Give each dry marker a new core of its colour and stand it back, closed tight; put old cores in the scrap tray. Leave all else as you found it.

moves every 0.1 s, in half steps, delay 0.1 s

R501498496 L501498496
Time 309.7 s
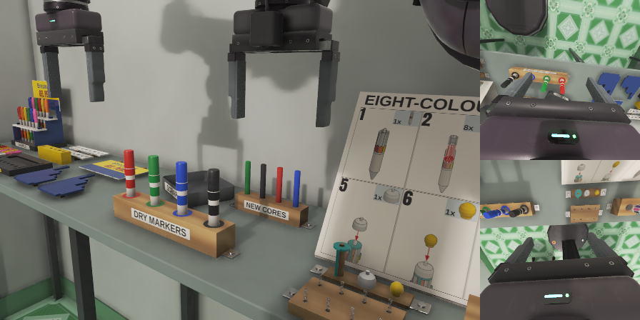C514 R513516360500600500582500442110e528489274 L435513396500600500418500558110e380402367

hold
Re513498507
Re522498511
Re520498510
R500500498
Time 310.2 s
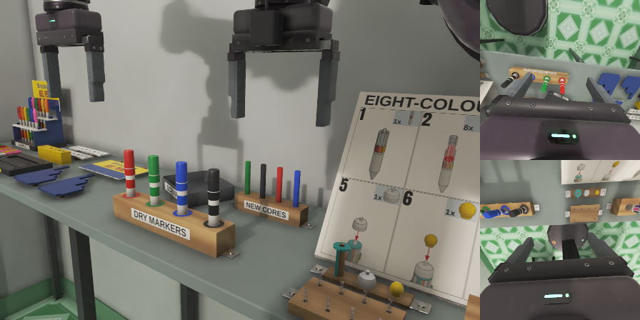C514 R513516359500600500582500442110e532489275 L435513396500600500418500558110e380402367

hold
hold
hold
B500502500
B499508499
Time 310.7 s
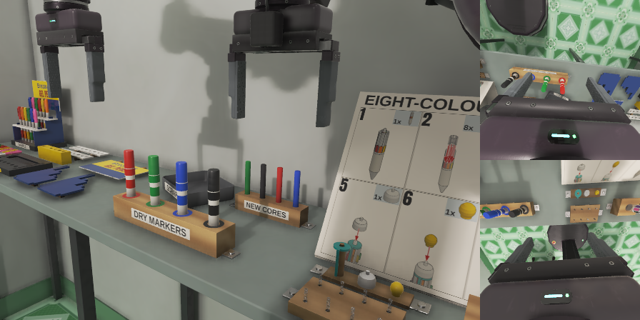C514 R513516360500600500582500442110e532489276 L435513396500600500418500558110e380402367

B499516499
B499524498
B498530498
B497536497
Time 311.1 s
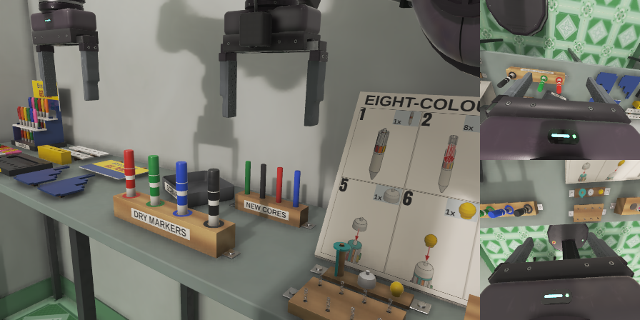C514 R509516362500600500581500442110e526489279 L430513399500600500419500558110e375402371

B497541497
B497546497
B497549497
B497552496
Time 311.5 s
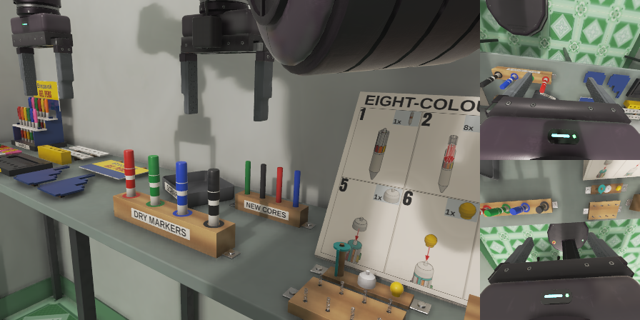C514 R492516373500600500581500441110e506489290 L413513411500600500419500559110e356402384

B497553496
B497554496
B497554496
B497552496
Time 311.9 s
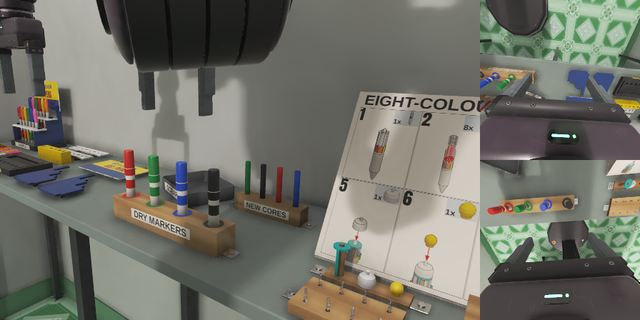C514 R475516384500600500580500440110e492489300 L397513422500600500420500560110e342402395

B496549496
B497546497
B497542497
B498536497
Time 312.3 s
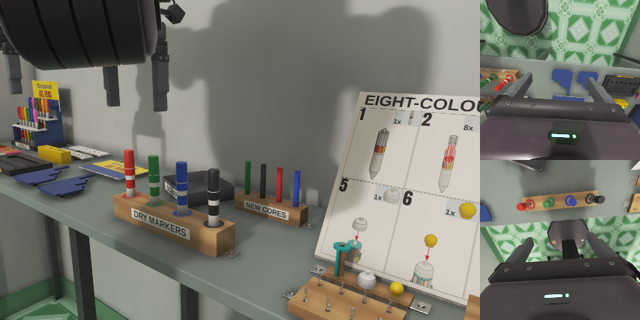C514 R456516397500600500579500439110e469489313 L378513436500600500421500561110e321402411

B498530497
B498524498
B499517499
B499509500
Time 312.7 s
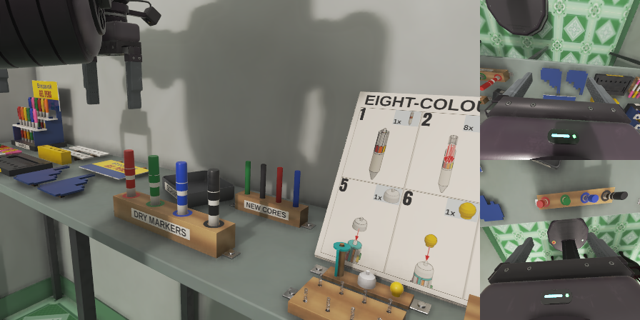C514 R446516404500600500579500439110e460489319 L369513444500600500421501561110e313402417

hold
hold
hold
hold
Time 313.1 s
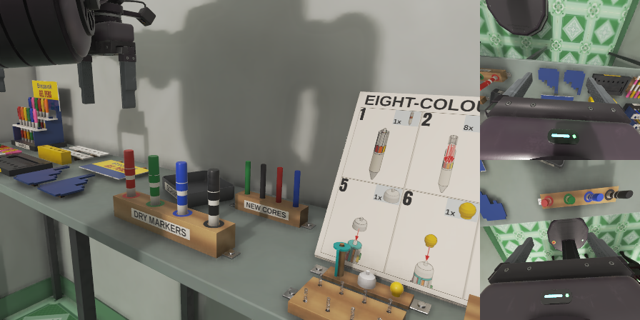C514 R445516404500600500579500439110e459489319 L368513444500600500421500561110e312402418

hold
hold
hold
hold
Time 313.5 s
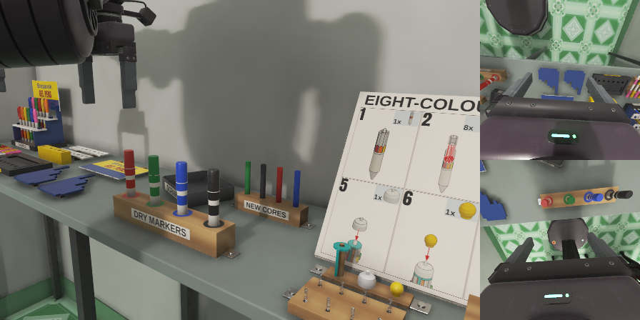C514 R445516404500600500579500439110e459489319 L367513444500600500421500561110e312402418

hold
hold
hold
L500500498500502500500
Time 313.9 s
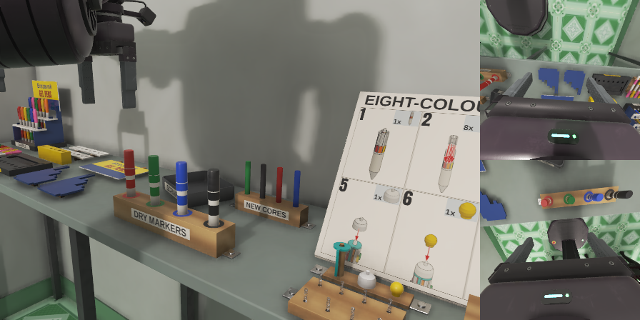C514 R445516404500600500579500439110e459489319 L368513444500600500421500561110e312402418

L502500498500506498500
L505500497500510498500
L507500495501514496500
L511502496501518494500
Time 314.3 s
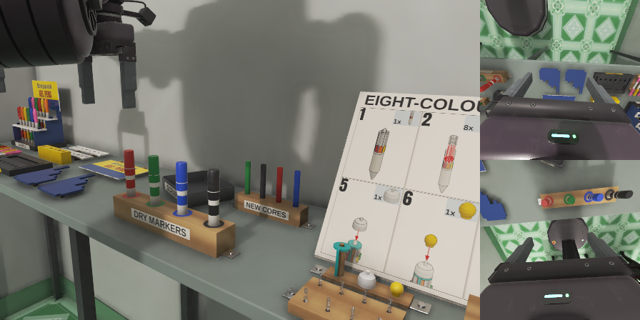C514 R445516404500600500579500439110e459489319 L368513444501600500424501565110e312402418

L513502497501522494500e496512499
L515504495501526494500e494516499
L519504498504530493500e496512499
L521504498504534491500e498510500
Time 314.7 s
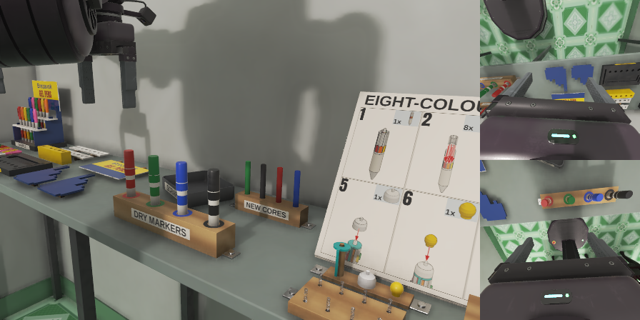C514 R445516404500600500579500439110e459488319 L371514444506600500436504576110e312403417

L525504497506538489500e495512497
L528506496506542489500
L529504496509544488500
L529504498511548488500
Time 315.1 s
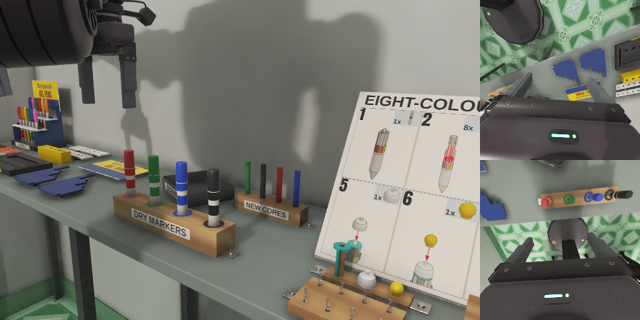C514 R445516404500600500579500439110e459489319 L376516444513599501461504592110e311405417

L531504498513550488500e496514499
L535504497515552487500e495524497
L537502498517556485500
L537500498519558486500
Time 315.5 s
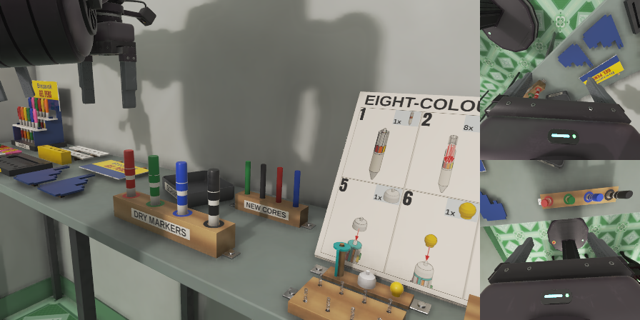C514 R445516404500600500579500439110e459489319 L383517444524597503498497600110e310408417

L538500496521558488500
L542500497523560487500
L543498499525560487500e498520502
L541496498529560488500e496524499
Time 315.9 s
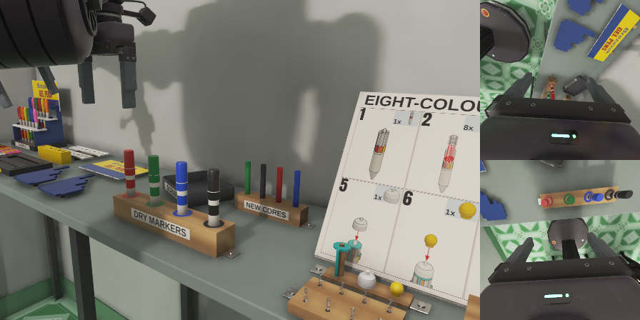C514 R445516404500600500579500439110e459488319 L393518444537593505545478586110e310411417

L543494499533560487500
L544494497533560487500
L542492497535560489500
L541490498539558490500
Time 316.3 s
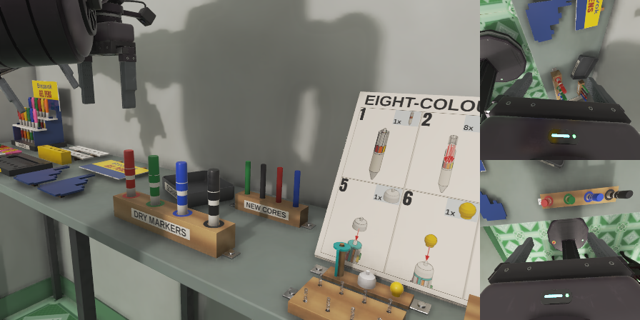C514 R445516404500600500579500439110e459489319 L403517444548587507574455550110e310414417

L541490498541556490500
L539488498541554490500
L537488498541552490500
L537488498543550491500
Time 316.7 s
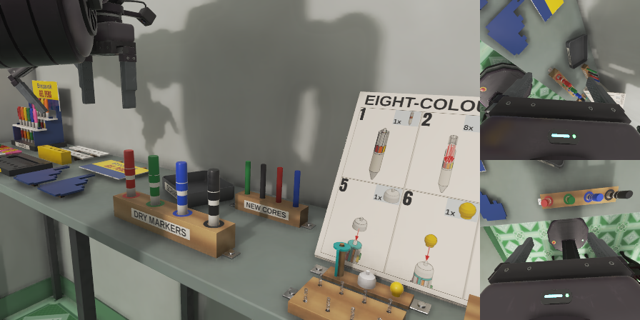C514 R445516404500600500579500439110e459489319 L411515445557581510581442506110e311417418

L535486497542548493500
L535484497542546493500
L533484497544544493500
L529486498542540495500
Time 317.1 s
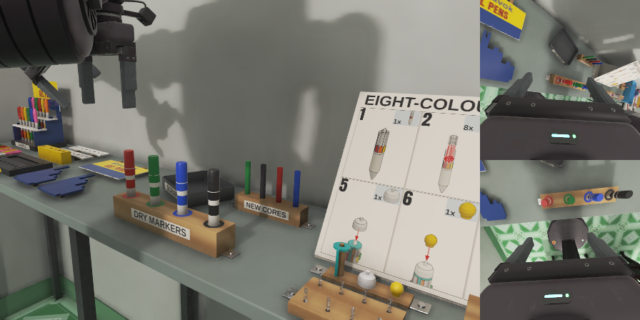C514 R445516404500600500579500439110e459489319 L420512445567573512569444453110e311420419

L527486498540536496500e505512505
L527486498540534496500e507510508
L525486497540532496500e504506509
L523486497535528497500e507506508
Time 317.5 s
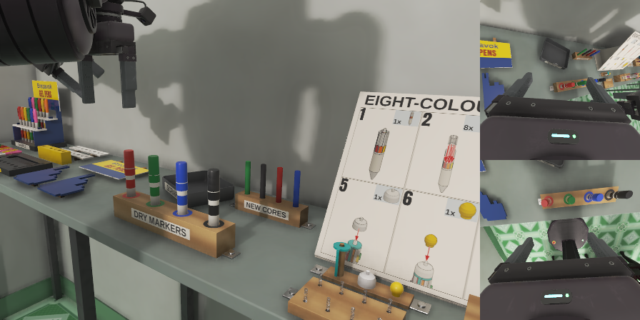C514 R445516404500600500579500439110e459488319 L426509445573566515550462422110e313422420

L521486498533524497500
L517490495531522498500
L513490495527520498500
L513488497523518499500
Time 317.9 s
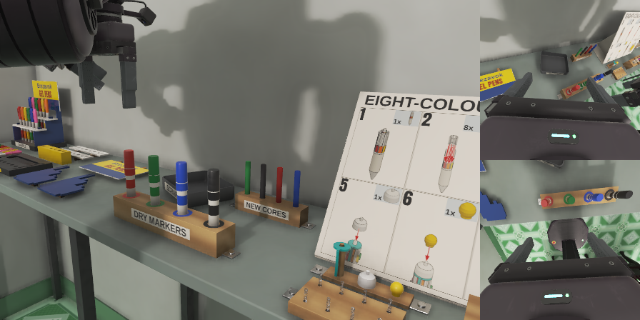C514 R445516404500600500579500439110e459488319 L430507445577561516533483407110e313423420

L511492498520514500500
L511492498516510499500
L507494497513508499500
L505494497511506498500
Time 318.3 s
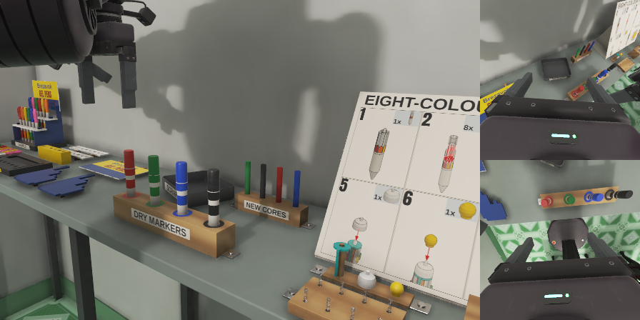C514 R445516404500600500579500439110e459488319 L432505445579558517524496403110e314424421

L503496496506504499500
hold
hold
hold
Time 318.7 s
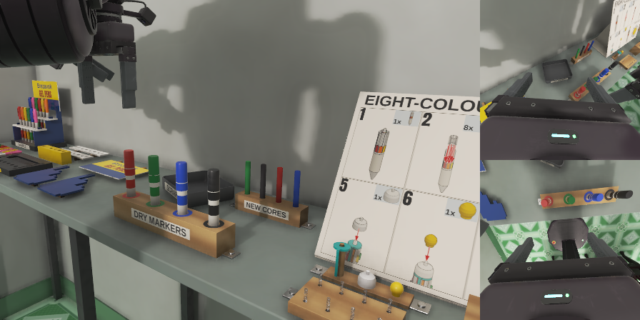C514 R445516404500600500579500439110e459488319 L433505445580557517521500402110e314424421

hold
L501498496
L501496494
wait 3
R500498498
R504496503502498498500
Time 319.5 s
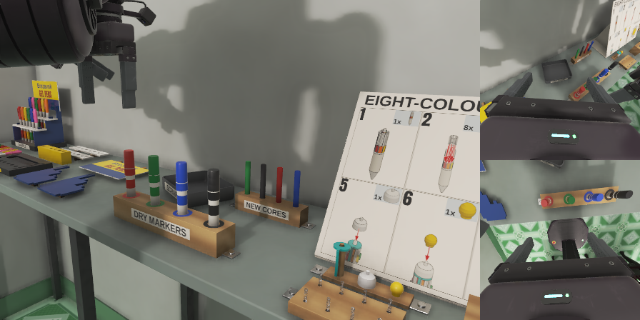C514 R445516404500600500579500439110e459488319 L433504445580557517521500402110e314424421

R510492512508496493500
R517488524513494488500
R525482536517492485500
R531474547524488483500
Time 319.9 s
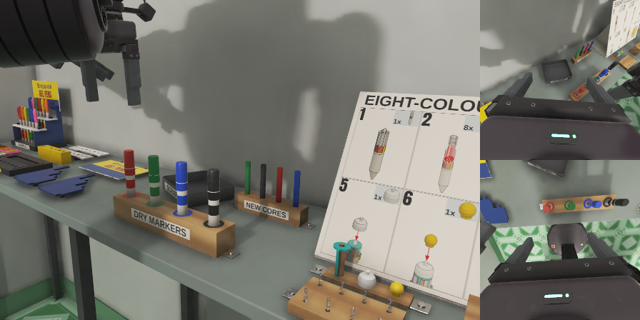C514 R447514409506600507581499441110e464487322 L433504445580557517521500402110e314424421

R533466558529486478500
R531456568534484474500
R527446575540480476500
R518436579544478477500
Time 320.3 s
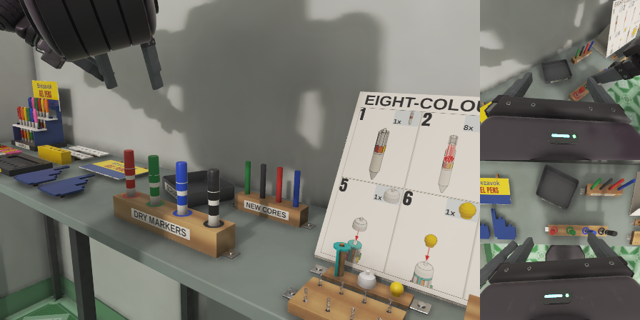C514 R454508421519594527586497449110e472485325 L433504445580557517521500402110e314424421

R506430579544476477500
R494428576545472479500e563460532
R482428568545468481500
R470436553540464486500e570444529
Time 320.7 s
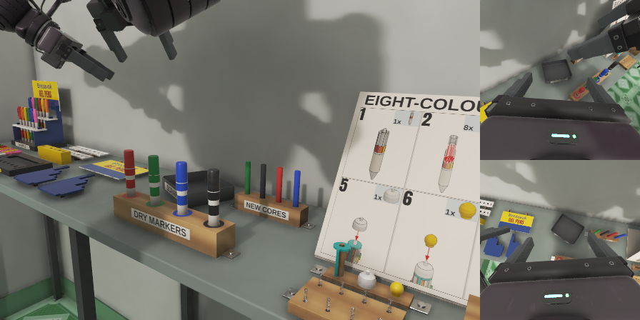C514 R455491441526572564594495467110e490475333 L433505445580557517521500402110e314424421

R463446541533460491500e568438527
R458460524524456493500e566430524
R458480505515458497500e563424521
R466498489504460501500e560418517
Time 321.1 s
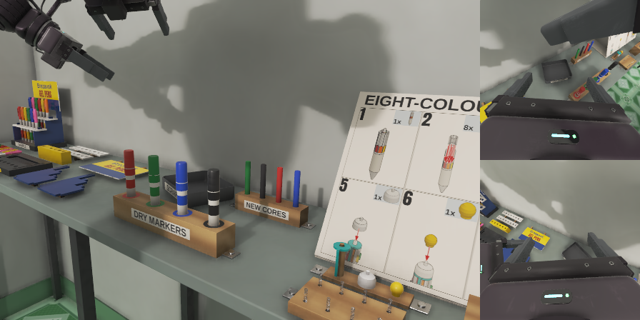C514 R446481449508554583600491496110e505459339 L433505445580557517521500402110e314424421

R480516471491462502500e555412512
R501532455481468504500e550408504
R524542444471476504500e547408498
R547546432463486502500e540408494
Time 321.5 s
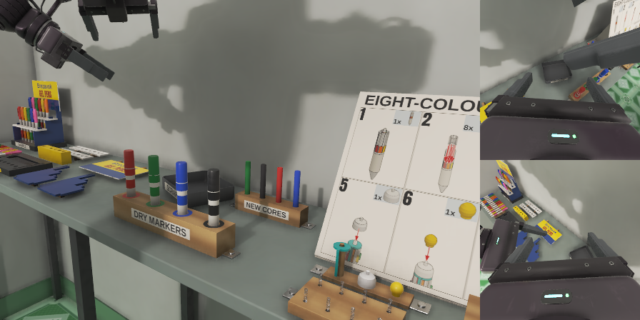C514 R444486443486561578597494522110e516439339 L433504445580557517521500402110e314424421

R567544422459496500500e533408489
R584538413455504499500e526412483
R595528410453512500500e523410478
R599518406453520500500e517416477
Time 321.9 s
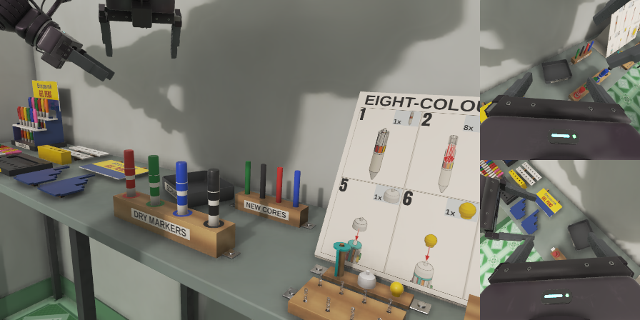C514 R457494428484579558597501526110e522425336 L433504445580557517521500402110e314424421

R596506406455526499500e512424474
R591498407458530497500e507436475
R584490411462532498500e503442476
R575484416466534497500e501448478
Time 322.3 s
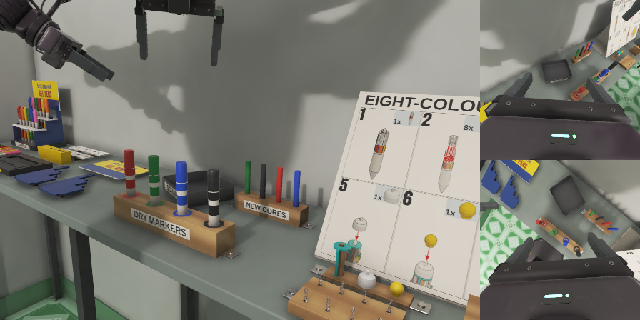C514 R478497408492595531600507506110e525408329 L433505445580557517521500402110e314424421

R563480423470532498500e498456479
R553480432474530499500e498462481
R543480442478528497500e497468485
R533482452484522497500e496476489
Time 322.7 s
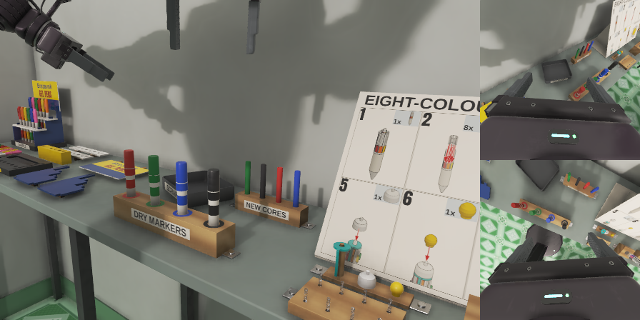C514 R492493392498599510598504480110e526398323 L433505445580557517521500402110e314424421

R524486462488516498500e498484489
R516490475492512500500e499490494
R507494485
hold
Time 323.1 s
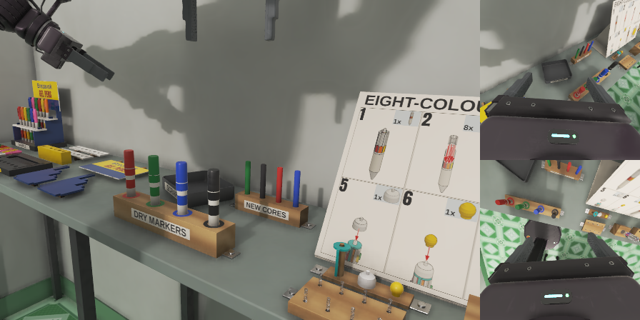C514 R498489384500600500594500466110e526393320 L433504445580557517521500402110e314424421

hold
hold
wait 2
R499500496
hold
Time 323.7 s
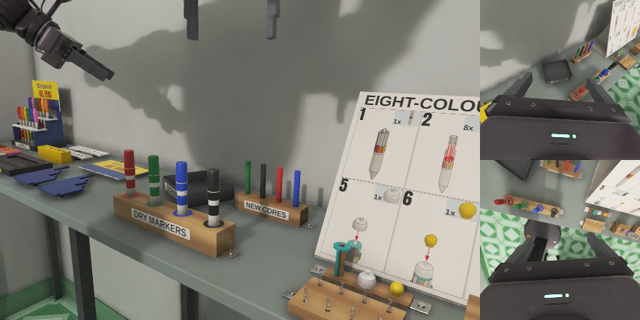C514 R498489383500600500594500466110e526393320 L433505445580557517521500402110e314424421

R499498496
hold
hold
R498500500500500500460 L513498476500500500460
R496500501500500500460 L530498453500500498460
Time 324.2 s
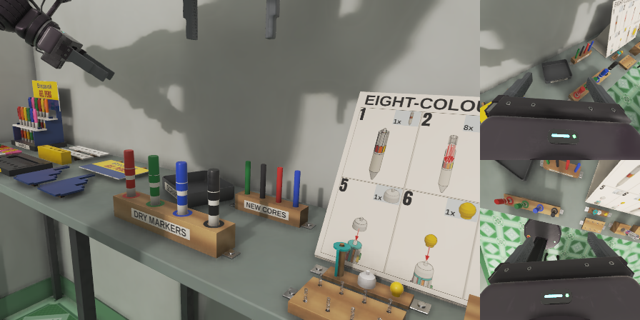C514 R498489383500600500594500466110e526393320 L433504444580557517521500402110e314424421

R493498503500500500460 L543500433501500496460e521528517
R493498503 L552500419
R494500501 L557496414503500496460
R494500501500500500460 L556498410503500496460
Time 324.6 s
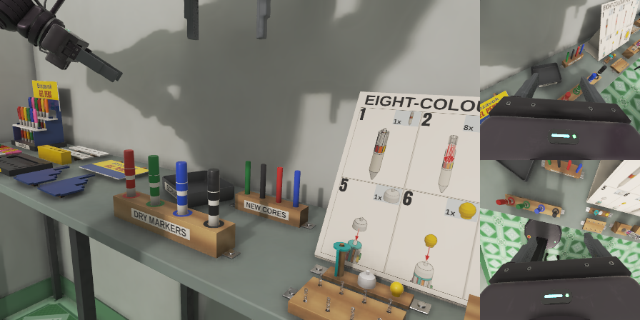C514 R496489385500600500594500466089e525393321 L443504429581555517521500402076e318429423

R491498502500500500460 L556498410501500496467
R491498502500500500469 L555498412501500496500
R493500503 L555498413501500496500e562572507
R493500503 L557498412501500496500
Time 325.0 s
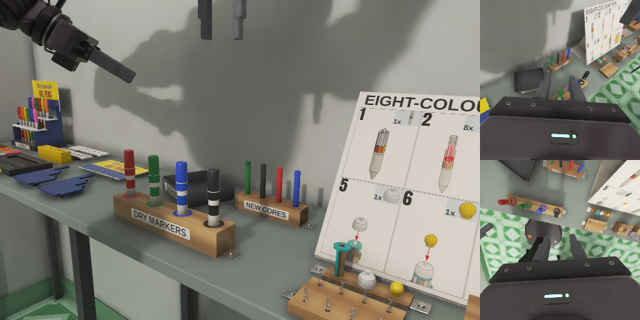C514 R494489386500600500594500466036e524393324 L457504408583553518521500402036e331448426

R493498503 L561502415502500490500
R494498501 L562506417503500484500
R494498501 L566512428506502471500
R493498503 L567518443509500459500
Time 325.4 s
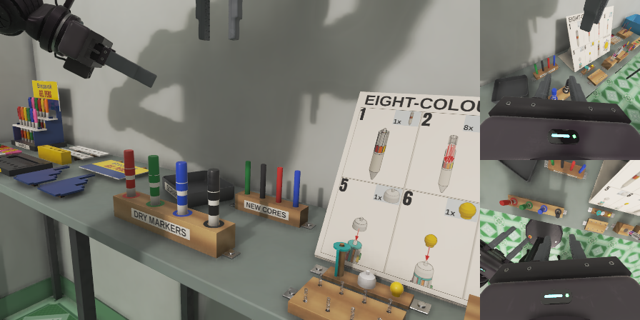C514 R493489387500600500594500466036e524393325 L470505392588544519521499402036e343462423

R493500503 L555518461509500459500
R491500502 L537514477509500467500
L519508490506500481500
hold
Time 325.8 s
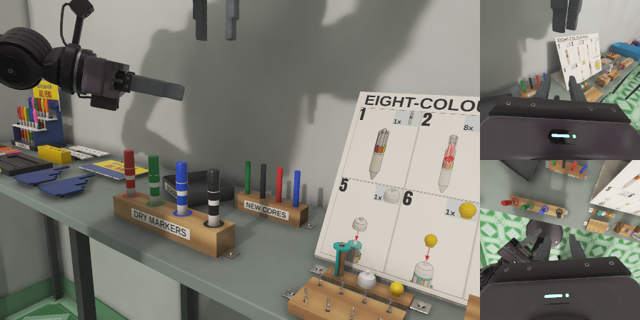C514 R492489387500600500594500466036e524393326 L481509385596519521521500402036e354476413

hold
hold
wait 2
L498500500
L496500501
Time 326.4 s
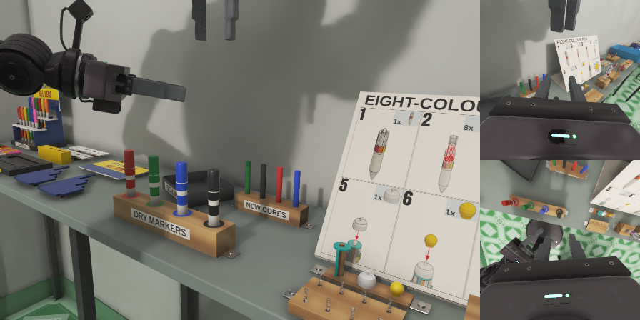C514 R492490387500600500594500466036e524394326 L481509385596517521521500402036e355476412

hold
hold
hold
R498500500 L498502498
R498508500e497508504 L498510498e505508505
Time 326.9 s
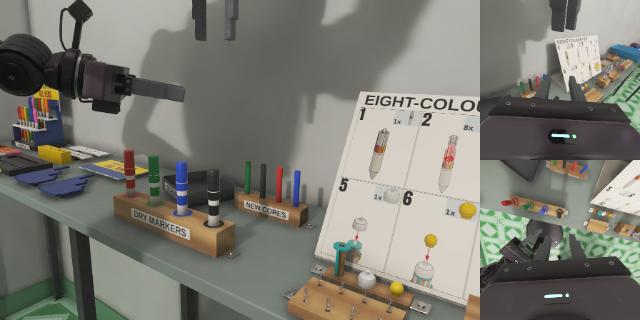C514 R492489387500600500594500466036e524394326 L480509385596517521521500402036e355476412

R498520498e498520502 L498520498e505520505
R498532498e500532502 L500530500e504532503
R498540500e499540504 L500540500e502538500
R498548498e499546506 L498548500e502542498
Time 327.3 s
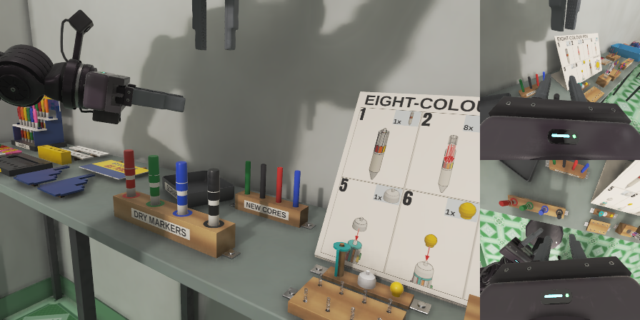C514 R492495388500600500594500466036e523400326 L481515385596518521521500402036e355483412

R498548498e499546504 L498546498e502542498
R498542498e500544502 L498540498e502540500
R498538498e500542502 L498538498e502540502
R498538498e500542502 L498540500e500540502
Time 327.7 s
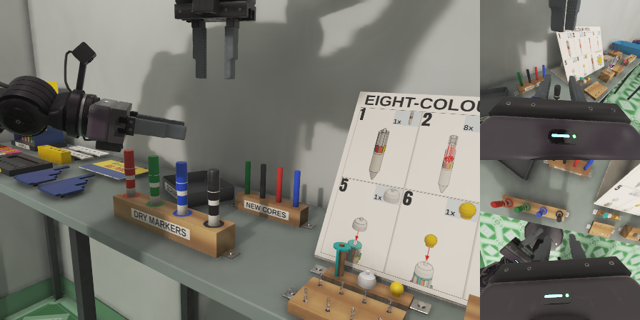C514 R492505388500600500594500466036e523407327 L481524385596518521521500402036e356490412

R498540500e500542502 L498540500e500540500
R498536500e500540502 L498536498e502538502
R498536498e500540502 L498538498e502538502
R498536498e500538502 L498536498e500538502
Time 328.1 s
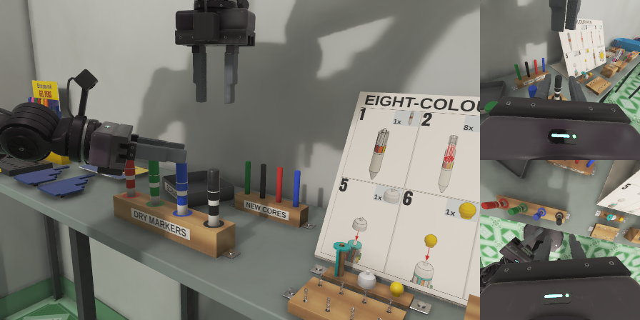C514 R492514388500600500594500466036e523418327 L481534385596517521521500402036e356501412

R498538498e500540502 L498538498e500540500
R498538500e500540502 L498538500e502540502
R498540500e499542504 L498540500e502540502
R498538500e500540502 L498538500e500540502
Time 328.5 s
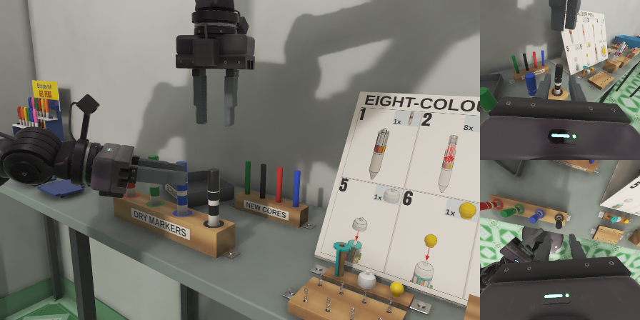C514 R492523388500600500594500466036e523427327 L480543385596517521521500402036e356510412

R498540498e500542502 L498540498e500540500
R498538498e500542502 L498538498e502540500
R498538498e500542502 L498538498e502540502
R498534498e498538500 L498534500e501540504
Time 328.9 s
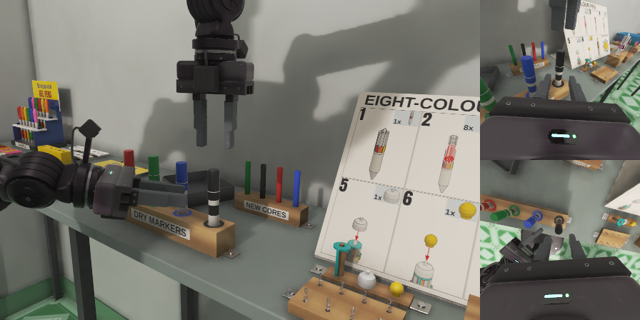C514 R492532387500600500594500466036e523436327 L480552385596517521521500402036e356519412

R498524498e498532500 L498524500e499534504
R498512500e500520500 L500512500e500520502
Le502506502
hold
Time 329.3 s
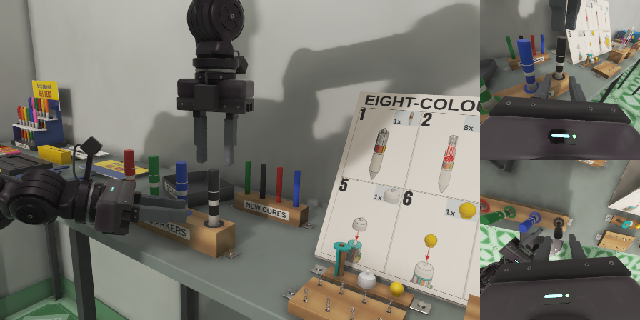C514 R492537388500600500594500466036e523441326 L481557385596517521521500402036e355524413

hold
R498520500 L516504503
R498542500 L535506507
R498552500 L547508510
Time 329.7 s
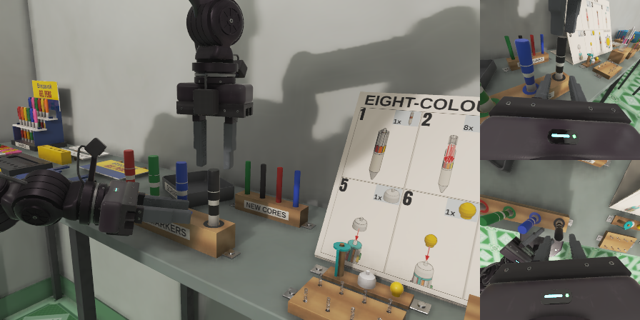C514 R492541388500600500594500466036e524443327 L484557386596517521521500402036e358525412

R500550500 L545508509
R498546500502500498500 L541506509
R496538499e497516516 L535504507
R498522500 L520504502
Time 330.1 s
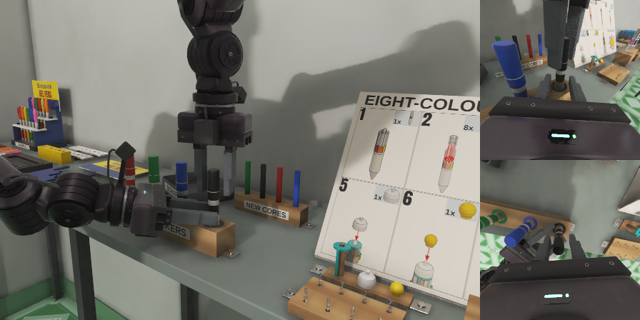C514 R492552388500600500594500466036e524448330 L494559388596517521521500402036e365526411

hold
hold
R496498497500500500464 L496498499500500500464
hold
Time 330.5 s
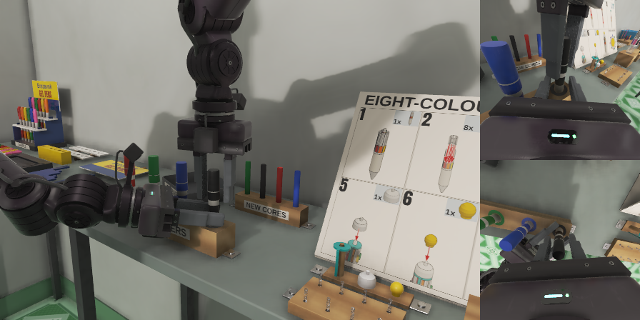C514 R492553388500600500594500466036e524448331 L495559389596517521521500402036e366526411

hold
hold
hold
hold
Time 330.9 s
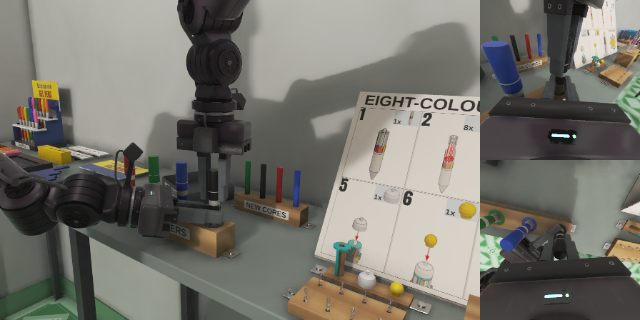C514 R492553388500600500594500466020e524448331 L495559389596518521521500402017e366526411

hold
hold
R500500500500452500500
R500498500500402500500e490480510
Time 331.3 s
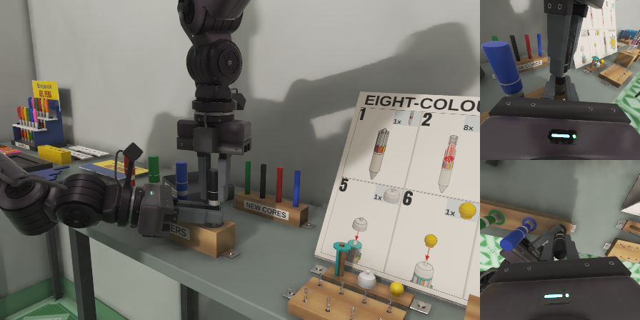C514 R492553388500600500596500471020e524448331 L495559389596518521521500402017e366526411

R500498498500382498500
R498498498500382498500e487474512 L498498498500500498500
R498500498500382498500
R498500498500382500500e492490509
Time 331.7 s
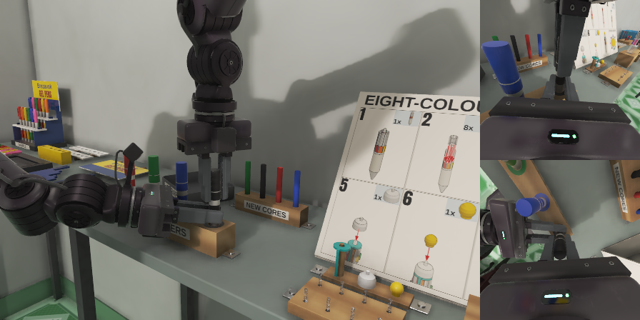C514 R492553388500600501584500555020e522443332 L495559389596517521521500402017e366526411

R500498498498382500500
R500500498500382500500e497502505
R500500498500382498500
R500500498500382498500e499506504
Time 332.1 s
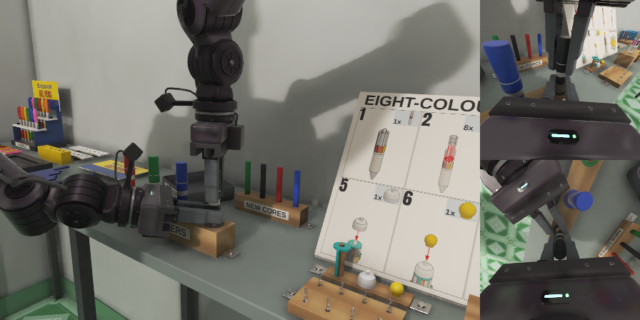C514 R492552388499600500498500600020e520441333 L495559389596517521521500402017e366526411

R500500498500384500500
R500500498500384500500e499504504
R500500498500382498500
R500500498500390498511e499506506
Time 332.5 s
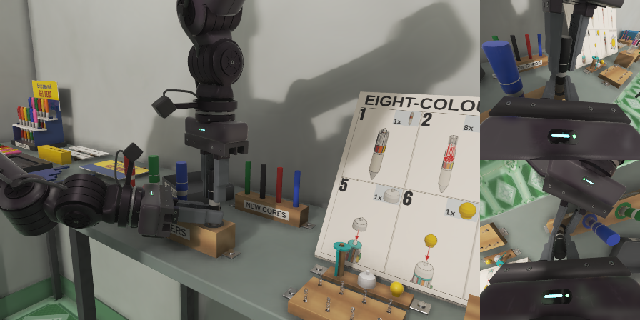C514 R492552388499600500421499561020e520440333 L495559389596517521521500402017e366526411

R500500498500432498500
R500500498500476500500
hold
hold
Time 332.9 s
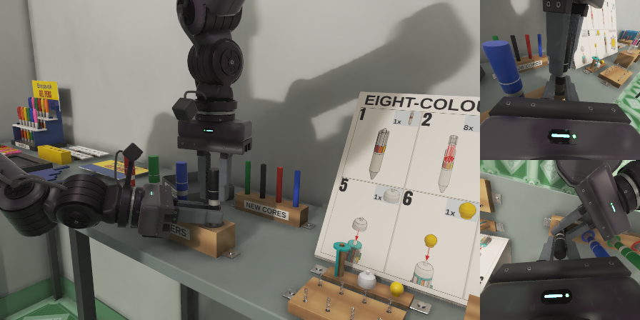C514 R492553388499600500406499535031e521441333 L495559389596517521521500402017e366526411

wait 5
R498498500
hold
R498498500
hold
hold
R498498498500550500500
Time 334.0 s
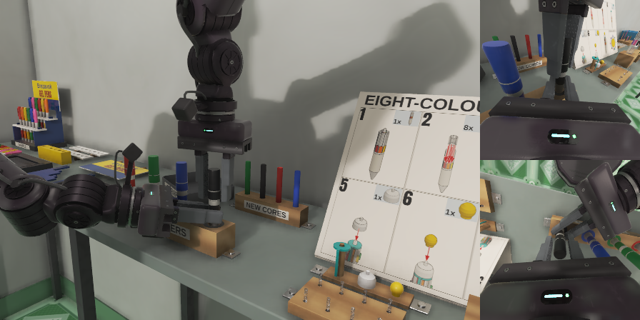C514 R492552388499600500406499535031e520441333 L495559389596517521521500402017e366526411

R498498498500600500500
R498500498500616500500
R500500500498616500500
R498498500498618500500
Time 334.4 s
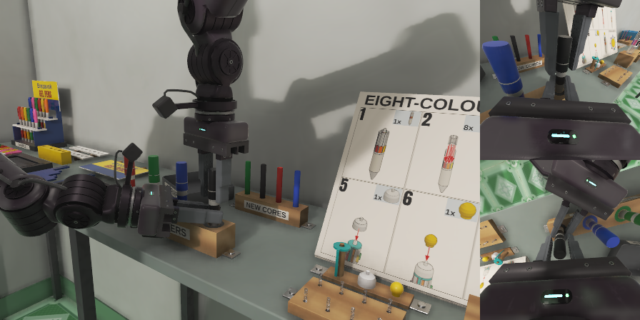C514 R492552388499600500442499581031e523446331 L495559389596517521521500402017e366526411

R498498500500618498500e507520495
R498500498500616498500
R498498500500618500500
R498500498500618500500e508524493
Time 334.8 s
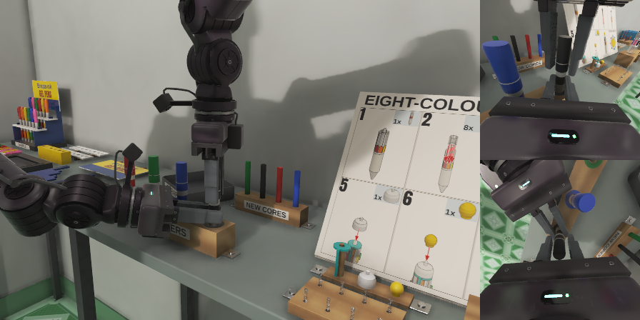C514 R492552388500600500527500596031e525452330 L495559389596517521521500402017e366526411

R498500498500618500500
R498498500500618500500e502512500
R498498500500618500500e497494505
R498498500500616500500
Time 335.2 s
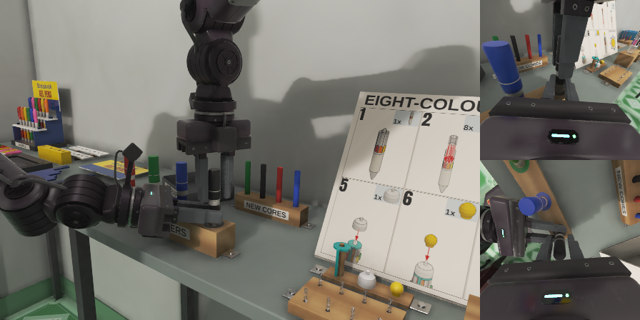C514 R492552388500600500592500539031e526456329 L495559389596517521521500402017e366526411

R498500498500608500470
R500500498500568500500
R500498498500524500500
hold
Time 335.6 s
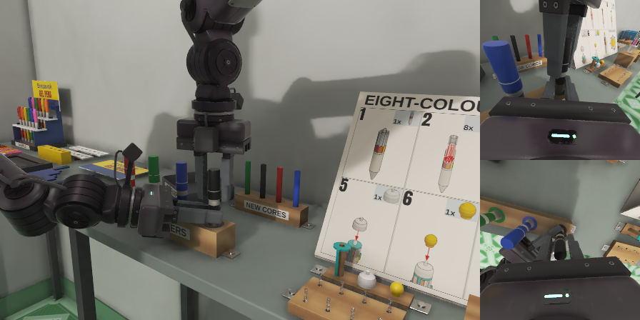C514 R492553388500600500595500468031e526458328 L495559389596517521521500402017e366526411

hold
hold
R498498498500492500500
R498498498500450500500e497486505
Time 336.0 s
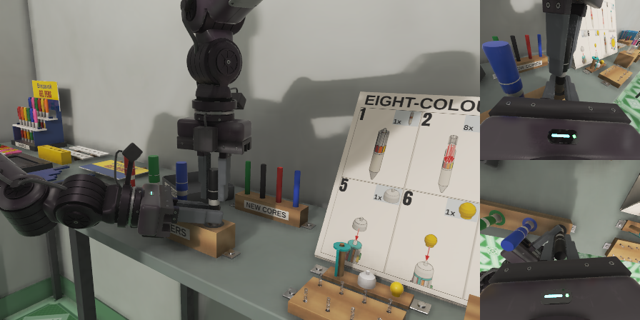C514 R492552388500600500594500467020e526458328 L495559389596517521521500402017e366526411

R498498498500406500500
R498498498500386498500e494476507
R498500498500382498500
R500498498500382500500
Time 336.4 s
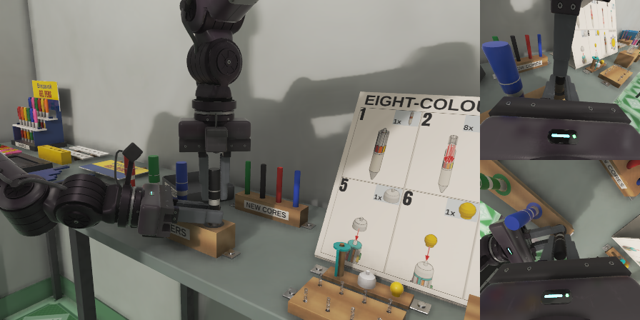C514 R492552388500600501594500535020e525453329 L495559389596517521521500402017e366526411

R500498498500382500500e489474512
R500498498500382498500
R500498498500382498500
R500498498500382498500e487476514
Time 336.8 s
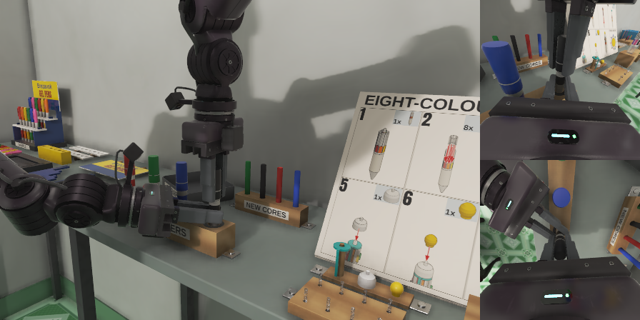C514 R492552388499600501531500595020e524448330 L495559389596518521521500402017e366526411

R500498498500382498500
R500498498500382500500
R500498500500382500500e482472517
R500498500500382498500e485478515
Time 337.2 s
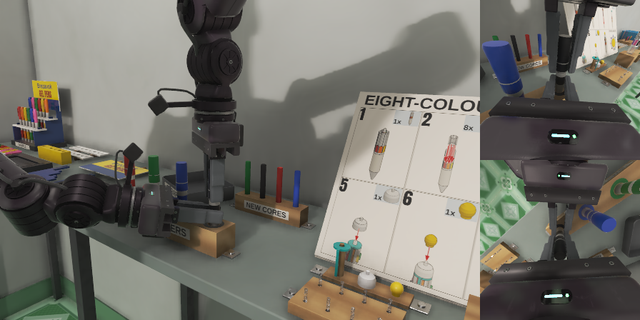C514 R492552388499600500455499589020e522444332 L495559389596518521522500402017e366526411

R500498500500382498500e492492509
R500498500500382498500e497500505
R500498500500382500500e497500505
R500500500500382500500e496500507
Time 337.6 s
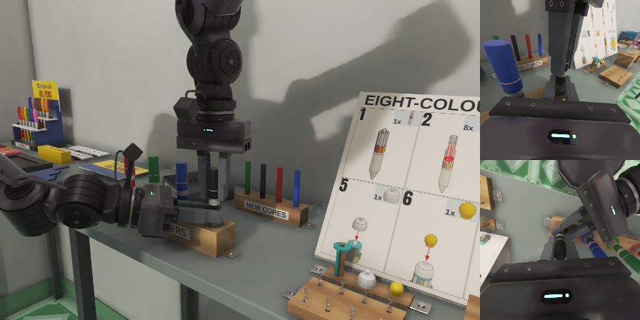C514 R492552388500600499400500509020e520441333 L495559389596517521522499402017e366526411

R500498502500382498500e496500507
R498498502500382498500e501506504
R498498502500382500500
R498500500500382500500e500502502
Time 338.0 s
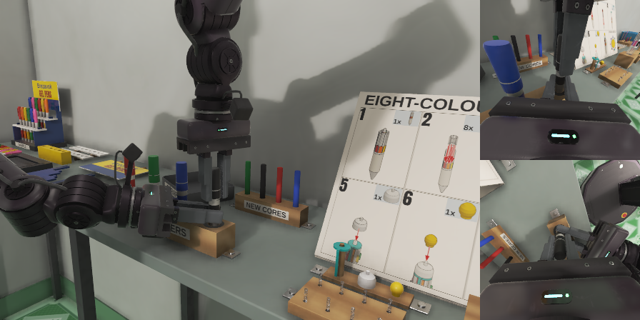C514 R492552388500600499431500428020e520440334 L495559389596517521522499402017e366526411

R498498500500382500500
R498498500500382500500
R498498500500390500511
R498498500500432498500
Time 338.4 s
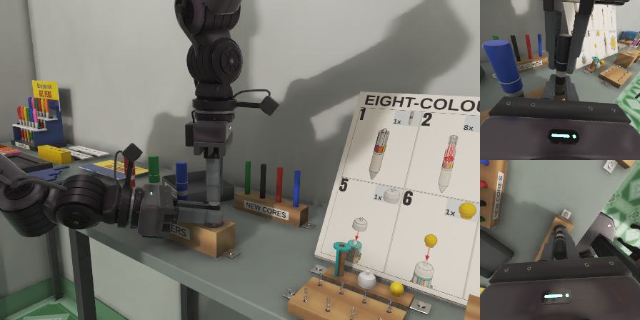C514 R492552388500600500502500400020e519439334 L495559389596517521522500402017e366526411

R498500500500476498500
R498500500
hold
hold
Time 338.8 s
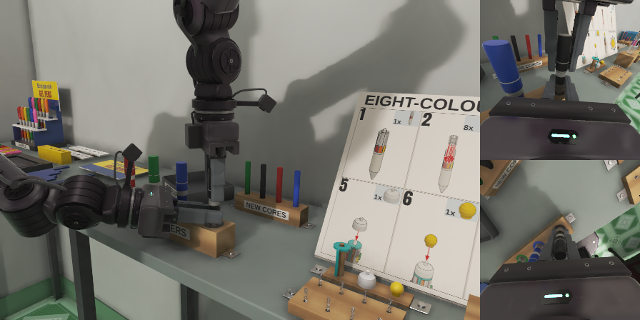C514 R492552388500600500532500405031e518437335 L495559389596517521522500402017e366526411

hold
hold
hold
R498498498500550500500
R498498498500600500500
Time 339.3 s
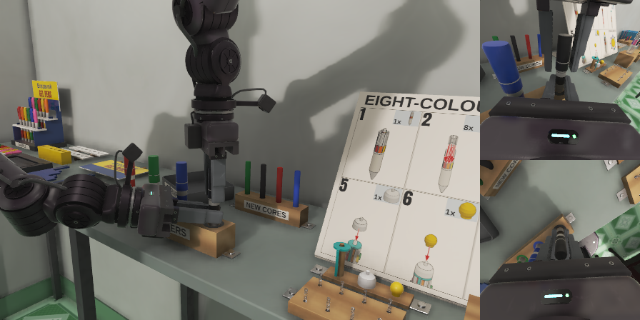C514 R492552388501600500517500402031e518438335 L495559389596517521521500402017e366526411

R498500498500616500500
R498500498502618500500
R500498500502618500500
R498498500500618500500
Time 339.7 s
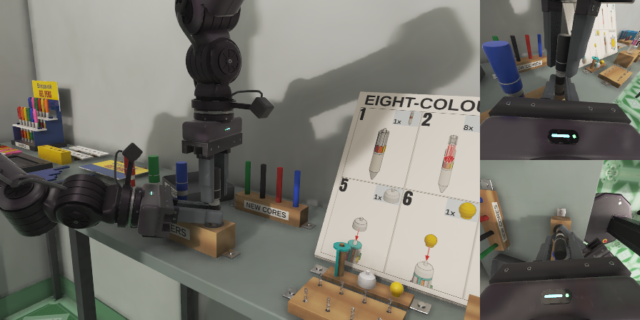C514 R492552388500600500434500425031e522445332 L495559389596517521521500402017e366526411

R498500500500618500500e506524499
R498500498500618500500
R498498498500618500500
R498498500500618500500
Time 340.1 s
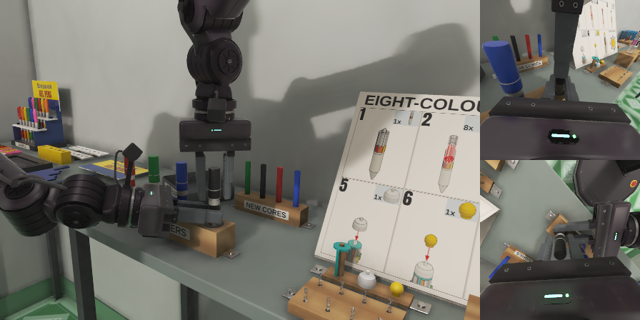C514 R492552388500600500400500505031e524450330 L495559389596517521521500402017e366526411

R498498500500618500500e505520497
R498500498500618500500
R498500498500616500500
R498498498500618500500e500506502
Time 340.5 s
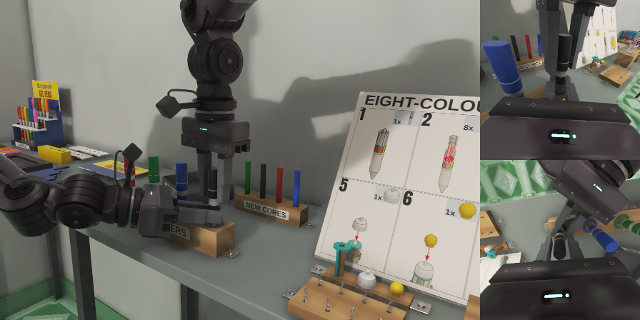C514 R492552388499600500432499574031e525454329 L495559389596517521521500402017e366526411

R500498500500618500500e497498505
R498498500500618500500e497502505
R498500498500618500500e497496504
R498498498500618500500
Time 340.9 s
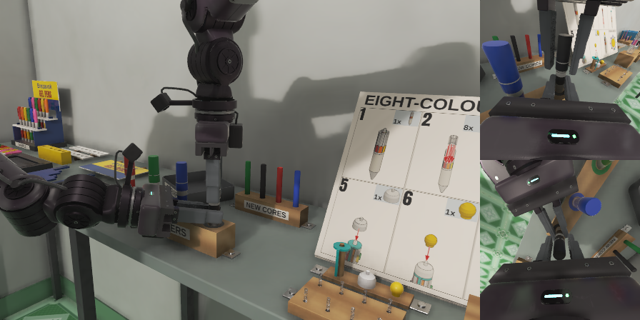C514 R492552388499600500516500599031e526455329 L495559389596517521521500402017e366526411

R498498500500618500500e500500502
R498498500500618500500e496500507
R498498500500618500500e499506504
R498500498500618500500e500498502
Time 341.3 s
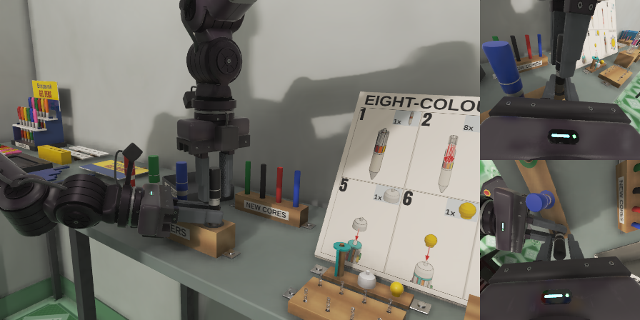C514 R492552388500600501587500550031e526455329 L495559389596517521521500402017e366526411

R501500496500618500500
R498498500500610500470e502512500
R498498498500568502500
R498498500500524500500
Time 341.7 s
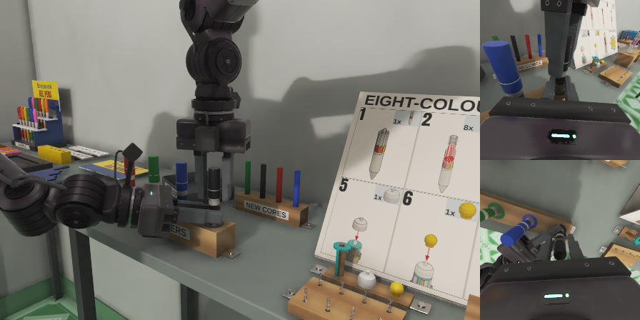C514 R492552388500600500595500468026e526456328 L495559389596517521521500402017e366526411

hold
hold
hold
R498500498500490500500
R498500500500450500500
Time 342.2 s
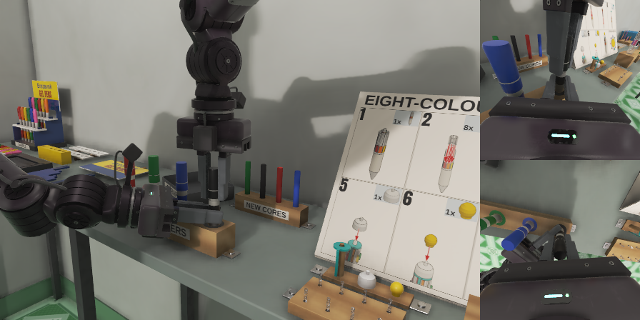C514 R492552388500600500594500466020e526457329 L495559389596517521521500402017e366526411

R498498500500406500500e497482504
R498498500500386500500
R498500498500382500500e492474509
R498500498500382500500
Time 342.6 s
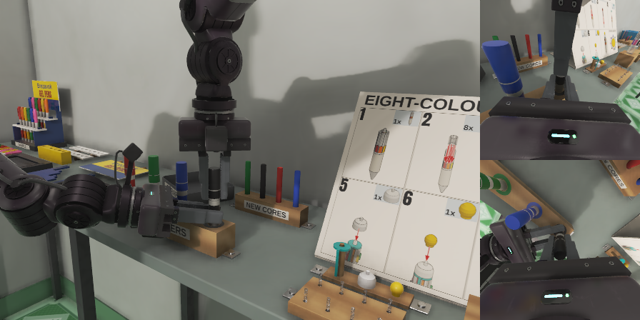C514 R492552388500600500594500535020e525452329 L495559389596517521522500402017e366526411

R500500498500382498500
R500500498500382498500
R500500498500382500500e490474510
R500500498500382500500
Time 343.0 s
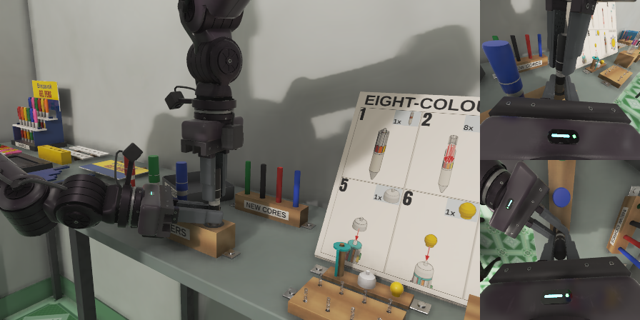C514 R492552388499600500542500591020e524449330 L495559389596517521521500402017e366526411

R500500500500382498500
R500500500500382498500e485474515
R500500500500382498500
R500500500500382500500e492488509
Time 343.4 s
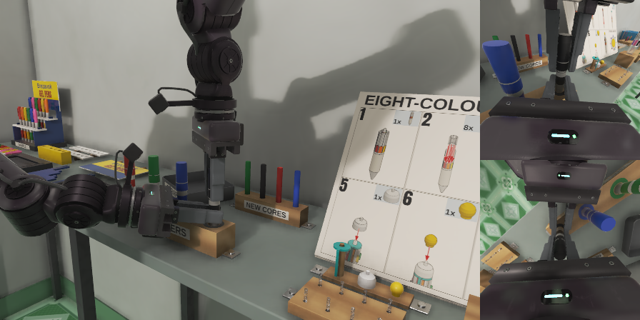C514 R492552388499600500455500589020e521443332 L495559389596517521522500402017e366526411

R500500500500382500500
R500500500500382500500e502506502
R500500500500382498500
R500500500502382500500e500504502
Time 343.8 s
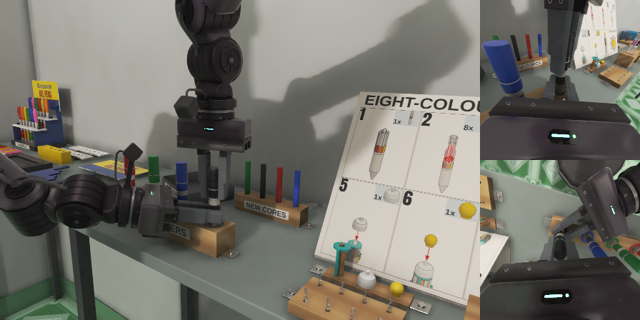C514 R492552388500600499400500509020e520440333 L495559389596517521522499402017e366526411

R498500500500382500500
R498500500500382500500e499504504
R498500500500382500500
R498500500500382500500e502504502
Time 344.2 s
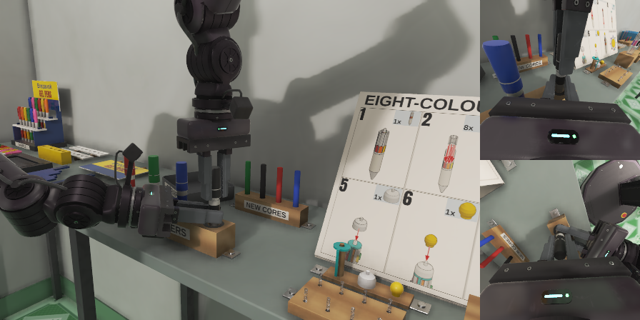C514 R492552388500600499423500436020e520440333 L495559389596517521522500402017e366526411

R498500500500382500500
R498500500500382500500
R498500500500390500510
R498500500500432500500
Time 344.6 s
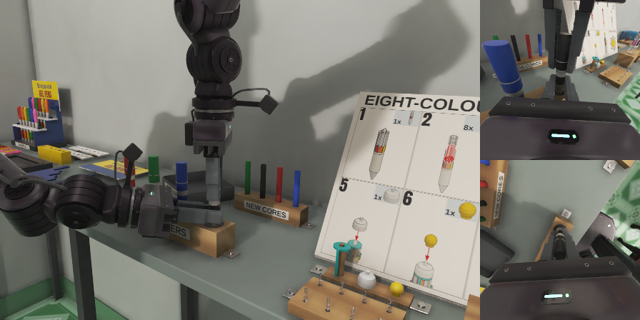C514 R492552388500600500502500400020e519438334 L495559389596517521522500402017e366526411

R498500500500476500500
hold
hold
hold
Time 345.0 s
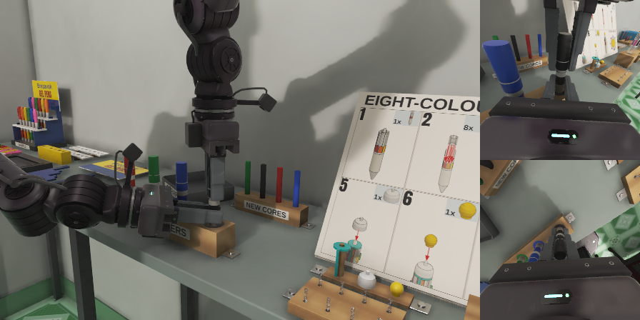C514 R492552388500600500532500405030e518436335 L495559389596517521521500402017e366526411

hold
hold
R498498498500550500500
R498498498500600500500
R500500498500616500500
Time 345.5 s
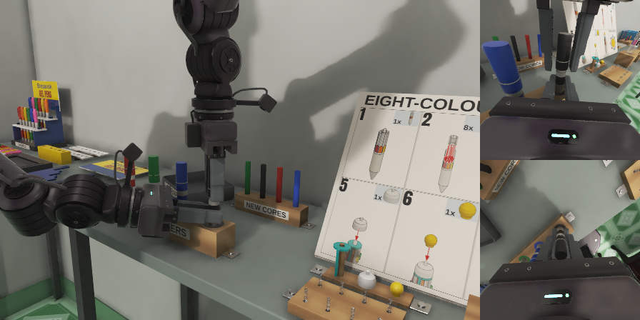C514 R492552388500600500517500402030e518438334 L495559389596517521521500402017e366526411

R500500498500618498500
R498498500500618498500e509524498
R498498500500618500500
R498498498500618500500
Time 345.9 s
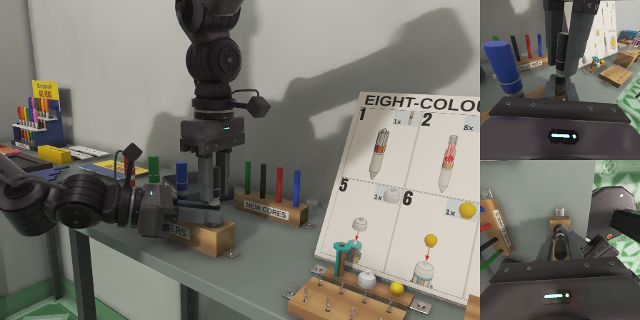C514 R492552388500600499426500432030e522445332 L495559389596517521521500402017e366526411

R498500498500618500500
R498500500500618500500e507526497
R498498500500618498500
R498498498500618498500
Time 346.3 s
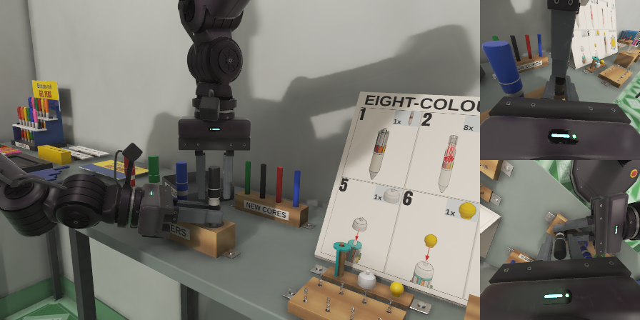C514 R492552388499600499400500505030e524450331 L495559389596517521521500402017e366526411

R498500498500618500500e505522497
R500500498500618500500
R498498500500618500500e502508498
R498498500500618500500e500496500
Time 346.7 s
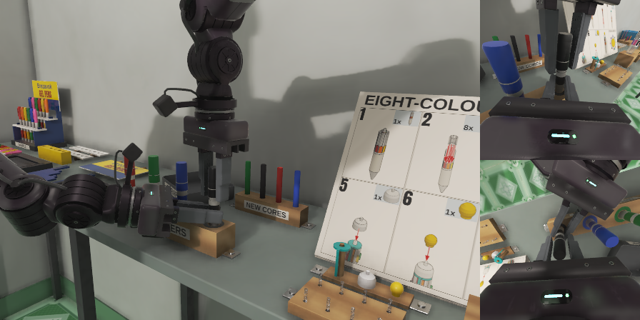C514 R492552388499600500451500587030e526455329 L495559389596517521521500402017e366526411

R498498500500618500500
R498498500500618500500e500502502
R498500498500618500500e497498505
R498500498500618498500e500500502
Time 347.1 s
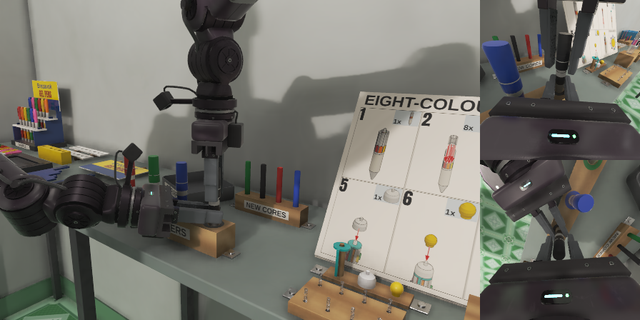C514 R492552388499600500527500596030e526455329 L495559389596517521521500402017e366526411

R498498498500618500500e497500504
R498498500500616500500
R498498500500618500500e500496502
R498500498500618500500
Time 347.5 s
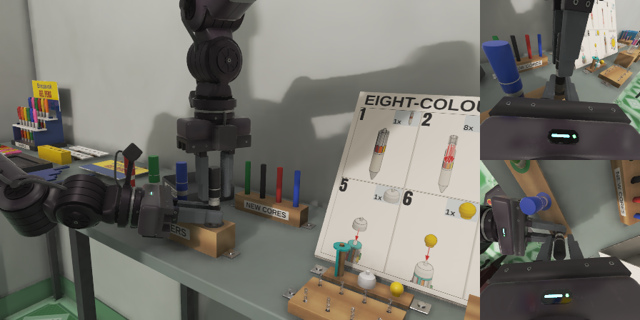C514 R492552388500600501596500529030e526455329 L495559389596517521521500402017e366526411

R498498498500610500470e499510504
R498500498500568500500
R500498500500524500500
hold
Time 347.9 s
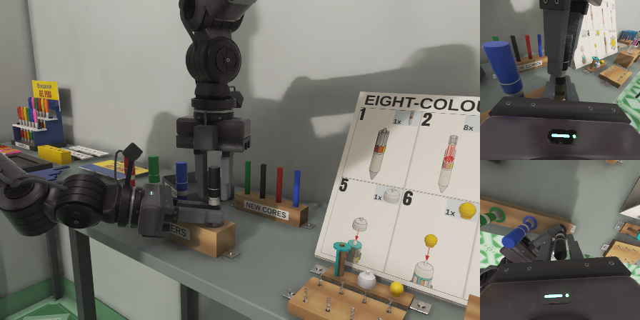C514 R492552388500600500594500466023e526456329 L495559389596517521521500402017e366526411

hold
hold
R498498498500490500500
R498498498500450500500
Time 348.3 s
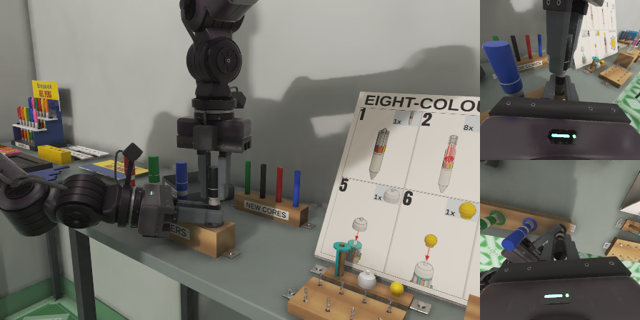C514 R492552388500600500594500467020e526456329 L495559389596517521522500402017e366526411

R498498498500406500500e495478505
R498496500500386500500
R498496500500382500500
R498496500500382500500e492480511
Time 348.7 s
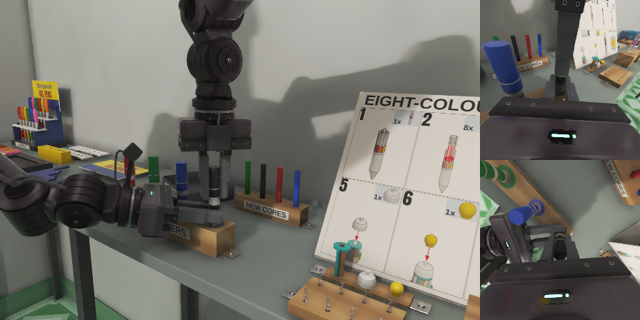C514 R492552388500600500594500535020e525453329 L495559389596517521522500402017e366526411

R498496498500382500500
R498496498500382500500e490474510
R500496498500382500500
R500496498500382498500e487472512
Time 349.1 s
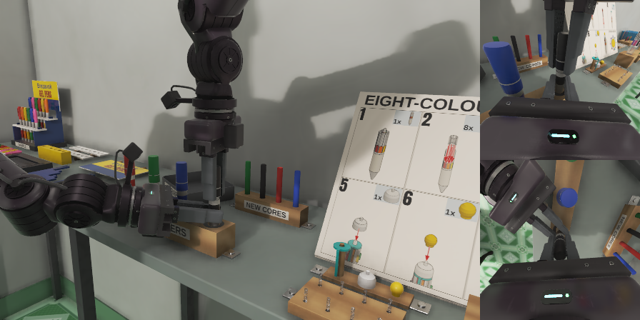C514 R492552388499600500520500598020e523446331 L495559389596517521522500402017e366526411

R500496500500382498500
R500496500500382500500e485472511
R500496500500382500500
R500496500500382500500e495490505
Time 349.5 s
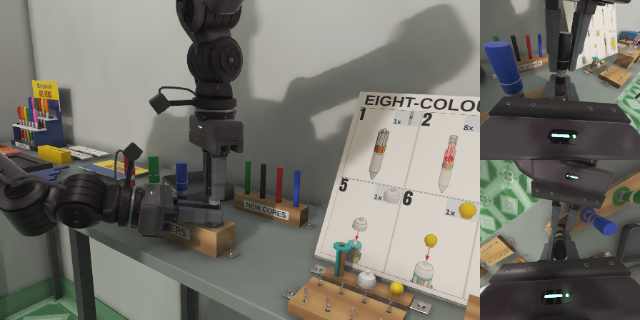C514 R492552388499600499436500577020e520440333 L495559389596517521522500402017e366526411

R500496500500382500500
R500496500502382500500e500500500
R500494500502382500500
R500494500500382500500e500500502
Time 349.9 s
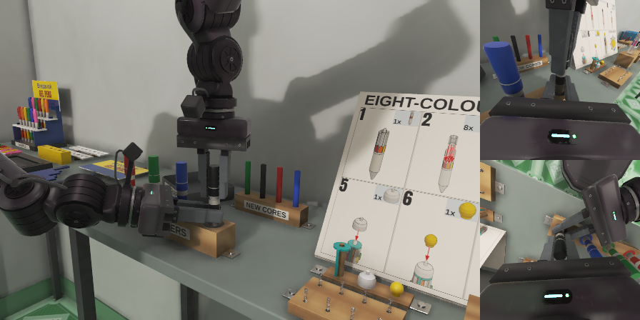C514 R492551388499600499400499498020e520439333 L495559389596517521522500402017e366526411

R498494500500382498500e499504504
R498496500502382500500e502504498
R498496500500382500500e500498500
R498494500500382500500e500500502
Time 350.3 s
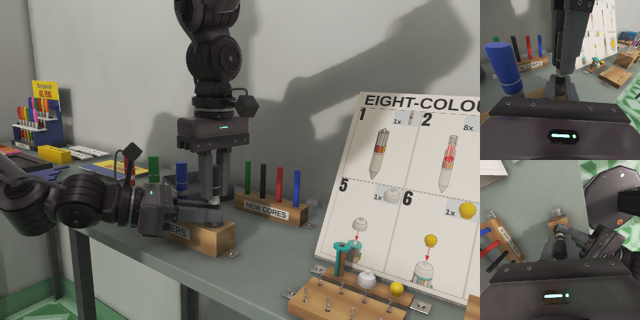C514 R492551388500600500431500428020e520440333 L495559389596517521522500402017e366526411

R498494500500382500500
R498496500500382500500
R498494500500390500500
R498496498500432500500
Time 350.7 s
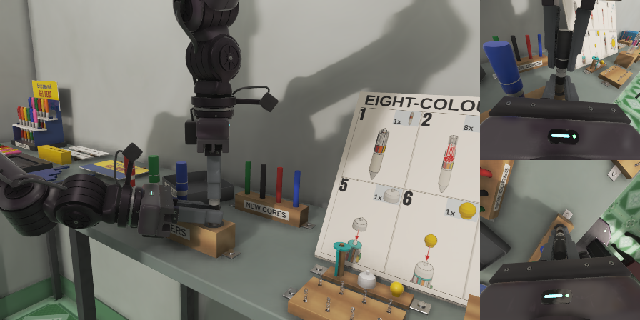C514 R492550388500600500522500402020e518436334 L495559389596517521521500402017e366526411

hold
R500500498
R500498498500500500500
hold
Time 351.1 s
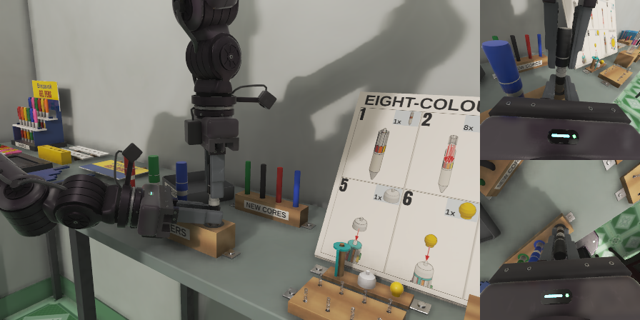C514 R492551388500600500532500405020e518436334 L495559389596517521521500402017e366526411

R498496498
R498482500
R498466500 L500498500500500500514
R498456498
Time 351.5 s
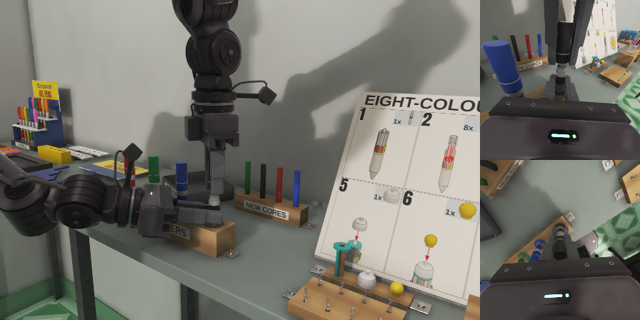C514 R492547388500600500532500405020e517433333 L495559389596517521521500402017e366526411

R498452498
R503442495500502500500
R511436488500506500500 L498500498
R532452466500518500500
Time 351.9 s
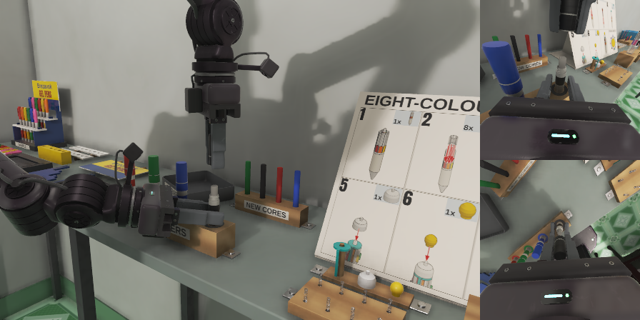C514 R493535387500600500530500405020e517427326 L495559389596517521521500402031e366526411

R554474446500528500500 L498496498
R566486438500534500500e531518423 L498484498
R566492438498536500500e535538422 L498470500
R565496436498534500500e531544421 L498462500
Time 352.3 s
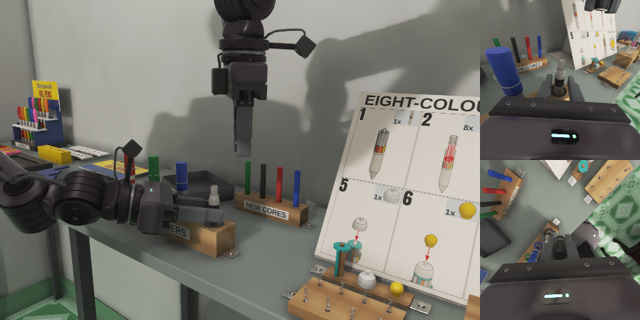C514 R507531375500600500506500400020e524431309 L495556388596517521521500402031e365525412

R564494438498534500500 L496460499
R562494439498534498500 L496464499
R557494444500530498500 L496470499500500500469
R544494456500524500500 L496482499
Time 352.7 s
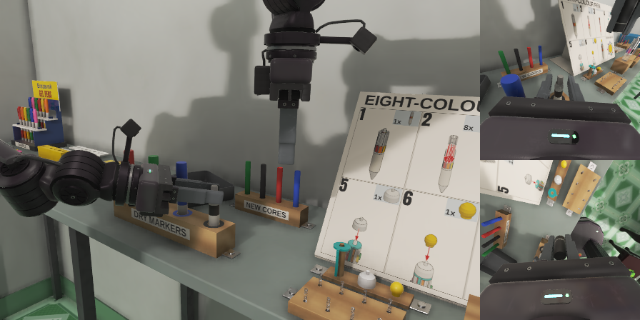C514 R519530363500600500484500401020e526436295 L494549388596517521521500402031e365524414

R531496470498518500500 L498494500
R515498485
hold
hold
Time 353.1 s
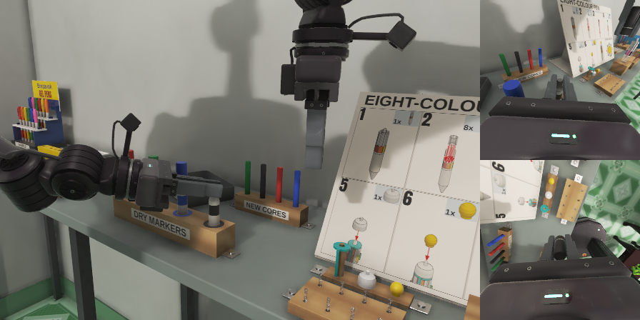C514 R525530357500600499473499404020e527439287 L495548388596518521521500402011e365524414

hold
hold
hold
L496474499
L496446499
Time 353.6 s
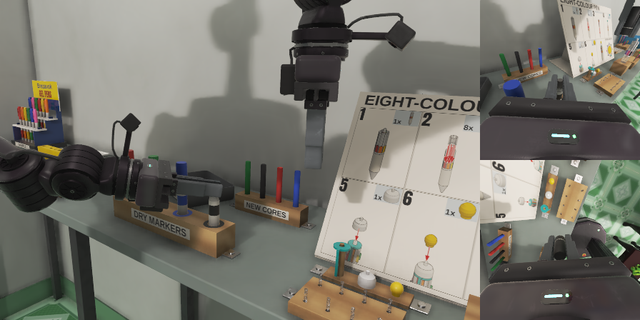C514 R525530357500600499473499404020e527439287 L494546388596518521521500402010e364524414

L498426502
L498416502
L498408500
L499410506500500500500
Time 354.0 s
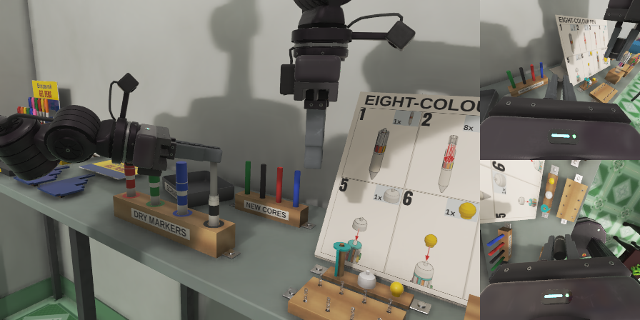C514 R525530357500600499473499404020e527439287 L494528388596518521521500402010e365521418

L500438539498496508500
L501470574496494518500
L503494595494494521500
L501506602493492523500
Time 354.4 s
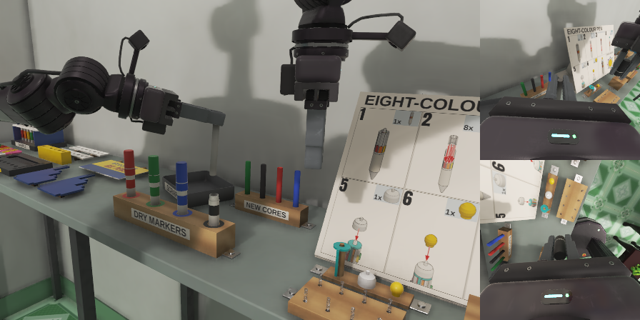C514 R525530357500600499473499404020e527439287 L495520399594526524524500403010e364516423

L499512602493490525500
L499512600493490525500
L497518600490492529500
L496526595489492530500
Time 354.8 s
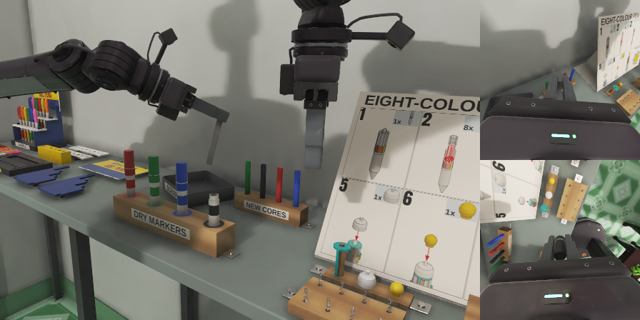C514 R525529357500600499473499404020e527439287 L496523425584547528532500405010e363509429

L491534584489490534500
L488540569487490534500
L486544556487492534500
L484546548486492536500
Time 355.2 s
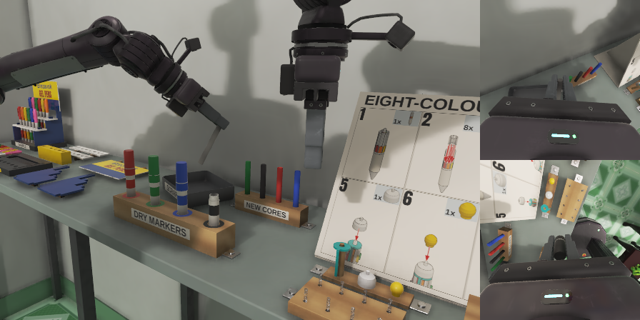C514 R525530358500600499473499404020e527439287 L494530441570566529538499408010e371507430

L482546545484492536500
L482546545485492534500
L483546543485492534500
L481544543485492534500
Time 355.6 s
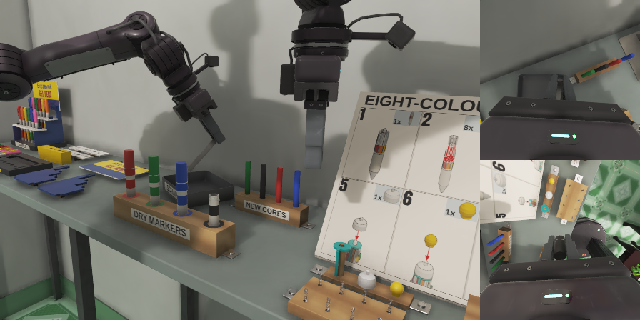C514 R525530358500600499473499404020e527439287 L492541451548584523544500410010e384503431

L481542543485492532500
L483540543483492531500
L484536537484492527500
L485532534487492524500
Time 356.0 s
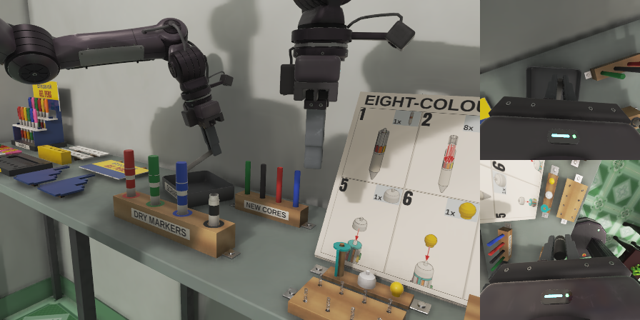C514 R525530358500600499473499404020e527439287 L488551461523597513550499413010e402491430

L486528530490494520500
L486518526492496517500
L487514516493496513500
L492500498495502505500
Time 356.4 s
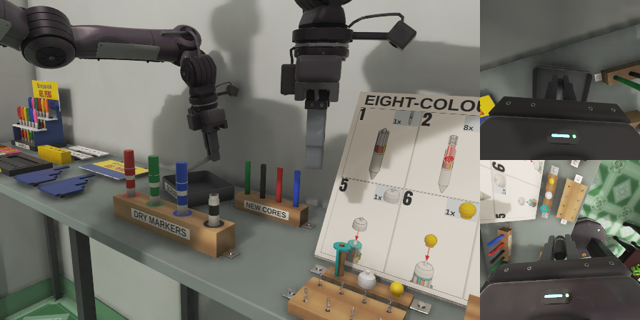C514 R525530357500600499473499404020e527439287 L487555465515598510552501415010e408486428

L496500499
hold
hold
hold
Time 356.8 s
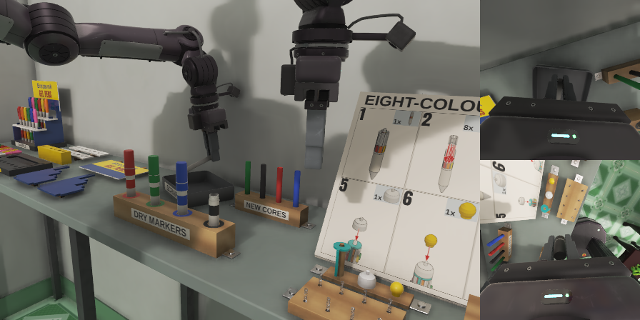C514 R525530357500600499473499404020e527439287 L487555465514599508552500414010e411484427

hold
L485498483500508500500
L476496470500518500500
L478498471500526500500e479508512
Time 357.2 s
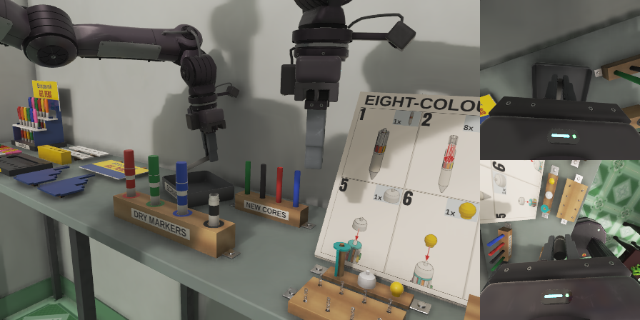C514 R525530358500600499473499404020e527439287 L486554463514599508548500412010e409486428

L487500477498532502500e494486509
L495500483497536504500e510480500
L501500486499538504500e517482495
L502502488499538504500
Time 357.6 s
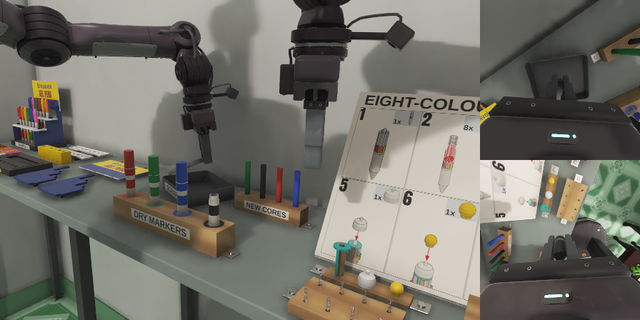C514 R525530357500600499473499404020e527439287 L484555458513599503521500402010e406485430

L500502490500536502500
L498502489500536502500
L500502490500536502500
L502500490500536502500
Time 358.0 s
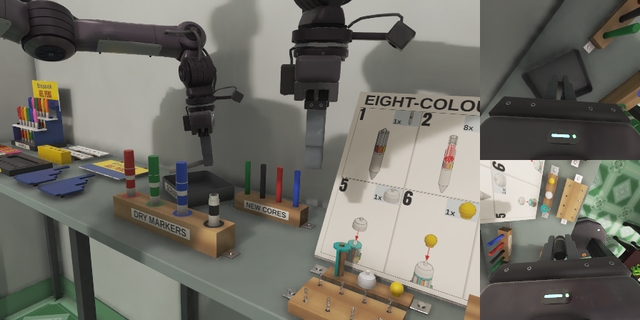C514 R525530358500600499473499404020e527439287 L485556457512599499496500400010e409483429

L501500488501536504500
L499502487501538504500
L500502490502536502500
L500502490502536502500
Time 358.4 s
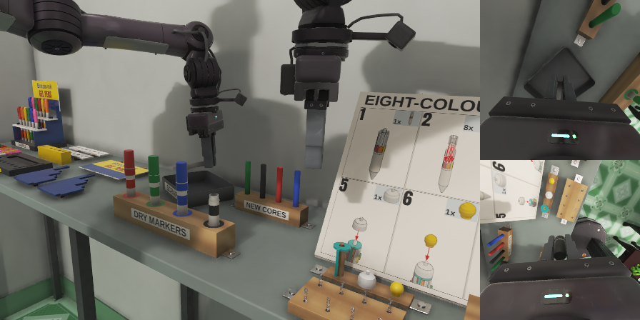C514 R525530357500600499473499404020e527439287 L486556455508600497465500406010e414480426

L498502489502536502500
L498500489502536502500
L498500489502538502500
L498502489502538502500
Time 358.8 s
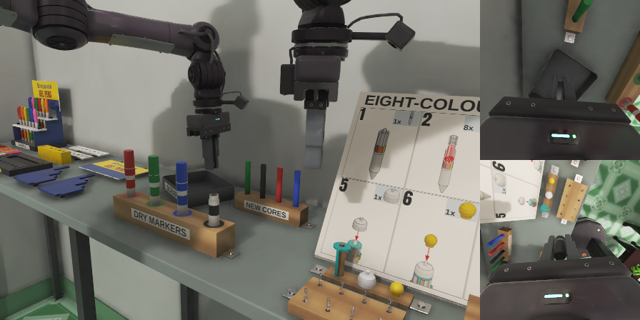C514 R525530358500600499473499404020e527439287 L487557453505600496443500418010e418478424

L499502487502536502500
L498500489504534503500e526482473
L498500489504532501500
L496498491502526500500
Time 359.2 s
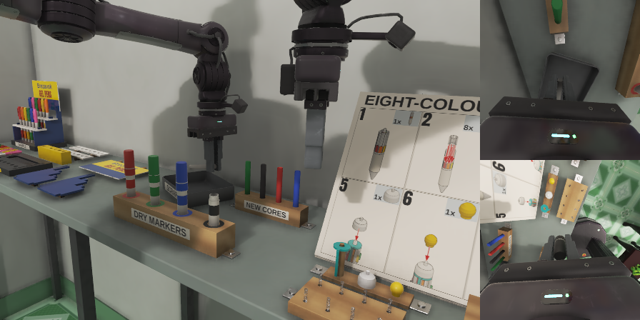C514 R525529358500600499473499404020e527439287 L488558451502600497423500436010e423475419

L493500492500520500500
hold
hold
L491498496500500500500
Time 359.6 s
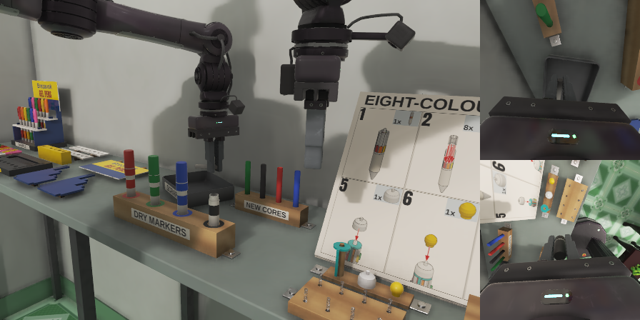C514 R525530358500600499473499404020e527439287 L489558451502600497416500446010e424474418

hold
hold
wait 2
L493512494
L491526494
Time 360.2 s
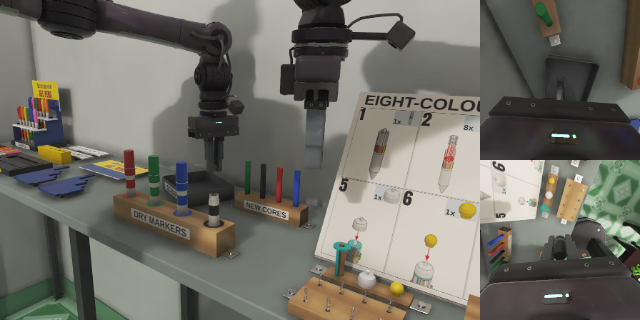C514 R525530357500600499473499404020e527439287 L488558451502600497416500446010e424474418

L491534496
L492534498
L494530499
L492526498500502500516
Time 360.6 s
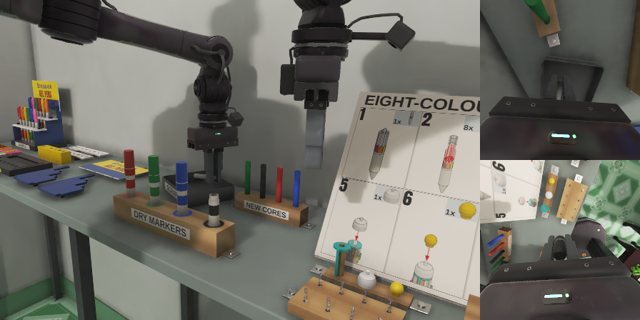C514 R525530358500600499473499404020e527439287 L488566451502600497416500446010e428478412

L493514496
hold
hold
hold
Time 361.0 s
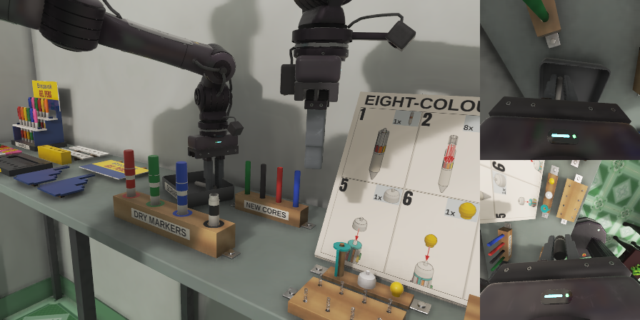C514 R525530357500600499473499404020e527439287 L488569451502600497415500447026e429479411

hold
hold
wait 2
L493476492496494499500e484480525
L496450491493486496500
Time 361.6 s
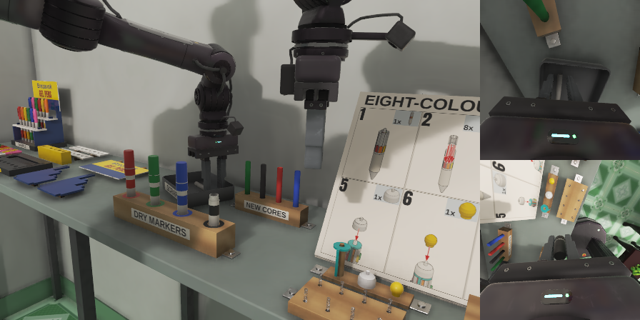C514 R525530357500600499473499404020e527439287 L488569451502600497415500447026e429479411

L498426489491482492500e455450566
L501412486490478490500e453444560
L504414480488474489500e460444543
L509426475486472489500e470456528
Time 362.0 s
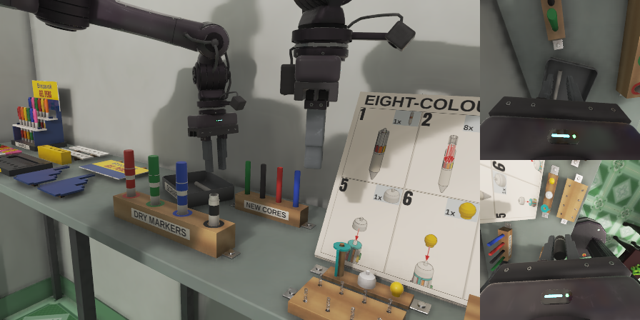C514 R525529358500600499473499404020e527439287 L490555450507599492423501436026e418468425

L514446474486470487500e468476526
L518464473487470485500e466492524
L518484475487470485500
L519494475489472485500
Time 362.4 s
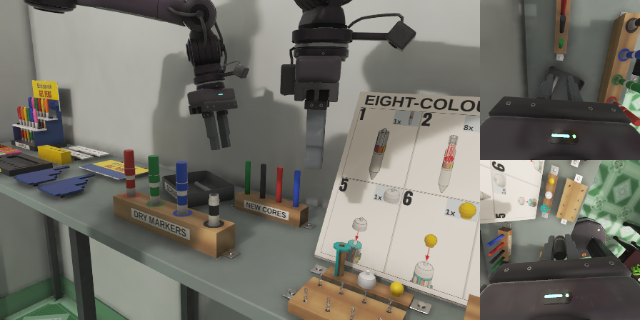C514 R525530357500600499473499404020e527440287 L494542444521596485442500419026e407462433

L520498474491472484500
L520500474492470482500
L519500475492470482500
L521500478494470482500
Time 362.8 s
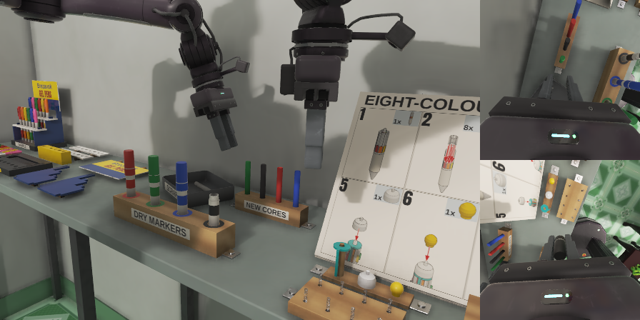C514 R525530358500600499473499404020e527439287 L498542439535593485459500409026e401467437

L521500478494470482500
L521500478496470481500e474542505
L521498480498470481500e477542501
L521498480498470481500
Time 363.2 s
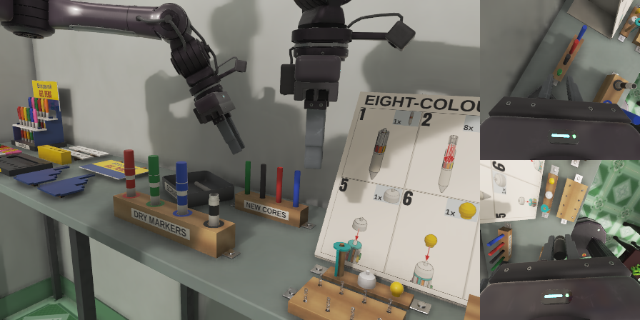C514 R525529358500600499473499404020e527439287 L504542434552585492484500401026e393476439

L521498480498470481500
L519500479500472482500
L516498481502472482500
L516498483502474482500
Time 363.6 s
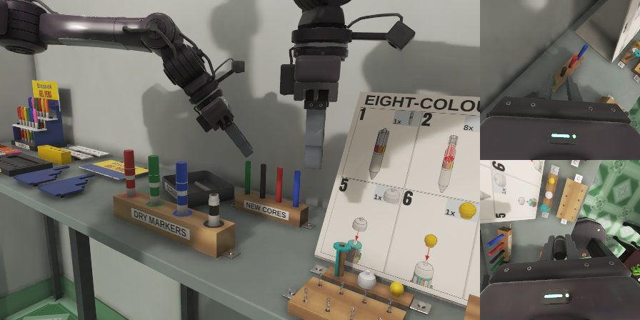C514 R525530357500600499473499404020e527439287 L509542430563577504506500400026e390483438

L513498486503480486500
L508498491502486490500
L503498495501492494500
hold
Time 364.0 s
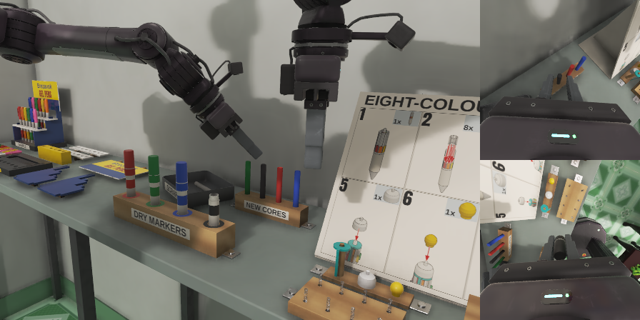C514 R525530357500600499473499404020e527439287 L512542427569571514520500402026e390485437

L496498499
hold
hold
hold
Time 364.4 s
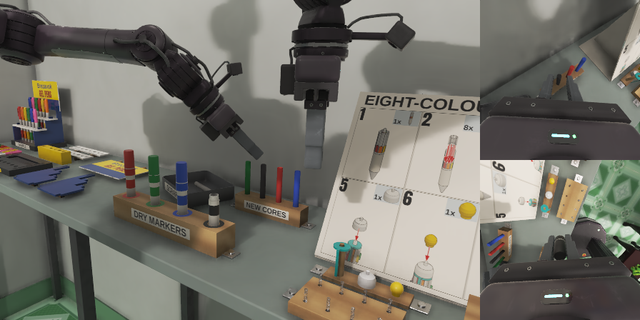C514 R525530357500600499473499404020e527439287 L512542427569571515521500402026e390486437

hold
hold
L496498501
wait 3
L506508501
L516520503
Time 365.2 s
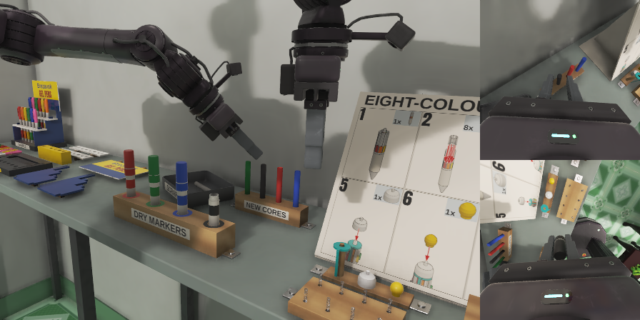C514 R525530357500600499473499404020e527439287 L512542427569571515521500402026e390486437

L518524504
L514522503
L512522502
L510520502
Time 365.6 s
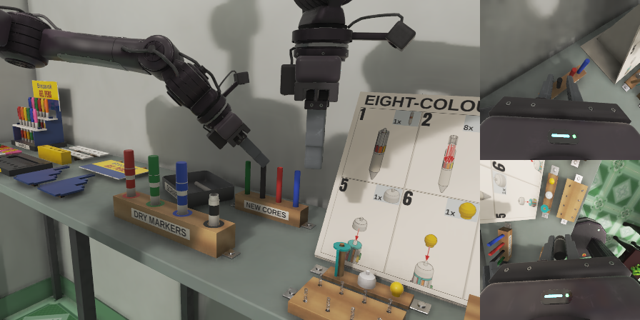C514 R525530357500600499473499404020e527439287 L516547428569571515521500402026e394487436

L504510501
hold
hold
L498498500500500500474
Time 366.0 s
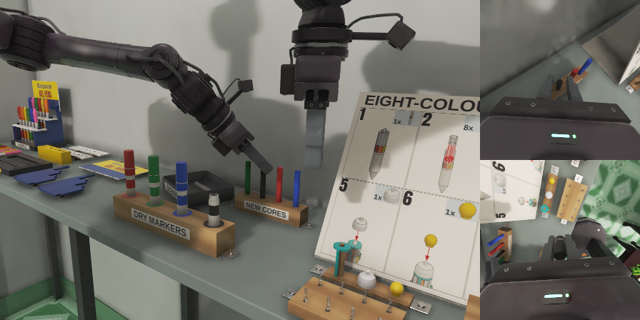C514 R525530357500600499473499404020e527439287 L518550428569571515521500402026e395489435

hold
hold
hold
hold
hold
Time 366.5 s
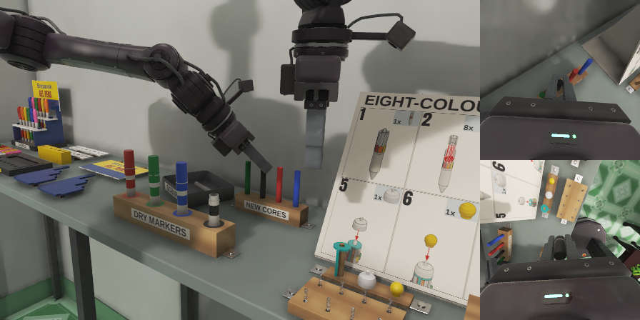C514 R525530357500600499473499404020e527439287 L518550428569571515521500402010e395489434

hold
hold
L496476501
L496452501
L498438500
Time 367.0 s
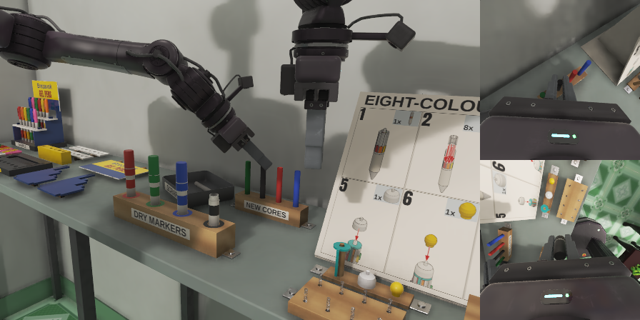C514 R525530358500600499473499404020e527439287 L518545429569571515521500402010e395487435

L497434495
L490422488
L481420474
L466440448
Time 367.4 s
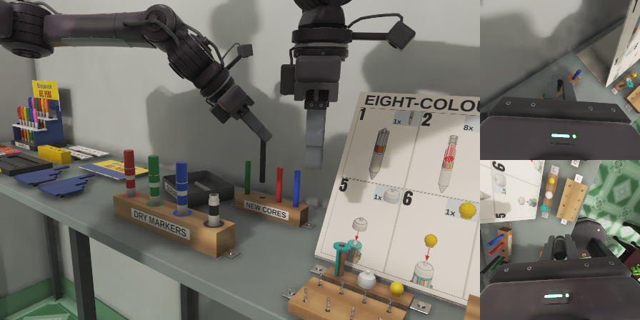C514 R525530358500600499473499404020e527439287 L517531427569571515521500402010e395482437

L453466425
L447482413
L447486413
L447488413
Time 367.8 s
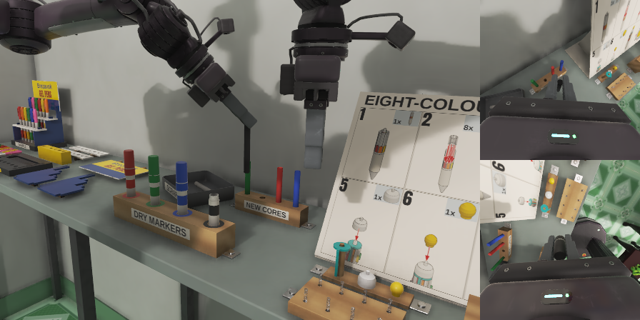C514 R525529357500600499473499404020e527439287 L505523408569571515521500402010e393481438

L449488414
L453488423
L459492434
L472508457
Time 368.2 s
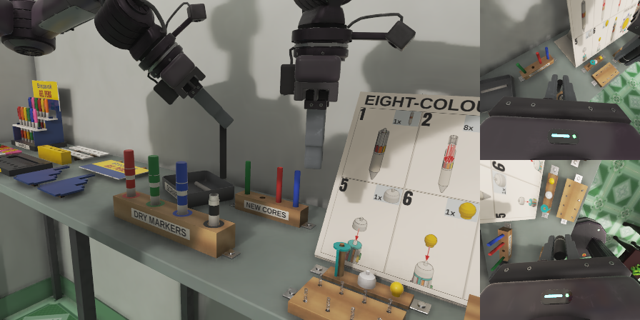C514 R525530357500600499473499404020e527439287 L495521391569571515521500402010e397481436

L485522476
L492518490
hold
hold
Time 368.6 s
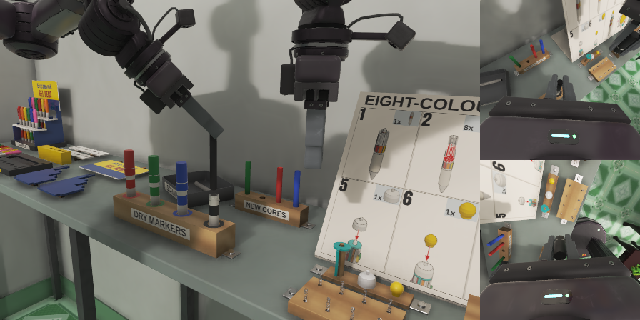C514 R525530358500600499473499404020e527439287 L494525388569571515521500402010e398483435

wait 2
L498506502
L500514502
L498518502
L498522500
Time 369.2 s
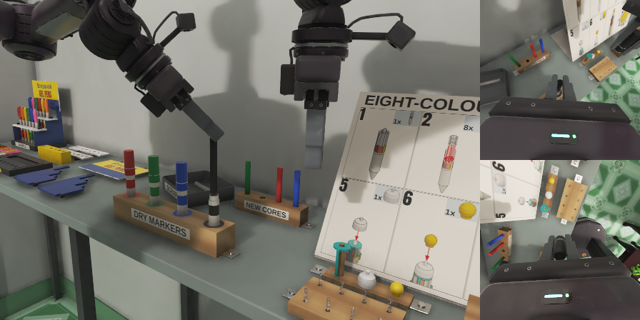C514 R525530357500600499473499404020e527439287 L494526388569571515521500402010e397484435

L496534499
L496546499
L496560499
L496568499
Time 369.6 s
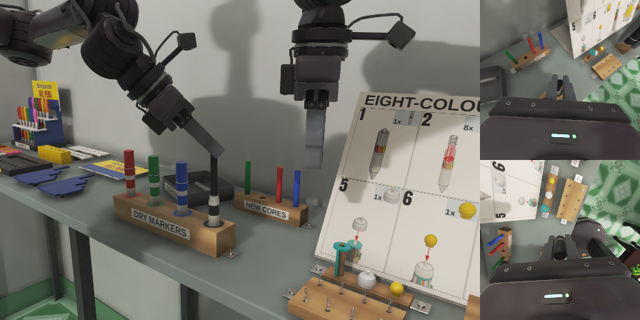C514 R525530357500600499473499404020e527439287 L494536388569571515521500402010e393488435

L496562499
L496548499
L498524500
L498506500
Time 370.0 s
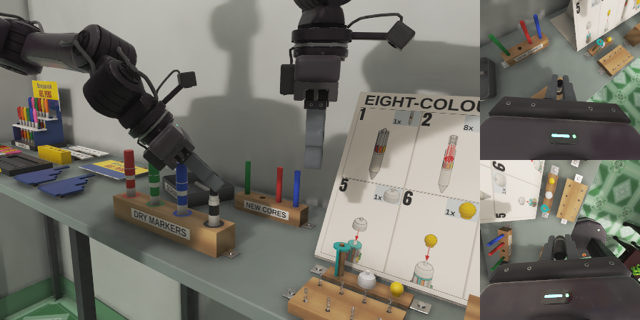C514 R525530358500600499473499404020e527439287 L494548389569571515521500402010e391491435

hold
hold
L496498499500500500522
hold
L498498500
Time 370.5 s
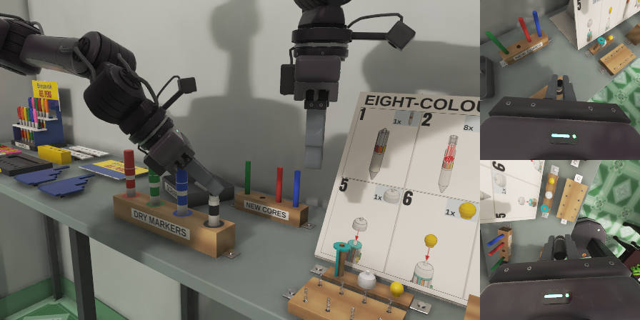C514 R525530357500600499473499404020e527439287 L494549388569571515521500402011e391491435

hold
hold
hold
L496498499500500498500
L496504497502500490500
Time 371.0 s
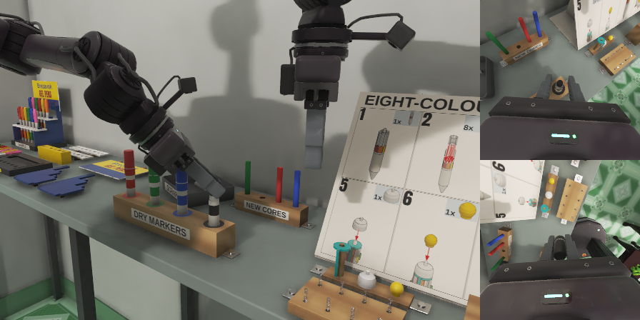C514 R525530357500600499473499404020e527439287 L494549388569571515521500402032e391491435

R496498501 L495508497504500480500
R483498511500494500500 L491512496505500475500e499460516
R471500522500486500500 L489514496506500473500e518450512
R463502531500482500500 L490514498504500470500
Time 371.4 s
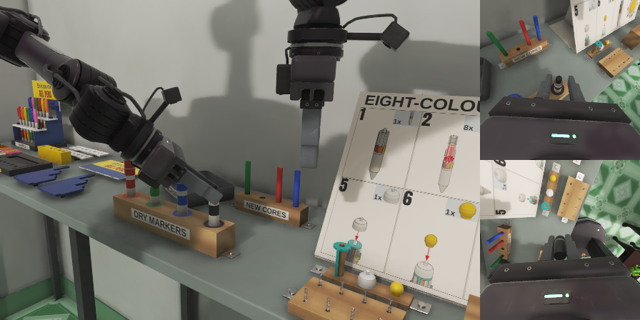C514 R522530360500600499478499402020e527438290 L493552387580558517521500402032e391484438

R454502542500478500500 L494514501504500470500
R445502548500472500500 L495514503506498471500e550504478
R437502554500468500500 L497514504506498473500e536536473
R430502559502468500500 L500514502506500473500e520554472
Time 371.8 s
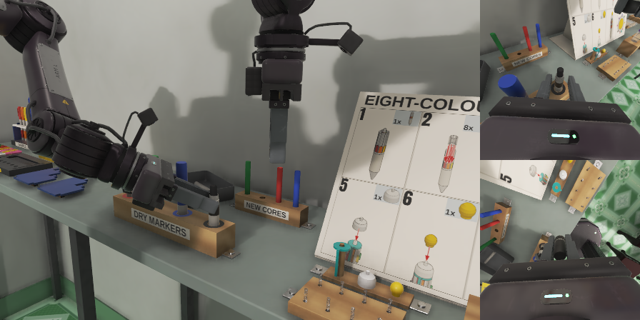C514 R513531369500600499496499400020e526435299 L492555388589542519521500402032e399481435

R428502560502466500500 L506512501504500472500e506566471
R433506557500466500500 L508512502503498474500e496566472
R440516553500470500500 L508510502505498478500e493558474
R447526546502476500500 L506508501504500482500e494544478
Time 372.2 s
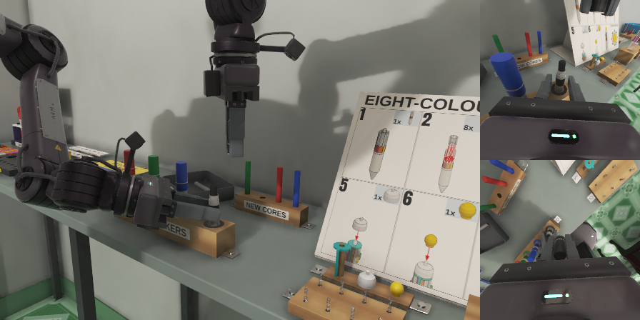C514 R497533383501600499523499403020e522432321 L494558389595522521521500402032e401497428

R463538529502482500500 L502504498502500490500
R480544516500490500500
R491544506500496500500
R496538501
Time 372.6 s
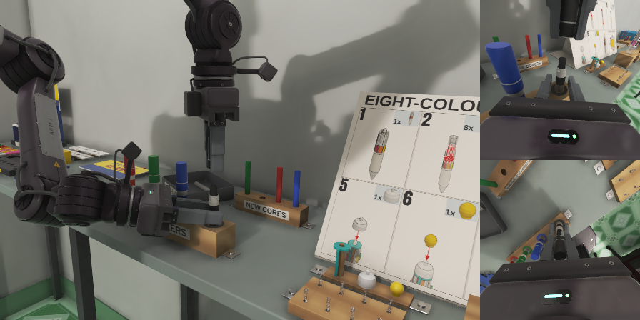C514 R491542388500600499532499405020e520437330 L494559389596517521521500402032e401500426

R498520498
L498498500
hold
L498498500500500500468
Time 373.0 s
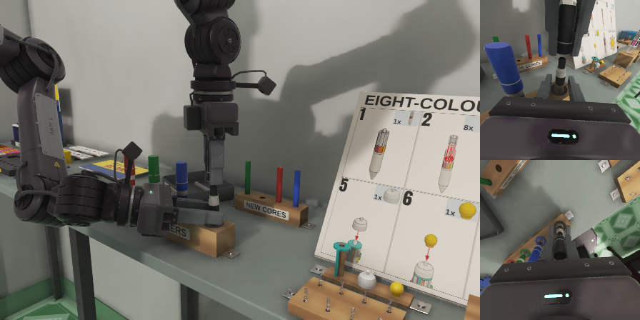C514 R492545388500600499532499405020e520438331 L494559389596517521521500402032e401500426

hold
hold
hold
hold
hold
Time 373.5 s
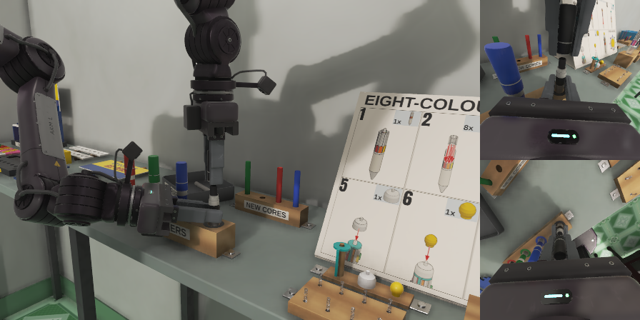C514 R492545388500600499532499405020e520438331 L494559389596518521521500402017e401500426

hold
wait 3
R498508500
R498516500
R498518500
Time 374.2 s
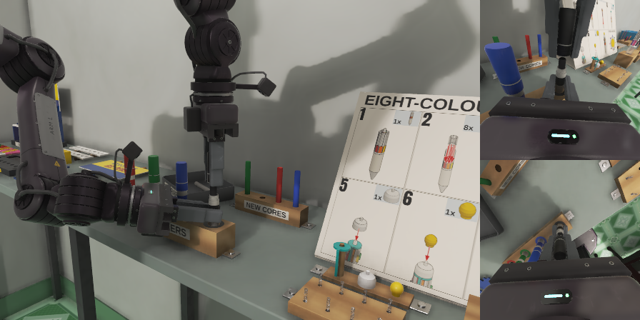C514 R492546388500600499532499405020e520438331 L494559389596518521521500402017e401500426

R498518498
R498516498
R498514498
hold
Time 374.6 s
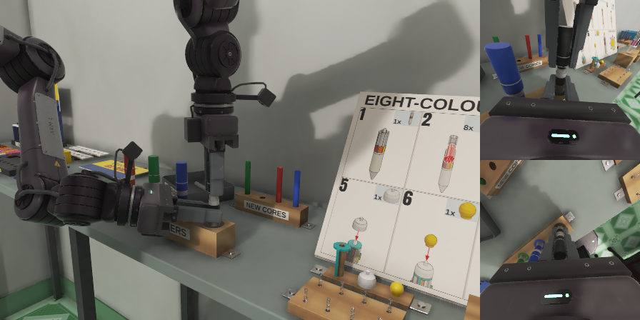C514 R492550388500600499532499405020e521441332 L494559389596518521521500402017e401500426

R498502500
hold
hold
R498504498
R498508498500508500500
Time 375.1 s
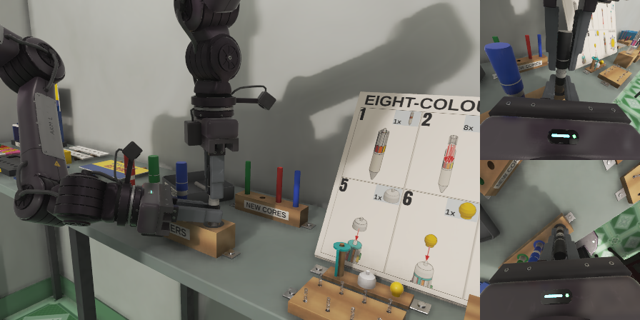C514 R492551388500600500532499405020e521442333 L494559389596518521521500402017e401500426

R498506500500548500500
R498504500500594500500
R498504500500616500500e509526498
R498504500500618500500
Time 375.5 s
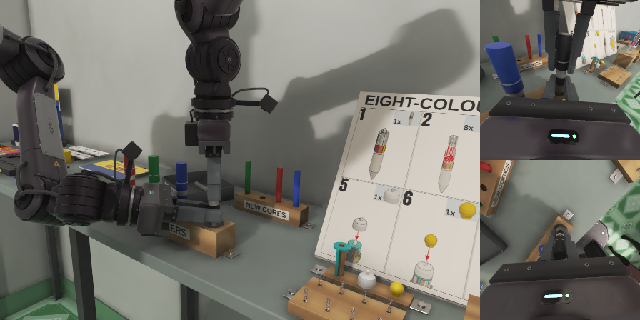C514 R492552388500600499485499401020e522445332 L494559389596518521521499402017e401500426

R498504500500618500500
R498504500500620500500
R498504500500620500500
R498504500500620500500e507526495
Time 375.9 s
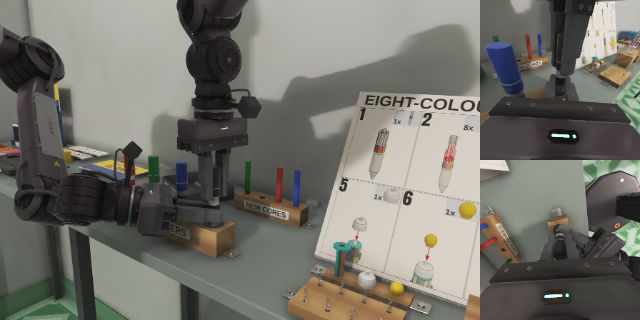C514 R492552388500600499420499440020e524450331 L494559389596518521521499402017e401500426

R498504500500620500500
R498504500500620500500
R498504500500620500500e502510498
R498504500502620500500e500500498
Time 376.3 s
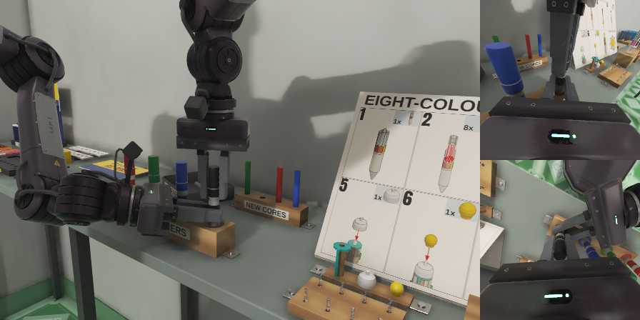C514 R492552388499600499403500525020e525455329 L494559389596518521521499402017e401500426

R498504500500618500500
R498504500500618500500e500506502
R500504500500620500500e500500502
R498504500500620500500e500504502
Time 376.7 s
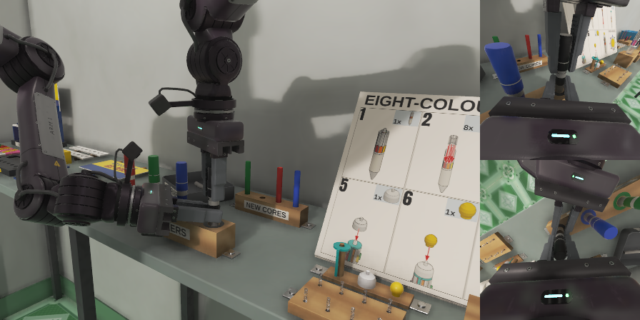C514 R491552388499600500470500595020e526455329 L494559389596518521521500402017e401500426

R500504500500620500500e500502502
R500504500500620500500
R500504500500620500500e500502502
R498504500500620498500e499498504
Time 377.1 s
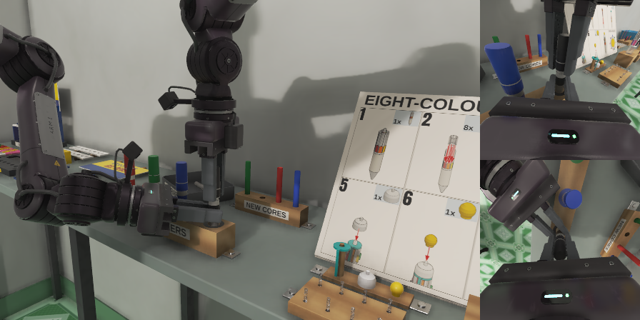C514 R491552388500600500546500589020e526456329 L494559389596518521521500402017e401500426

R498504500500620498500e496496507
R500504500500620500500e500498502
R500504498500618500500
R498504498500610498510e502516500
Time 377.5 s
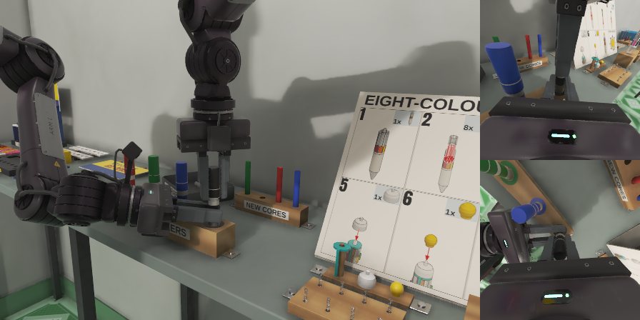C514 R492552388500600500600500508020e526456329 L494559389596518521521500402017e401500426

R498504498500570498500
R498504498500526500500
hold
hold
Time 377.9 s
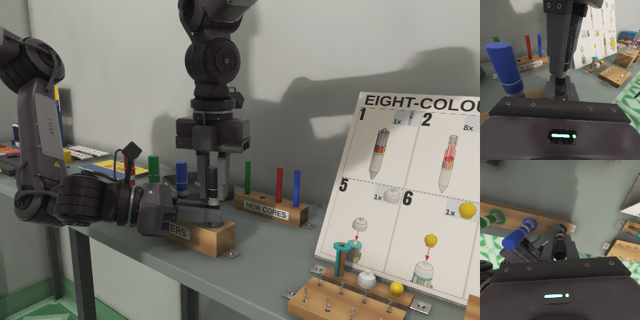C514 R492552388500600500594500466029e526457329 L494559389596518521521500402017e401500426

hold
R498498500
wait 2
R498498500500450500500
R498498500500400500500
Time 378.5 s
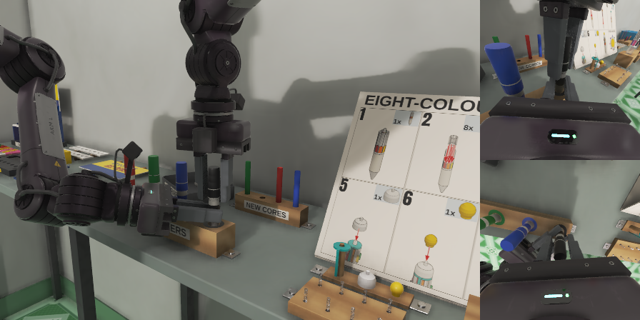C514 R492553388500600500598500481030e526457329 L494559389596518521521500402017e401500426

R498498500500384500500e497478504
R498498500500382500500
R496498499500382500500e494478507
R496500499502382500500
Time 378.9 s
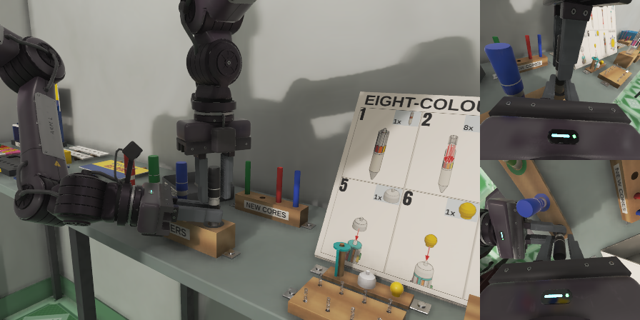C514 R492553388500600500583500555030e525453330 L494559389596518521521500402017e401500426

R498498500502382500500e490472508
R498498498500382500500
R498498500500382498500
R498500500500382498500e490474510
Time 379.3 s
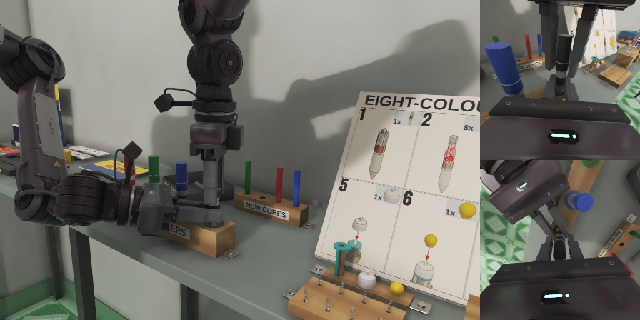C514 R491553388499600500498500600030e523447331 L494559389596518521521500402017e401500426

R498498498500382500500
R498498500500382500500
R498498500500382500500e492488509
R498498498500382500500
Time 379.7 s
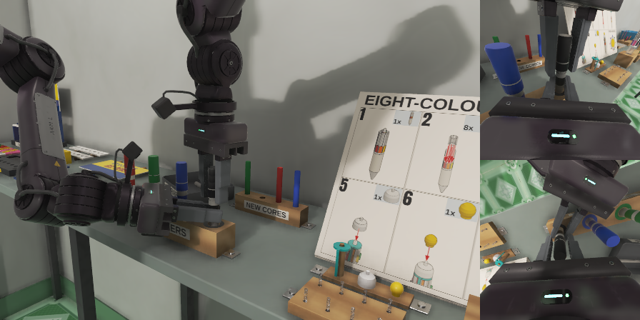C514 R492553388499600500428500569030e521442333 L494559389596518521521500402017e401500426

R498498498500382500500e497500505
R498498498500382500500
R498500500500382500500e499504504
R498498500500382500500
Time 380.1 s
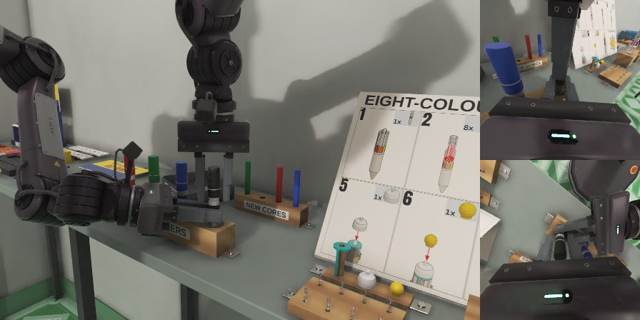C514 R492553388500600499401499486030e520441334 L494559389596518521521500402017e401500426

R498500498500382500500e499504504
R498498500500382500500e499502504
R498498500500382500500e502508502
R498498500500382500500
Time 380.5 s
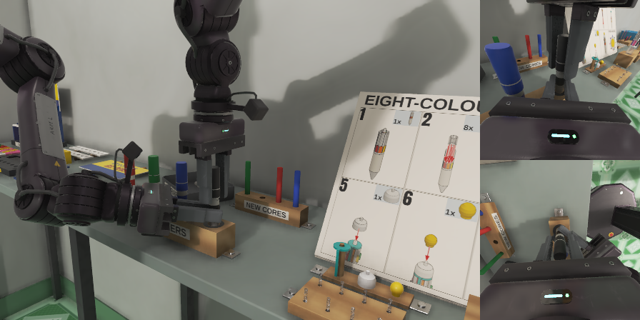C514 R492553388500600499449499414030e520441334 L494559389596518521521500402017e401500426

R498500498500382500500
R498498500500390500470
R498498500500432500500
hold
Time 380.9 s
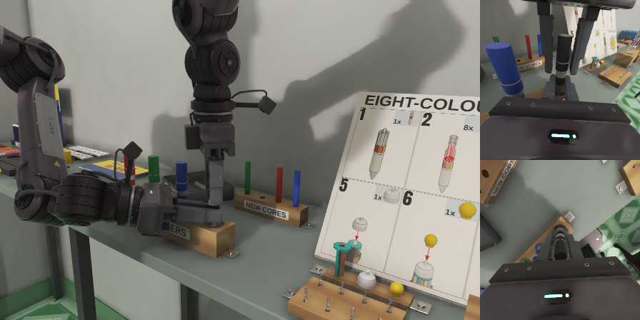C514 R492553388501600500531499405030e518437335 L494559389596518521521500402017e401500426

hold
R498498498500500500500
hold
R498498500500508500500
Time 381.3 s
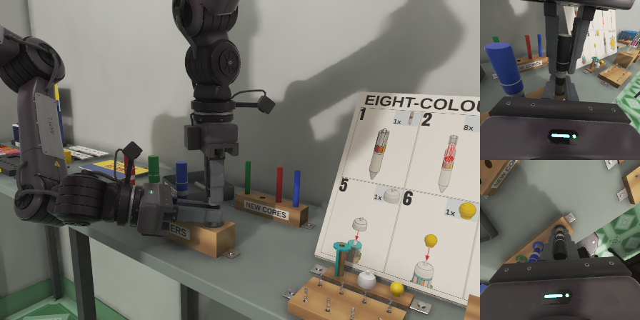C514 R492553388501600500532499405020e518437335 L494559389596518521521500402017e401500426

R498500500500550500500
R498500500500594500500
R498500498500614500500
R498498500500618500500
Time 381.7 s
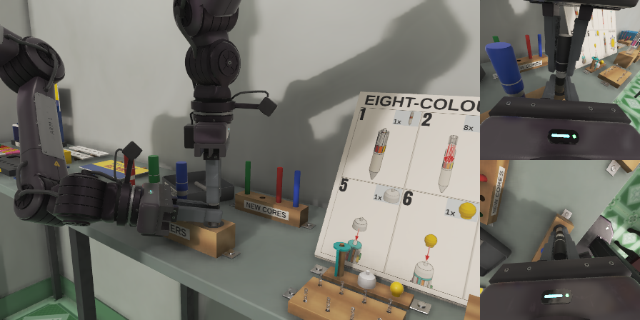C514 R492553388500600499485499401020e519440334 L494559389596518521521499402017e401500426

R498498500500618500500e511526494
R498500500500618500500
R498500500500618500500
R498498500500618500500
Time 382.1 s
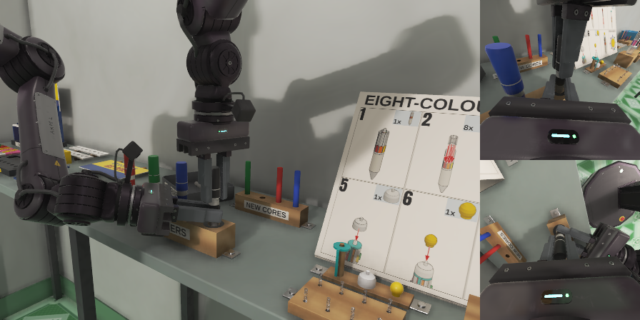C514 R492553388500600499413499450020e522446332 L494559389596518521521499402017e401500426

R498498500500618500500e508524493
R498500500502618500500
R498498500500618498500
R498498500500618500500e505522497
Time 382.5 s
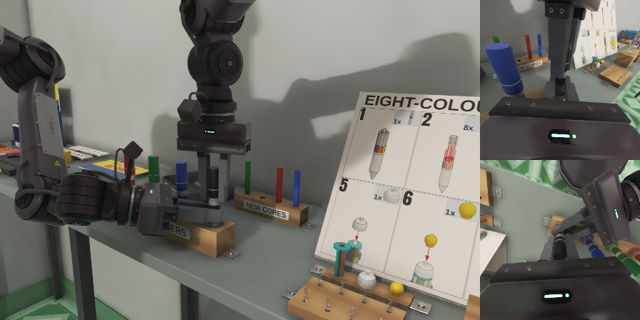C514 R492553388499600500407499536020e525452330 L495559389596518521521500402017e401500426

R498500500500618500500
R498498500500618500500e502514498
R498500500500618500500e500498500
R498498500500618500500
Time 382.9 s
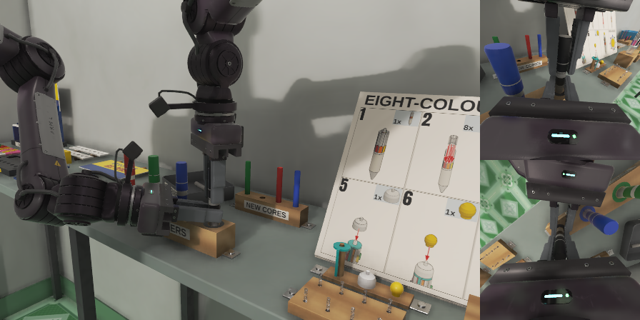C514 R492553388499600500481500598020e526456329 L495559389596518521521500402017e401500426

R498498500500618498500e500502502
R498498500500618498500e499500504
R498498500500618500500e500504502
R498500500500618500500e497496505
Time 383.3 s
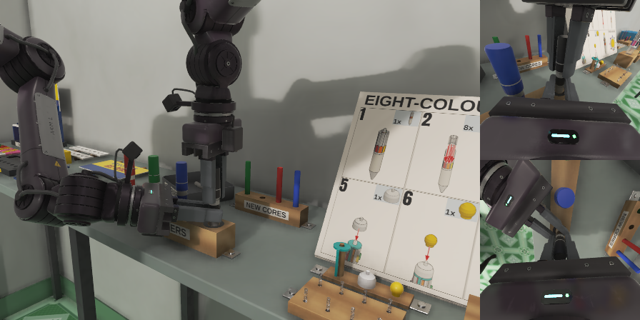C514 R492553388500600501565500576020e526456329 L494559389596517521521500402017e401500426

R498498500500618500500
R498498500500618500500e500496502
R498498498500618500500e497494505
R498498500500610498510
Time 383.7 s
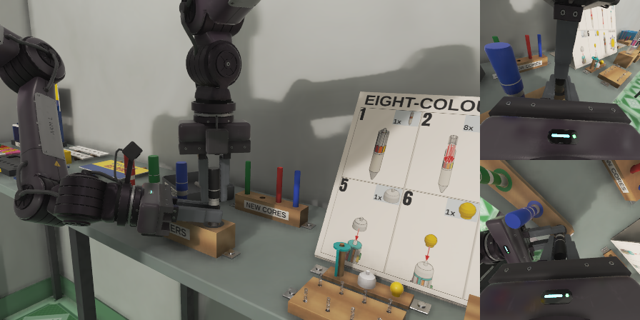C514 R492553388500600500600500508020e526456329 L495559389596518521521500402017e401500426

R498498500500568500500
R498498498500524500500
hold
hold
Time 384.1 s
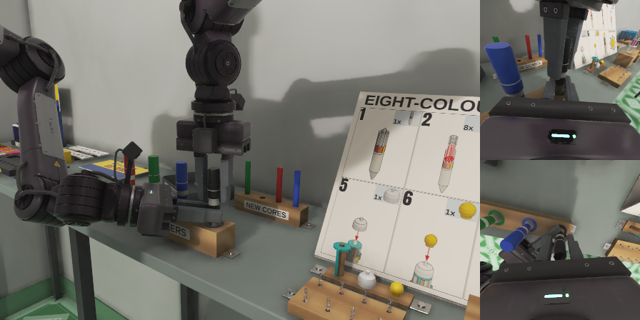C514 R492553388501600500594500466030e526457329 L494559389596518521521500402017e401500426

R498500500
R498500500500500500500
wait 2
R498498500500450500500
R498498500500400500500e494476507
R498498500500384500500
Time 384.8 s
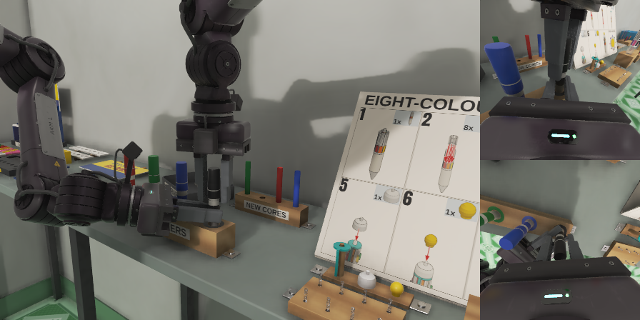C514 R492553388500600500598500481030e526457329 L494559389596518521521500402017e401500426

R498498500500382500500
R496498499500382500500e495476505
R496498497500382500500
R498498500500382500500
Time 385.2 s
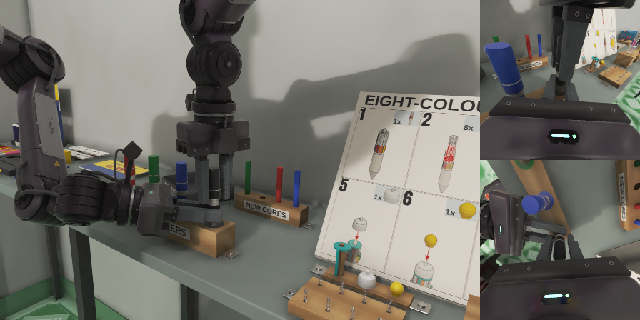C514 R492553388500600500577500564030e524451330 L494559389596518521521500402017e401500426

R498498500502382500500e490476508
R498498500502382500500
R498498498500382498500
R498498500500382500500e485474515
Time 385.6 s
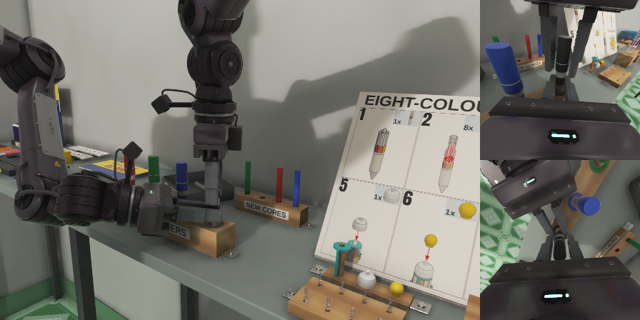C514 R492553388499600501497499600030e523446331 L494559389596518521521500402017e401500426

R498500500500382500500
R498498500500382500500e494492507
R498498498500382500500
R500498498500382500500e499504504
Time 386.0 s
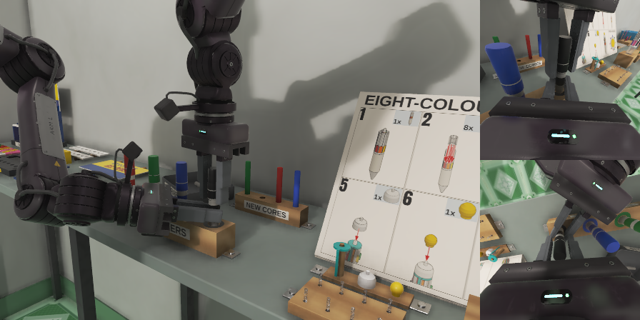C514 R491553388499600499420500560030e520441334 L494559389596518521521500402017e401500426

R498498498502382500500
R498500498500382500500e499504504
R498498500500382500500
R498498500500382500500e499502504
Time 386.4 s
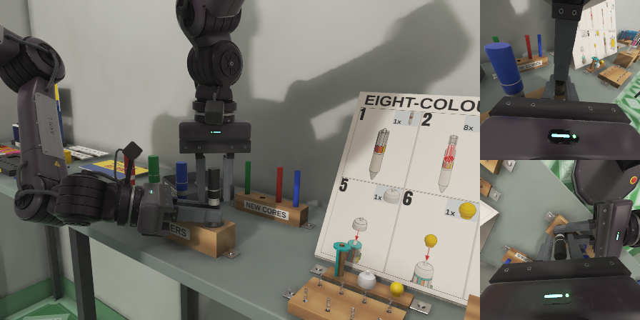C514 R492553388500600499403499475030e520441334 L494559389596518521521500402017e401500426

R498498500500382500500e499502504
R498500498500382500500e499504504
R498498500500382500500e502506500
R498498500500382500500
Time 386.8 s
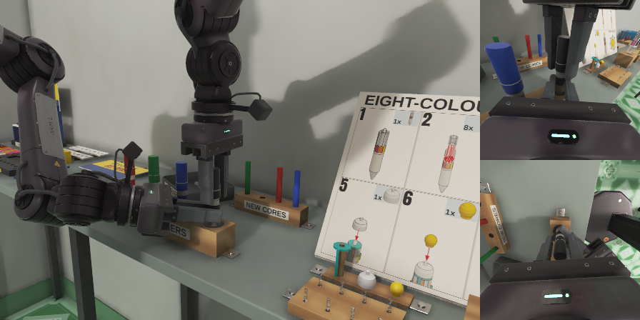C514 R492553388500600499459499409030e520441334 L494559389596518521521500402017e401500426

R498500500500390500470e492490507
R498498498500432500500
R498498498
hold
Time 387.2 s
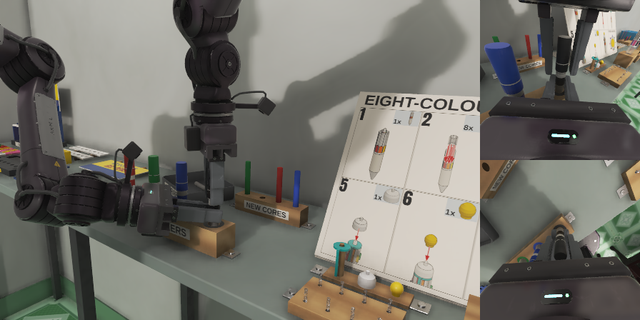C514 R492553388501600499531499405030e519440335 L494559389596518521521500402017e401500426

R498500500500500500500
hold
R498498500500508500500
R498500500500550500500
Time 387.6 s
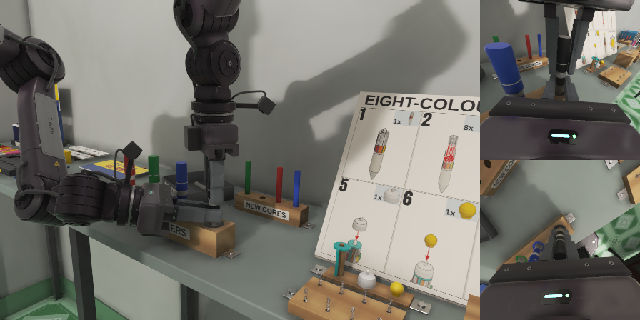C514 R492553388501600499532499405020e519440335 L494559389596518521521500402017e401500426

R498500500500594500500
R498500498500614500500
R498500498500618500500
R498500500500618500500e509524496
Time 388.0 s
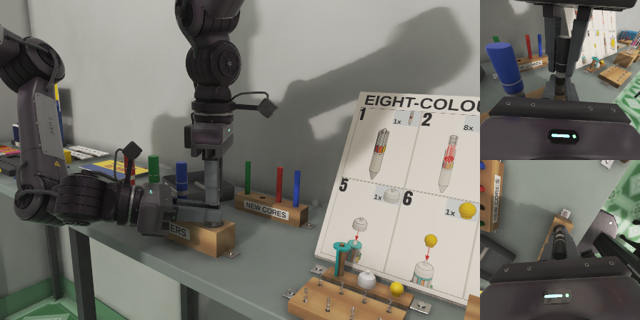C514 R492553388500600499474499403020e521444333 L494559389596518521521499402017e401500426

R498500500500618500500
R498500500500618498500
R496498499500618498500
R498498500500618500500
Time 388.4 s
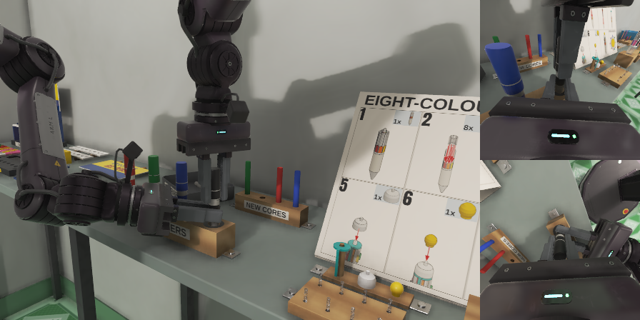C514 R492553388500600499408499460020e524450331 L494559389596518521521500402017e401500426

R498500500502618500500e508524491
R498500500502618500500
R498498500500618500500
R498498500500618500500e500504500
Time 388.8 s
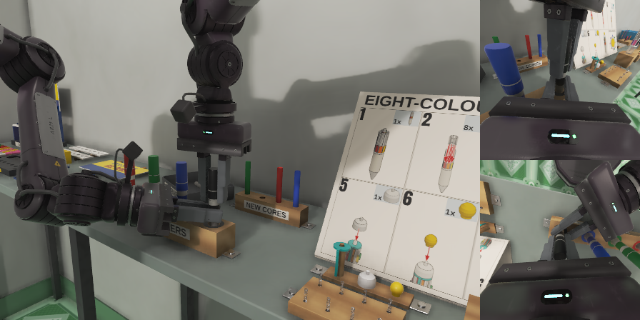C514 R492553388499600500417499556020e526457329 L494559389596518521521500402017e401500426

R498500500500618500500e497494504
R498498500500618500500
R498498500500618500500e500502502
R498500500500618500500
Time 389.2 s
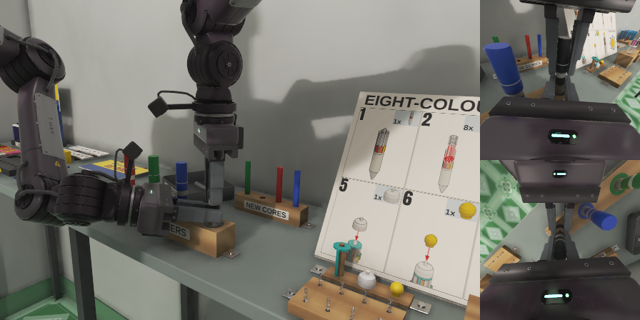C514 R491553388499600500493500600020e526456329 L494559389596518521521500402017e401500426

R498498500500618500500e500500502
R498500500500618500500e497494505
R498498500500618500500
R498498500500618500500e500498502
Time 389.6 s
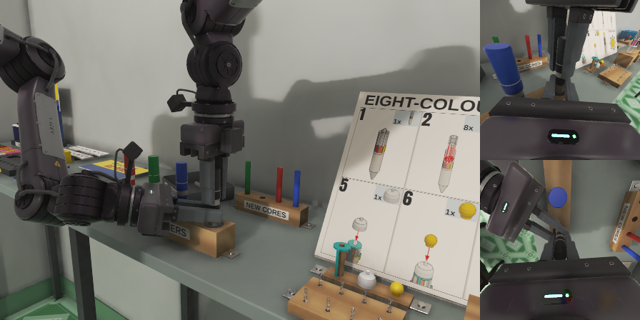C514 R492553388500600501573500568020e526457329 L494559389596518521521500402017e401500426

R500498500500618500500
R498498500500618498500e496494507
R498500498500610500511e497494505
R498498498500568500500
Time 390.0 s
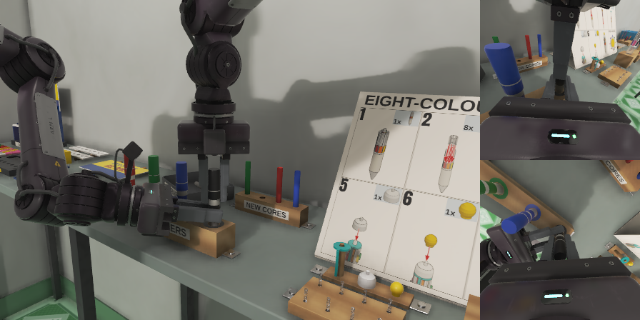C514 R492553388500600500600500496020e526456329 L495559389596517521521500402017e401500426

R498498500500524500500
R498498500
hold
hold
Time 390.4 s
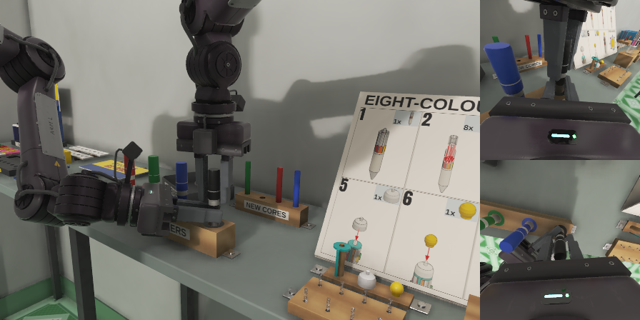C514 R492553388500600500594500466031e525456329 L494559389596518521521500402017e401500426

hold
hold
R498498500500450498500
R498498500500400498500e494480507
R496498499500384500500
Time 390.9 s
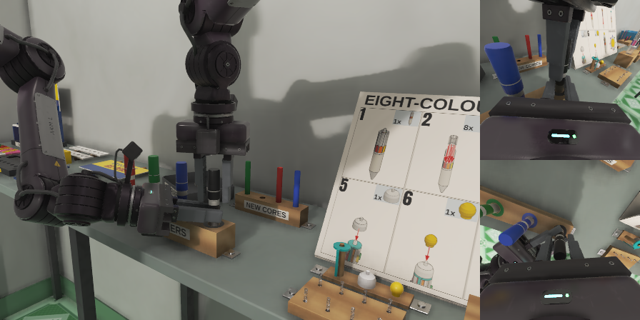C514 R492553388501600501600499503031e525454330 L494559389596518521521500402017e401500426

R496500497500384500500e492478509
R498500498500382500500
R498498500500382500500e490472510
R498498500500382500500
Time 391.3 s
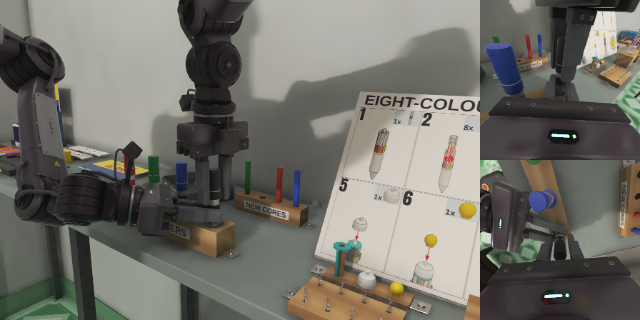C514 R492553388500600501561500580031e523448331 L494559389596518521521500402017e401500426

R498498500500382500500
R498498498500382500500e487476512
R498498500500382500500
R498498500500382500500
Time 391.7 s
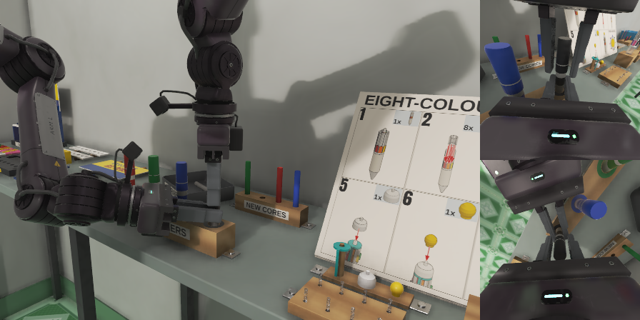C514 R492553388499600500486500599031e522444332 L494559389596518521521500402017e401500426

R498498500500382500500e494494507
R498498498500382500500e500502502
R498500498502390500470e502504498
R498500498502432500500
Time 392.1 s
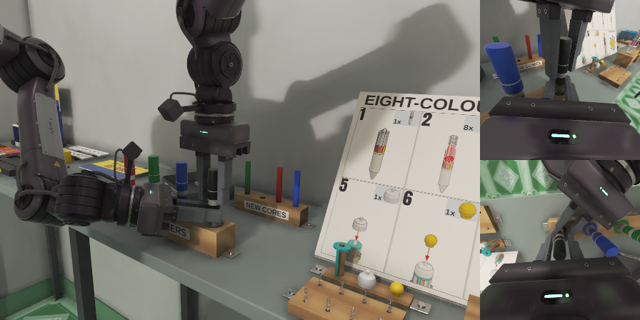C514 R492553388499600499414499552031e520442334 L494559389596518521521500402017e401500426

R498498498500476500500
R498498500
hold
hold
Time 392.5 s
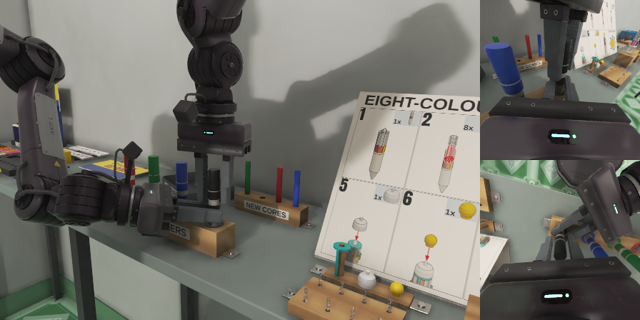C514 R492553388499600500406499533031e520442333 L494559389596518521521500402017e401500426

hold
hold
R498498500500508500500
R498498500500548500500
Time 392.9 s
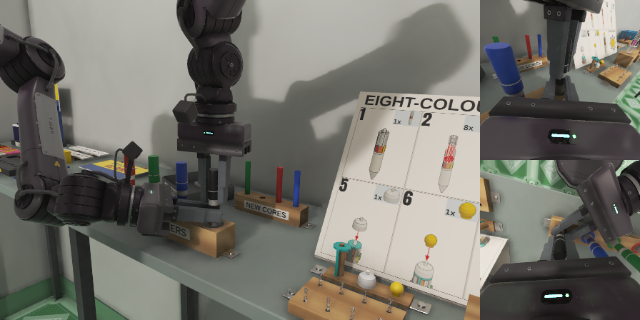C514 R492553388499600499406499534020e520442334 L494559389596518521521500402017e401500426

R498498500500590500500
R498498500500608500500
R498498500500612500500e509526494
R498498500500612500500
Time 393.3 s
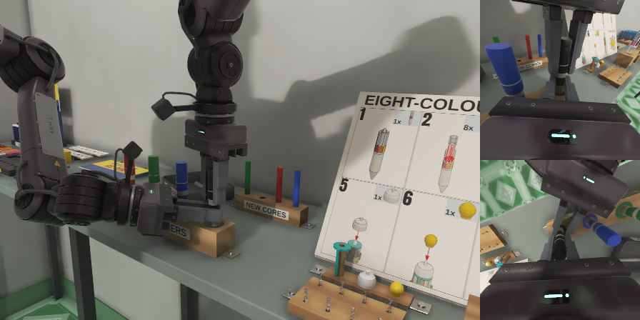C514 R492553388499600500457500590020e523447331 L494559389596518521521500402017e401500426

R498498500500612500500
R498498500500612500500e507522495
R498500500500614500500
R498500500500614500500
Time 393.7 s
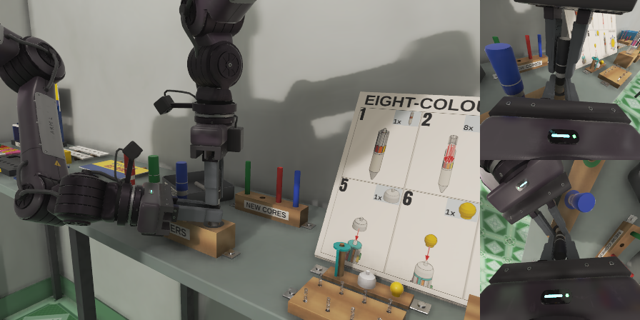C514 R492553388499600501529500596020e525451330 L495559389596518521521500402017e401500426

R498498500500612500500e502522500
R498498500500612500500
R498498500500612500500e502512498
R498498500500612500500e497496505
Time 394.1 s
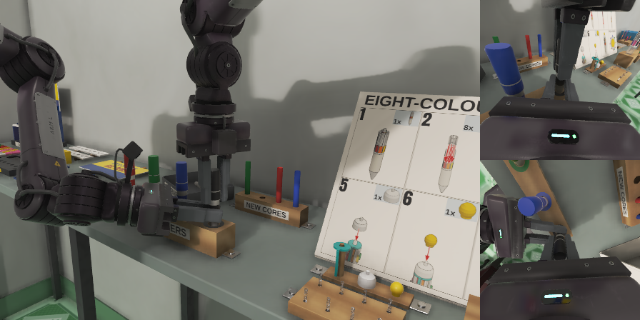C514 R492554388500600500592500540020e526456329 L494559389596518521521500402017e401500426

R498498500500604498500
R498498500500566498500
hold
hold
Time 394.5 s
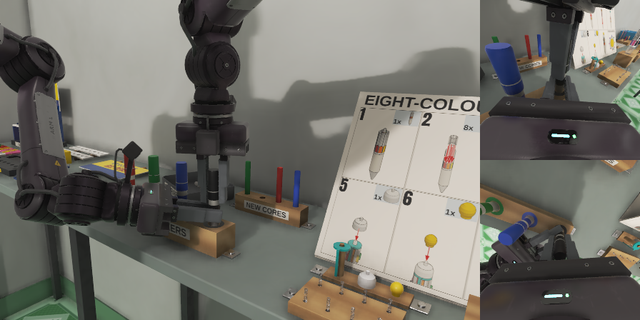C514 R492554388501600500598499481020e526457329 L494559389596518520520500402017e401500426

hold
R498498500500502500516 L498498498500498500519
hold
hold
L498498500500500498500
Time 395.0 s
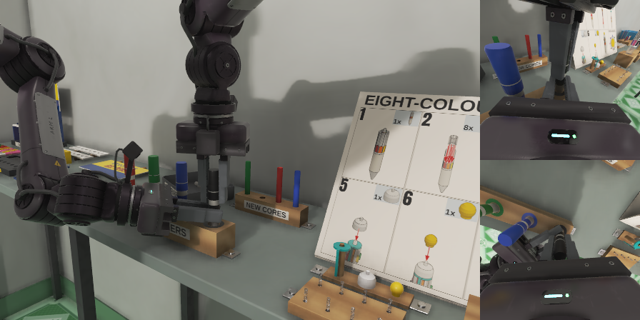C514 R492554388501600500598499481020e526457329 L494559389596518521521500402017e401500426

L498498500
hold
R498488498e498484502 L485496495e485508503
R498468498e496464499 L461494490e460522508
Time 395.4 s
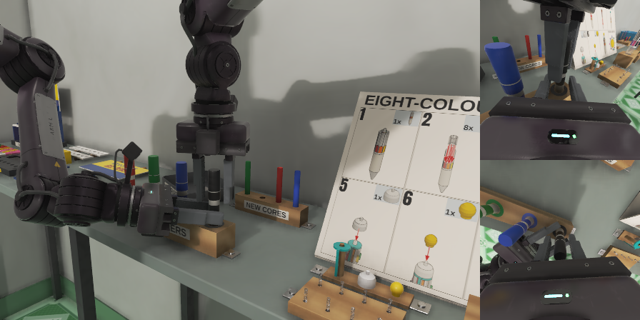C514 R492553388501600500598499480036e526457329 L494559389596517520521500402036e401500426

R496444497e495454493 L435490490e432530512
R496428497500500500500e492442490 L415486494e409530516
R486430507e485442501 L410486512e390520518
R467444522e479460524 L414492537e379504520
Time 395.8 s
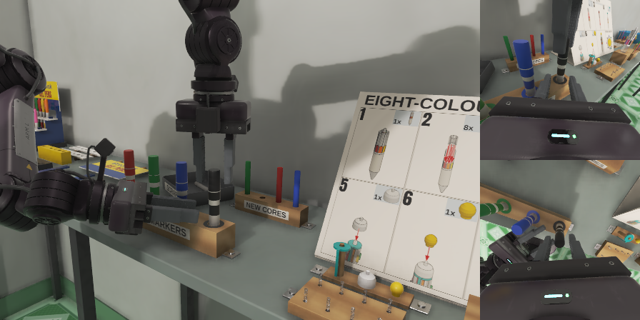C514 R492541388501600501598500480036e524444328 L480557387596518521521499402036e381507429

R452468535e474482546 L431498547e390490516
R444492543e469498559 L448500542e416486509
R449506538e470506555 L468500526e448490505
R459508528e477510542 L486498509
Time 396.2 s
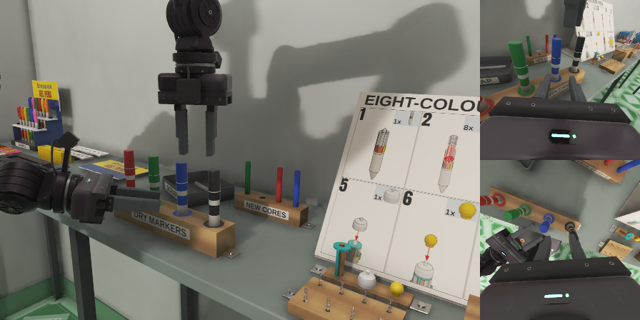C514 R481535396501600500598499481036e518442338 L466556397596517521521500402036e362505432

R474504517e484506527
hold
R498500498
hold
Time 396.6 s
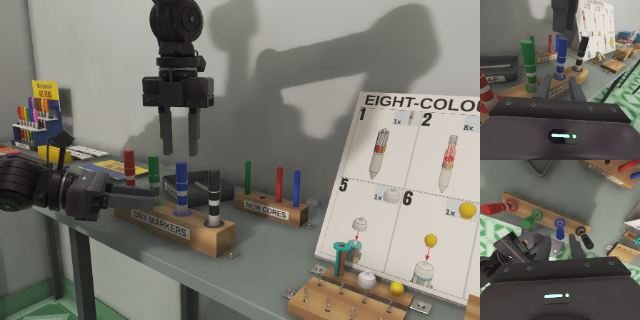C514 R477536400501600500598499480036e515443342 L465556397596517521521499402036e361505432

hold
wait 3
R501500496 L503500496
R503500496
hold
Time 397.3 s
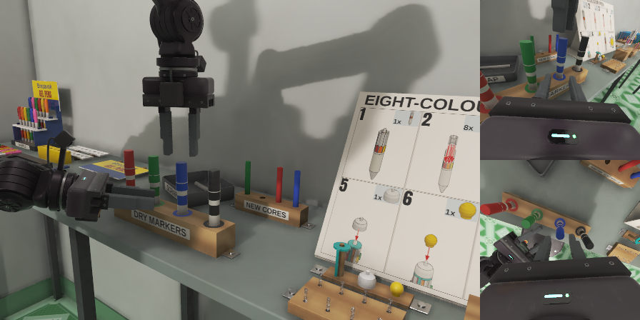C514 R477537399501600500598500480036e516443342 L465556397596517521521500402036e361505432

hold
R498498498
R498502498 L502500498
R498518498 L518502502e501508494
R498536498500500502500 L536504505e504512491
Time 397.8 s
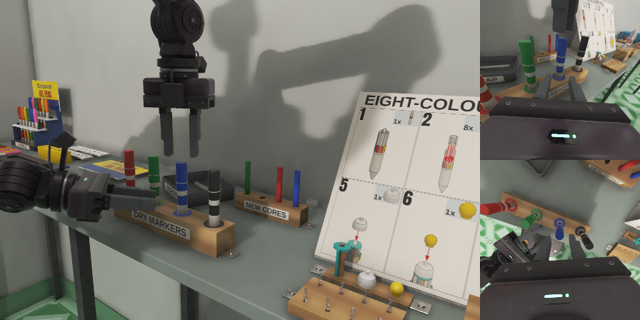C514 R477537399501600500598500480036e516443342 L466557397596517521521500402036e362505432

R498546498 L543506507e516510493
R500550498 L545508509502500502500
R500546498 L543508509
R500538498 L538504506500500500500
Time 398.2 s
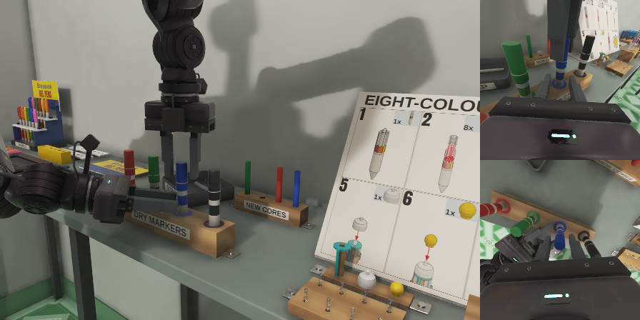C514 R477548399500600500598500480036e516448344 L476558399596517521521500402036e365507430

R498522498 L520502502
R498506498 L506500499
hold
R498498498500500500465 L498498498500500500464
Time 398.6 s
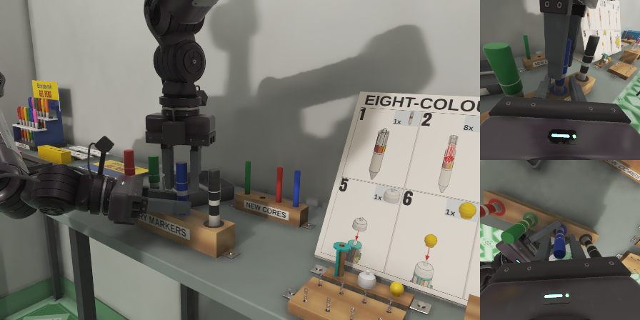C514 R477552399500600500598500480036e516451345 L480559400596517521521500402036e368508430

hold
hold
hold
hold
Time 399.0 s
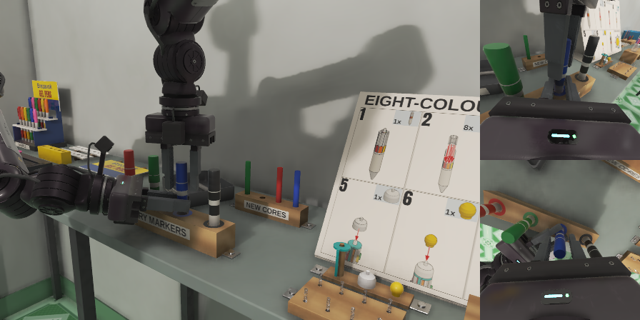C514 R477552399500600500598500480027e516451345 L480559400596518521521500402017e368508430

hold
hold
hold
hold
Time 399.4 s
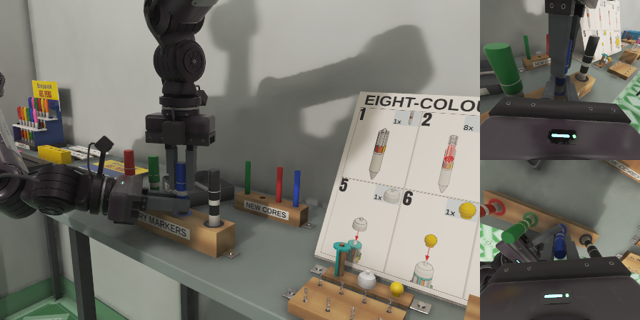C514 R477552399500600500598500480020e516451345 L480559400596517521521500402017e368508430

hold
R500498498500452500500e493484505
R500498498500402500500
R498498498500384500500
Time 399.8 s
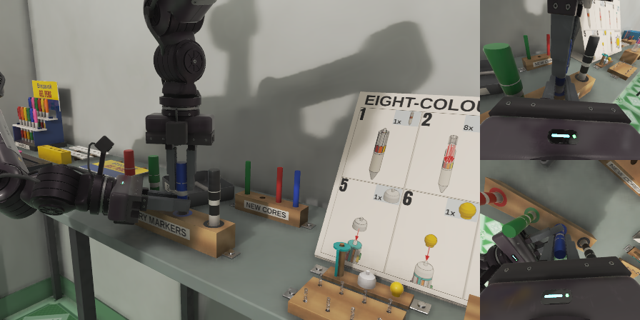C514 R477552399499600500600501505020e515450345 L480559400596518521522500402017e368508430

R498498498502382500500e484468507
R498498498500382500500
R500498498500382500500
R500498498500382500500e479470510
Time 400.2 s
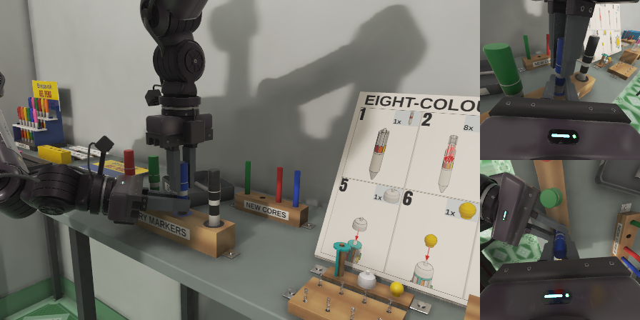C514 R477552399499600500549500587020e511442347 L480559400596518521521500402017e368508430

R500498498500382500500
R500498498500382500500e484482507
R500498498500382500500e493494505
R500498498500382500500e497500504
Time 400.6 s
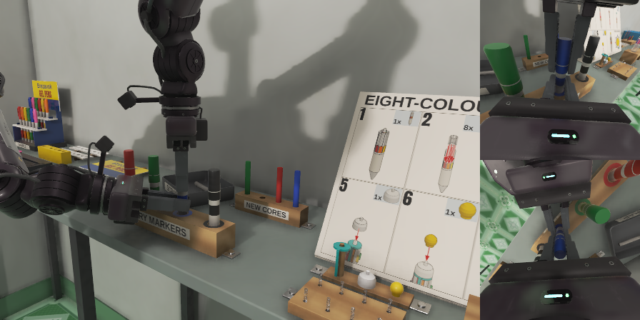C514 R477552399500600500462500593020e508437348 L480559400596518521521499402017e368508430

R500498498500382500500e497502504
R500500498500382500500e497502504
R500498498500392500510e500504502
R500498498500432498500
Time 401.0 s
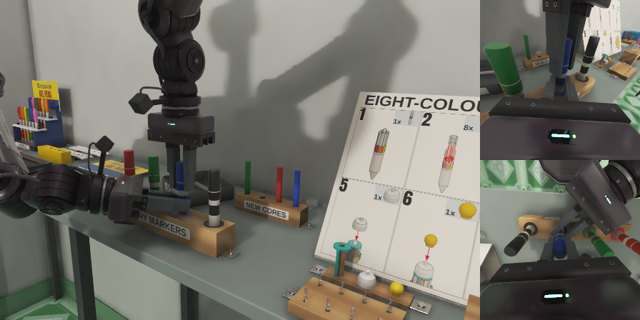C514 R477552399500600500405500531020e508437348 L480559400596517521521499402017e368508430

hold
L498500498502500500500
R498500498500500500500
hold
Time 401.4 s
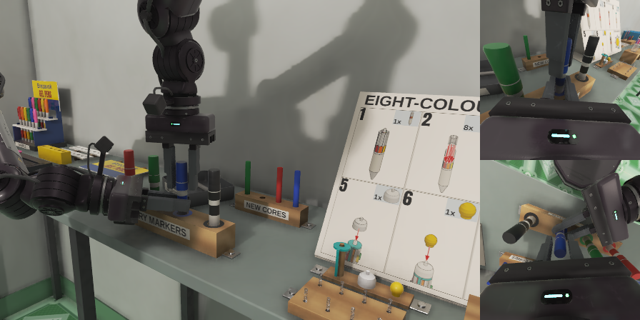C514 R477552399500600500402500521030e508437348 L480559400596517521521500402017e368508430

hold
hold
R498498498500550500500
R498498498500600500500
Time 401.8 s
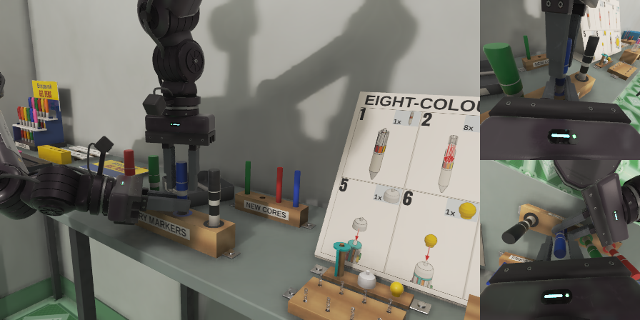C514 R477552399500600500406500535030e509438348 L480559400596517521521500402017e368508430

R500500498500616500500
R500500498500618500500
R500498498500618500500e515532495
R500498498500618500500
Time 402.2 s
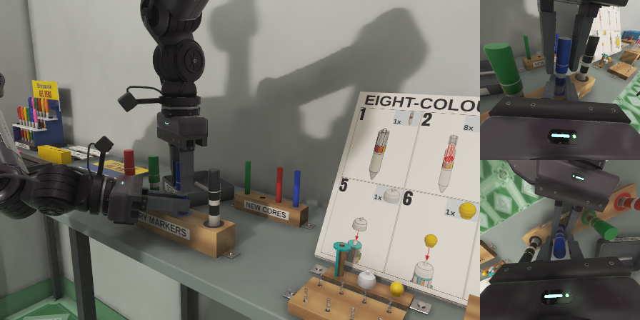C514 R477552399500600500468500595030e513446346 L480559400596517521521500402017e368508430

R498500498500616500500
R498500498500616500500e509528498
R500498498500618500500
R498498500500618500500
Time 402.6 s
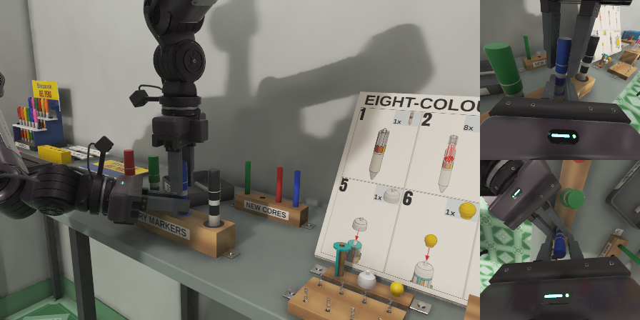C514 R477552399500600500554500584030e516452344 L480559400596517521521500402017e368508430

R498500498500618500500e500512502
R500500498500618500500e500500500
R500498500500618500500e497502504
R500500498500610500470e497500504
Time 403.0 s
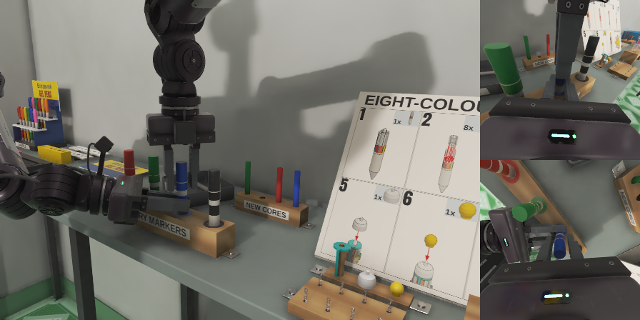C514 R477552399500600500599500510030e517454344 L480559400596517521521500402017e368508430

R498498498500568500500
hold
hold
R500500498500500500500
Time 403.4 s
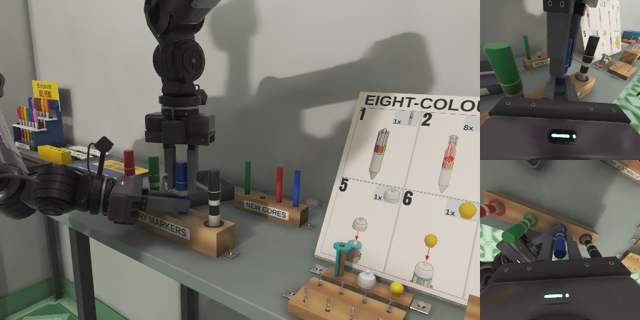C514 R477552399500600500598500480020e517454344 L480559400596517521521500402017e368508430

hold
R500500498500492500500
R500500498500450500500
R500500498500406500500e491474506
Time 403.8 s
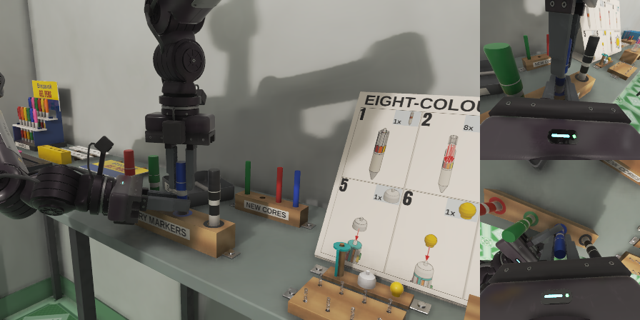C514 R477552399500600500599500488020e517454344 L480559400596517521521500402017e368508430

R498500498500386500500
R498500498500382500500
R500500498500382500500e486474509
R500500498500382500500
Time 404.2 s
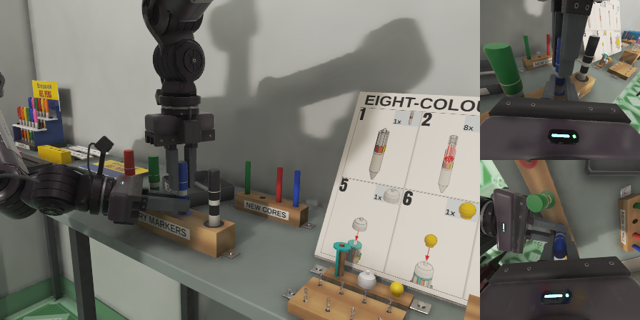C514 R477552399500600500567500575020e514447346 L480559400596517521521500402017e368508430

R500500498500382500500e482468508
R500500498500382500500
R500500498500382500500
R500500498500382500500e477470512
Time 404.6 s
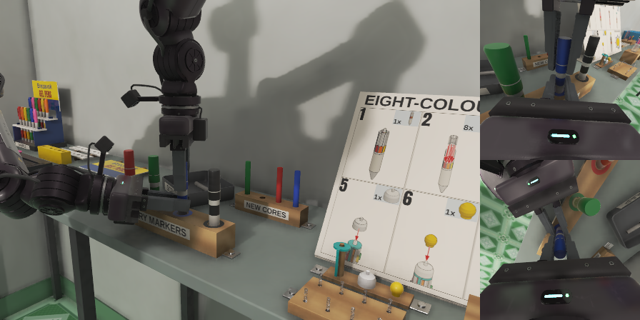C514 R477552399500600500494500600020e511442347 L480559400596517521521500402017e368508430

R500500498500382500500
R500500498500382500500e489488506
R500500498500382498500e502506502
R500500498500382500500e500504502
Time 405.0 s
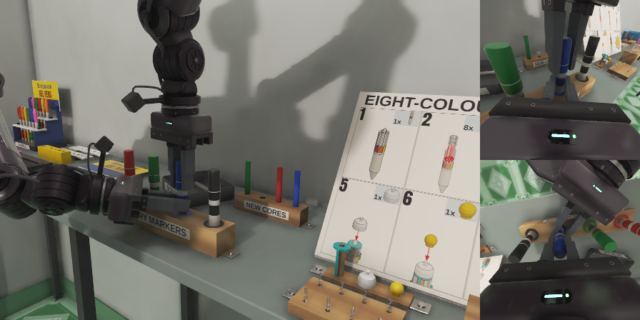C514 R477552399500600500412500548020e508437348 L480559400596517521521500402017e368508430

R500500498500382500500e497500504
R500500498500382500500e497502504
R500500498500382500500e497500504
R500500498500382500500e500504502
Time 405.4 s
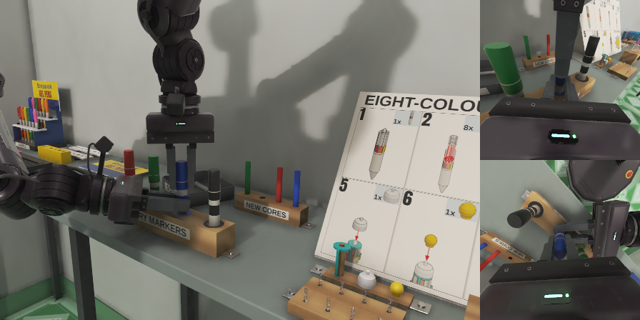C514 R477551399500600500408500462020e507436348 L480559400596517521521500402017e368508430

R500500498500382498500e500502502
R500500498500382500500e495498503
R500500500500382500500e497500504
R500500500500382500500e493494505
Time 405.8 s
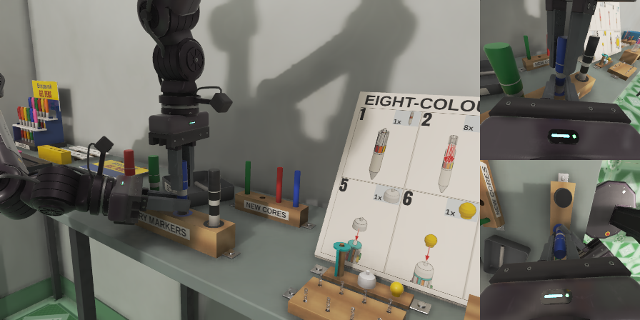C514 R477551399500600500462500408020e507436348 L480559400596517521521500402017e368508430

R500500498500382500500
R498500498500390498510
R498500498500432498500
R500500498500476500500
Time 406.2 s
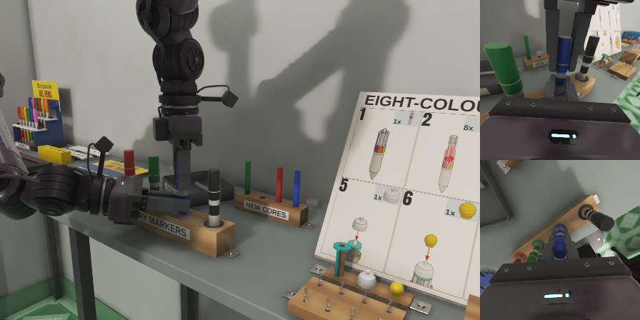C514 R477551399500600500542500409020e504432349 L480559400596517521521500402017e368508430

hold
hold
hold
hold
R498498500500550500500
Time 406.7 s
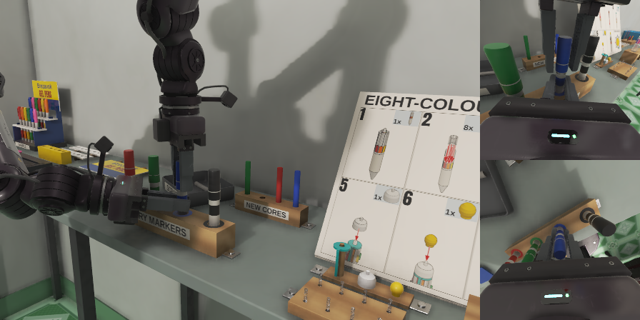C514 R477552399500600500546500411030e503431349 L480559400596517521521500402017e368508430

R498500500500600500500e537546491
R500500498500616500500
R501500496500618500500
R499498496500618498500
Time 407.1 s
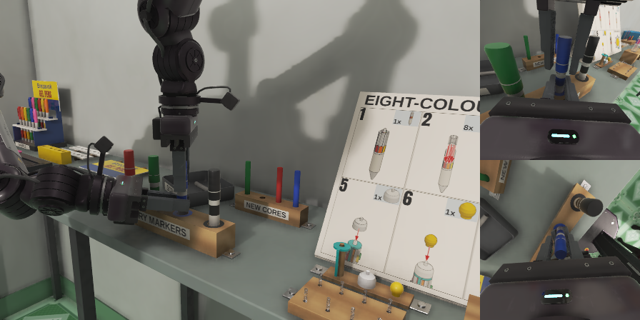C514 R477552400500600500488500401030e509438348 L480559400596517521521500402017e368508430

R498500498500618500500
R500500498500618500500
R500500498500618500500
R498498498500618500500e509524498
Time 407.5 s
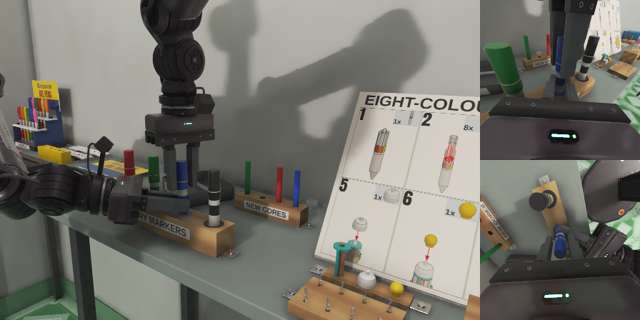C514 R477552399500600500415500448030e513446346 L480559400596517521521500402017e368508430

R498498498500618500500
R500498498500618498500e509522496
R498500498500618500500
R498500500500618500500e507522497
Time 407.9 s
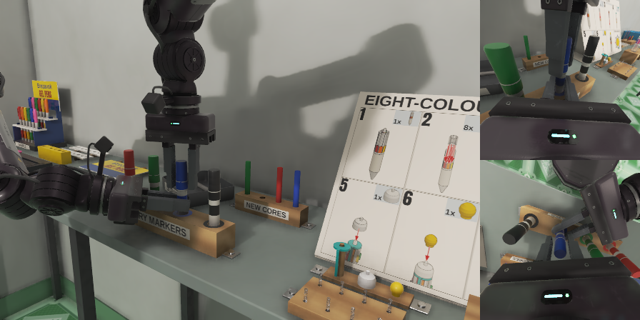C514 R477551399500600500410500544030e516453345 L480559400596517521521500402017e368508430

R500500498500618500500e502516500
R498498498500616500500e500498500
R498498498500616500500e500498500
R498498498500618500500e498494502
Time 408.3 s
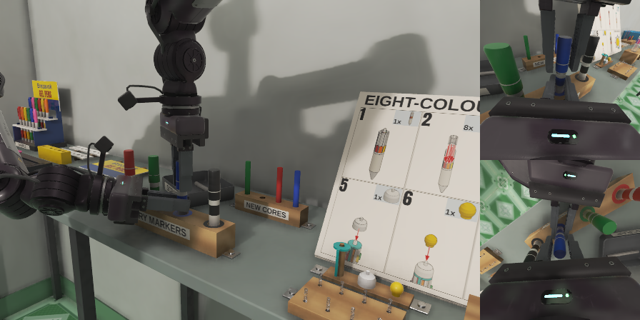C514 R477551399500600500478500598030e517454344 L480559400596517521521500402017e368508430

R500500498500618500500
R500500498500618500500e497502504
R500500498500618500500e497500504
R498498500500618500500e497496504
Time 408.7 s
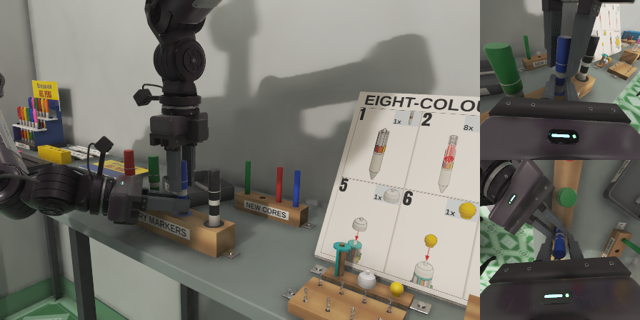C514 R477552399500600500554500584030e517454344 L480559400596517521521500402017e368508430

R498498498500618500500e497504504
R498498498500618500500e500498500
R498500498500610500470e497500504
R500498498500568500500
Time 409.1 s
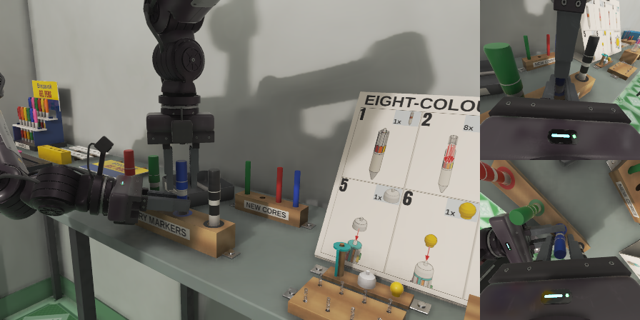C514 R477552399500600500600500500030e517454344 L480559400596517521521500402017e368508430

R500498498500524500500
hold
hold
hold
hold
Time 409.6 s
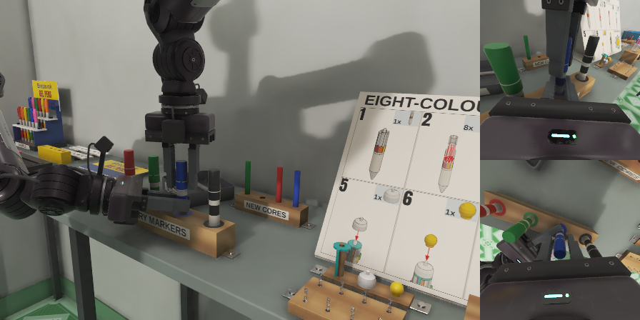C514 R477551399500600500598500480030e517454344 L480559400596517521521500402017e368508430

hold
hold
hold
R500500498500492500500
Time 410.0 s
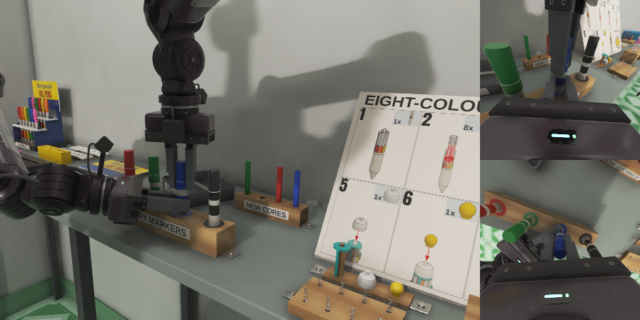C514 R477551399500600500598500480020e517454344 L480559400596517521521500402017e368508430

R500500498500450500500
R498500498500406500500e493478505
R498500498500386500500
R500500498500382500500e486472509
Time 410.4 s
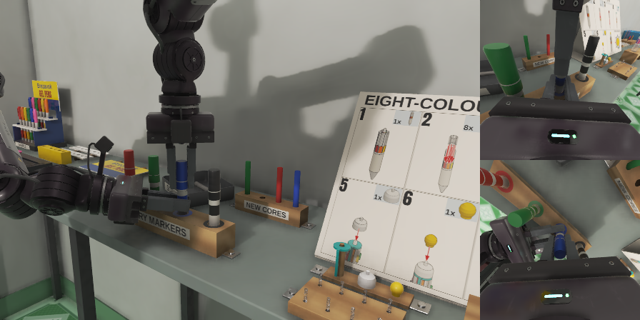C514 R477551399500600500592500538020e515450345 L480559400596517521521500402017e368508430

R500500498500382500500
R500500498500382500500e484470509
R500500498500382500500
R500500498500382500500
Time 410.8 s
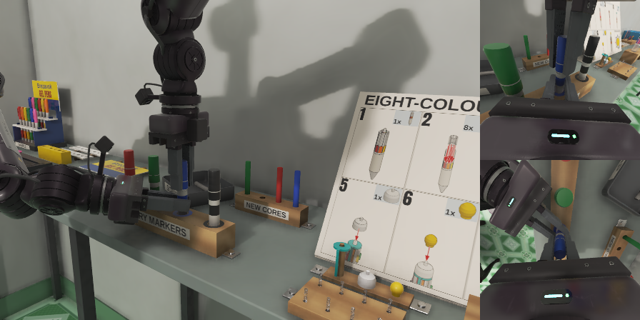C514 R477551399499600500538500592020e513445346 L480559400596518521521500402017e368508430

R500500498500382498500e477468512
R500500498500382498500
R500500498500382500500
R500500498500382500500e489488506
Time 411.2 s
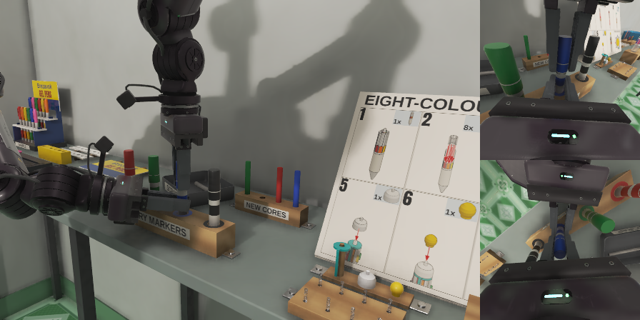C514 R477551399500600500451500587020e509438348 L480559400596517521521500402017e368508430

R500500498500384500500e497500504
R500500498500382500500e497502504
R500500498500382500500e500504502
R500500500500382498500e500504502
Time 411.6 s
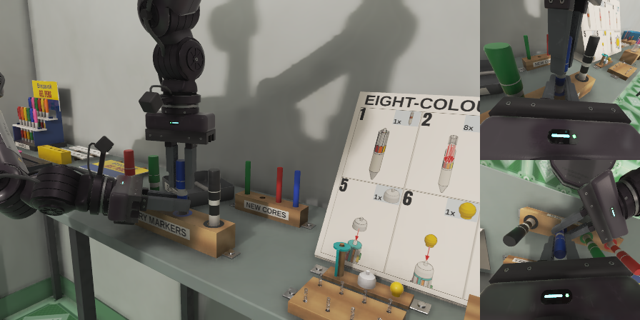C514 R477551399500600499401500517020e507436348 L480559400596517521521500402017e368508430

R500500500500382498500
R500500500500382500500e500500502
R500500500500382500500
R500500498500382500500e500502502
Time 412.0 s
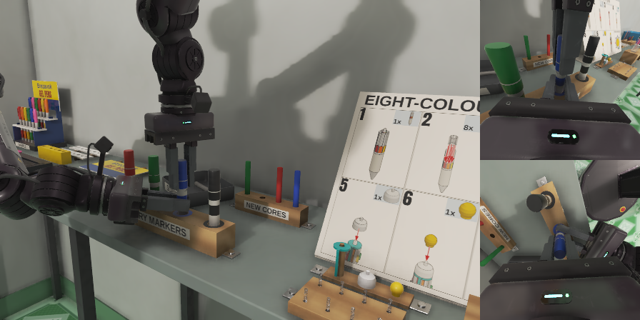C514 R477551399500600500433500426020e506435348 L480559400596517521522500402017e368508430

R500500498500382500500e506510499
R500500498500382500500
R500500498500382500500
R498500498500390500510
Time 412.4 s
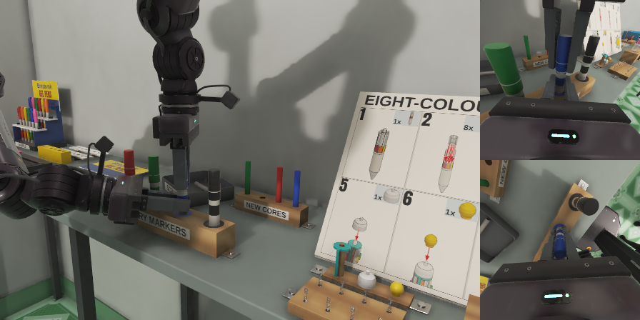C514 R477551399500600500517500401020e505433349 L480559400596517521521500402017e368508430

R498500498500432500500
R498500498500476500500
hold
R500500498
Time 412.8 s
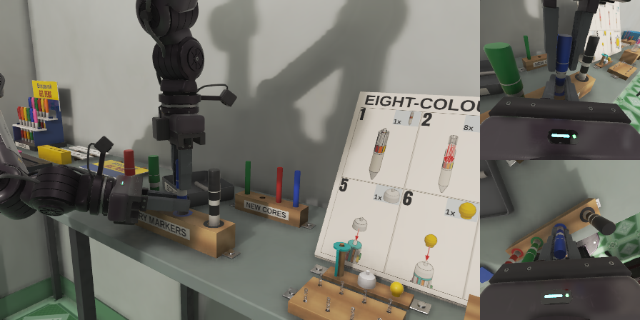C514 R477551399500600500546500411029e503431349 L480559400596517521521500402017e368508430

hold
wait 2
R498500498500550500500
R498500498500600500500
R500498498500616500500
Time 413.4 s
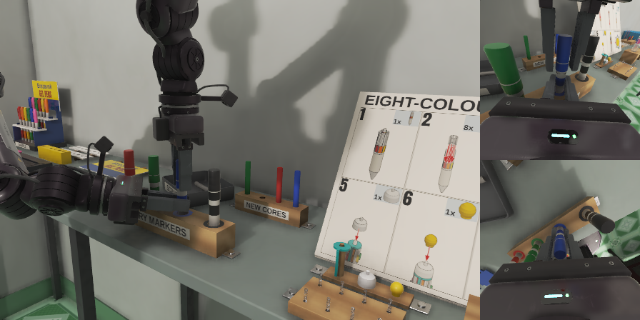C514 R477551399500600500521500402030e506434349 L480559400596517521521500402017e368508430

R500498498500618500500
R500500498500618498500
R500500498500618498500
R498498498500618500500
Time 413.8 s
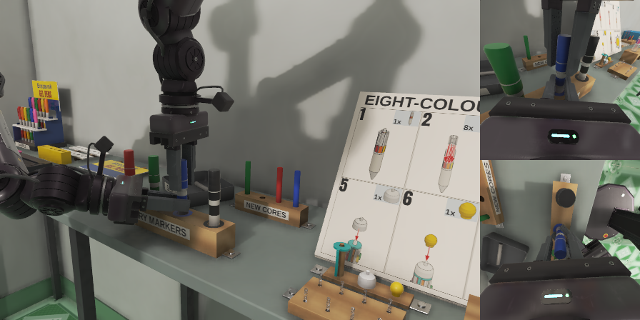C514 R477551399500600500446500416030e510440347 L480559400596517521521500402017e368508430

R498498498500618500500
R500500498500618500500e513526495
R500500498500618500500
R498498498500616498500
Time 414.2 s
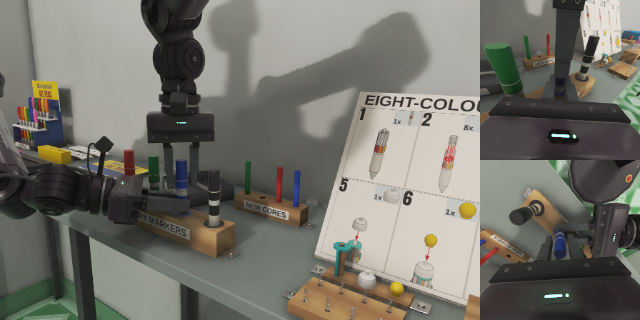C514 R477551399500600500400500501030e515448345 L480559400596517521521500402017e368508430

R498500498500616498500
R498500498500618500500
R498500498500618500500e502512500
R500498498500618500500e500498500
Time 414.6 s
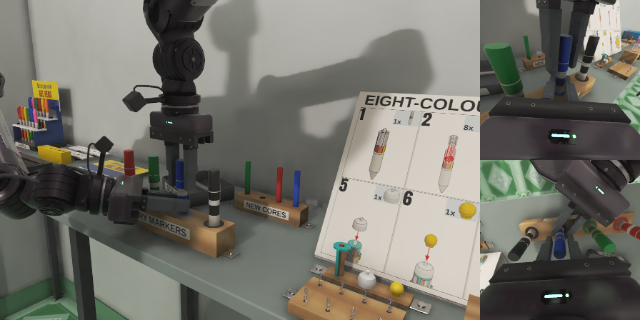C514 R477551399500600499438500579030e516454345 L480559400596517521521500402017e368508430

R498498500500618500500e500496500
R498500498500618500500e500500500
R498498498500618498500e500508502
R500498498500618500500e500502500
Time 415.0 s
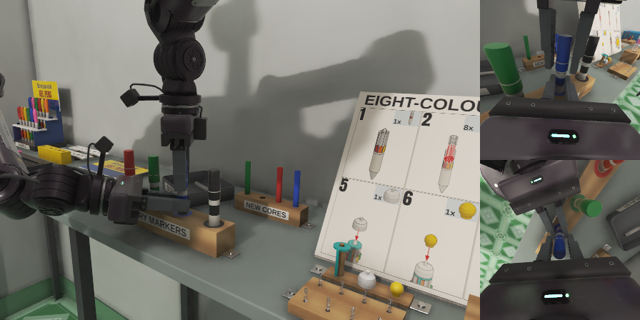C514 R477551399500600500523500597030e517454344 L480559400596517521521500402017e368508430

R500500498500618500500e502500498
R500498498500618500500e500498500
R498498498500618500500e497502504
R498500500500618500500e497500504
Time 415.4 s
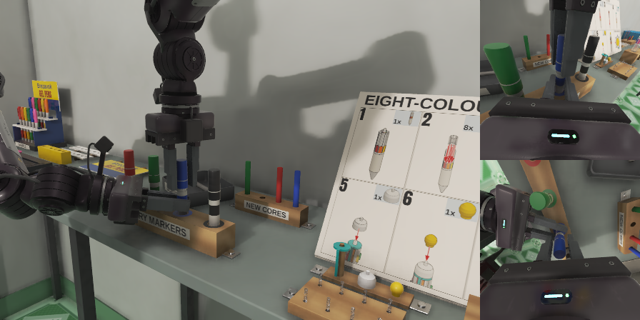C514 R477551399500600500590500543030e517454344 L480559400596517521521500402017e368508430

R498500500500610500470
R500498498500568500500
R501498496500524500500
hold
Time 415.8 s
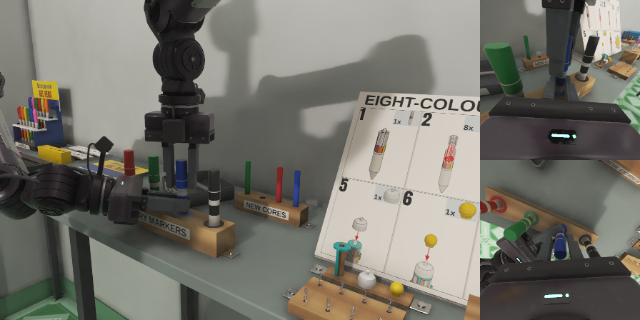C514 R477551399500600500598500482030e517455344 L480559400596517521521500402017e368508430

hold
hold
R498500498500492500500
R498500498500450500500e492484507
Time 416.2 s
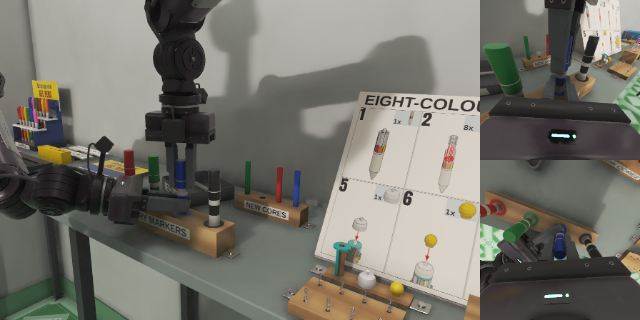C514 R477551399500600500598500481020e517455344 L480559400596517521521500402017e368508430

R498498498500406500500
R500498498500386500500
R500498498500382500500e486470509
R500498498500382500500
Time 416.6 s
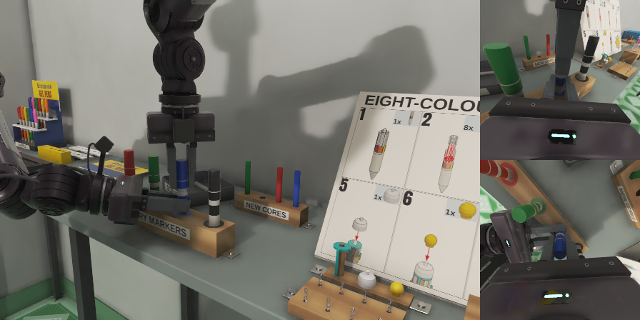C514 R477551399500600500592500538020e516451345 L480559400596517521521500402017e368508430

R500498498500382500500
R500498498500382500500e484468507
R500498498500382500500
R500496498500382500500
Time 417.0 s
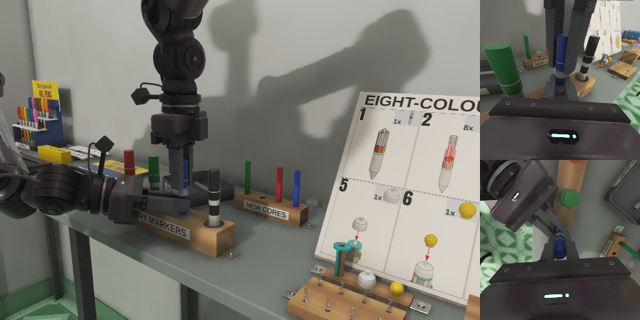C514 R477551399499600500517500599020e512442346 L480559400596518521521500402017e368508430

R500496498500382500500e478466510
R500496498500382500500
R500496498500382498500e482478506
R500496498500382498500e491490504
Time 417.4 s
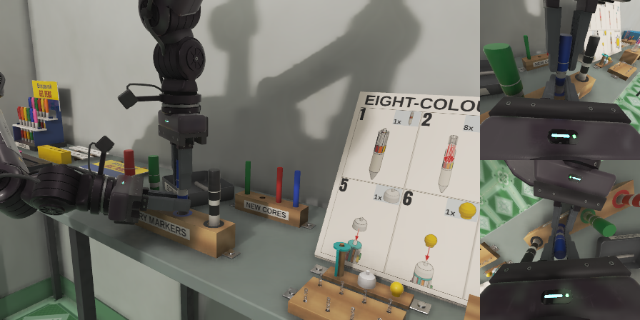C514 R477551399500600500433500574020e508436348 L480559400596517521521500402017e368508430

R500496498500382500500e498500502
R500496498500382500500e498500502
R500496498500382500500e495496503
R500494500500382500500e497498504
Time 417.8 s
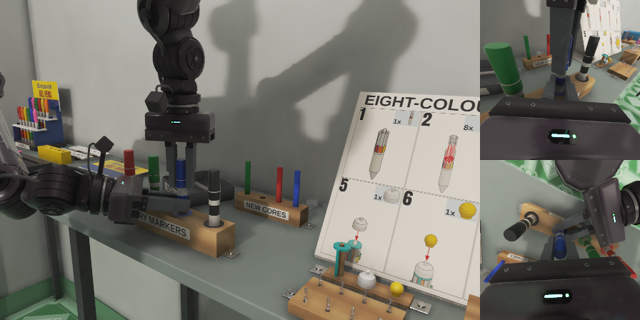C514 R477551399500600500400500505020e507436348 L480559400596517521521500402017e368508430

R498496498500382500500e500500502
R498496498500382500500e500504502
R500496498500382500500e500500500
R500496498500382500500e493494503
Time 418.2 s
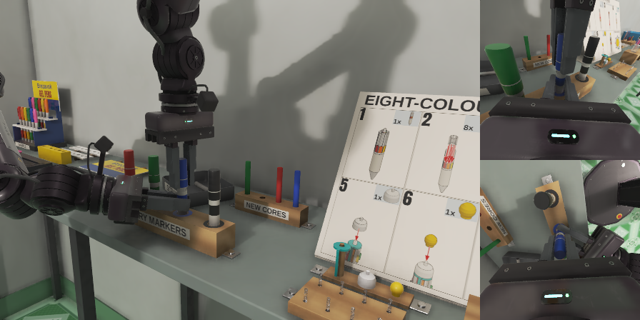C514 R477551399500600500442500418020e507435348 L480559400596517521521500402017e368508430

R500494498500382500500e498498502 L498500498
R498494498500382500500
R498496498500390500500
R498496498500432500500
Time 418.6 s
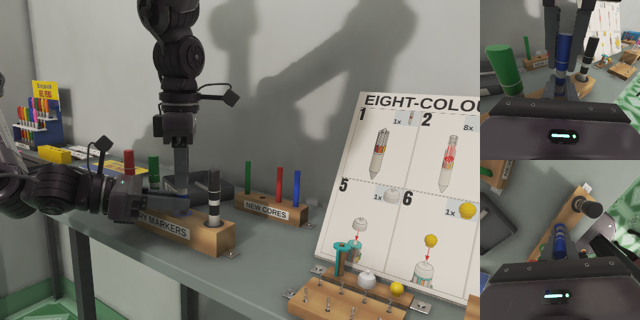C514 R477550399500600500517500401020e506434348 L480559400596517521521500402017e368508430

R500498498500476500500
R500500498
hold
R498496498
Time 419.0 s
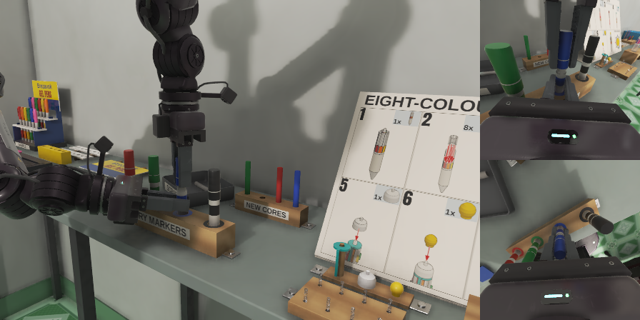C514 R477550400500600500546500411020e504431349 L480559400596517521521500402017e368508430

R498482498
R500466498 L500498498500500500514
R498458498
R499454496
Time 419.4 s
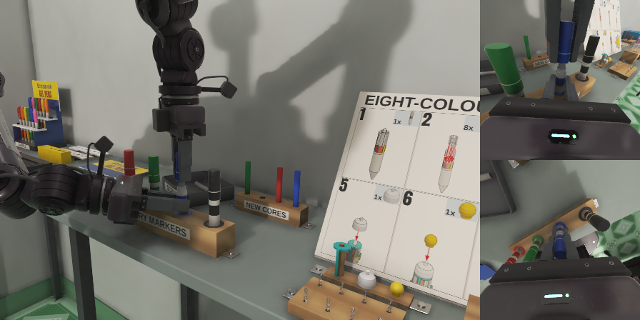C514 R477546400500600500546500411020e504429347 L480559400596517521521500402017e368508430

R503444495500502500500
R510436490500506500500
R531450468500516500500
R556472448500528500500 L498496498
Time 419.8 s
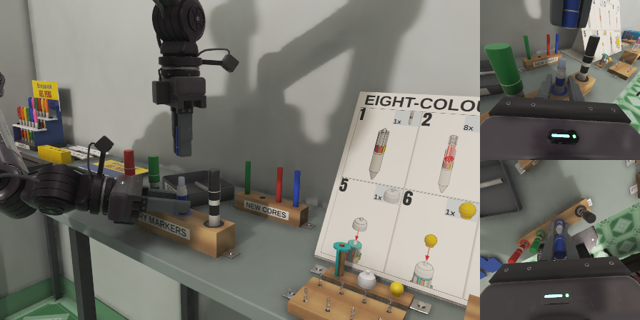C514 R479533398500600500543500409020e506421338 L480559400596517521521500402031e368508430

R569486437500532500500 L499486496
R571494435500534500500e548514426 L501472496
R569496435500534500500e559538423 L498462498
R569496437500534500500e560556419 L496460499
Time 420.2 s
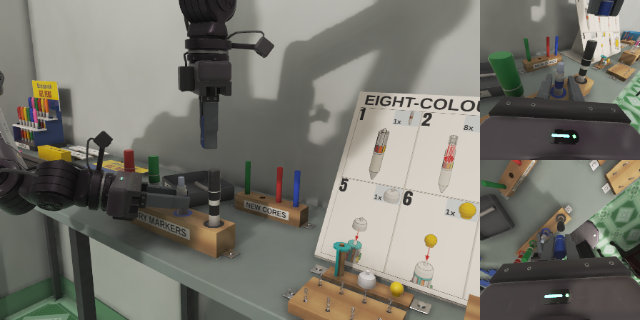C514 R492530386500600501522501402020e514422325 L480556400596517521521500402031e367507431

R569494435498534500500e548550418 L498462500
R569494437498534498500 L498470500500500500469
R564494440498532498500 L498482498
R557496444500528500500
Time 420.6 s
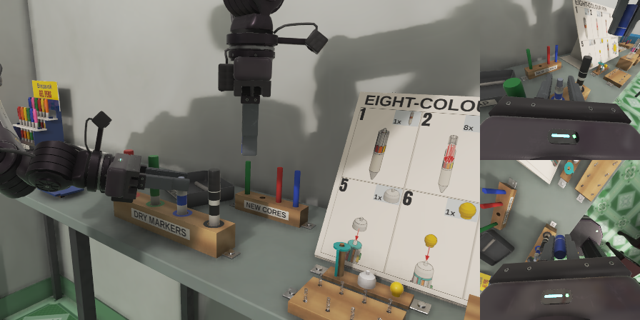C514 R507529373500600500496500400020e524431306 L479548400596518521521500402031e365503433

R546496457500524500500 L498498500
R533498468498518500500
R515498485
R503498495500502498500
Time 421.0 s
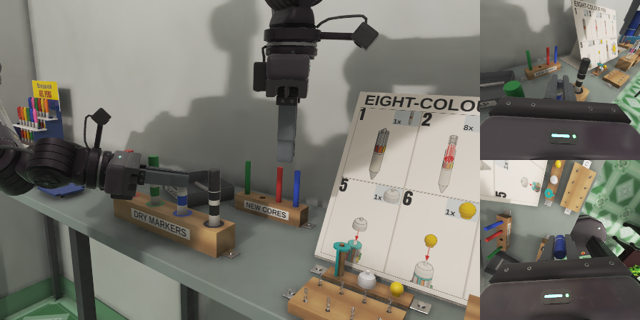C514 R518529363500600500478500402020e526435293 L479547400596518521521500402010e365503433

hold
hold
hold
hold
R496498501
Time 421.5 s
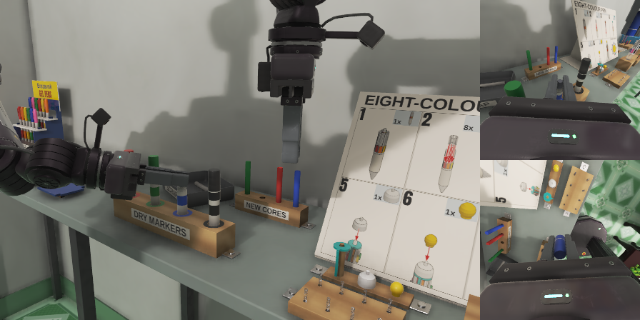C514 R519529362500600500477500403020e526436292 L479547400596518521521500402010e365503433

R495498503 L496500499
hold
hold
hold
L498476500
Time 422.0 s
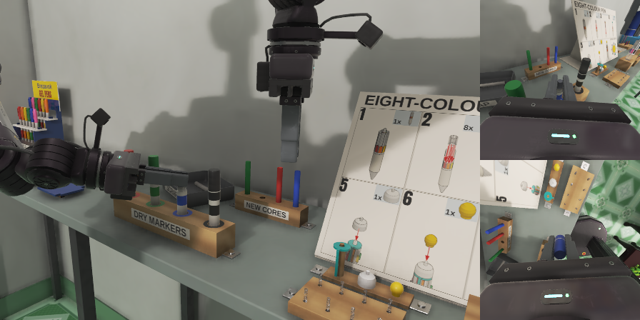C514 R518529363500600500477500403020e526435293 L479547400596517521521500402010e365503433

L498448500
L498426500e492466519
L496418499e492460521
L498412500
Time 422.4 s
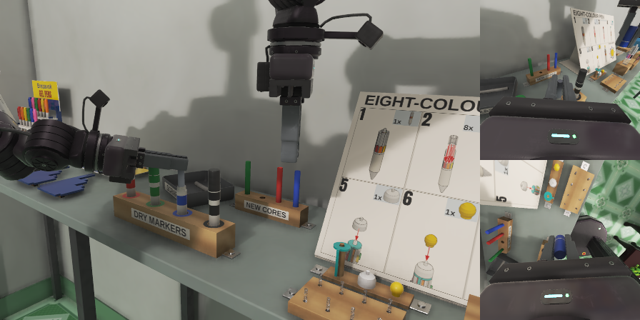C514 R518529363500600500477500403020e526436293 L479536400596518521521500402010e363496437

L500412502500502500500
L507434516499510506500
L513464533499520514500
R498498500 L515490546498526520500
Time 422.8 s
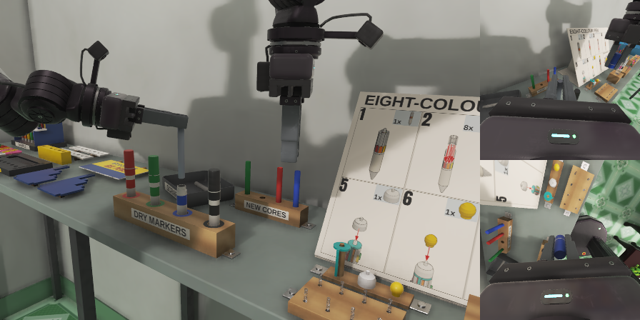C514 R518529362500600500477500403020e526436293 L481520402596521516516500401010e356483441

L515506554497528524500
L515512554499528526500
L514512552501528527500
L514512552503528525500e523452507
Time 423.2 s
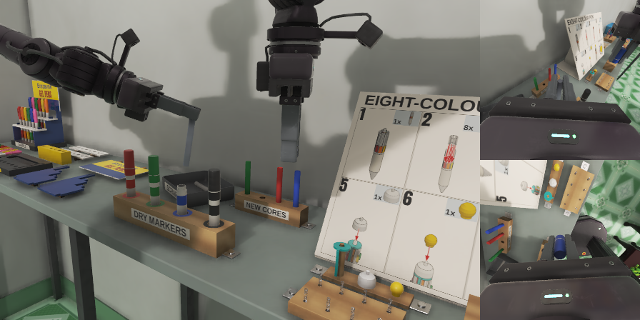C514 R518529363500600500477500403020e526436293 L484521414593537496496501400010e352469442

L512514550503528525500
L509516543505526526500
L506520538507526526500
L504524531507524524500
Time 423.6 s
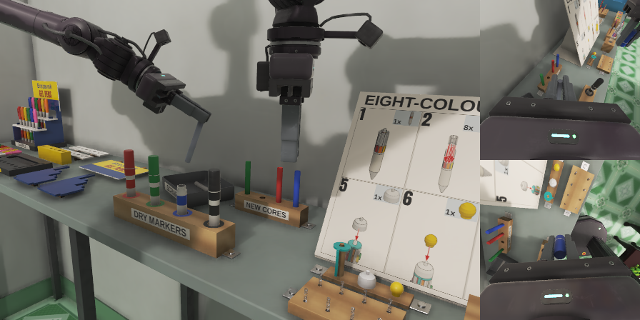C514 R518529363500600500477500403020e526435293 L487524424583552481477500403010e357463444

L501530527509524524500
L497534522511524527500
L494536517513522527500
L494534517513520525500
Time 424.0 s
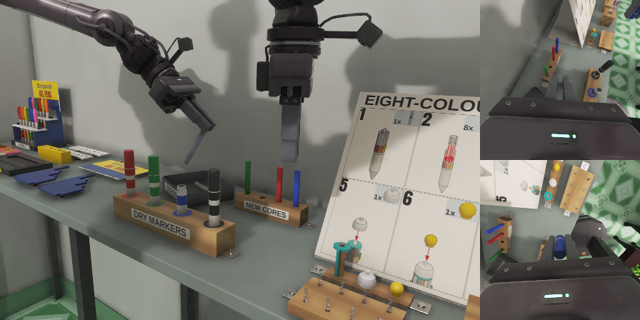C514 R518529363500600500477500403020e526435292 L488530430566569471459500409010e369457444

L494534519515522526500
L492536519515522526500
L494536521515522524500
L494536521518522522500
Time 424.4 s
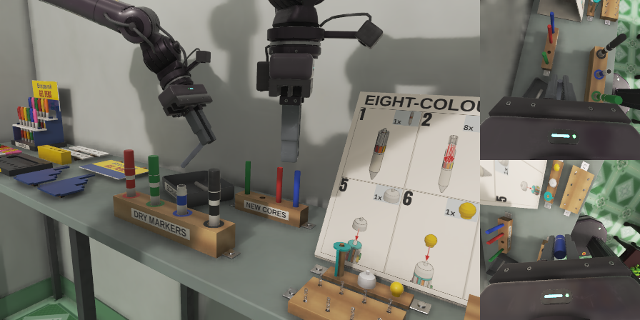C514 R518529363500600500477500403020e526435292 L487540435544585470443500418010e387451441

L493534523520522523500
L493532523520520521500
L493532523520520521500
L493534523520522521500e571512464
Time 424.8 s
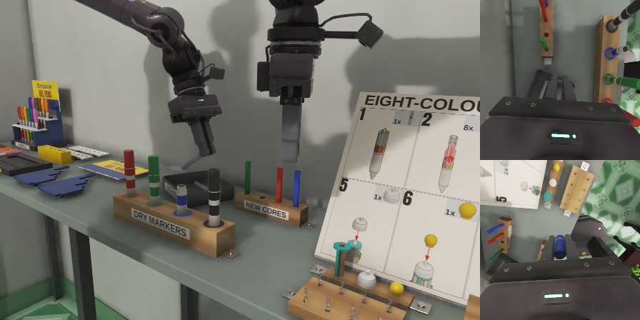C514 R518529363500600500477500403020e526435292 L486546440527593475432500427010e398449436

L495532525523522519500e567522463
L493532523523522517500e561528464
L494528521521520515500e549530470
L494522517516514512500e540528474
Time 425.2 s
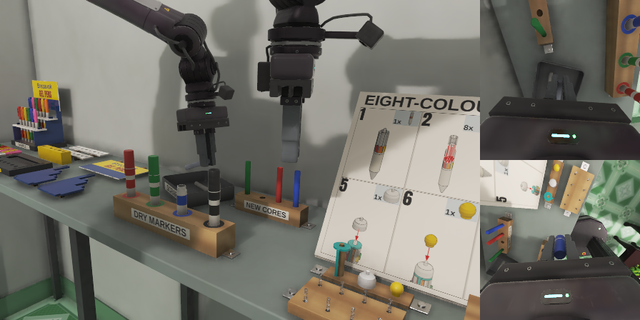C514 R519529362500600500477500403020e526436292 L485554445509599488420500440010e412452429

L495514513512510509500e531522478
L496508507507506504500
hold
hold
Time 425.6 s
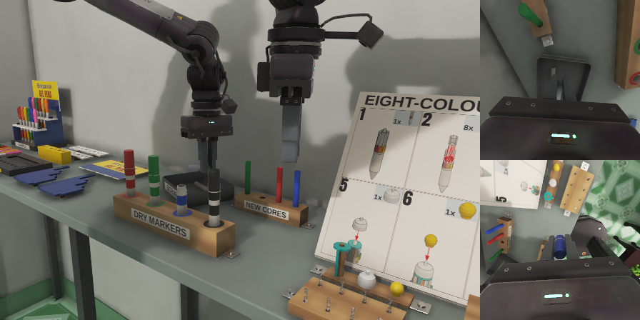C514 R518529362500600500477500403020e526436292 L485558448502600497415500447010e418456425

L496498499500500500500
hold
L496500497
L496512499
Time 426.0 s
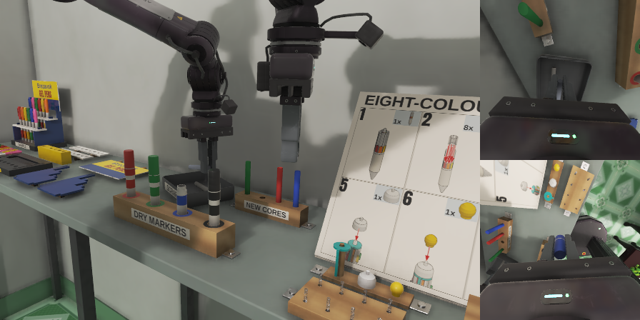C514 R518529363500600500477500403020e526436292 L485558448502600497415500447010e418456425

L494524501e507532497
L494532501e509538498
L494534501
L496532499
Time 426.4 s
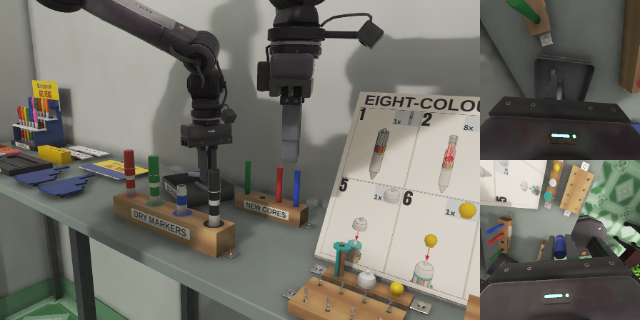C514 R518529363500600500477500403020e526435292 L485564449502600497415500447010e418461425

L494528499500500500516
L496516499
L496504499
hold
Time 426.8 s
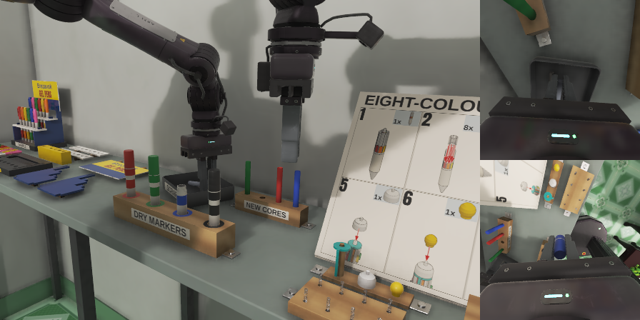C514 R518529362500600500477500403020e526435292 L485569449502600497415500447010e419465424

hold
hold
hold
hold
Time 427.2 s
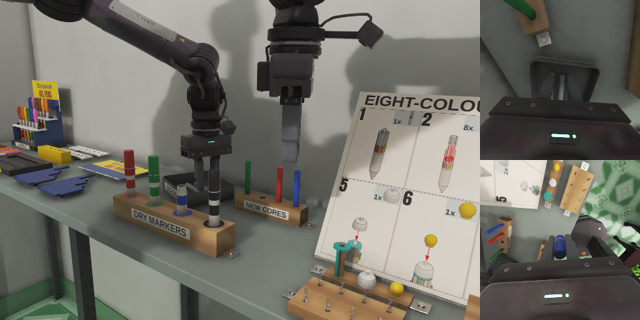C514 R518529362500600500477500403020e526435292 L484569449502600497415500447026e419465424

hold
hold
L494498499
hold
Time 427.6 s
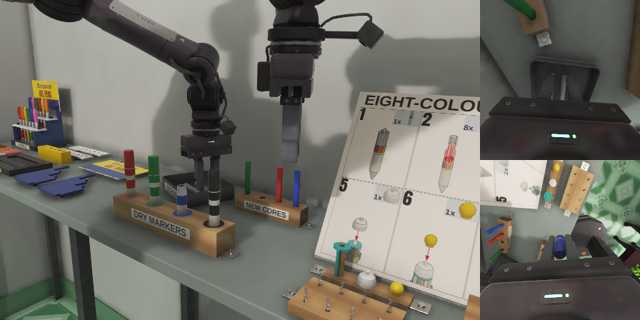C514 R518529362500600500477500403020e526435292 L484569449502600497415500447026e419465424

hold
hold
L501474494498494498500
L504448491495488495500
L506428489491482494500
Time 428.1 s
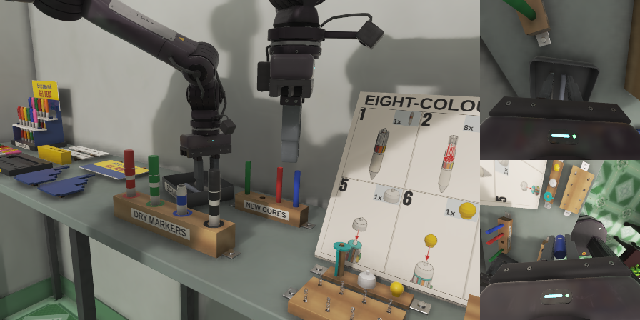C514 R519529363500600500477500403020e526435292 L485565448503600496417501444026e417461426

L510418484488478491500
L519416479486474489500
L521424476486472489500
L529444471486470487500
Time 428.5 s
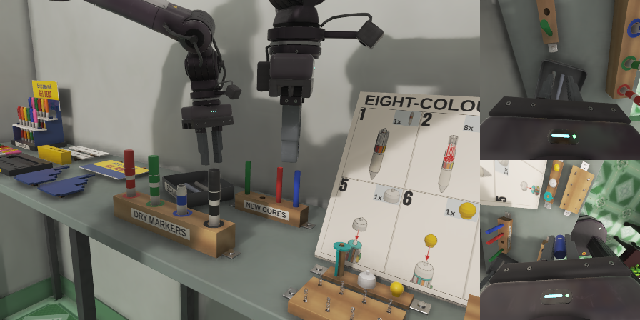C514 R518529362500600500477500403020e526435292 L488550445510599489426500432026e412455429

L531464470489470485500
L535482469489470485500
L538494465489470485500
L538500465491470484500
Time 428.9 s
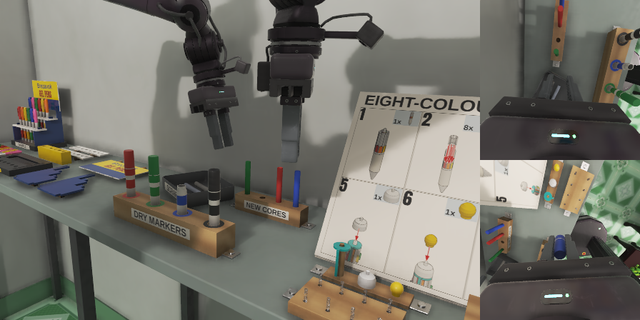C514 R518529362500600500477500403020e526435292 L497541438525595484446500416026e407456433

L538500467492470482500
L540498467492470482500
L540500467494470482500
L540500467496470481500
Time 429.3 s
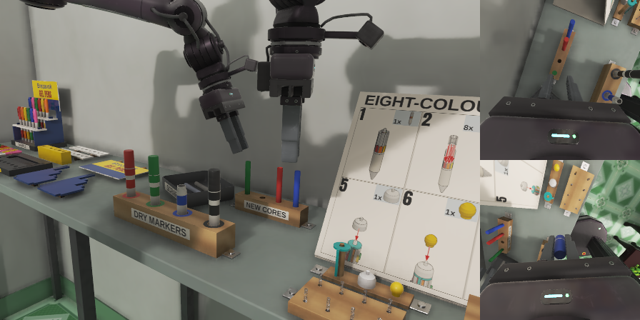C514 R518529363500600500477500403020e526435292 L505541431539591485464500407026e405460435

L540498467496472481500
L539498469498472481500
L537498469498470481500
L537498469498470481500
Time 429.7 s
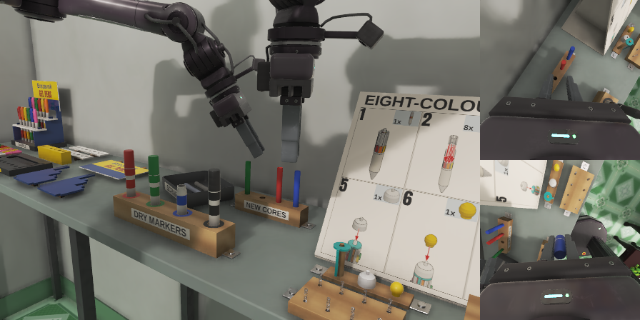C514 R518529362500600500477500403020e526435292 L515542424555583494489501401026e404467435

L537498471500470482500
L534498473502472482500
L532498474502474482500
L525498479501480486500
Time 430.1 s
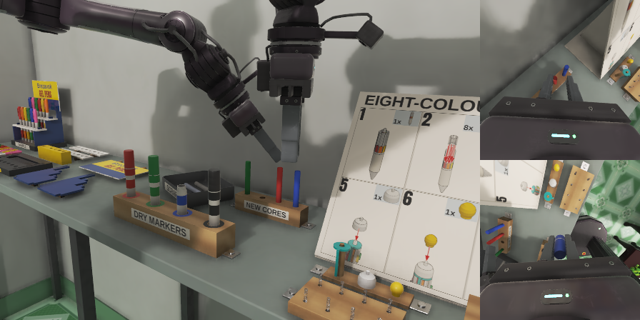C514 R518529362500600500477500403020e526435292 L523541418565576506509500400026e407472433

L517498487502484490500
L508498493
hold
L498498500500500498500
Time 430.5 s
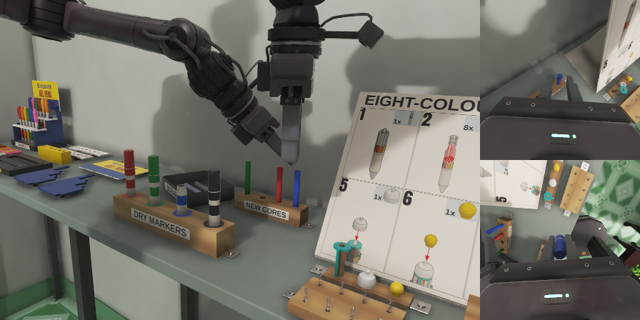C514 R518529362500600500477500403020e526435293 L528542415569571515521500402026e410475431

hold
L496498499
hold
hold
L506508501
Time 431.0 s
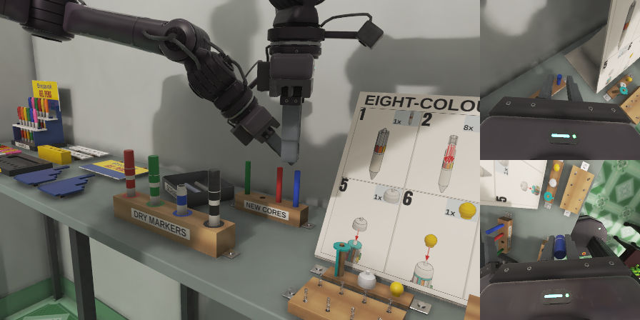C514 R518529363500600500477500403020e526435293 L528541415569571515521500402026e410475431

L513520505
L516526503
L514524503
L512522502
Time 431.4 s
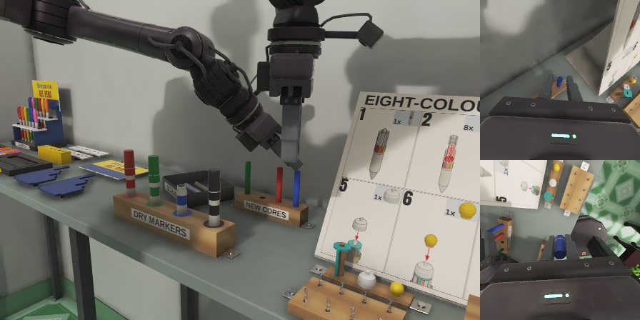C514 R518529362500600500477500403020e526435292 L531545416569571515521500402026e412477429

L510518502
L504510501
L500502500
hold
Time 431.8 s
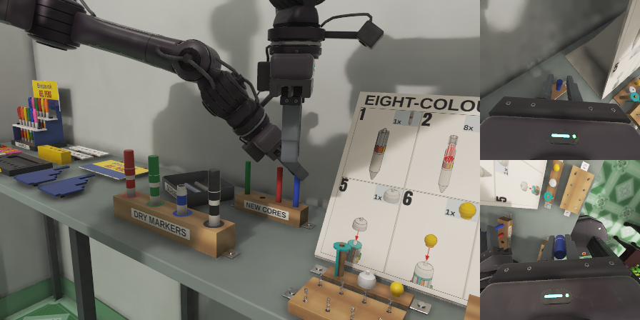C514 R518529362500600500477500403020e526435293 L533550416569571515521500402026e414479426

L496498499500500500474
hold
hold
hold
hold
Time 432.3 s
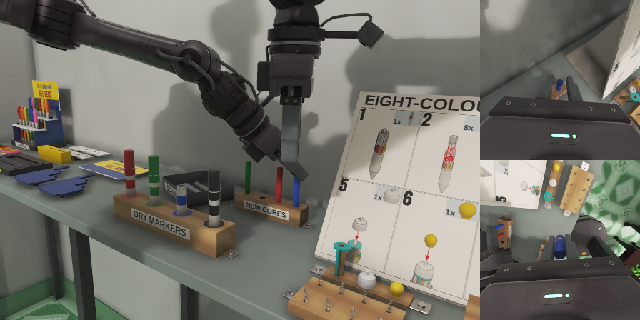C514 R518529362500600500477500403020e526435293 L533550416569571515521500402021e414479426

hold
hold
hold
L498476500
L498454500
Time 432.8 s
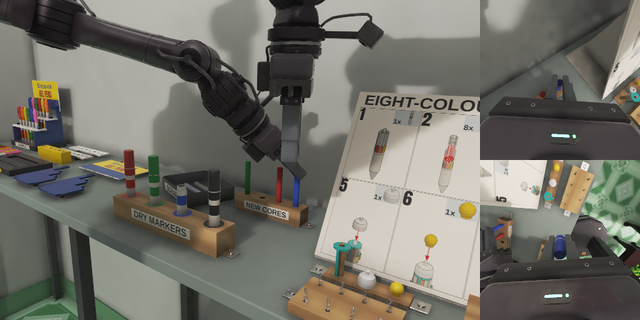C514 R518529363500600500477500403020e526435293 L533549416569571515521500402010e414479426

L496440499
L494434499
L485422495
L469418491
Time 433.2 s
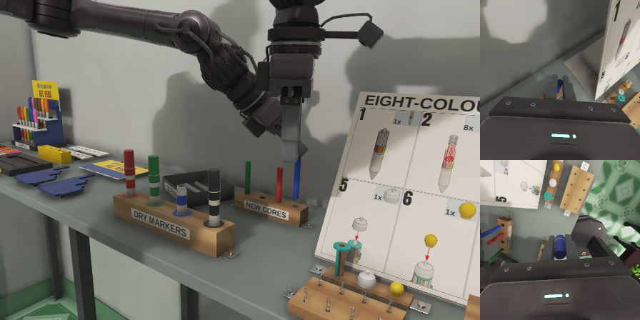C514 R518529362500600500477500403020e526435293 L533536416569571515521500402010e413473428

L440440483
L415468476
L404484472
L402488471
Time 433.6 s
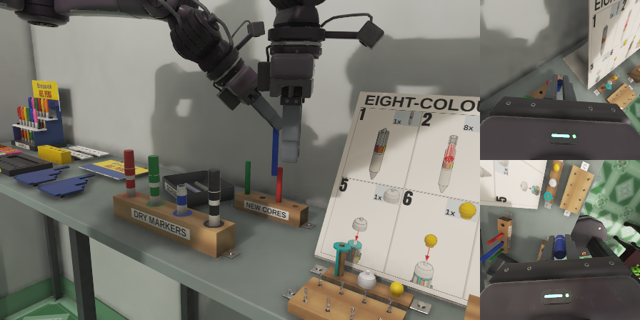C514 R518529362500600500477500403020e526435292 L519525412569570515521500402010e405468435

L404490470
L404490470
L402490469
L402492471e444492515
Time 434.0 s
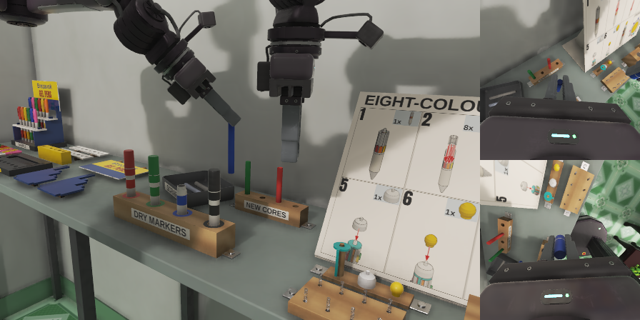C514 R518529362500600500477500403020e526435292 L495522405570570515521500402010e388467442

L412494473e452488514
L427498478
L452512486
L473524492
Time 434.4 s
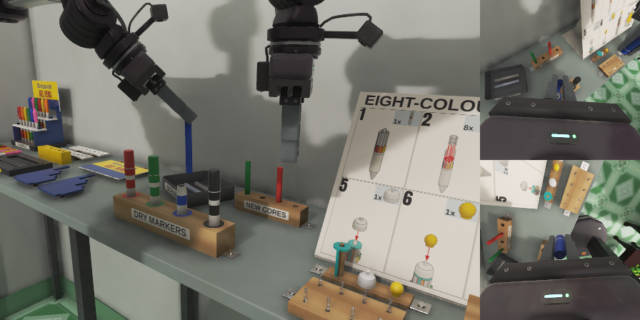C514 R518529362500600500477500403020e526436292 L480522401569570515521500402010e379466444

L489518496
hold
L496500497
hold
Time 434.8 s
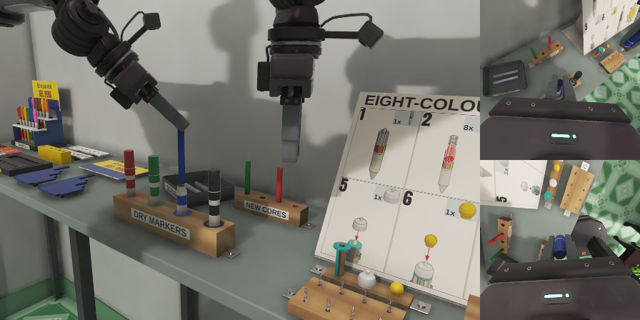C514 R518529363500600500477500403020e526436293 L479524400569571515521500402010e378467444

hold
hold
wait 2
L500498500
hold
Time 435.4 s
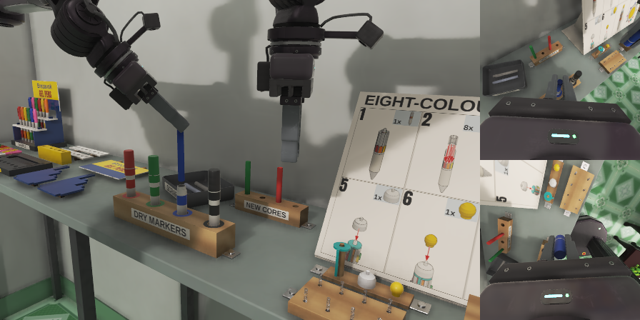C514 R518529363500600500477500403020e526436292 L479524400569571515521500402010e378467444

hold
hold
L498508500
L496516499
L496520499
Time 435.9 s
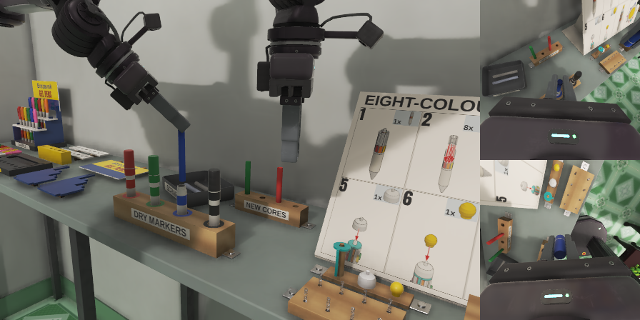C514 R518529362500600500477500403020e526436292 L479525400569571515521500402010e378468444

L498520500
L498532500
L496546497
L496560499
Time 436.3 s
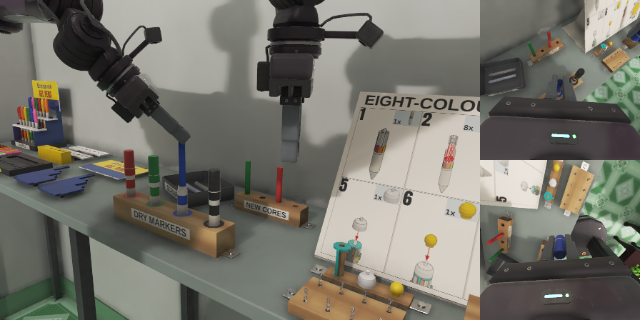C514 R518529363500600500477500403020e526436292 L479531400569571515521500402010e377471443

L496570499
L498564500
L498548500
L496526499
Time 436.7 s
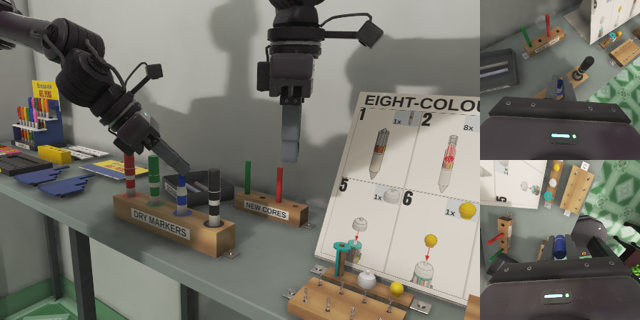C514 R518529363500600500477500403020e526436292 L479546400569571515521500402010e375480442

hold
hold
hold
L498498500500500500522
hold
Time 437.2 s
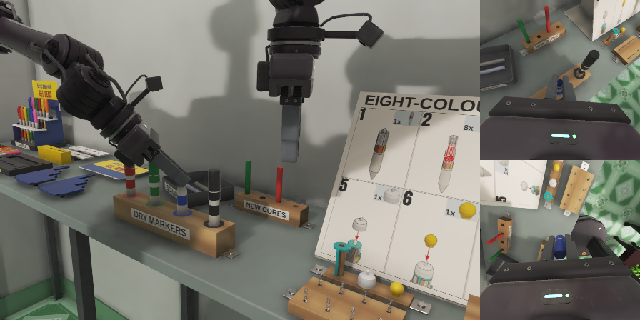C514 R518529363500600500477500403020e526436292 L479549400569571515521500402010e374480442

hold
hold
hold
hold
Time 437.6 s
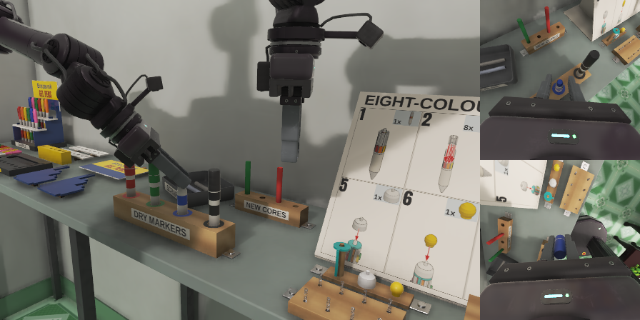C514 R518529363500600500477500403020e526436292 L479549400569571515521500402032e374480442

R488498508500496500500 L496502497501500496500
R473500521500488500500 L495506497503500486500
R458502534500482500500 L493510494503500478500
R448500542500478500500e491480561 L491514496503500474500e474520497
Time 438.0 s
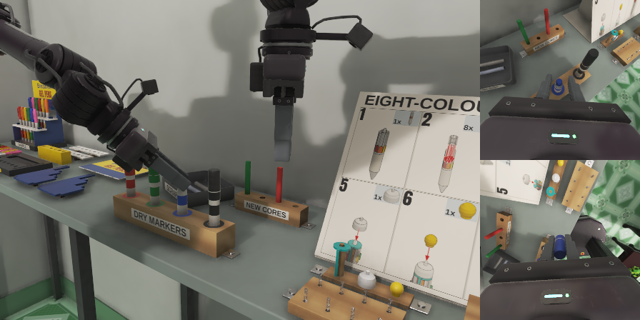C514 R515529366500600500483500401020e526435295 L479550399573566516521500402032e373481442

R443500545500474500500 L490514500506500471500e479534492
R438502552500470500500 L491514502507500467500e485550485
R433502557500468500500 L496514501509500465500e490562478
R428504560502466500500 L500514502509500469500e494566472
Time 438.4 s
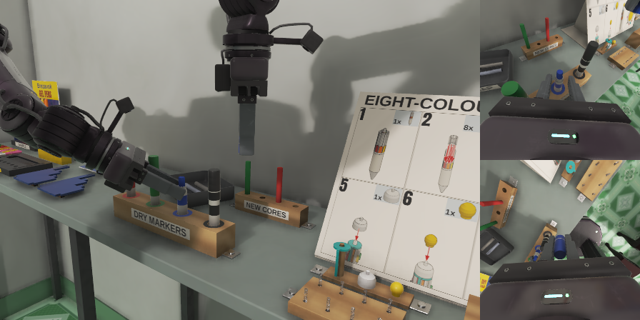C514 R500530378500600500507500400020e522430314 L477554399587545518520500402032e368491439

R428504560502466500500 L502514502506498471500e492562472
R430502561500466500500 L506512501506498473500e501552474
R432504559500468500500 L510512500505500475500
R438514552502472500500 L510512500505500478500
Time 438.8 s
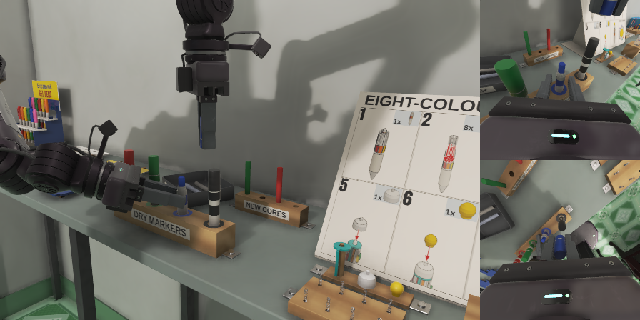C514 R485531392500600500532500405020e515428332 L478557400595526520521500402032e368503433

R451526541502476500500 L508510500504500482500
R466536527502482500500 L506504499
R480544516500490500500
R491544506500496500500
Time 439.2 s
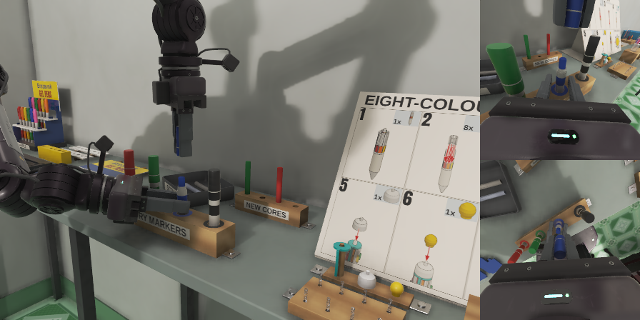C514 R477539399500600500545500411020e510432343 L480559400596518520521500402032e369506431

R496538501
R501522496
R501506496
L498498498502500498500
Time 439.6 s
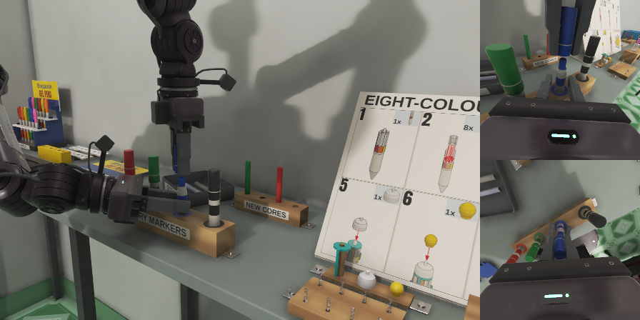C514 R477544400500600500545500411020e510436345 L480559400596518520521499402032e369506431

L498498498502500498468
L498500498500500500500
hold
hold
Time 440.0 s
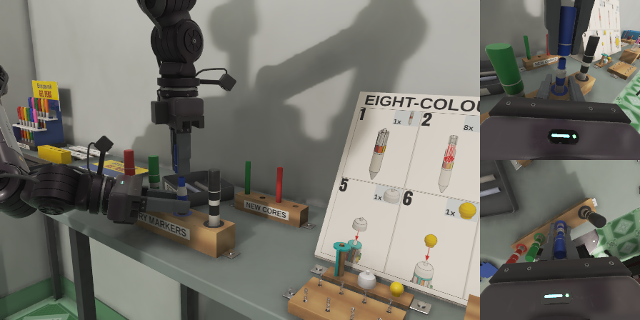C514 R476544400500600500545500411020e510436345 L480559400596517521521500402031e369507431

hold
hold
hold
hold
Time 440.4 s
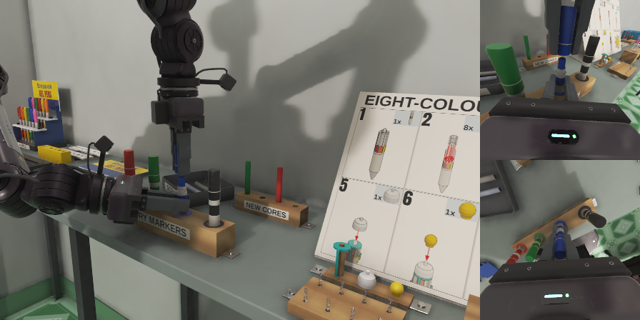C514 R476544400500600500545500411020e510436345 L480559400596518521521500402017e369507431

hold
hold
hold
L500498498
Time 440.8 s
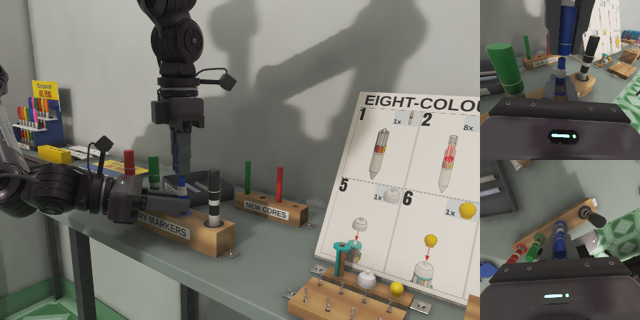C514 R476544400500600500545500411020e510436345 L480559400596518521521500402017e369507431

R501500496 L501498496
hold
hold
hold
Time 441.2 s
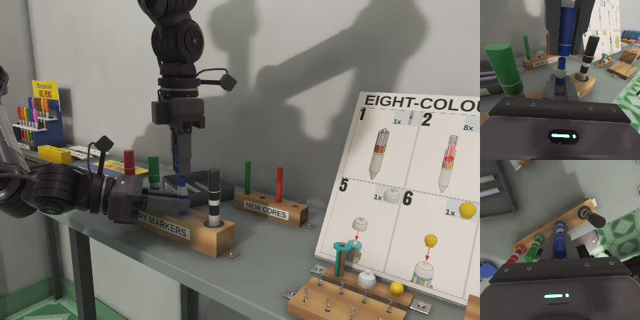C514 R477544400500600500545500411020e510436345 L480559400596518521521500402017e370507431

R500506498
R500514498
R500516498
R500516498
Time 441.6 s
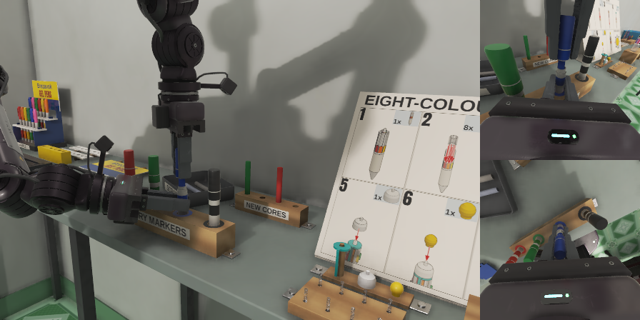C514 R477546400500600500545500411020e510437345 L480559400596518521521500402017e370507431

R500514498
R500512498
R498508498
R498502498
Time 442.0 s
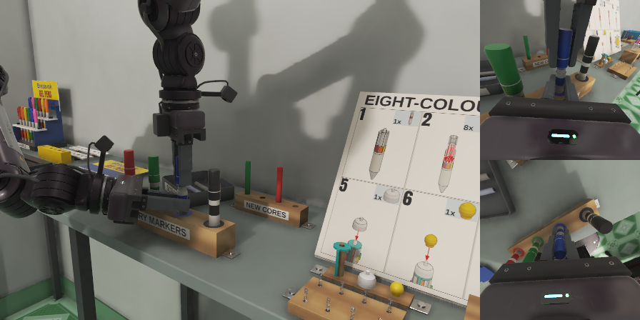C514 R477550400500600500545500411020e510439347 L480559400596518521521500402017e370507431

hold
hold
R500504498
R500510498500508500500
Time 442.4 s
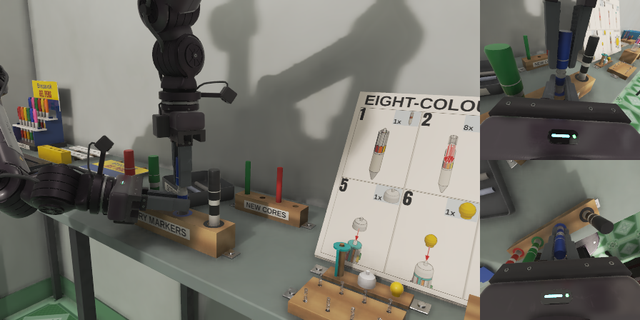C514 R477550400500600500545500411020e510439347 L480559400596518521521500402017e370507431

R498508498500548500500
R500504498500594500500 L500498498
R500504498502616500500
R500504498502620500500
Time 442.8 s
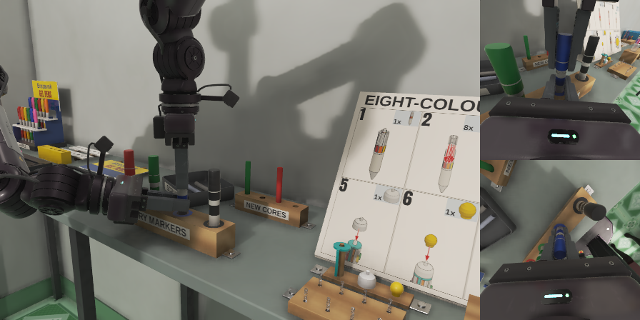C514 R477551400500600500500500400020e512442347 L480559400596517521521500402017e370507431

R498504498500618500500e511530498
R498504500500618500500
R498504500500620498500
R500504498502620498500
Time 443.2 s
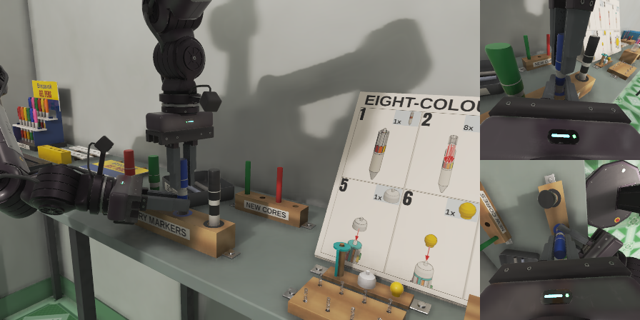C514 R477551400500600499415500447020e515451345 L480559400596517521521500402017e369507431

R500504498502620500500e509524494
R500504498500620500500e500506502
R500502500500620498500
R500502500500620498500e500502502
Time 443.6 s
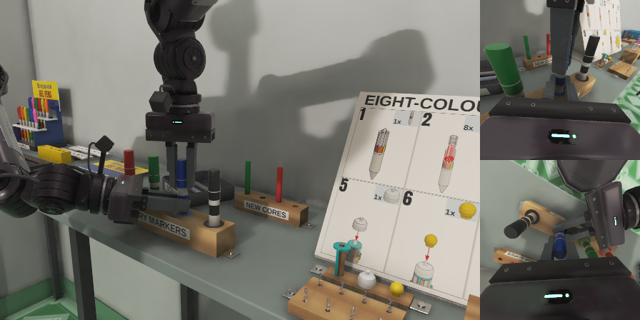C514 R477551399500600499403500522020e516453345 L480559400596518521521500402017e370507431

R500502498500620500500e500498500
R500502498500620498500e497500504
R500502498500620498500e500508502
R500502498500620498500e500504502
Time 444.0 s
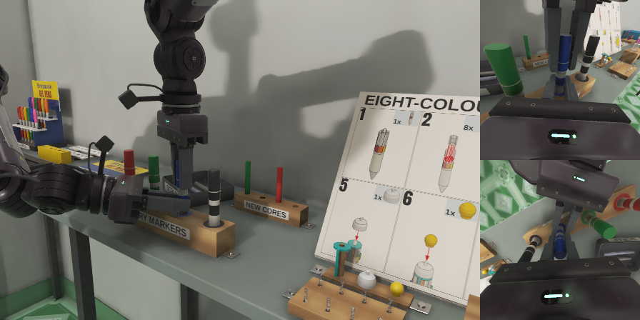C514 R477551400500600499467501594020e516454344 L480559400596518521521500402017e370507431

R500502498500618500500e502504498
R500502498500618500500e500498500
R500502498500620498500e500504502
R500502498500620498500e500504502
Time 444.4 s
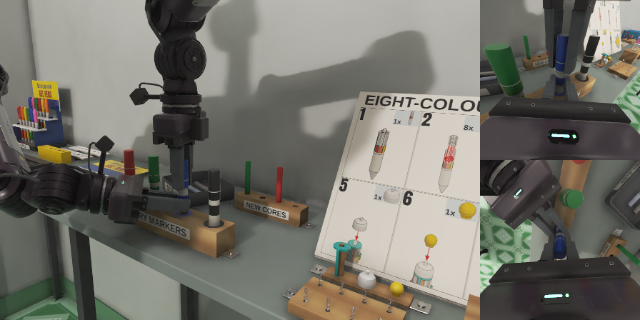C514 R477551400499600500543501590020e517454344 L480559400596518521521500402017e370507431

R500502498500620500500e502504498
R500502498500620500500e500498500
R500502498500618498500e500502502
R498502498500610498511
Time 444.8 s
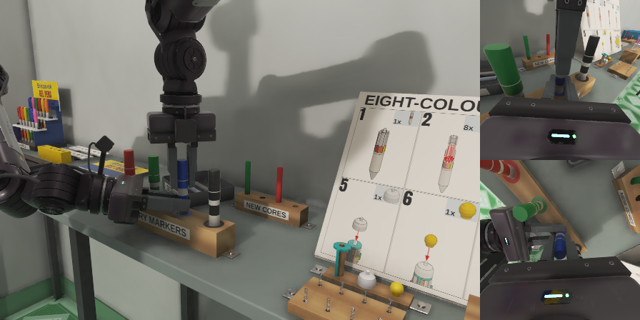C514 R477551400499600500598501522020e517454344 L480559400596518521521500402017e370507431

R498502498500570500500
R500502498502526500500
hold
hold
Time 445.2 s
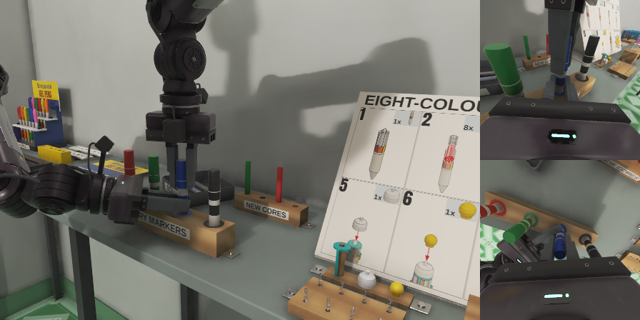C514 R477551400500600500598501480020e517456344 L480559400596518521521500402017e370507431

R498502498
hold
hold
hold
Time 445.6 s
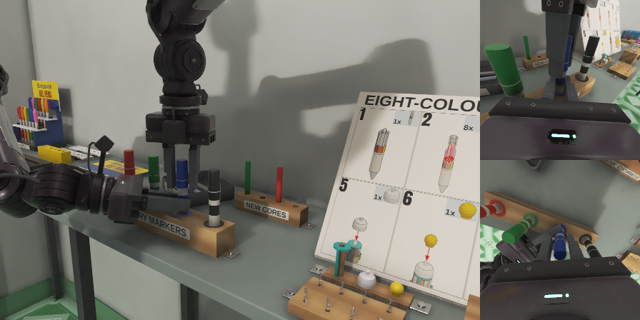C514 R477552400500600500598500480031e517456344 L480559400596518521521500402017e370507431

hold
R500498498500450500500e492484507
R500498498500400500500
R498498498500384500500e485470511
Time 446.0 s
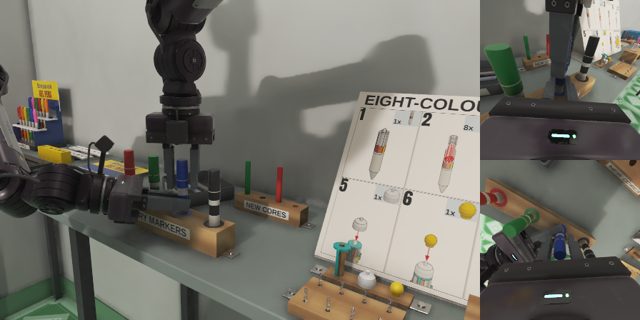C514 R477552400500600500599500517031e517453344 L480559400596518521521500402017e370507431

R498500498500382500500
R500498498500382500500
R500498498500382500500e486470507
R500498498502382500500
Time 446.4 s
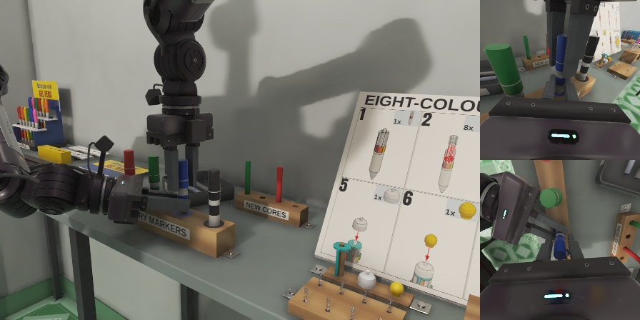C514 R477552400499600499558501582031e515449345 L480559400596518521521500402017e370507431

R498498498500382500500e482468508
R498498498500382500500
R498498498502382500500
R498500498502382500500e478468510
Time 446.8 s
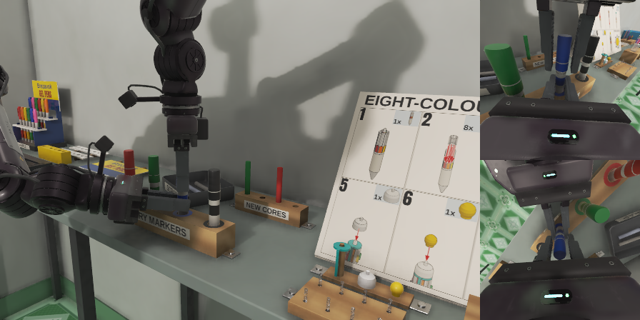C514 R477551400500600499472500596031e511442347 L480559400596518521521500402017e369507431

R500500498500384498500e481478510
R500498498500382500500
R500498498500382500500e498500502
R500498498500382500500
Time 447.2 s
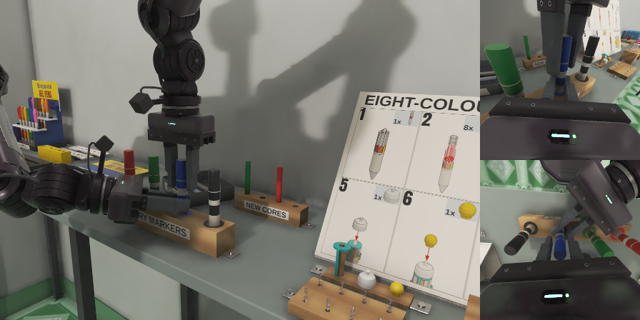C514 R477552400500600500404500528031e507436348 L480559400596517521521500402017e370507431

R498500498500382500500e500502502
R498498498500382500500e506508499
R500498498500382500500
R500498498500382500500e498500502
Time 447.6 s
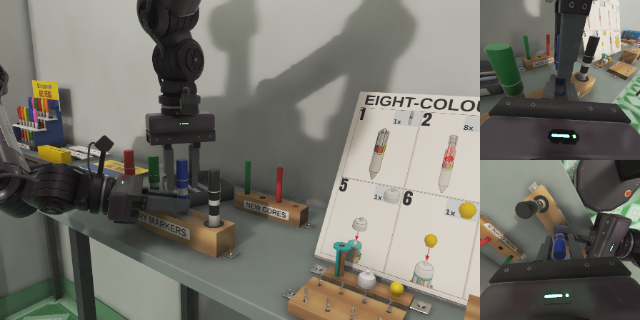C514 R477552400500600500419500442031e507435349 L480559400596518521521500402017e370507431

R498500498500382500500e502504500
R500500498500382500500e500502502
R500498498500382500500e498498502
R498498498500382500500e495496503
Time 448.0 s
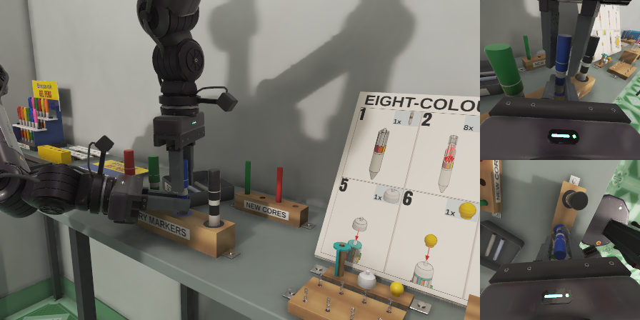C514 R477552400501600500483500401031e507436348 L480559400596518521521500402017e370507431

R498498498500390500470
R500498498500432500500
R500500498
hold
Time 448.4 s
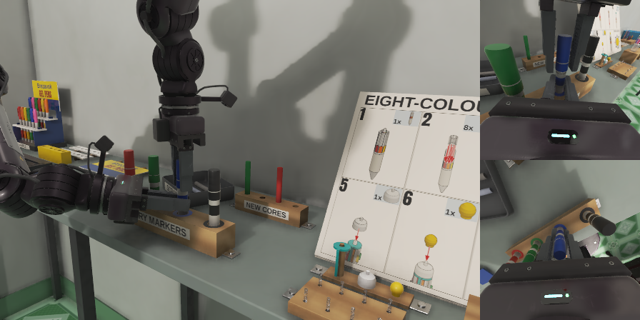C514 R477552400500600500545500411020e505433349 L480559400596518521521500402017e370507431

R498498498500500500500
R498498498
R498498498500508500500
R498500498500550500500
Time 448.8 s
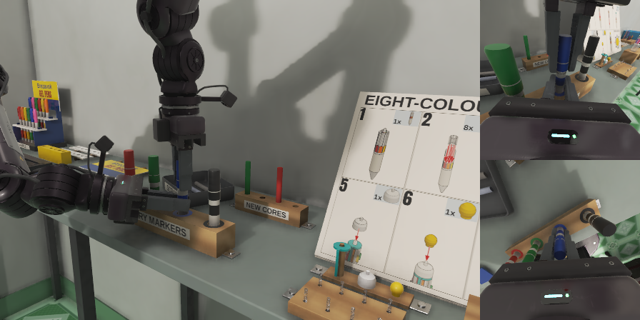C514 R477552400501600500543500410020e505433349 L480559400596517521521500402017e370507431

R498500498500594500500
R500500498502614500500
R500500498502618500500
R500500498502618500500
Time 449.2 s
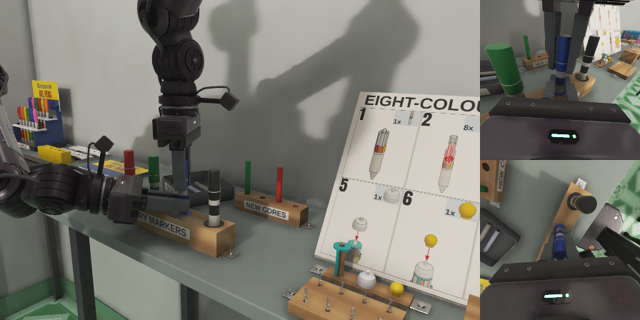C514 R477552400501600500466500406020e510440347 L480559400596518521521500402017e370507431

R498498498502618500500e515530495
R498498500502618500500
R498500500502618500500
R500500500502618500500
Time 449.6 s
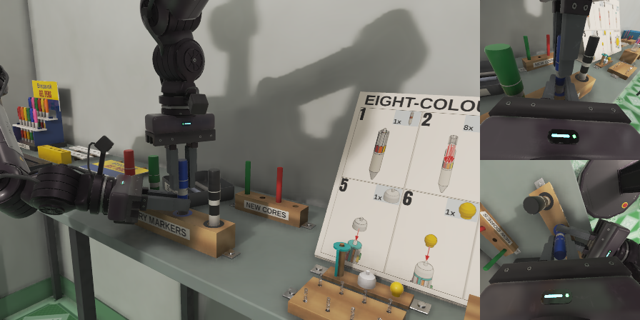C514 R477552399500600499405500468020e514447346 L480559400596517521521500402017e370507431

R500500498500618500500
R500498498500618500500e509526496
R500498500502618498500
R498500500502618498500e502516500
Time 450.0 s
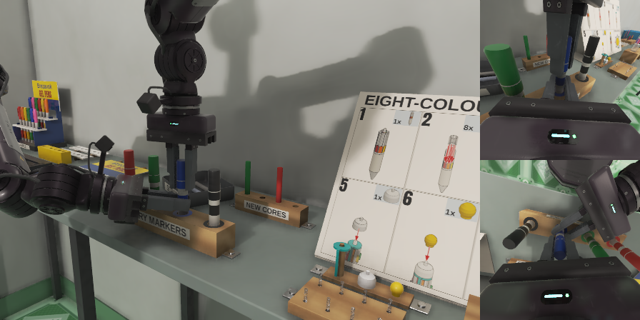C514 R477552399500600499416500554020e516453345 L480559400596517521521500402017e370507431

R500500500500618498500e500504502
R500498498500618498500e497502504
R500498498500618498500e500500500
R500500498500618498500e502504498
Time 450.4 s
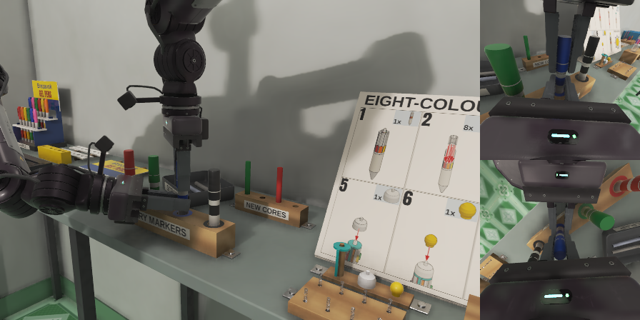C514 R477552400499600499490500599020e517454344 L480559400596517521521500402017e370507431

R500500498500618498500e500502502
R500498498500618500500e497502504
R500498498500618500500e495496505
R500500498500618498500
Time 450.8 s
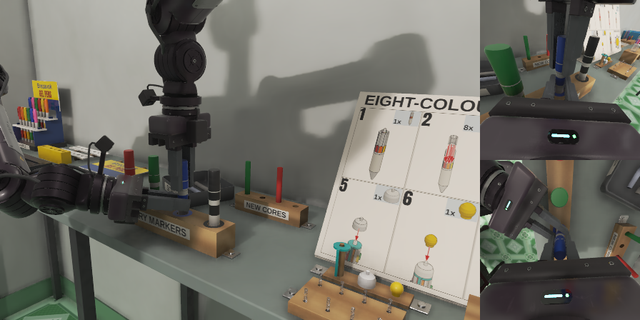C514 R477552400499600500571501570020e517454344 L480559400596518521521500402017e370507431

R500498498500618498500e497502504
R500500498500618500500e497502504
R500498498500610500510
R498498498500568500500
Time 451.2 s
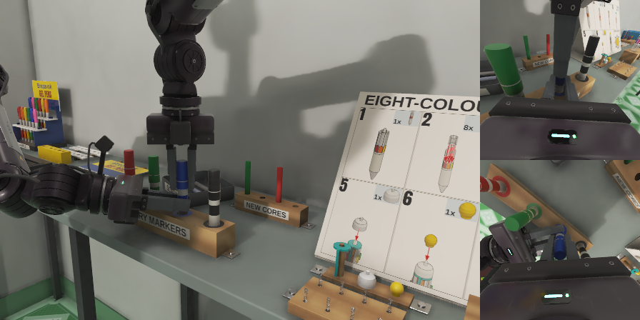C514 R477552400500600500600500490020e517456344 L480559400596517521521500402017e370506431

R498500498500524500500
R498498498
hold
hold
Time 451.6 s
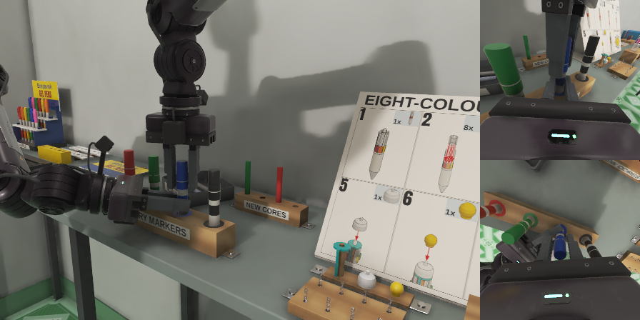C514 R477552400500600500598500480030e517457344 L480559400596518521521500402017e370507431

hold
hold
R500500498500450500500e492484507
R500500498500400500500
R498498498500384500500
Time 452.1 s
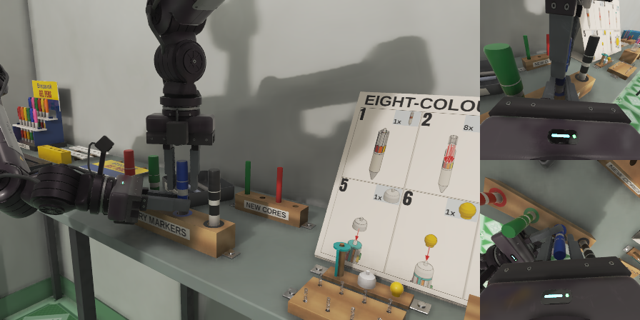C514 R477552400500600500599500517030e517454344 L480559400596518521521500402017e370507431

R498498498500382500500e491472506
R498498498500382500500
R498498498500382500500e486472509
R498498498500382500500
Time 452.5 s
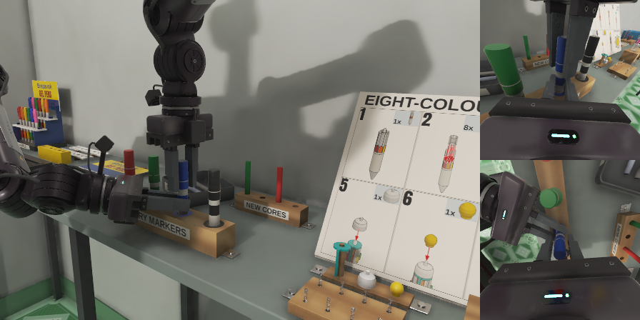C514 R477552400500600499548501588030e514448346 L480559400596518521521500402017e370507431

R500498498502382500500e484468507
R500500498502382500500
R500498498500382500500
R498498498500382500500e475468511
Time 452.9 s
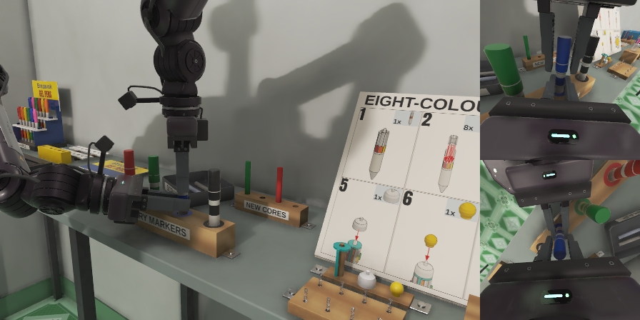C514 R477552400500600500462500592030e511441347 L480559400596517521521500402017e370507431

R498498498500382500500
R500498498500384500500e489486506
R500498498500384500500e495496503
R500500498500382500500e500502502
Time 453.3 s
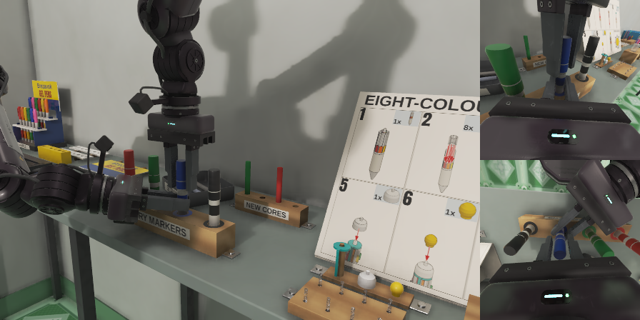C514 R477552400500600499408500539030e508437348 L480559400596517521521500402017e370507431

R500500498500382500500e502506500
R500498498502382500500e498498502
R498498498500382500500e498498502
R498498498500382500500e500502502
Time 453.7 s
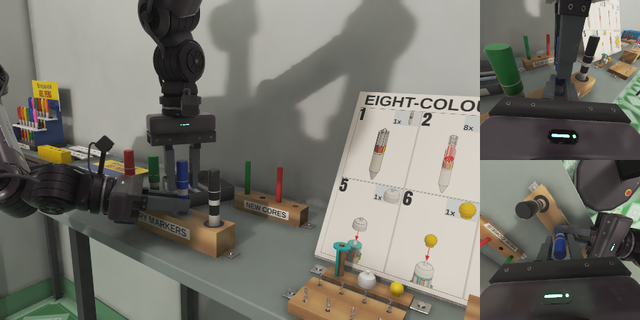C514 R477552400501600500418500442030e507436348 L480559400596517521521500402017e370507431

R498500498500382500500e498500502
R500500498500382500500e500502502
R498498498500382500500
R500498498500382500500
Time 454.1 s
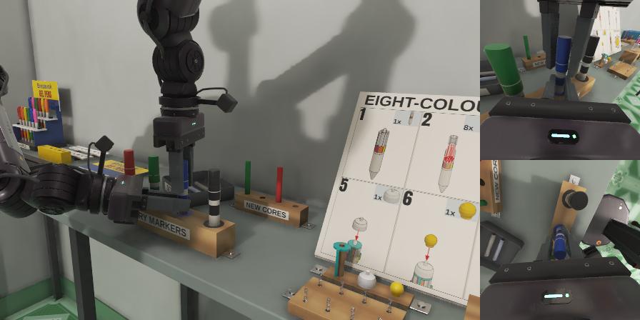C514 R477552400500600500483500401030e507436348 L480559400596518521521500402017e370507431

R498498498500390500470
R498498498500432500500
R500498498500476500500
hold
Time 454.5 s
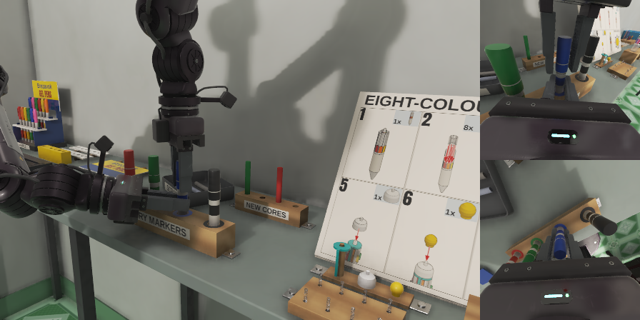C514 R477552400500600500546500411024e503431350 L480559400596517521521500402017e370507431

hold
hold
R498500498500508500500
R498500498500550500500
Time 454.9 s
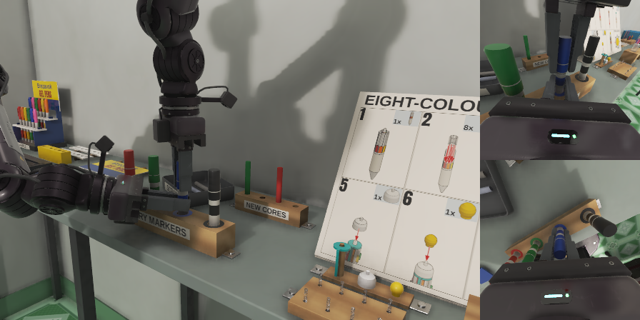C514 R477552400500600500545500411020e503431350 L480559400596518521521500402017e370507431

R500500498500596500500e539548490
R500500498500614500500
R500500498500616500500
R500500498502618500500
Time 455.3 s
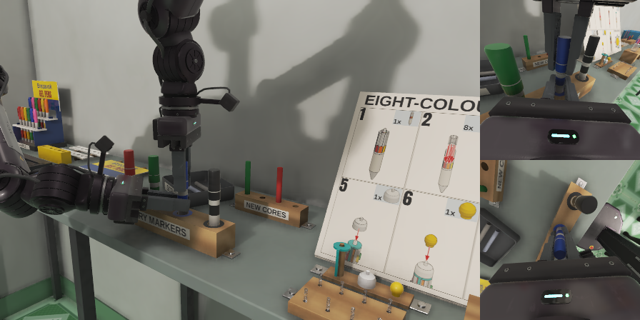C514 R477552400500600499467500406020e510440348 L480559400596518521521500402017e370507431

R498500498502618500500
R498500498500618500500
R498500498500618500500
R500500498500618498500e509522498
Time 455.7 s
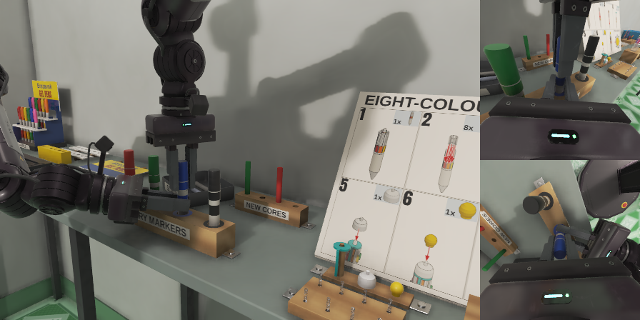C514 R477552399500600499405500468020e514448346 L480559400596518521521500402017e370507431

R500500498500618498500
R500498498500618498500e509522496
R498500498502618500500
R498500498500618500500
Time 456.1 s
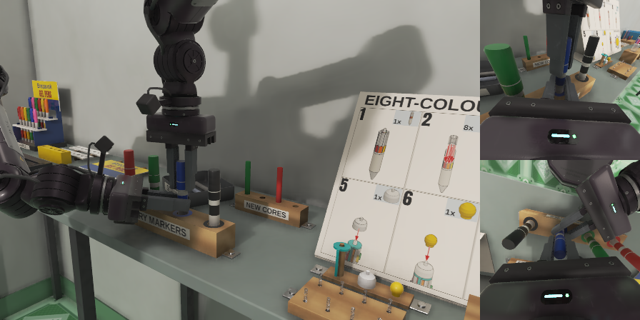C514 R477552400500600499410500544020e516451345 L480559400596517521521500402017e370507431

R500500498500618498500e502514500
R500500500500618498500e497494504
R498498498500618498500e497498504
R498498498500618498500e497496504
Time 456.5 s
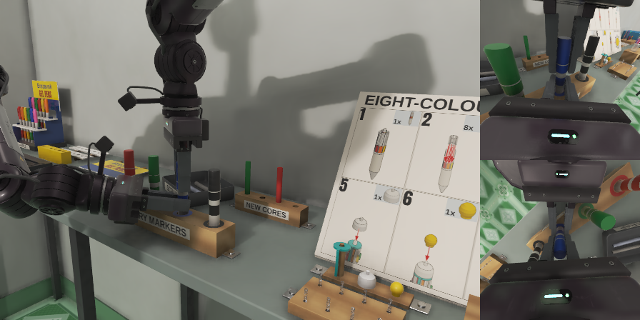C514 R477552400500600500490500599020e517455344 L480559400596517521521500402017e370507431

R498500498500618500500e497502504
R500500500500618500500e497500504
R500500498500618500500e500500500
R500498498500618498500e497502504
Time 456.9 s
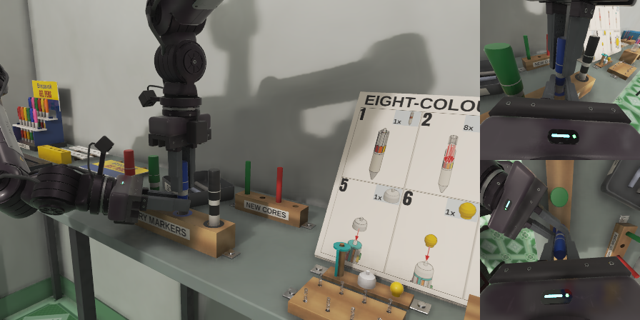C514 R477552400499600500571501570020e517454344 L480559400596517521521500402017e370507431

R498498498500618498500e500504502
R498500498500618500500e497502504
R500500498500610500510e495498505
R500498500500568500500
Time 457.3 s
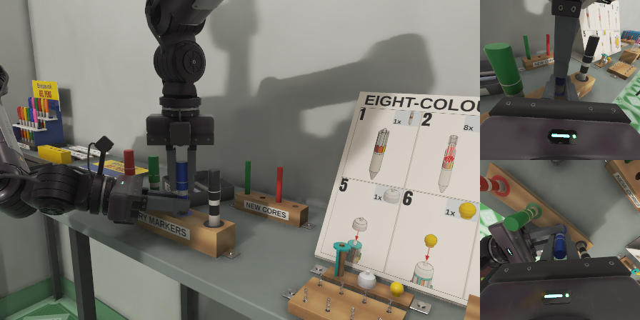C514 R477552399500600500600500500020e517455344 L480559400596517521521500402017e370507431

R500498498500524500500
hold
hold
hold
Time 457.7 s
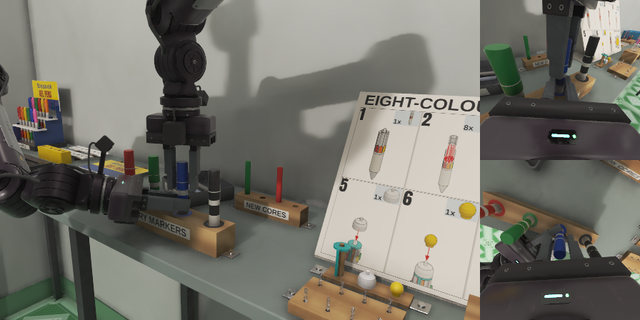C514 R477552400500600500598500480030e517454344 L480559400596518521521500402017e370507431

hold
hold
R498500500500450500500
R498500498500400500500e490476508
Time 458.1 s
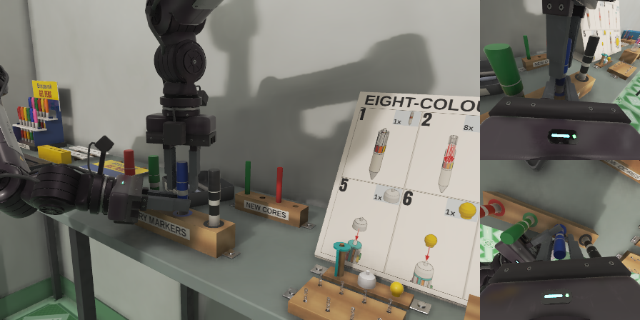C514 R477552400500600500599500485030e517454344 L480559400596518521521500402017e370507431

R498498498500384500500
R498496498502382500500
R498498498500382500500e486468507
R500500498500382500500
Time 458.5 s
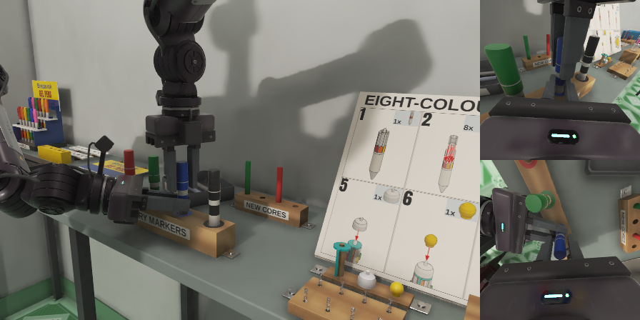C514 R477552400499600500567500575030e514447346 L480559400596518521521500402017e370507431

R500498498500382500500e482466508
R498498498500382500500
R498498498502382500500
R498498498502382500500e478470510
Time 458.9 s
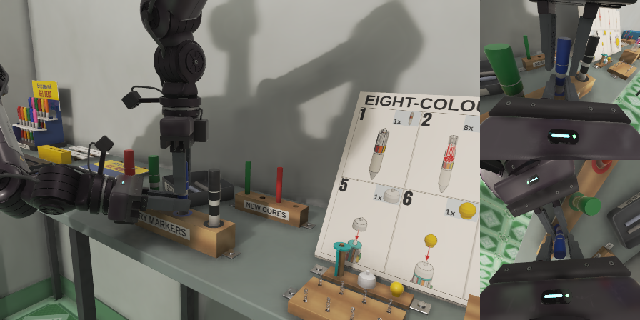C514 R477552400500600499494501600030e511442347 L480559400596518521521500402017e370507431

R500498498500382500500e482478508
R500498500500382500500e489490506
R500500500500384500500e500502502
R500500498500392500470e502504502
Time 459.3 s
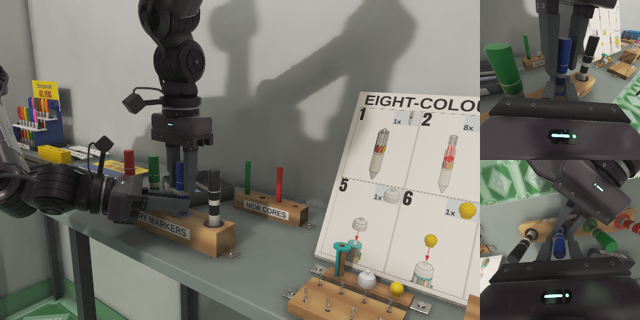C514 R477552400500600499418500558030e507437348 L480559400596518521521500402017e370507431

R499500496500432500500
R498498498502476500500
hold
R500498498500500500500
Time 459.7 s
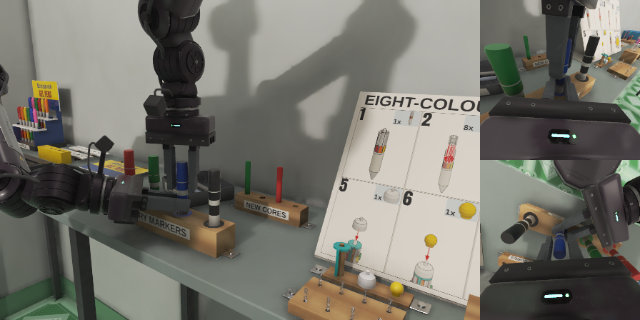C514 R477552400500600500402500520022e508437349 L480559400596518521521500402017e370507431

hold
R498500498500508500500
R498500498500548500500
R498500498500590500500
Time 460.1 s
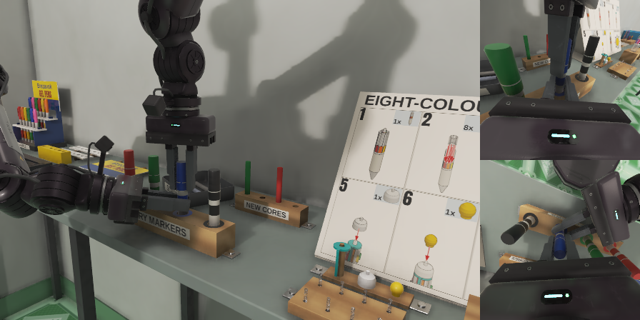C514 R477552400500600500406500535020e509438348 L480559400596517520521500402017e370507431

R500498498500608500500
R500498498500612500500
R498500498500612500500e513530497
R498500498500612500500
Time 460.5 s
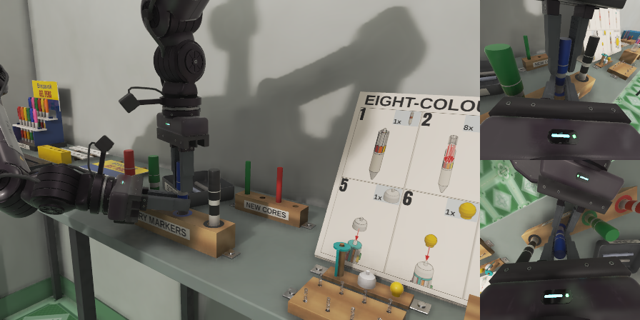C514 R477552400500600500454500589020e512444347 L480559400596518521521500402017e370506431

R498498498500612500500
R498498498500612500500
R498500498500612500500e509526496
R498500500502612500500
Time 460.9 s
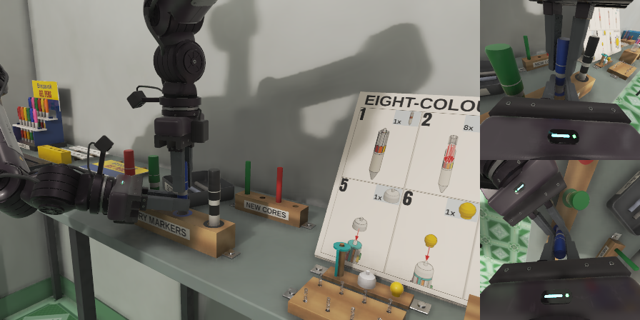C514 R477552399500600499546501589020e516452345 L480559400596517521521500402017e370507431

R498498500502612500500
R498498500500614500500e502512500
R500500500500612500500e500502502
R500498500502604500500
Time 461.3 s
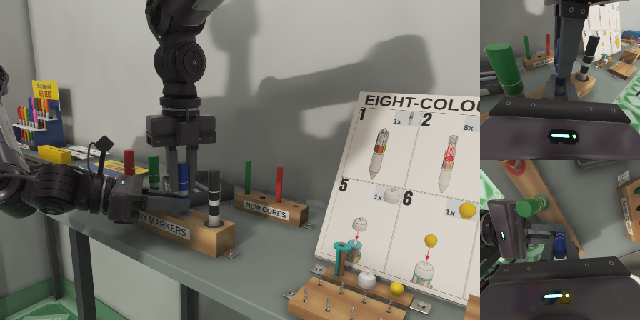C514 R477552399500600499594501534020e517455344 L480559400596517521521500402017e369507431

R500500500502566500500
R501500496500524500500
hold
hold
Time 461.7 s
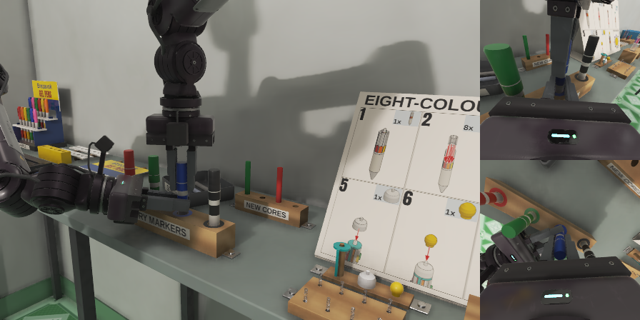C514 R477552400499600500600501496020e518457344 L480559400596518520520500402017e369506431

R499498496500502498516 L500498500500498500520
hold
hold
hold
hold
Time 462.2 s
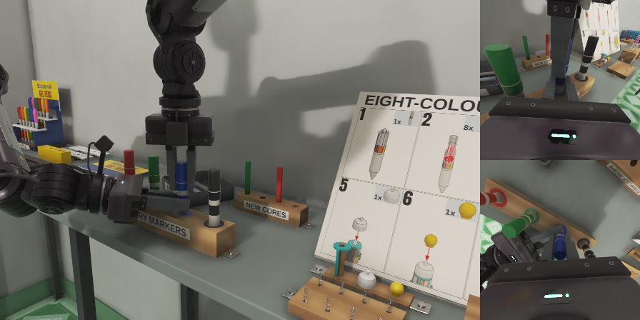C514 R477552400500600501600500495020e518457344 L480559400596517520520500402018e369506431

hold
R500496500e495490505 L495498495
R500480500e496472501 L475496493500498500500
R498460498e494458501 L449492489e452506494
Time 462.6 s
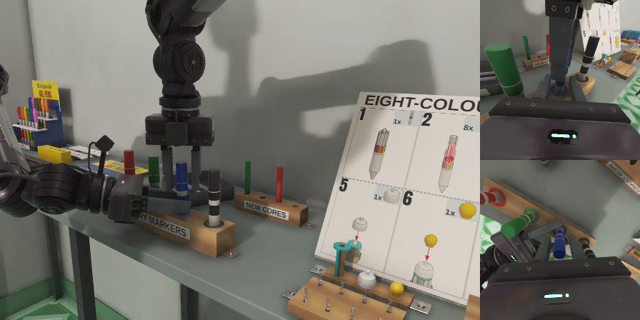C514 R477552400500600500600500495036e517456344 L480559400596518520521500402037e369506431

R499440496e493446494 L424486490e429498495
R494428499e487438495 L410486499e416486499
R479438514e475452511 L413490523e412472500
R459458528498500500500e464476533 L423496543
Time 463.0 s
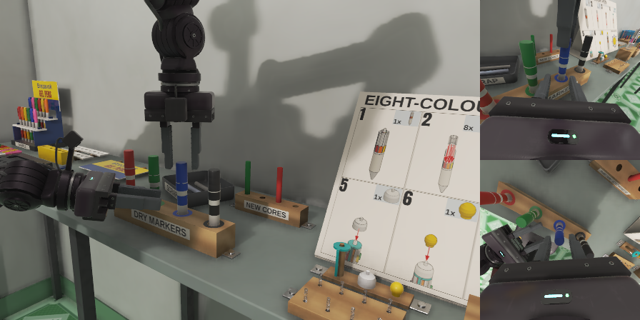C514 R477540400500600501600500495036e516444342 L465557399596518521522500402037e355506430

R447482538e458496546 L441500545e434462501
R446502542e457506550 L460500534e448476493
R454508533 L478498516e471486494
R467506522 L494498501
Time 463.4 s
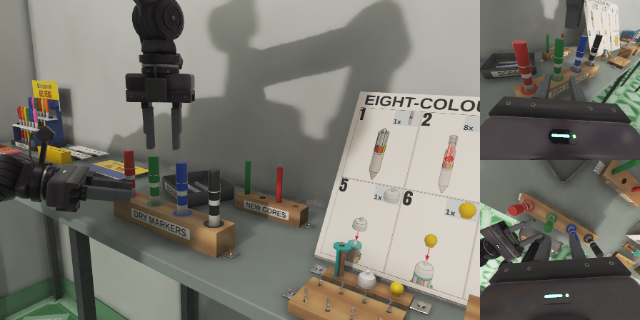C514 R465536409501600499600499495036e505442353 L450556409596518521522500402037e339498430

R484502507
R496500499
hold
hold
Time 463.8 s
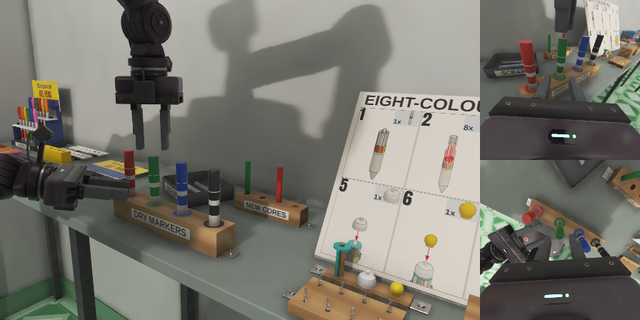C514 R462537411501600500600499495036e503443355 L450556408596518521521500402037e339498430

hold
R498518498502502500500 L518502504
R500540498502504502500 L537506508
R503550496500504502500 L547508508
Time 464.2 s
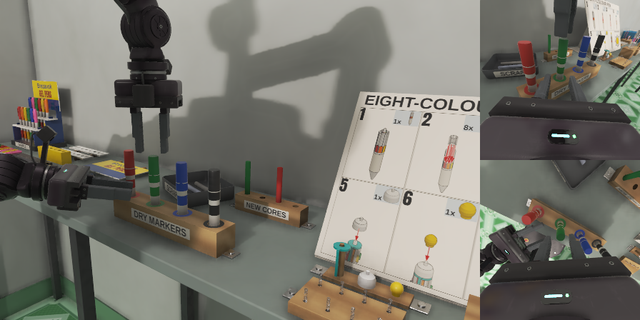C514 R461541411500600500600500493036e504445356 L454557410596517521521500402037e342499430

R503550496500504500500 L547508508
R499546496500504498500 L542508507
R498538498 L536504505
R500520498500502500500 L520502502
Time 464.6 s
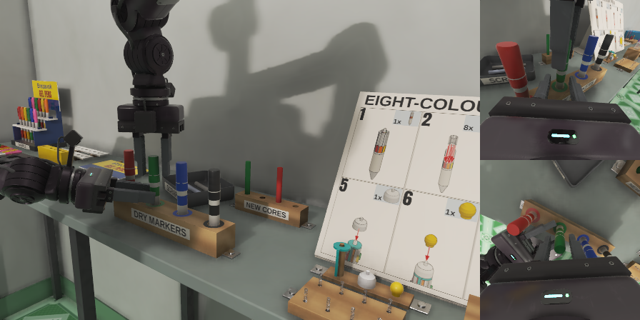C514 R462550411500600500600500491036e504450357 L463559411596517521521500402037e347502431

R501506496 L507500497
hold
R500498498502500500464 L500498498500500498464
R500498498
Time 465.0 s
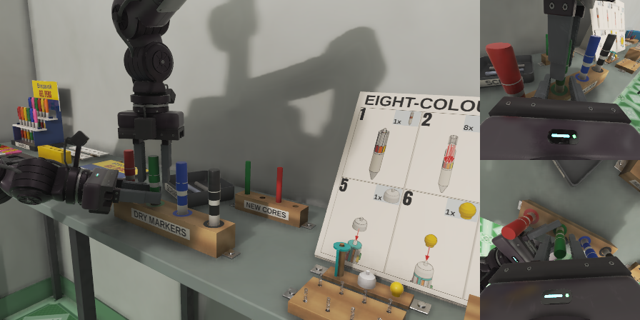C514 R462552411500600500600500490036e504452358 L465559412596517521522500402037e349503431

hold
hold
hold
hold
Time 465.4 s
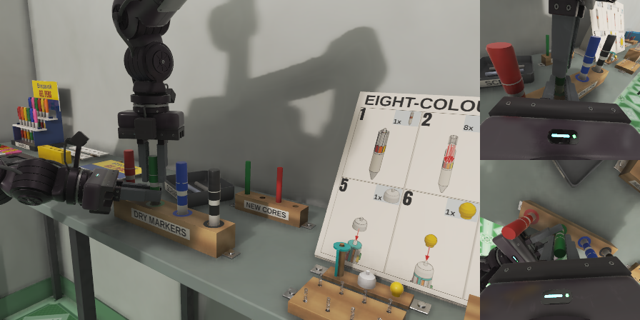C514 R462552411500600500600500490020e504452358 L465559412596517521521500402017e349503431

hold
hold
R500498498500450500500e489478504
R500498498500400500500
R498498498500384500500
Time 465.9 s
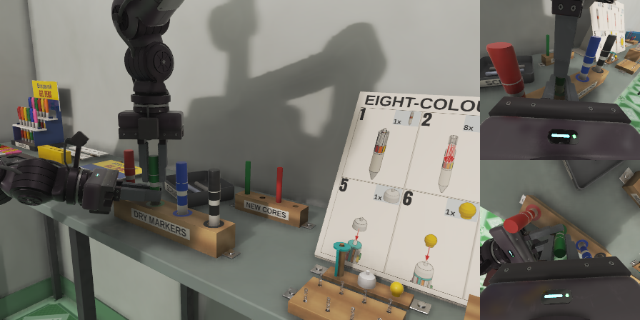C514 R462552411500600500596500527020e502449358 L465559412596517521522500402017e349503430

R498498498500382500500e478468508
R498498498500382500500
R499498496500382500500e474462505
R499498496500382500500 L500498498502500502500
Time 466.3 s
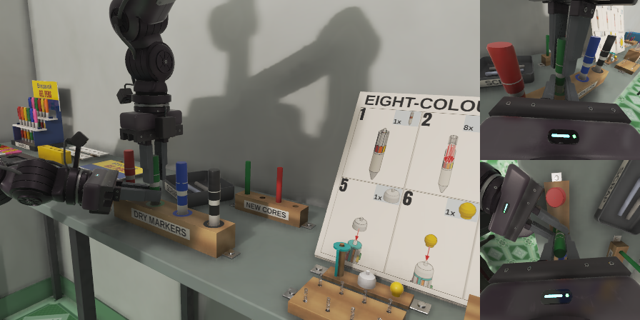C514 R462552411499600500550500587020e499443359 L465559412596516521521499402017e349503430

R499498496500382498500
R498498498500382498500e466468507
R499498496500382500500 L500500498
R499498496500384500500e481486504
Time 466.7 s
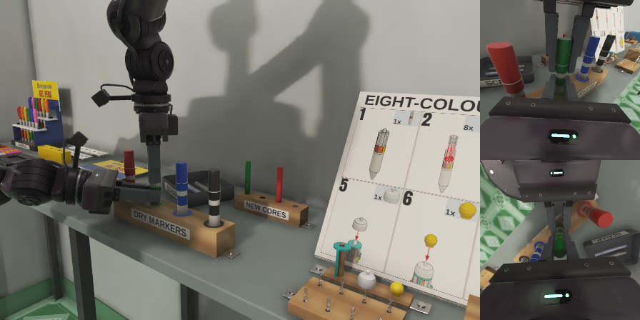C514 R462552411499600500453500588020e491434360 L465559412596516521521500402017e349503430

R499498496500382498500e493498503
R501498496500382500500e498502502
R501498496500392500510e498502502
R501498496500432500500
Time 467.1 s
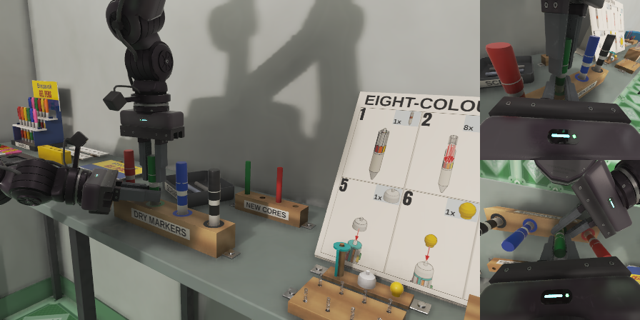C514 R462552411500600499402500521020e490433360 L465559412596517521521500402017e349503431

hold
hold
hold
hold
hold
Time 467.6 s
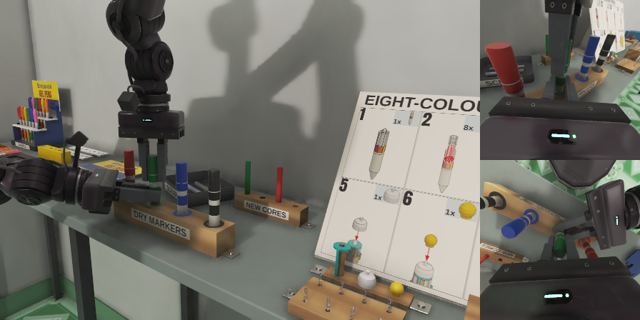C514 R462552411500600499401500511020e490433360 L465559412596517521521500402017e349503431

hold
hold
hold
R498500498502548500500
R499500496500598500500
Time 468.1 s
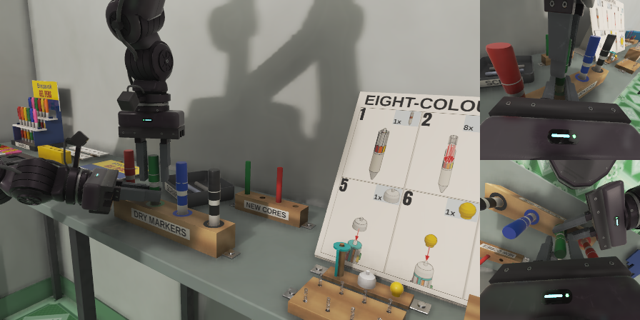C514 R462552411500600499401500516030e491434360 L465559412596517521521500402017e349503431

R503498496500616500500
R502498498500618498500
R500500498500618500500e520534500
R498500498500618500500
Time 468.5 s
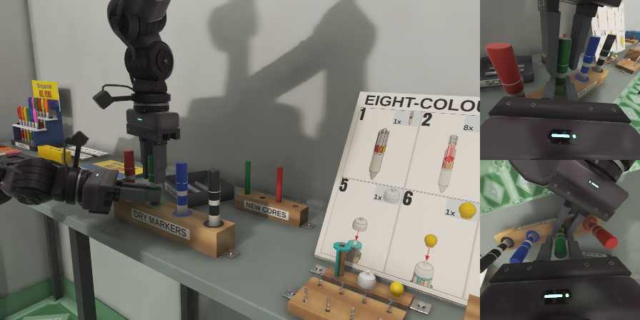C514 R462552411500600500440500580030e497440359 L465559412596517521522500402017e349503431

R500498498500618500500
R501498496500618500500
R501500496500616500500e515532497
R498500498500616500500
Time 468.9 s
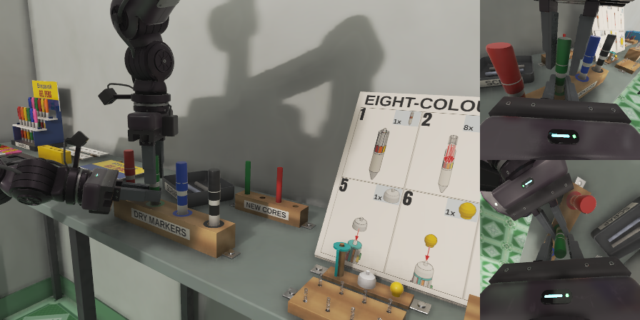C514 R462552411499600500536500593030e503450358 L465559412596517521521500402017e349503431

R498498498500618500500
R500498498500618500500e509526498
R500500498500618500500e500510502
R500500498500608500470
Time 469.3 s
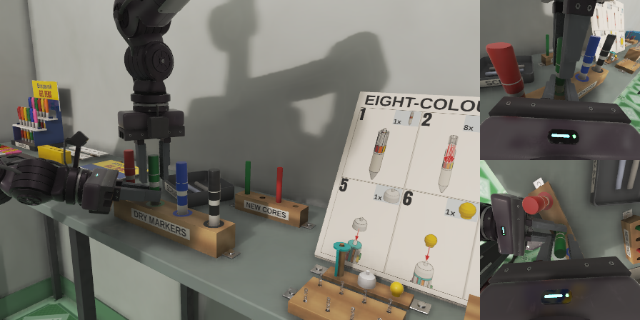C514 R462552411500600500591500541030e505455357 L465559412596517521521500402017e349503431

R499498496500568500500
R501498496
hold
R500500498500500500500
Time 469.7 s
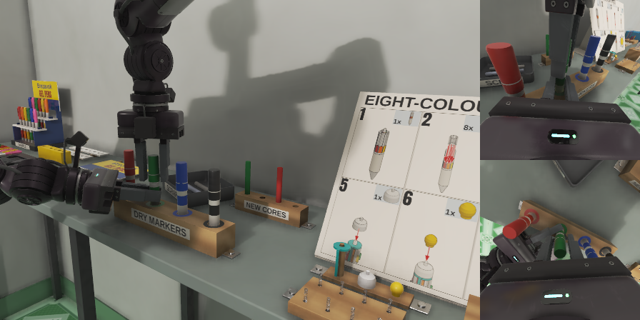C514 R462552411500600500599500490027e505457357 L465559412596517521521500402017e349503430

hold
R500500498500492500500
R500500498500450500500e493480503
R500498498500406500500
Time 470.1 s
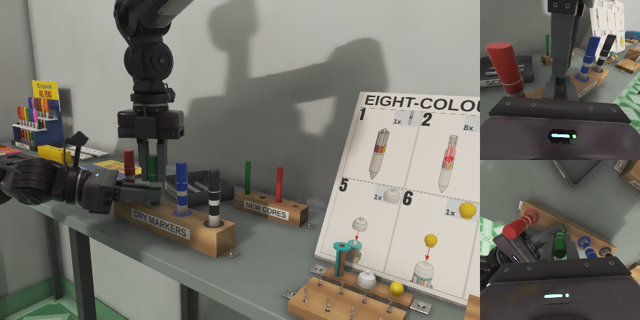C514 R462552411500600500600500492020e505457357 L465559412596517521521500402017e349503431

R500498498500386500500
R500498498500382500500e485466505
R499500496500382500500
R499500496500382500500
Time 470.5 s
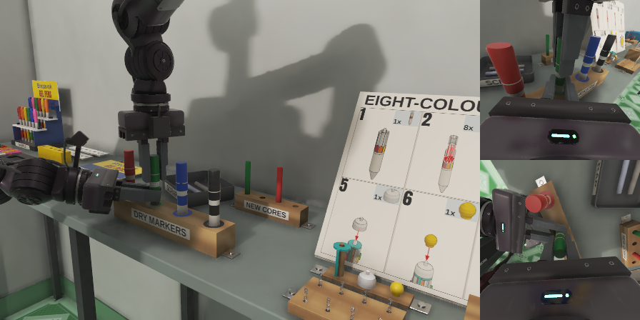C514 R462552411500600500575500566020e503450358 L465559412596517521522500402017e349503431

R499500496500382500500e478464506
R501500496500382500500
R499500496500382500500
R499500496500382500500e470466506
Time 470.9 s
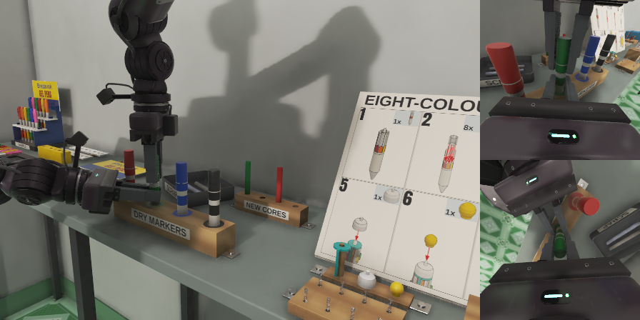C514 R462552411500600500496500600020e498442359 L465559412596517521521500402017e349503430

R501500496500382500500
R501500496500382498500
R501500496500382498500
R501500496500382500500e483488505
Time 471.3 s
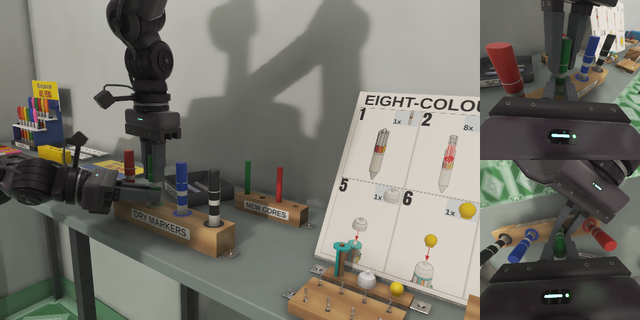C514 R462552411500600500413500550020e491433360 L465559412596517521521500402017e349503430

R501500496500382500500e493498503
R501500496500382498500e497504504
R501500496500382498500e502506502
R501500496500382500500e497502504
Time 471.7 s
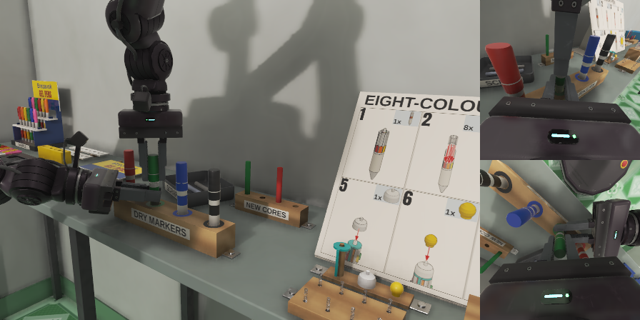C514 R462552411500600500404500473020e490432360 L465559412596517521521500402017e349503431

R503500496500382500500e495500503
R503500496500384498500e500504502
R503500496500384498500e502506502
R503500496500382500500e500504502
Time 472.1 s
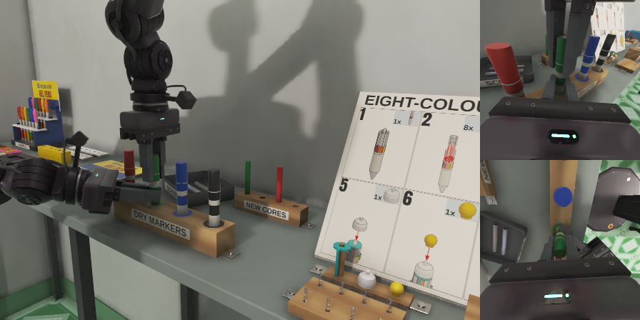C514 R462551411500600500461500408020e490432360 L465559412596517521521500402017e349503431

R503500496500382500500e491496502
R502500498500390498510
R500500498500432498500
hold
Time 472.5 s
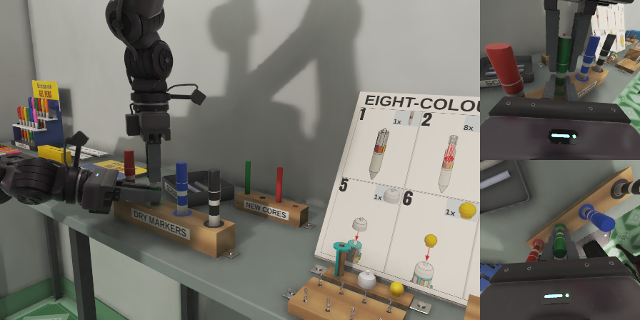C514 R462551411500600500551500414020e487429360 L465559412596517521521500402017e349503431

R503500496500496500500
hold
hold
hold
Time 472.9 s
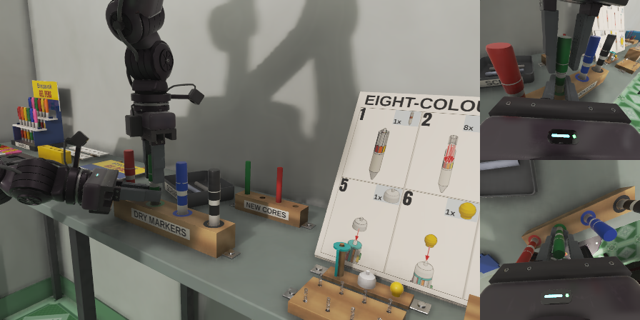C514 R462552411500600500555500416030e487429360 L465559412596517521521500402017e349503431

hold
R498498500500550500500e529528500
R498498498500600500500
R503500496500618500500
R502500498500618500500
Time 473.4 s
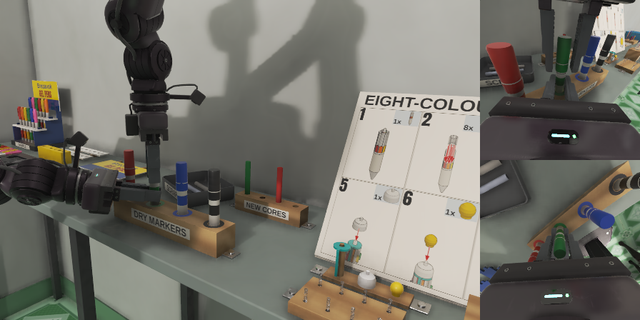C514 R462552411500600500520500402030e492434360 L465559412596517521521500402017e349503431

R500498498500618500500
R498498498500618498500
R500498498500618498500
R501500496500618500500
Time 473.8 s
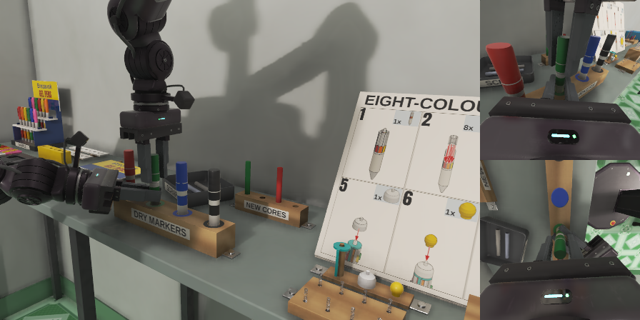C514 R462551411500600500436500423030e498442359 L465559412596517521521500402017e349503431

R501500496502618500500
R498500498500616500500e513528499
R498498498500618500500
R498498498500618500500
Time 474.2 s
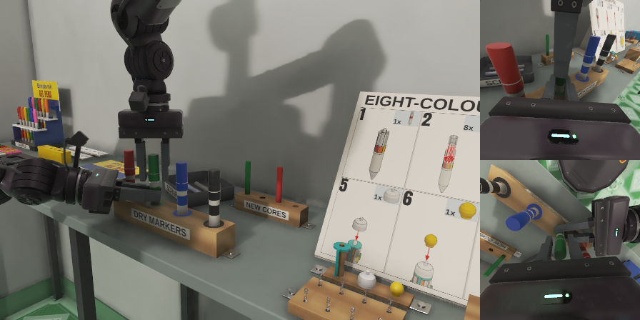C514 R462552411500600500401500513030e503451358 L465559412596517521521500402017e349502430

R501500496500618500500e509528498
R500500498500618500500e500512502
R500498498500618500500e498498502
R500498498500616500500e495496503
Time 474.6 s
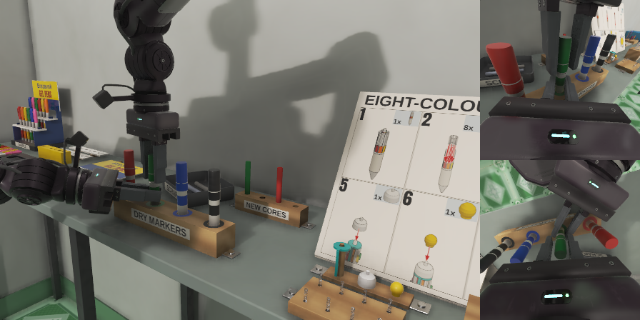C514 R462552411500600500439500580030e504455357 L465559412596517521521500402017e349503431

R500498498500616498500e498500502
R498498498500618500500e498500502
R498498498500618500500e500502500
R501500496500618500500e500498500
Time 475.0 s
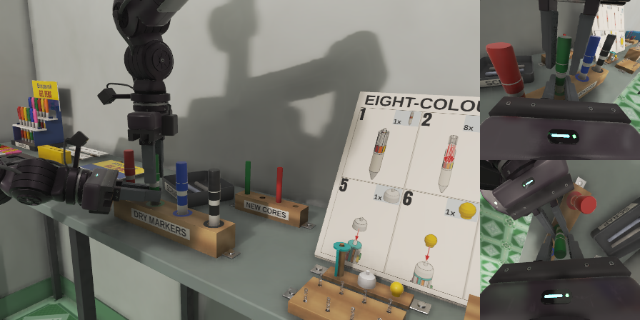C514 R462551411500600500535500594030e504454357 L465559412596517521521500402017e349503431

R501500496500618500500e500500500
R500498498500618500500e500506502
R500500498500618500500e500508502
R500500498500610500470e500500500
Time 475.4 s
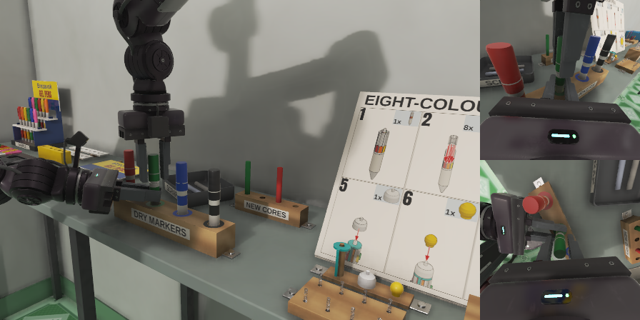C514 R462551411500600500595500532030e504454357 L465559412596517521521500402017e349503430

R501498496500570500500
hold
hold
hold
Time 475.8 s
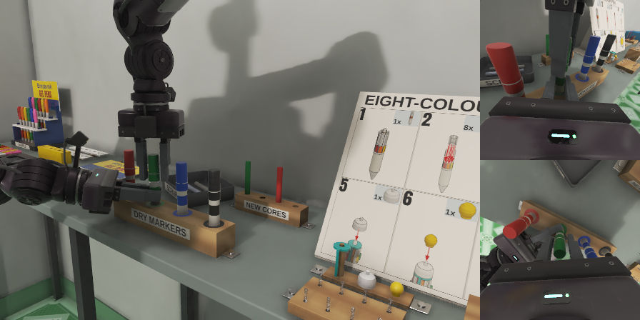C514 R462551411500600500599500490030e504454357 L465559412596517521521500402017e349503431

hold
R500500498
hold
R500500498500492500500
R500500498500452500500
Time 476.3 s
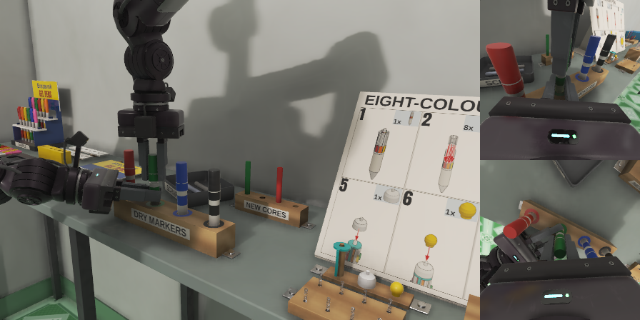C514 R462551411500600500600500490020e504454357 L465559412596517521522500402017e349503431

R500500498502406500500e489474504
R500500498502386500500
R500500498500382500500
R498500498500382500500e480466506
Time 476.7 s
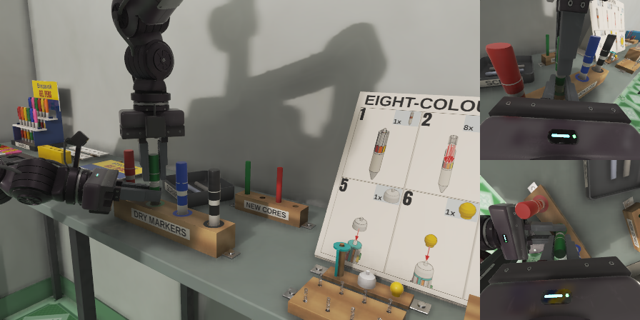C514 R462551411500600500588500547020e503450358 L465559412596517521522500402017e349503431

R498500498500382500500
R499500496500382500500
R499500496500382500500e474466505
R499500496500382500500
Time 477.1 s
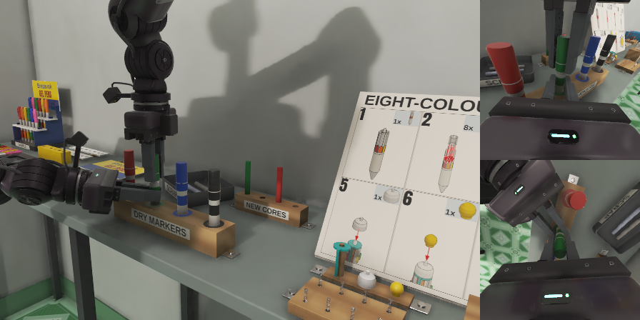C514 R462551411500600500518500598020e499442359 L465559412596517521522500402017e349503431

R499500496500382500500
R501500496500382500500e466468507
R501500496500382500500
R501500496500382500500e479484504
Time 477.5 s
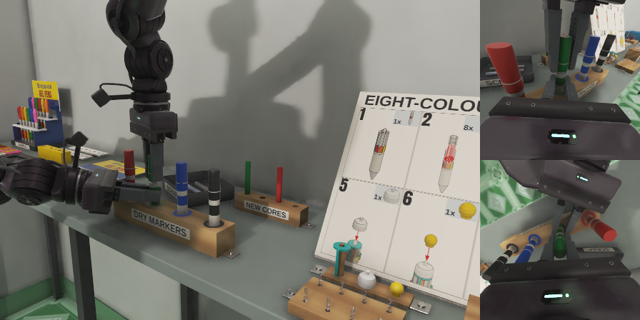C514 R462551411500600500426500567020e491433360 L465559412596517521521500402017e349503431

R501500496500382500500e493500503
R501500496500382500500e502506502
R501500496500382498500e504508503
R501500496500382498500e497502504
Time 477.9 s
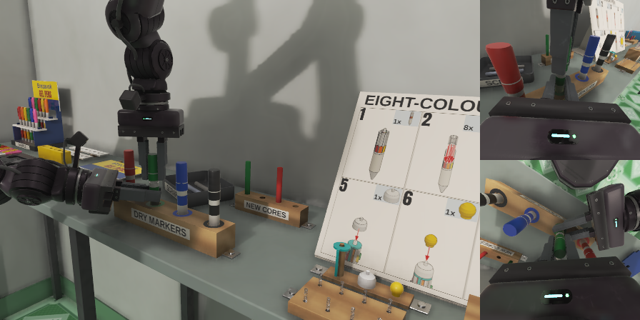C514 R462551411500600500401500484020e490432360 L465559412596517521521500402017e349503431

R501500496500384500500e495500503
R503500496500384500500e500504502
R503500496500382498500e500504502
R503500496500382498500e500504502
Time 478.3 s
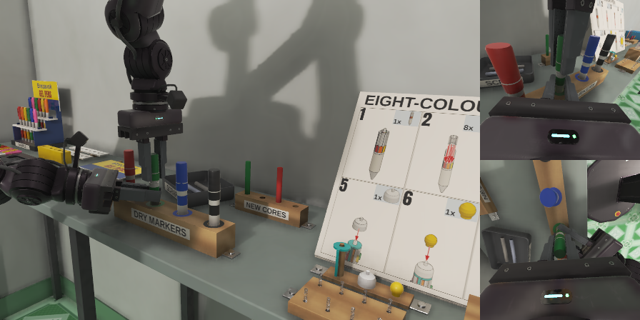C514 R462551411500600500450500413020e490432359 L465559412596517521521500402017e349503431

R503500496500382498500e495500503
R503500496500382500500e495500503
R502500498500390500510
R502500498500432498500
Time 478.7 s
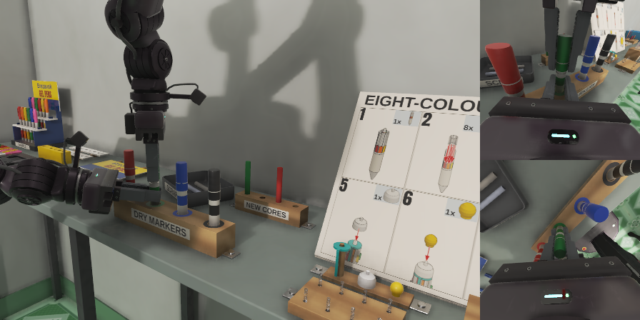C514 R462551411500600500527500404020e489431359 L465559412596517521521500402017e349503431

hold
hold
R502500498500500500500
hold
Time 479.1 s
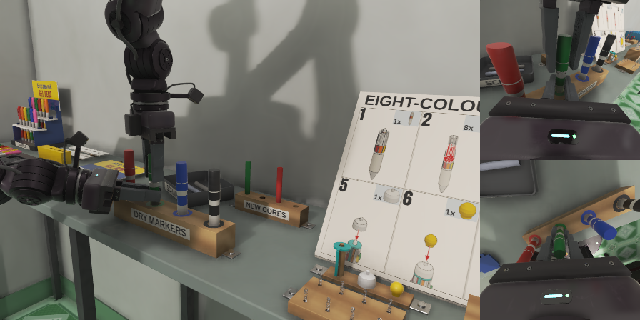C514 R462551411500600500554500416030e487430360 L465559412596517521521500402017e349503431

hold
hold
R498498498500550500500
R498500498500600500500
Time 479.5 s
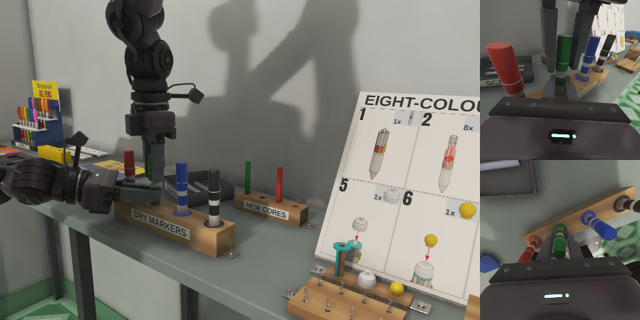C514 R462551411500600500541500409030e488431360 L465559412596517521521500402017e349503431

R501500496500618500500
R501498496500618500500
R500498498500618500500
R500500498500618498500
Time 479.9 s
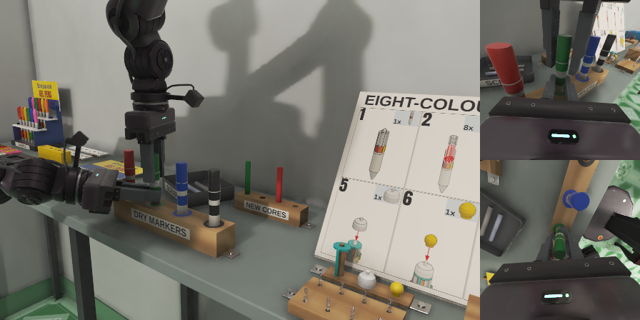C514 R462551411500600500465500406030e494436359 L465559412596517521521500402017e349503431

R500500498500618498500
R500498498500618500500
R501498496502616500500
R499500496500616500500
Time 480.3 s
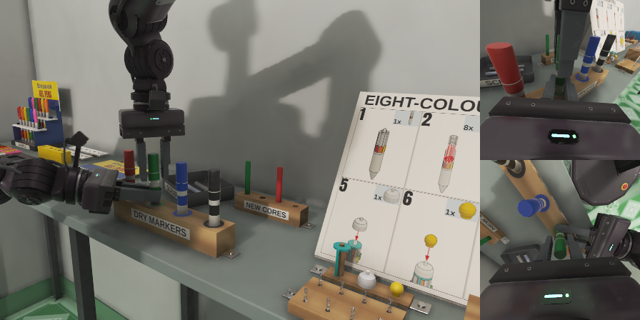C514 R462551411500600500405500469030e500445359 L465559412596517521521500402017e349503431

R498500498500618500500
R500498498500618498500e508530500
R500498498500618500500
R500498498500618500500e502510500
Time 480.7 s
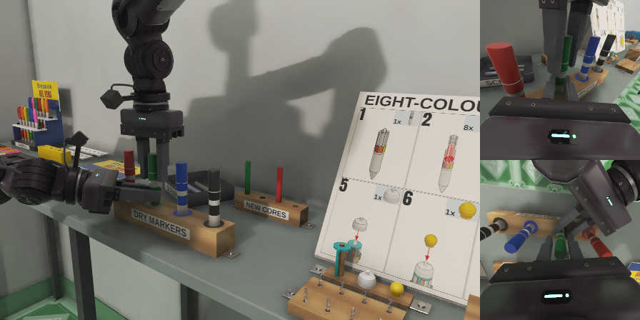C514 R462551411500600500423500564030e504454357 L465559412596517521521500402017e349503431

R500500498500618500500e498496502
R498498498500618498500e498496502
R499500496500618500500e498500502
R498498498500618500500e500502500
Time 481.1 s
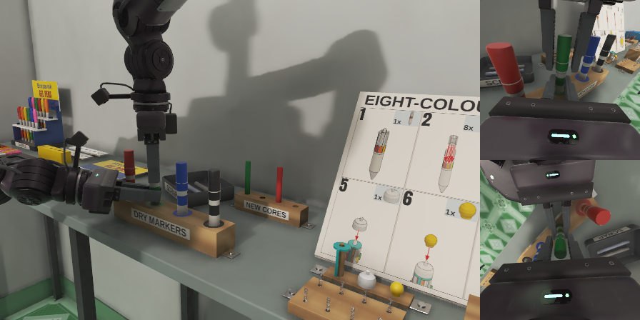C514 R462551411500600500491500600030e504454357 L465559412596517521521500402017e349503431

R500498498500618500500e500500500
R500498498500618500500e500500500
R501500496500618500500e500500500
R499500496500618500500e502508500
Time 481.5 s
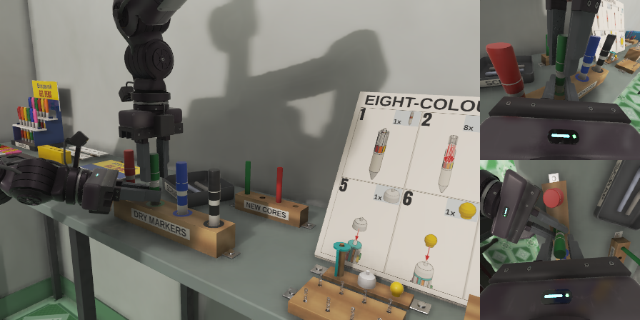C514 R462551411500600500580500561030e504454357 L465559412596517521521500402017e349503431

R500498498500618500500e502506500
R500500498500610500470
R500500498500568500500
R501498496500524500500
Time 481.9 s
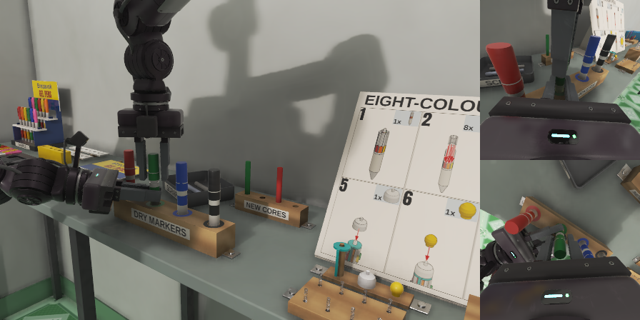C514 R462551411500600500600500494030e505455357 L465559412596517521521500402017e349503431

hold
R500498498
hold
R500498498500490500500
R500498498502450500500e493482503
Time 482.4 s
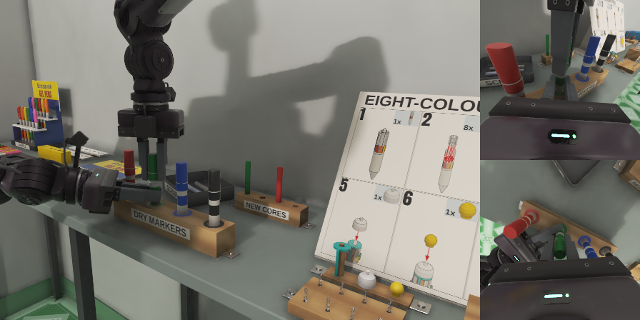C514 R462551411500600500599500490020e505457357 L465559412596517521521500402017e349503431

R500498498502406500500
R500496498500386500500
R500496498500382500500e482466506
R498496498502382500500
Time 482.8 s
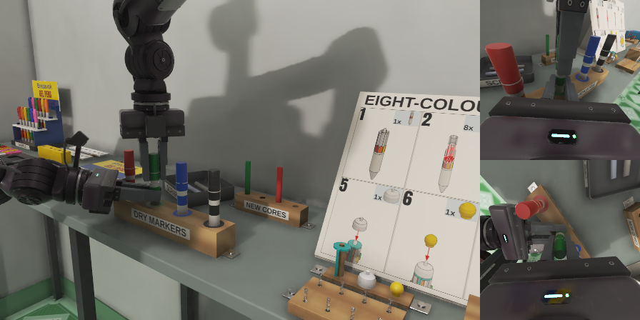C514 R462551411500600500588501547020e504452358 L465559412596517521522500402017e349503431

R499496496502382500500e481464504
R499496496500382500500
R498496498500382500500
R500496498500382500500e474464505
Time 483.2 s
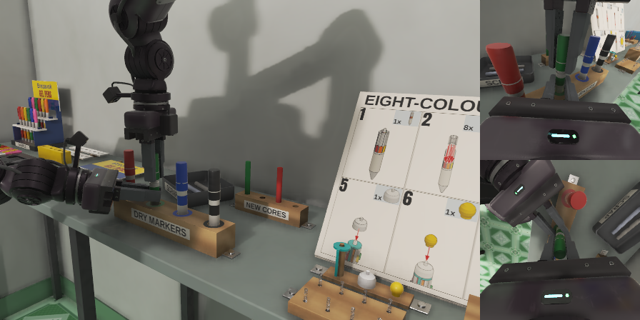C514 R462551411500600500507500600020e498442359 L465559412596517521521500402017e349503431

R501496496500382500500
R501496496500382500500
R501496496500382500500e467464503
R501496496500384500500
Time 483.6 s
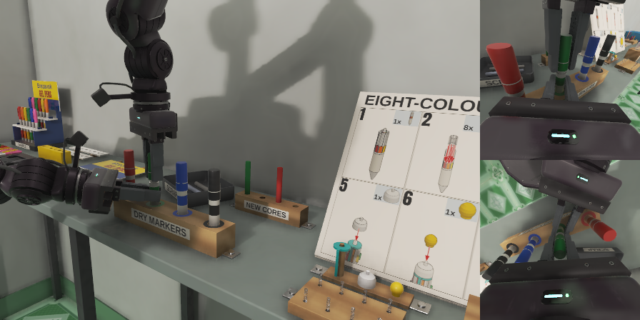C514 R462551411500600500434500575020e494436359 L465559412596517521521500402017e349503431

R501494496500384500500e481482502
R501494496500382500500e496498501 L500500500
R501496496500382500500e502504500
R501496496500382500500e500502502
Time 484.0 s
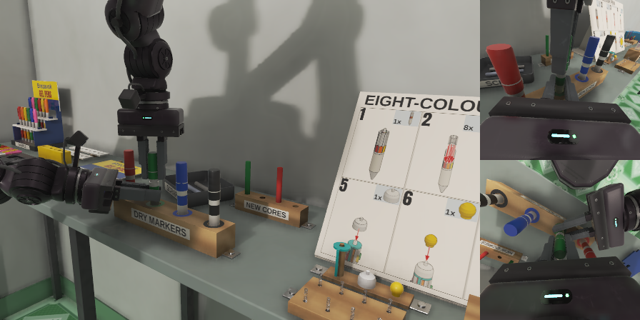C514 R462551411500600500400500496020e490431359 L465559411596517521521500402017e349503431

R501494496500382500500e498500502
R501494496500382500500e498500502
R501496496500382500500e498502502
R501496496500382500500e500502500
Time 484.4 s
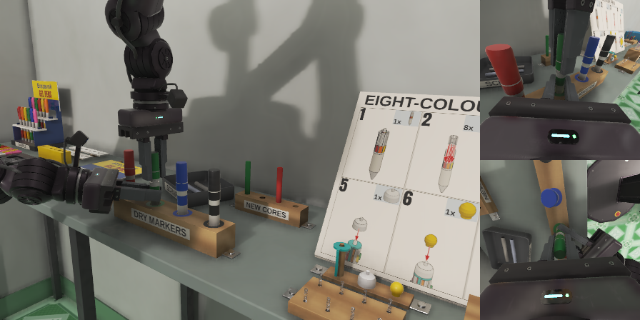C514 R462551411500600500451500413020e489431359 L465558412596517521521500402017e349503431

R501494496500382498500e498500502
R500494498500382498500e494494501
R500496498500390500500
R501496496500432500500
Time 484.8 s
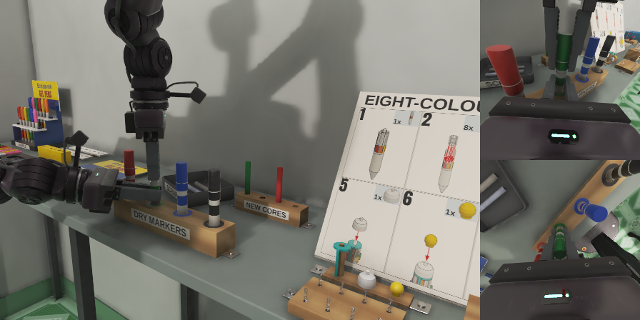C514 R462550411500600500537500407020e488429359 L465559412596517521521500402017e349503431

R501498496500476500500
hold
hold
R500482498
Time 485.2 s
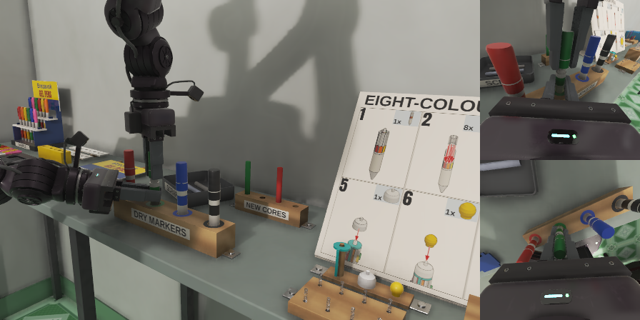C514 R462550411500600500555500416020e487428359 L465559412596517521521500402017e349503431

R500464498 L500498498500500500514
R500456498
R498454498
R503444495500502500500
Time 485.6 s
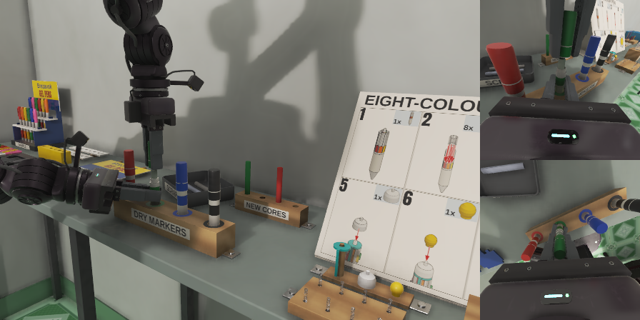C514 R462544411500600500555500416020e487425357 L465559412596517521521500402017e349503431

R511436488500504500500
R531450468500514500500
R554470446500524500500 L501496496
R567484436500528500500 L501484496
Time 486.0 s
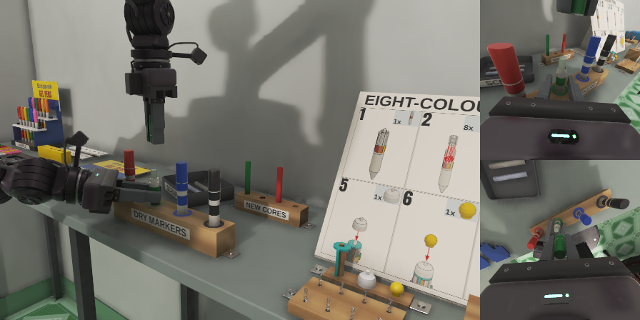C514 R465532408500600500550500413020e489417349 L465559412596517521521500402031e349503431

R571492433500528500500 L501470496
R569494435500528500500e568512439 L498462498
R567494436498528500500e583532434 L496460497
R564496438498528500500e578540433 L498464498
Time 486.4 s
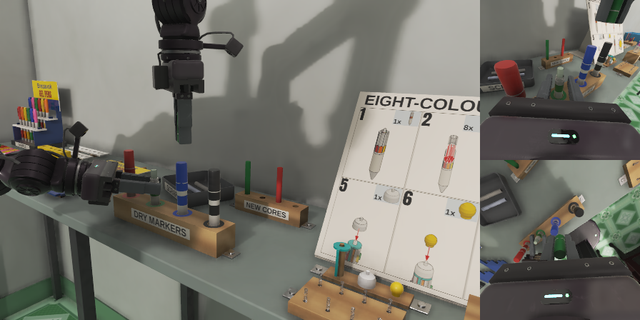C514 R482530393500600501528501404020e508418331 L464552412596517521522500402031e346499432

R559496443500526500500e561536433 L500470498500500500470
R547496453500520500500e542526446 L498482498
R534496466498514500500e528520463
R516498481e513512484
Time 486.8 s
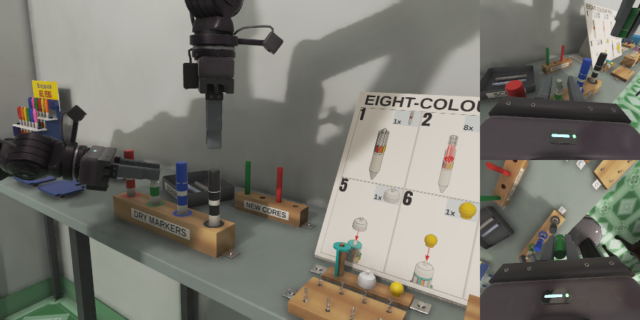C514 R493529382500600501512501401020e517423320 L464547411596517521522500402031e345497432

R503498495500502498500
hold
hold
hold
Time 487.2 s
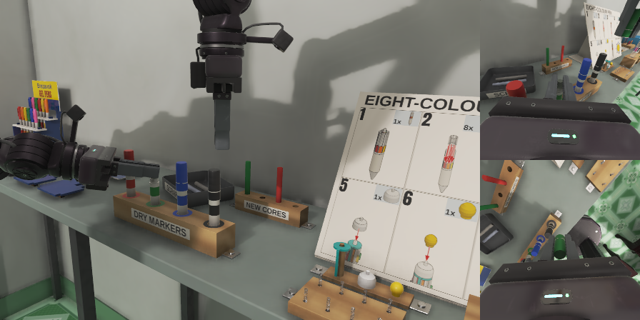C514 R495529380500600500509500400020e518425318 L464547412596517521522500402010e345497432

R500500498
hold
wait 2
L498476498
L498450498
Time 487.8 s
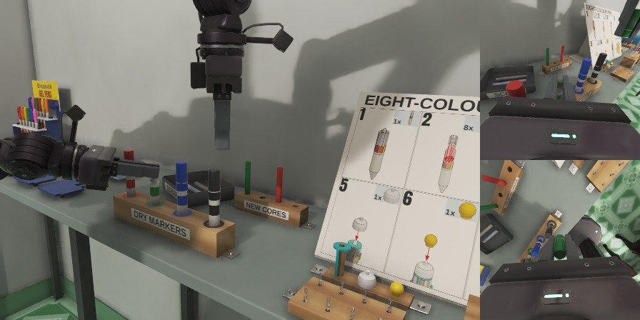C514 R495529380500600500509500400020e519425318 L464546412596517521522500402010e344496433

L500428498e483464511
L500416498e481458510
L500410498e476456507
L502414500500502500500
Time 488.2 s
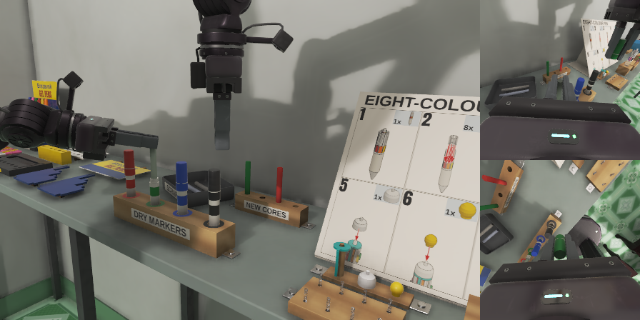C514 R495529380500600500509500400020e518425318 L464531412596517521522500402010e341490434

L512436511499512506500
L522462523499520516500
L527488534497526522500
L529506539497528524500
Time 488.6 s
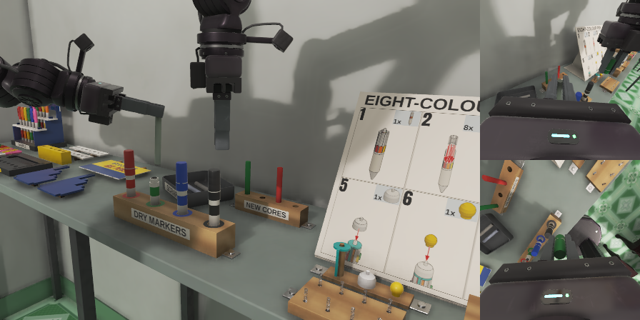C514 R495529380500600500509500400020e518425318 L469519416596527508509500400010e334475435

L527512538499528524500
L527512536501528525500
L525510536503528525500
L523512536505526526500
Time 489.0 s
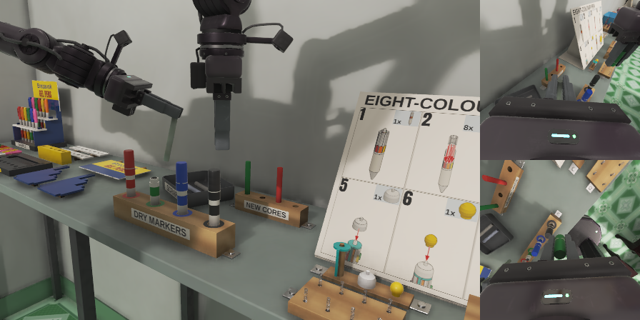C514 R495529380500600500509500400020e518425318 L474521424590542491490500401010e338470438

L520516531505526526500e561472523
L517520526505526524500e563470519
L512526521509524524500e564474516
L509530516511524527500
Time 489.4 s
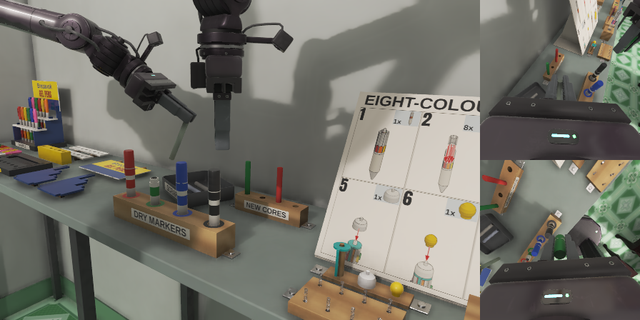C514 R495529380500600500509500400020e518424317 L479526432576560475468501405010e353463443

L503534513511522527500
L501534513511522527500
L500536510513522525500
L502536511515522526500
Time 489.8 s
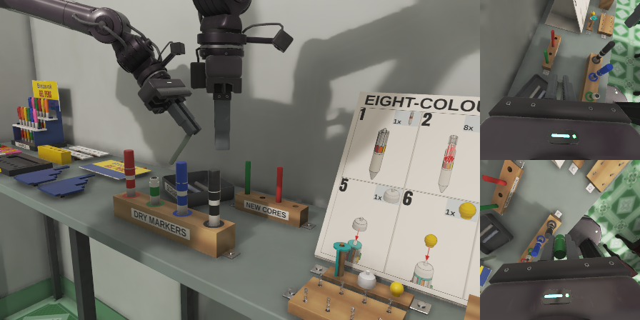C514 R495529380500600500509500400020e518425317 L480534435557576469452500412010e367458444

L501536513517522526500
L501534513517522524500
L499534514518522522500
L499534514518522522500
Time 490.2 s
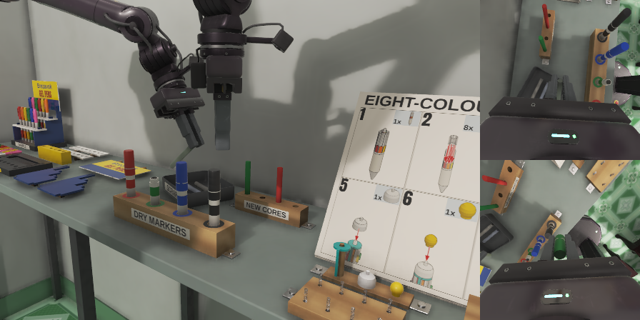C514 R495529380500600500509500400020e518425317 L480543438536589471438500422010e384454442

L501532515520520521500
L501534515520520521500
L499534516520522521500
L501532516523522519500
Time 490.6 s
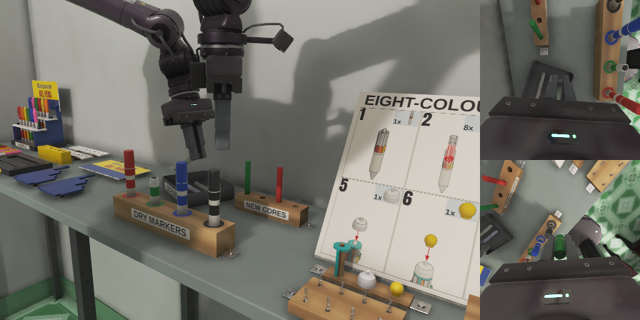C514 R495529380500600500509500400020e518425317 L480549442520596479427500431010e396452438

L503530517523522517500
L501528516521520515500
L499522512516516512500e545520473
L498514508512510509500e530522482
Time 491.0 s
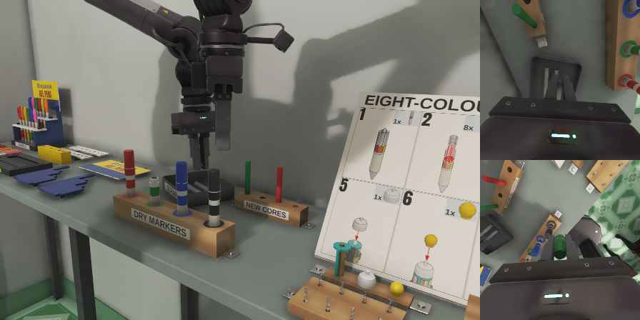C514 R495529380500600500509500400020e518425317 L481556446505600493417500444010e410452430

L497508504507506504500
hold
hold
hold
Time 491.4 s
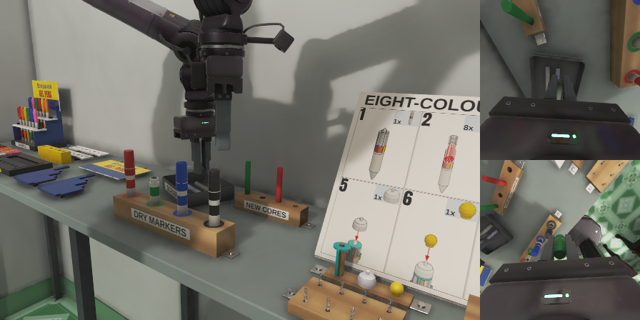C514 R495529380500600500509500400020e519424317 L481558447502600497415500447010e414454428

L498498500
hold
L496506499
L494520499
L496530499500498500500
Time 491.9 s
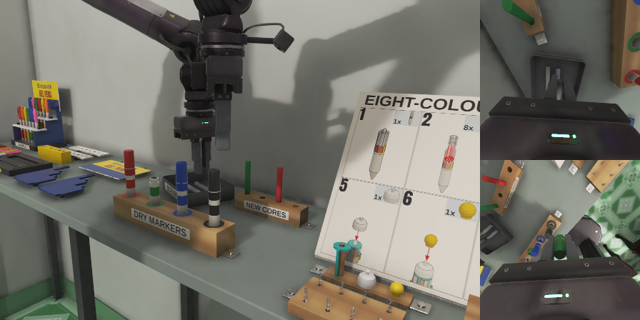C514 R495529380500600500509500400020e519424317 L481559447502600497415500447010e414456428

L496534499e509538496
L496532499e507538495
L496530499e509532494
L496522499502500500516e510524492
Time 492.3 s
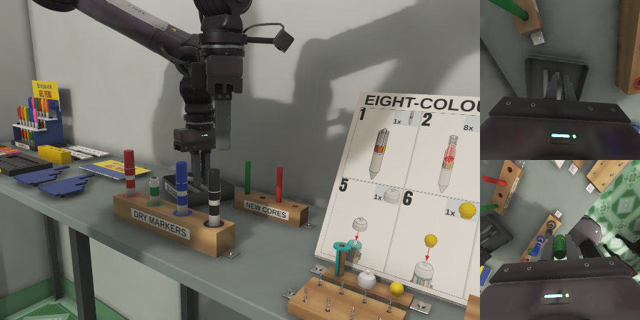C514 R495529380500600500509500400020e518425317 L481566447502600497416500446010e415461428

hold
hold
hold
hold
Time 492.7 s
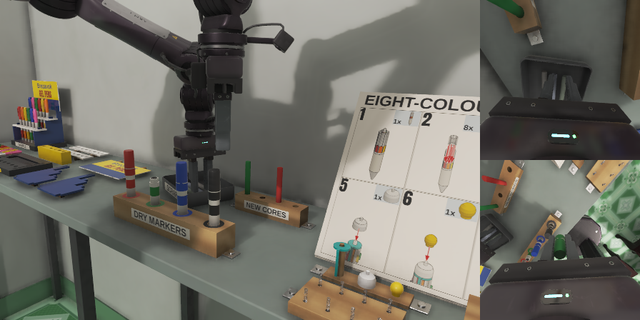C514 R495529380500600500509500400020e518425317 L481569447502600498416500446026e415463427

hold
hold
hold
hold
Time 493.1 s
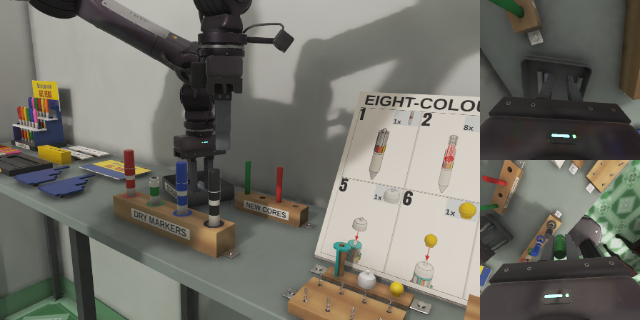C514 R495529380500600500509500400020e518425317 L481569447502600497416500446026e415463428

hold
L496498501
hold
hold
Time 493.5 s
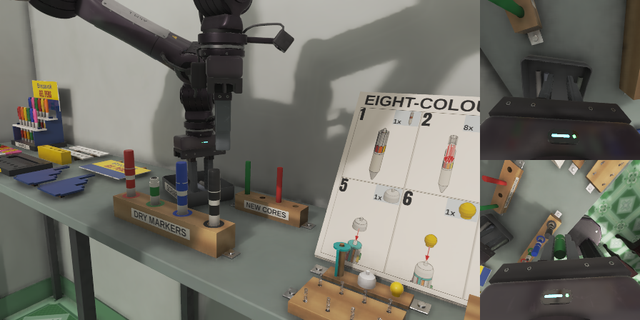C514 R495529380500600500509500400020e518425317 L481569447502600497416500446026e415463428

hold
L499476496496496497500
L501450494493488494500
L503426495491482494500
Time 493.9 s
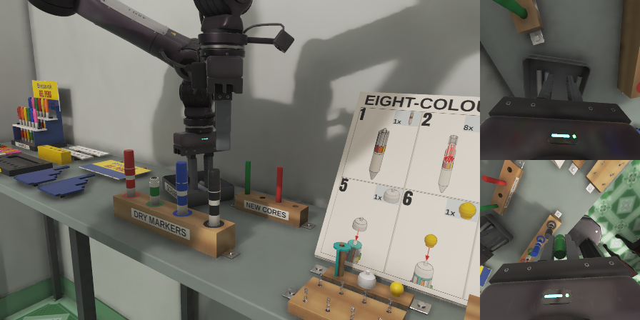C514 R495529380500600500509500400020e518425317 L481565447503600496417501444026e414462428

L504416491489478492500
L508416489488474489500
L511426488486470489500
L513446484486470487500
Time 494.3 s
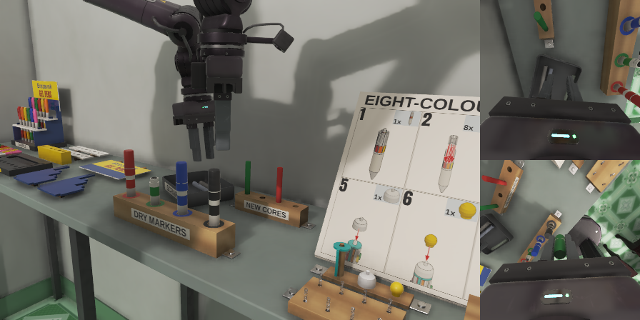C514 R495529380500600500509500400020e519425317 L483548445512599489428501430026e407454433

L517464485487470485500
L519482486489470485500
L520494484489470485500
L520500484491470484500
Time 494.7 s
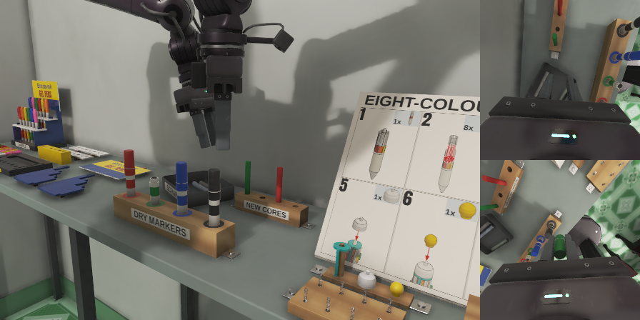C514 R495529380500600500509500400020e518425317 L488541442525595484447500415026e399453437

L519500486492470482500
L519500486492472482500
L519500486494472482500
L521498486495470483500
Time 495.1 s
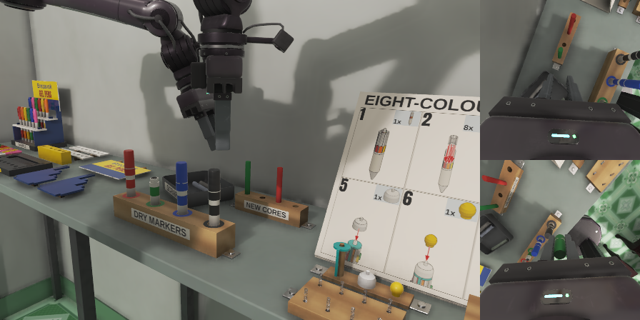C514 R495529380500600500509500400020e518425317 L493542439543589486470500405026e390461441

L521498486495470483500
L521498488498470481500
L521500490498470481500
L521498488498470481500
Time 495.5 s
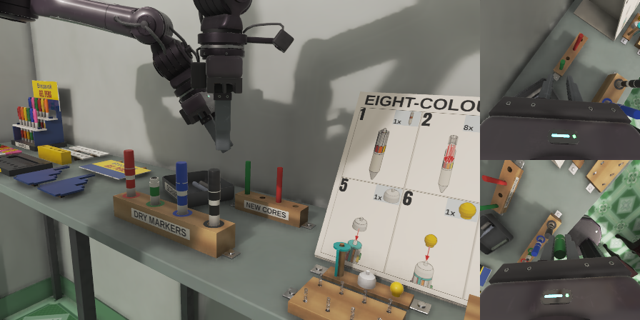C514 R495529380500600500509500400020e518425317 L498542436557582496493500400026e386466442

L519498490500470480500
L517498489502472482500
L514498491501474484500
L514498493503480486500
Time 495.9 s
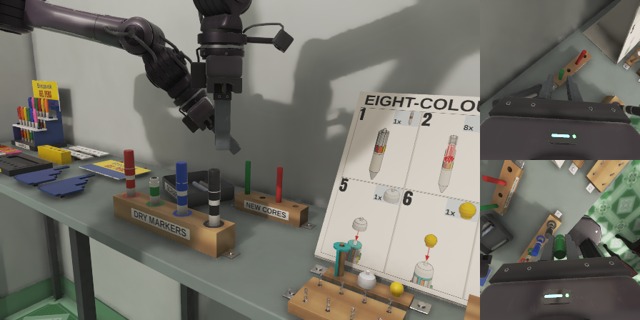C514 R495529380500600500509500400020e518425317 L502541434567574509514500401026e384472442

L509500494502486490500
L503500496501492494500
hold
L498498498
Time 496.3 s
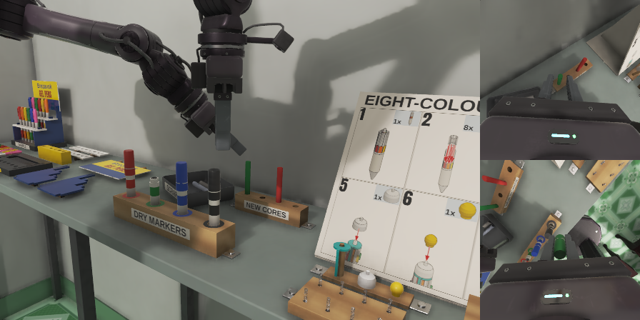C514 R495529380500600500509500400020e518425317 L504542434569571515521500402026e384473442

L498498498
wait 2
L508508500
L516520501
L516526501
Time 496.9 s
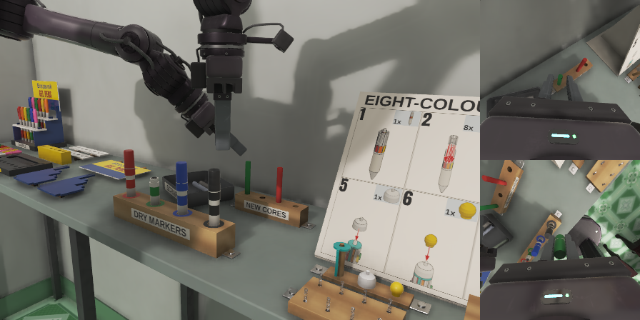C514 R495529380500600500509500400020e518425317 L505543434569570515521500402026e386475441

L516524503
L514522501
L512520502
L506510499500500500500
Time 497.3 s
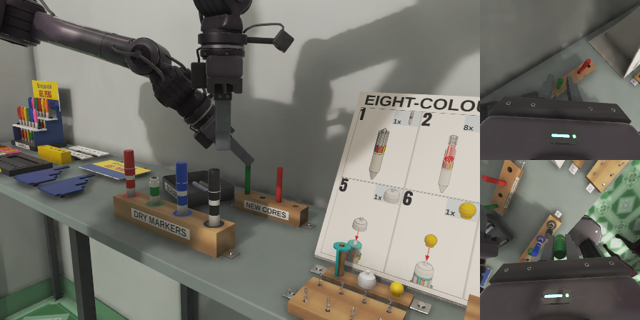C514 R495529380500600500509500400020e518425317 L509548435569571515521500402026e389477440

hold
L498498500
L498498500500500500474
hold
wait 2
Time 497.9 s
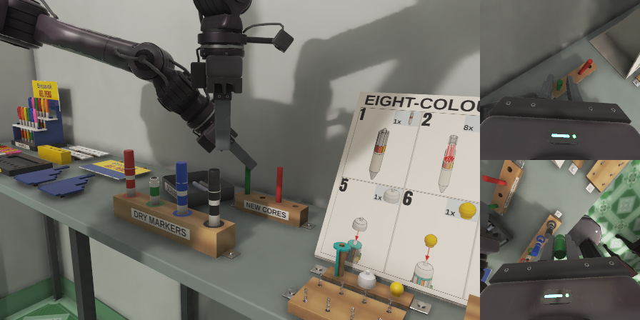C514 R495529380500600500509500400020e518425317 L510550435569571515521500402026e390478440

hold
hold
hold
hold
L498478500
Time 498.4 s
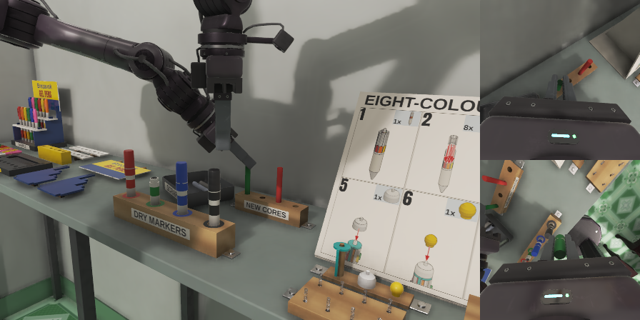C514 R495529380500600500509500400020e518425317 L510550435569571515521500402010e390478440

L498458500
L498444500
L496438497
L491428496
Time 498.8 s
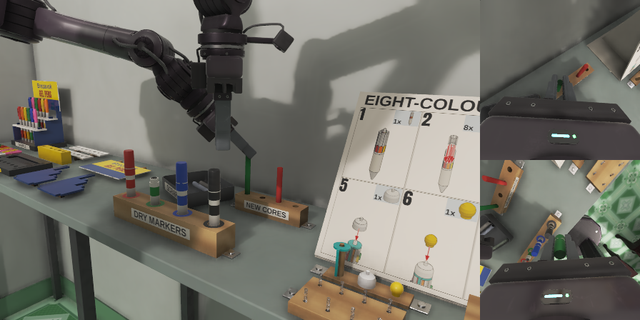C514 R495529380500600500509500400020e518425317 L510542435569571515521500402010e389474440

L482422490
L458436477e469464512
L432460465
L417478458
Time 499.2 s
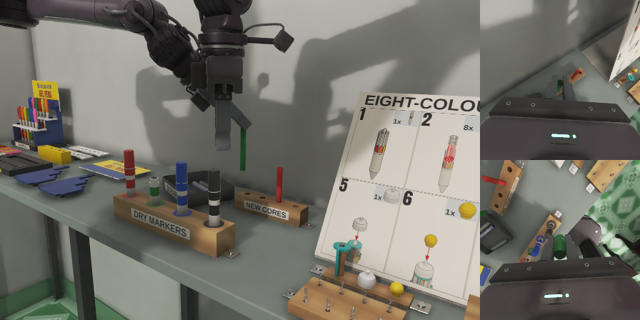C514 R495529380500600500509500400020e518425317 L503526431569571515521500402010e381466443

L415486458
L415488458
L415488456
L415490456
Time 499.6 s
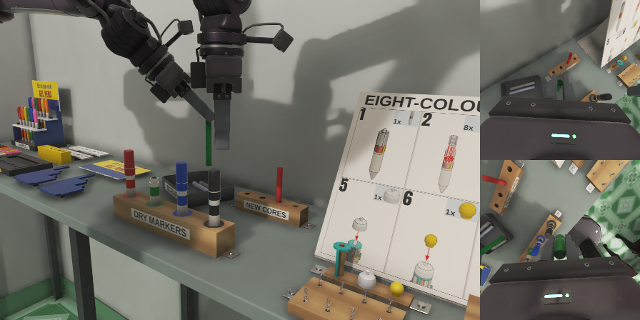C514 R495529380500600500509500400020e518425317 L487523423569571515521500402010e370465444

L419490456
L429492460
L439496469
L461510480
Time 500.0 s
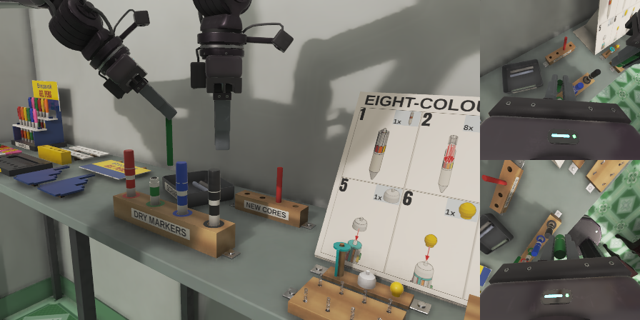C514 R495529380500600500509500400020e518425317 L469521414569571515521500402010e358464444

L480522488e487504495
L493518494e494502501
hold
hold
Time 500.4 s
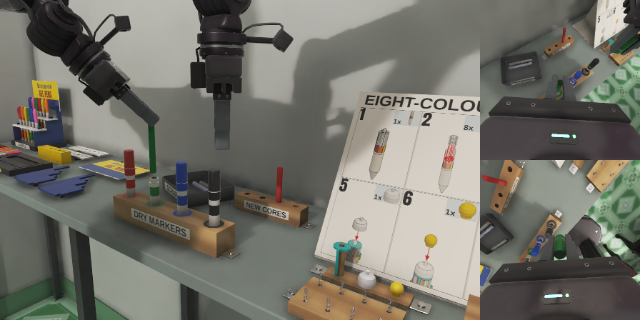C514 R495529380500600500509500400020e518424318 L464524412569571515521500402010e353465443

hold
hold
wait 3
L501500496
hold
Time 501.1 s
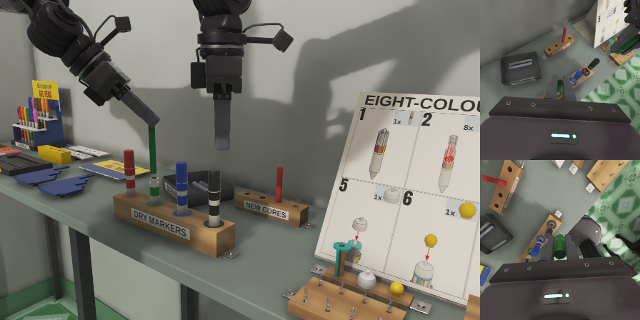C514 R495529380500600500509500400020e519424318 L464524412569571515521500402010e353465443

L500498498
hold
hold
L498508498
L498516498
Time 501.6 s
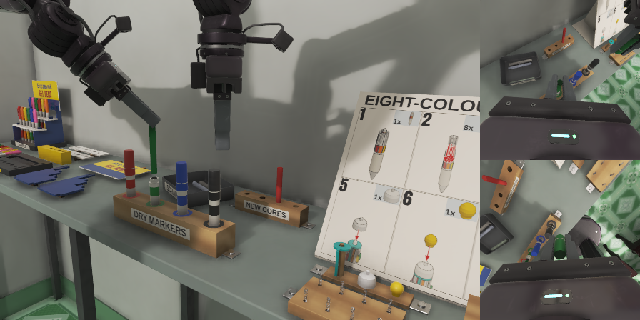C514 R495529380500600500509500400020e519424318 L464524412569571515521500402010e353465443

L498520498
L498520498
L498532498
L500546498
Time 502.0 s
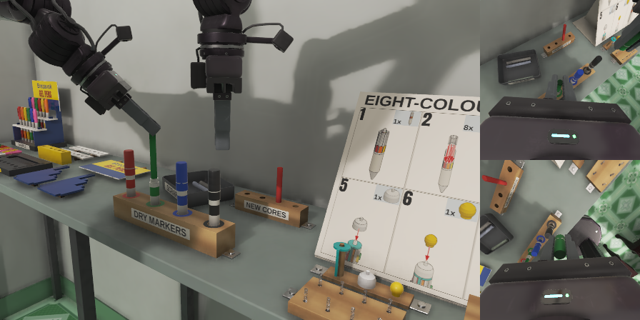C514 R495529380500600500509500400020e519424318 L464529411569571515521500402010e353468443

L498562498
L498570500
L498562500
L498548498
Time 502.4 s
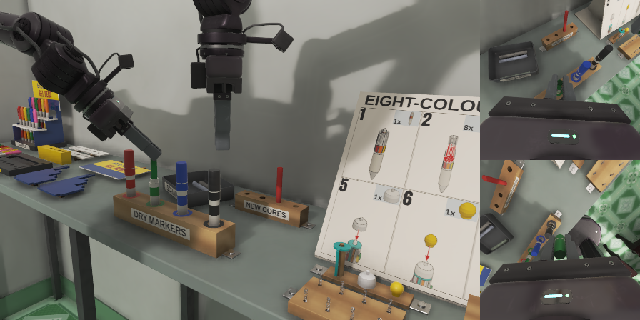C514 R495529380500600500509500400020e519424318 L464544412569571515521500402010e352476441

L498526498
hold
hold
hold
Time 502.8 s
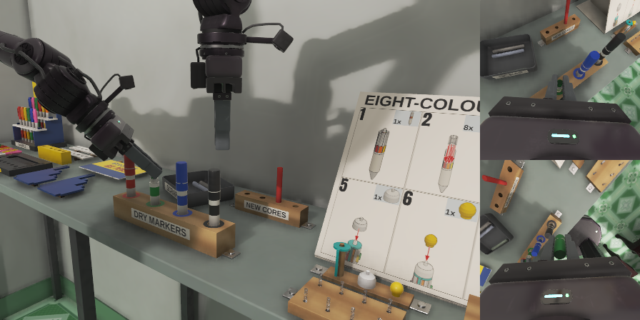C514 R495529380500600500509500400020e519424318 L464549411569571515521500402010e352478441

hold
L498498498500500500522
hold
hold
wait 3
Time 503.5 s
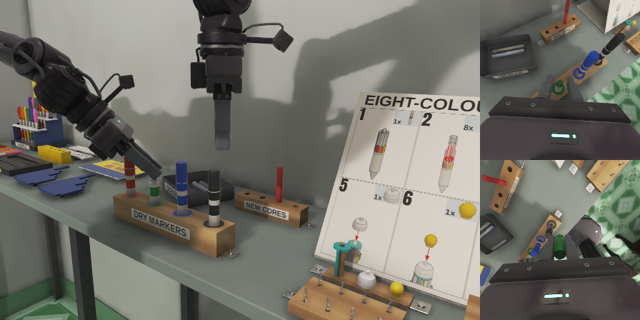C514 R495529380500600500509500400020e519424318 L464548411569571515521500402032e351478441

L498500498500500498500
L497504495502500490500
R496498501500498500500 L495510495504500480500
R481500514500492500500 L491516494506502473500
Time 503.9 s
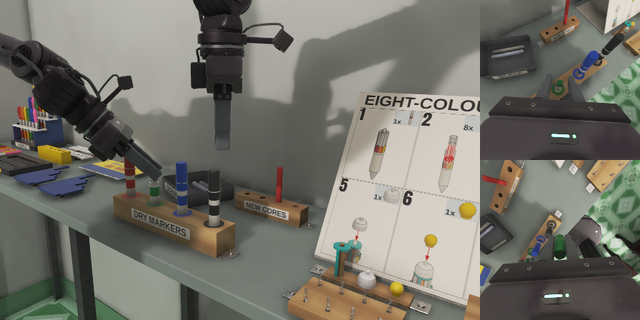C514 R495529380500600500509500400020e519424318 L464549411571569515521500402032e350479440

R463500529500486500500 L488518498507500467500e475532484
R448502544500480500500 L492518500507498465500
R439504557500474500500 L496516501509500465500
R434504560500472500500 L500514502509500467500
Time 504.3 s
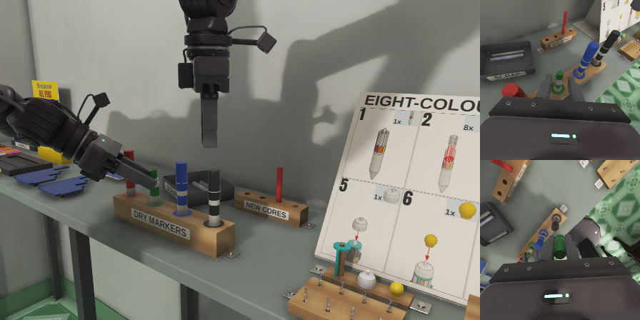C514 R487529388500600500521500402020e513424330 L462554411586548518521499402032e345489436

R432504559502472500500 L504514501508498471500
R430504559502472500500 L508514500505498475500
R433506557500472500500 L511512498505500477500
R442518551500476500500 L510510500505500478500
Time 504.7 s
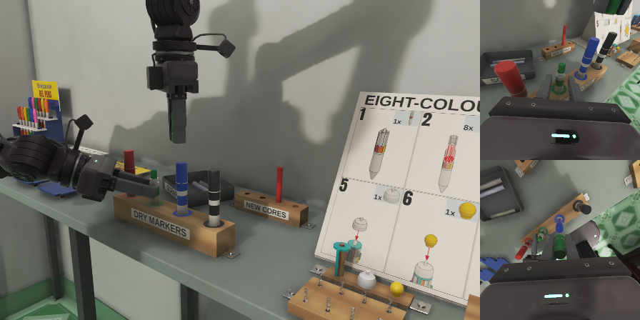C514 R473531400500600500539500408020e506425342 L463557411593530520521500402032e347496434

R453528541502480500500 L508508500504500482500
R468538526502486500500 L506504499
R483544513
R493542505502498500500
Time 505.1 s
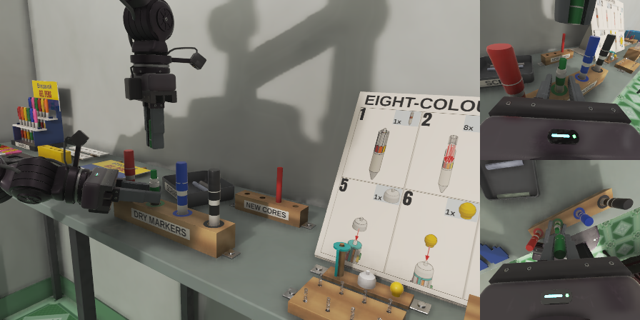C514 R463537410501600500553500415020e497429353 L465559412596518521521500402032e350501432

R498536498500498500500
R501520496
hold
hold
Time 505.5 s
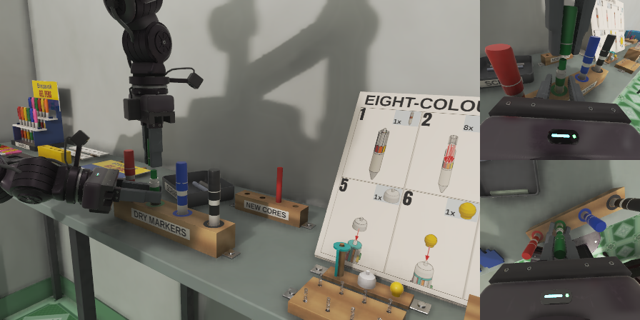C514 R462544411500600500554500416020e496434357 L465559412596518521521500402032e350501432

L501500496500500500468
R500498498
L500498498
hold
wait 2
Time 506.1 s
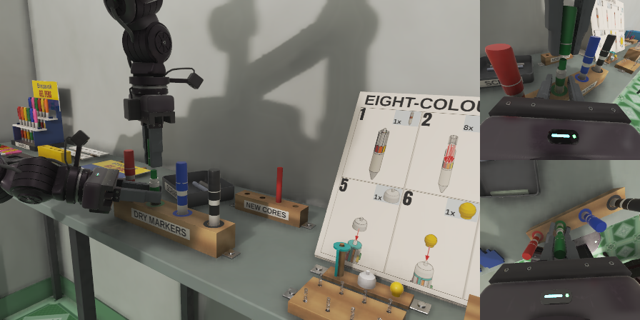C514 R462544411500600500554500416020e496434357 L465559412596518521521500402018e350501432

hold
hold
hold
hold
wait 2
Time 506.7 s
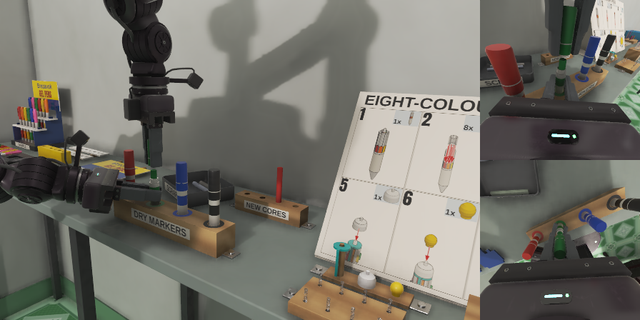C514 R462544411500600500554500416020e496434357 L465559412596518521521500402017e350501432

R501508496
R499516496
R498518498
R500516498
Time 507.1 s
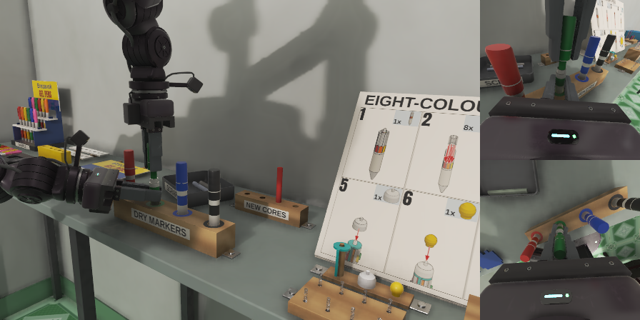C514 R461547411500600500554500416020e496435357 L465559412596518521521500402017e350501432

R502514498
R501512496
R499508496
hold
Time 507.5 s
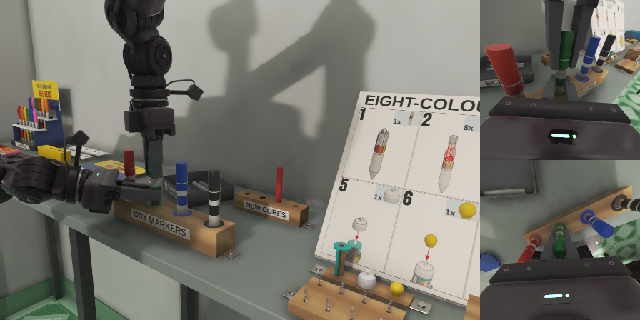C514 R462550411500600500554500416020e495437359 L465559412596518521521500402017e350501432

R500498498
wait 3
R500504498
R500510498500508500500
R501508496500550500500
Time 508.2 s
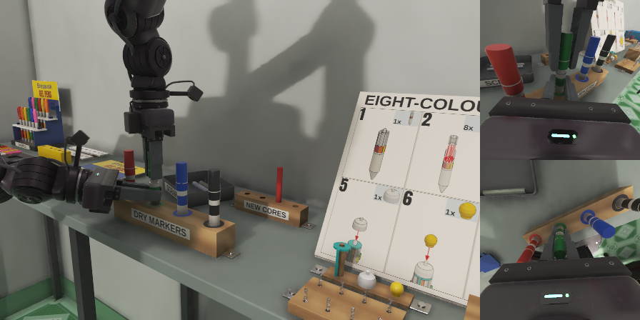C514 R462551411500600500554500416020e495438359 L465559412596518521521500402017e350501432

R501504496502594500500
R501504496502614500500
R501504496500620500500e518536500
R501504496500620500500 L500500498500500500500
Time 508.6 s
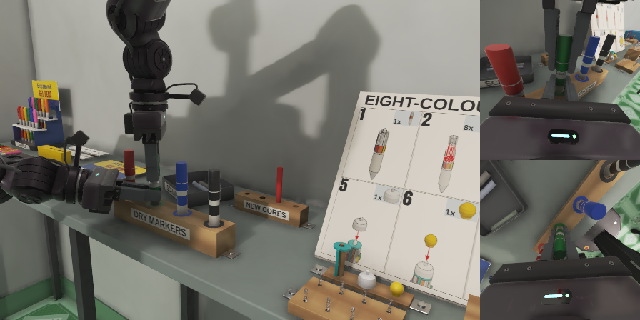C514 R462551411500600500488500401020e500445358 L465559412596518521521500402017e350501432

R501504496500620500500
R501504496500620500500
R501504496500620500500
R501504496500620500500e508532500
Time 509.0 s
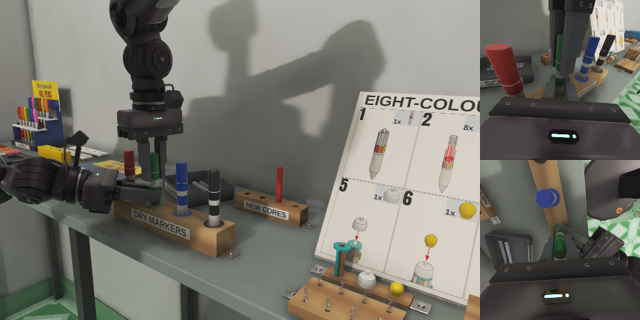C514 R462551411500600500415500448020e504452358 L465559412596517521521500402017e350501432

R501504496500620500500e502512500
R501504496500618500500e500500500
R499504496500618500500e500502500
R499504496500620500500e497506504
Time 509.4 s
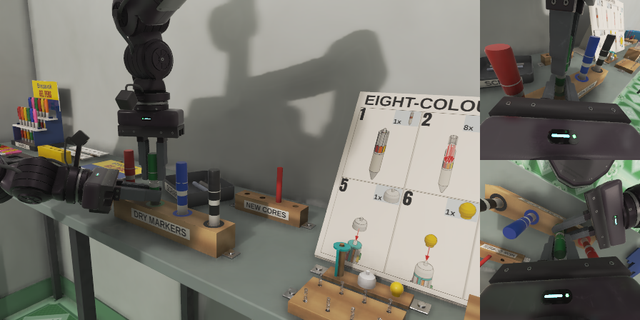C514 R462551411500600500406500534020e504454357 L465559412596518521521500402017e350501432

R499504496500620500500e500508502
R499504496500618500500e498500502
R499504496500618502500e500504500
R499504496500620502500e500508502
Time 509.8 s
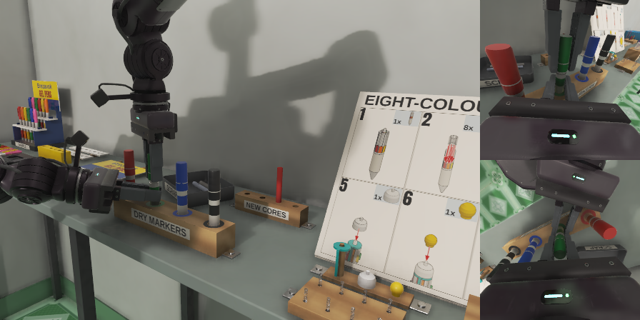C514 R462551411500600500468500595020e504454357 L465559412596517521521500402017e350502432

R499504496500620500500e500510502
R499504496500620500500e500508502
R498504498500620502500e500500500
R498504498500620502500e500502500
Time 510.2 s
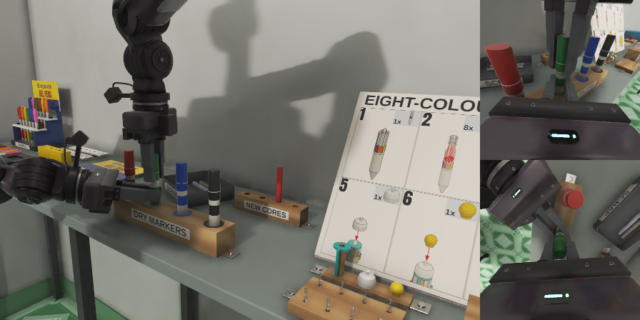C514 R462551411500600500545500589020e504454357 L465559412596517521521500402017e351501432

R498502498500618500500e500502500
R498502498500618500500e502510500
R498502498500612500511e500506502
R500502498500570500500e498496502
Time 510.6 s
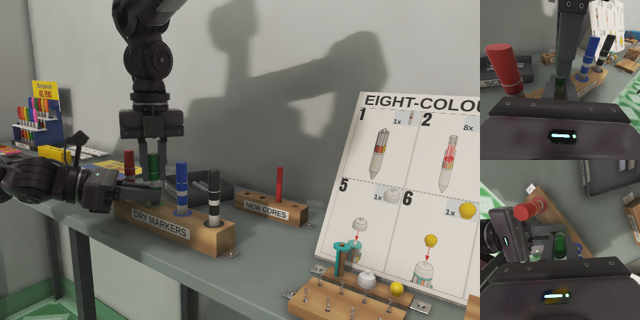C514 R462551411500600500599500511020e504455357 L465559412596517521521500402017e350501432

R500502498502526500500
hold
hold
hold
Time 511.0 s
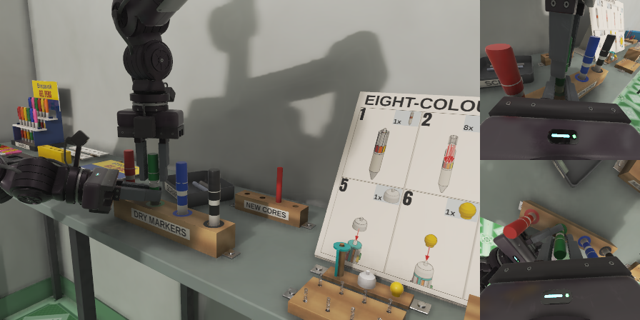C514 R462552411500600500599500490031e504454357 L465559412596517521521500402017e350502432

hold
hold
R499500496500450500500
R499500496500400500500e487472505
R500498498500382500500
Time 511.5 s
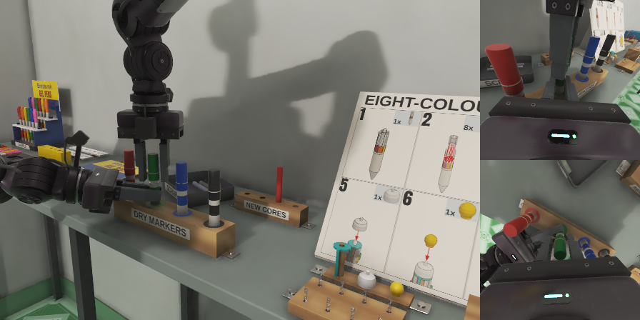C514 R462552411500600500599500516031e503451358 L465559412596518521521500402017e350501432

R502498498500382500500
R500498498500382500500e480466506
R500498498500382500500
R500498498500382500500e474464507
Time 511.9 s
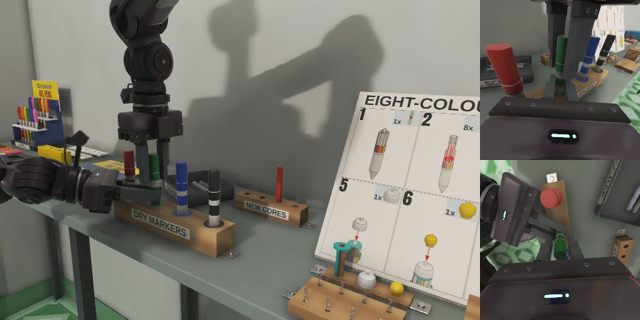C514 R462552411500600500559500581031e501446358 L465559412596518521521500402017e350501432

R499500496500382500500
R501498496500382500500
R500498498500382500500e469466504
R500498498500384500500
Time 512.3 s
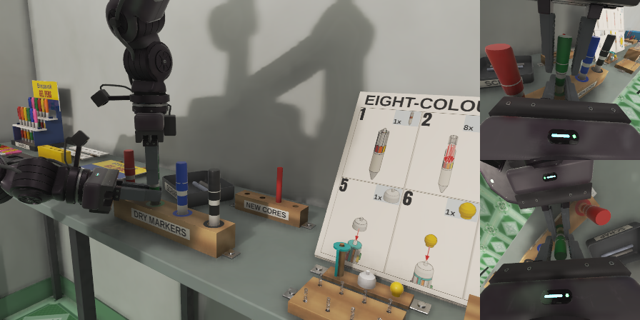C514 R462552411500600500462500593031e493436360 L465559412596517521521500402017e351501432

R501498496500384500500
R501498496500382500500e491492502
R500500498502382500500e504504501
R500500498500382502500e500502502
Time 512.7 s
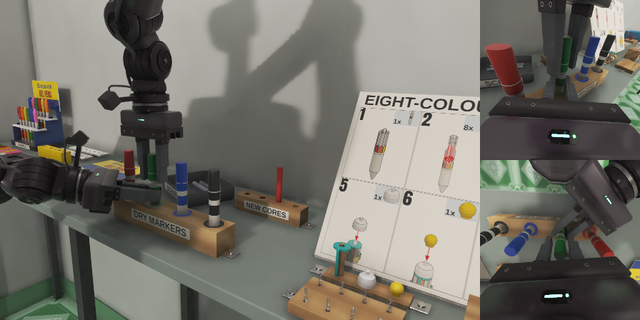C514 R462552411501600500404501529031e490433360 L465559412596517521521500402017e351501432

R500500498500382500500e498502502
R500498500500382500500e502504500
R500498498500382500500e504506501
R500498498500382500500e498500502
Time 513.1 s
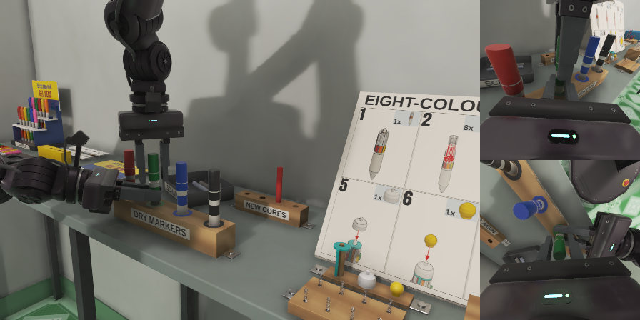C514 R462552411500600500412500453031e490433360 L465559412596517521521500402017e350502432

R501500496500382500500e496498501
R501500496500382500500e502502500
R500498498500382500500e502502500
R500498498500382500500
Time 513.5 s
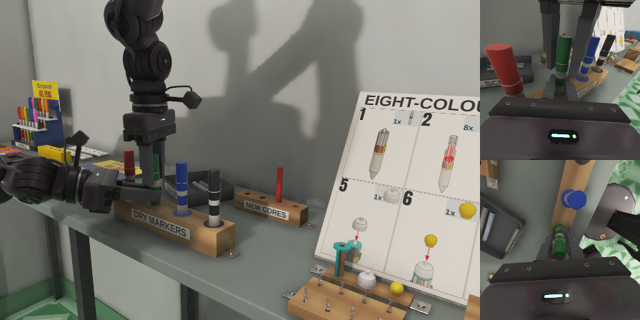C514 R462552411501600500482500402031e490432360 L465559412596517521521500402017e351501432

R500500498500390500470e479484504
R500498498500432500500
hold
R501500496500496500500
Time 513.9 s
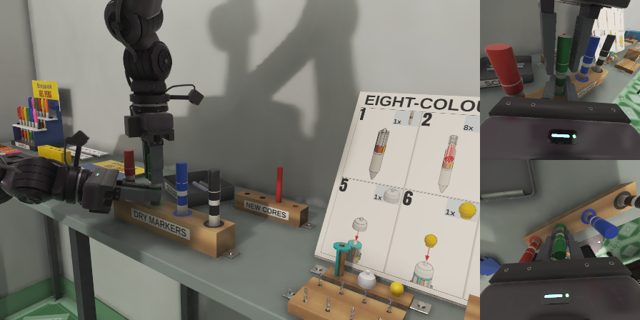C514 R462552411500600500554500416031e487430360 L465559412596517521521500402017e351501432

hold
hold
hold
hold
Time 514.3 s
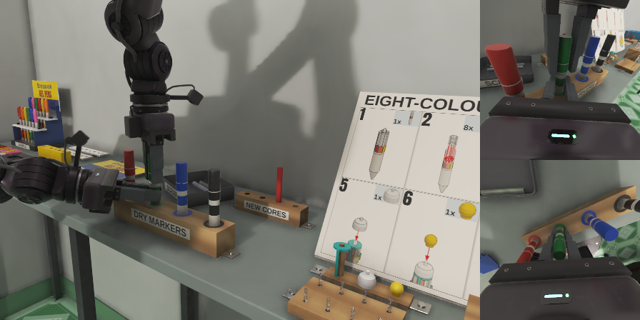C514 R462552411500600500555500416020e487430360 L465559412596517521521500402017e351501432

R500498498500510500500
R498498498500550500500e529526498
R500498498500594500500
R501498496500614502500
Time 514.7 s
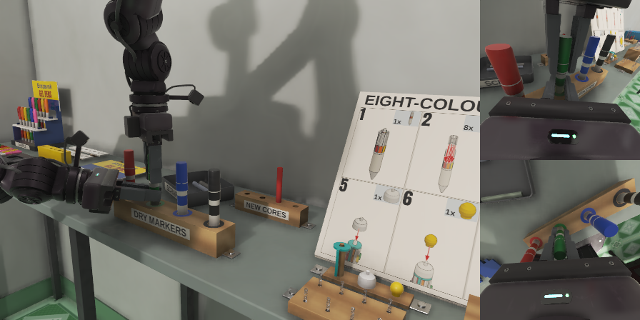C514 R462552411501600500540500408020e489432360 L465559412596517521521500402017e351501432

R501498496502618502500
R501498496500618500500
R500498498500618500500
R498498498500618500500
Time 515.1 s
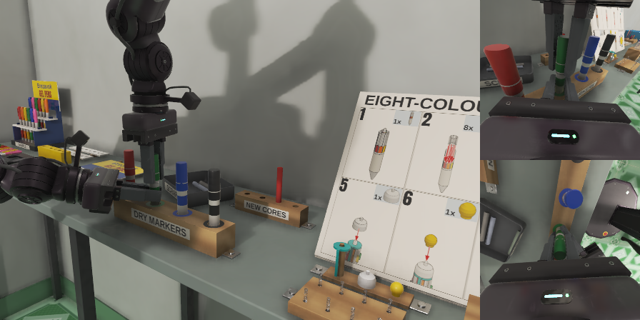C514 R462552411500600500445500416020e498442359 L465559411596518520521500402017e351501432

R499498496500618500500
R501498496500618500500
R501498496500618500500e511526498
R499498496500618500500
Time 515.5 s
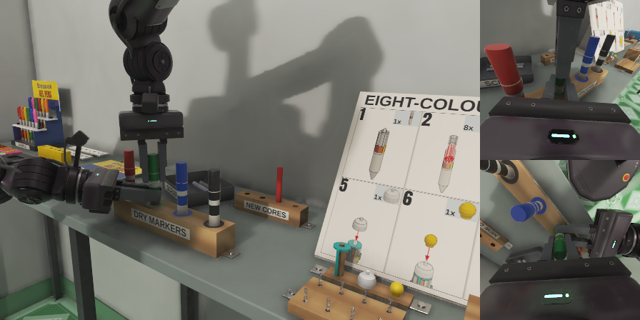C514 R462552411500600500400500491020e502450358 L465559411596517520521500402017e350501432

R498498498500618500500
R498498498500618500500e509524498
R499498496500618500500e504512499
R499498496500616500500e500500500
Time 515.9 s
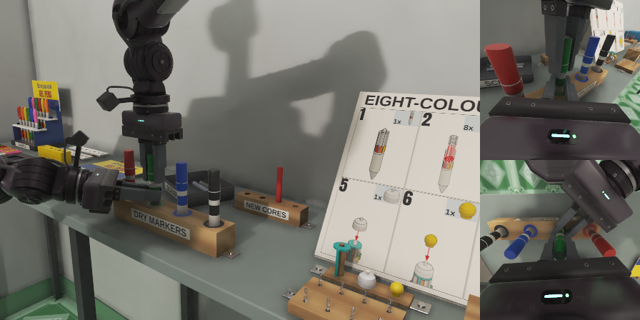C514 R462552411500600500423500564020e504454358 L465559411596517521521500402017e350502432

R499498496500616500500e498496502
R498498498500618500500e500500500
R498498498500618500500e498498502
R498498498500618500500e502508500
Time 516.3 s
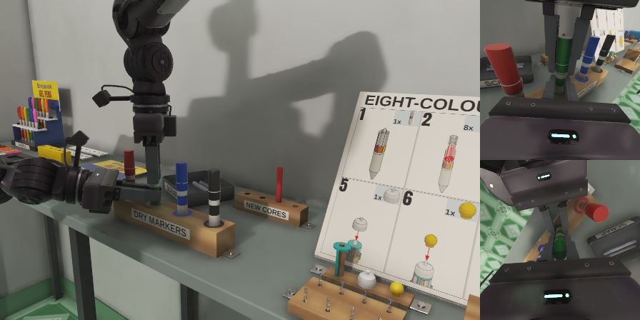C514 R462552411500600500513500599020e504454358 L465559411596517521521500402017e350502432

R498498498500618502500e502504500
R501498496500618502500e500502500
R501498496500618500500e498502502
R499498496500618500500e498500502
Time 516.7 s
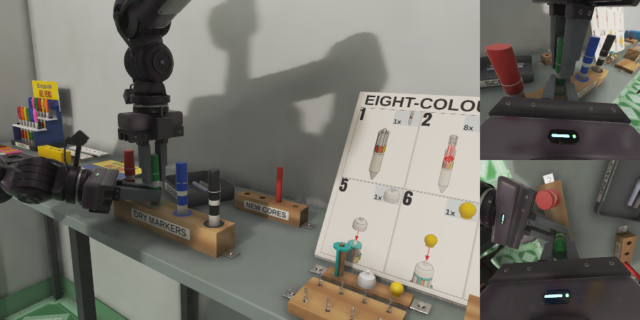C514 R462552411500600500579500561020e504455357 L465559412596518521521500402017e350501432

R500498498500610500510e498496502
R500498498500568500500
R500498498500524500500
hold
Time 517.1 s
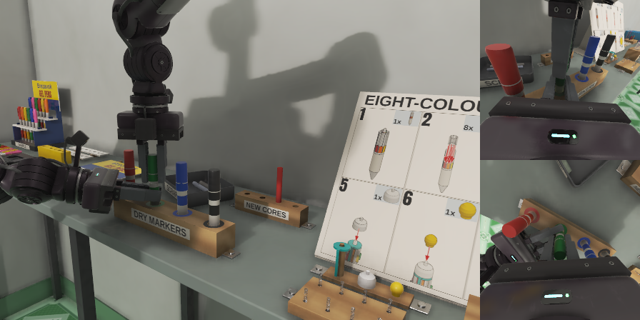C514 R462552411500600500600500491020e504455358 L465559412596517521521500402017e350501432

hold
R501498496
hold
hold
R500498498500450500500
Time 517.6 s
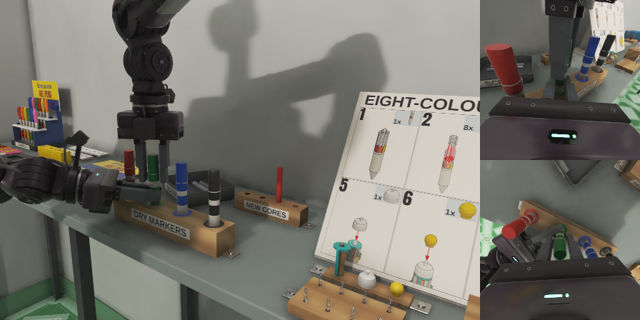C514 R462552411500600500600500490030e504455357 L465559412596517521521500402017e350501432

R500498498500400500500e489472504
R500498498500384500500
R501500496500382500500e485468505
R501500496500382500500
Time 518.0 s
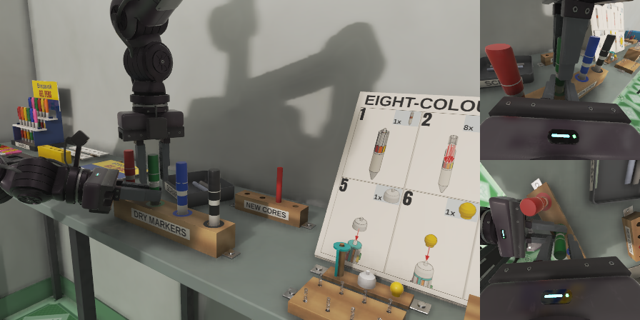C514 R462552411500600500575500566030e502448358 L465559412596517521521500402017e350501432

R500498498500382500500e478464506
R500498498500382500500
R498498498500382500500
R500498498500382500500e472466504
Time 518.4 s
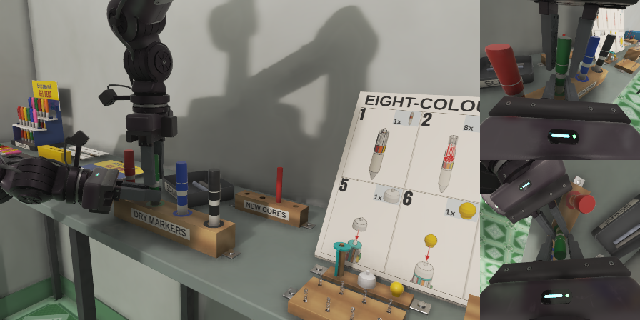C514 R462552411500600500506500600030e498442359 L465559412596517521521500402017e351501432

R500498498500384500500
R501498496500384500500e469466504
R501498496500382502500
R500498498500382500500e485486503
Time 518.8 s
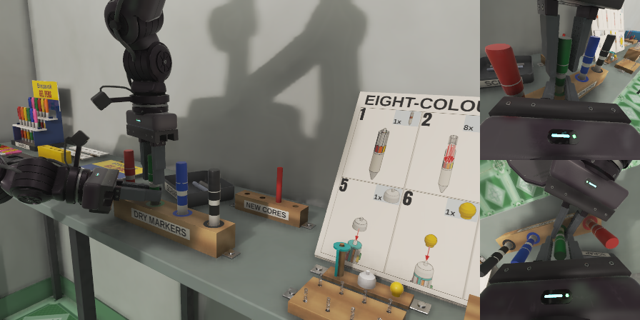C514 R462552411500600500426501568030e492435360 L465559412596517521521500402017e350502432

R500500498500382500500e500502502
R500500498500382500500e504506501
R500498498500382500500e500502500
R500498498500382500500e500500500
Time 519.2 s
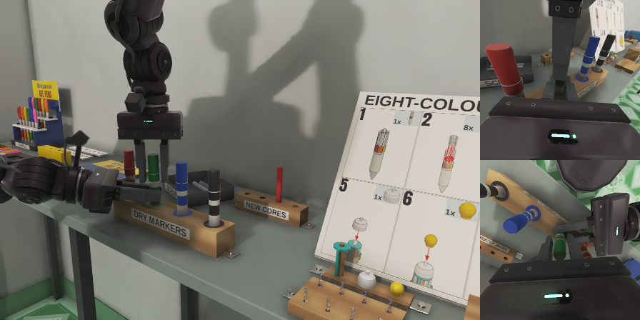C514 R462552411501600500404500473030e490433360 L465559412596518521521500402017e350501432

R500500498500382500500e498498502
R500500498500382502500e498500502
R500498498500382502500e502502500
R500498498500382500500e504506501
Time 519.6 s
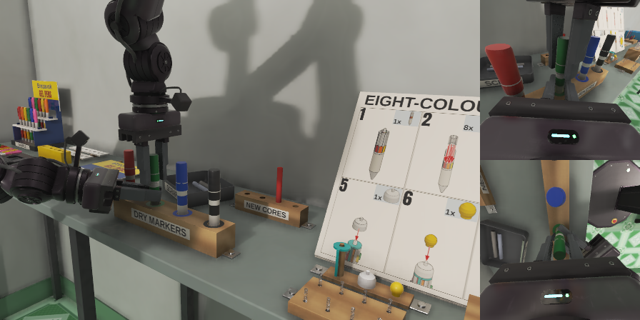C514 R462552411500600500451500413030e490433360 L465559412596517521521500402017e351501432

R500500498500382500500e498502502
R500500498500382500500e494496501
R500498498500390500470
R501498496500432500500
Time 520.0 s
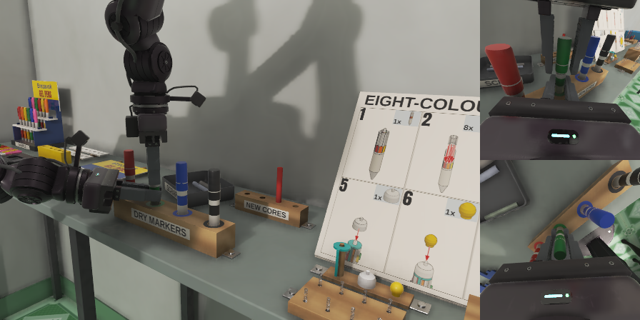C514 R462552411500600500537500407030e489432360 L465559412596517521521500402017e350501432

hold
hold
R500500498500500500500
hold
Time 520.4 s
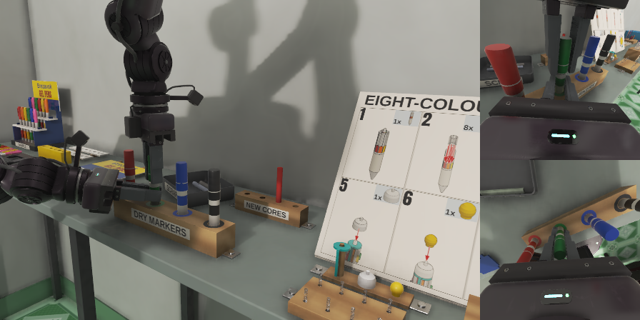C514 R462552411500600500554500416020e487430360 L465559412596518521521500402017e351501432

R501500496500508500500
R501500496500550500500
R500500498500594500500
R500500498500614500500
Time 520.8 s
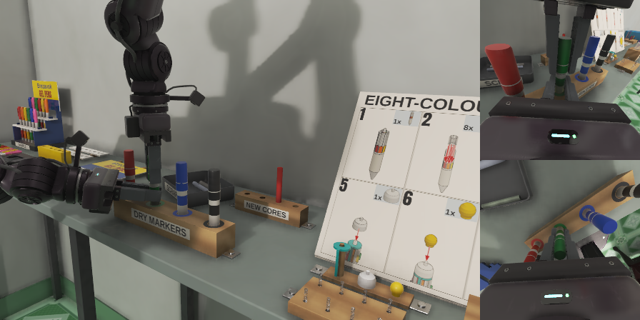C514 R462552411500600500521500402020e490433360 L465559412596517521521500402017e351501432

R501500496502618500500
R501500496502618500500
R501500496500618500500
R500500498500618500500
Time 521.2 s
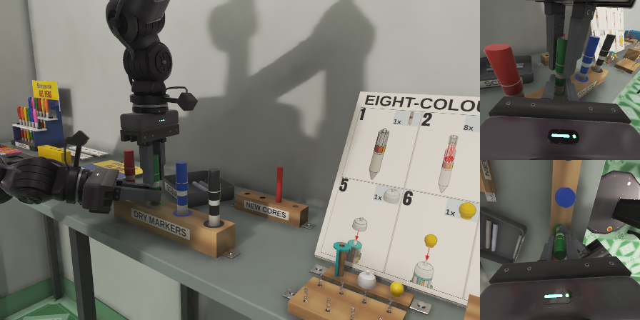C514 R462552411500600500445500416020e496439359 L465559411596517521521500402017e351501432

R500500498500618500500
R501500496500618500500
R499500496500618500500e515530497
R499500496500618500500
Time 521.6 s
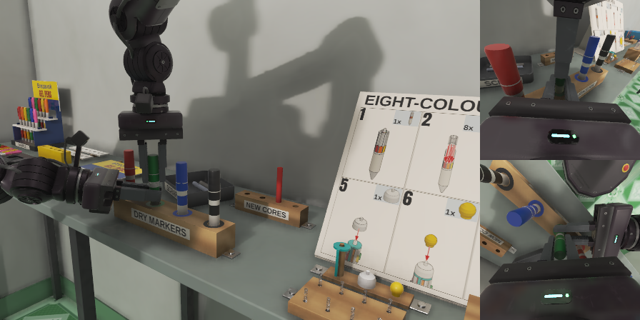C514 R462552411500600500400500502020e502449358 L465559411596517520521500402017e350501432

R499500496500618500500
R499500496500618500500e511534498
R499500496500618502500e502512500
R499500496500618502500
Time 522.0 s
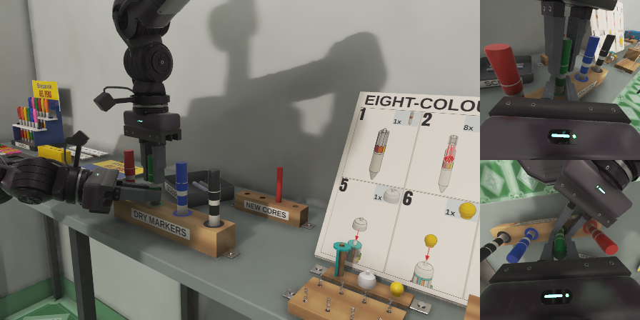C514 R462552411500600500431500572020e504455358 L465559411596517520521500402017e351501432

R498498498500618500500e498502502
R498498498500618500500e495496503
R498498498500618500500e497504504
R498498498500618502500e498498502
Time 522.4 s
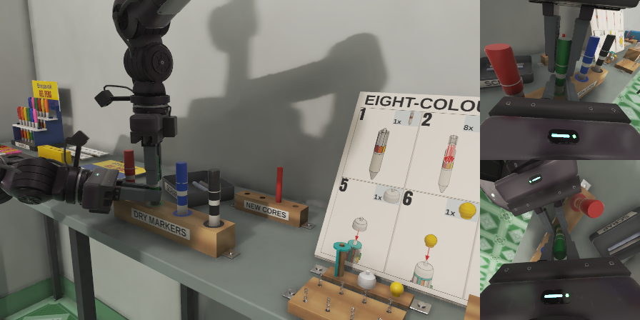C514 R462552411500600500513500599020e504455357 L465559412596517521521500402017e350502432

R501498496500618502500e500502500
R499498496500618500500e498498502
R498498498500618500500e498498502
R498498498500616500500e500500500
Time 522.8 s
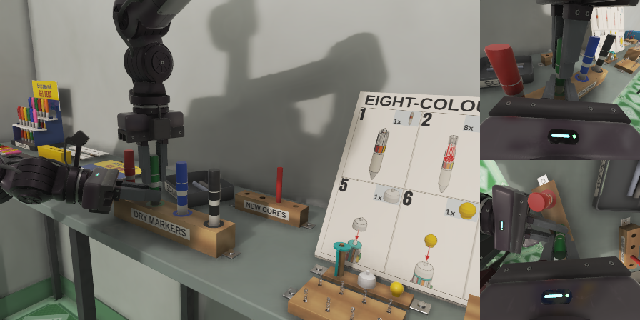C514 R462552411500600500591500542020e504455358 L465559412596517521521500402017e350502432

R500498498500610500510
R500498498500568502500
R501498496500524502500
hold
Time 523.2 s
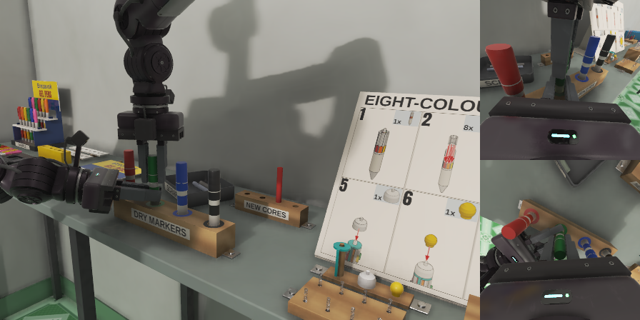C514 R462553411500600500600500490025e505457357 L465559412596518521521500402017e350501432

hold
hold
hold
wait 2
R500500498502450500500e493480503
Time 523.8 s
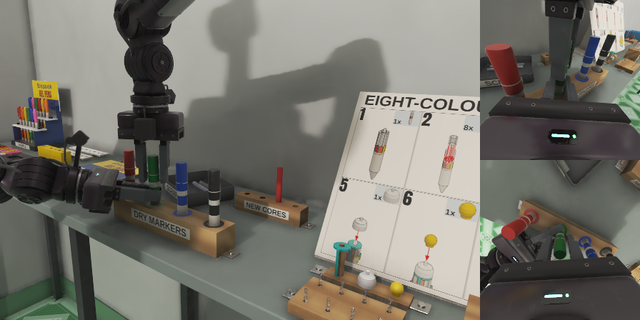C514 R462552411500600500600500490030e505457357 L465559412596518521521500402017e350502432

R500500498502400500500
R498498498500384500500
R498498498500382500500
R500498498500382500500e482464506
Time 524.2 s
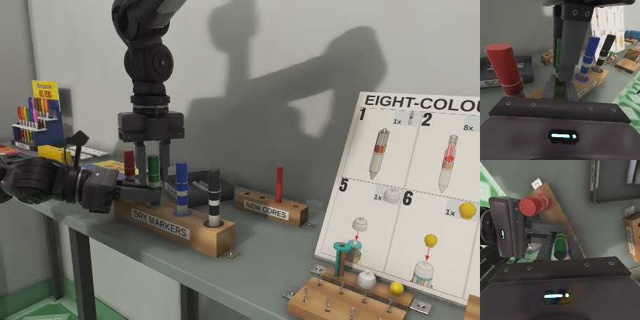C514 R461553411500600500582500557030e503452358 L465559412596517521521500402017e350502432

R501498496500382500500
R501498496500382500500
R500500498502384500500e476466505
R500498498502382500500
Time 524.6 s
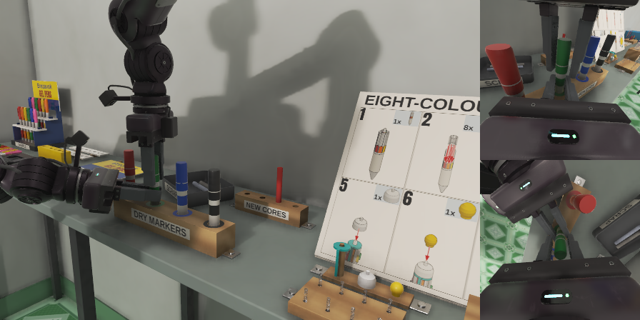C514 R462553411500600500496500600030e498442359 L465559412596517521521500402017e351501432

R501498496500382500500
R500498498500382500500e468468506
R500498498500382500500
R500498498500384500500e479480504
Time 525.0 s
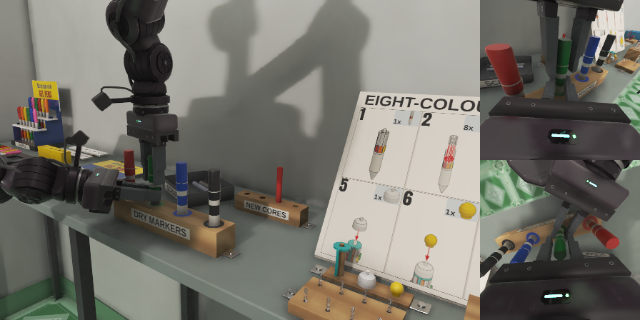C514 R462552411500600499426500567030e493437360 L465559412596517521521500402017e350501432

R501498496500392500470
R501500496502432500500
R500500498502476500500
hold
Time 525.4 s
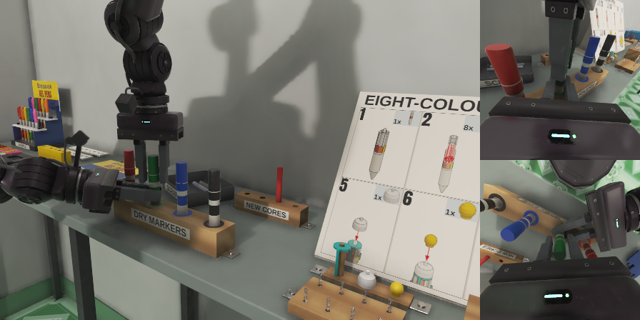C514 R462553411500600500401500510023e489432360 L465559412596517521521500402017e351501432

hold
hold
R500498500500508500500e510512500
R500498500500548500500e531534498
R500498498500590500500
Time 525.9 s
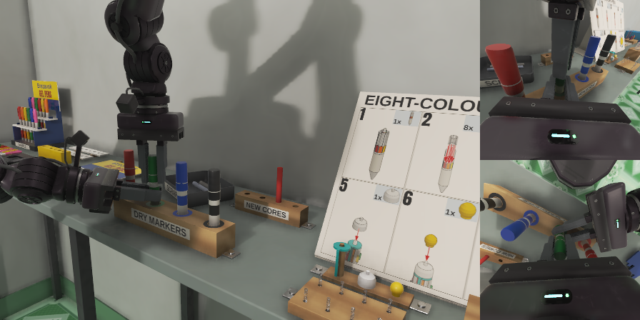C514 R462553411500600500401500517020e492435360 L465559412596517521521500402017e351501432

R500498498502610500500
R500498498500612500500
R500498498500612500500
R500498498500612500500e521534496
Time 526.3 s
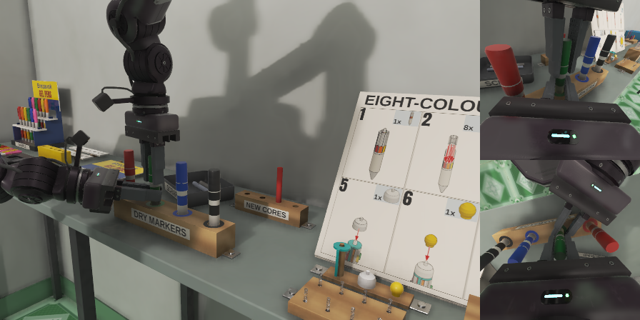C514 R462553411500600500445500583020e499444359 L465559412596518521521500402017e351501432

R501498496500612500500
R501498496500612500500
R501498496500612500500e511524498
R501498496500612500500e506518499
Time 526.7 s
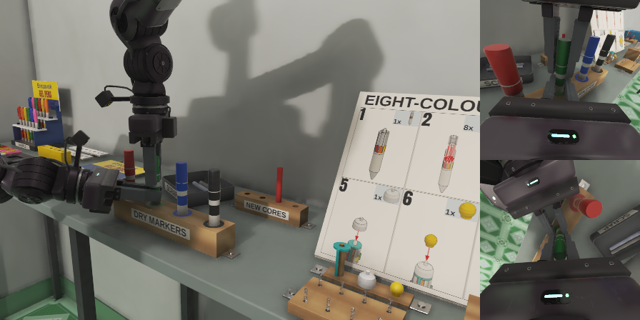C514 R461553411500600500516500599020e502450358 L465559411596518520521500402017e351501432

R501498496500612500500
R501498496500612500500e509530498
R501498496500612500500e504518499
R501498496500604500500e498498502
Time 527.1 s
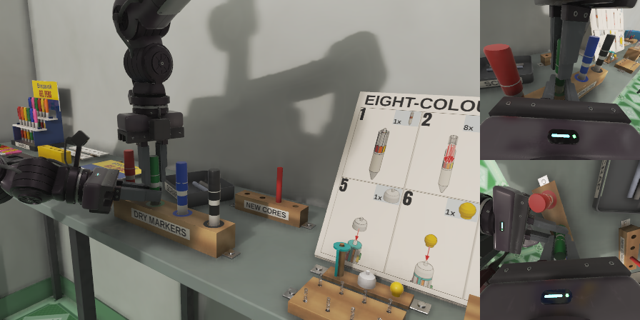C514 R462553411500600500585500553020e504455358 L465559411596517520521500402017e351501432

R499498494500566500500e495490503
hold
R498498498500504502500
hold
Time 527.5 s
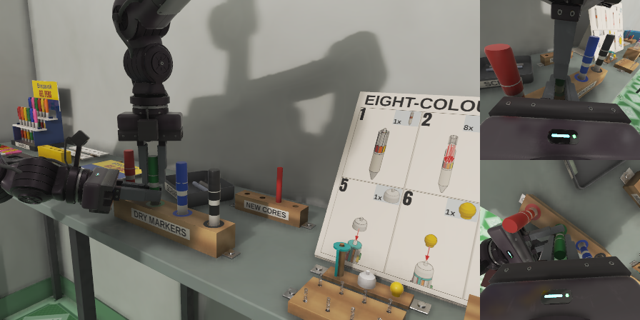C514 R462553411500600500600500506020e504454358 L465559411596517520520500402017e351501432

hold
R498498498500502500516 L498500498500498500520
hold
hold
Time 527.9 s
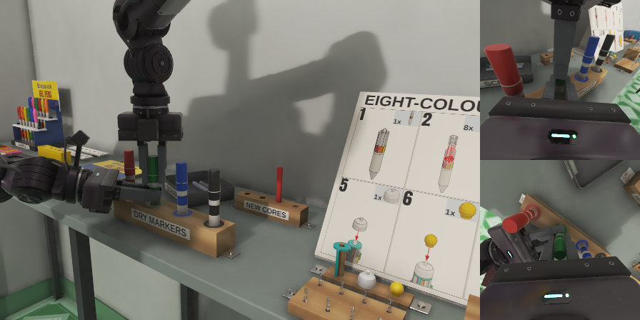C514 R462553411500600500600500506020e504454358 L465559411596517520520500402017e350501432

L500498498
hold
hold
R500496498 L496498497
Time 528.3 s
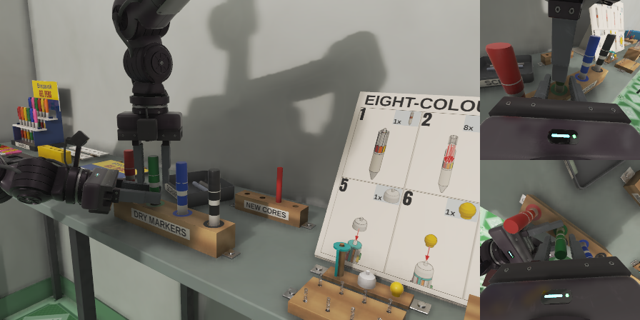C514 R462553411500600500600500505036e504454358 L465559412596518520521500402037e351501432

R500478498 L475494493
R500458498 L449490489502498500500
R500438498e500458490 L426486491
R496428499e489440492 L413488498
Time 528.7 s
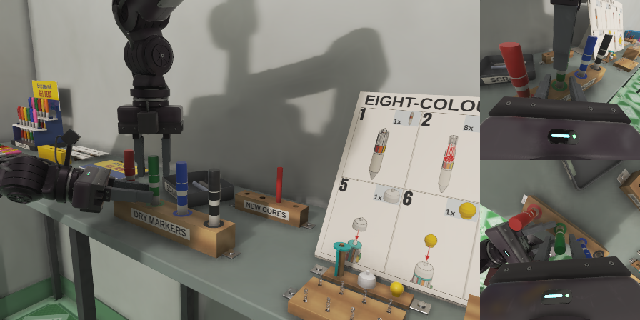C514 R462547411500600500600500505036e504449356 L457557411596518521522500402037e343498431

R479436512e474450505 L414492521e425460486
R460456526e459474522 L426496542e426456480
R449484538e449496536 L443498545e441464479
R448502542 L460500534
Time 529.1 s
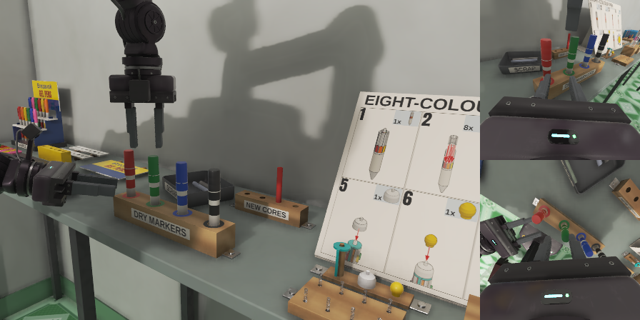C514 R457535414500600500600500505036e499442358 L441556415596518522522500402037e330491428

R457510532 L478500516
R471506522
R486502509
hold
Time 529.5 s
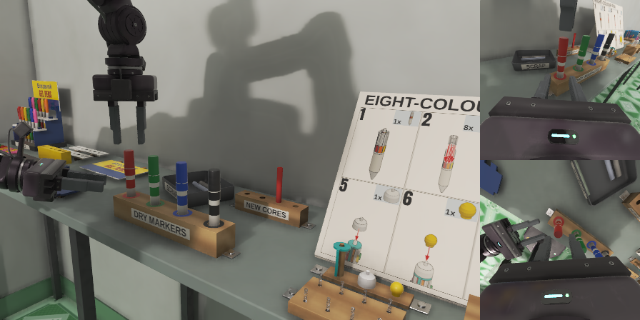C514 R447536423500600500600500505036e489444365 L435556420596518521522500402037e325487426

hold
hold
hold
R498520498502506500500 L520502504
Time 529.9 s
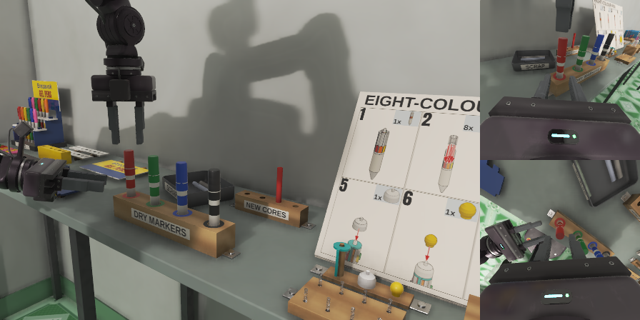C514 R447536422500600500600500505036e489444365 L435556420596518522522500402037e325488426

R500540498502510500500 L539504508
R503550496500512500500 L549506508
R502548498500512500500 L547508508
R498544498500512500500 L542508507500500500500
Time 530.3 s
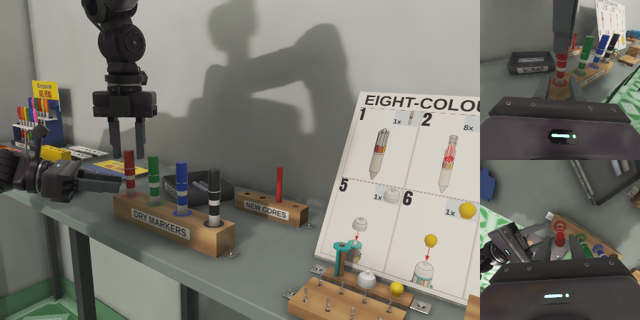C514 R447547423500600500600500496036e489451367 L445558422596518521522500402037e331492428

R499538496500510500500e492520507 L536504504
R499522496500506500500 L522502501
hold
hold
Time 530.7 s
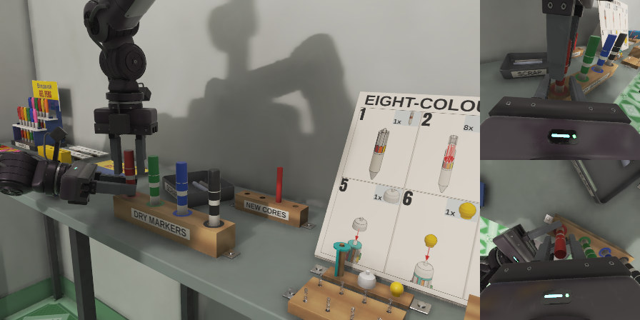C514 R447552423500600500600500491036e488454368 L450559423596517521522500402037e335494429

R501498496502500500465 L498498498500500500464
hold
hold
hold
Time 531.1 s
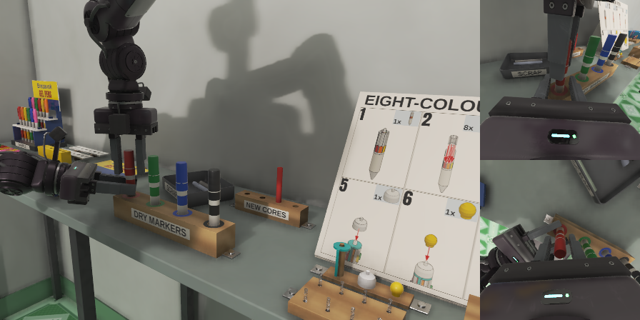C514 R447552422500600501600500491036e488454367 L450559423596517521522500402035e335494429

hold
hold
hold
hold
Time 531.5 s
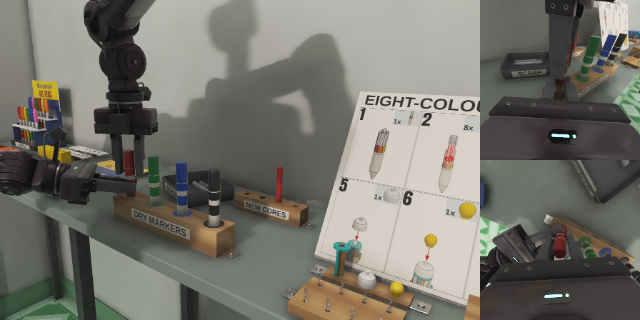C514 R447552422500600500600500491020e488454367 L450559423596517521522500402017e335494429

hold
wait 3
R500498498500450500500
R500498498500400500500
R500498498500384500500e477464503
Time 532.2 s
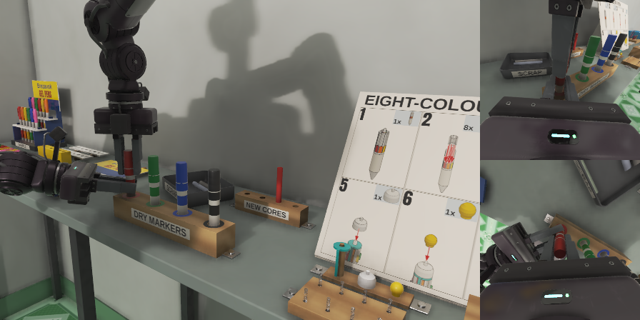C514 R447552423500600500600500506020e488453367 L450559423596517522522500402017e335494429

R498498498500382500500
R498498498500382500500
R501498496500382500500
R501498496500382500500e492490500
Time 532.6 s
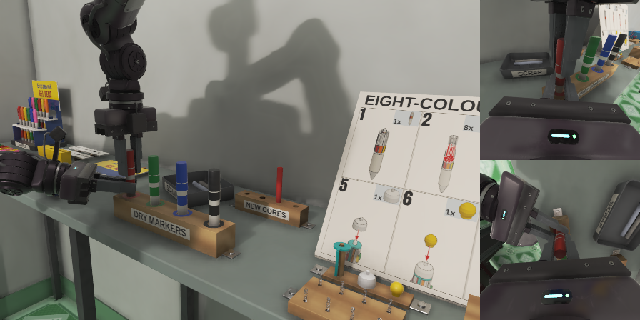C514 R447552423500600500558501581020e484445368 L450559423596517521522500402017e335494429

R500498498500384500500e500506502
R500498498500384500500e500506502
R500498498500382500500e498502502
R501498496500382500500e498502502
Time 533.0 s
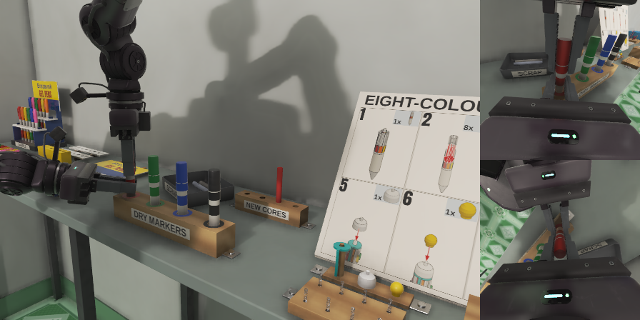C514 R447552423500600499473501596020e483444368 L450559423596517521522500402017e335494429

R501500496500382500500e498502502
R501498496500382500500e498504502
R500498498500390500510e500508502
R500498498500432500500
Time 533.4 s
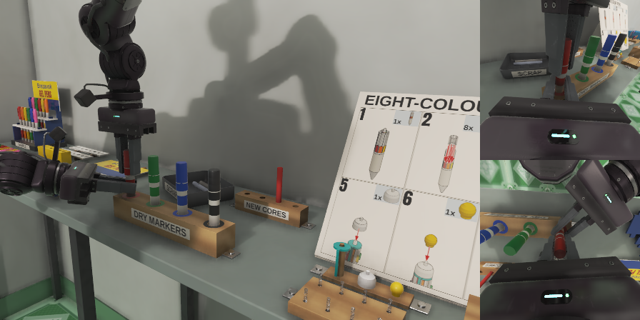C514 R447552422500600499404501529020e483444368 L450559423596517521522500402017e335494429

hold
hold
hold
hold
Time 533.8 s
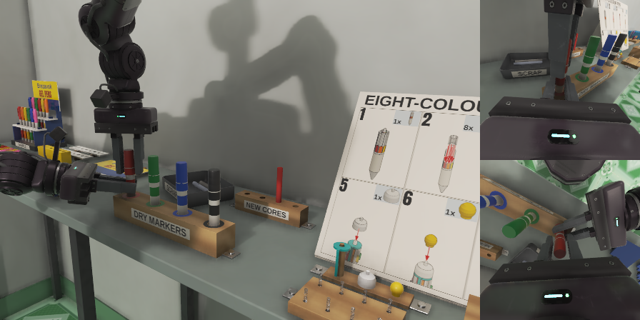C514 R447552423500600499401501510030e482444368 L450559423596517521522500402017e335494429

hold
hold
R500500498502548500500
R498500498502598500500
R501498496500616500500
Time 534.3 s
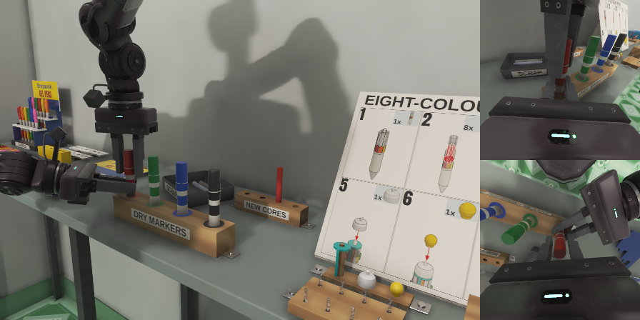C514 R447552423500600500406500535030e484445368 L450559423596517521522500402017e335494429

R501498496500618500500
R499500496500618500500
R500498498500618500500
R500498498500616500500e506516499
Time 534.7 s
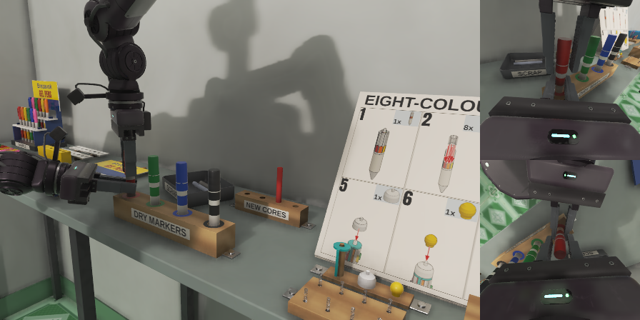C514 R447552422500600500468500595030e488454368 L450559423596517521522500402017e335494429

R501500496500616500500e498504502
R500498498500618500500e500500500 L500498498
R498498498500618500500e493498503
R500498498500618500500e493498503
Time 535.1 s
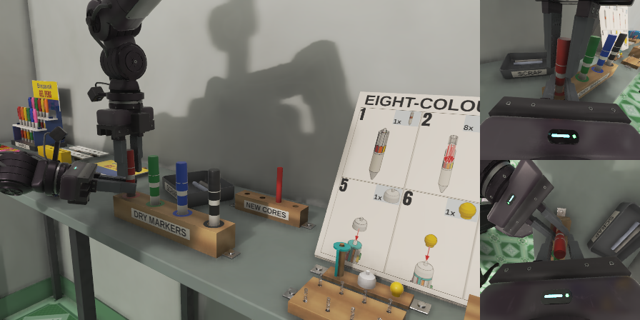C514 R447552423499600500554500584030e489457367 L450559423596517521522500402017e335494429

R501498496500618500500e498504502
R501498496500618500500e498502502
R501500496500608500470
R501500496500568500500e502512500
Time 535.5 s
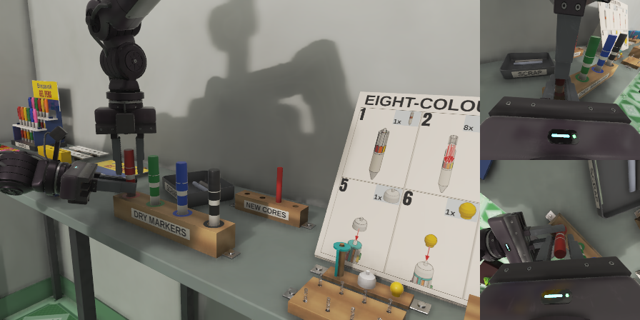C514 R447552423500600500600500502030e490457367 L450559423596517521522500402017e335494429

R500498498500524500500
R500498498
hold
hold
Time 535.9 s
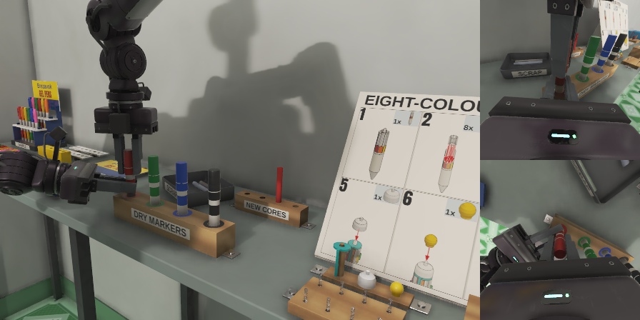C514 R447552423500600500600500491020e489458367 L450559423596517521522500402017e335494429

R501498496502492500500
R501498496502450500500
R500498498500406500500e489472502
R498498498500386500500
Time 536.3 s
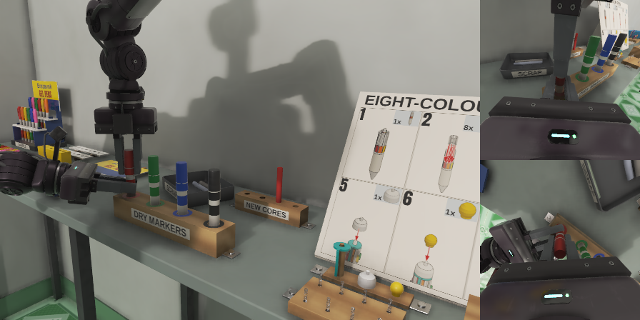C514 R447552423500600500596500528020e489455367 L450559423596517521522500402017e335494429

R498498498500382500500
R498498498500382500500e477464503
R498498498500382500500
R499498496500382500500
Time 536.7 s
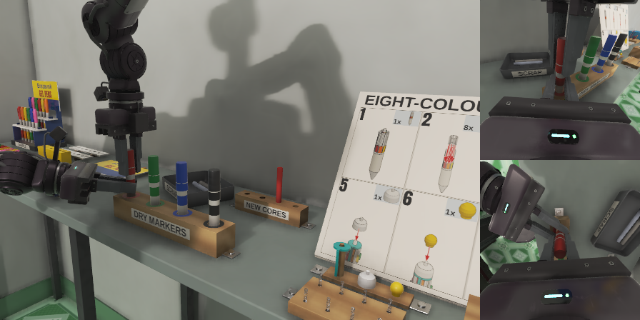C514 R447552423500600500548500588020e486449368 L450559423596517521522500402017e335494429

R499498496500382500500
R501498496500382500500e487488501
R501498496500382500500e496500501
R501498496500382502500e498502502
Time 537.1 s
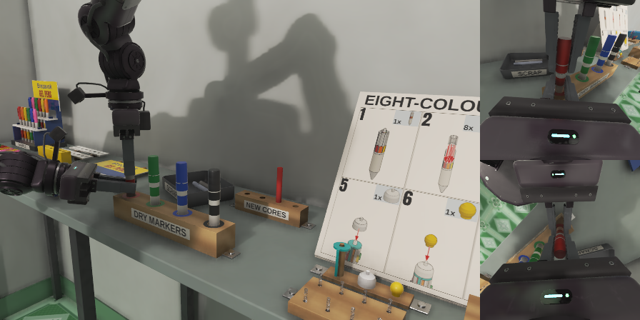C514 R447552423500600500451500587020e482443368 L450559423596517521522500402017e335494429

R501498496500384500500e498502502
R500498498500382500500e498504502
R499500496500382500500e500506502
R501498496500382500500e500504502
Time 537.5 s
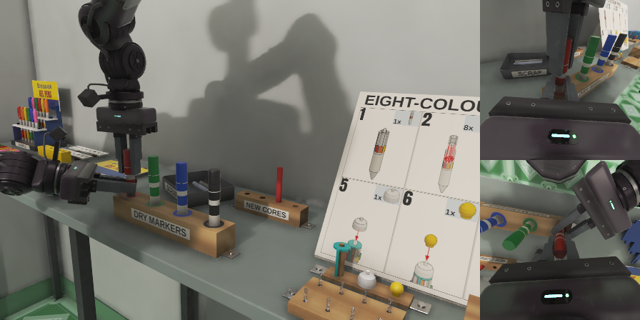C514 R447552423500600500404500528020e482443368 L450559423596517521522500402017e335494429

R501498496500382500500e497506504
R501500496500382500500e498504502
R501500496500382500500e498502502
R501498496500382500500e495502503
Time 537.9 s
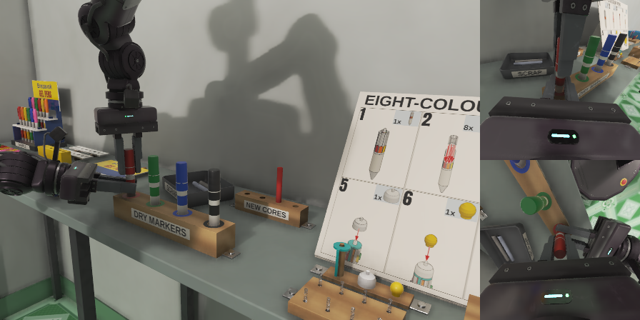C514 R447552423500600500426500433020e482443368 L450559423596517521522500402017e335494429

R500498498500382500500e495504503
R500500498500382500500e495504503
R501498496500382500500e495502503
R501498496500382500500e491496502
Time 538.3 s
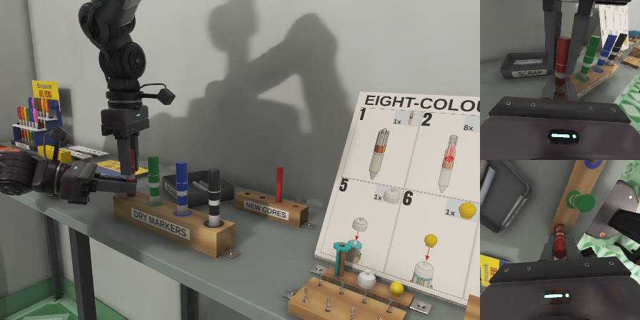C514 R447552423500600500494500400020e482443368 L450559423596517521522500402017e335494429

R501500496500390500510
R500498498500432500500
R500500498500476500500
R500500498
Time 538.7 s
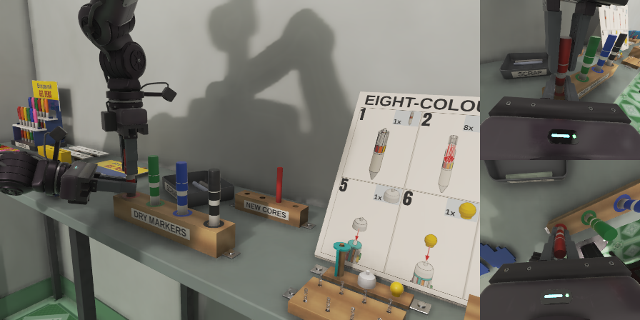C514 R447552423500600500556500417029e480440367 L450559423596517521522500402017e335494429

hold
hold
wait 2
R499498496500550498500
R499498496500600498500
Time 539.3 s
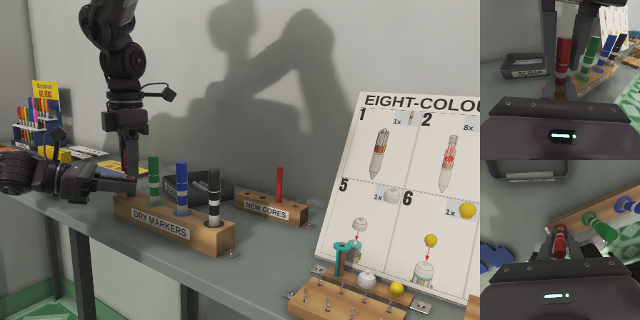C514 R447552423500600500551500414030e480440367 L450559423596517521522500402017e335494429

R500498498500616500500
R502498498502618500500
R501500496502618500500
R501500496500618500500
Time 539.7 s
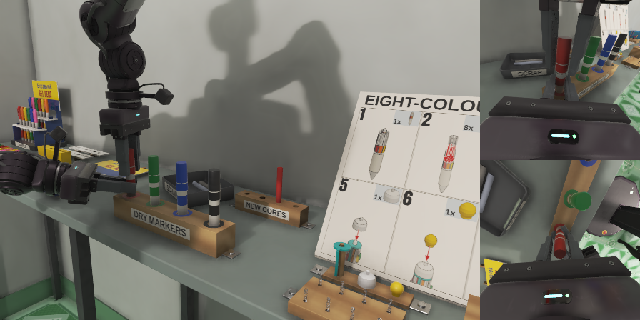C514 R447552423500600500456500410030e486449368 L450559423596517521522500402017e335494429

R500498498500618500500
R500498498500618500500
R501498496500618500500e504520501
R499500496500618500500e498506502
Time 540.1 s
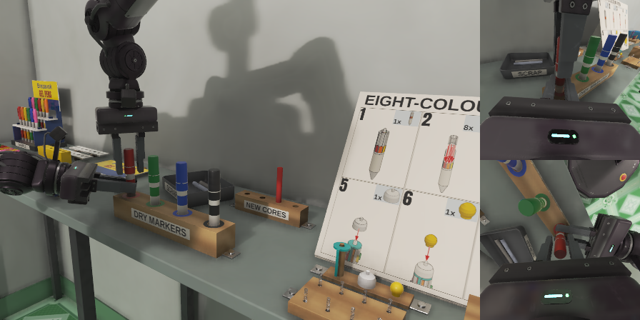C514 R447552423500600499405500468030e489455368 L450559423596517521522500402017e335494429

R499498496500618500500e498504502
R499498496500616500500e498502502
R500498498500618498500e498504502
R500500498500618498500e498504502
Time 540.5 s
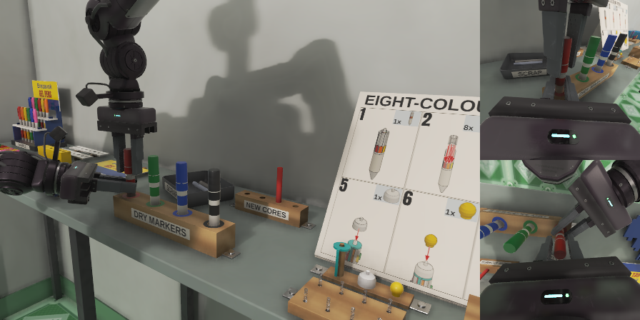C514 R447551423500600499422500563030e489456368 L450559423596517521522500402017e335494429

R500500498500618500500e500498500
R500498498502618500500e500498500
R501498496500618500500e500500500
R499498496500618500500e498502502
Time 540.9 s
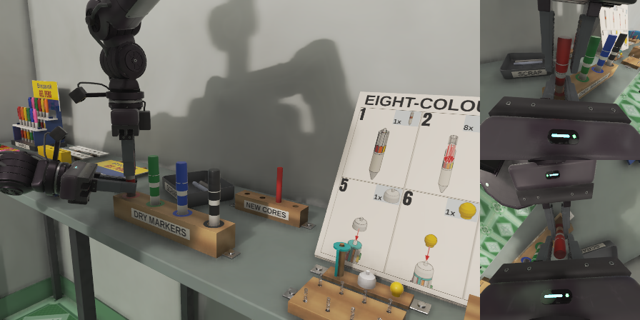C514 R447552422500600500501500600030e489456367 L450559423596517521522500402017e335494429

R500498498500618500500e498502502
R500498498500618500500e498504502
R501498496500618500500e500502500
R501498496500618500500e500502500
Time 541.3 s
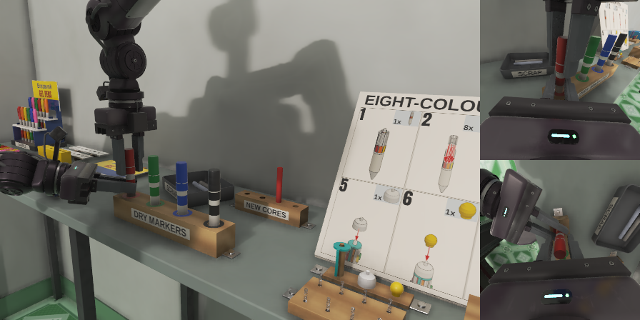C514 R447552423500600500571500570030e489456367 L450559423596517521522500402017e335494429

R500498498500618500500e498502502
R500500498500610500470
R499500496500568500500
R501500496500524500500
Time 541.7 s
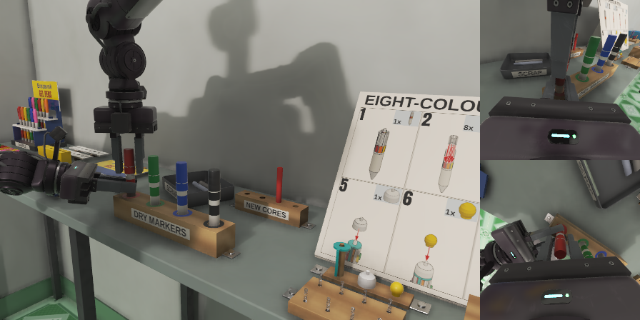C514 R447552423500600500600500495030e490458367 L450559423596517521522500402017e335494429

hold
hold
hold
R500498498500492500500e496486501
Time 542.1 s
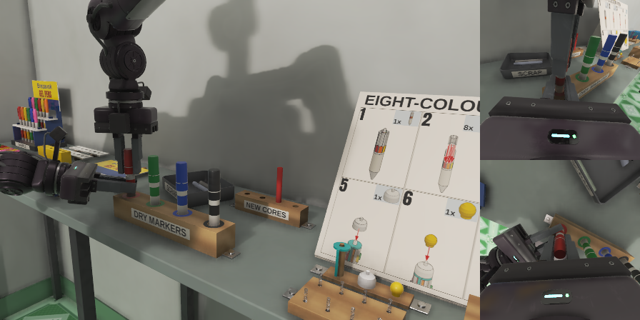C514 R447552422500600500600500491020e490459367 L450559423596517521522500402017e335494429

R500498498500450500500e487472503
R498498498502406500500
R498498498502386500500e483464503
R498498498500382500500
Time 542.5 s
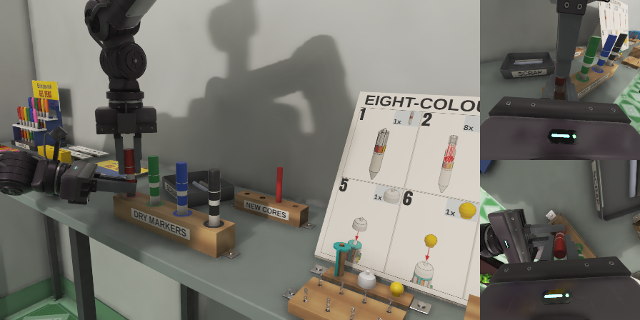C514 R447552423500600500593500538020e489454367 L450559423596517521522500402017e335494429

R498498498500382500500
R498498498500382500500
R498498498500382500500e473464501
R499498496500382500500e480472500
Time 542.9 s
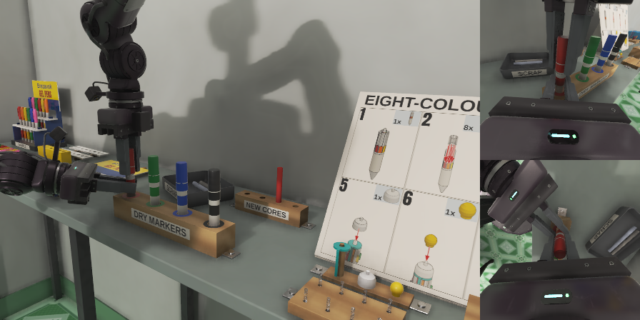C514 R447552423500600499528500596020e485447368 L450559423596517521522500402017e335494429

R499498496500382500500e492492500
R501498496500382502500e498502502
R500498498500382502500e500504502
R500498498500382500500e500504502
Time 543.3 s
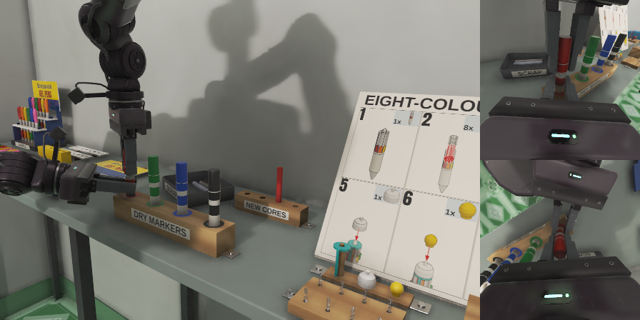C514 R447551423500600500433500574020e482443368 L450559423596517521522500402017e335494429

R499498496500382500500e500506502
R499498496500382500500e500506502
R501498496500382500500e498502502
R501498496500382500500e498502502
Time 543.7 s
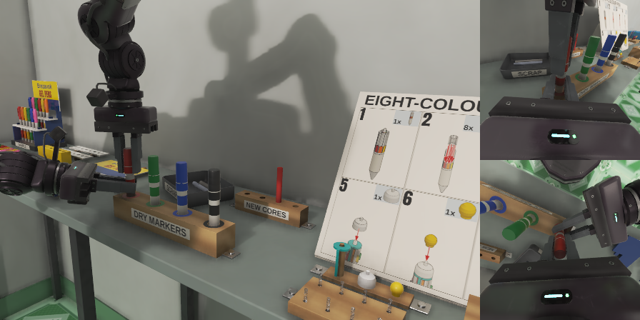C514 R447551423500600500400500494020e482443368 L450559423596517521522500402017e335494429

R501500496500382500500e498502502
R501500496500382500500e498502502
R501498496500384500500e498502502
R501498496500382500500e498502502
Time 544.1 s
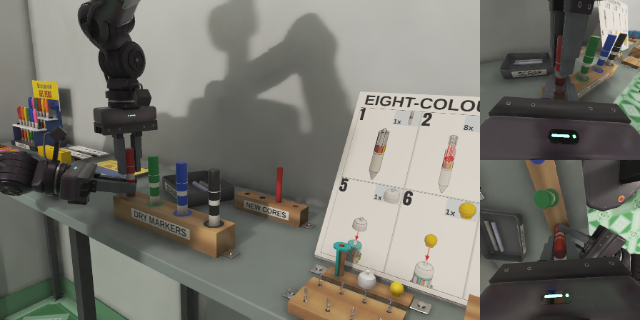C514 R447551423500600500442500419020e482443368 L450559423596517521522500402017e335494429

R501498496500382500500e498502502
R501498496500382500500e498502502
R500498498500382500500e493498503
R500498498500390500510
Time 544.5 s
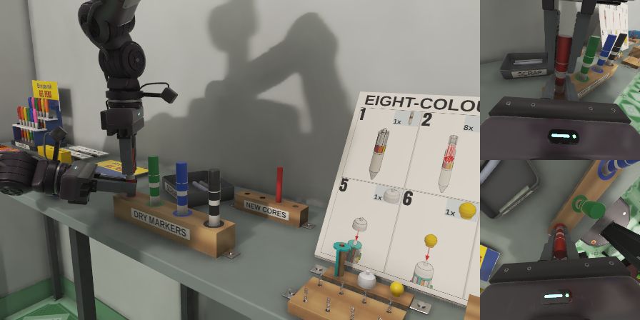C514 R447551423500600500528500404020e482442367 L450559423596517521522500402017e335494429

R500498498500432500500
R501500496500476500500
hold
hold
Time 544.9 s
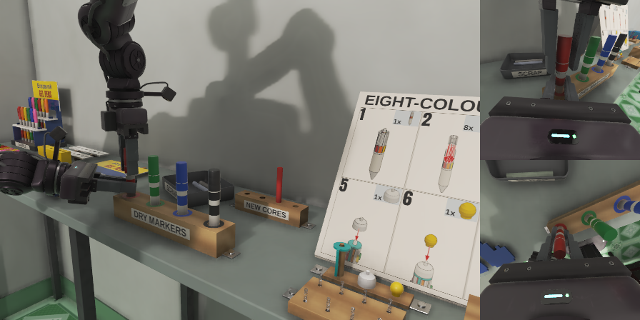C514 R447551422500600500556500417030e480440367 L450559423596517521522500402017e335494429

R500498498
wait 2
R498498498500550498500
R501498496500600498500
R501498496502616500500
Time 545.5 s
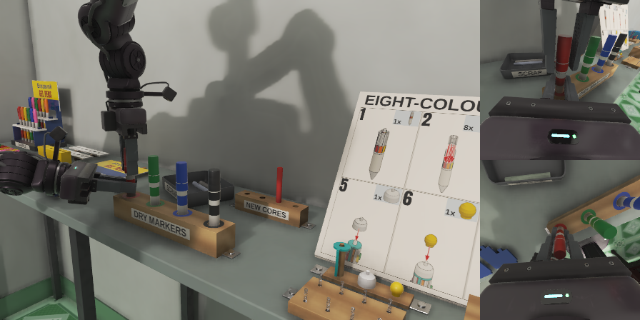C514 R447551423500600500542500409030e481441368 L450559423596517521522500402017e335494429

R502498498502618500500
R500500498500618500500
R501500496500618500500
R499498496500618500500
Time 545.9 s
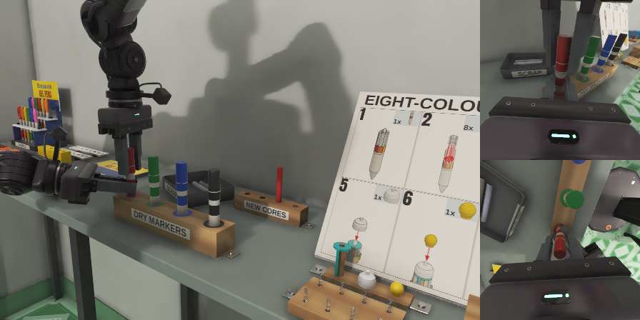C514 R447551423500600500446500416030e487451368 L450559423596517521522500402017e335494429

R501498496500618500500
R500498498500618500500e504522501
R498498498500618500500e498504502
R498498498500616500500e498502502
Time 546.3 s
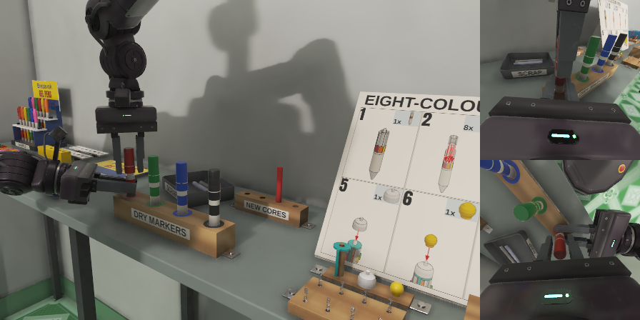C514 R447551422500600499402500479030e489456367 L450559423596517521522500402017e335494429

R500500498500616498500e498502502
R501500496500618498500e500502500
R500498498500618500500e500502500
R500498498500618500500e500500500
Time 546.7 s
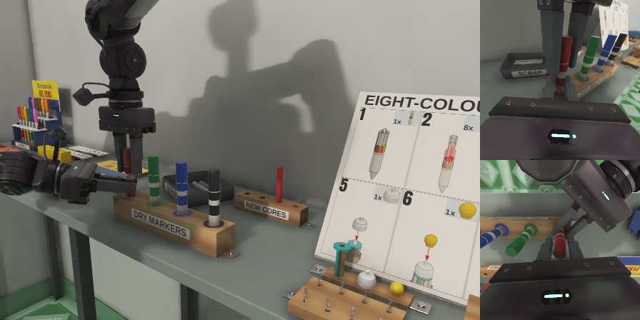C514 R447551422500600499422501563030e489456368 L450559423596517521522500402017e335494429

R500498498500618500500e498500502
R499498496500618500500e500500500
R499498496500618500500e500500500
R501498496500618500500e493498503
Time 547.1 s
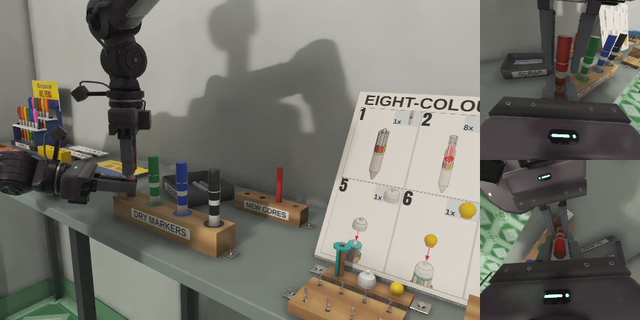C514 R447551422499600500512500599030e489456367 L450559423596517521522500402017e335494429

R500498498500618500500e498504502
R500500498500618500500e498506502
R501500496500618500500e498502502
R501498496500618500500e498502502
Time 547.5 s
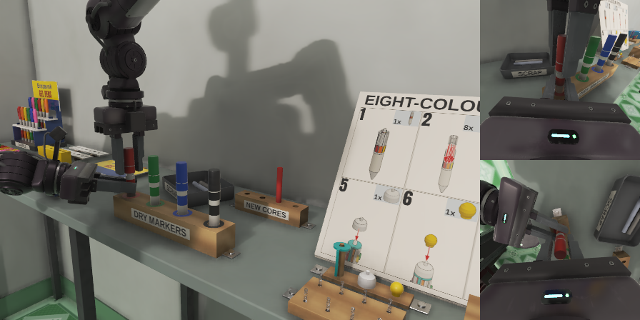C514 R447551423499600500579500562030e489456367 L450559423596517521522500402017e335494429

R501498496500610500470e496496501
R500498498500568500500
R500498498500524500500
hold
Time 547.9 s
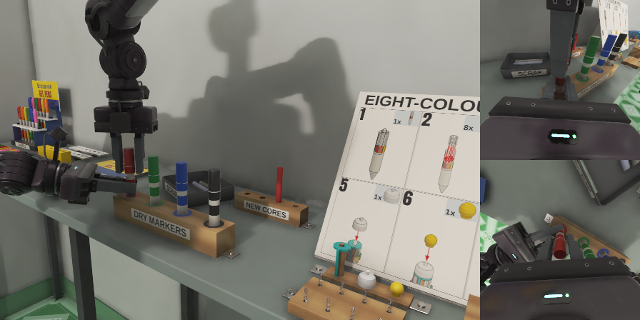C514 R447551423500600500600500493030e489456367 L450559423596517521522500402017e335494429

hold
hold
R499498496500492500500
R499498496500450500500
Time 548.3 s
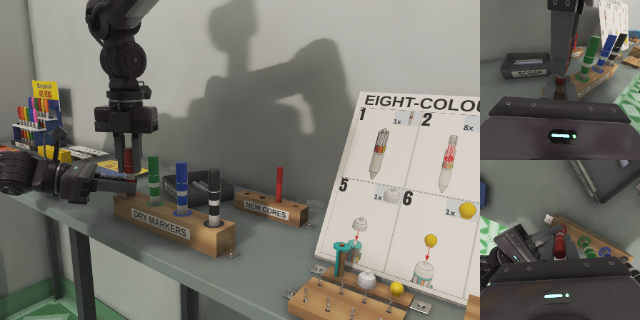C514 R447551423500600500600500491020e489456367 L450559423596517521522500402017e335494429

R499498496500406500500e485470503
R500498498500386500500
R500498498500382500500
R501498496500382500500e479466502
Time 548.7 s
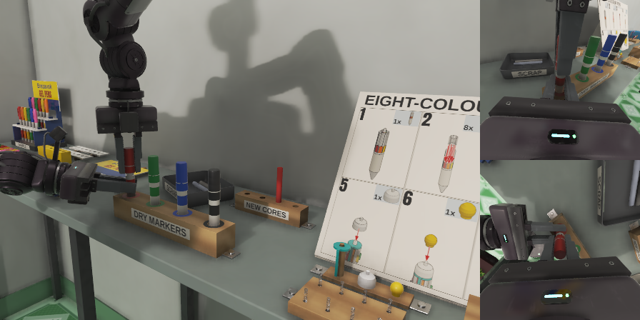C514 R447551423500600500588500548020e487451368 L450559423596517521522500402017e335494429

R499496496500382500500
R499496496500382500500
R499496496500382500500e484482501
R500496498500382500500e492494500
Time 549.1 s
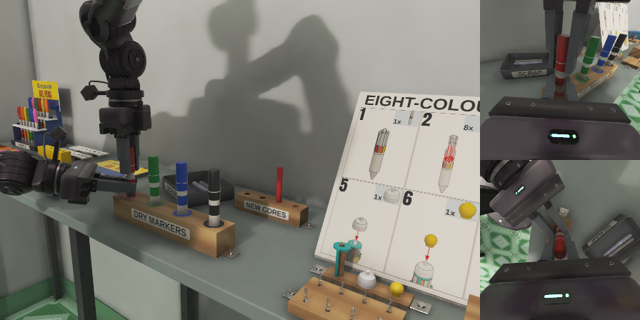C514 R447551423500600500517500599020e483443368 L450559423596517521522500402017e335494429

R500496498500382500500e498502502
R500496498500382500500e498502502
R501496496500382502500e498502502
R501496496500382502500e500502500
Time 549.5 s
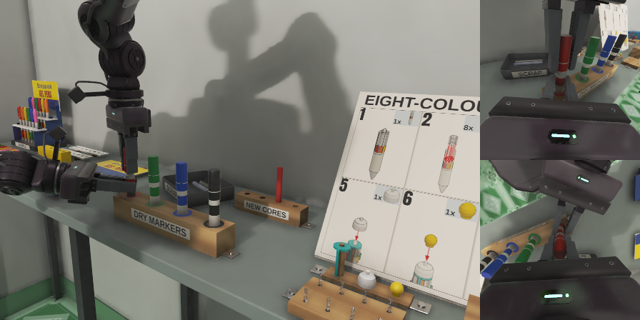C514 R447551423500600500425501566020e482442368 L450559423596517521522500402017e335494429

R501496496500382500500e498502502 L500500498
R501496496500382500500e498502502
R501496496500382500500e498502502
R500496498500384500500e498502502
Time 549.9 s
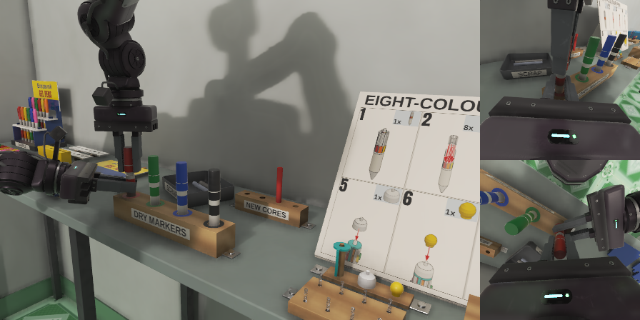C514 R447551423500600500400500494020e482442367 L450558423596517521522500402017e335494429

R500496498500382500500e500504502
R500496498500382500500e496498501
R501496496500382500500e496498501
R501494496500382500500e496498501
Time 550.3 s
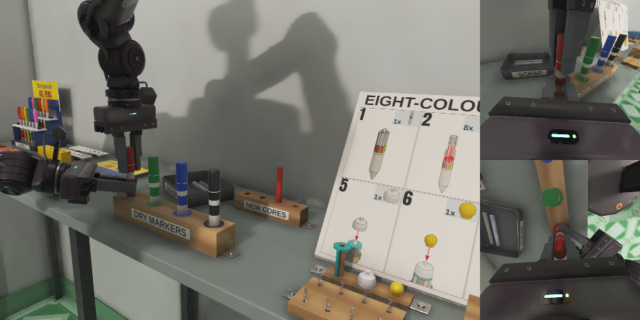C514 R447551423501600500442500419020e482442367 L450558423596517521522500402017e335494429

R500494498500382500500e496498501
R498496498500382500500
R498496498500390500500
R501496496500432500500
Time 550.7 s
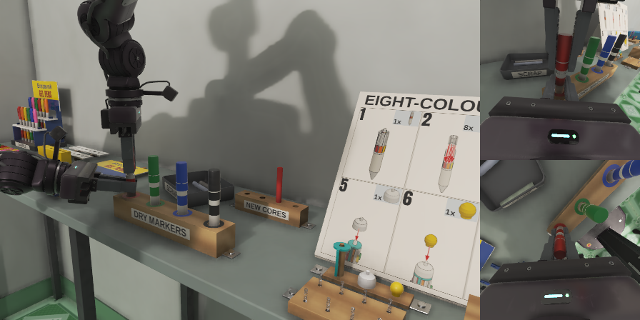C514 R447550423500600500537500407020e479438367 L450559423596517521522500402017e335494429

R501498496500476500500
hold
hold
R500480498
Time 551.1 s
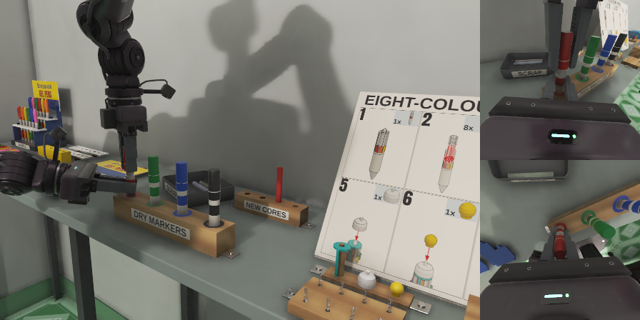C514 R447550423500600500555500417020e478437367 L450559423596517521522500402017e335494429

R500462498 L500498498500500500514
R501454496
R501450494
R508440491500504500500
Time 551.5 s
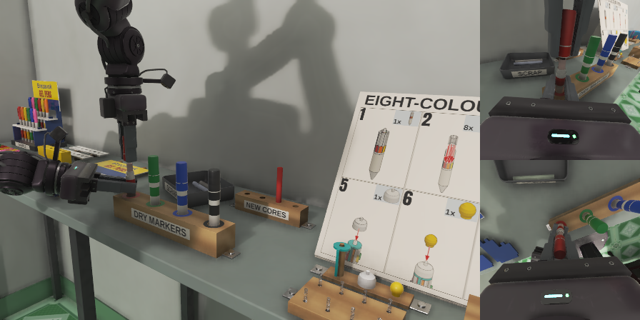C514 R447544423500600501555500417020e479433365 L450559423596517521522500402017e335494429

R518434481500508500500
R543452460500516500500
R565478442500526500500 L501496496
R577492435500532500500 L501484496
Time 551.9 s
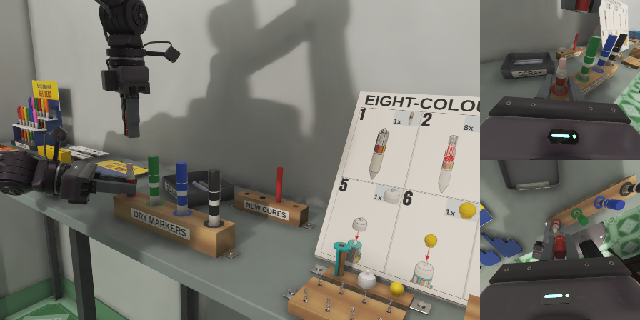C514 R453531417500600501547501412020e488424355 L450559423596517521522500402031e335494429

R578496433498532500500 L500470498
R574496432498530500500 L498462498
R573496434500530500500 L496460497
R575496434500530500500 L497464495
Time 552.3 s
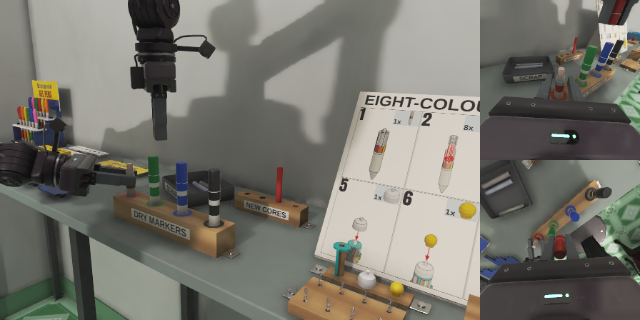C514 R470530403500600500525500403020e503422342 L450552423596518521522500402031e331490429

R576496432500530500500 L499470496500500500469
R576496432500532500500 L500482498
R575496434500532500500e553518425
R575498434500530500500e560540421
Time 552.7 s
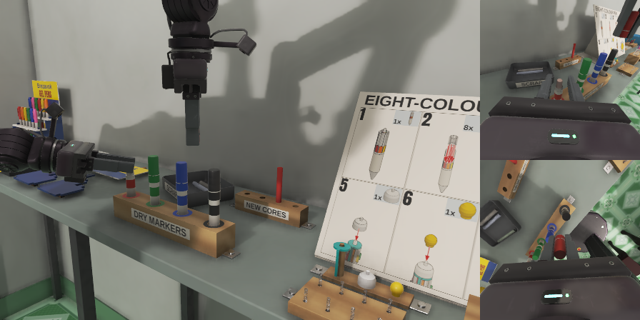C514 R487530388500600501501501400020e515424325 L449547423596518521522500402031e329487429

R575498434498530500500e554544417
R573496436498530500500
R566496440498528500500
R553496452500522498500
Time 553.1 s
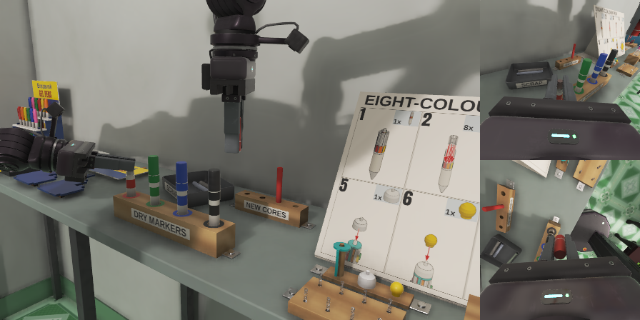C514 R503529374500600500478500402020e524431307 L450547423596518521522500402010e329487429

R538498465500516498500
R520498482
hold
hold
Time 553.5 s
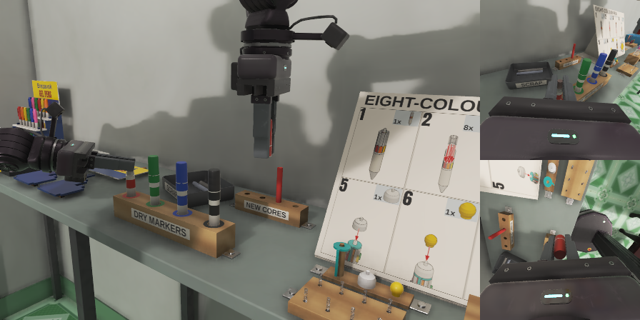C514 R511529368500600500469500405020e525432301 L450547423596518521522500402010e329487429

hold
L498476498
L498448498
L498428498
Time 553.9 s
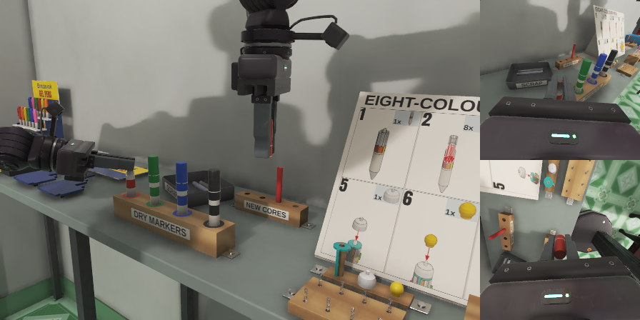C514 R510529369501600500469500405020e525432301 L450545423596517521522500402010e328486429

L498418498
R498498498 L500412498
L504412501500504500500
L515436505499512506500
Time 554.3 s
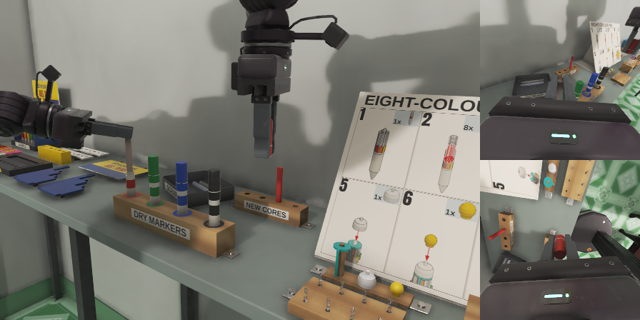C514 R510529368501600500469500405020e525432301 L450526423596518521521500402010e319475425

L530464514499520516500
L538488522497526522500
L537504526497528522500
L538512524499528524500e544492536
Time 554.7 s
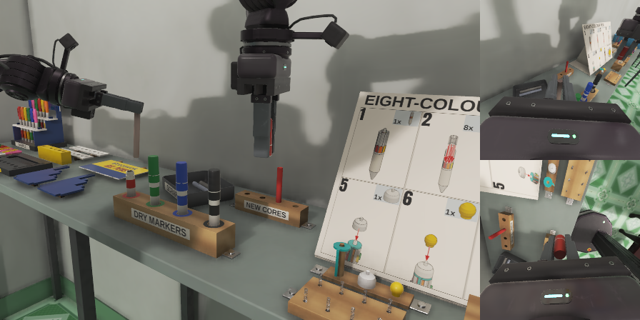C514 R510529368501600500469500405020e525432301 L455519426596527508508500400010e319471425

L538512522501528525500e554488542
L536510522503526525500e563490542
L534512522505526526500e564496538
L531514519505526524500e572494538
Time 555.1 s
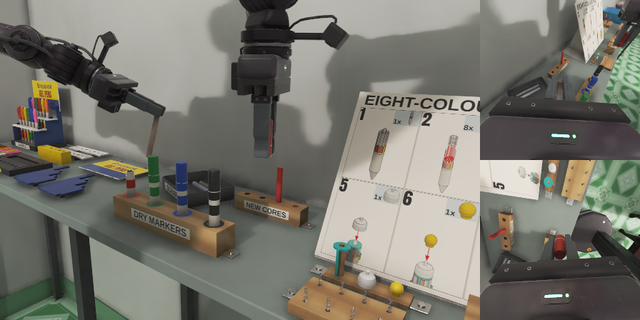C514 R510529369501600500469500405020e525432301 L465522433588546487485500401010e333469435

L525520516505526524500e573486534
L520526512509524526500
L515530507511524527500
L509532504511522527500
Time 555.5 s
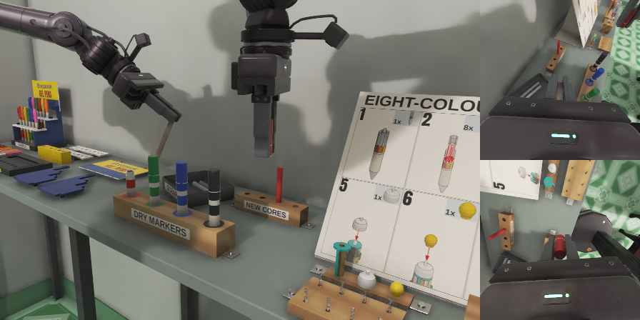C514 R510529369501600500469500405020e525432301 L470526436575561475468500405010e344467440

L507534504511522527500
L507536504513522525500
L507536506515522526500
L505536505515522524500
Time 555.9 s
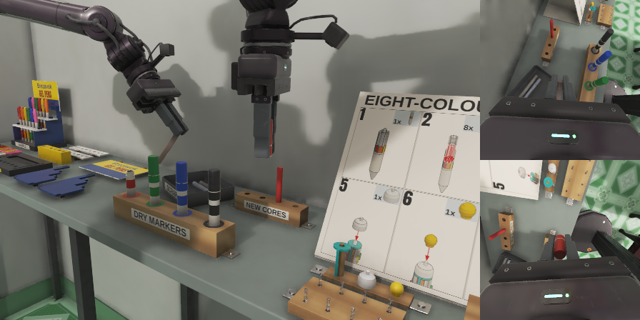C514 R510529368501600500469500405020e525432301 L473535438554578469450500413010e364461444

L505534505517522524500
L505534507517522524500
L507534508518522522500
L507534508520522521500
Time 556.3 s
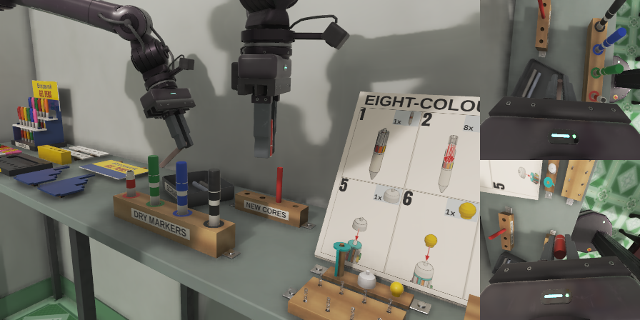C514 R510529368501600500469500405020e525432300 L474542439536589471438500422010e377458444

L506532509522522521500
L504532509522520521500
L506534509521520519500
L506532511521520517500
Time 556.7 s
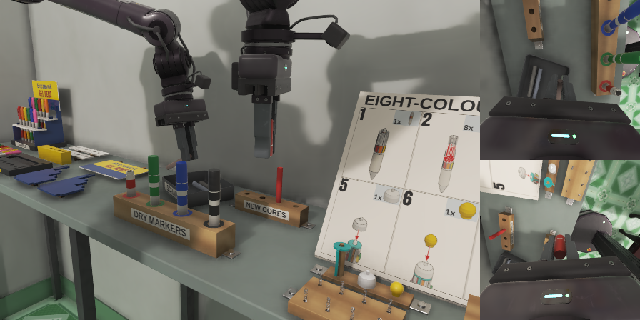C514 R511529368501600500469500405020e525432300 L476551442515597483424500434010e398455437

L504528509521520515500
L505520507518516510500
L503514507513512507500
L499508504507506504500
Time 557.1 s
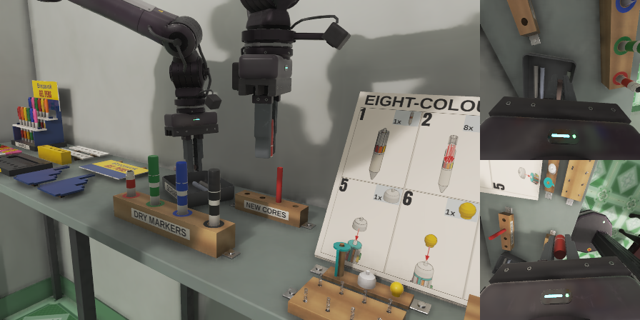C514 R511529368500600500469500405020e525432300 L478556444504600494417500445010e407455433

hold
hold
hold
hold
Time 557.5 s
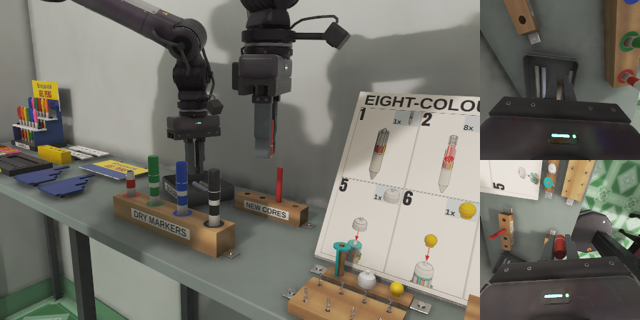C514 R511529368500600500469500405020e525432300 L478558444502600498415501447010e409456432

L494498499
hold
hold
hold
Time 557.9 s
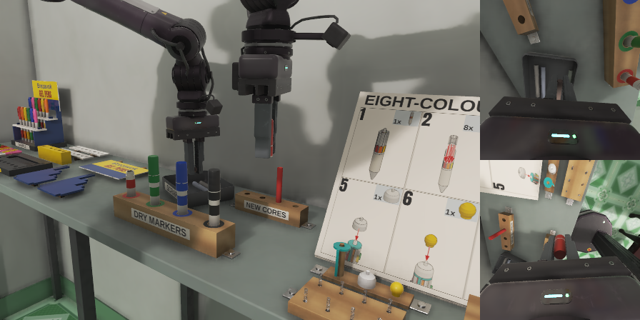C514 R511529368500600500469500405020e525432300 L478558444503600497415501447010e409456432

L496512499500500502500
L496528499
L496536499
L496534499
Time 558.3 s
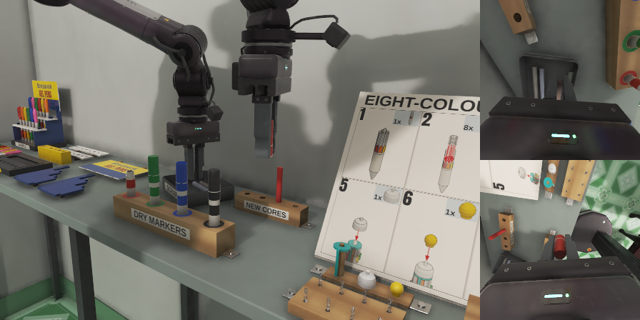C514 R511529368500600500469500405020e525432300 L478563444501600497415500447010e411459431

L496532499
L496528499500500498516
L496516499
L496504499500500500500
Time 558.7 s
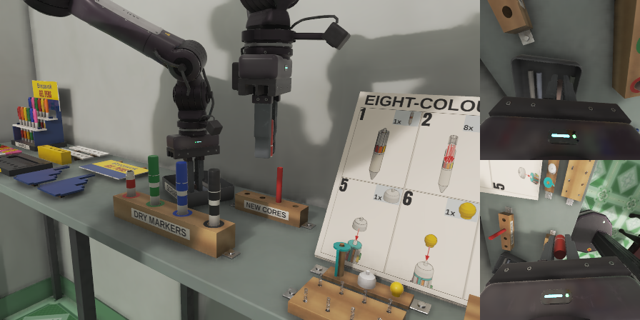C514 R511529368500600500469500405020e525432300 L477569444502600497415500447010e411463431

hold
hold
hold
hold
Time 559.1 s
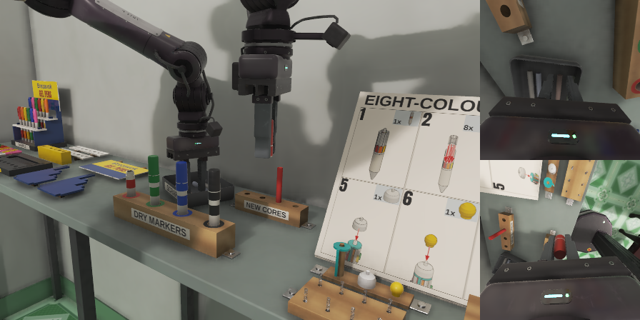C514 R511529368500600500469500405020e525432300 L477569444502600497415500447026e411463430

hold
L500474498496494497500
L505448495493488494500
L508428491491482494500
L511418486489478492500
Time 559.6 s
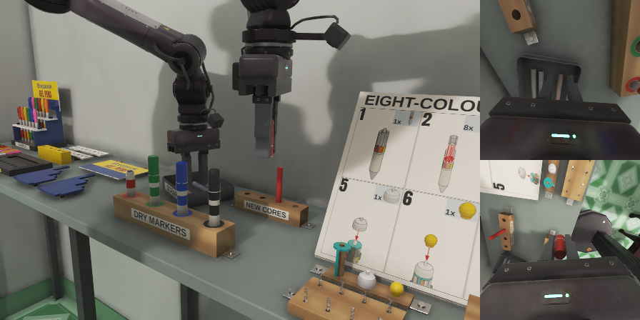C514 R511529368500600500469500405020e525432300 L479562444504600494419500442026e408458432

L518416483488474489500
L522424482486470489500
L527444479486470487500
L531464478487470485500
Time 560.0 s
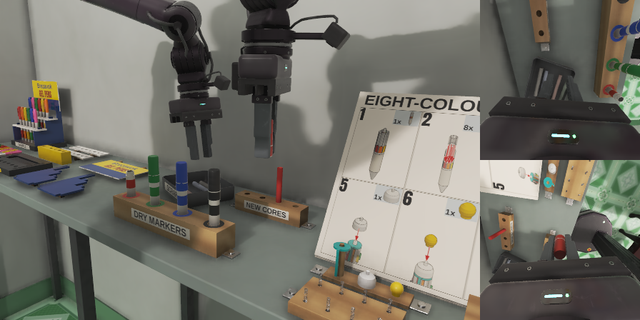C514 R510529368500600500469500405020e525432300 L483546441513598488431500428026e403453435

L536482477489470485500
L538494475491470486500
L538498473491470484500
L538500475492470482500
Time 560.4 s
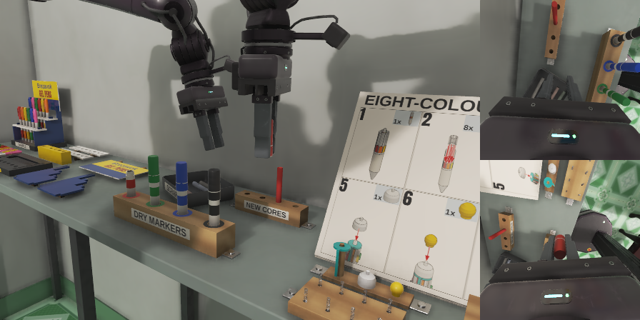C514 R511529368500600500469500405020e525432300 L492541435529594484451500413026e399457437

L537500477492470482500
L537500477494470482500
L539500478496472481500
L539498478496472481500
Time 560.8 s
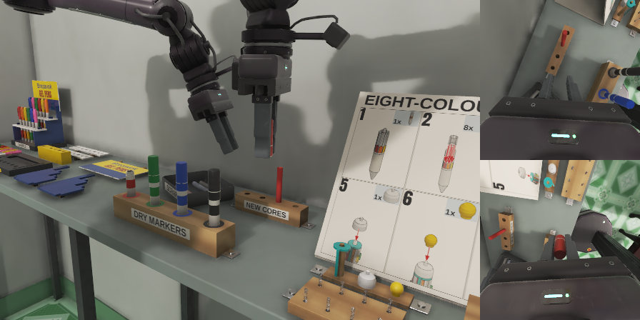C514 R510529368500600500469500405020e525432300 L501542430544589487473500404026e397464439

L537498479496470481500
L537498479498470481500
L537500479500470482500
L537498479500470482500
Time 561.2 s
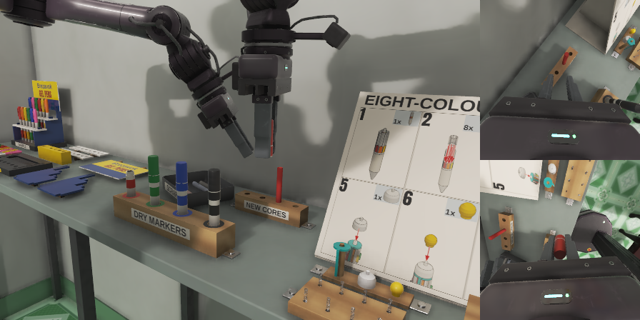C514 R511529368500600500469500405020e525432300 L510542426558581497495500400026e397470438

L534498483502472482500
L530498482502474482500
L523498487501478486500
L516498491502484490500
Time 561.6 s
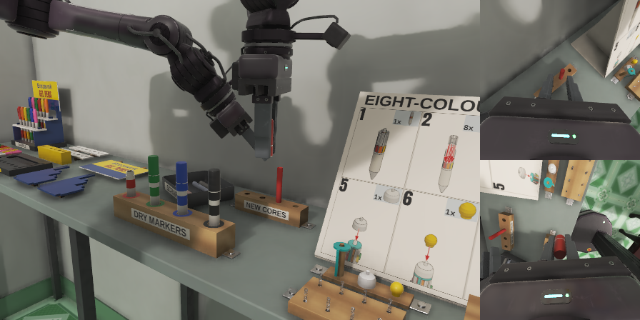C514 R511529368500600500469500405020e525432300 L517542422567574509514500401026e399474437

L509496496
hold
hold
hold
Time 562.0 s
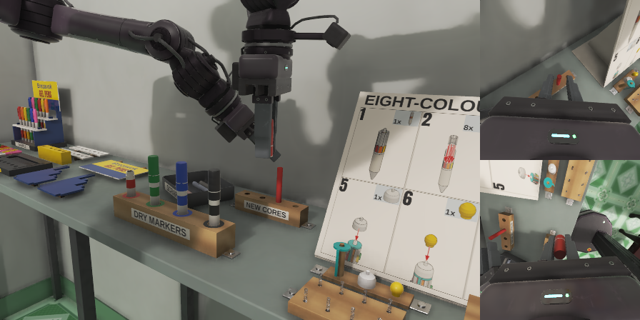C514 R511529368500600500469500405020e525432300 L520541421569571515521500402026e401475435

hold
L504510501
L512522502
L514526503
L513522505500500498500
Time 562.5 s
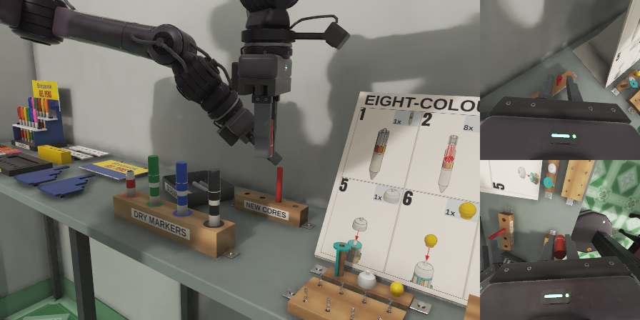C514 R511529368500600500469500405020e525432300 L522545421569571515521500402026e404477434

L514522503
L512520502
hold
L498500500
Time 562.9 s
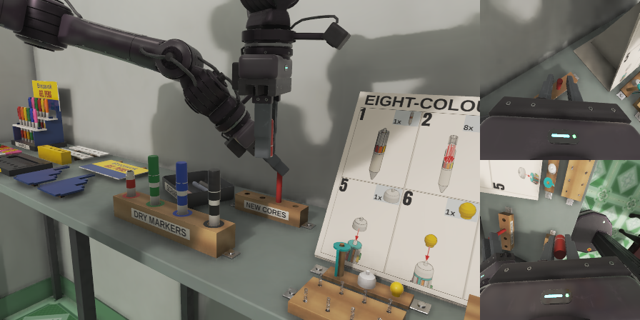C514 R511529368500600500469500405020e525432300 L525549422569571515521500402026e406479432

hold
L496498499500500500474
L498498500
hold
hold
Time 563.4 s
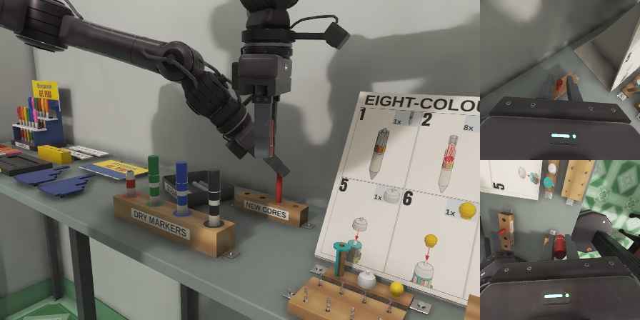C514 R511529368500600500469500405020e525432300 L525550422569571515521500402022e406479432

hold
hold
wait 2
L496478499
L496456499
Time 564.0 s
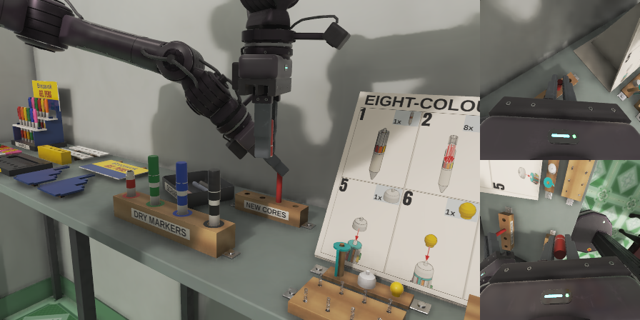C514 R511529368500600500469500405020e525432300 L525550422569571515521500402010e406479432

L498440500
L496436499
L488426499e496460507
L473420501
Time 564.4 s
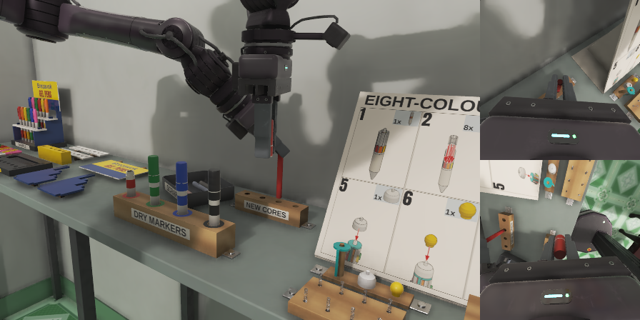C514 R511529368500600500469500405020e525432300 L525536422569571515521500402010e405472434

L443440500
L414468500
L400484501
L400490501
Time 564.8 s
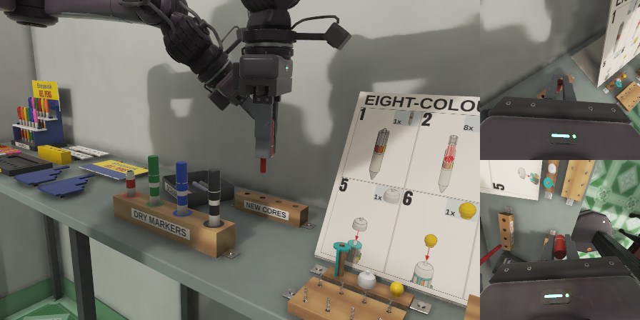C514 R511529368500600500469500405020e525432300 L511525422569570515521500402010e390467441

L400492499
L402492500
L402492500
L400494499
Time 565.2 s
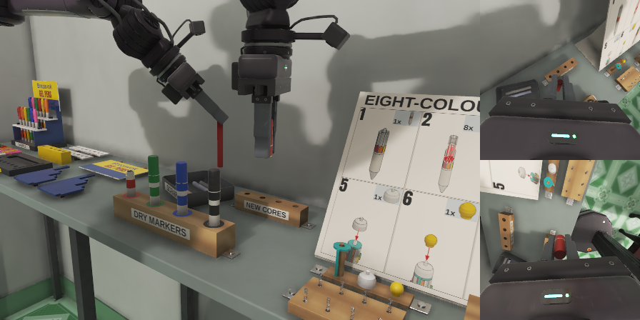C514 R510529368500600500469500405020e525432300 L492524423569570515521500402010e375467444

L400494499
L400492499
L400492499
L404494498
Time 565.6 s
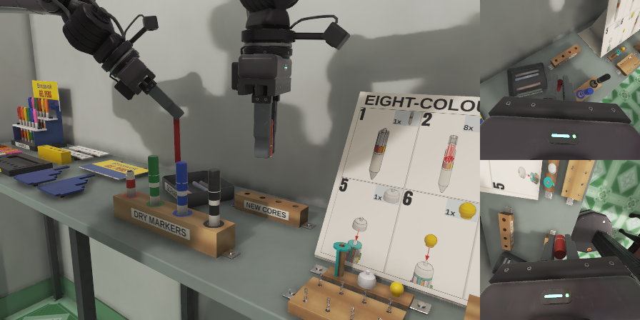C514 R510529368500600500469500405020e525432300 L468522423569570515521500402010e347466441

L415496498
L429500499
L453512498
L476522499
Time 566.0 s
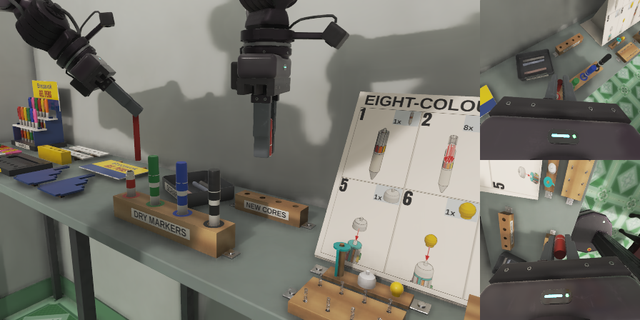C514 R510529368500600500469500405020e525432301 L452521423569570515521500402010e332466435

L492516500
L498506500
hold
hold
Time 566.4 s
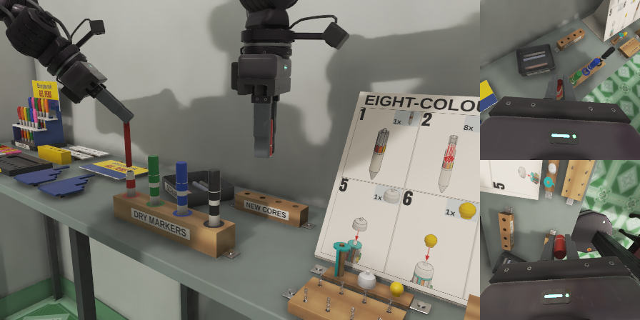C514 R510529369500600500469500405020e525432301 L449524423569571515521500402010e328467433

hold
hold
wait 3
L500498498
hold
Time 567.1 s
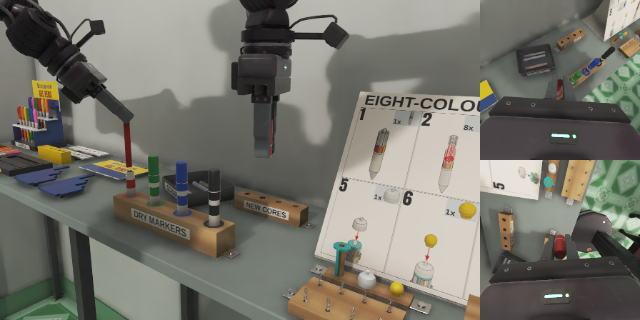C514 R510529368501600500469500405020e525432301 L449524423569571515521500402010e328467433

L500500498
hold
hold
L498506498
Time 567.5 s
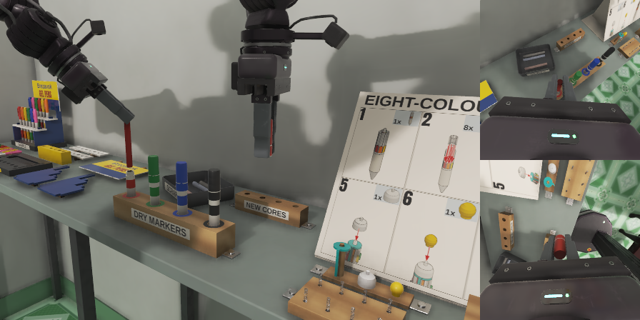C514 R510529368501600500469500405020e525432301 L449525423569571515521500402010e329467433

L498514498
L498520498
L498522498
L498532498e506504501
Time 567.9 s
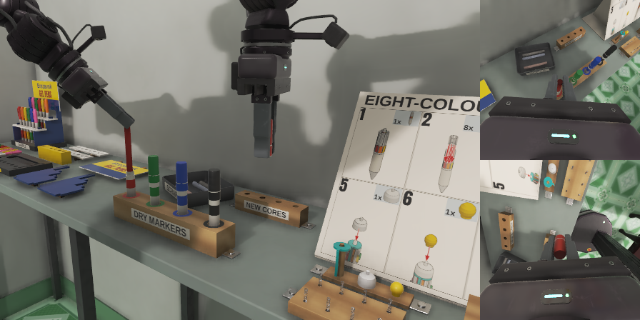C514 R510529368501600500469500405020e525432301 L449528423569571515521500402010e328468433

L498546498
L500560500
L498570500
L498562498
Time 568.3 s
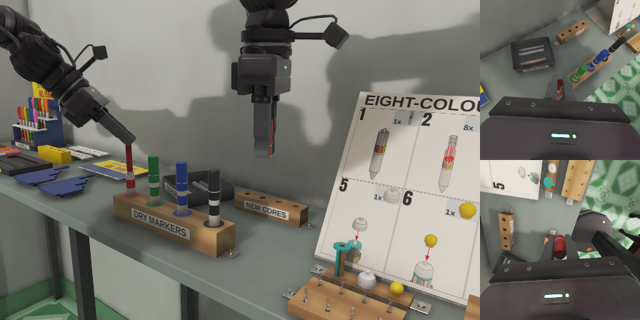C514 R510529368501600500469500405020e525432301 L449540423569571515521500402010e330472433

L498548498
L498526498
hold
hold
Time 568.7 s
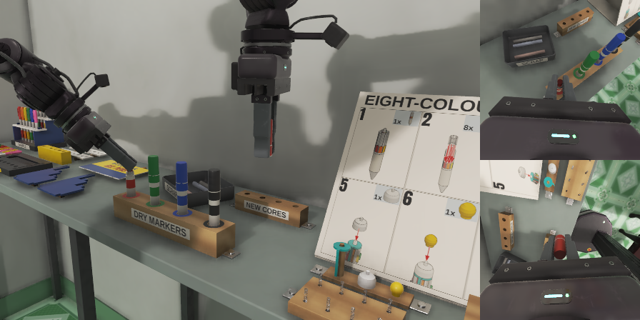C514 R510529369501600500469500405020e525432301 L449549423569571515521500402010e331474434

L498498498
L498498498500500500522
hold
hold
hold
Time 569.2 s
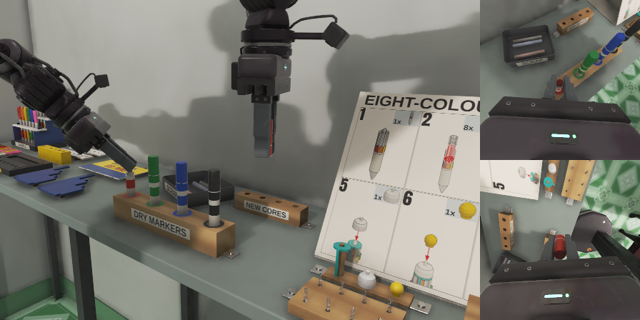C514 R510529368501600500469500405020e525432301 L449548423569571515521500402021e331474434

hold
hold
R496500501 L498500498500500498500
R481500514500492500500 L496504497502500490500
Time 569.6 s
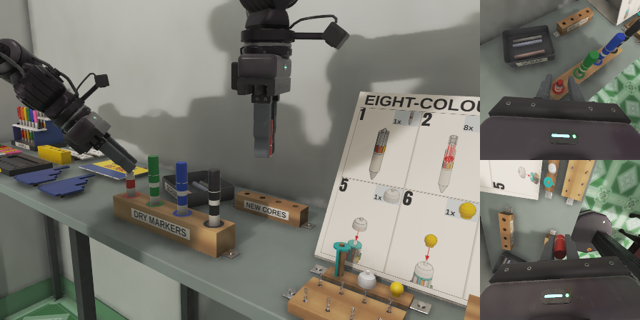C514 R510529369500600500469500405020e525432301 L449548423570570515521500402032e330474433

R461500529500484500500 L495508497504500482500
R443500545500478500500 L491514496505500475500
R431500557500474500500 L488518498507500467500
R426500562500470500500e472484586 L490520500507500465500
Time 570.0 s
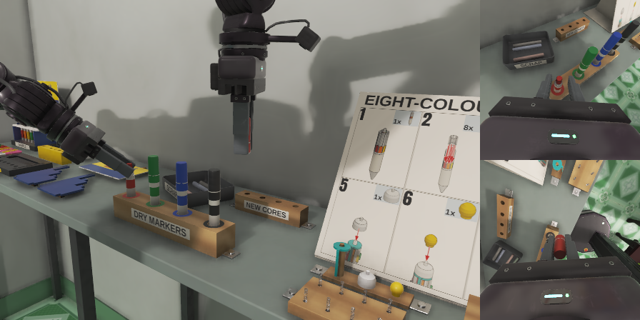C514 R501529376501600500481500402020e524431309 L448551422579559516521499402032e327476431

R424502562502468500500e465486587 L494518501507498465500
R424502562502470500500 L500514500509498469500
R424502560500470502500 L504514499508500473500
R426502562500468502500 L508514500505500475500
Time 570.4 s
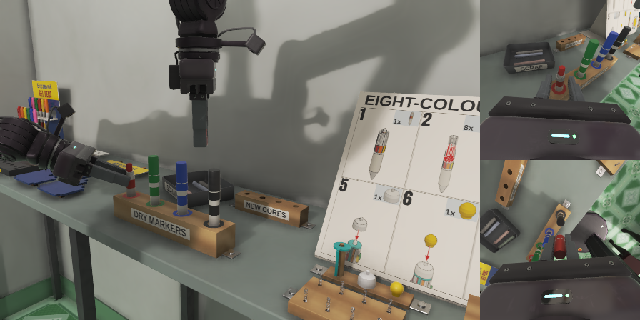C514 R484530391501600500505500400020e516428328 L447555423591537520521500402032e327483429

R426502562502468500500 L510512500505500475500
R424502562502470500500 L510512500505500478500
R424502560502470500500 L510510500504498482500
R426500560502470500500
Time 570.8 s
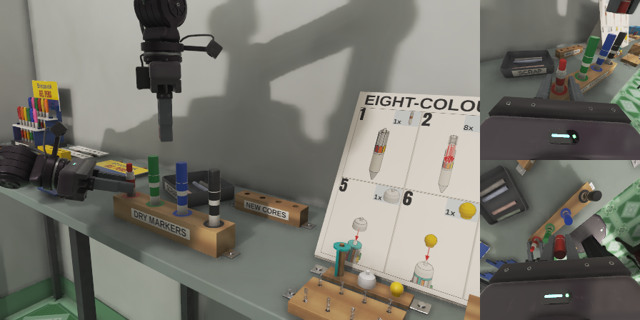C514 R467531405500600500529500404020e505428345 L449558423596520520521500402032e332492429

R426502560500470500500
R431512555500472500500
R441522547502476500500
R460534533502482500500
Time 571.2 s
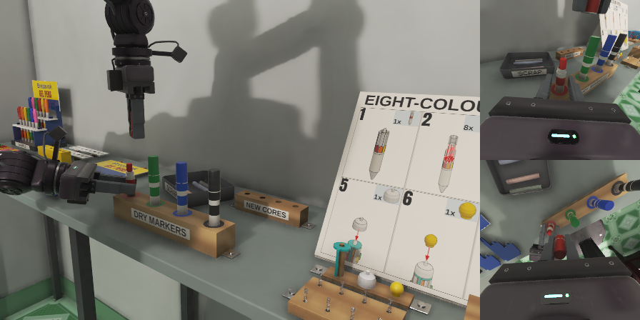C514 R451533418500600500549499413020e490431359 L450559423596518521522499402032e334494429

R478544518502490500500
R491546506502496500500
R498540502
R500522498
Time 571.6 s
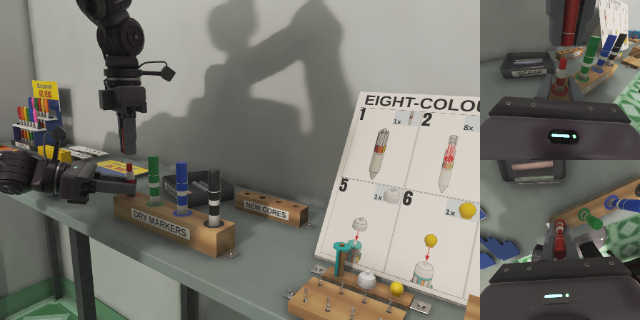C514 R447543422500600500555500416020e483438366 L450559423596518521522500402032e334494429

R501506496
R501498496500500500500
L500498498500500498468
hold
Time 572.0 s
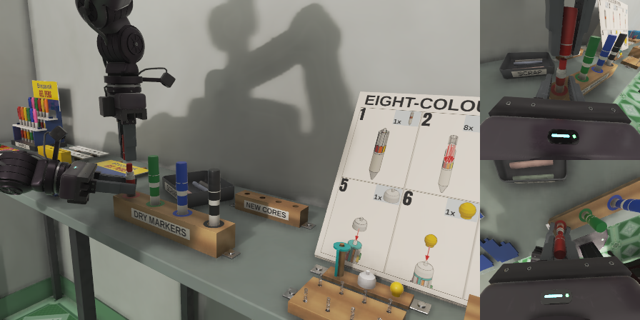C514 R447544422500600500555500416020e483438366 L450559423596517521522499402032e334494429

hold
hold
hold
hold
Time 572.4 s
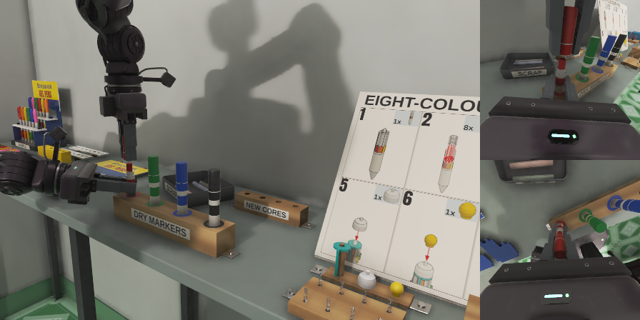C514 R447544422500600500555500416020e483438366 L450559423596517521522499402017e334494429

hold
hold
hold
hold
R500508498
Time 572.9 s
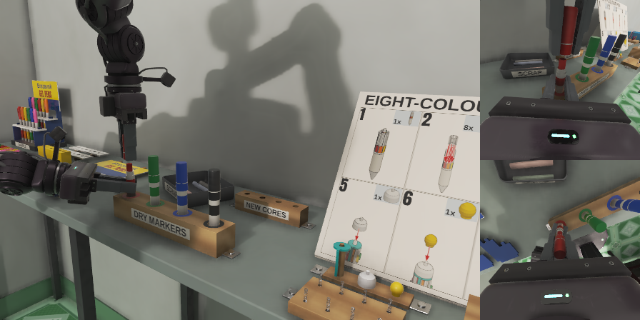C514 R447544422500600500555500416020e483438366 L450559423596517521522499402017e334494429

R500516498
R500518498
R498516498
R498514498
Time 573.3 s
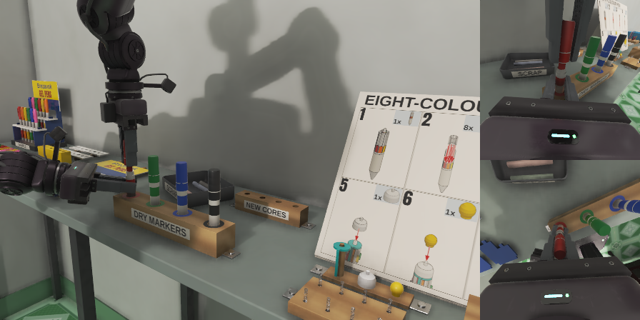C514 R447548423500600500555500416020e482441367 L450559423596517521522499402017e334494429

R500512498
R500508498
R501502496 L501500496
hold
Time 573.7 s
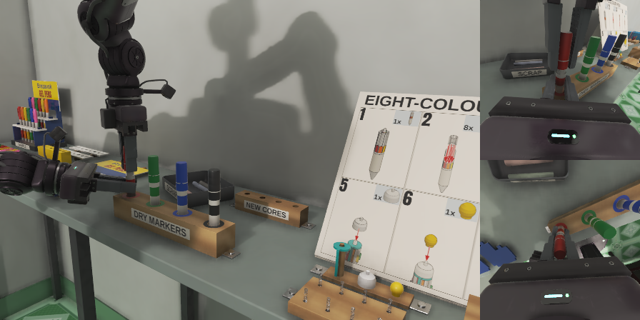C514 R447550423500600500555500416020e482442367 L450559423596517521522499402017e334494429

hold
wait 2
R500504498
R500510498500508500500
R500506498500548500500
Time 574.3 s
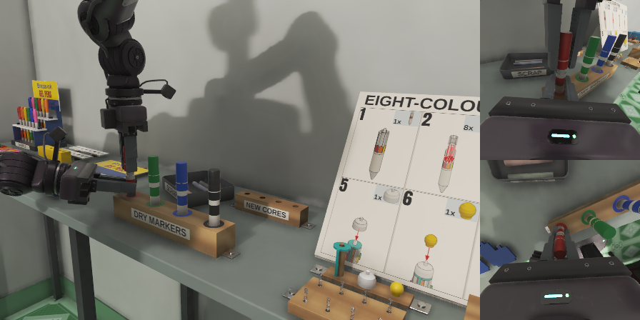C514 R447550423500600500555500416020e482442367 L450559423596517521522500402017e334495429

R498504498502594500500
R500504498502614500500
R500504498502618500500
R500504498502620500500
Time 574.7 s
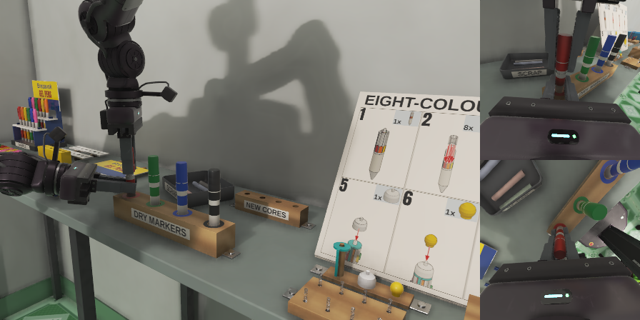C514 R447551423501600500500500400020e485448368 L450559423596517521522500402017e334495429

R500504498500620500500
R500504498500620502500
R500504498502620500500e504522501
R498504498502618500500e498504502 Le505496505
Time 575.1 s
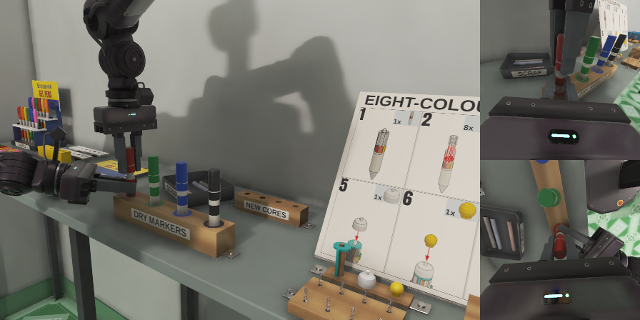C514 R447551423501600499422500438020e488456368 L450559423596517521522499402017e334495429

R498504498502618500500e498504502
R498504498500620500500e498504502
R498504498500620500500e498504502
R498504498502618500500e498506502
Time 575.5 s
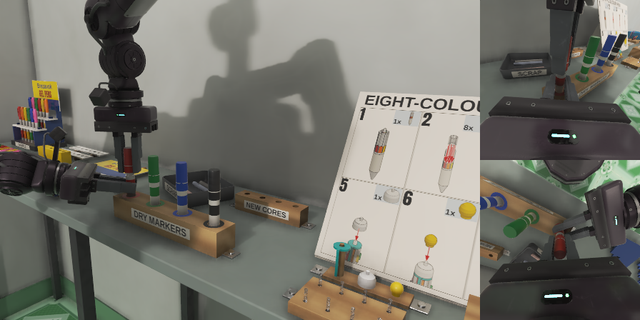C514 R447551423501600499406501534020e488456368 L450559423596517521522499402017e335494429

R498504498502618500500e500502500
R498504498502620502500e498506502
R498504498500620502500e502510500
R498504498500620500500e498504502
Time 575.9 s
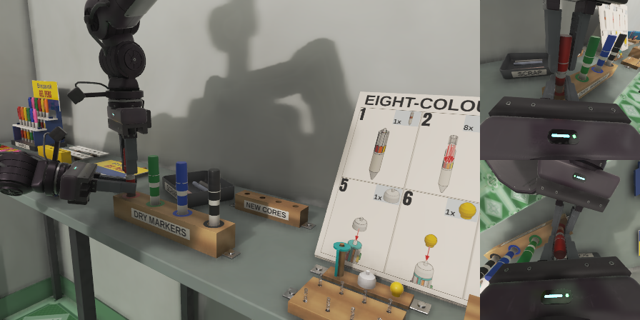C514 R447551423500600500457500590020e489456368 L450559423596517521522500402017e335494429

R498504498502618500500e500500500
R498504498502618500500e498506502
R498504498500620502500e498504502
R498504498502620502500e498502502
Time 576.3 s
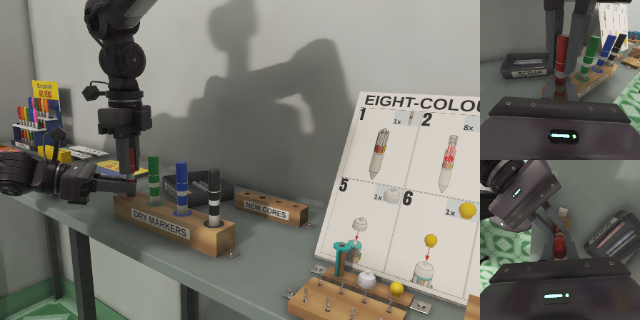C514 R447551423500600500543500590020e489456368 L450559423596517521522500402017e335494429

R498504498502618500500e498502502
R498502498502618500500e498506502
R500502498502612502511
R500502498500570502500
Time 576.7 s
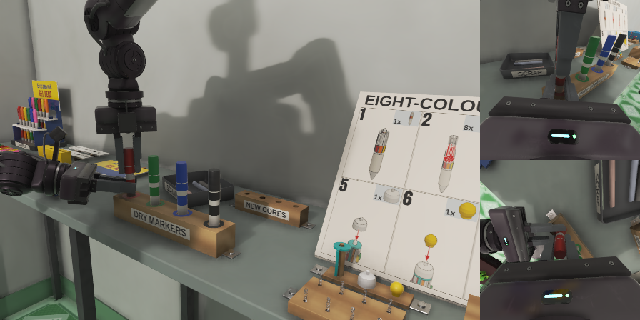C514 R447551423500600500597499522020e489456368 L450559423596517521522500402017e335494429

hold
R498502498502504500500
hold
hold
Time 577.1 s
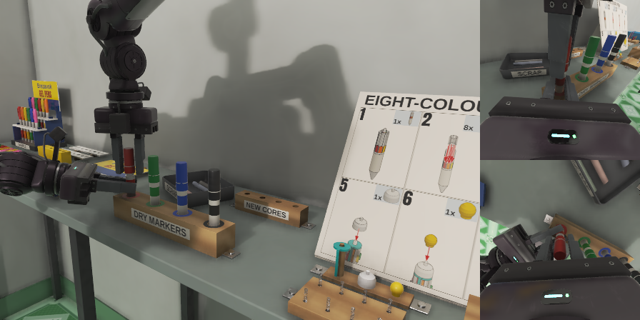C514 R447552423500600500600500491031e490459367 L450559423596517521521499402017e335494429

R500498498
hold
hold
R500500498500450500500e489484504
R500500498500400500500
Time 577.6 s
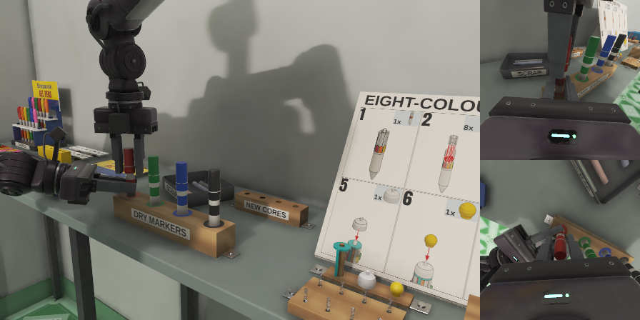C514 R447552423500600500600500491031e490459367 L450559423596517521522499402017e335494429

R501498496500384500500
R499498496500382500500e483466503
R500498498500382500500
R500498498500382500500e479466502
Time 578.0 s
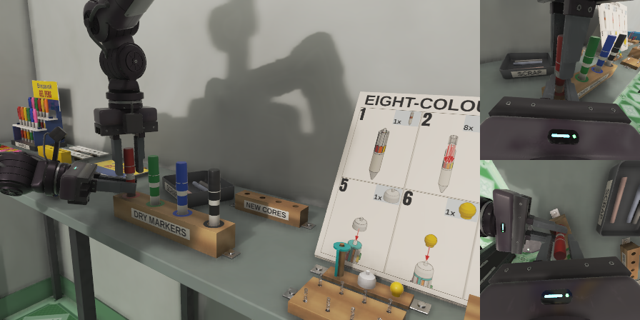C514 R447552423500600500566500575031e486450368 L450559423596517521522499402017e335494429

R501498496500384500500
R501498496500384500500
R500498498500382500500e484480501
R500498498502382500500e494494501
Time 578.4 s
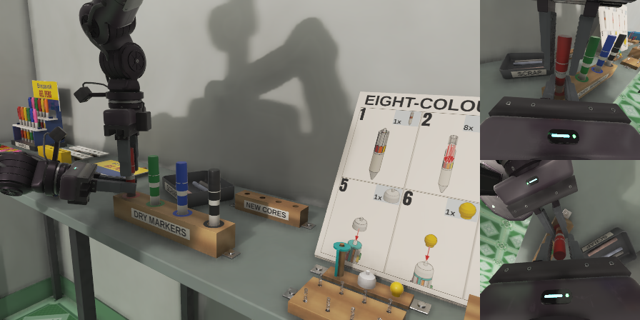C514 R447552423500600499483501599031e482443368 L450559423596517521522499402017e335494429

R501500496500382500500e500506502
R501500496500382500500e500508502
R500498498500382500500e500506502
R500498498500382500500e500506502
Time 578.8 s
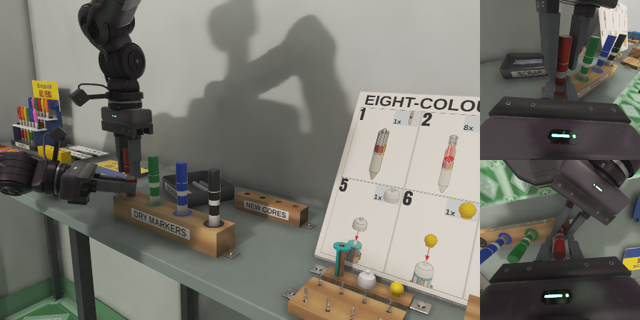C514 R447552423500600499419501558031e482444368 L450559423596517521522499402017e335494429

R500500498500382500500e500506502
R500500498500382500500e496498501
R500498498500382500500e494496501
R501498496500382500500e498498500
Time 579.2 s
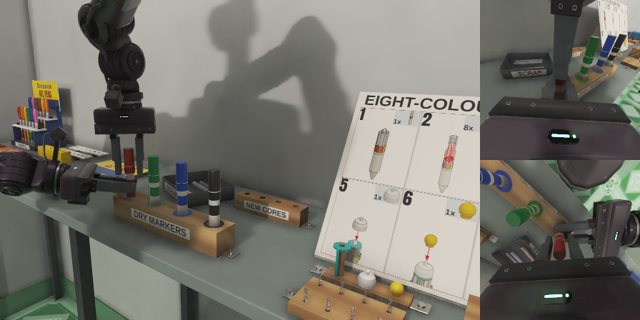C514 R447552423501600500408501462031e482443368 L450559423596517521522499402017e335494429

R501498496500382500500e498502502
R502498498500382500500e500504502
R500498498500382500500e502504500
R500498498500382500500e498502502
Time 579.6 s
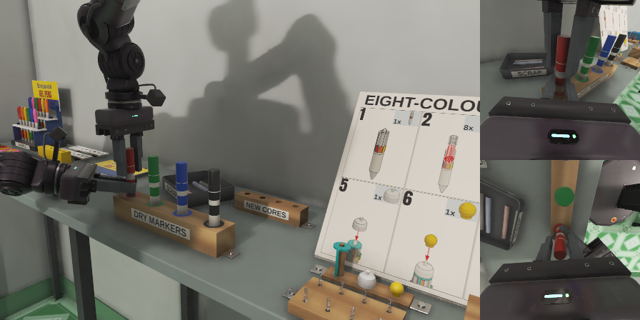C514 R447552423501600500472500404031e482443368 L450559423596517521522499402017e335494429

R500500498500382500500e494496501
R500500498500390500470
R499498496500432500500
hold
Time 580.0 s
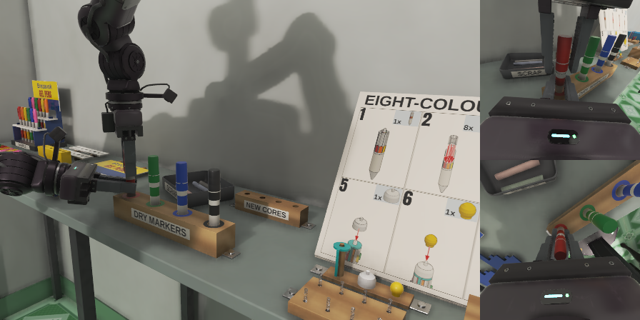C514 R447552423500600501546500411031e481441368 L450559423596517521522499402017e335494429

hold
R500500498500500500500
hold
R500500498500508500500
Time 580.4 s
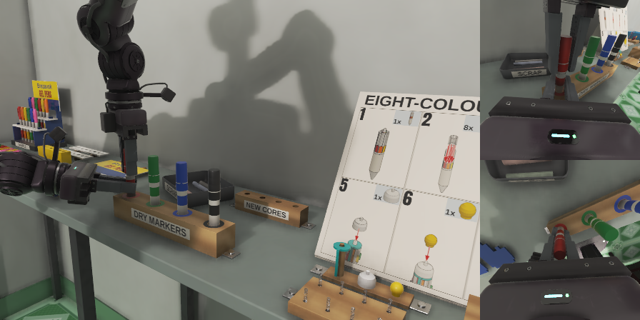C514 R447552423501600500555500417020e480440368 L450559423596517521522499402017e335494429

R500500498500550500500
R500500498502594500500
R500500498502614502500
R500500498502618502500
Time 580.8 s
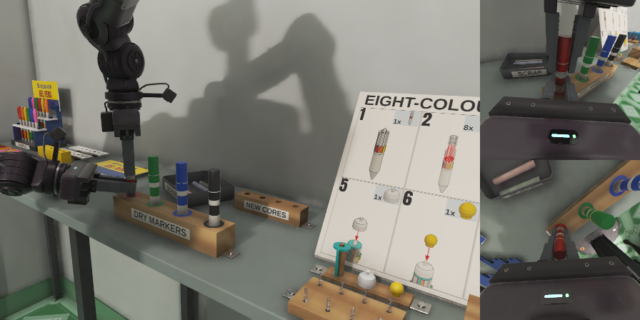C514 R447552423501600500511500401020e484446368 L450559423596517521522499402017e335494429

R500500498500618500500
R500500498500618500500
R500500498502618500500
R500500498502618500500
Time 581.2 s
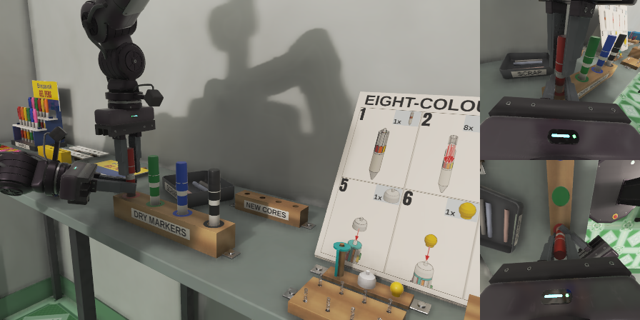C514 R447552423501600500429500430020e488454368 L450559423596517521522499402017e335494429

R500500498502618502500e504520501
R500498498502618502500e500500500
R498498498500618500500e498504502
R498498498500618500500e498504502
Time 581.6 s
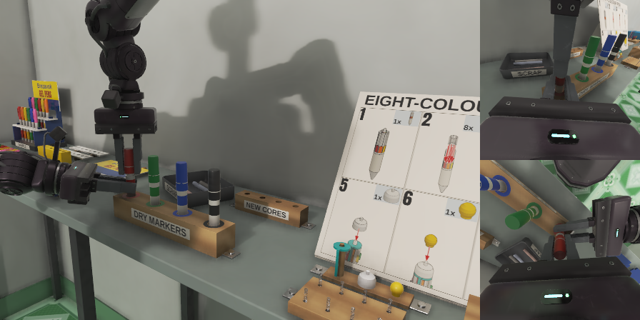C514 R447552423500600500400500501020e489456368 L450559423596517521522500402017e335494429

R498498498500618500500e500498500
R498498498502618500500e500504500
R498498498502618500500e500504500
R498498498500618502500e500500500
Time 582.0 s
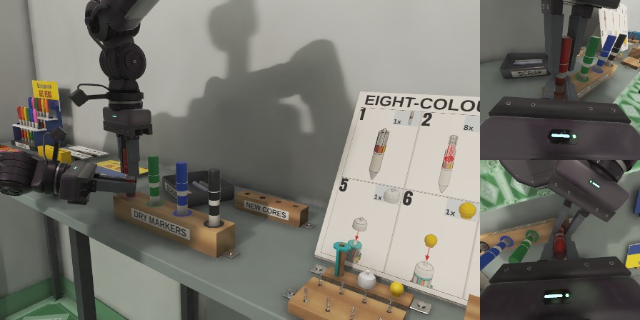C514 R447552423500600500438501579020e489457368 L450559423596517521522499402017e335494429

R498498498500618502500e498504502
R498498498502618500500e498504502
R498498498502618500500e500500500
R500498498502618500500e500500500
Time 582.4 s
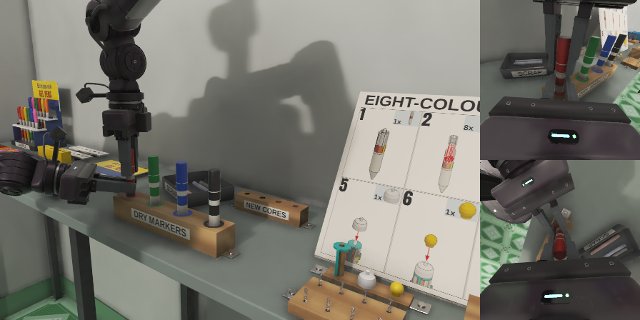C514 R447552423500600500523500597020e489457368 L450559423596517521522499402017e335494429

R500498498500618500500e498504502
R500498500500618502500e498504502
R500498498502618500500e500502500
R500498498502610500510e500500500
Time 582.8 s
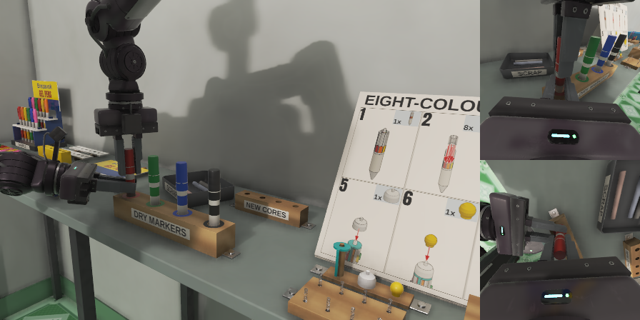C514 R447552423500600500590500543020e489457368 L450559423596517521522499402017e335494429

R500498498502568500500
R500498498500524500500
hold
hold
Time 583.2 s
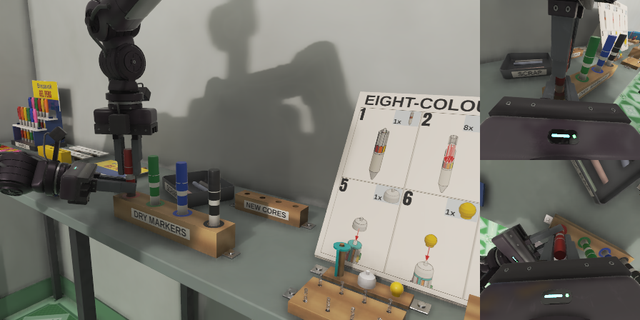C514 R447552423500600500600500491020e489457368 L450559423596517521522499402017e335494429

hold
hold
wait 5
R501498496502450500500e491484502
R501498496500400500500
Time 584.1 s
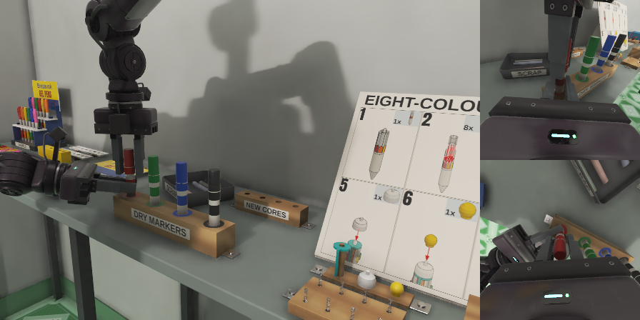C514 R447552423500600500600500496030e489456368 L450559423596517521522499402017e335494429

R501498496500384500500
R500500498500382502500e481464502
R500500498500382500500
R501498496500382500500
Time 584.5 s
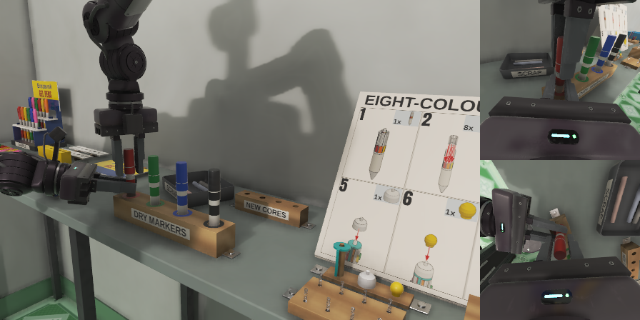C514 R447552423499600500575501567030e486450368 L450559423596517521522499402017e335494429

R501498496500382500500
R500498498502382500500e485484501
R498498498500382500500e494498501
R501498496500384500500e498504502
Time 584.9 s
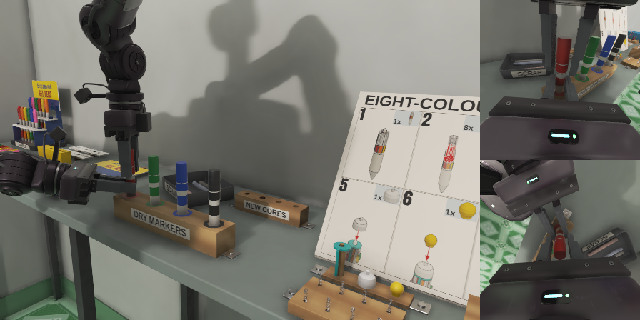C514 R447552423500600500494500600030e482444368 L450559423596517521522499402017e335494429

R500498498500384500500e500504502
R500498498500382500500e500504502
R501500496500382500500e498504502
R501500496500382500500e498504502
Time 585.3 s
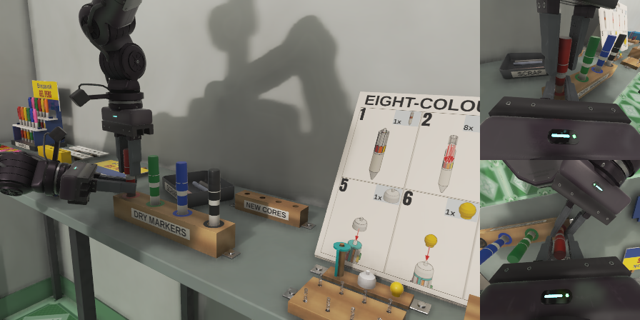C514 R447552423500600499413500549030e482444368 L450559423596517521522499402017e335494429

R500498498500382500500e500506502
R500498498500382500500e496498501
R502500498500382500500e494496501
R500498498500382500500e498502502
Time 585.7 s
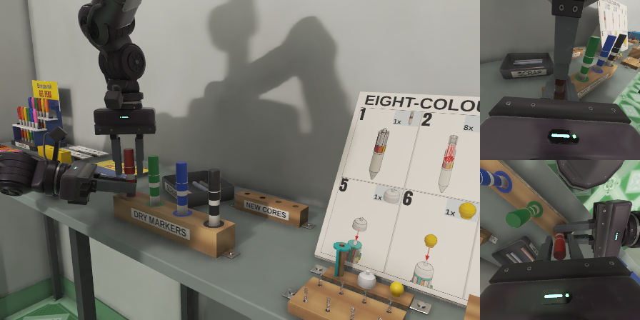C514 R447552423501600500407501462030e482444368 L450559423596517521522499402017e335494429

R500498498500382502500e502504500
R500498498500382502500e500500500
R501500496500382500500e498502502
R499498496500382500500e496498501
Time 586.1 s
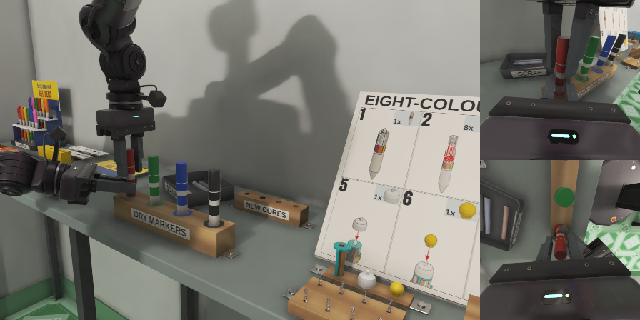C514 R447552423500600500461500408030e482444368 L450559423596517521522499402017e335494429

R498498498500382500500
R500498498500390500470
R500498498500432500500
R501498496500476500500
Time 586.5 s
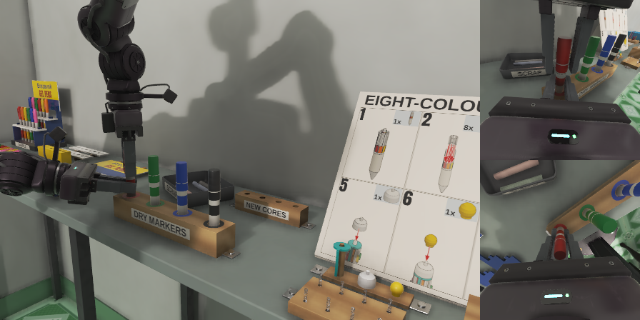C514 R447552423500600500546500411030e479440368 L450559423596517521522499402017e335494429

hold
hold
hold
R500500498500510500500
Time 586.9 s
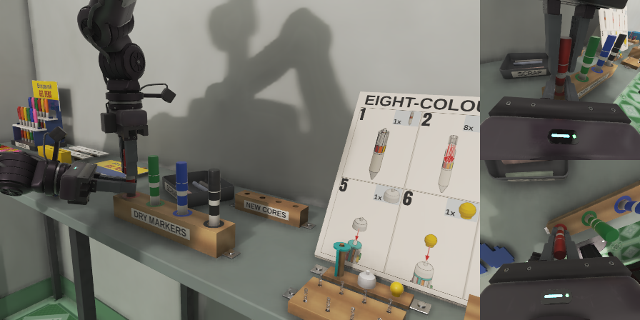C514 R447552423500600500555500417020e479439368 L450559423596517521522500402017e335494429

R500500498502550500500e524534503
R500500498502594500500
R502500498500614500500
R502500498500618500500
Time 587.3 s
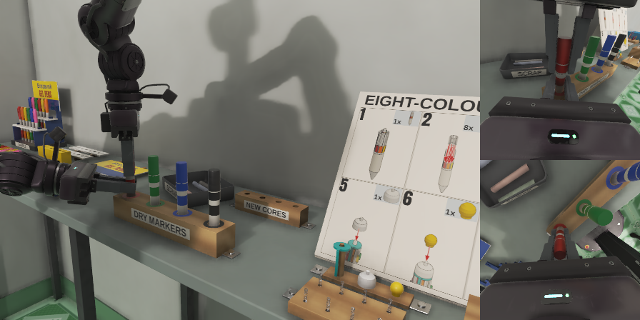C514 R447552423500600500499500400020e484446368 L450559423596517521522499402017e335494429

R500500498502618500500
R501500496502618500500
R501500496500618500500e508530502
R500500498500618500500
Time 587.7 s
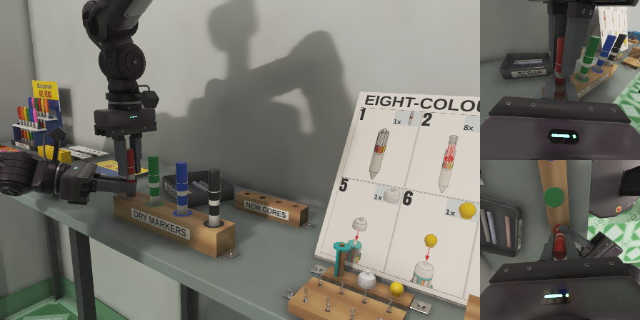C514 R447552423501600500421500438020e488454368 L450559423596517521521500402017e335494429

R500500498500618500500
R501500496500618500500e502510500
R501500496500618500500e493496503
R498500498500618500500e498502502
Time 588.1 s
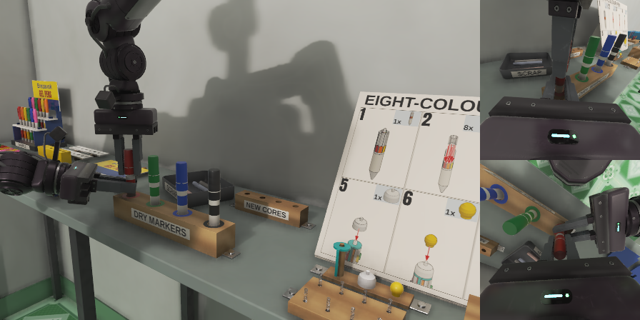C514 R447552423500600499403501523020e489456368 L450559423596517521521500402017e335494429

R498500498500618500500e498504502
R500500498500618500500e498504502
R500500498502618500500e500502500
R500500498502618500500e500500500
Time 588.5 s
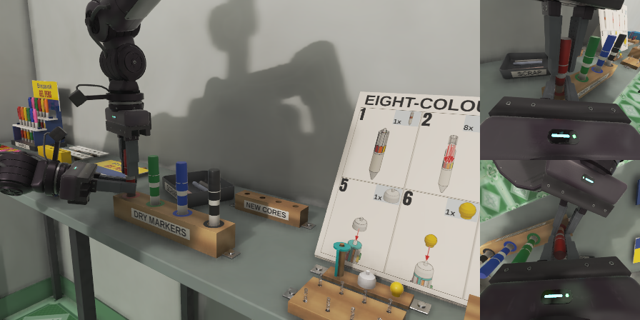C514 R447552423500600499448501585020e489457368 L450559423596517521521499402017e335494429

R498498498502618502500e500500500
R498498498500618502500e500504500
R498498498500618500500e500502500
R500498498502618500500e500500500
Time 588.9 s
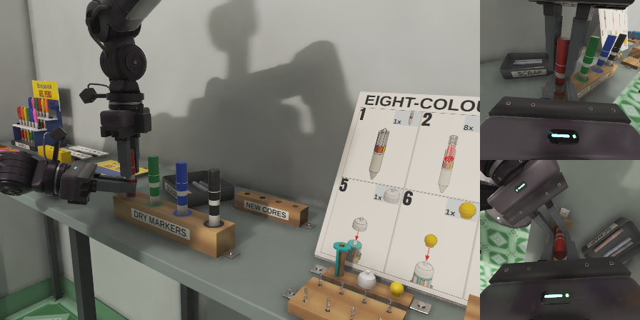C514 R447552423500600499534500594020e489457368 L450559423596517521522499402017e335494429

R500498498502618500500e504504499
R500498498502618502500e500502500
R500498498500618502500e500500500
R500498498500610500510e498504502
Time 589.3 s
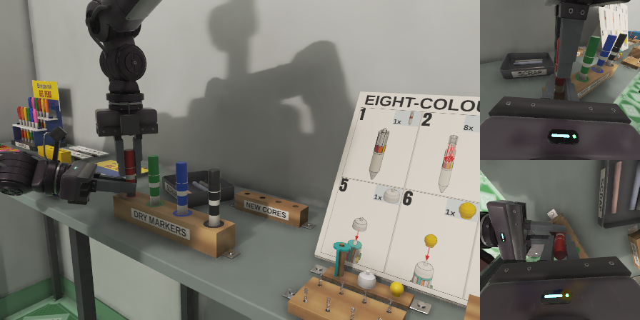C514 R447552423500600500595500532020e489457367 L450559423596517521522500402017e335494429

R500498498502568500500
R500498498502524500500
hold
hold
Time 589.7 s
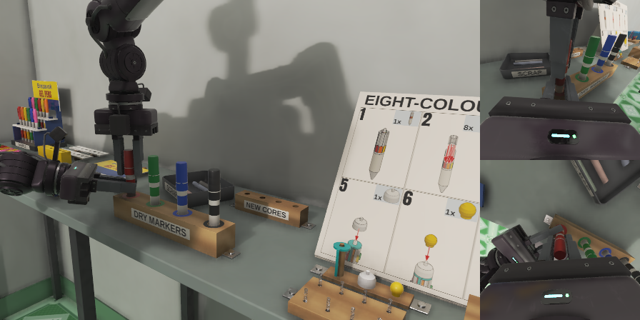C514 R447552423500600500600500491030e489458367 L450559423596517521522500402017e335494429

hold
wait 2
R501500496500450500500
R501500496500400500500e483470505
R499498496500384500500
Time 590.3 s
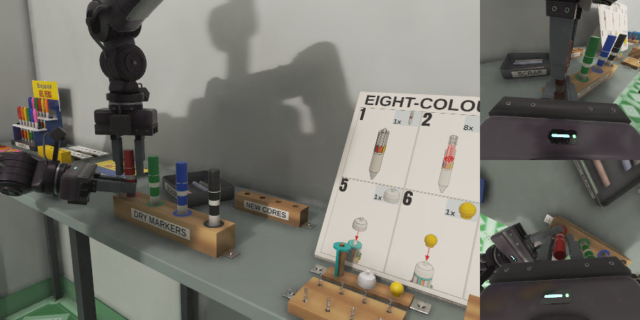C514 R447553423500600500600500506030e489457367 L450559423596517521522500402017e335494429

R499498496500382500500
R500498498500382500500e477464503
R500498498500382500500
R501498496500382500500
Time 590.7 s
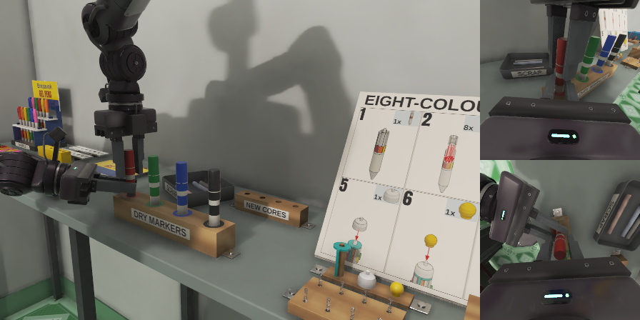C514 R447553423500600500558500581030e485449368 L450559423596517521522499402017e335494429

R501498496500382500500e485482501
R500498498500382500500e491496502
R500498498500382500500e498504502
R501498496500382500500e500506502
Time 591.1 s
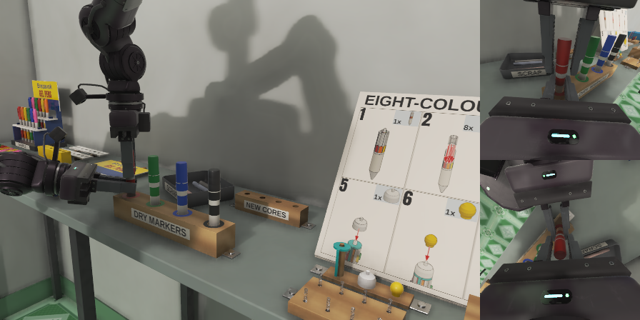C514 R447552423500600500472500596030e482444368 L450559423596517521522499402017e335494429

R501500496500384500500e500506502
R500500498500382500500e498504502
R500498498500390500470e496498501
R500498498500432500500
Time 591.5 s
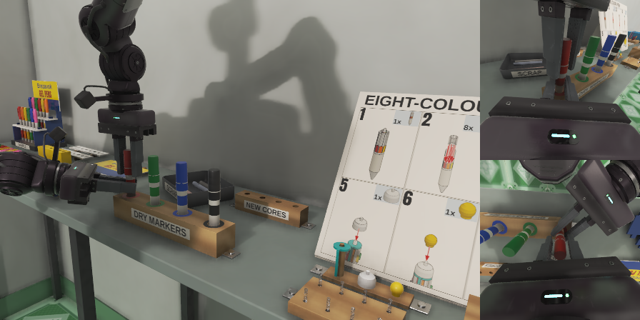C514 R447553422500600499408501538030e482444368 L450559423596517521522500402017e335494429

R500498498500476500500
hold
hold
R501500496
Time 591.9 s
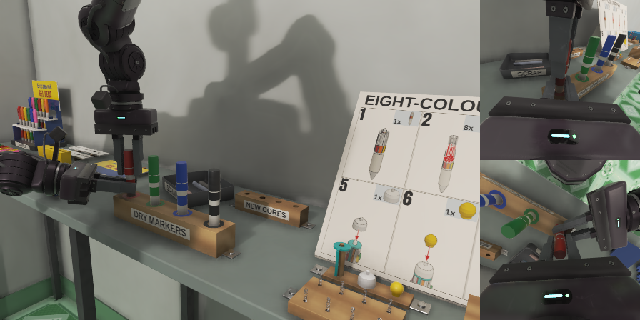C514 R447552423501600499400501509020e482443368 L450559423596517521522499402017e335494429

R501500496502508500500
R501500496502548500500e520538502
R501500496500590500500
R500500498500608502500 L500498498500500502500
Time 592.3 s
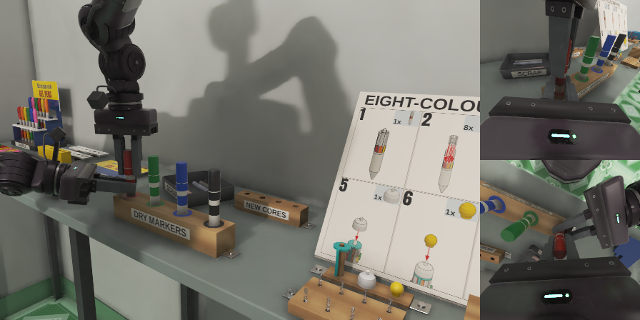C514 R447552423501600500403501524020e484446368 L450559423596517521521500402017e335494429

R500500498500612502500
R498500498500612500500e506526501
R498500498500612500500 L500498498
R498500498500612500500e504524501
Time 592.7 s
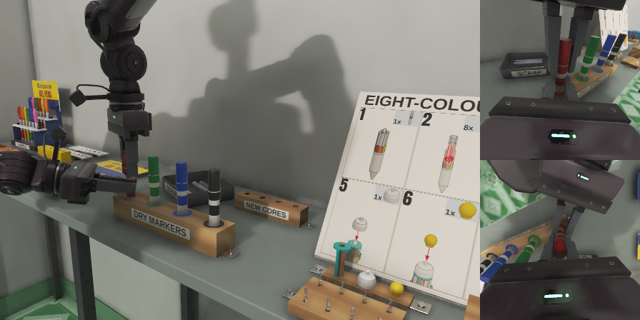C514 R447552423500600499453500588020e488454368 L450559423596518521521500402017e334494429

R500500498500612500500e502510500
R500500498502614500500e498504502
R500500498500614500500e498500502
R500500498500612500500e498504502
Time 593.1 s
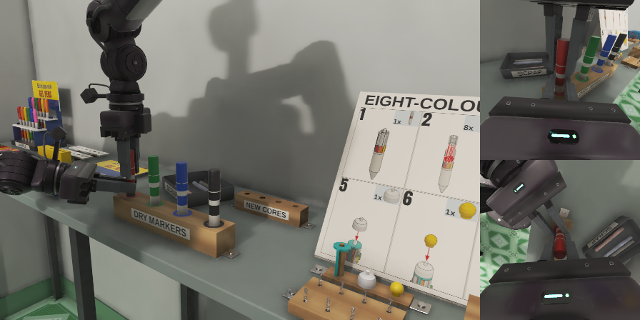C514 R447553423500600500536500593020e489457367 L450559423596518521521500402017e335494429

R500500498500612500500e500502500
R500500498502612500500e500500500
R500500498502604500500
R500500498500566500500
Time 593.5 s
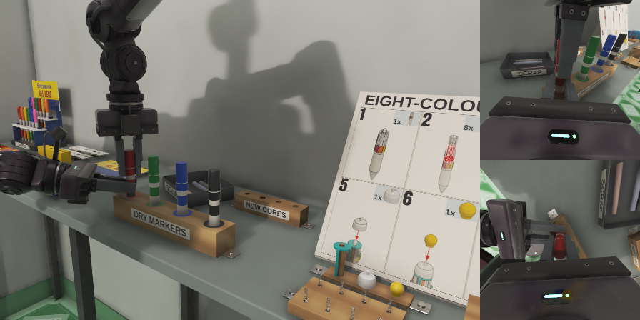C514 R447553423500600500597500525020e490458367 L450559423596517521521500402017e335494429

R501500496500524500500
hold
hold
R501498496500520500500e493494503
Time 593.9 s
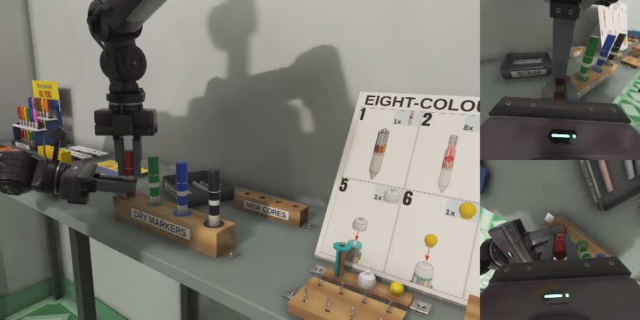C514 R447553423500600500600500506020e490459367 L450559423596517521521500402017e335494429

R500500498500536500500e489486504
R500500498500528500500
hold
hold
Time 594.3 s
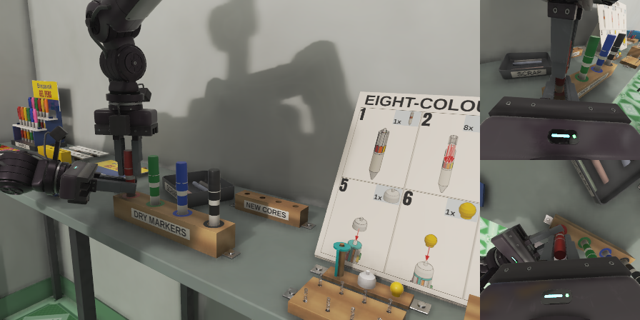C514 R447553423500600500599500490020e489457368 L450559423596518520520500402017e334494429

R500500498500502500521 L500498498500498500523
hold
hold
hold
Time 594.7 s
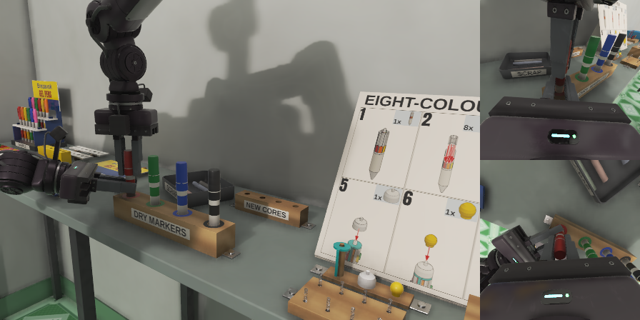C514 R447553423500600500599500489024e489457368 L450559423596518520521499402021e334494429

R501498496
hold
R501494496 L496498497
R500474498 L479496494
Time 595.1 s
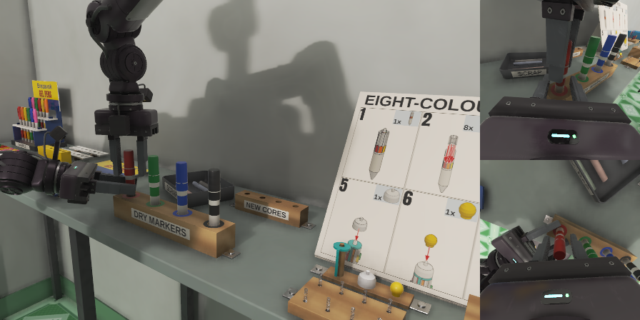C514 R447553423500600500599500488041e489457367 L450559423596518521521499402040e334494429

R500448498 L460492487
R501432494502496500500e502454492 L446486485
R506430491500490500540e501440488 L440484483502500500540
R511438488500484500540e501444486 L444482484502500498540
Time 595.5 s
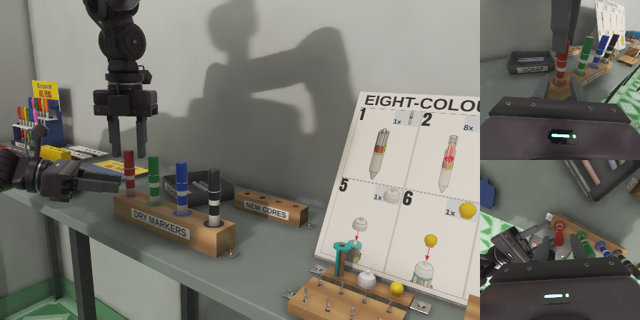C514 R448539422500600500600500492041e490447365 L439556421596518521522500402040e327489427

R515448485500482500540e504448482 L451482488500500498540
R517456485500480500540e504450480 L455482489500500500540
R517460485500480500540e504458480 L457480489500500500540
R515464485500480500540 L459480489500502500540
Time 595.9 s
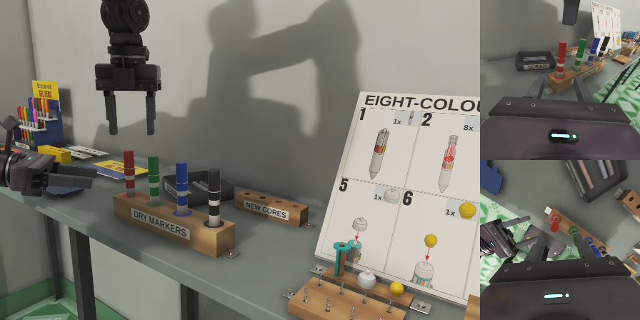C514 R451530420500600500600500505068e491439362 L429553419596517521522500402064e321484424

R513468486500484500535 L466482489500502500539
R508482491500490500500 L481490494
R503494495 L495498497
hold
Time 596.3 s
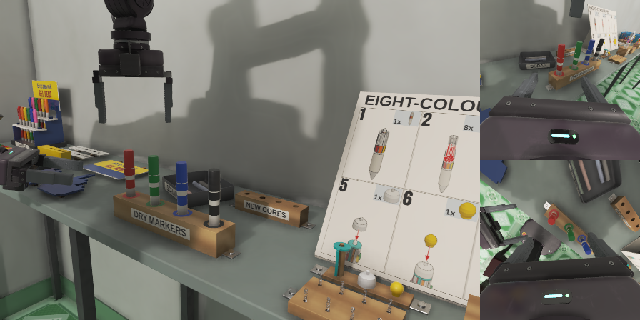C514 R453525418500600501599500515110e493434358 L423550417596517520521500402095e316478421

hold
L501498496
hold
hold
hold
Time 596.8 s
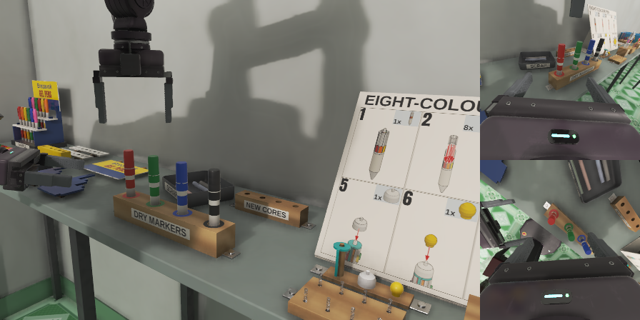C514 R453525418500600500599500515110e493433358 L423550417596517520521500402110e316478421

hold
hold
hold
hold
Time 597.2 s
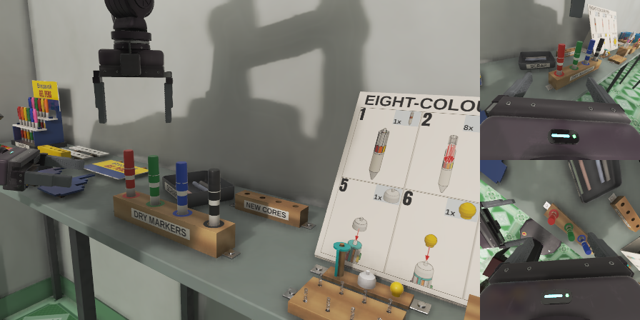C514 R453525418500600500599500515110e493433358 L423550417596517520521500402110e316478421

hold
hold
hold
hold
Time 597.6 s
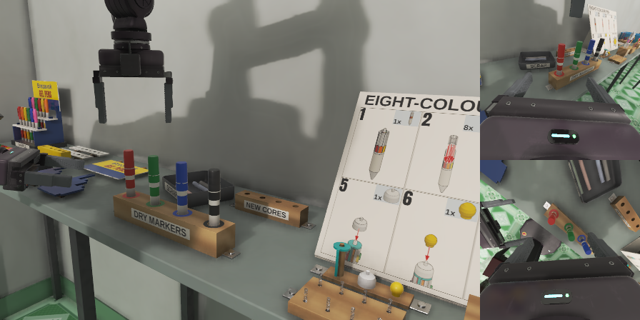C514 R453525418500600500599500515110e493433358 L423550417596517520521500402110e316478421

done
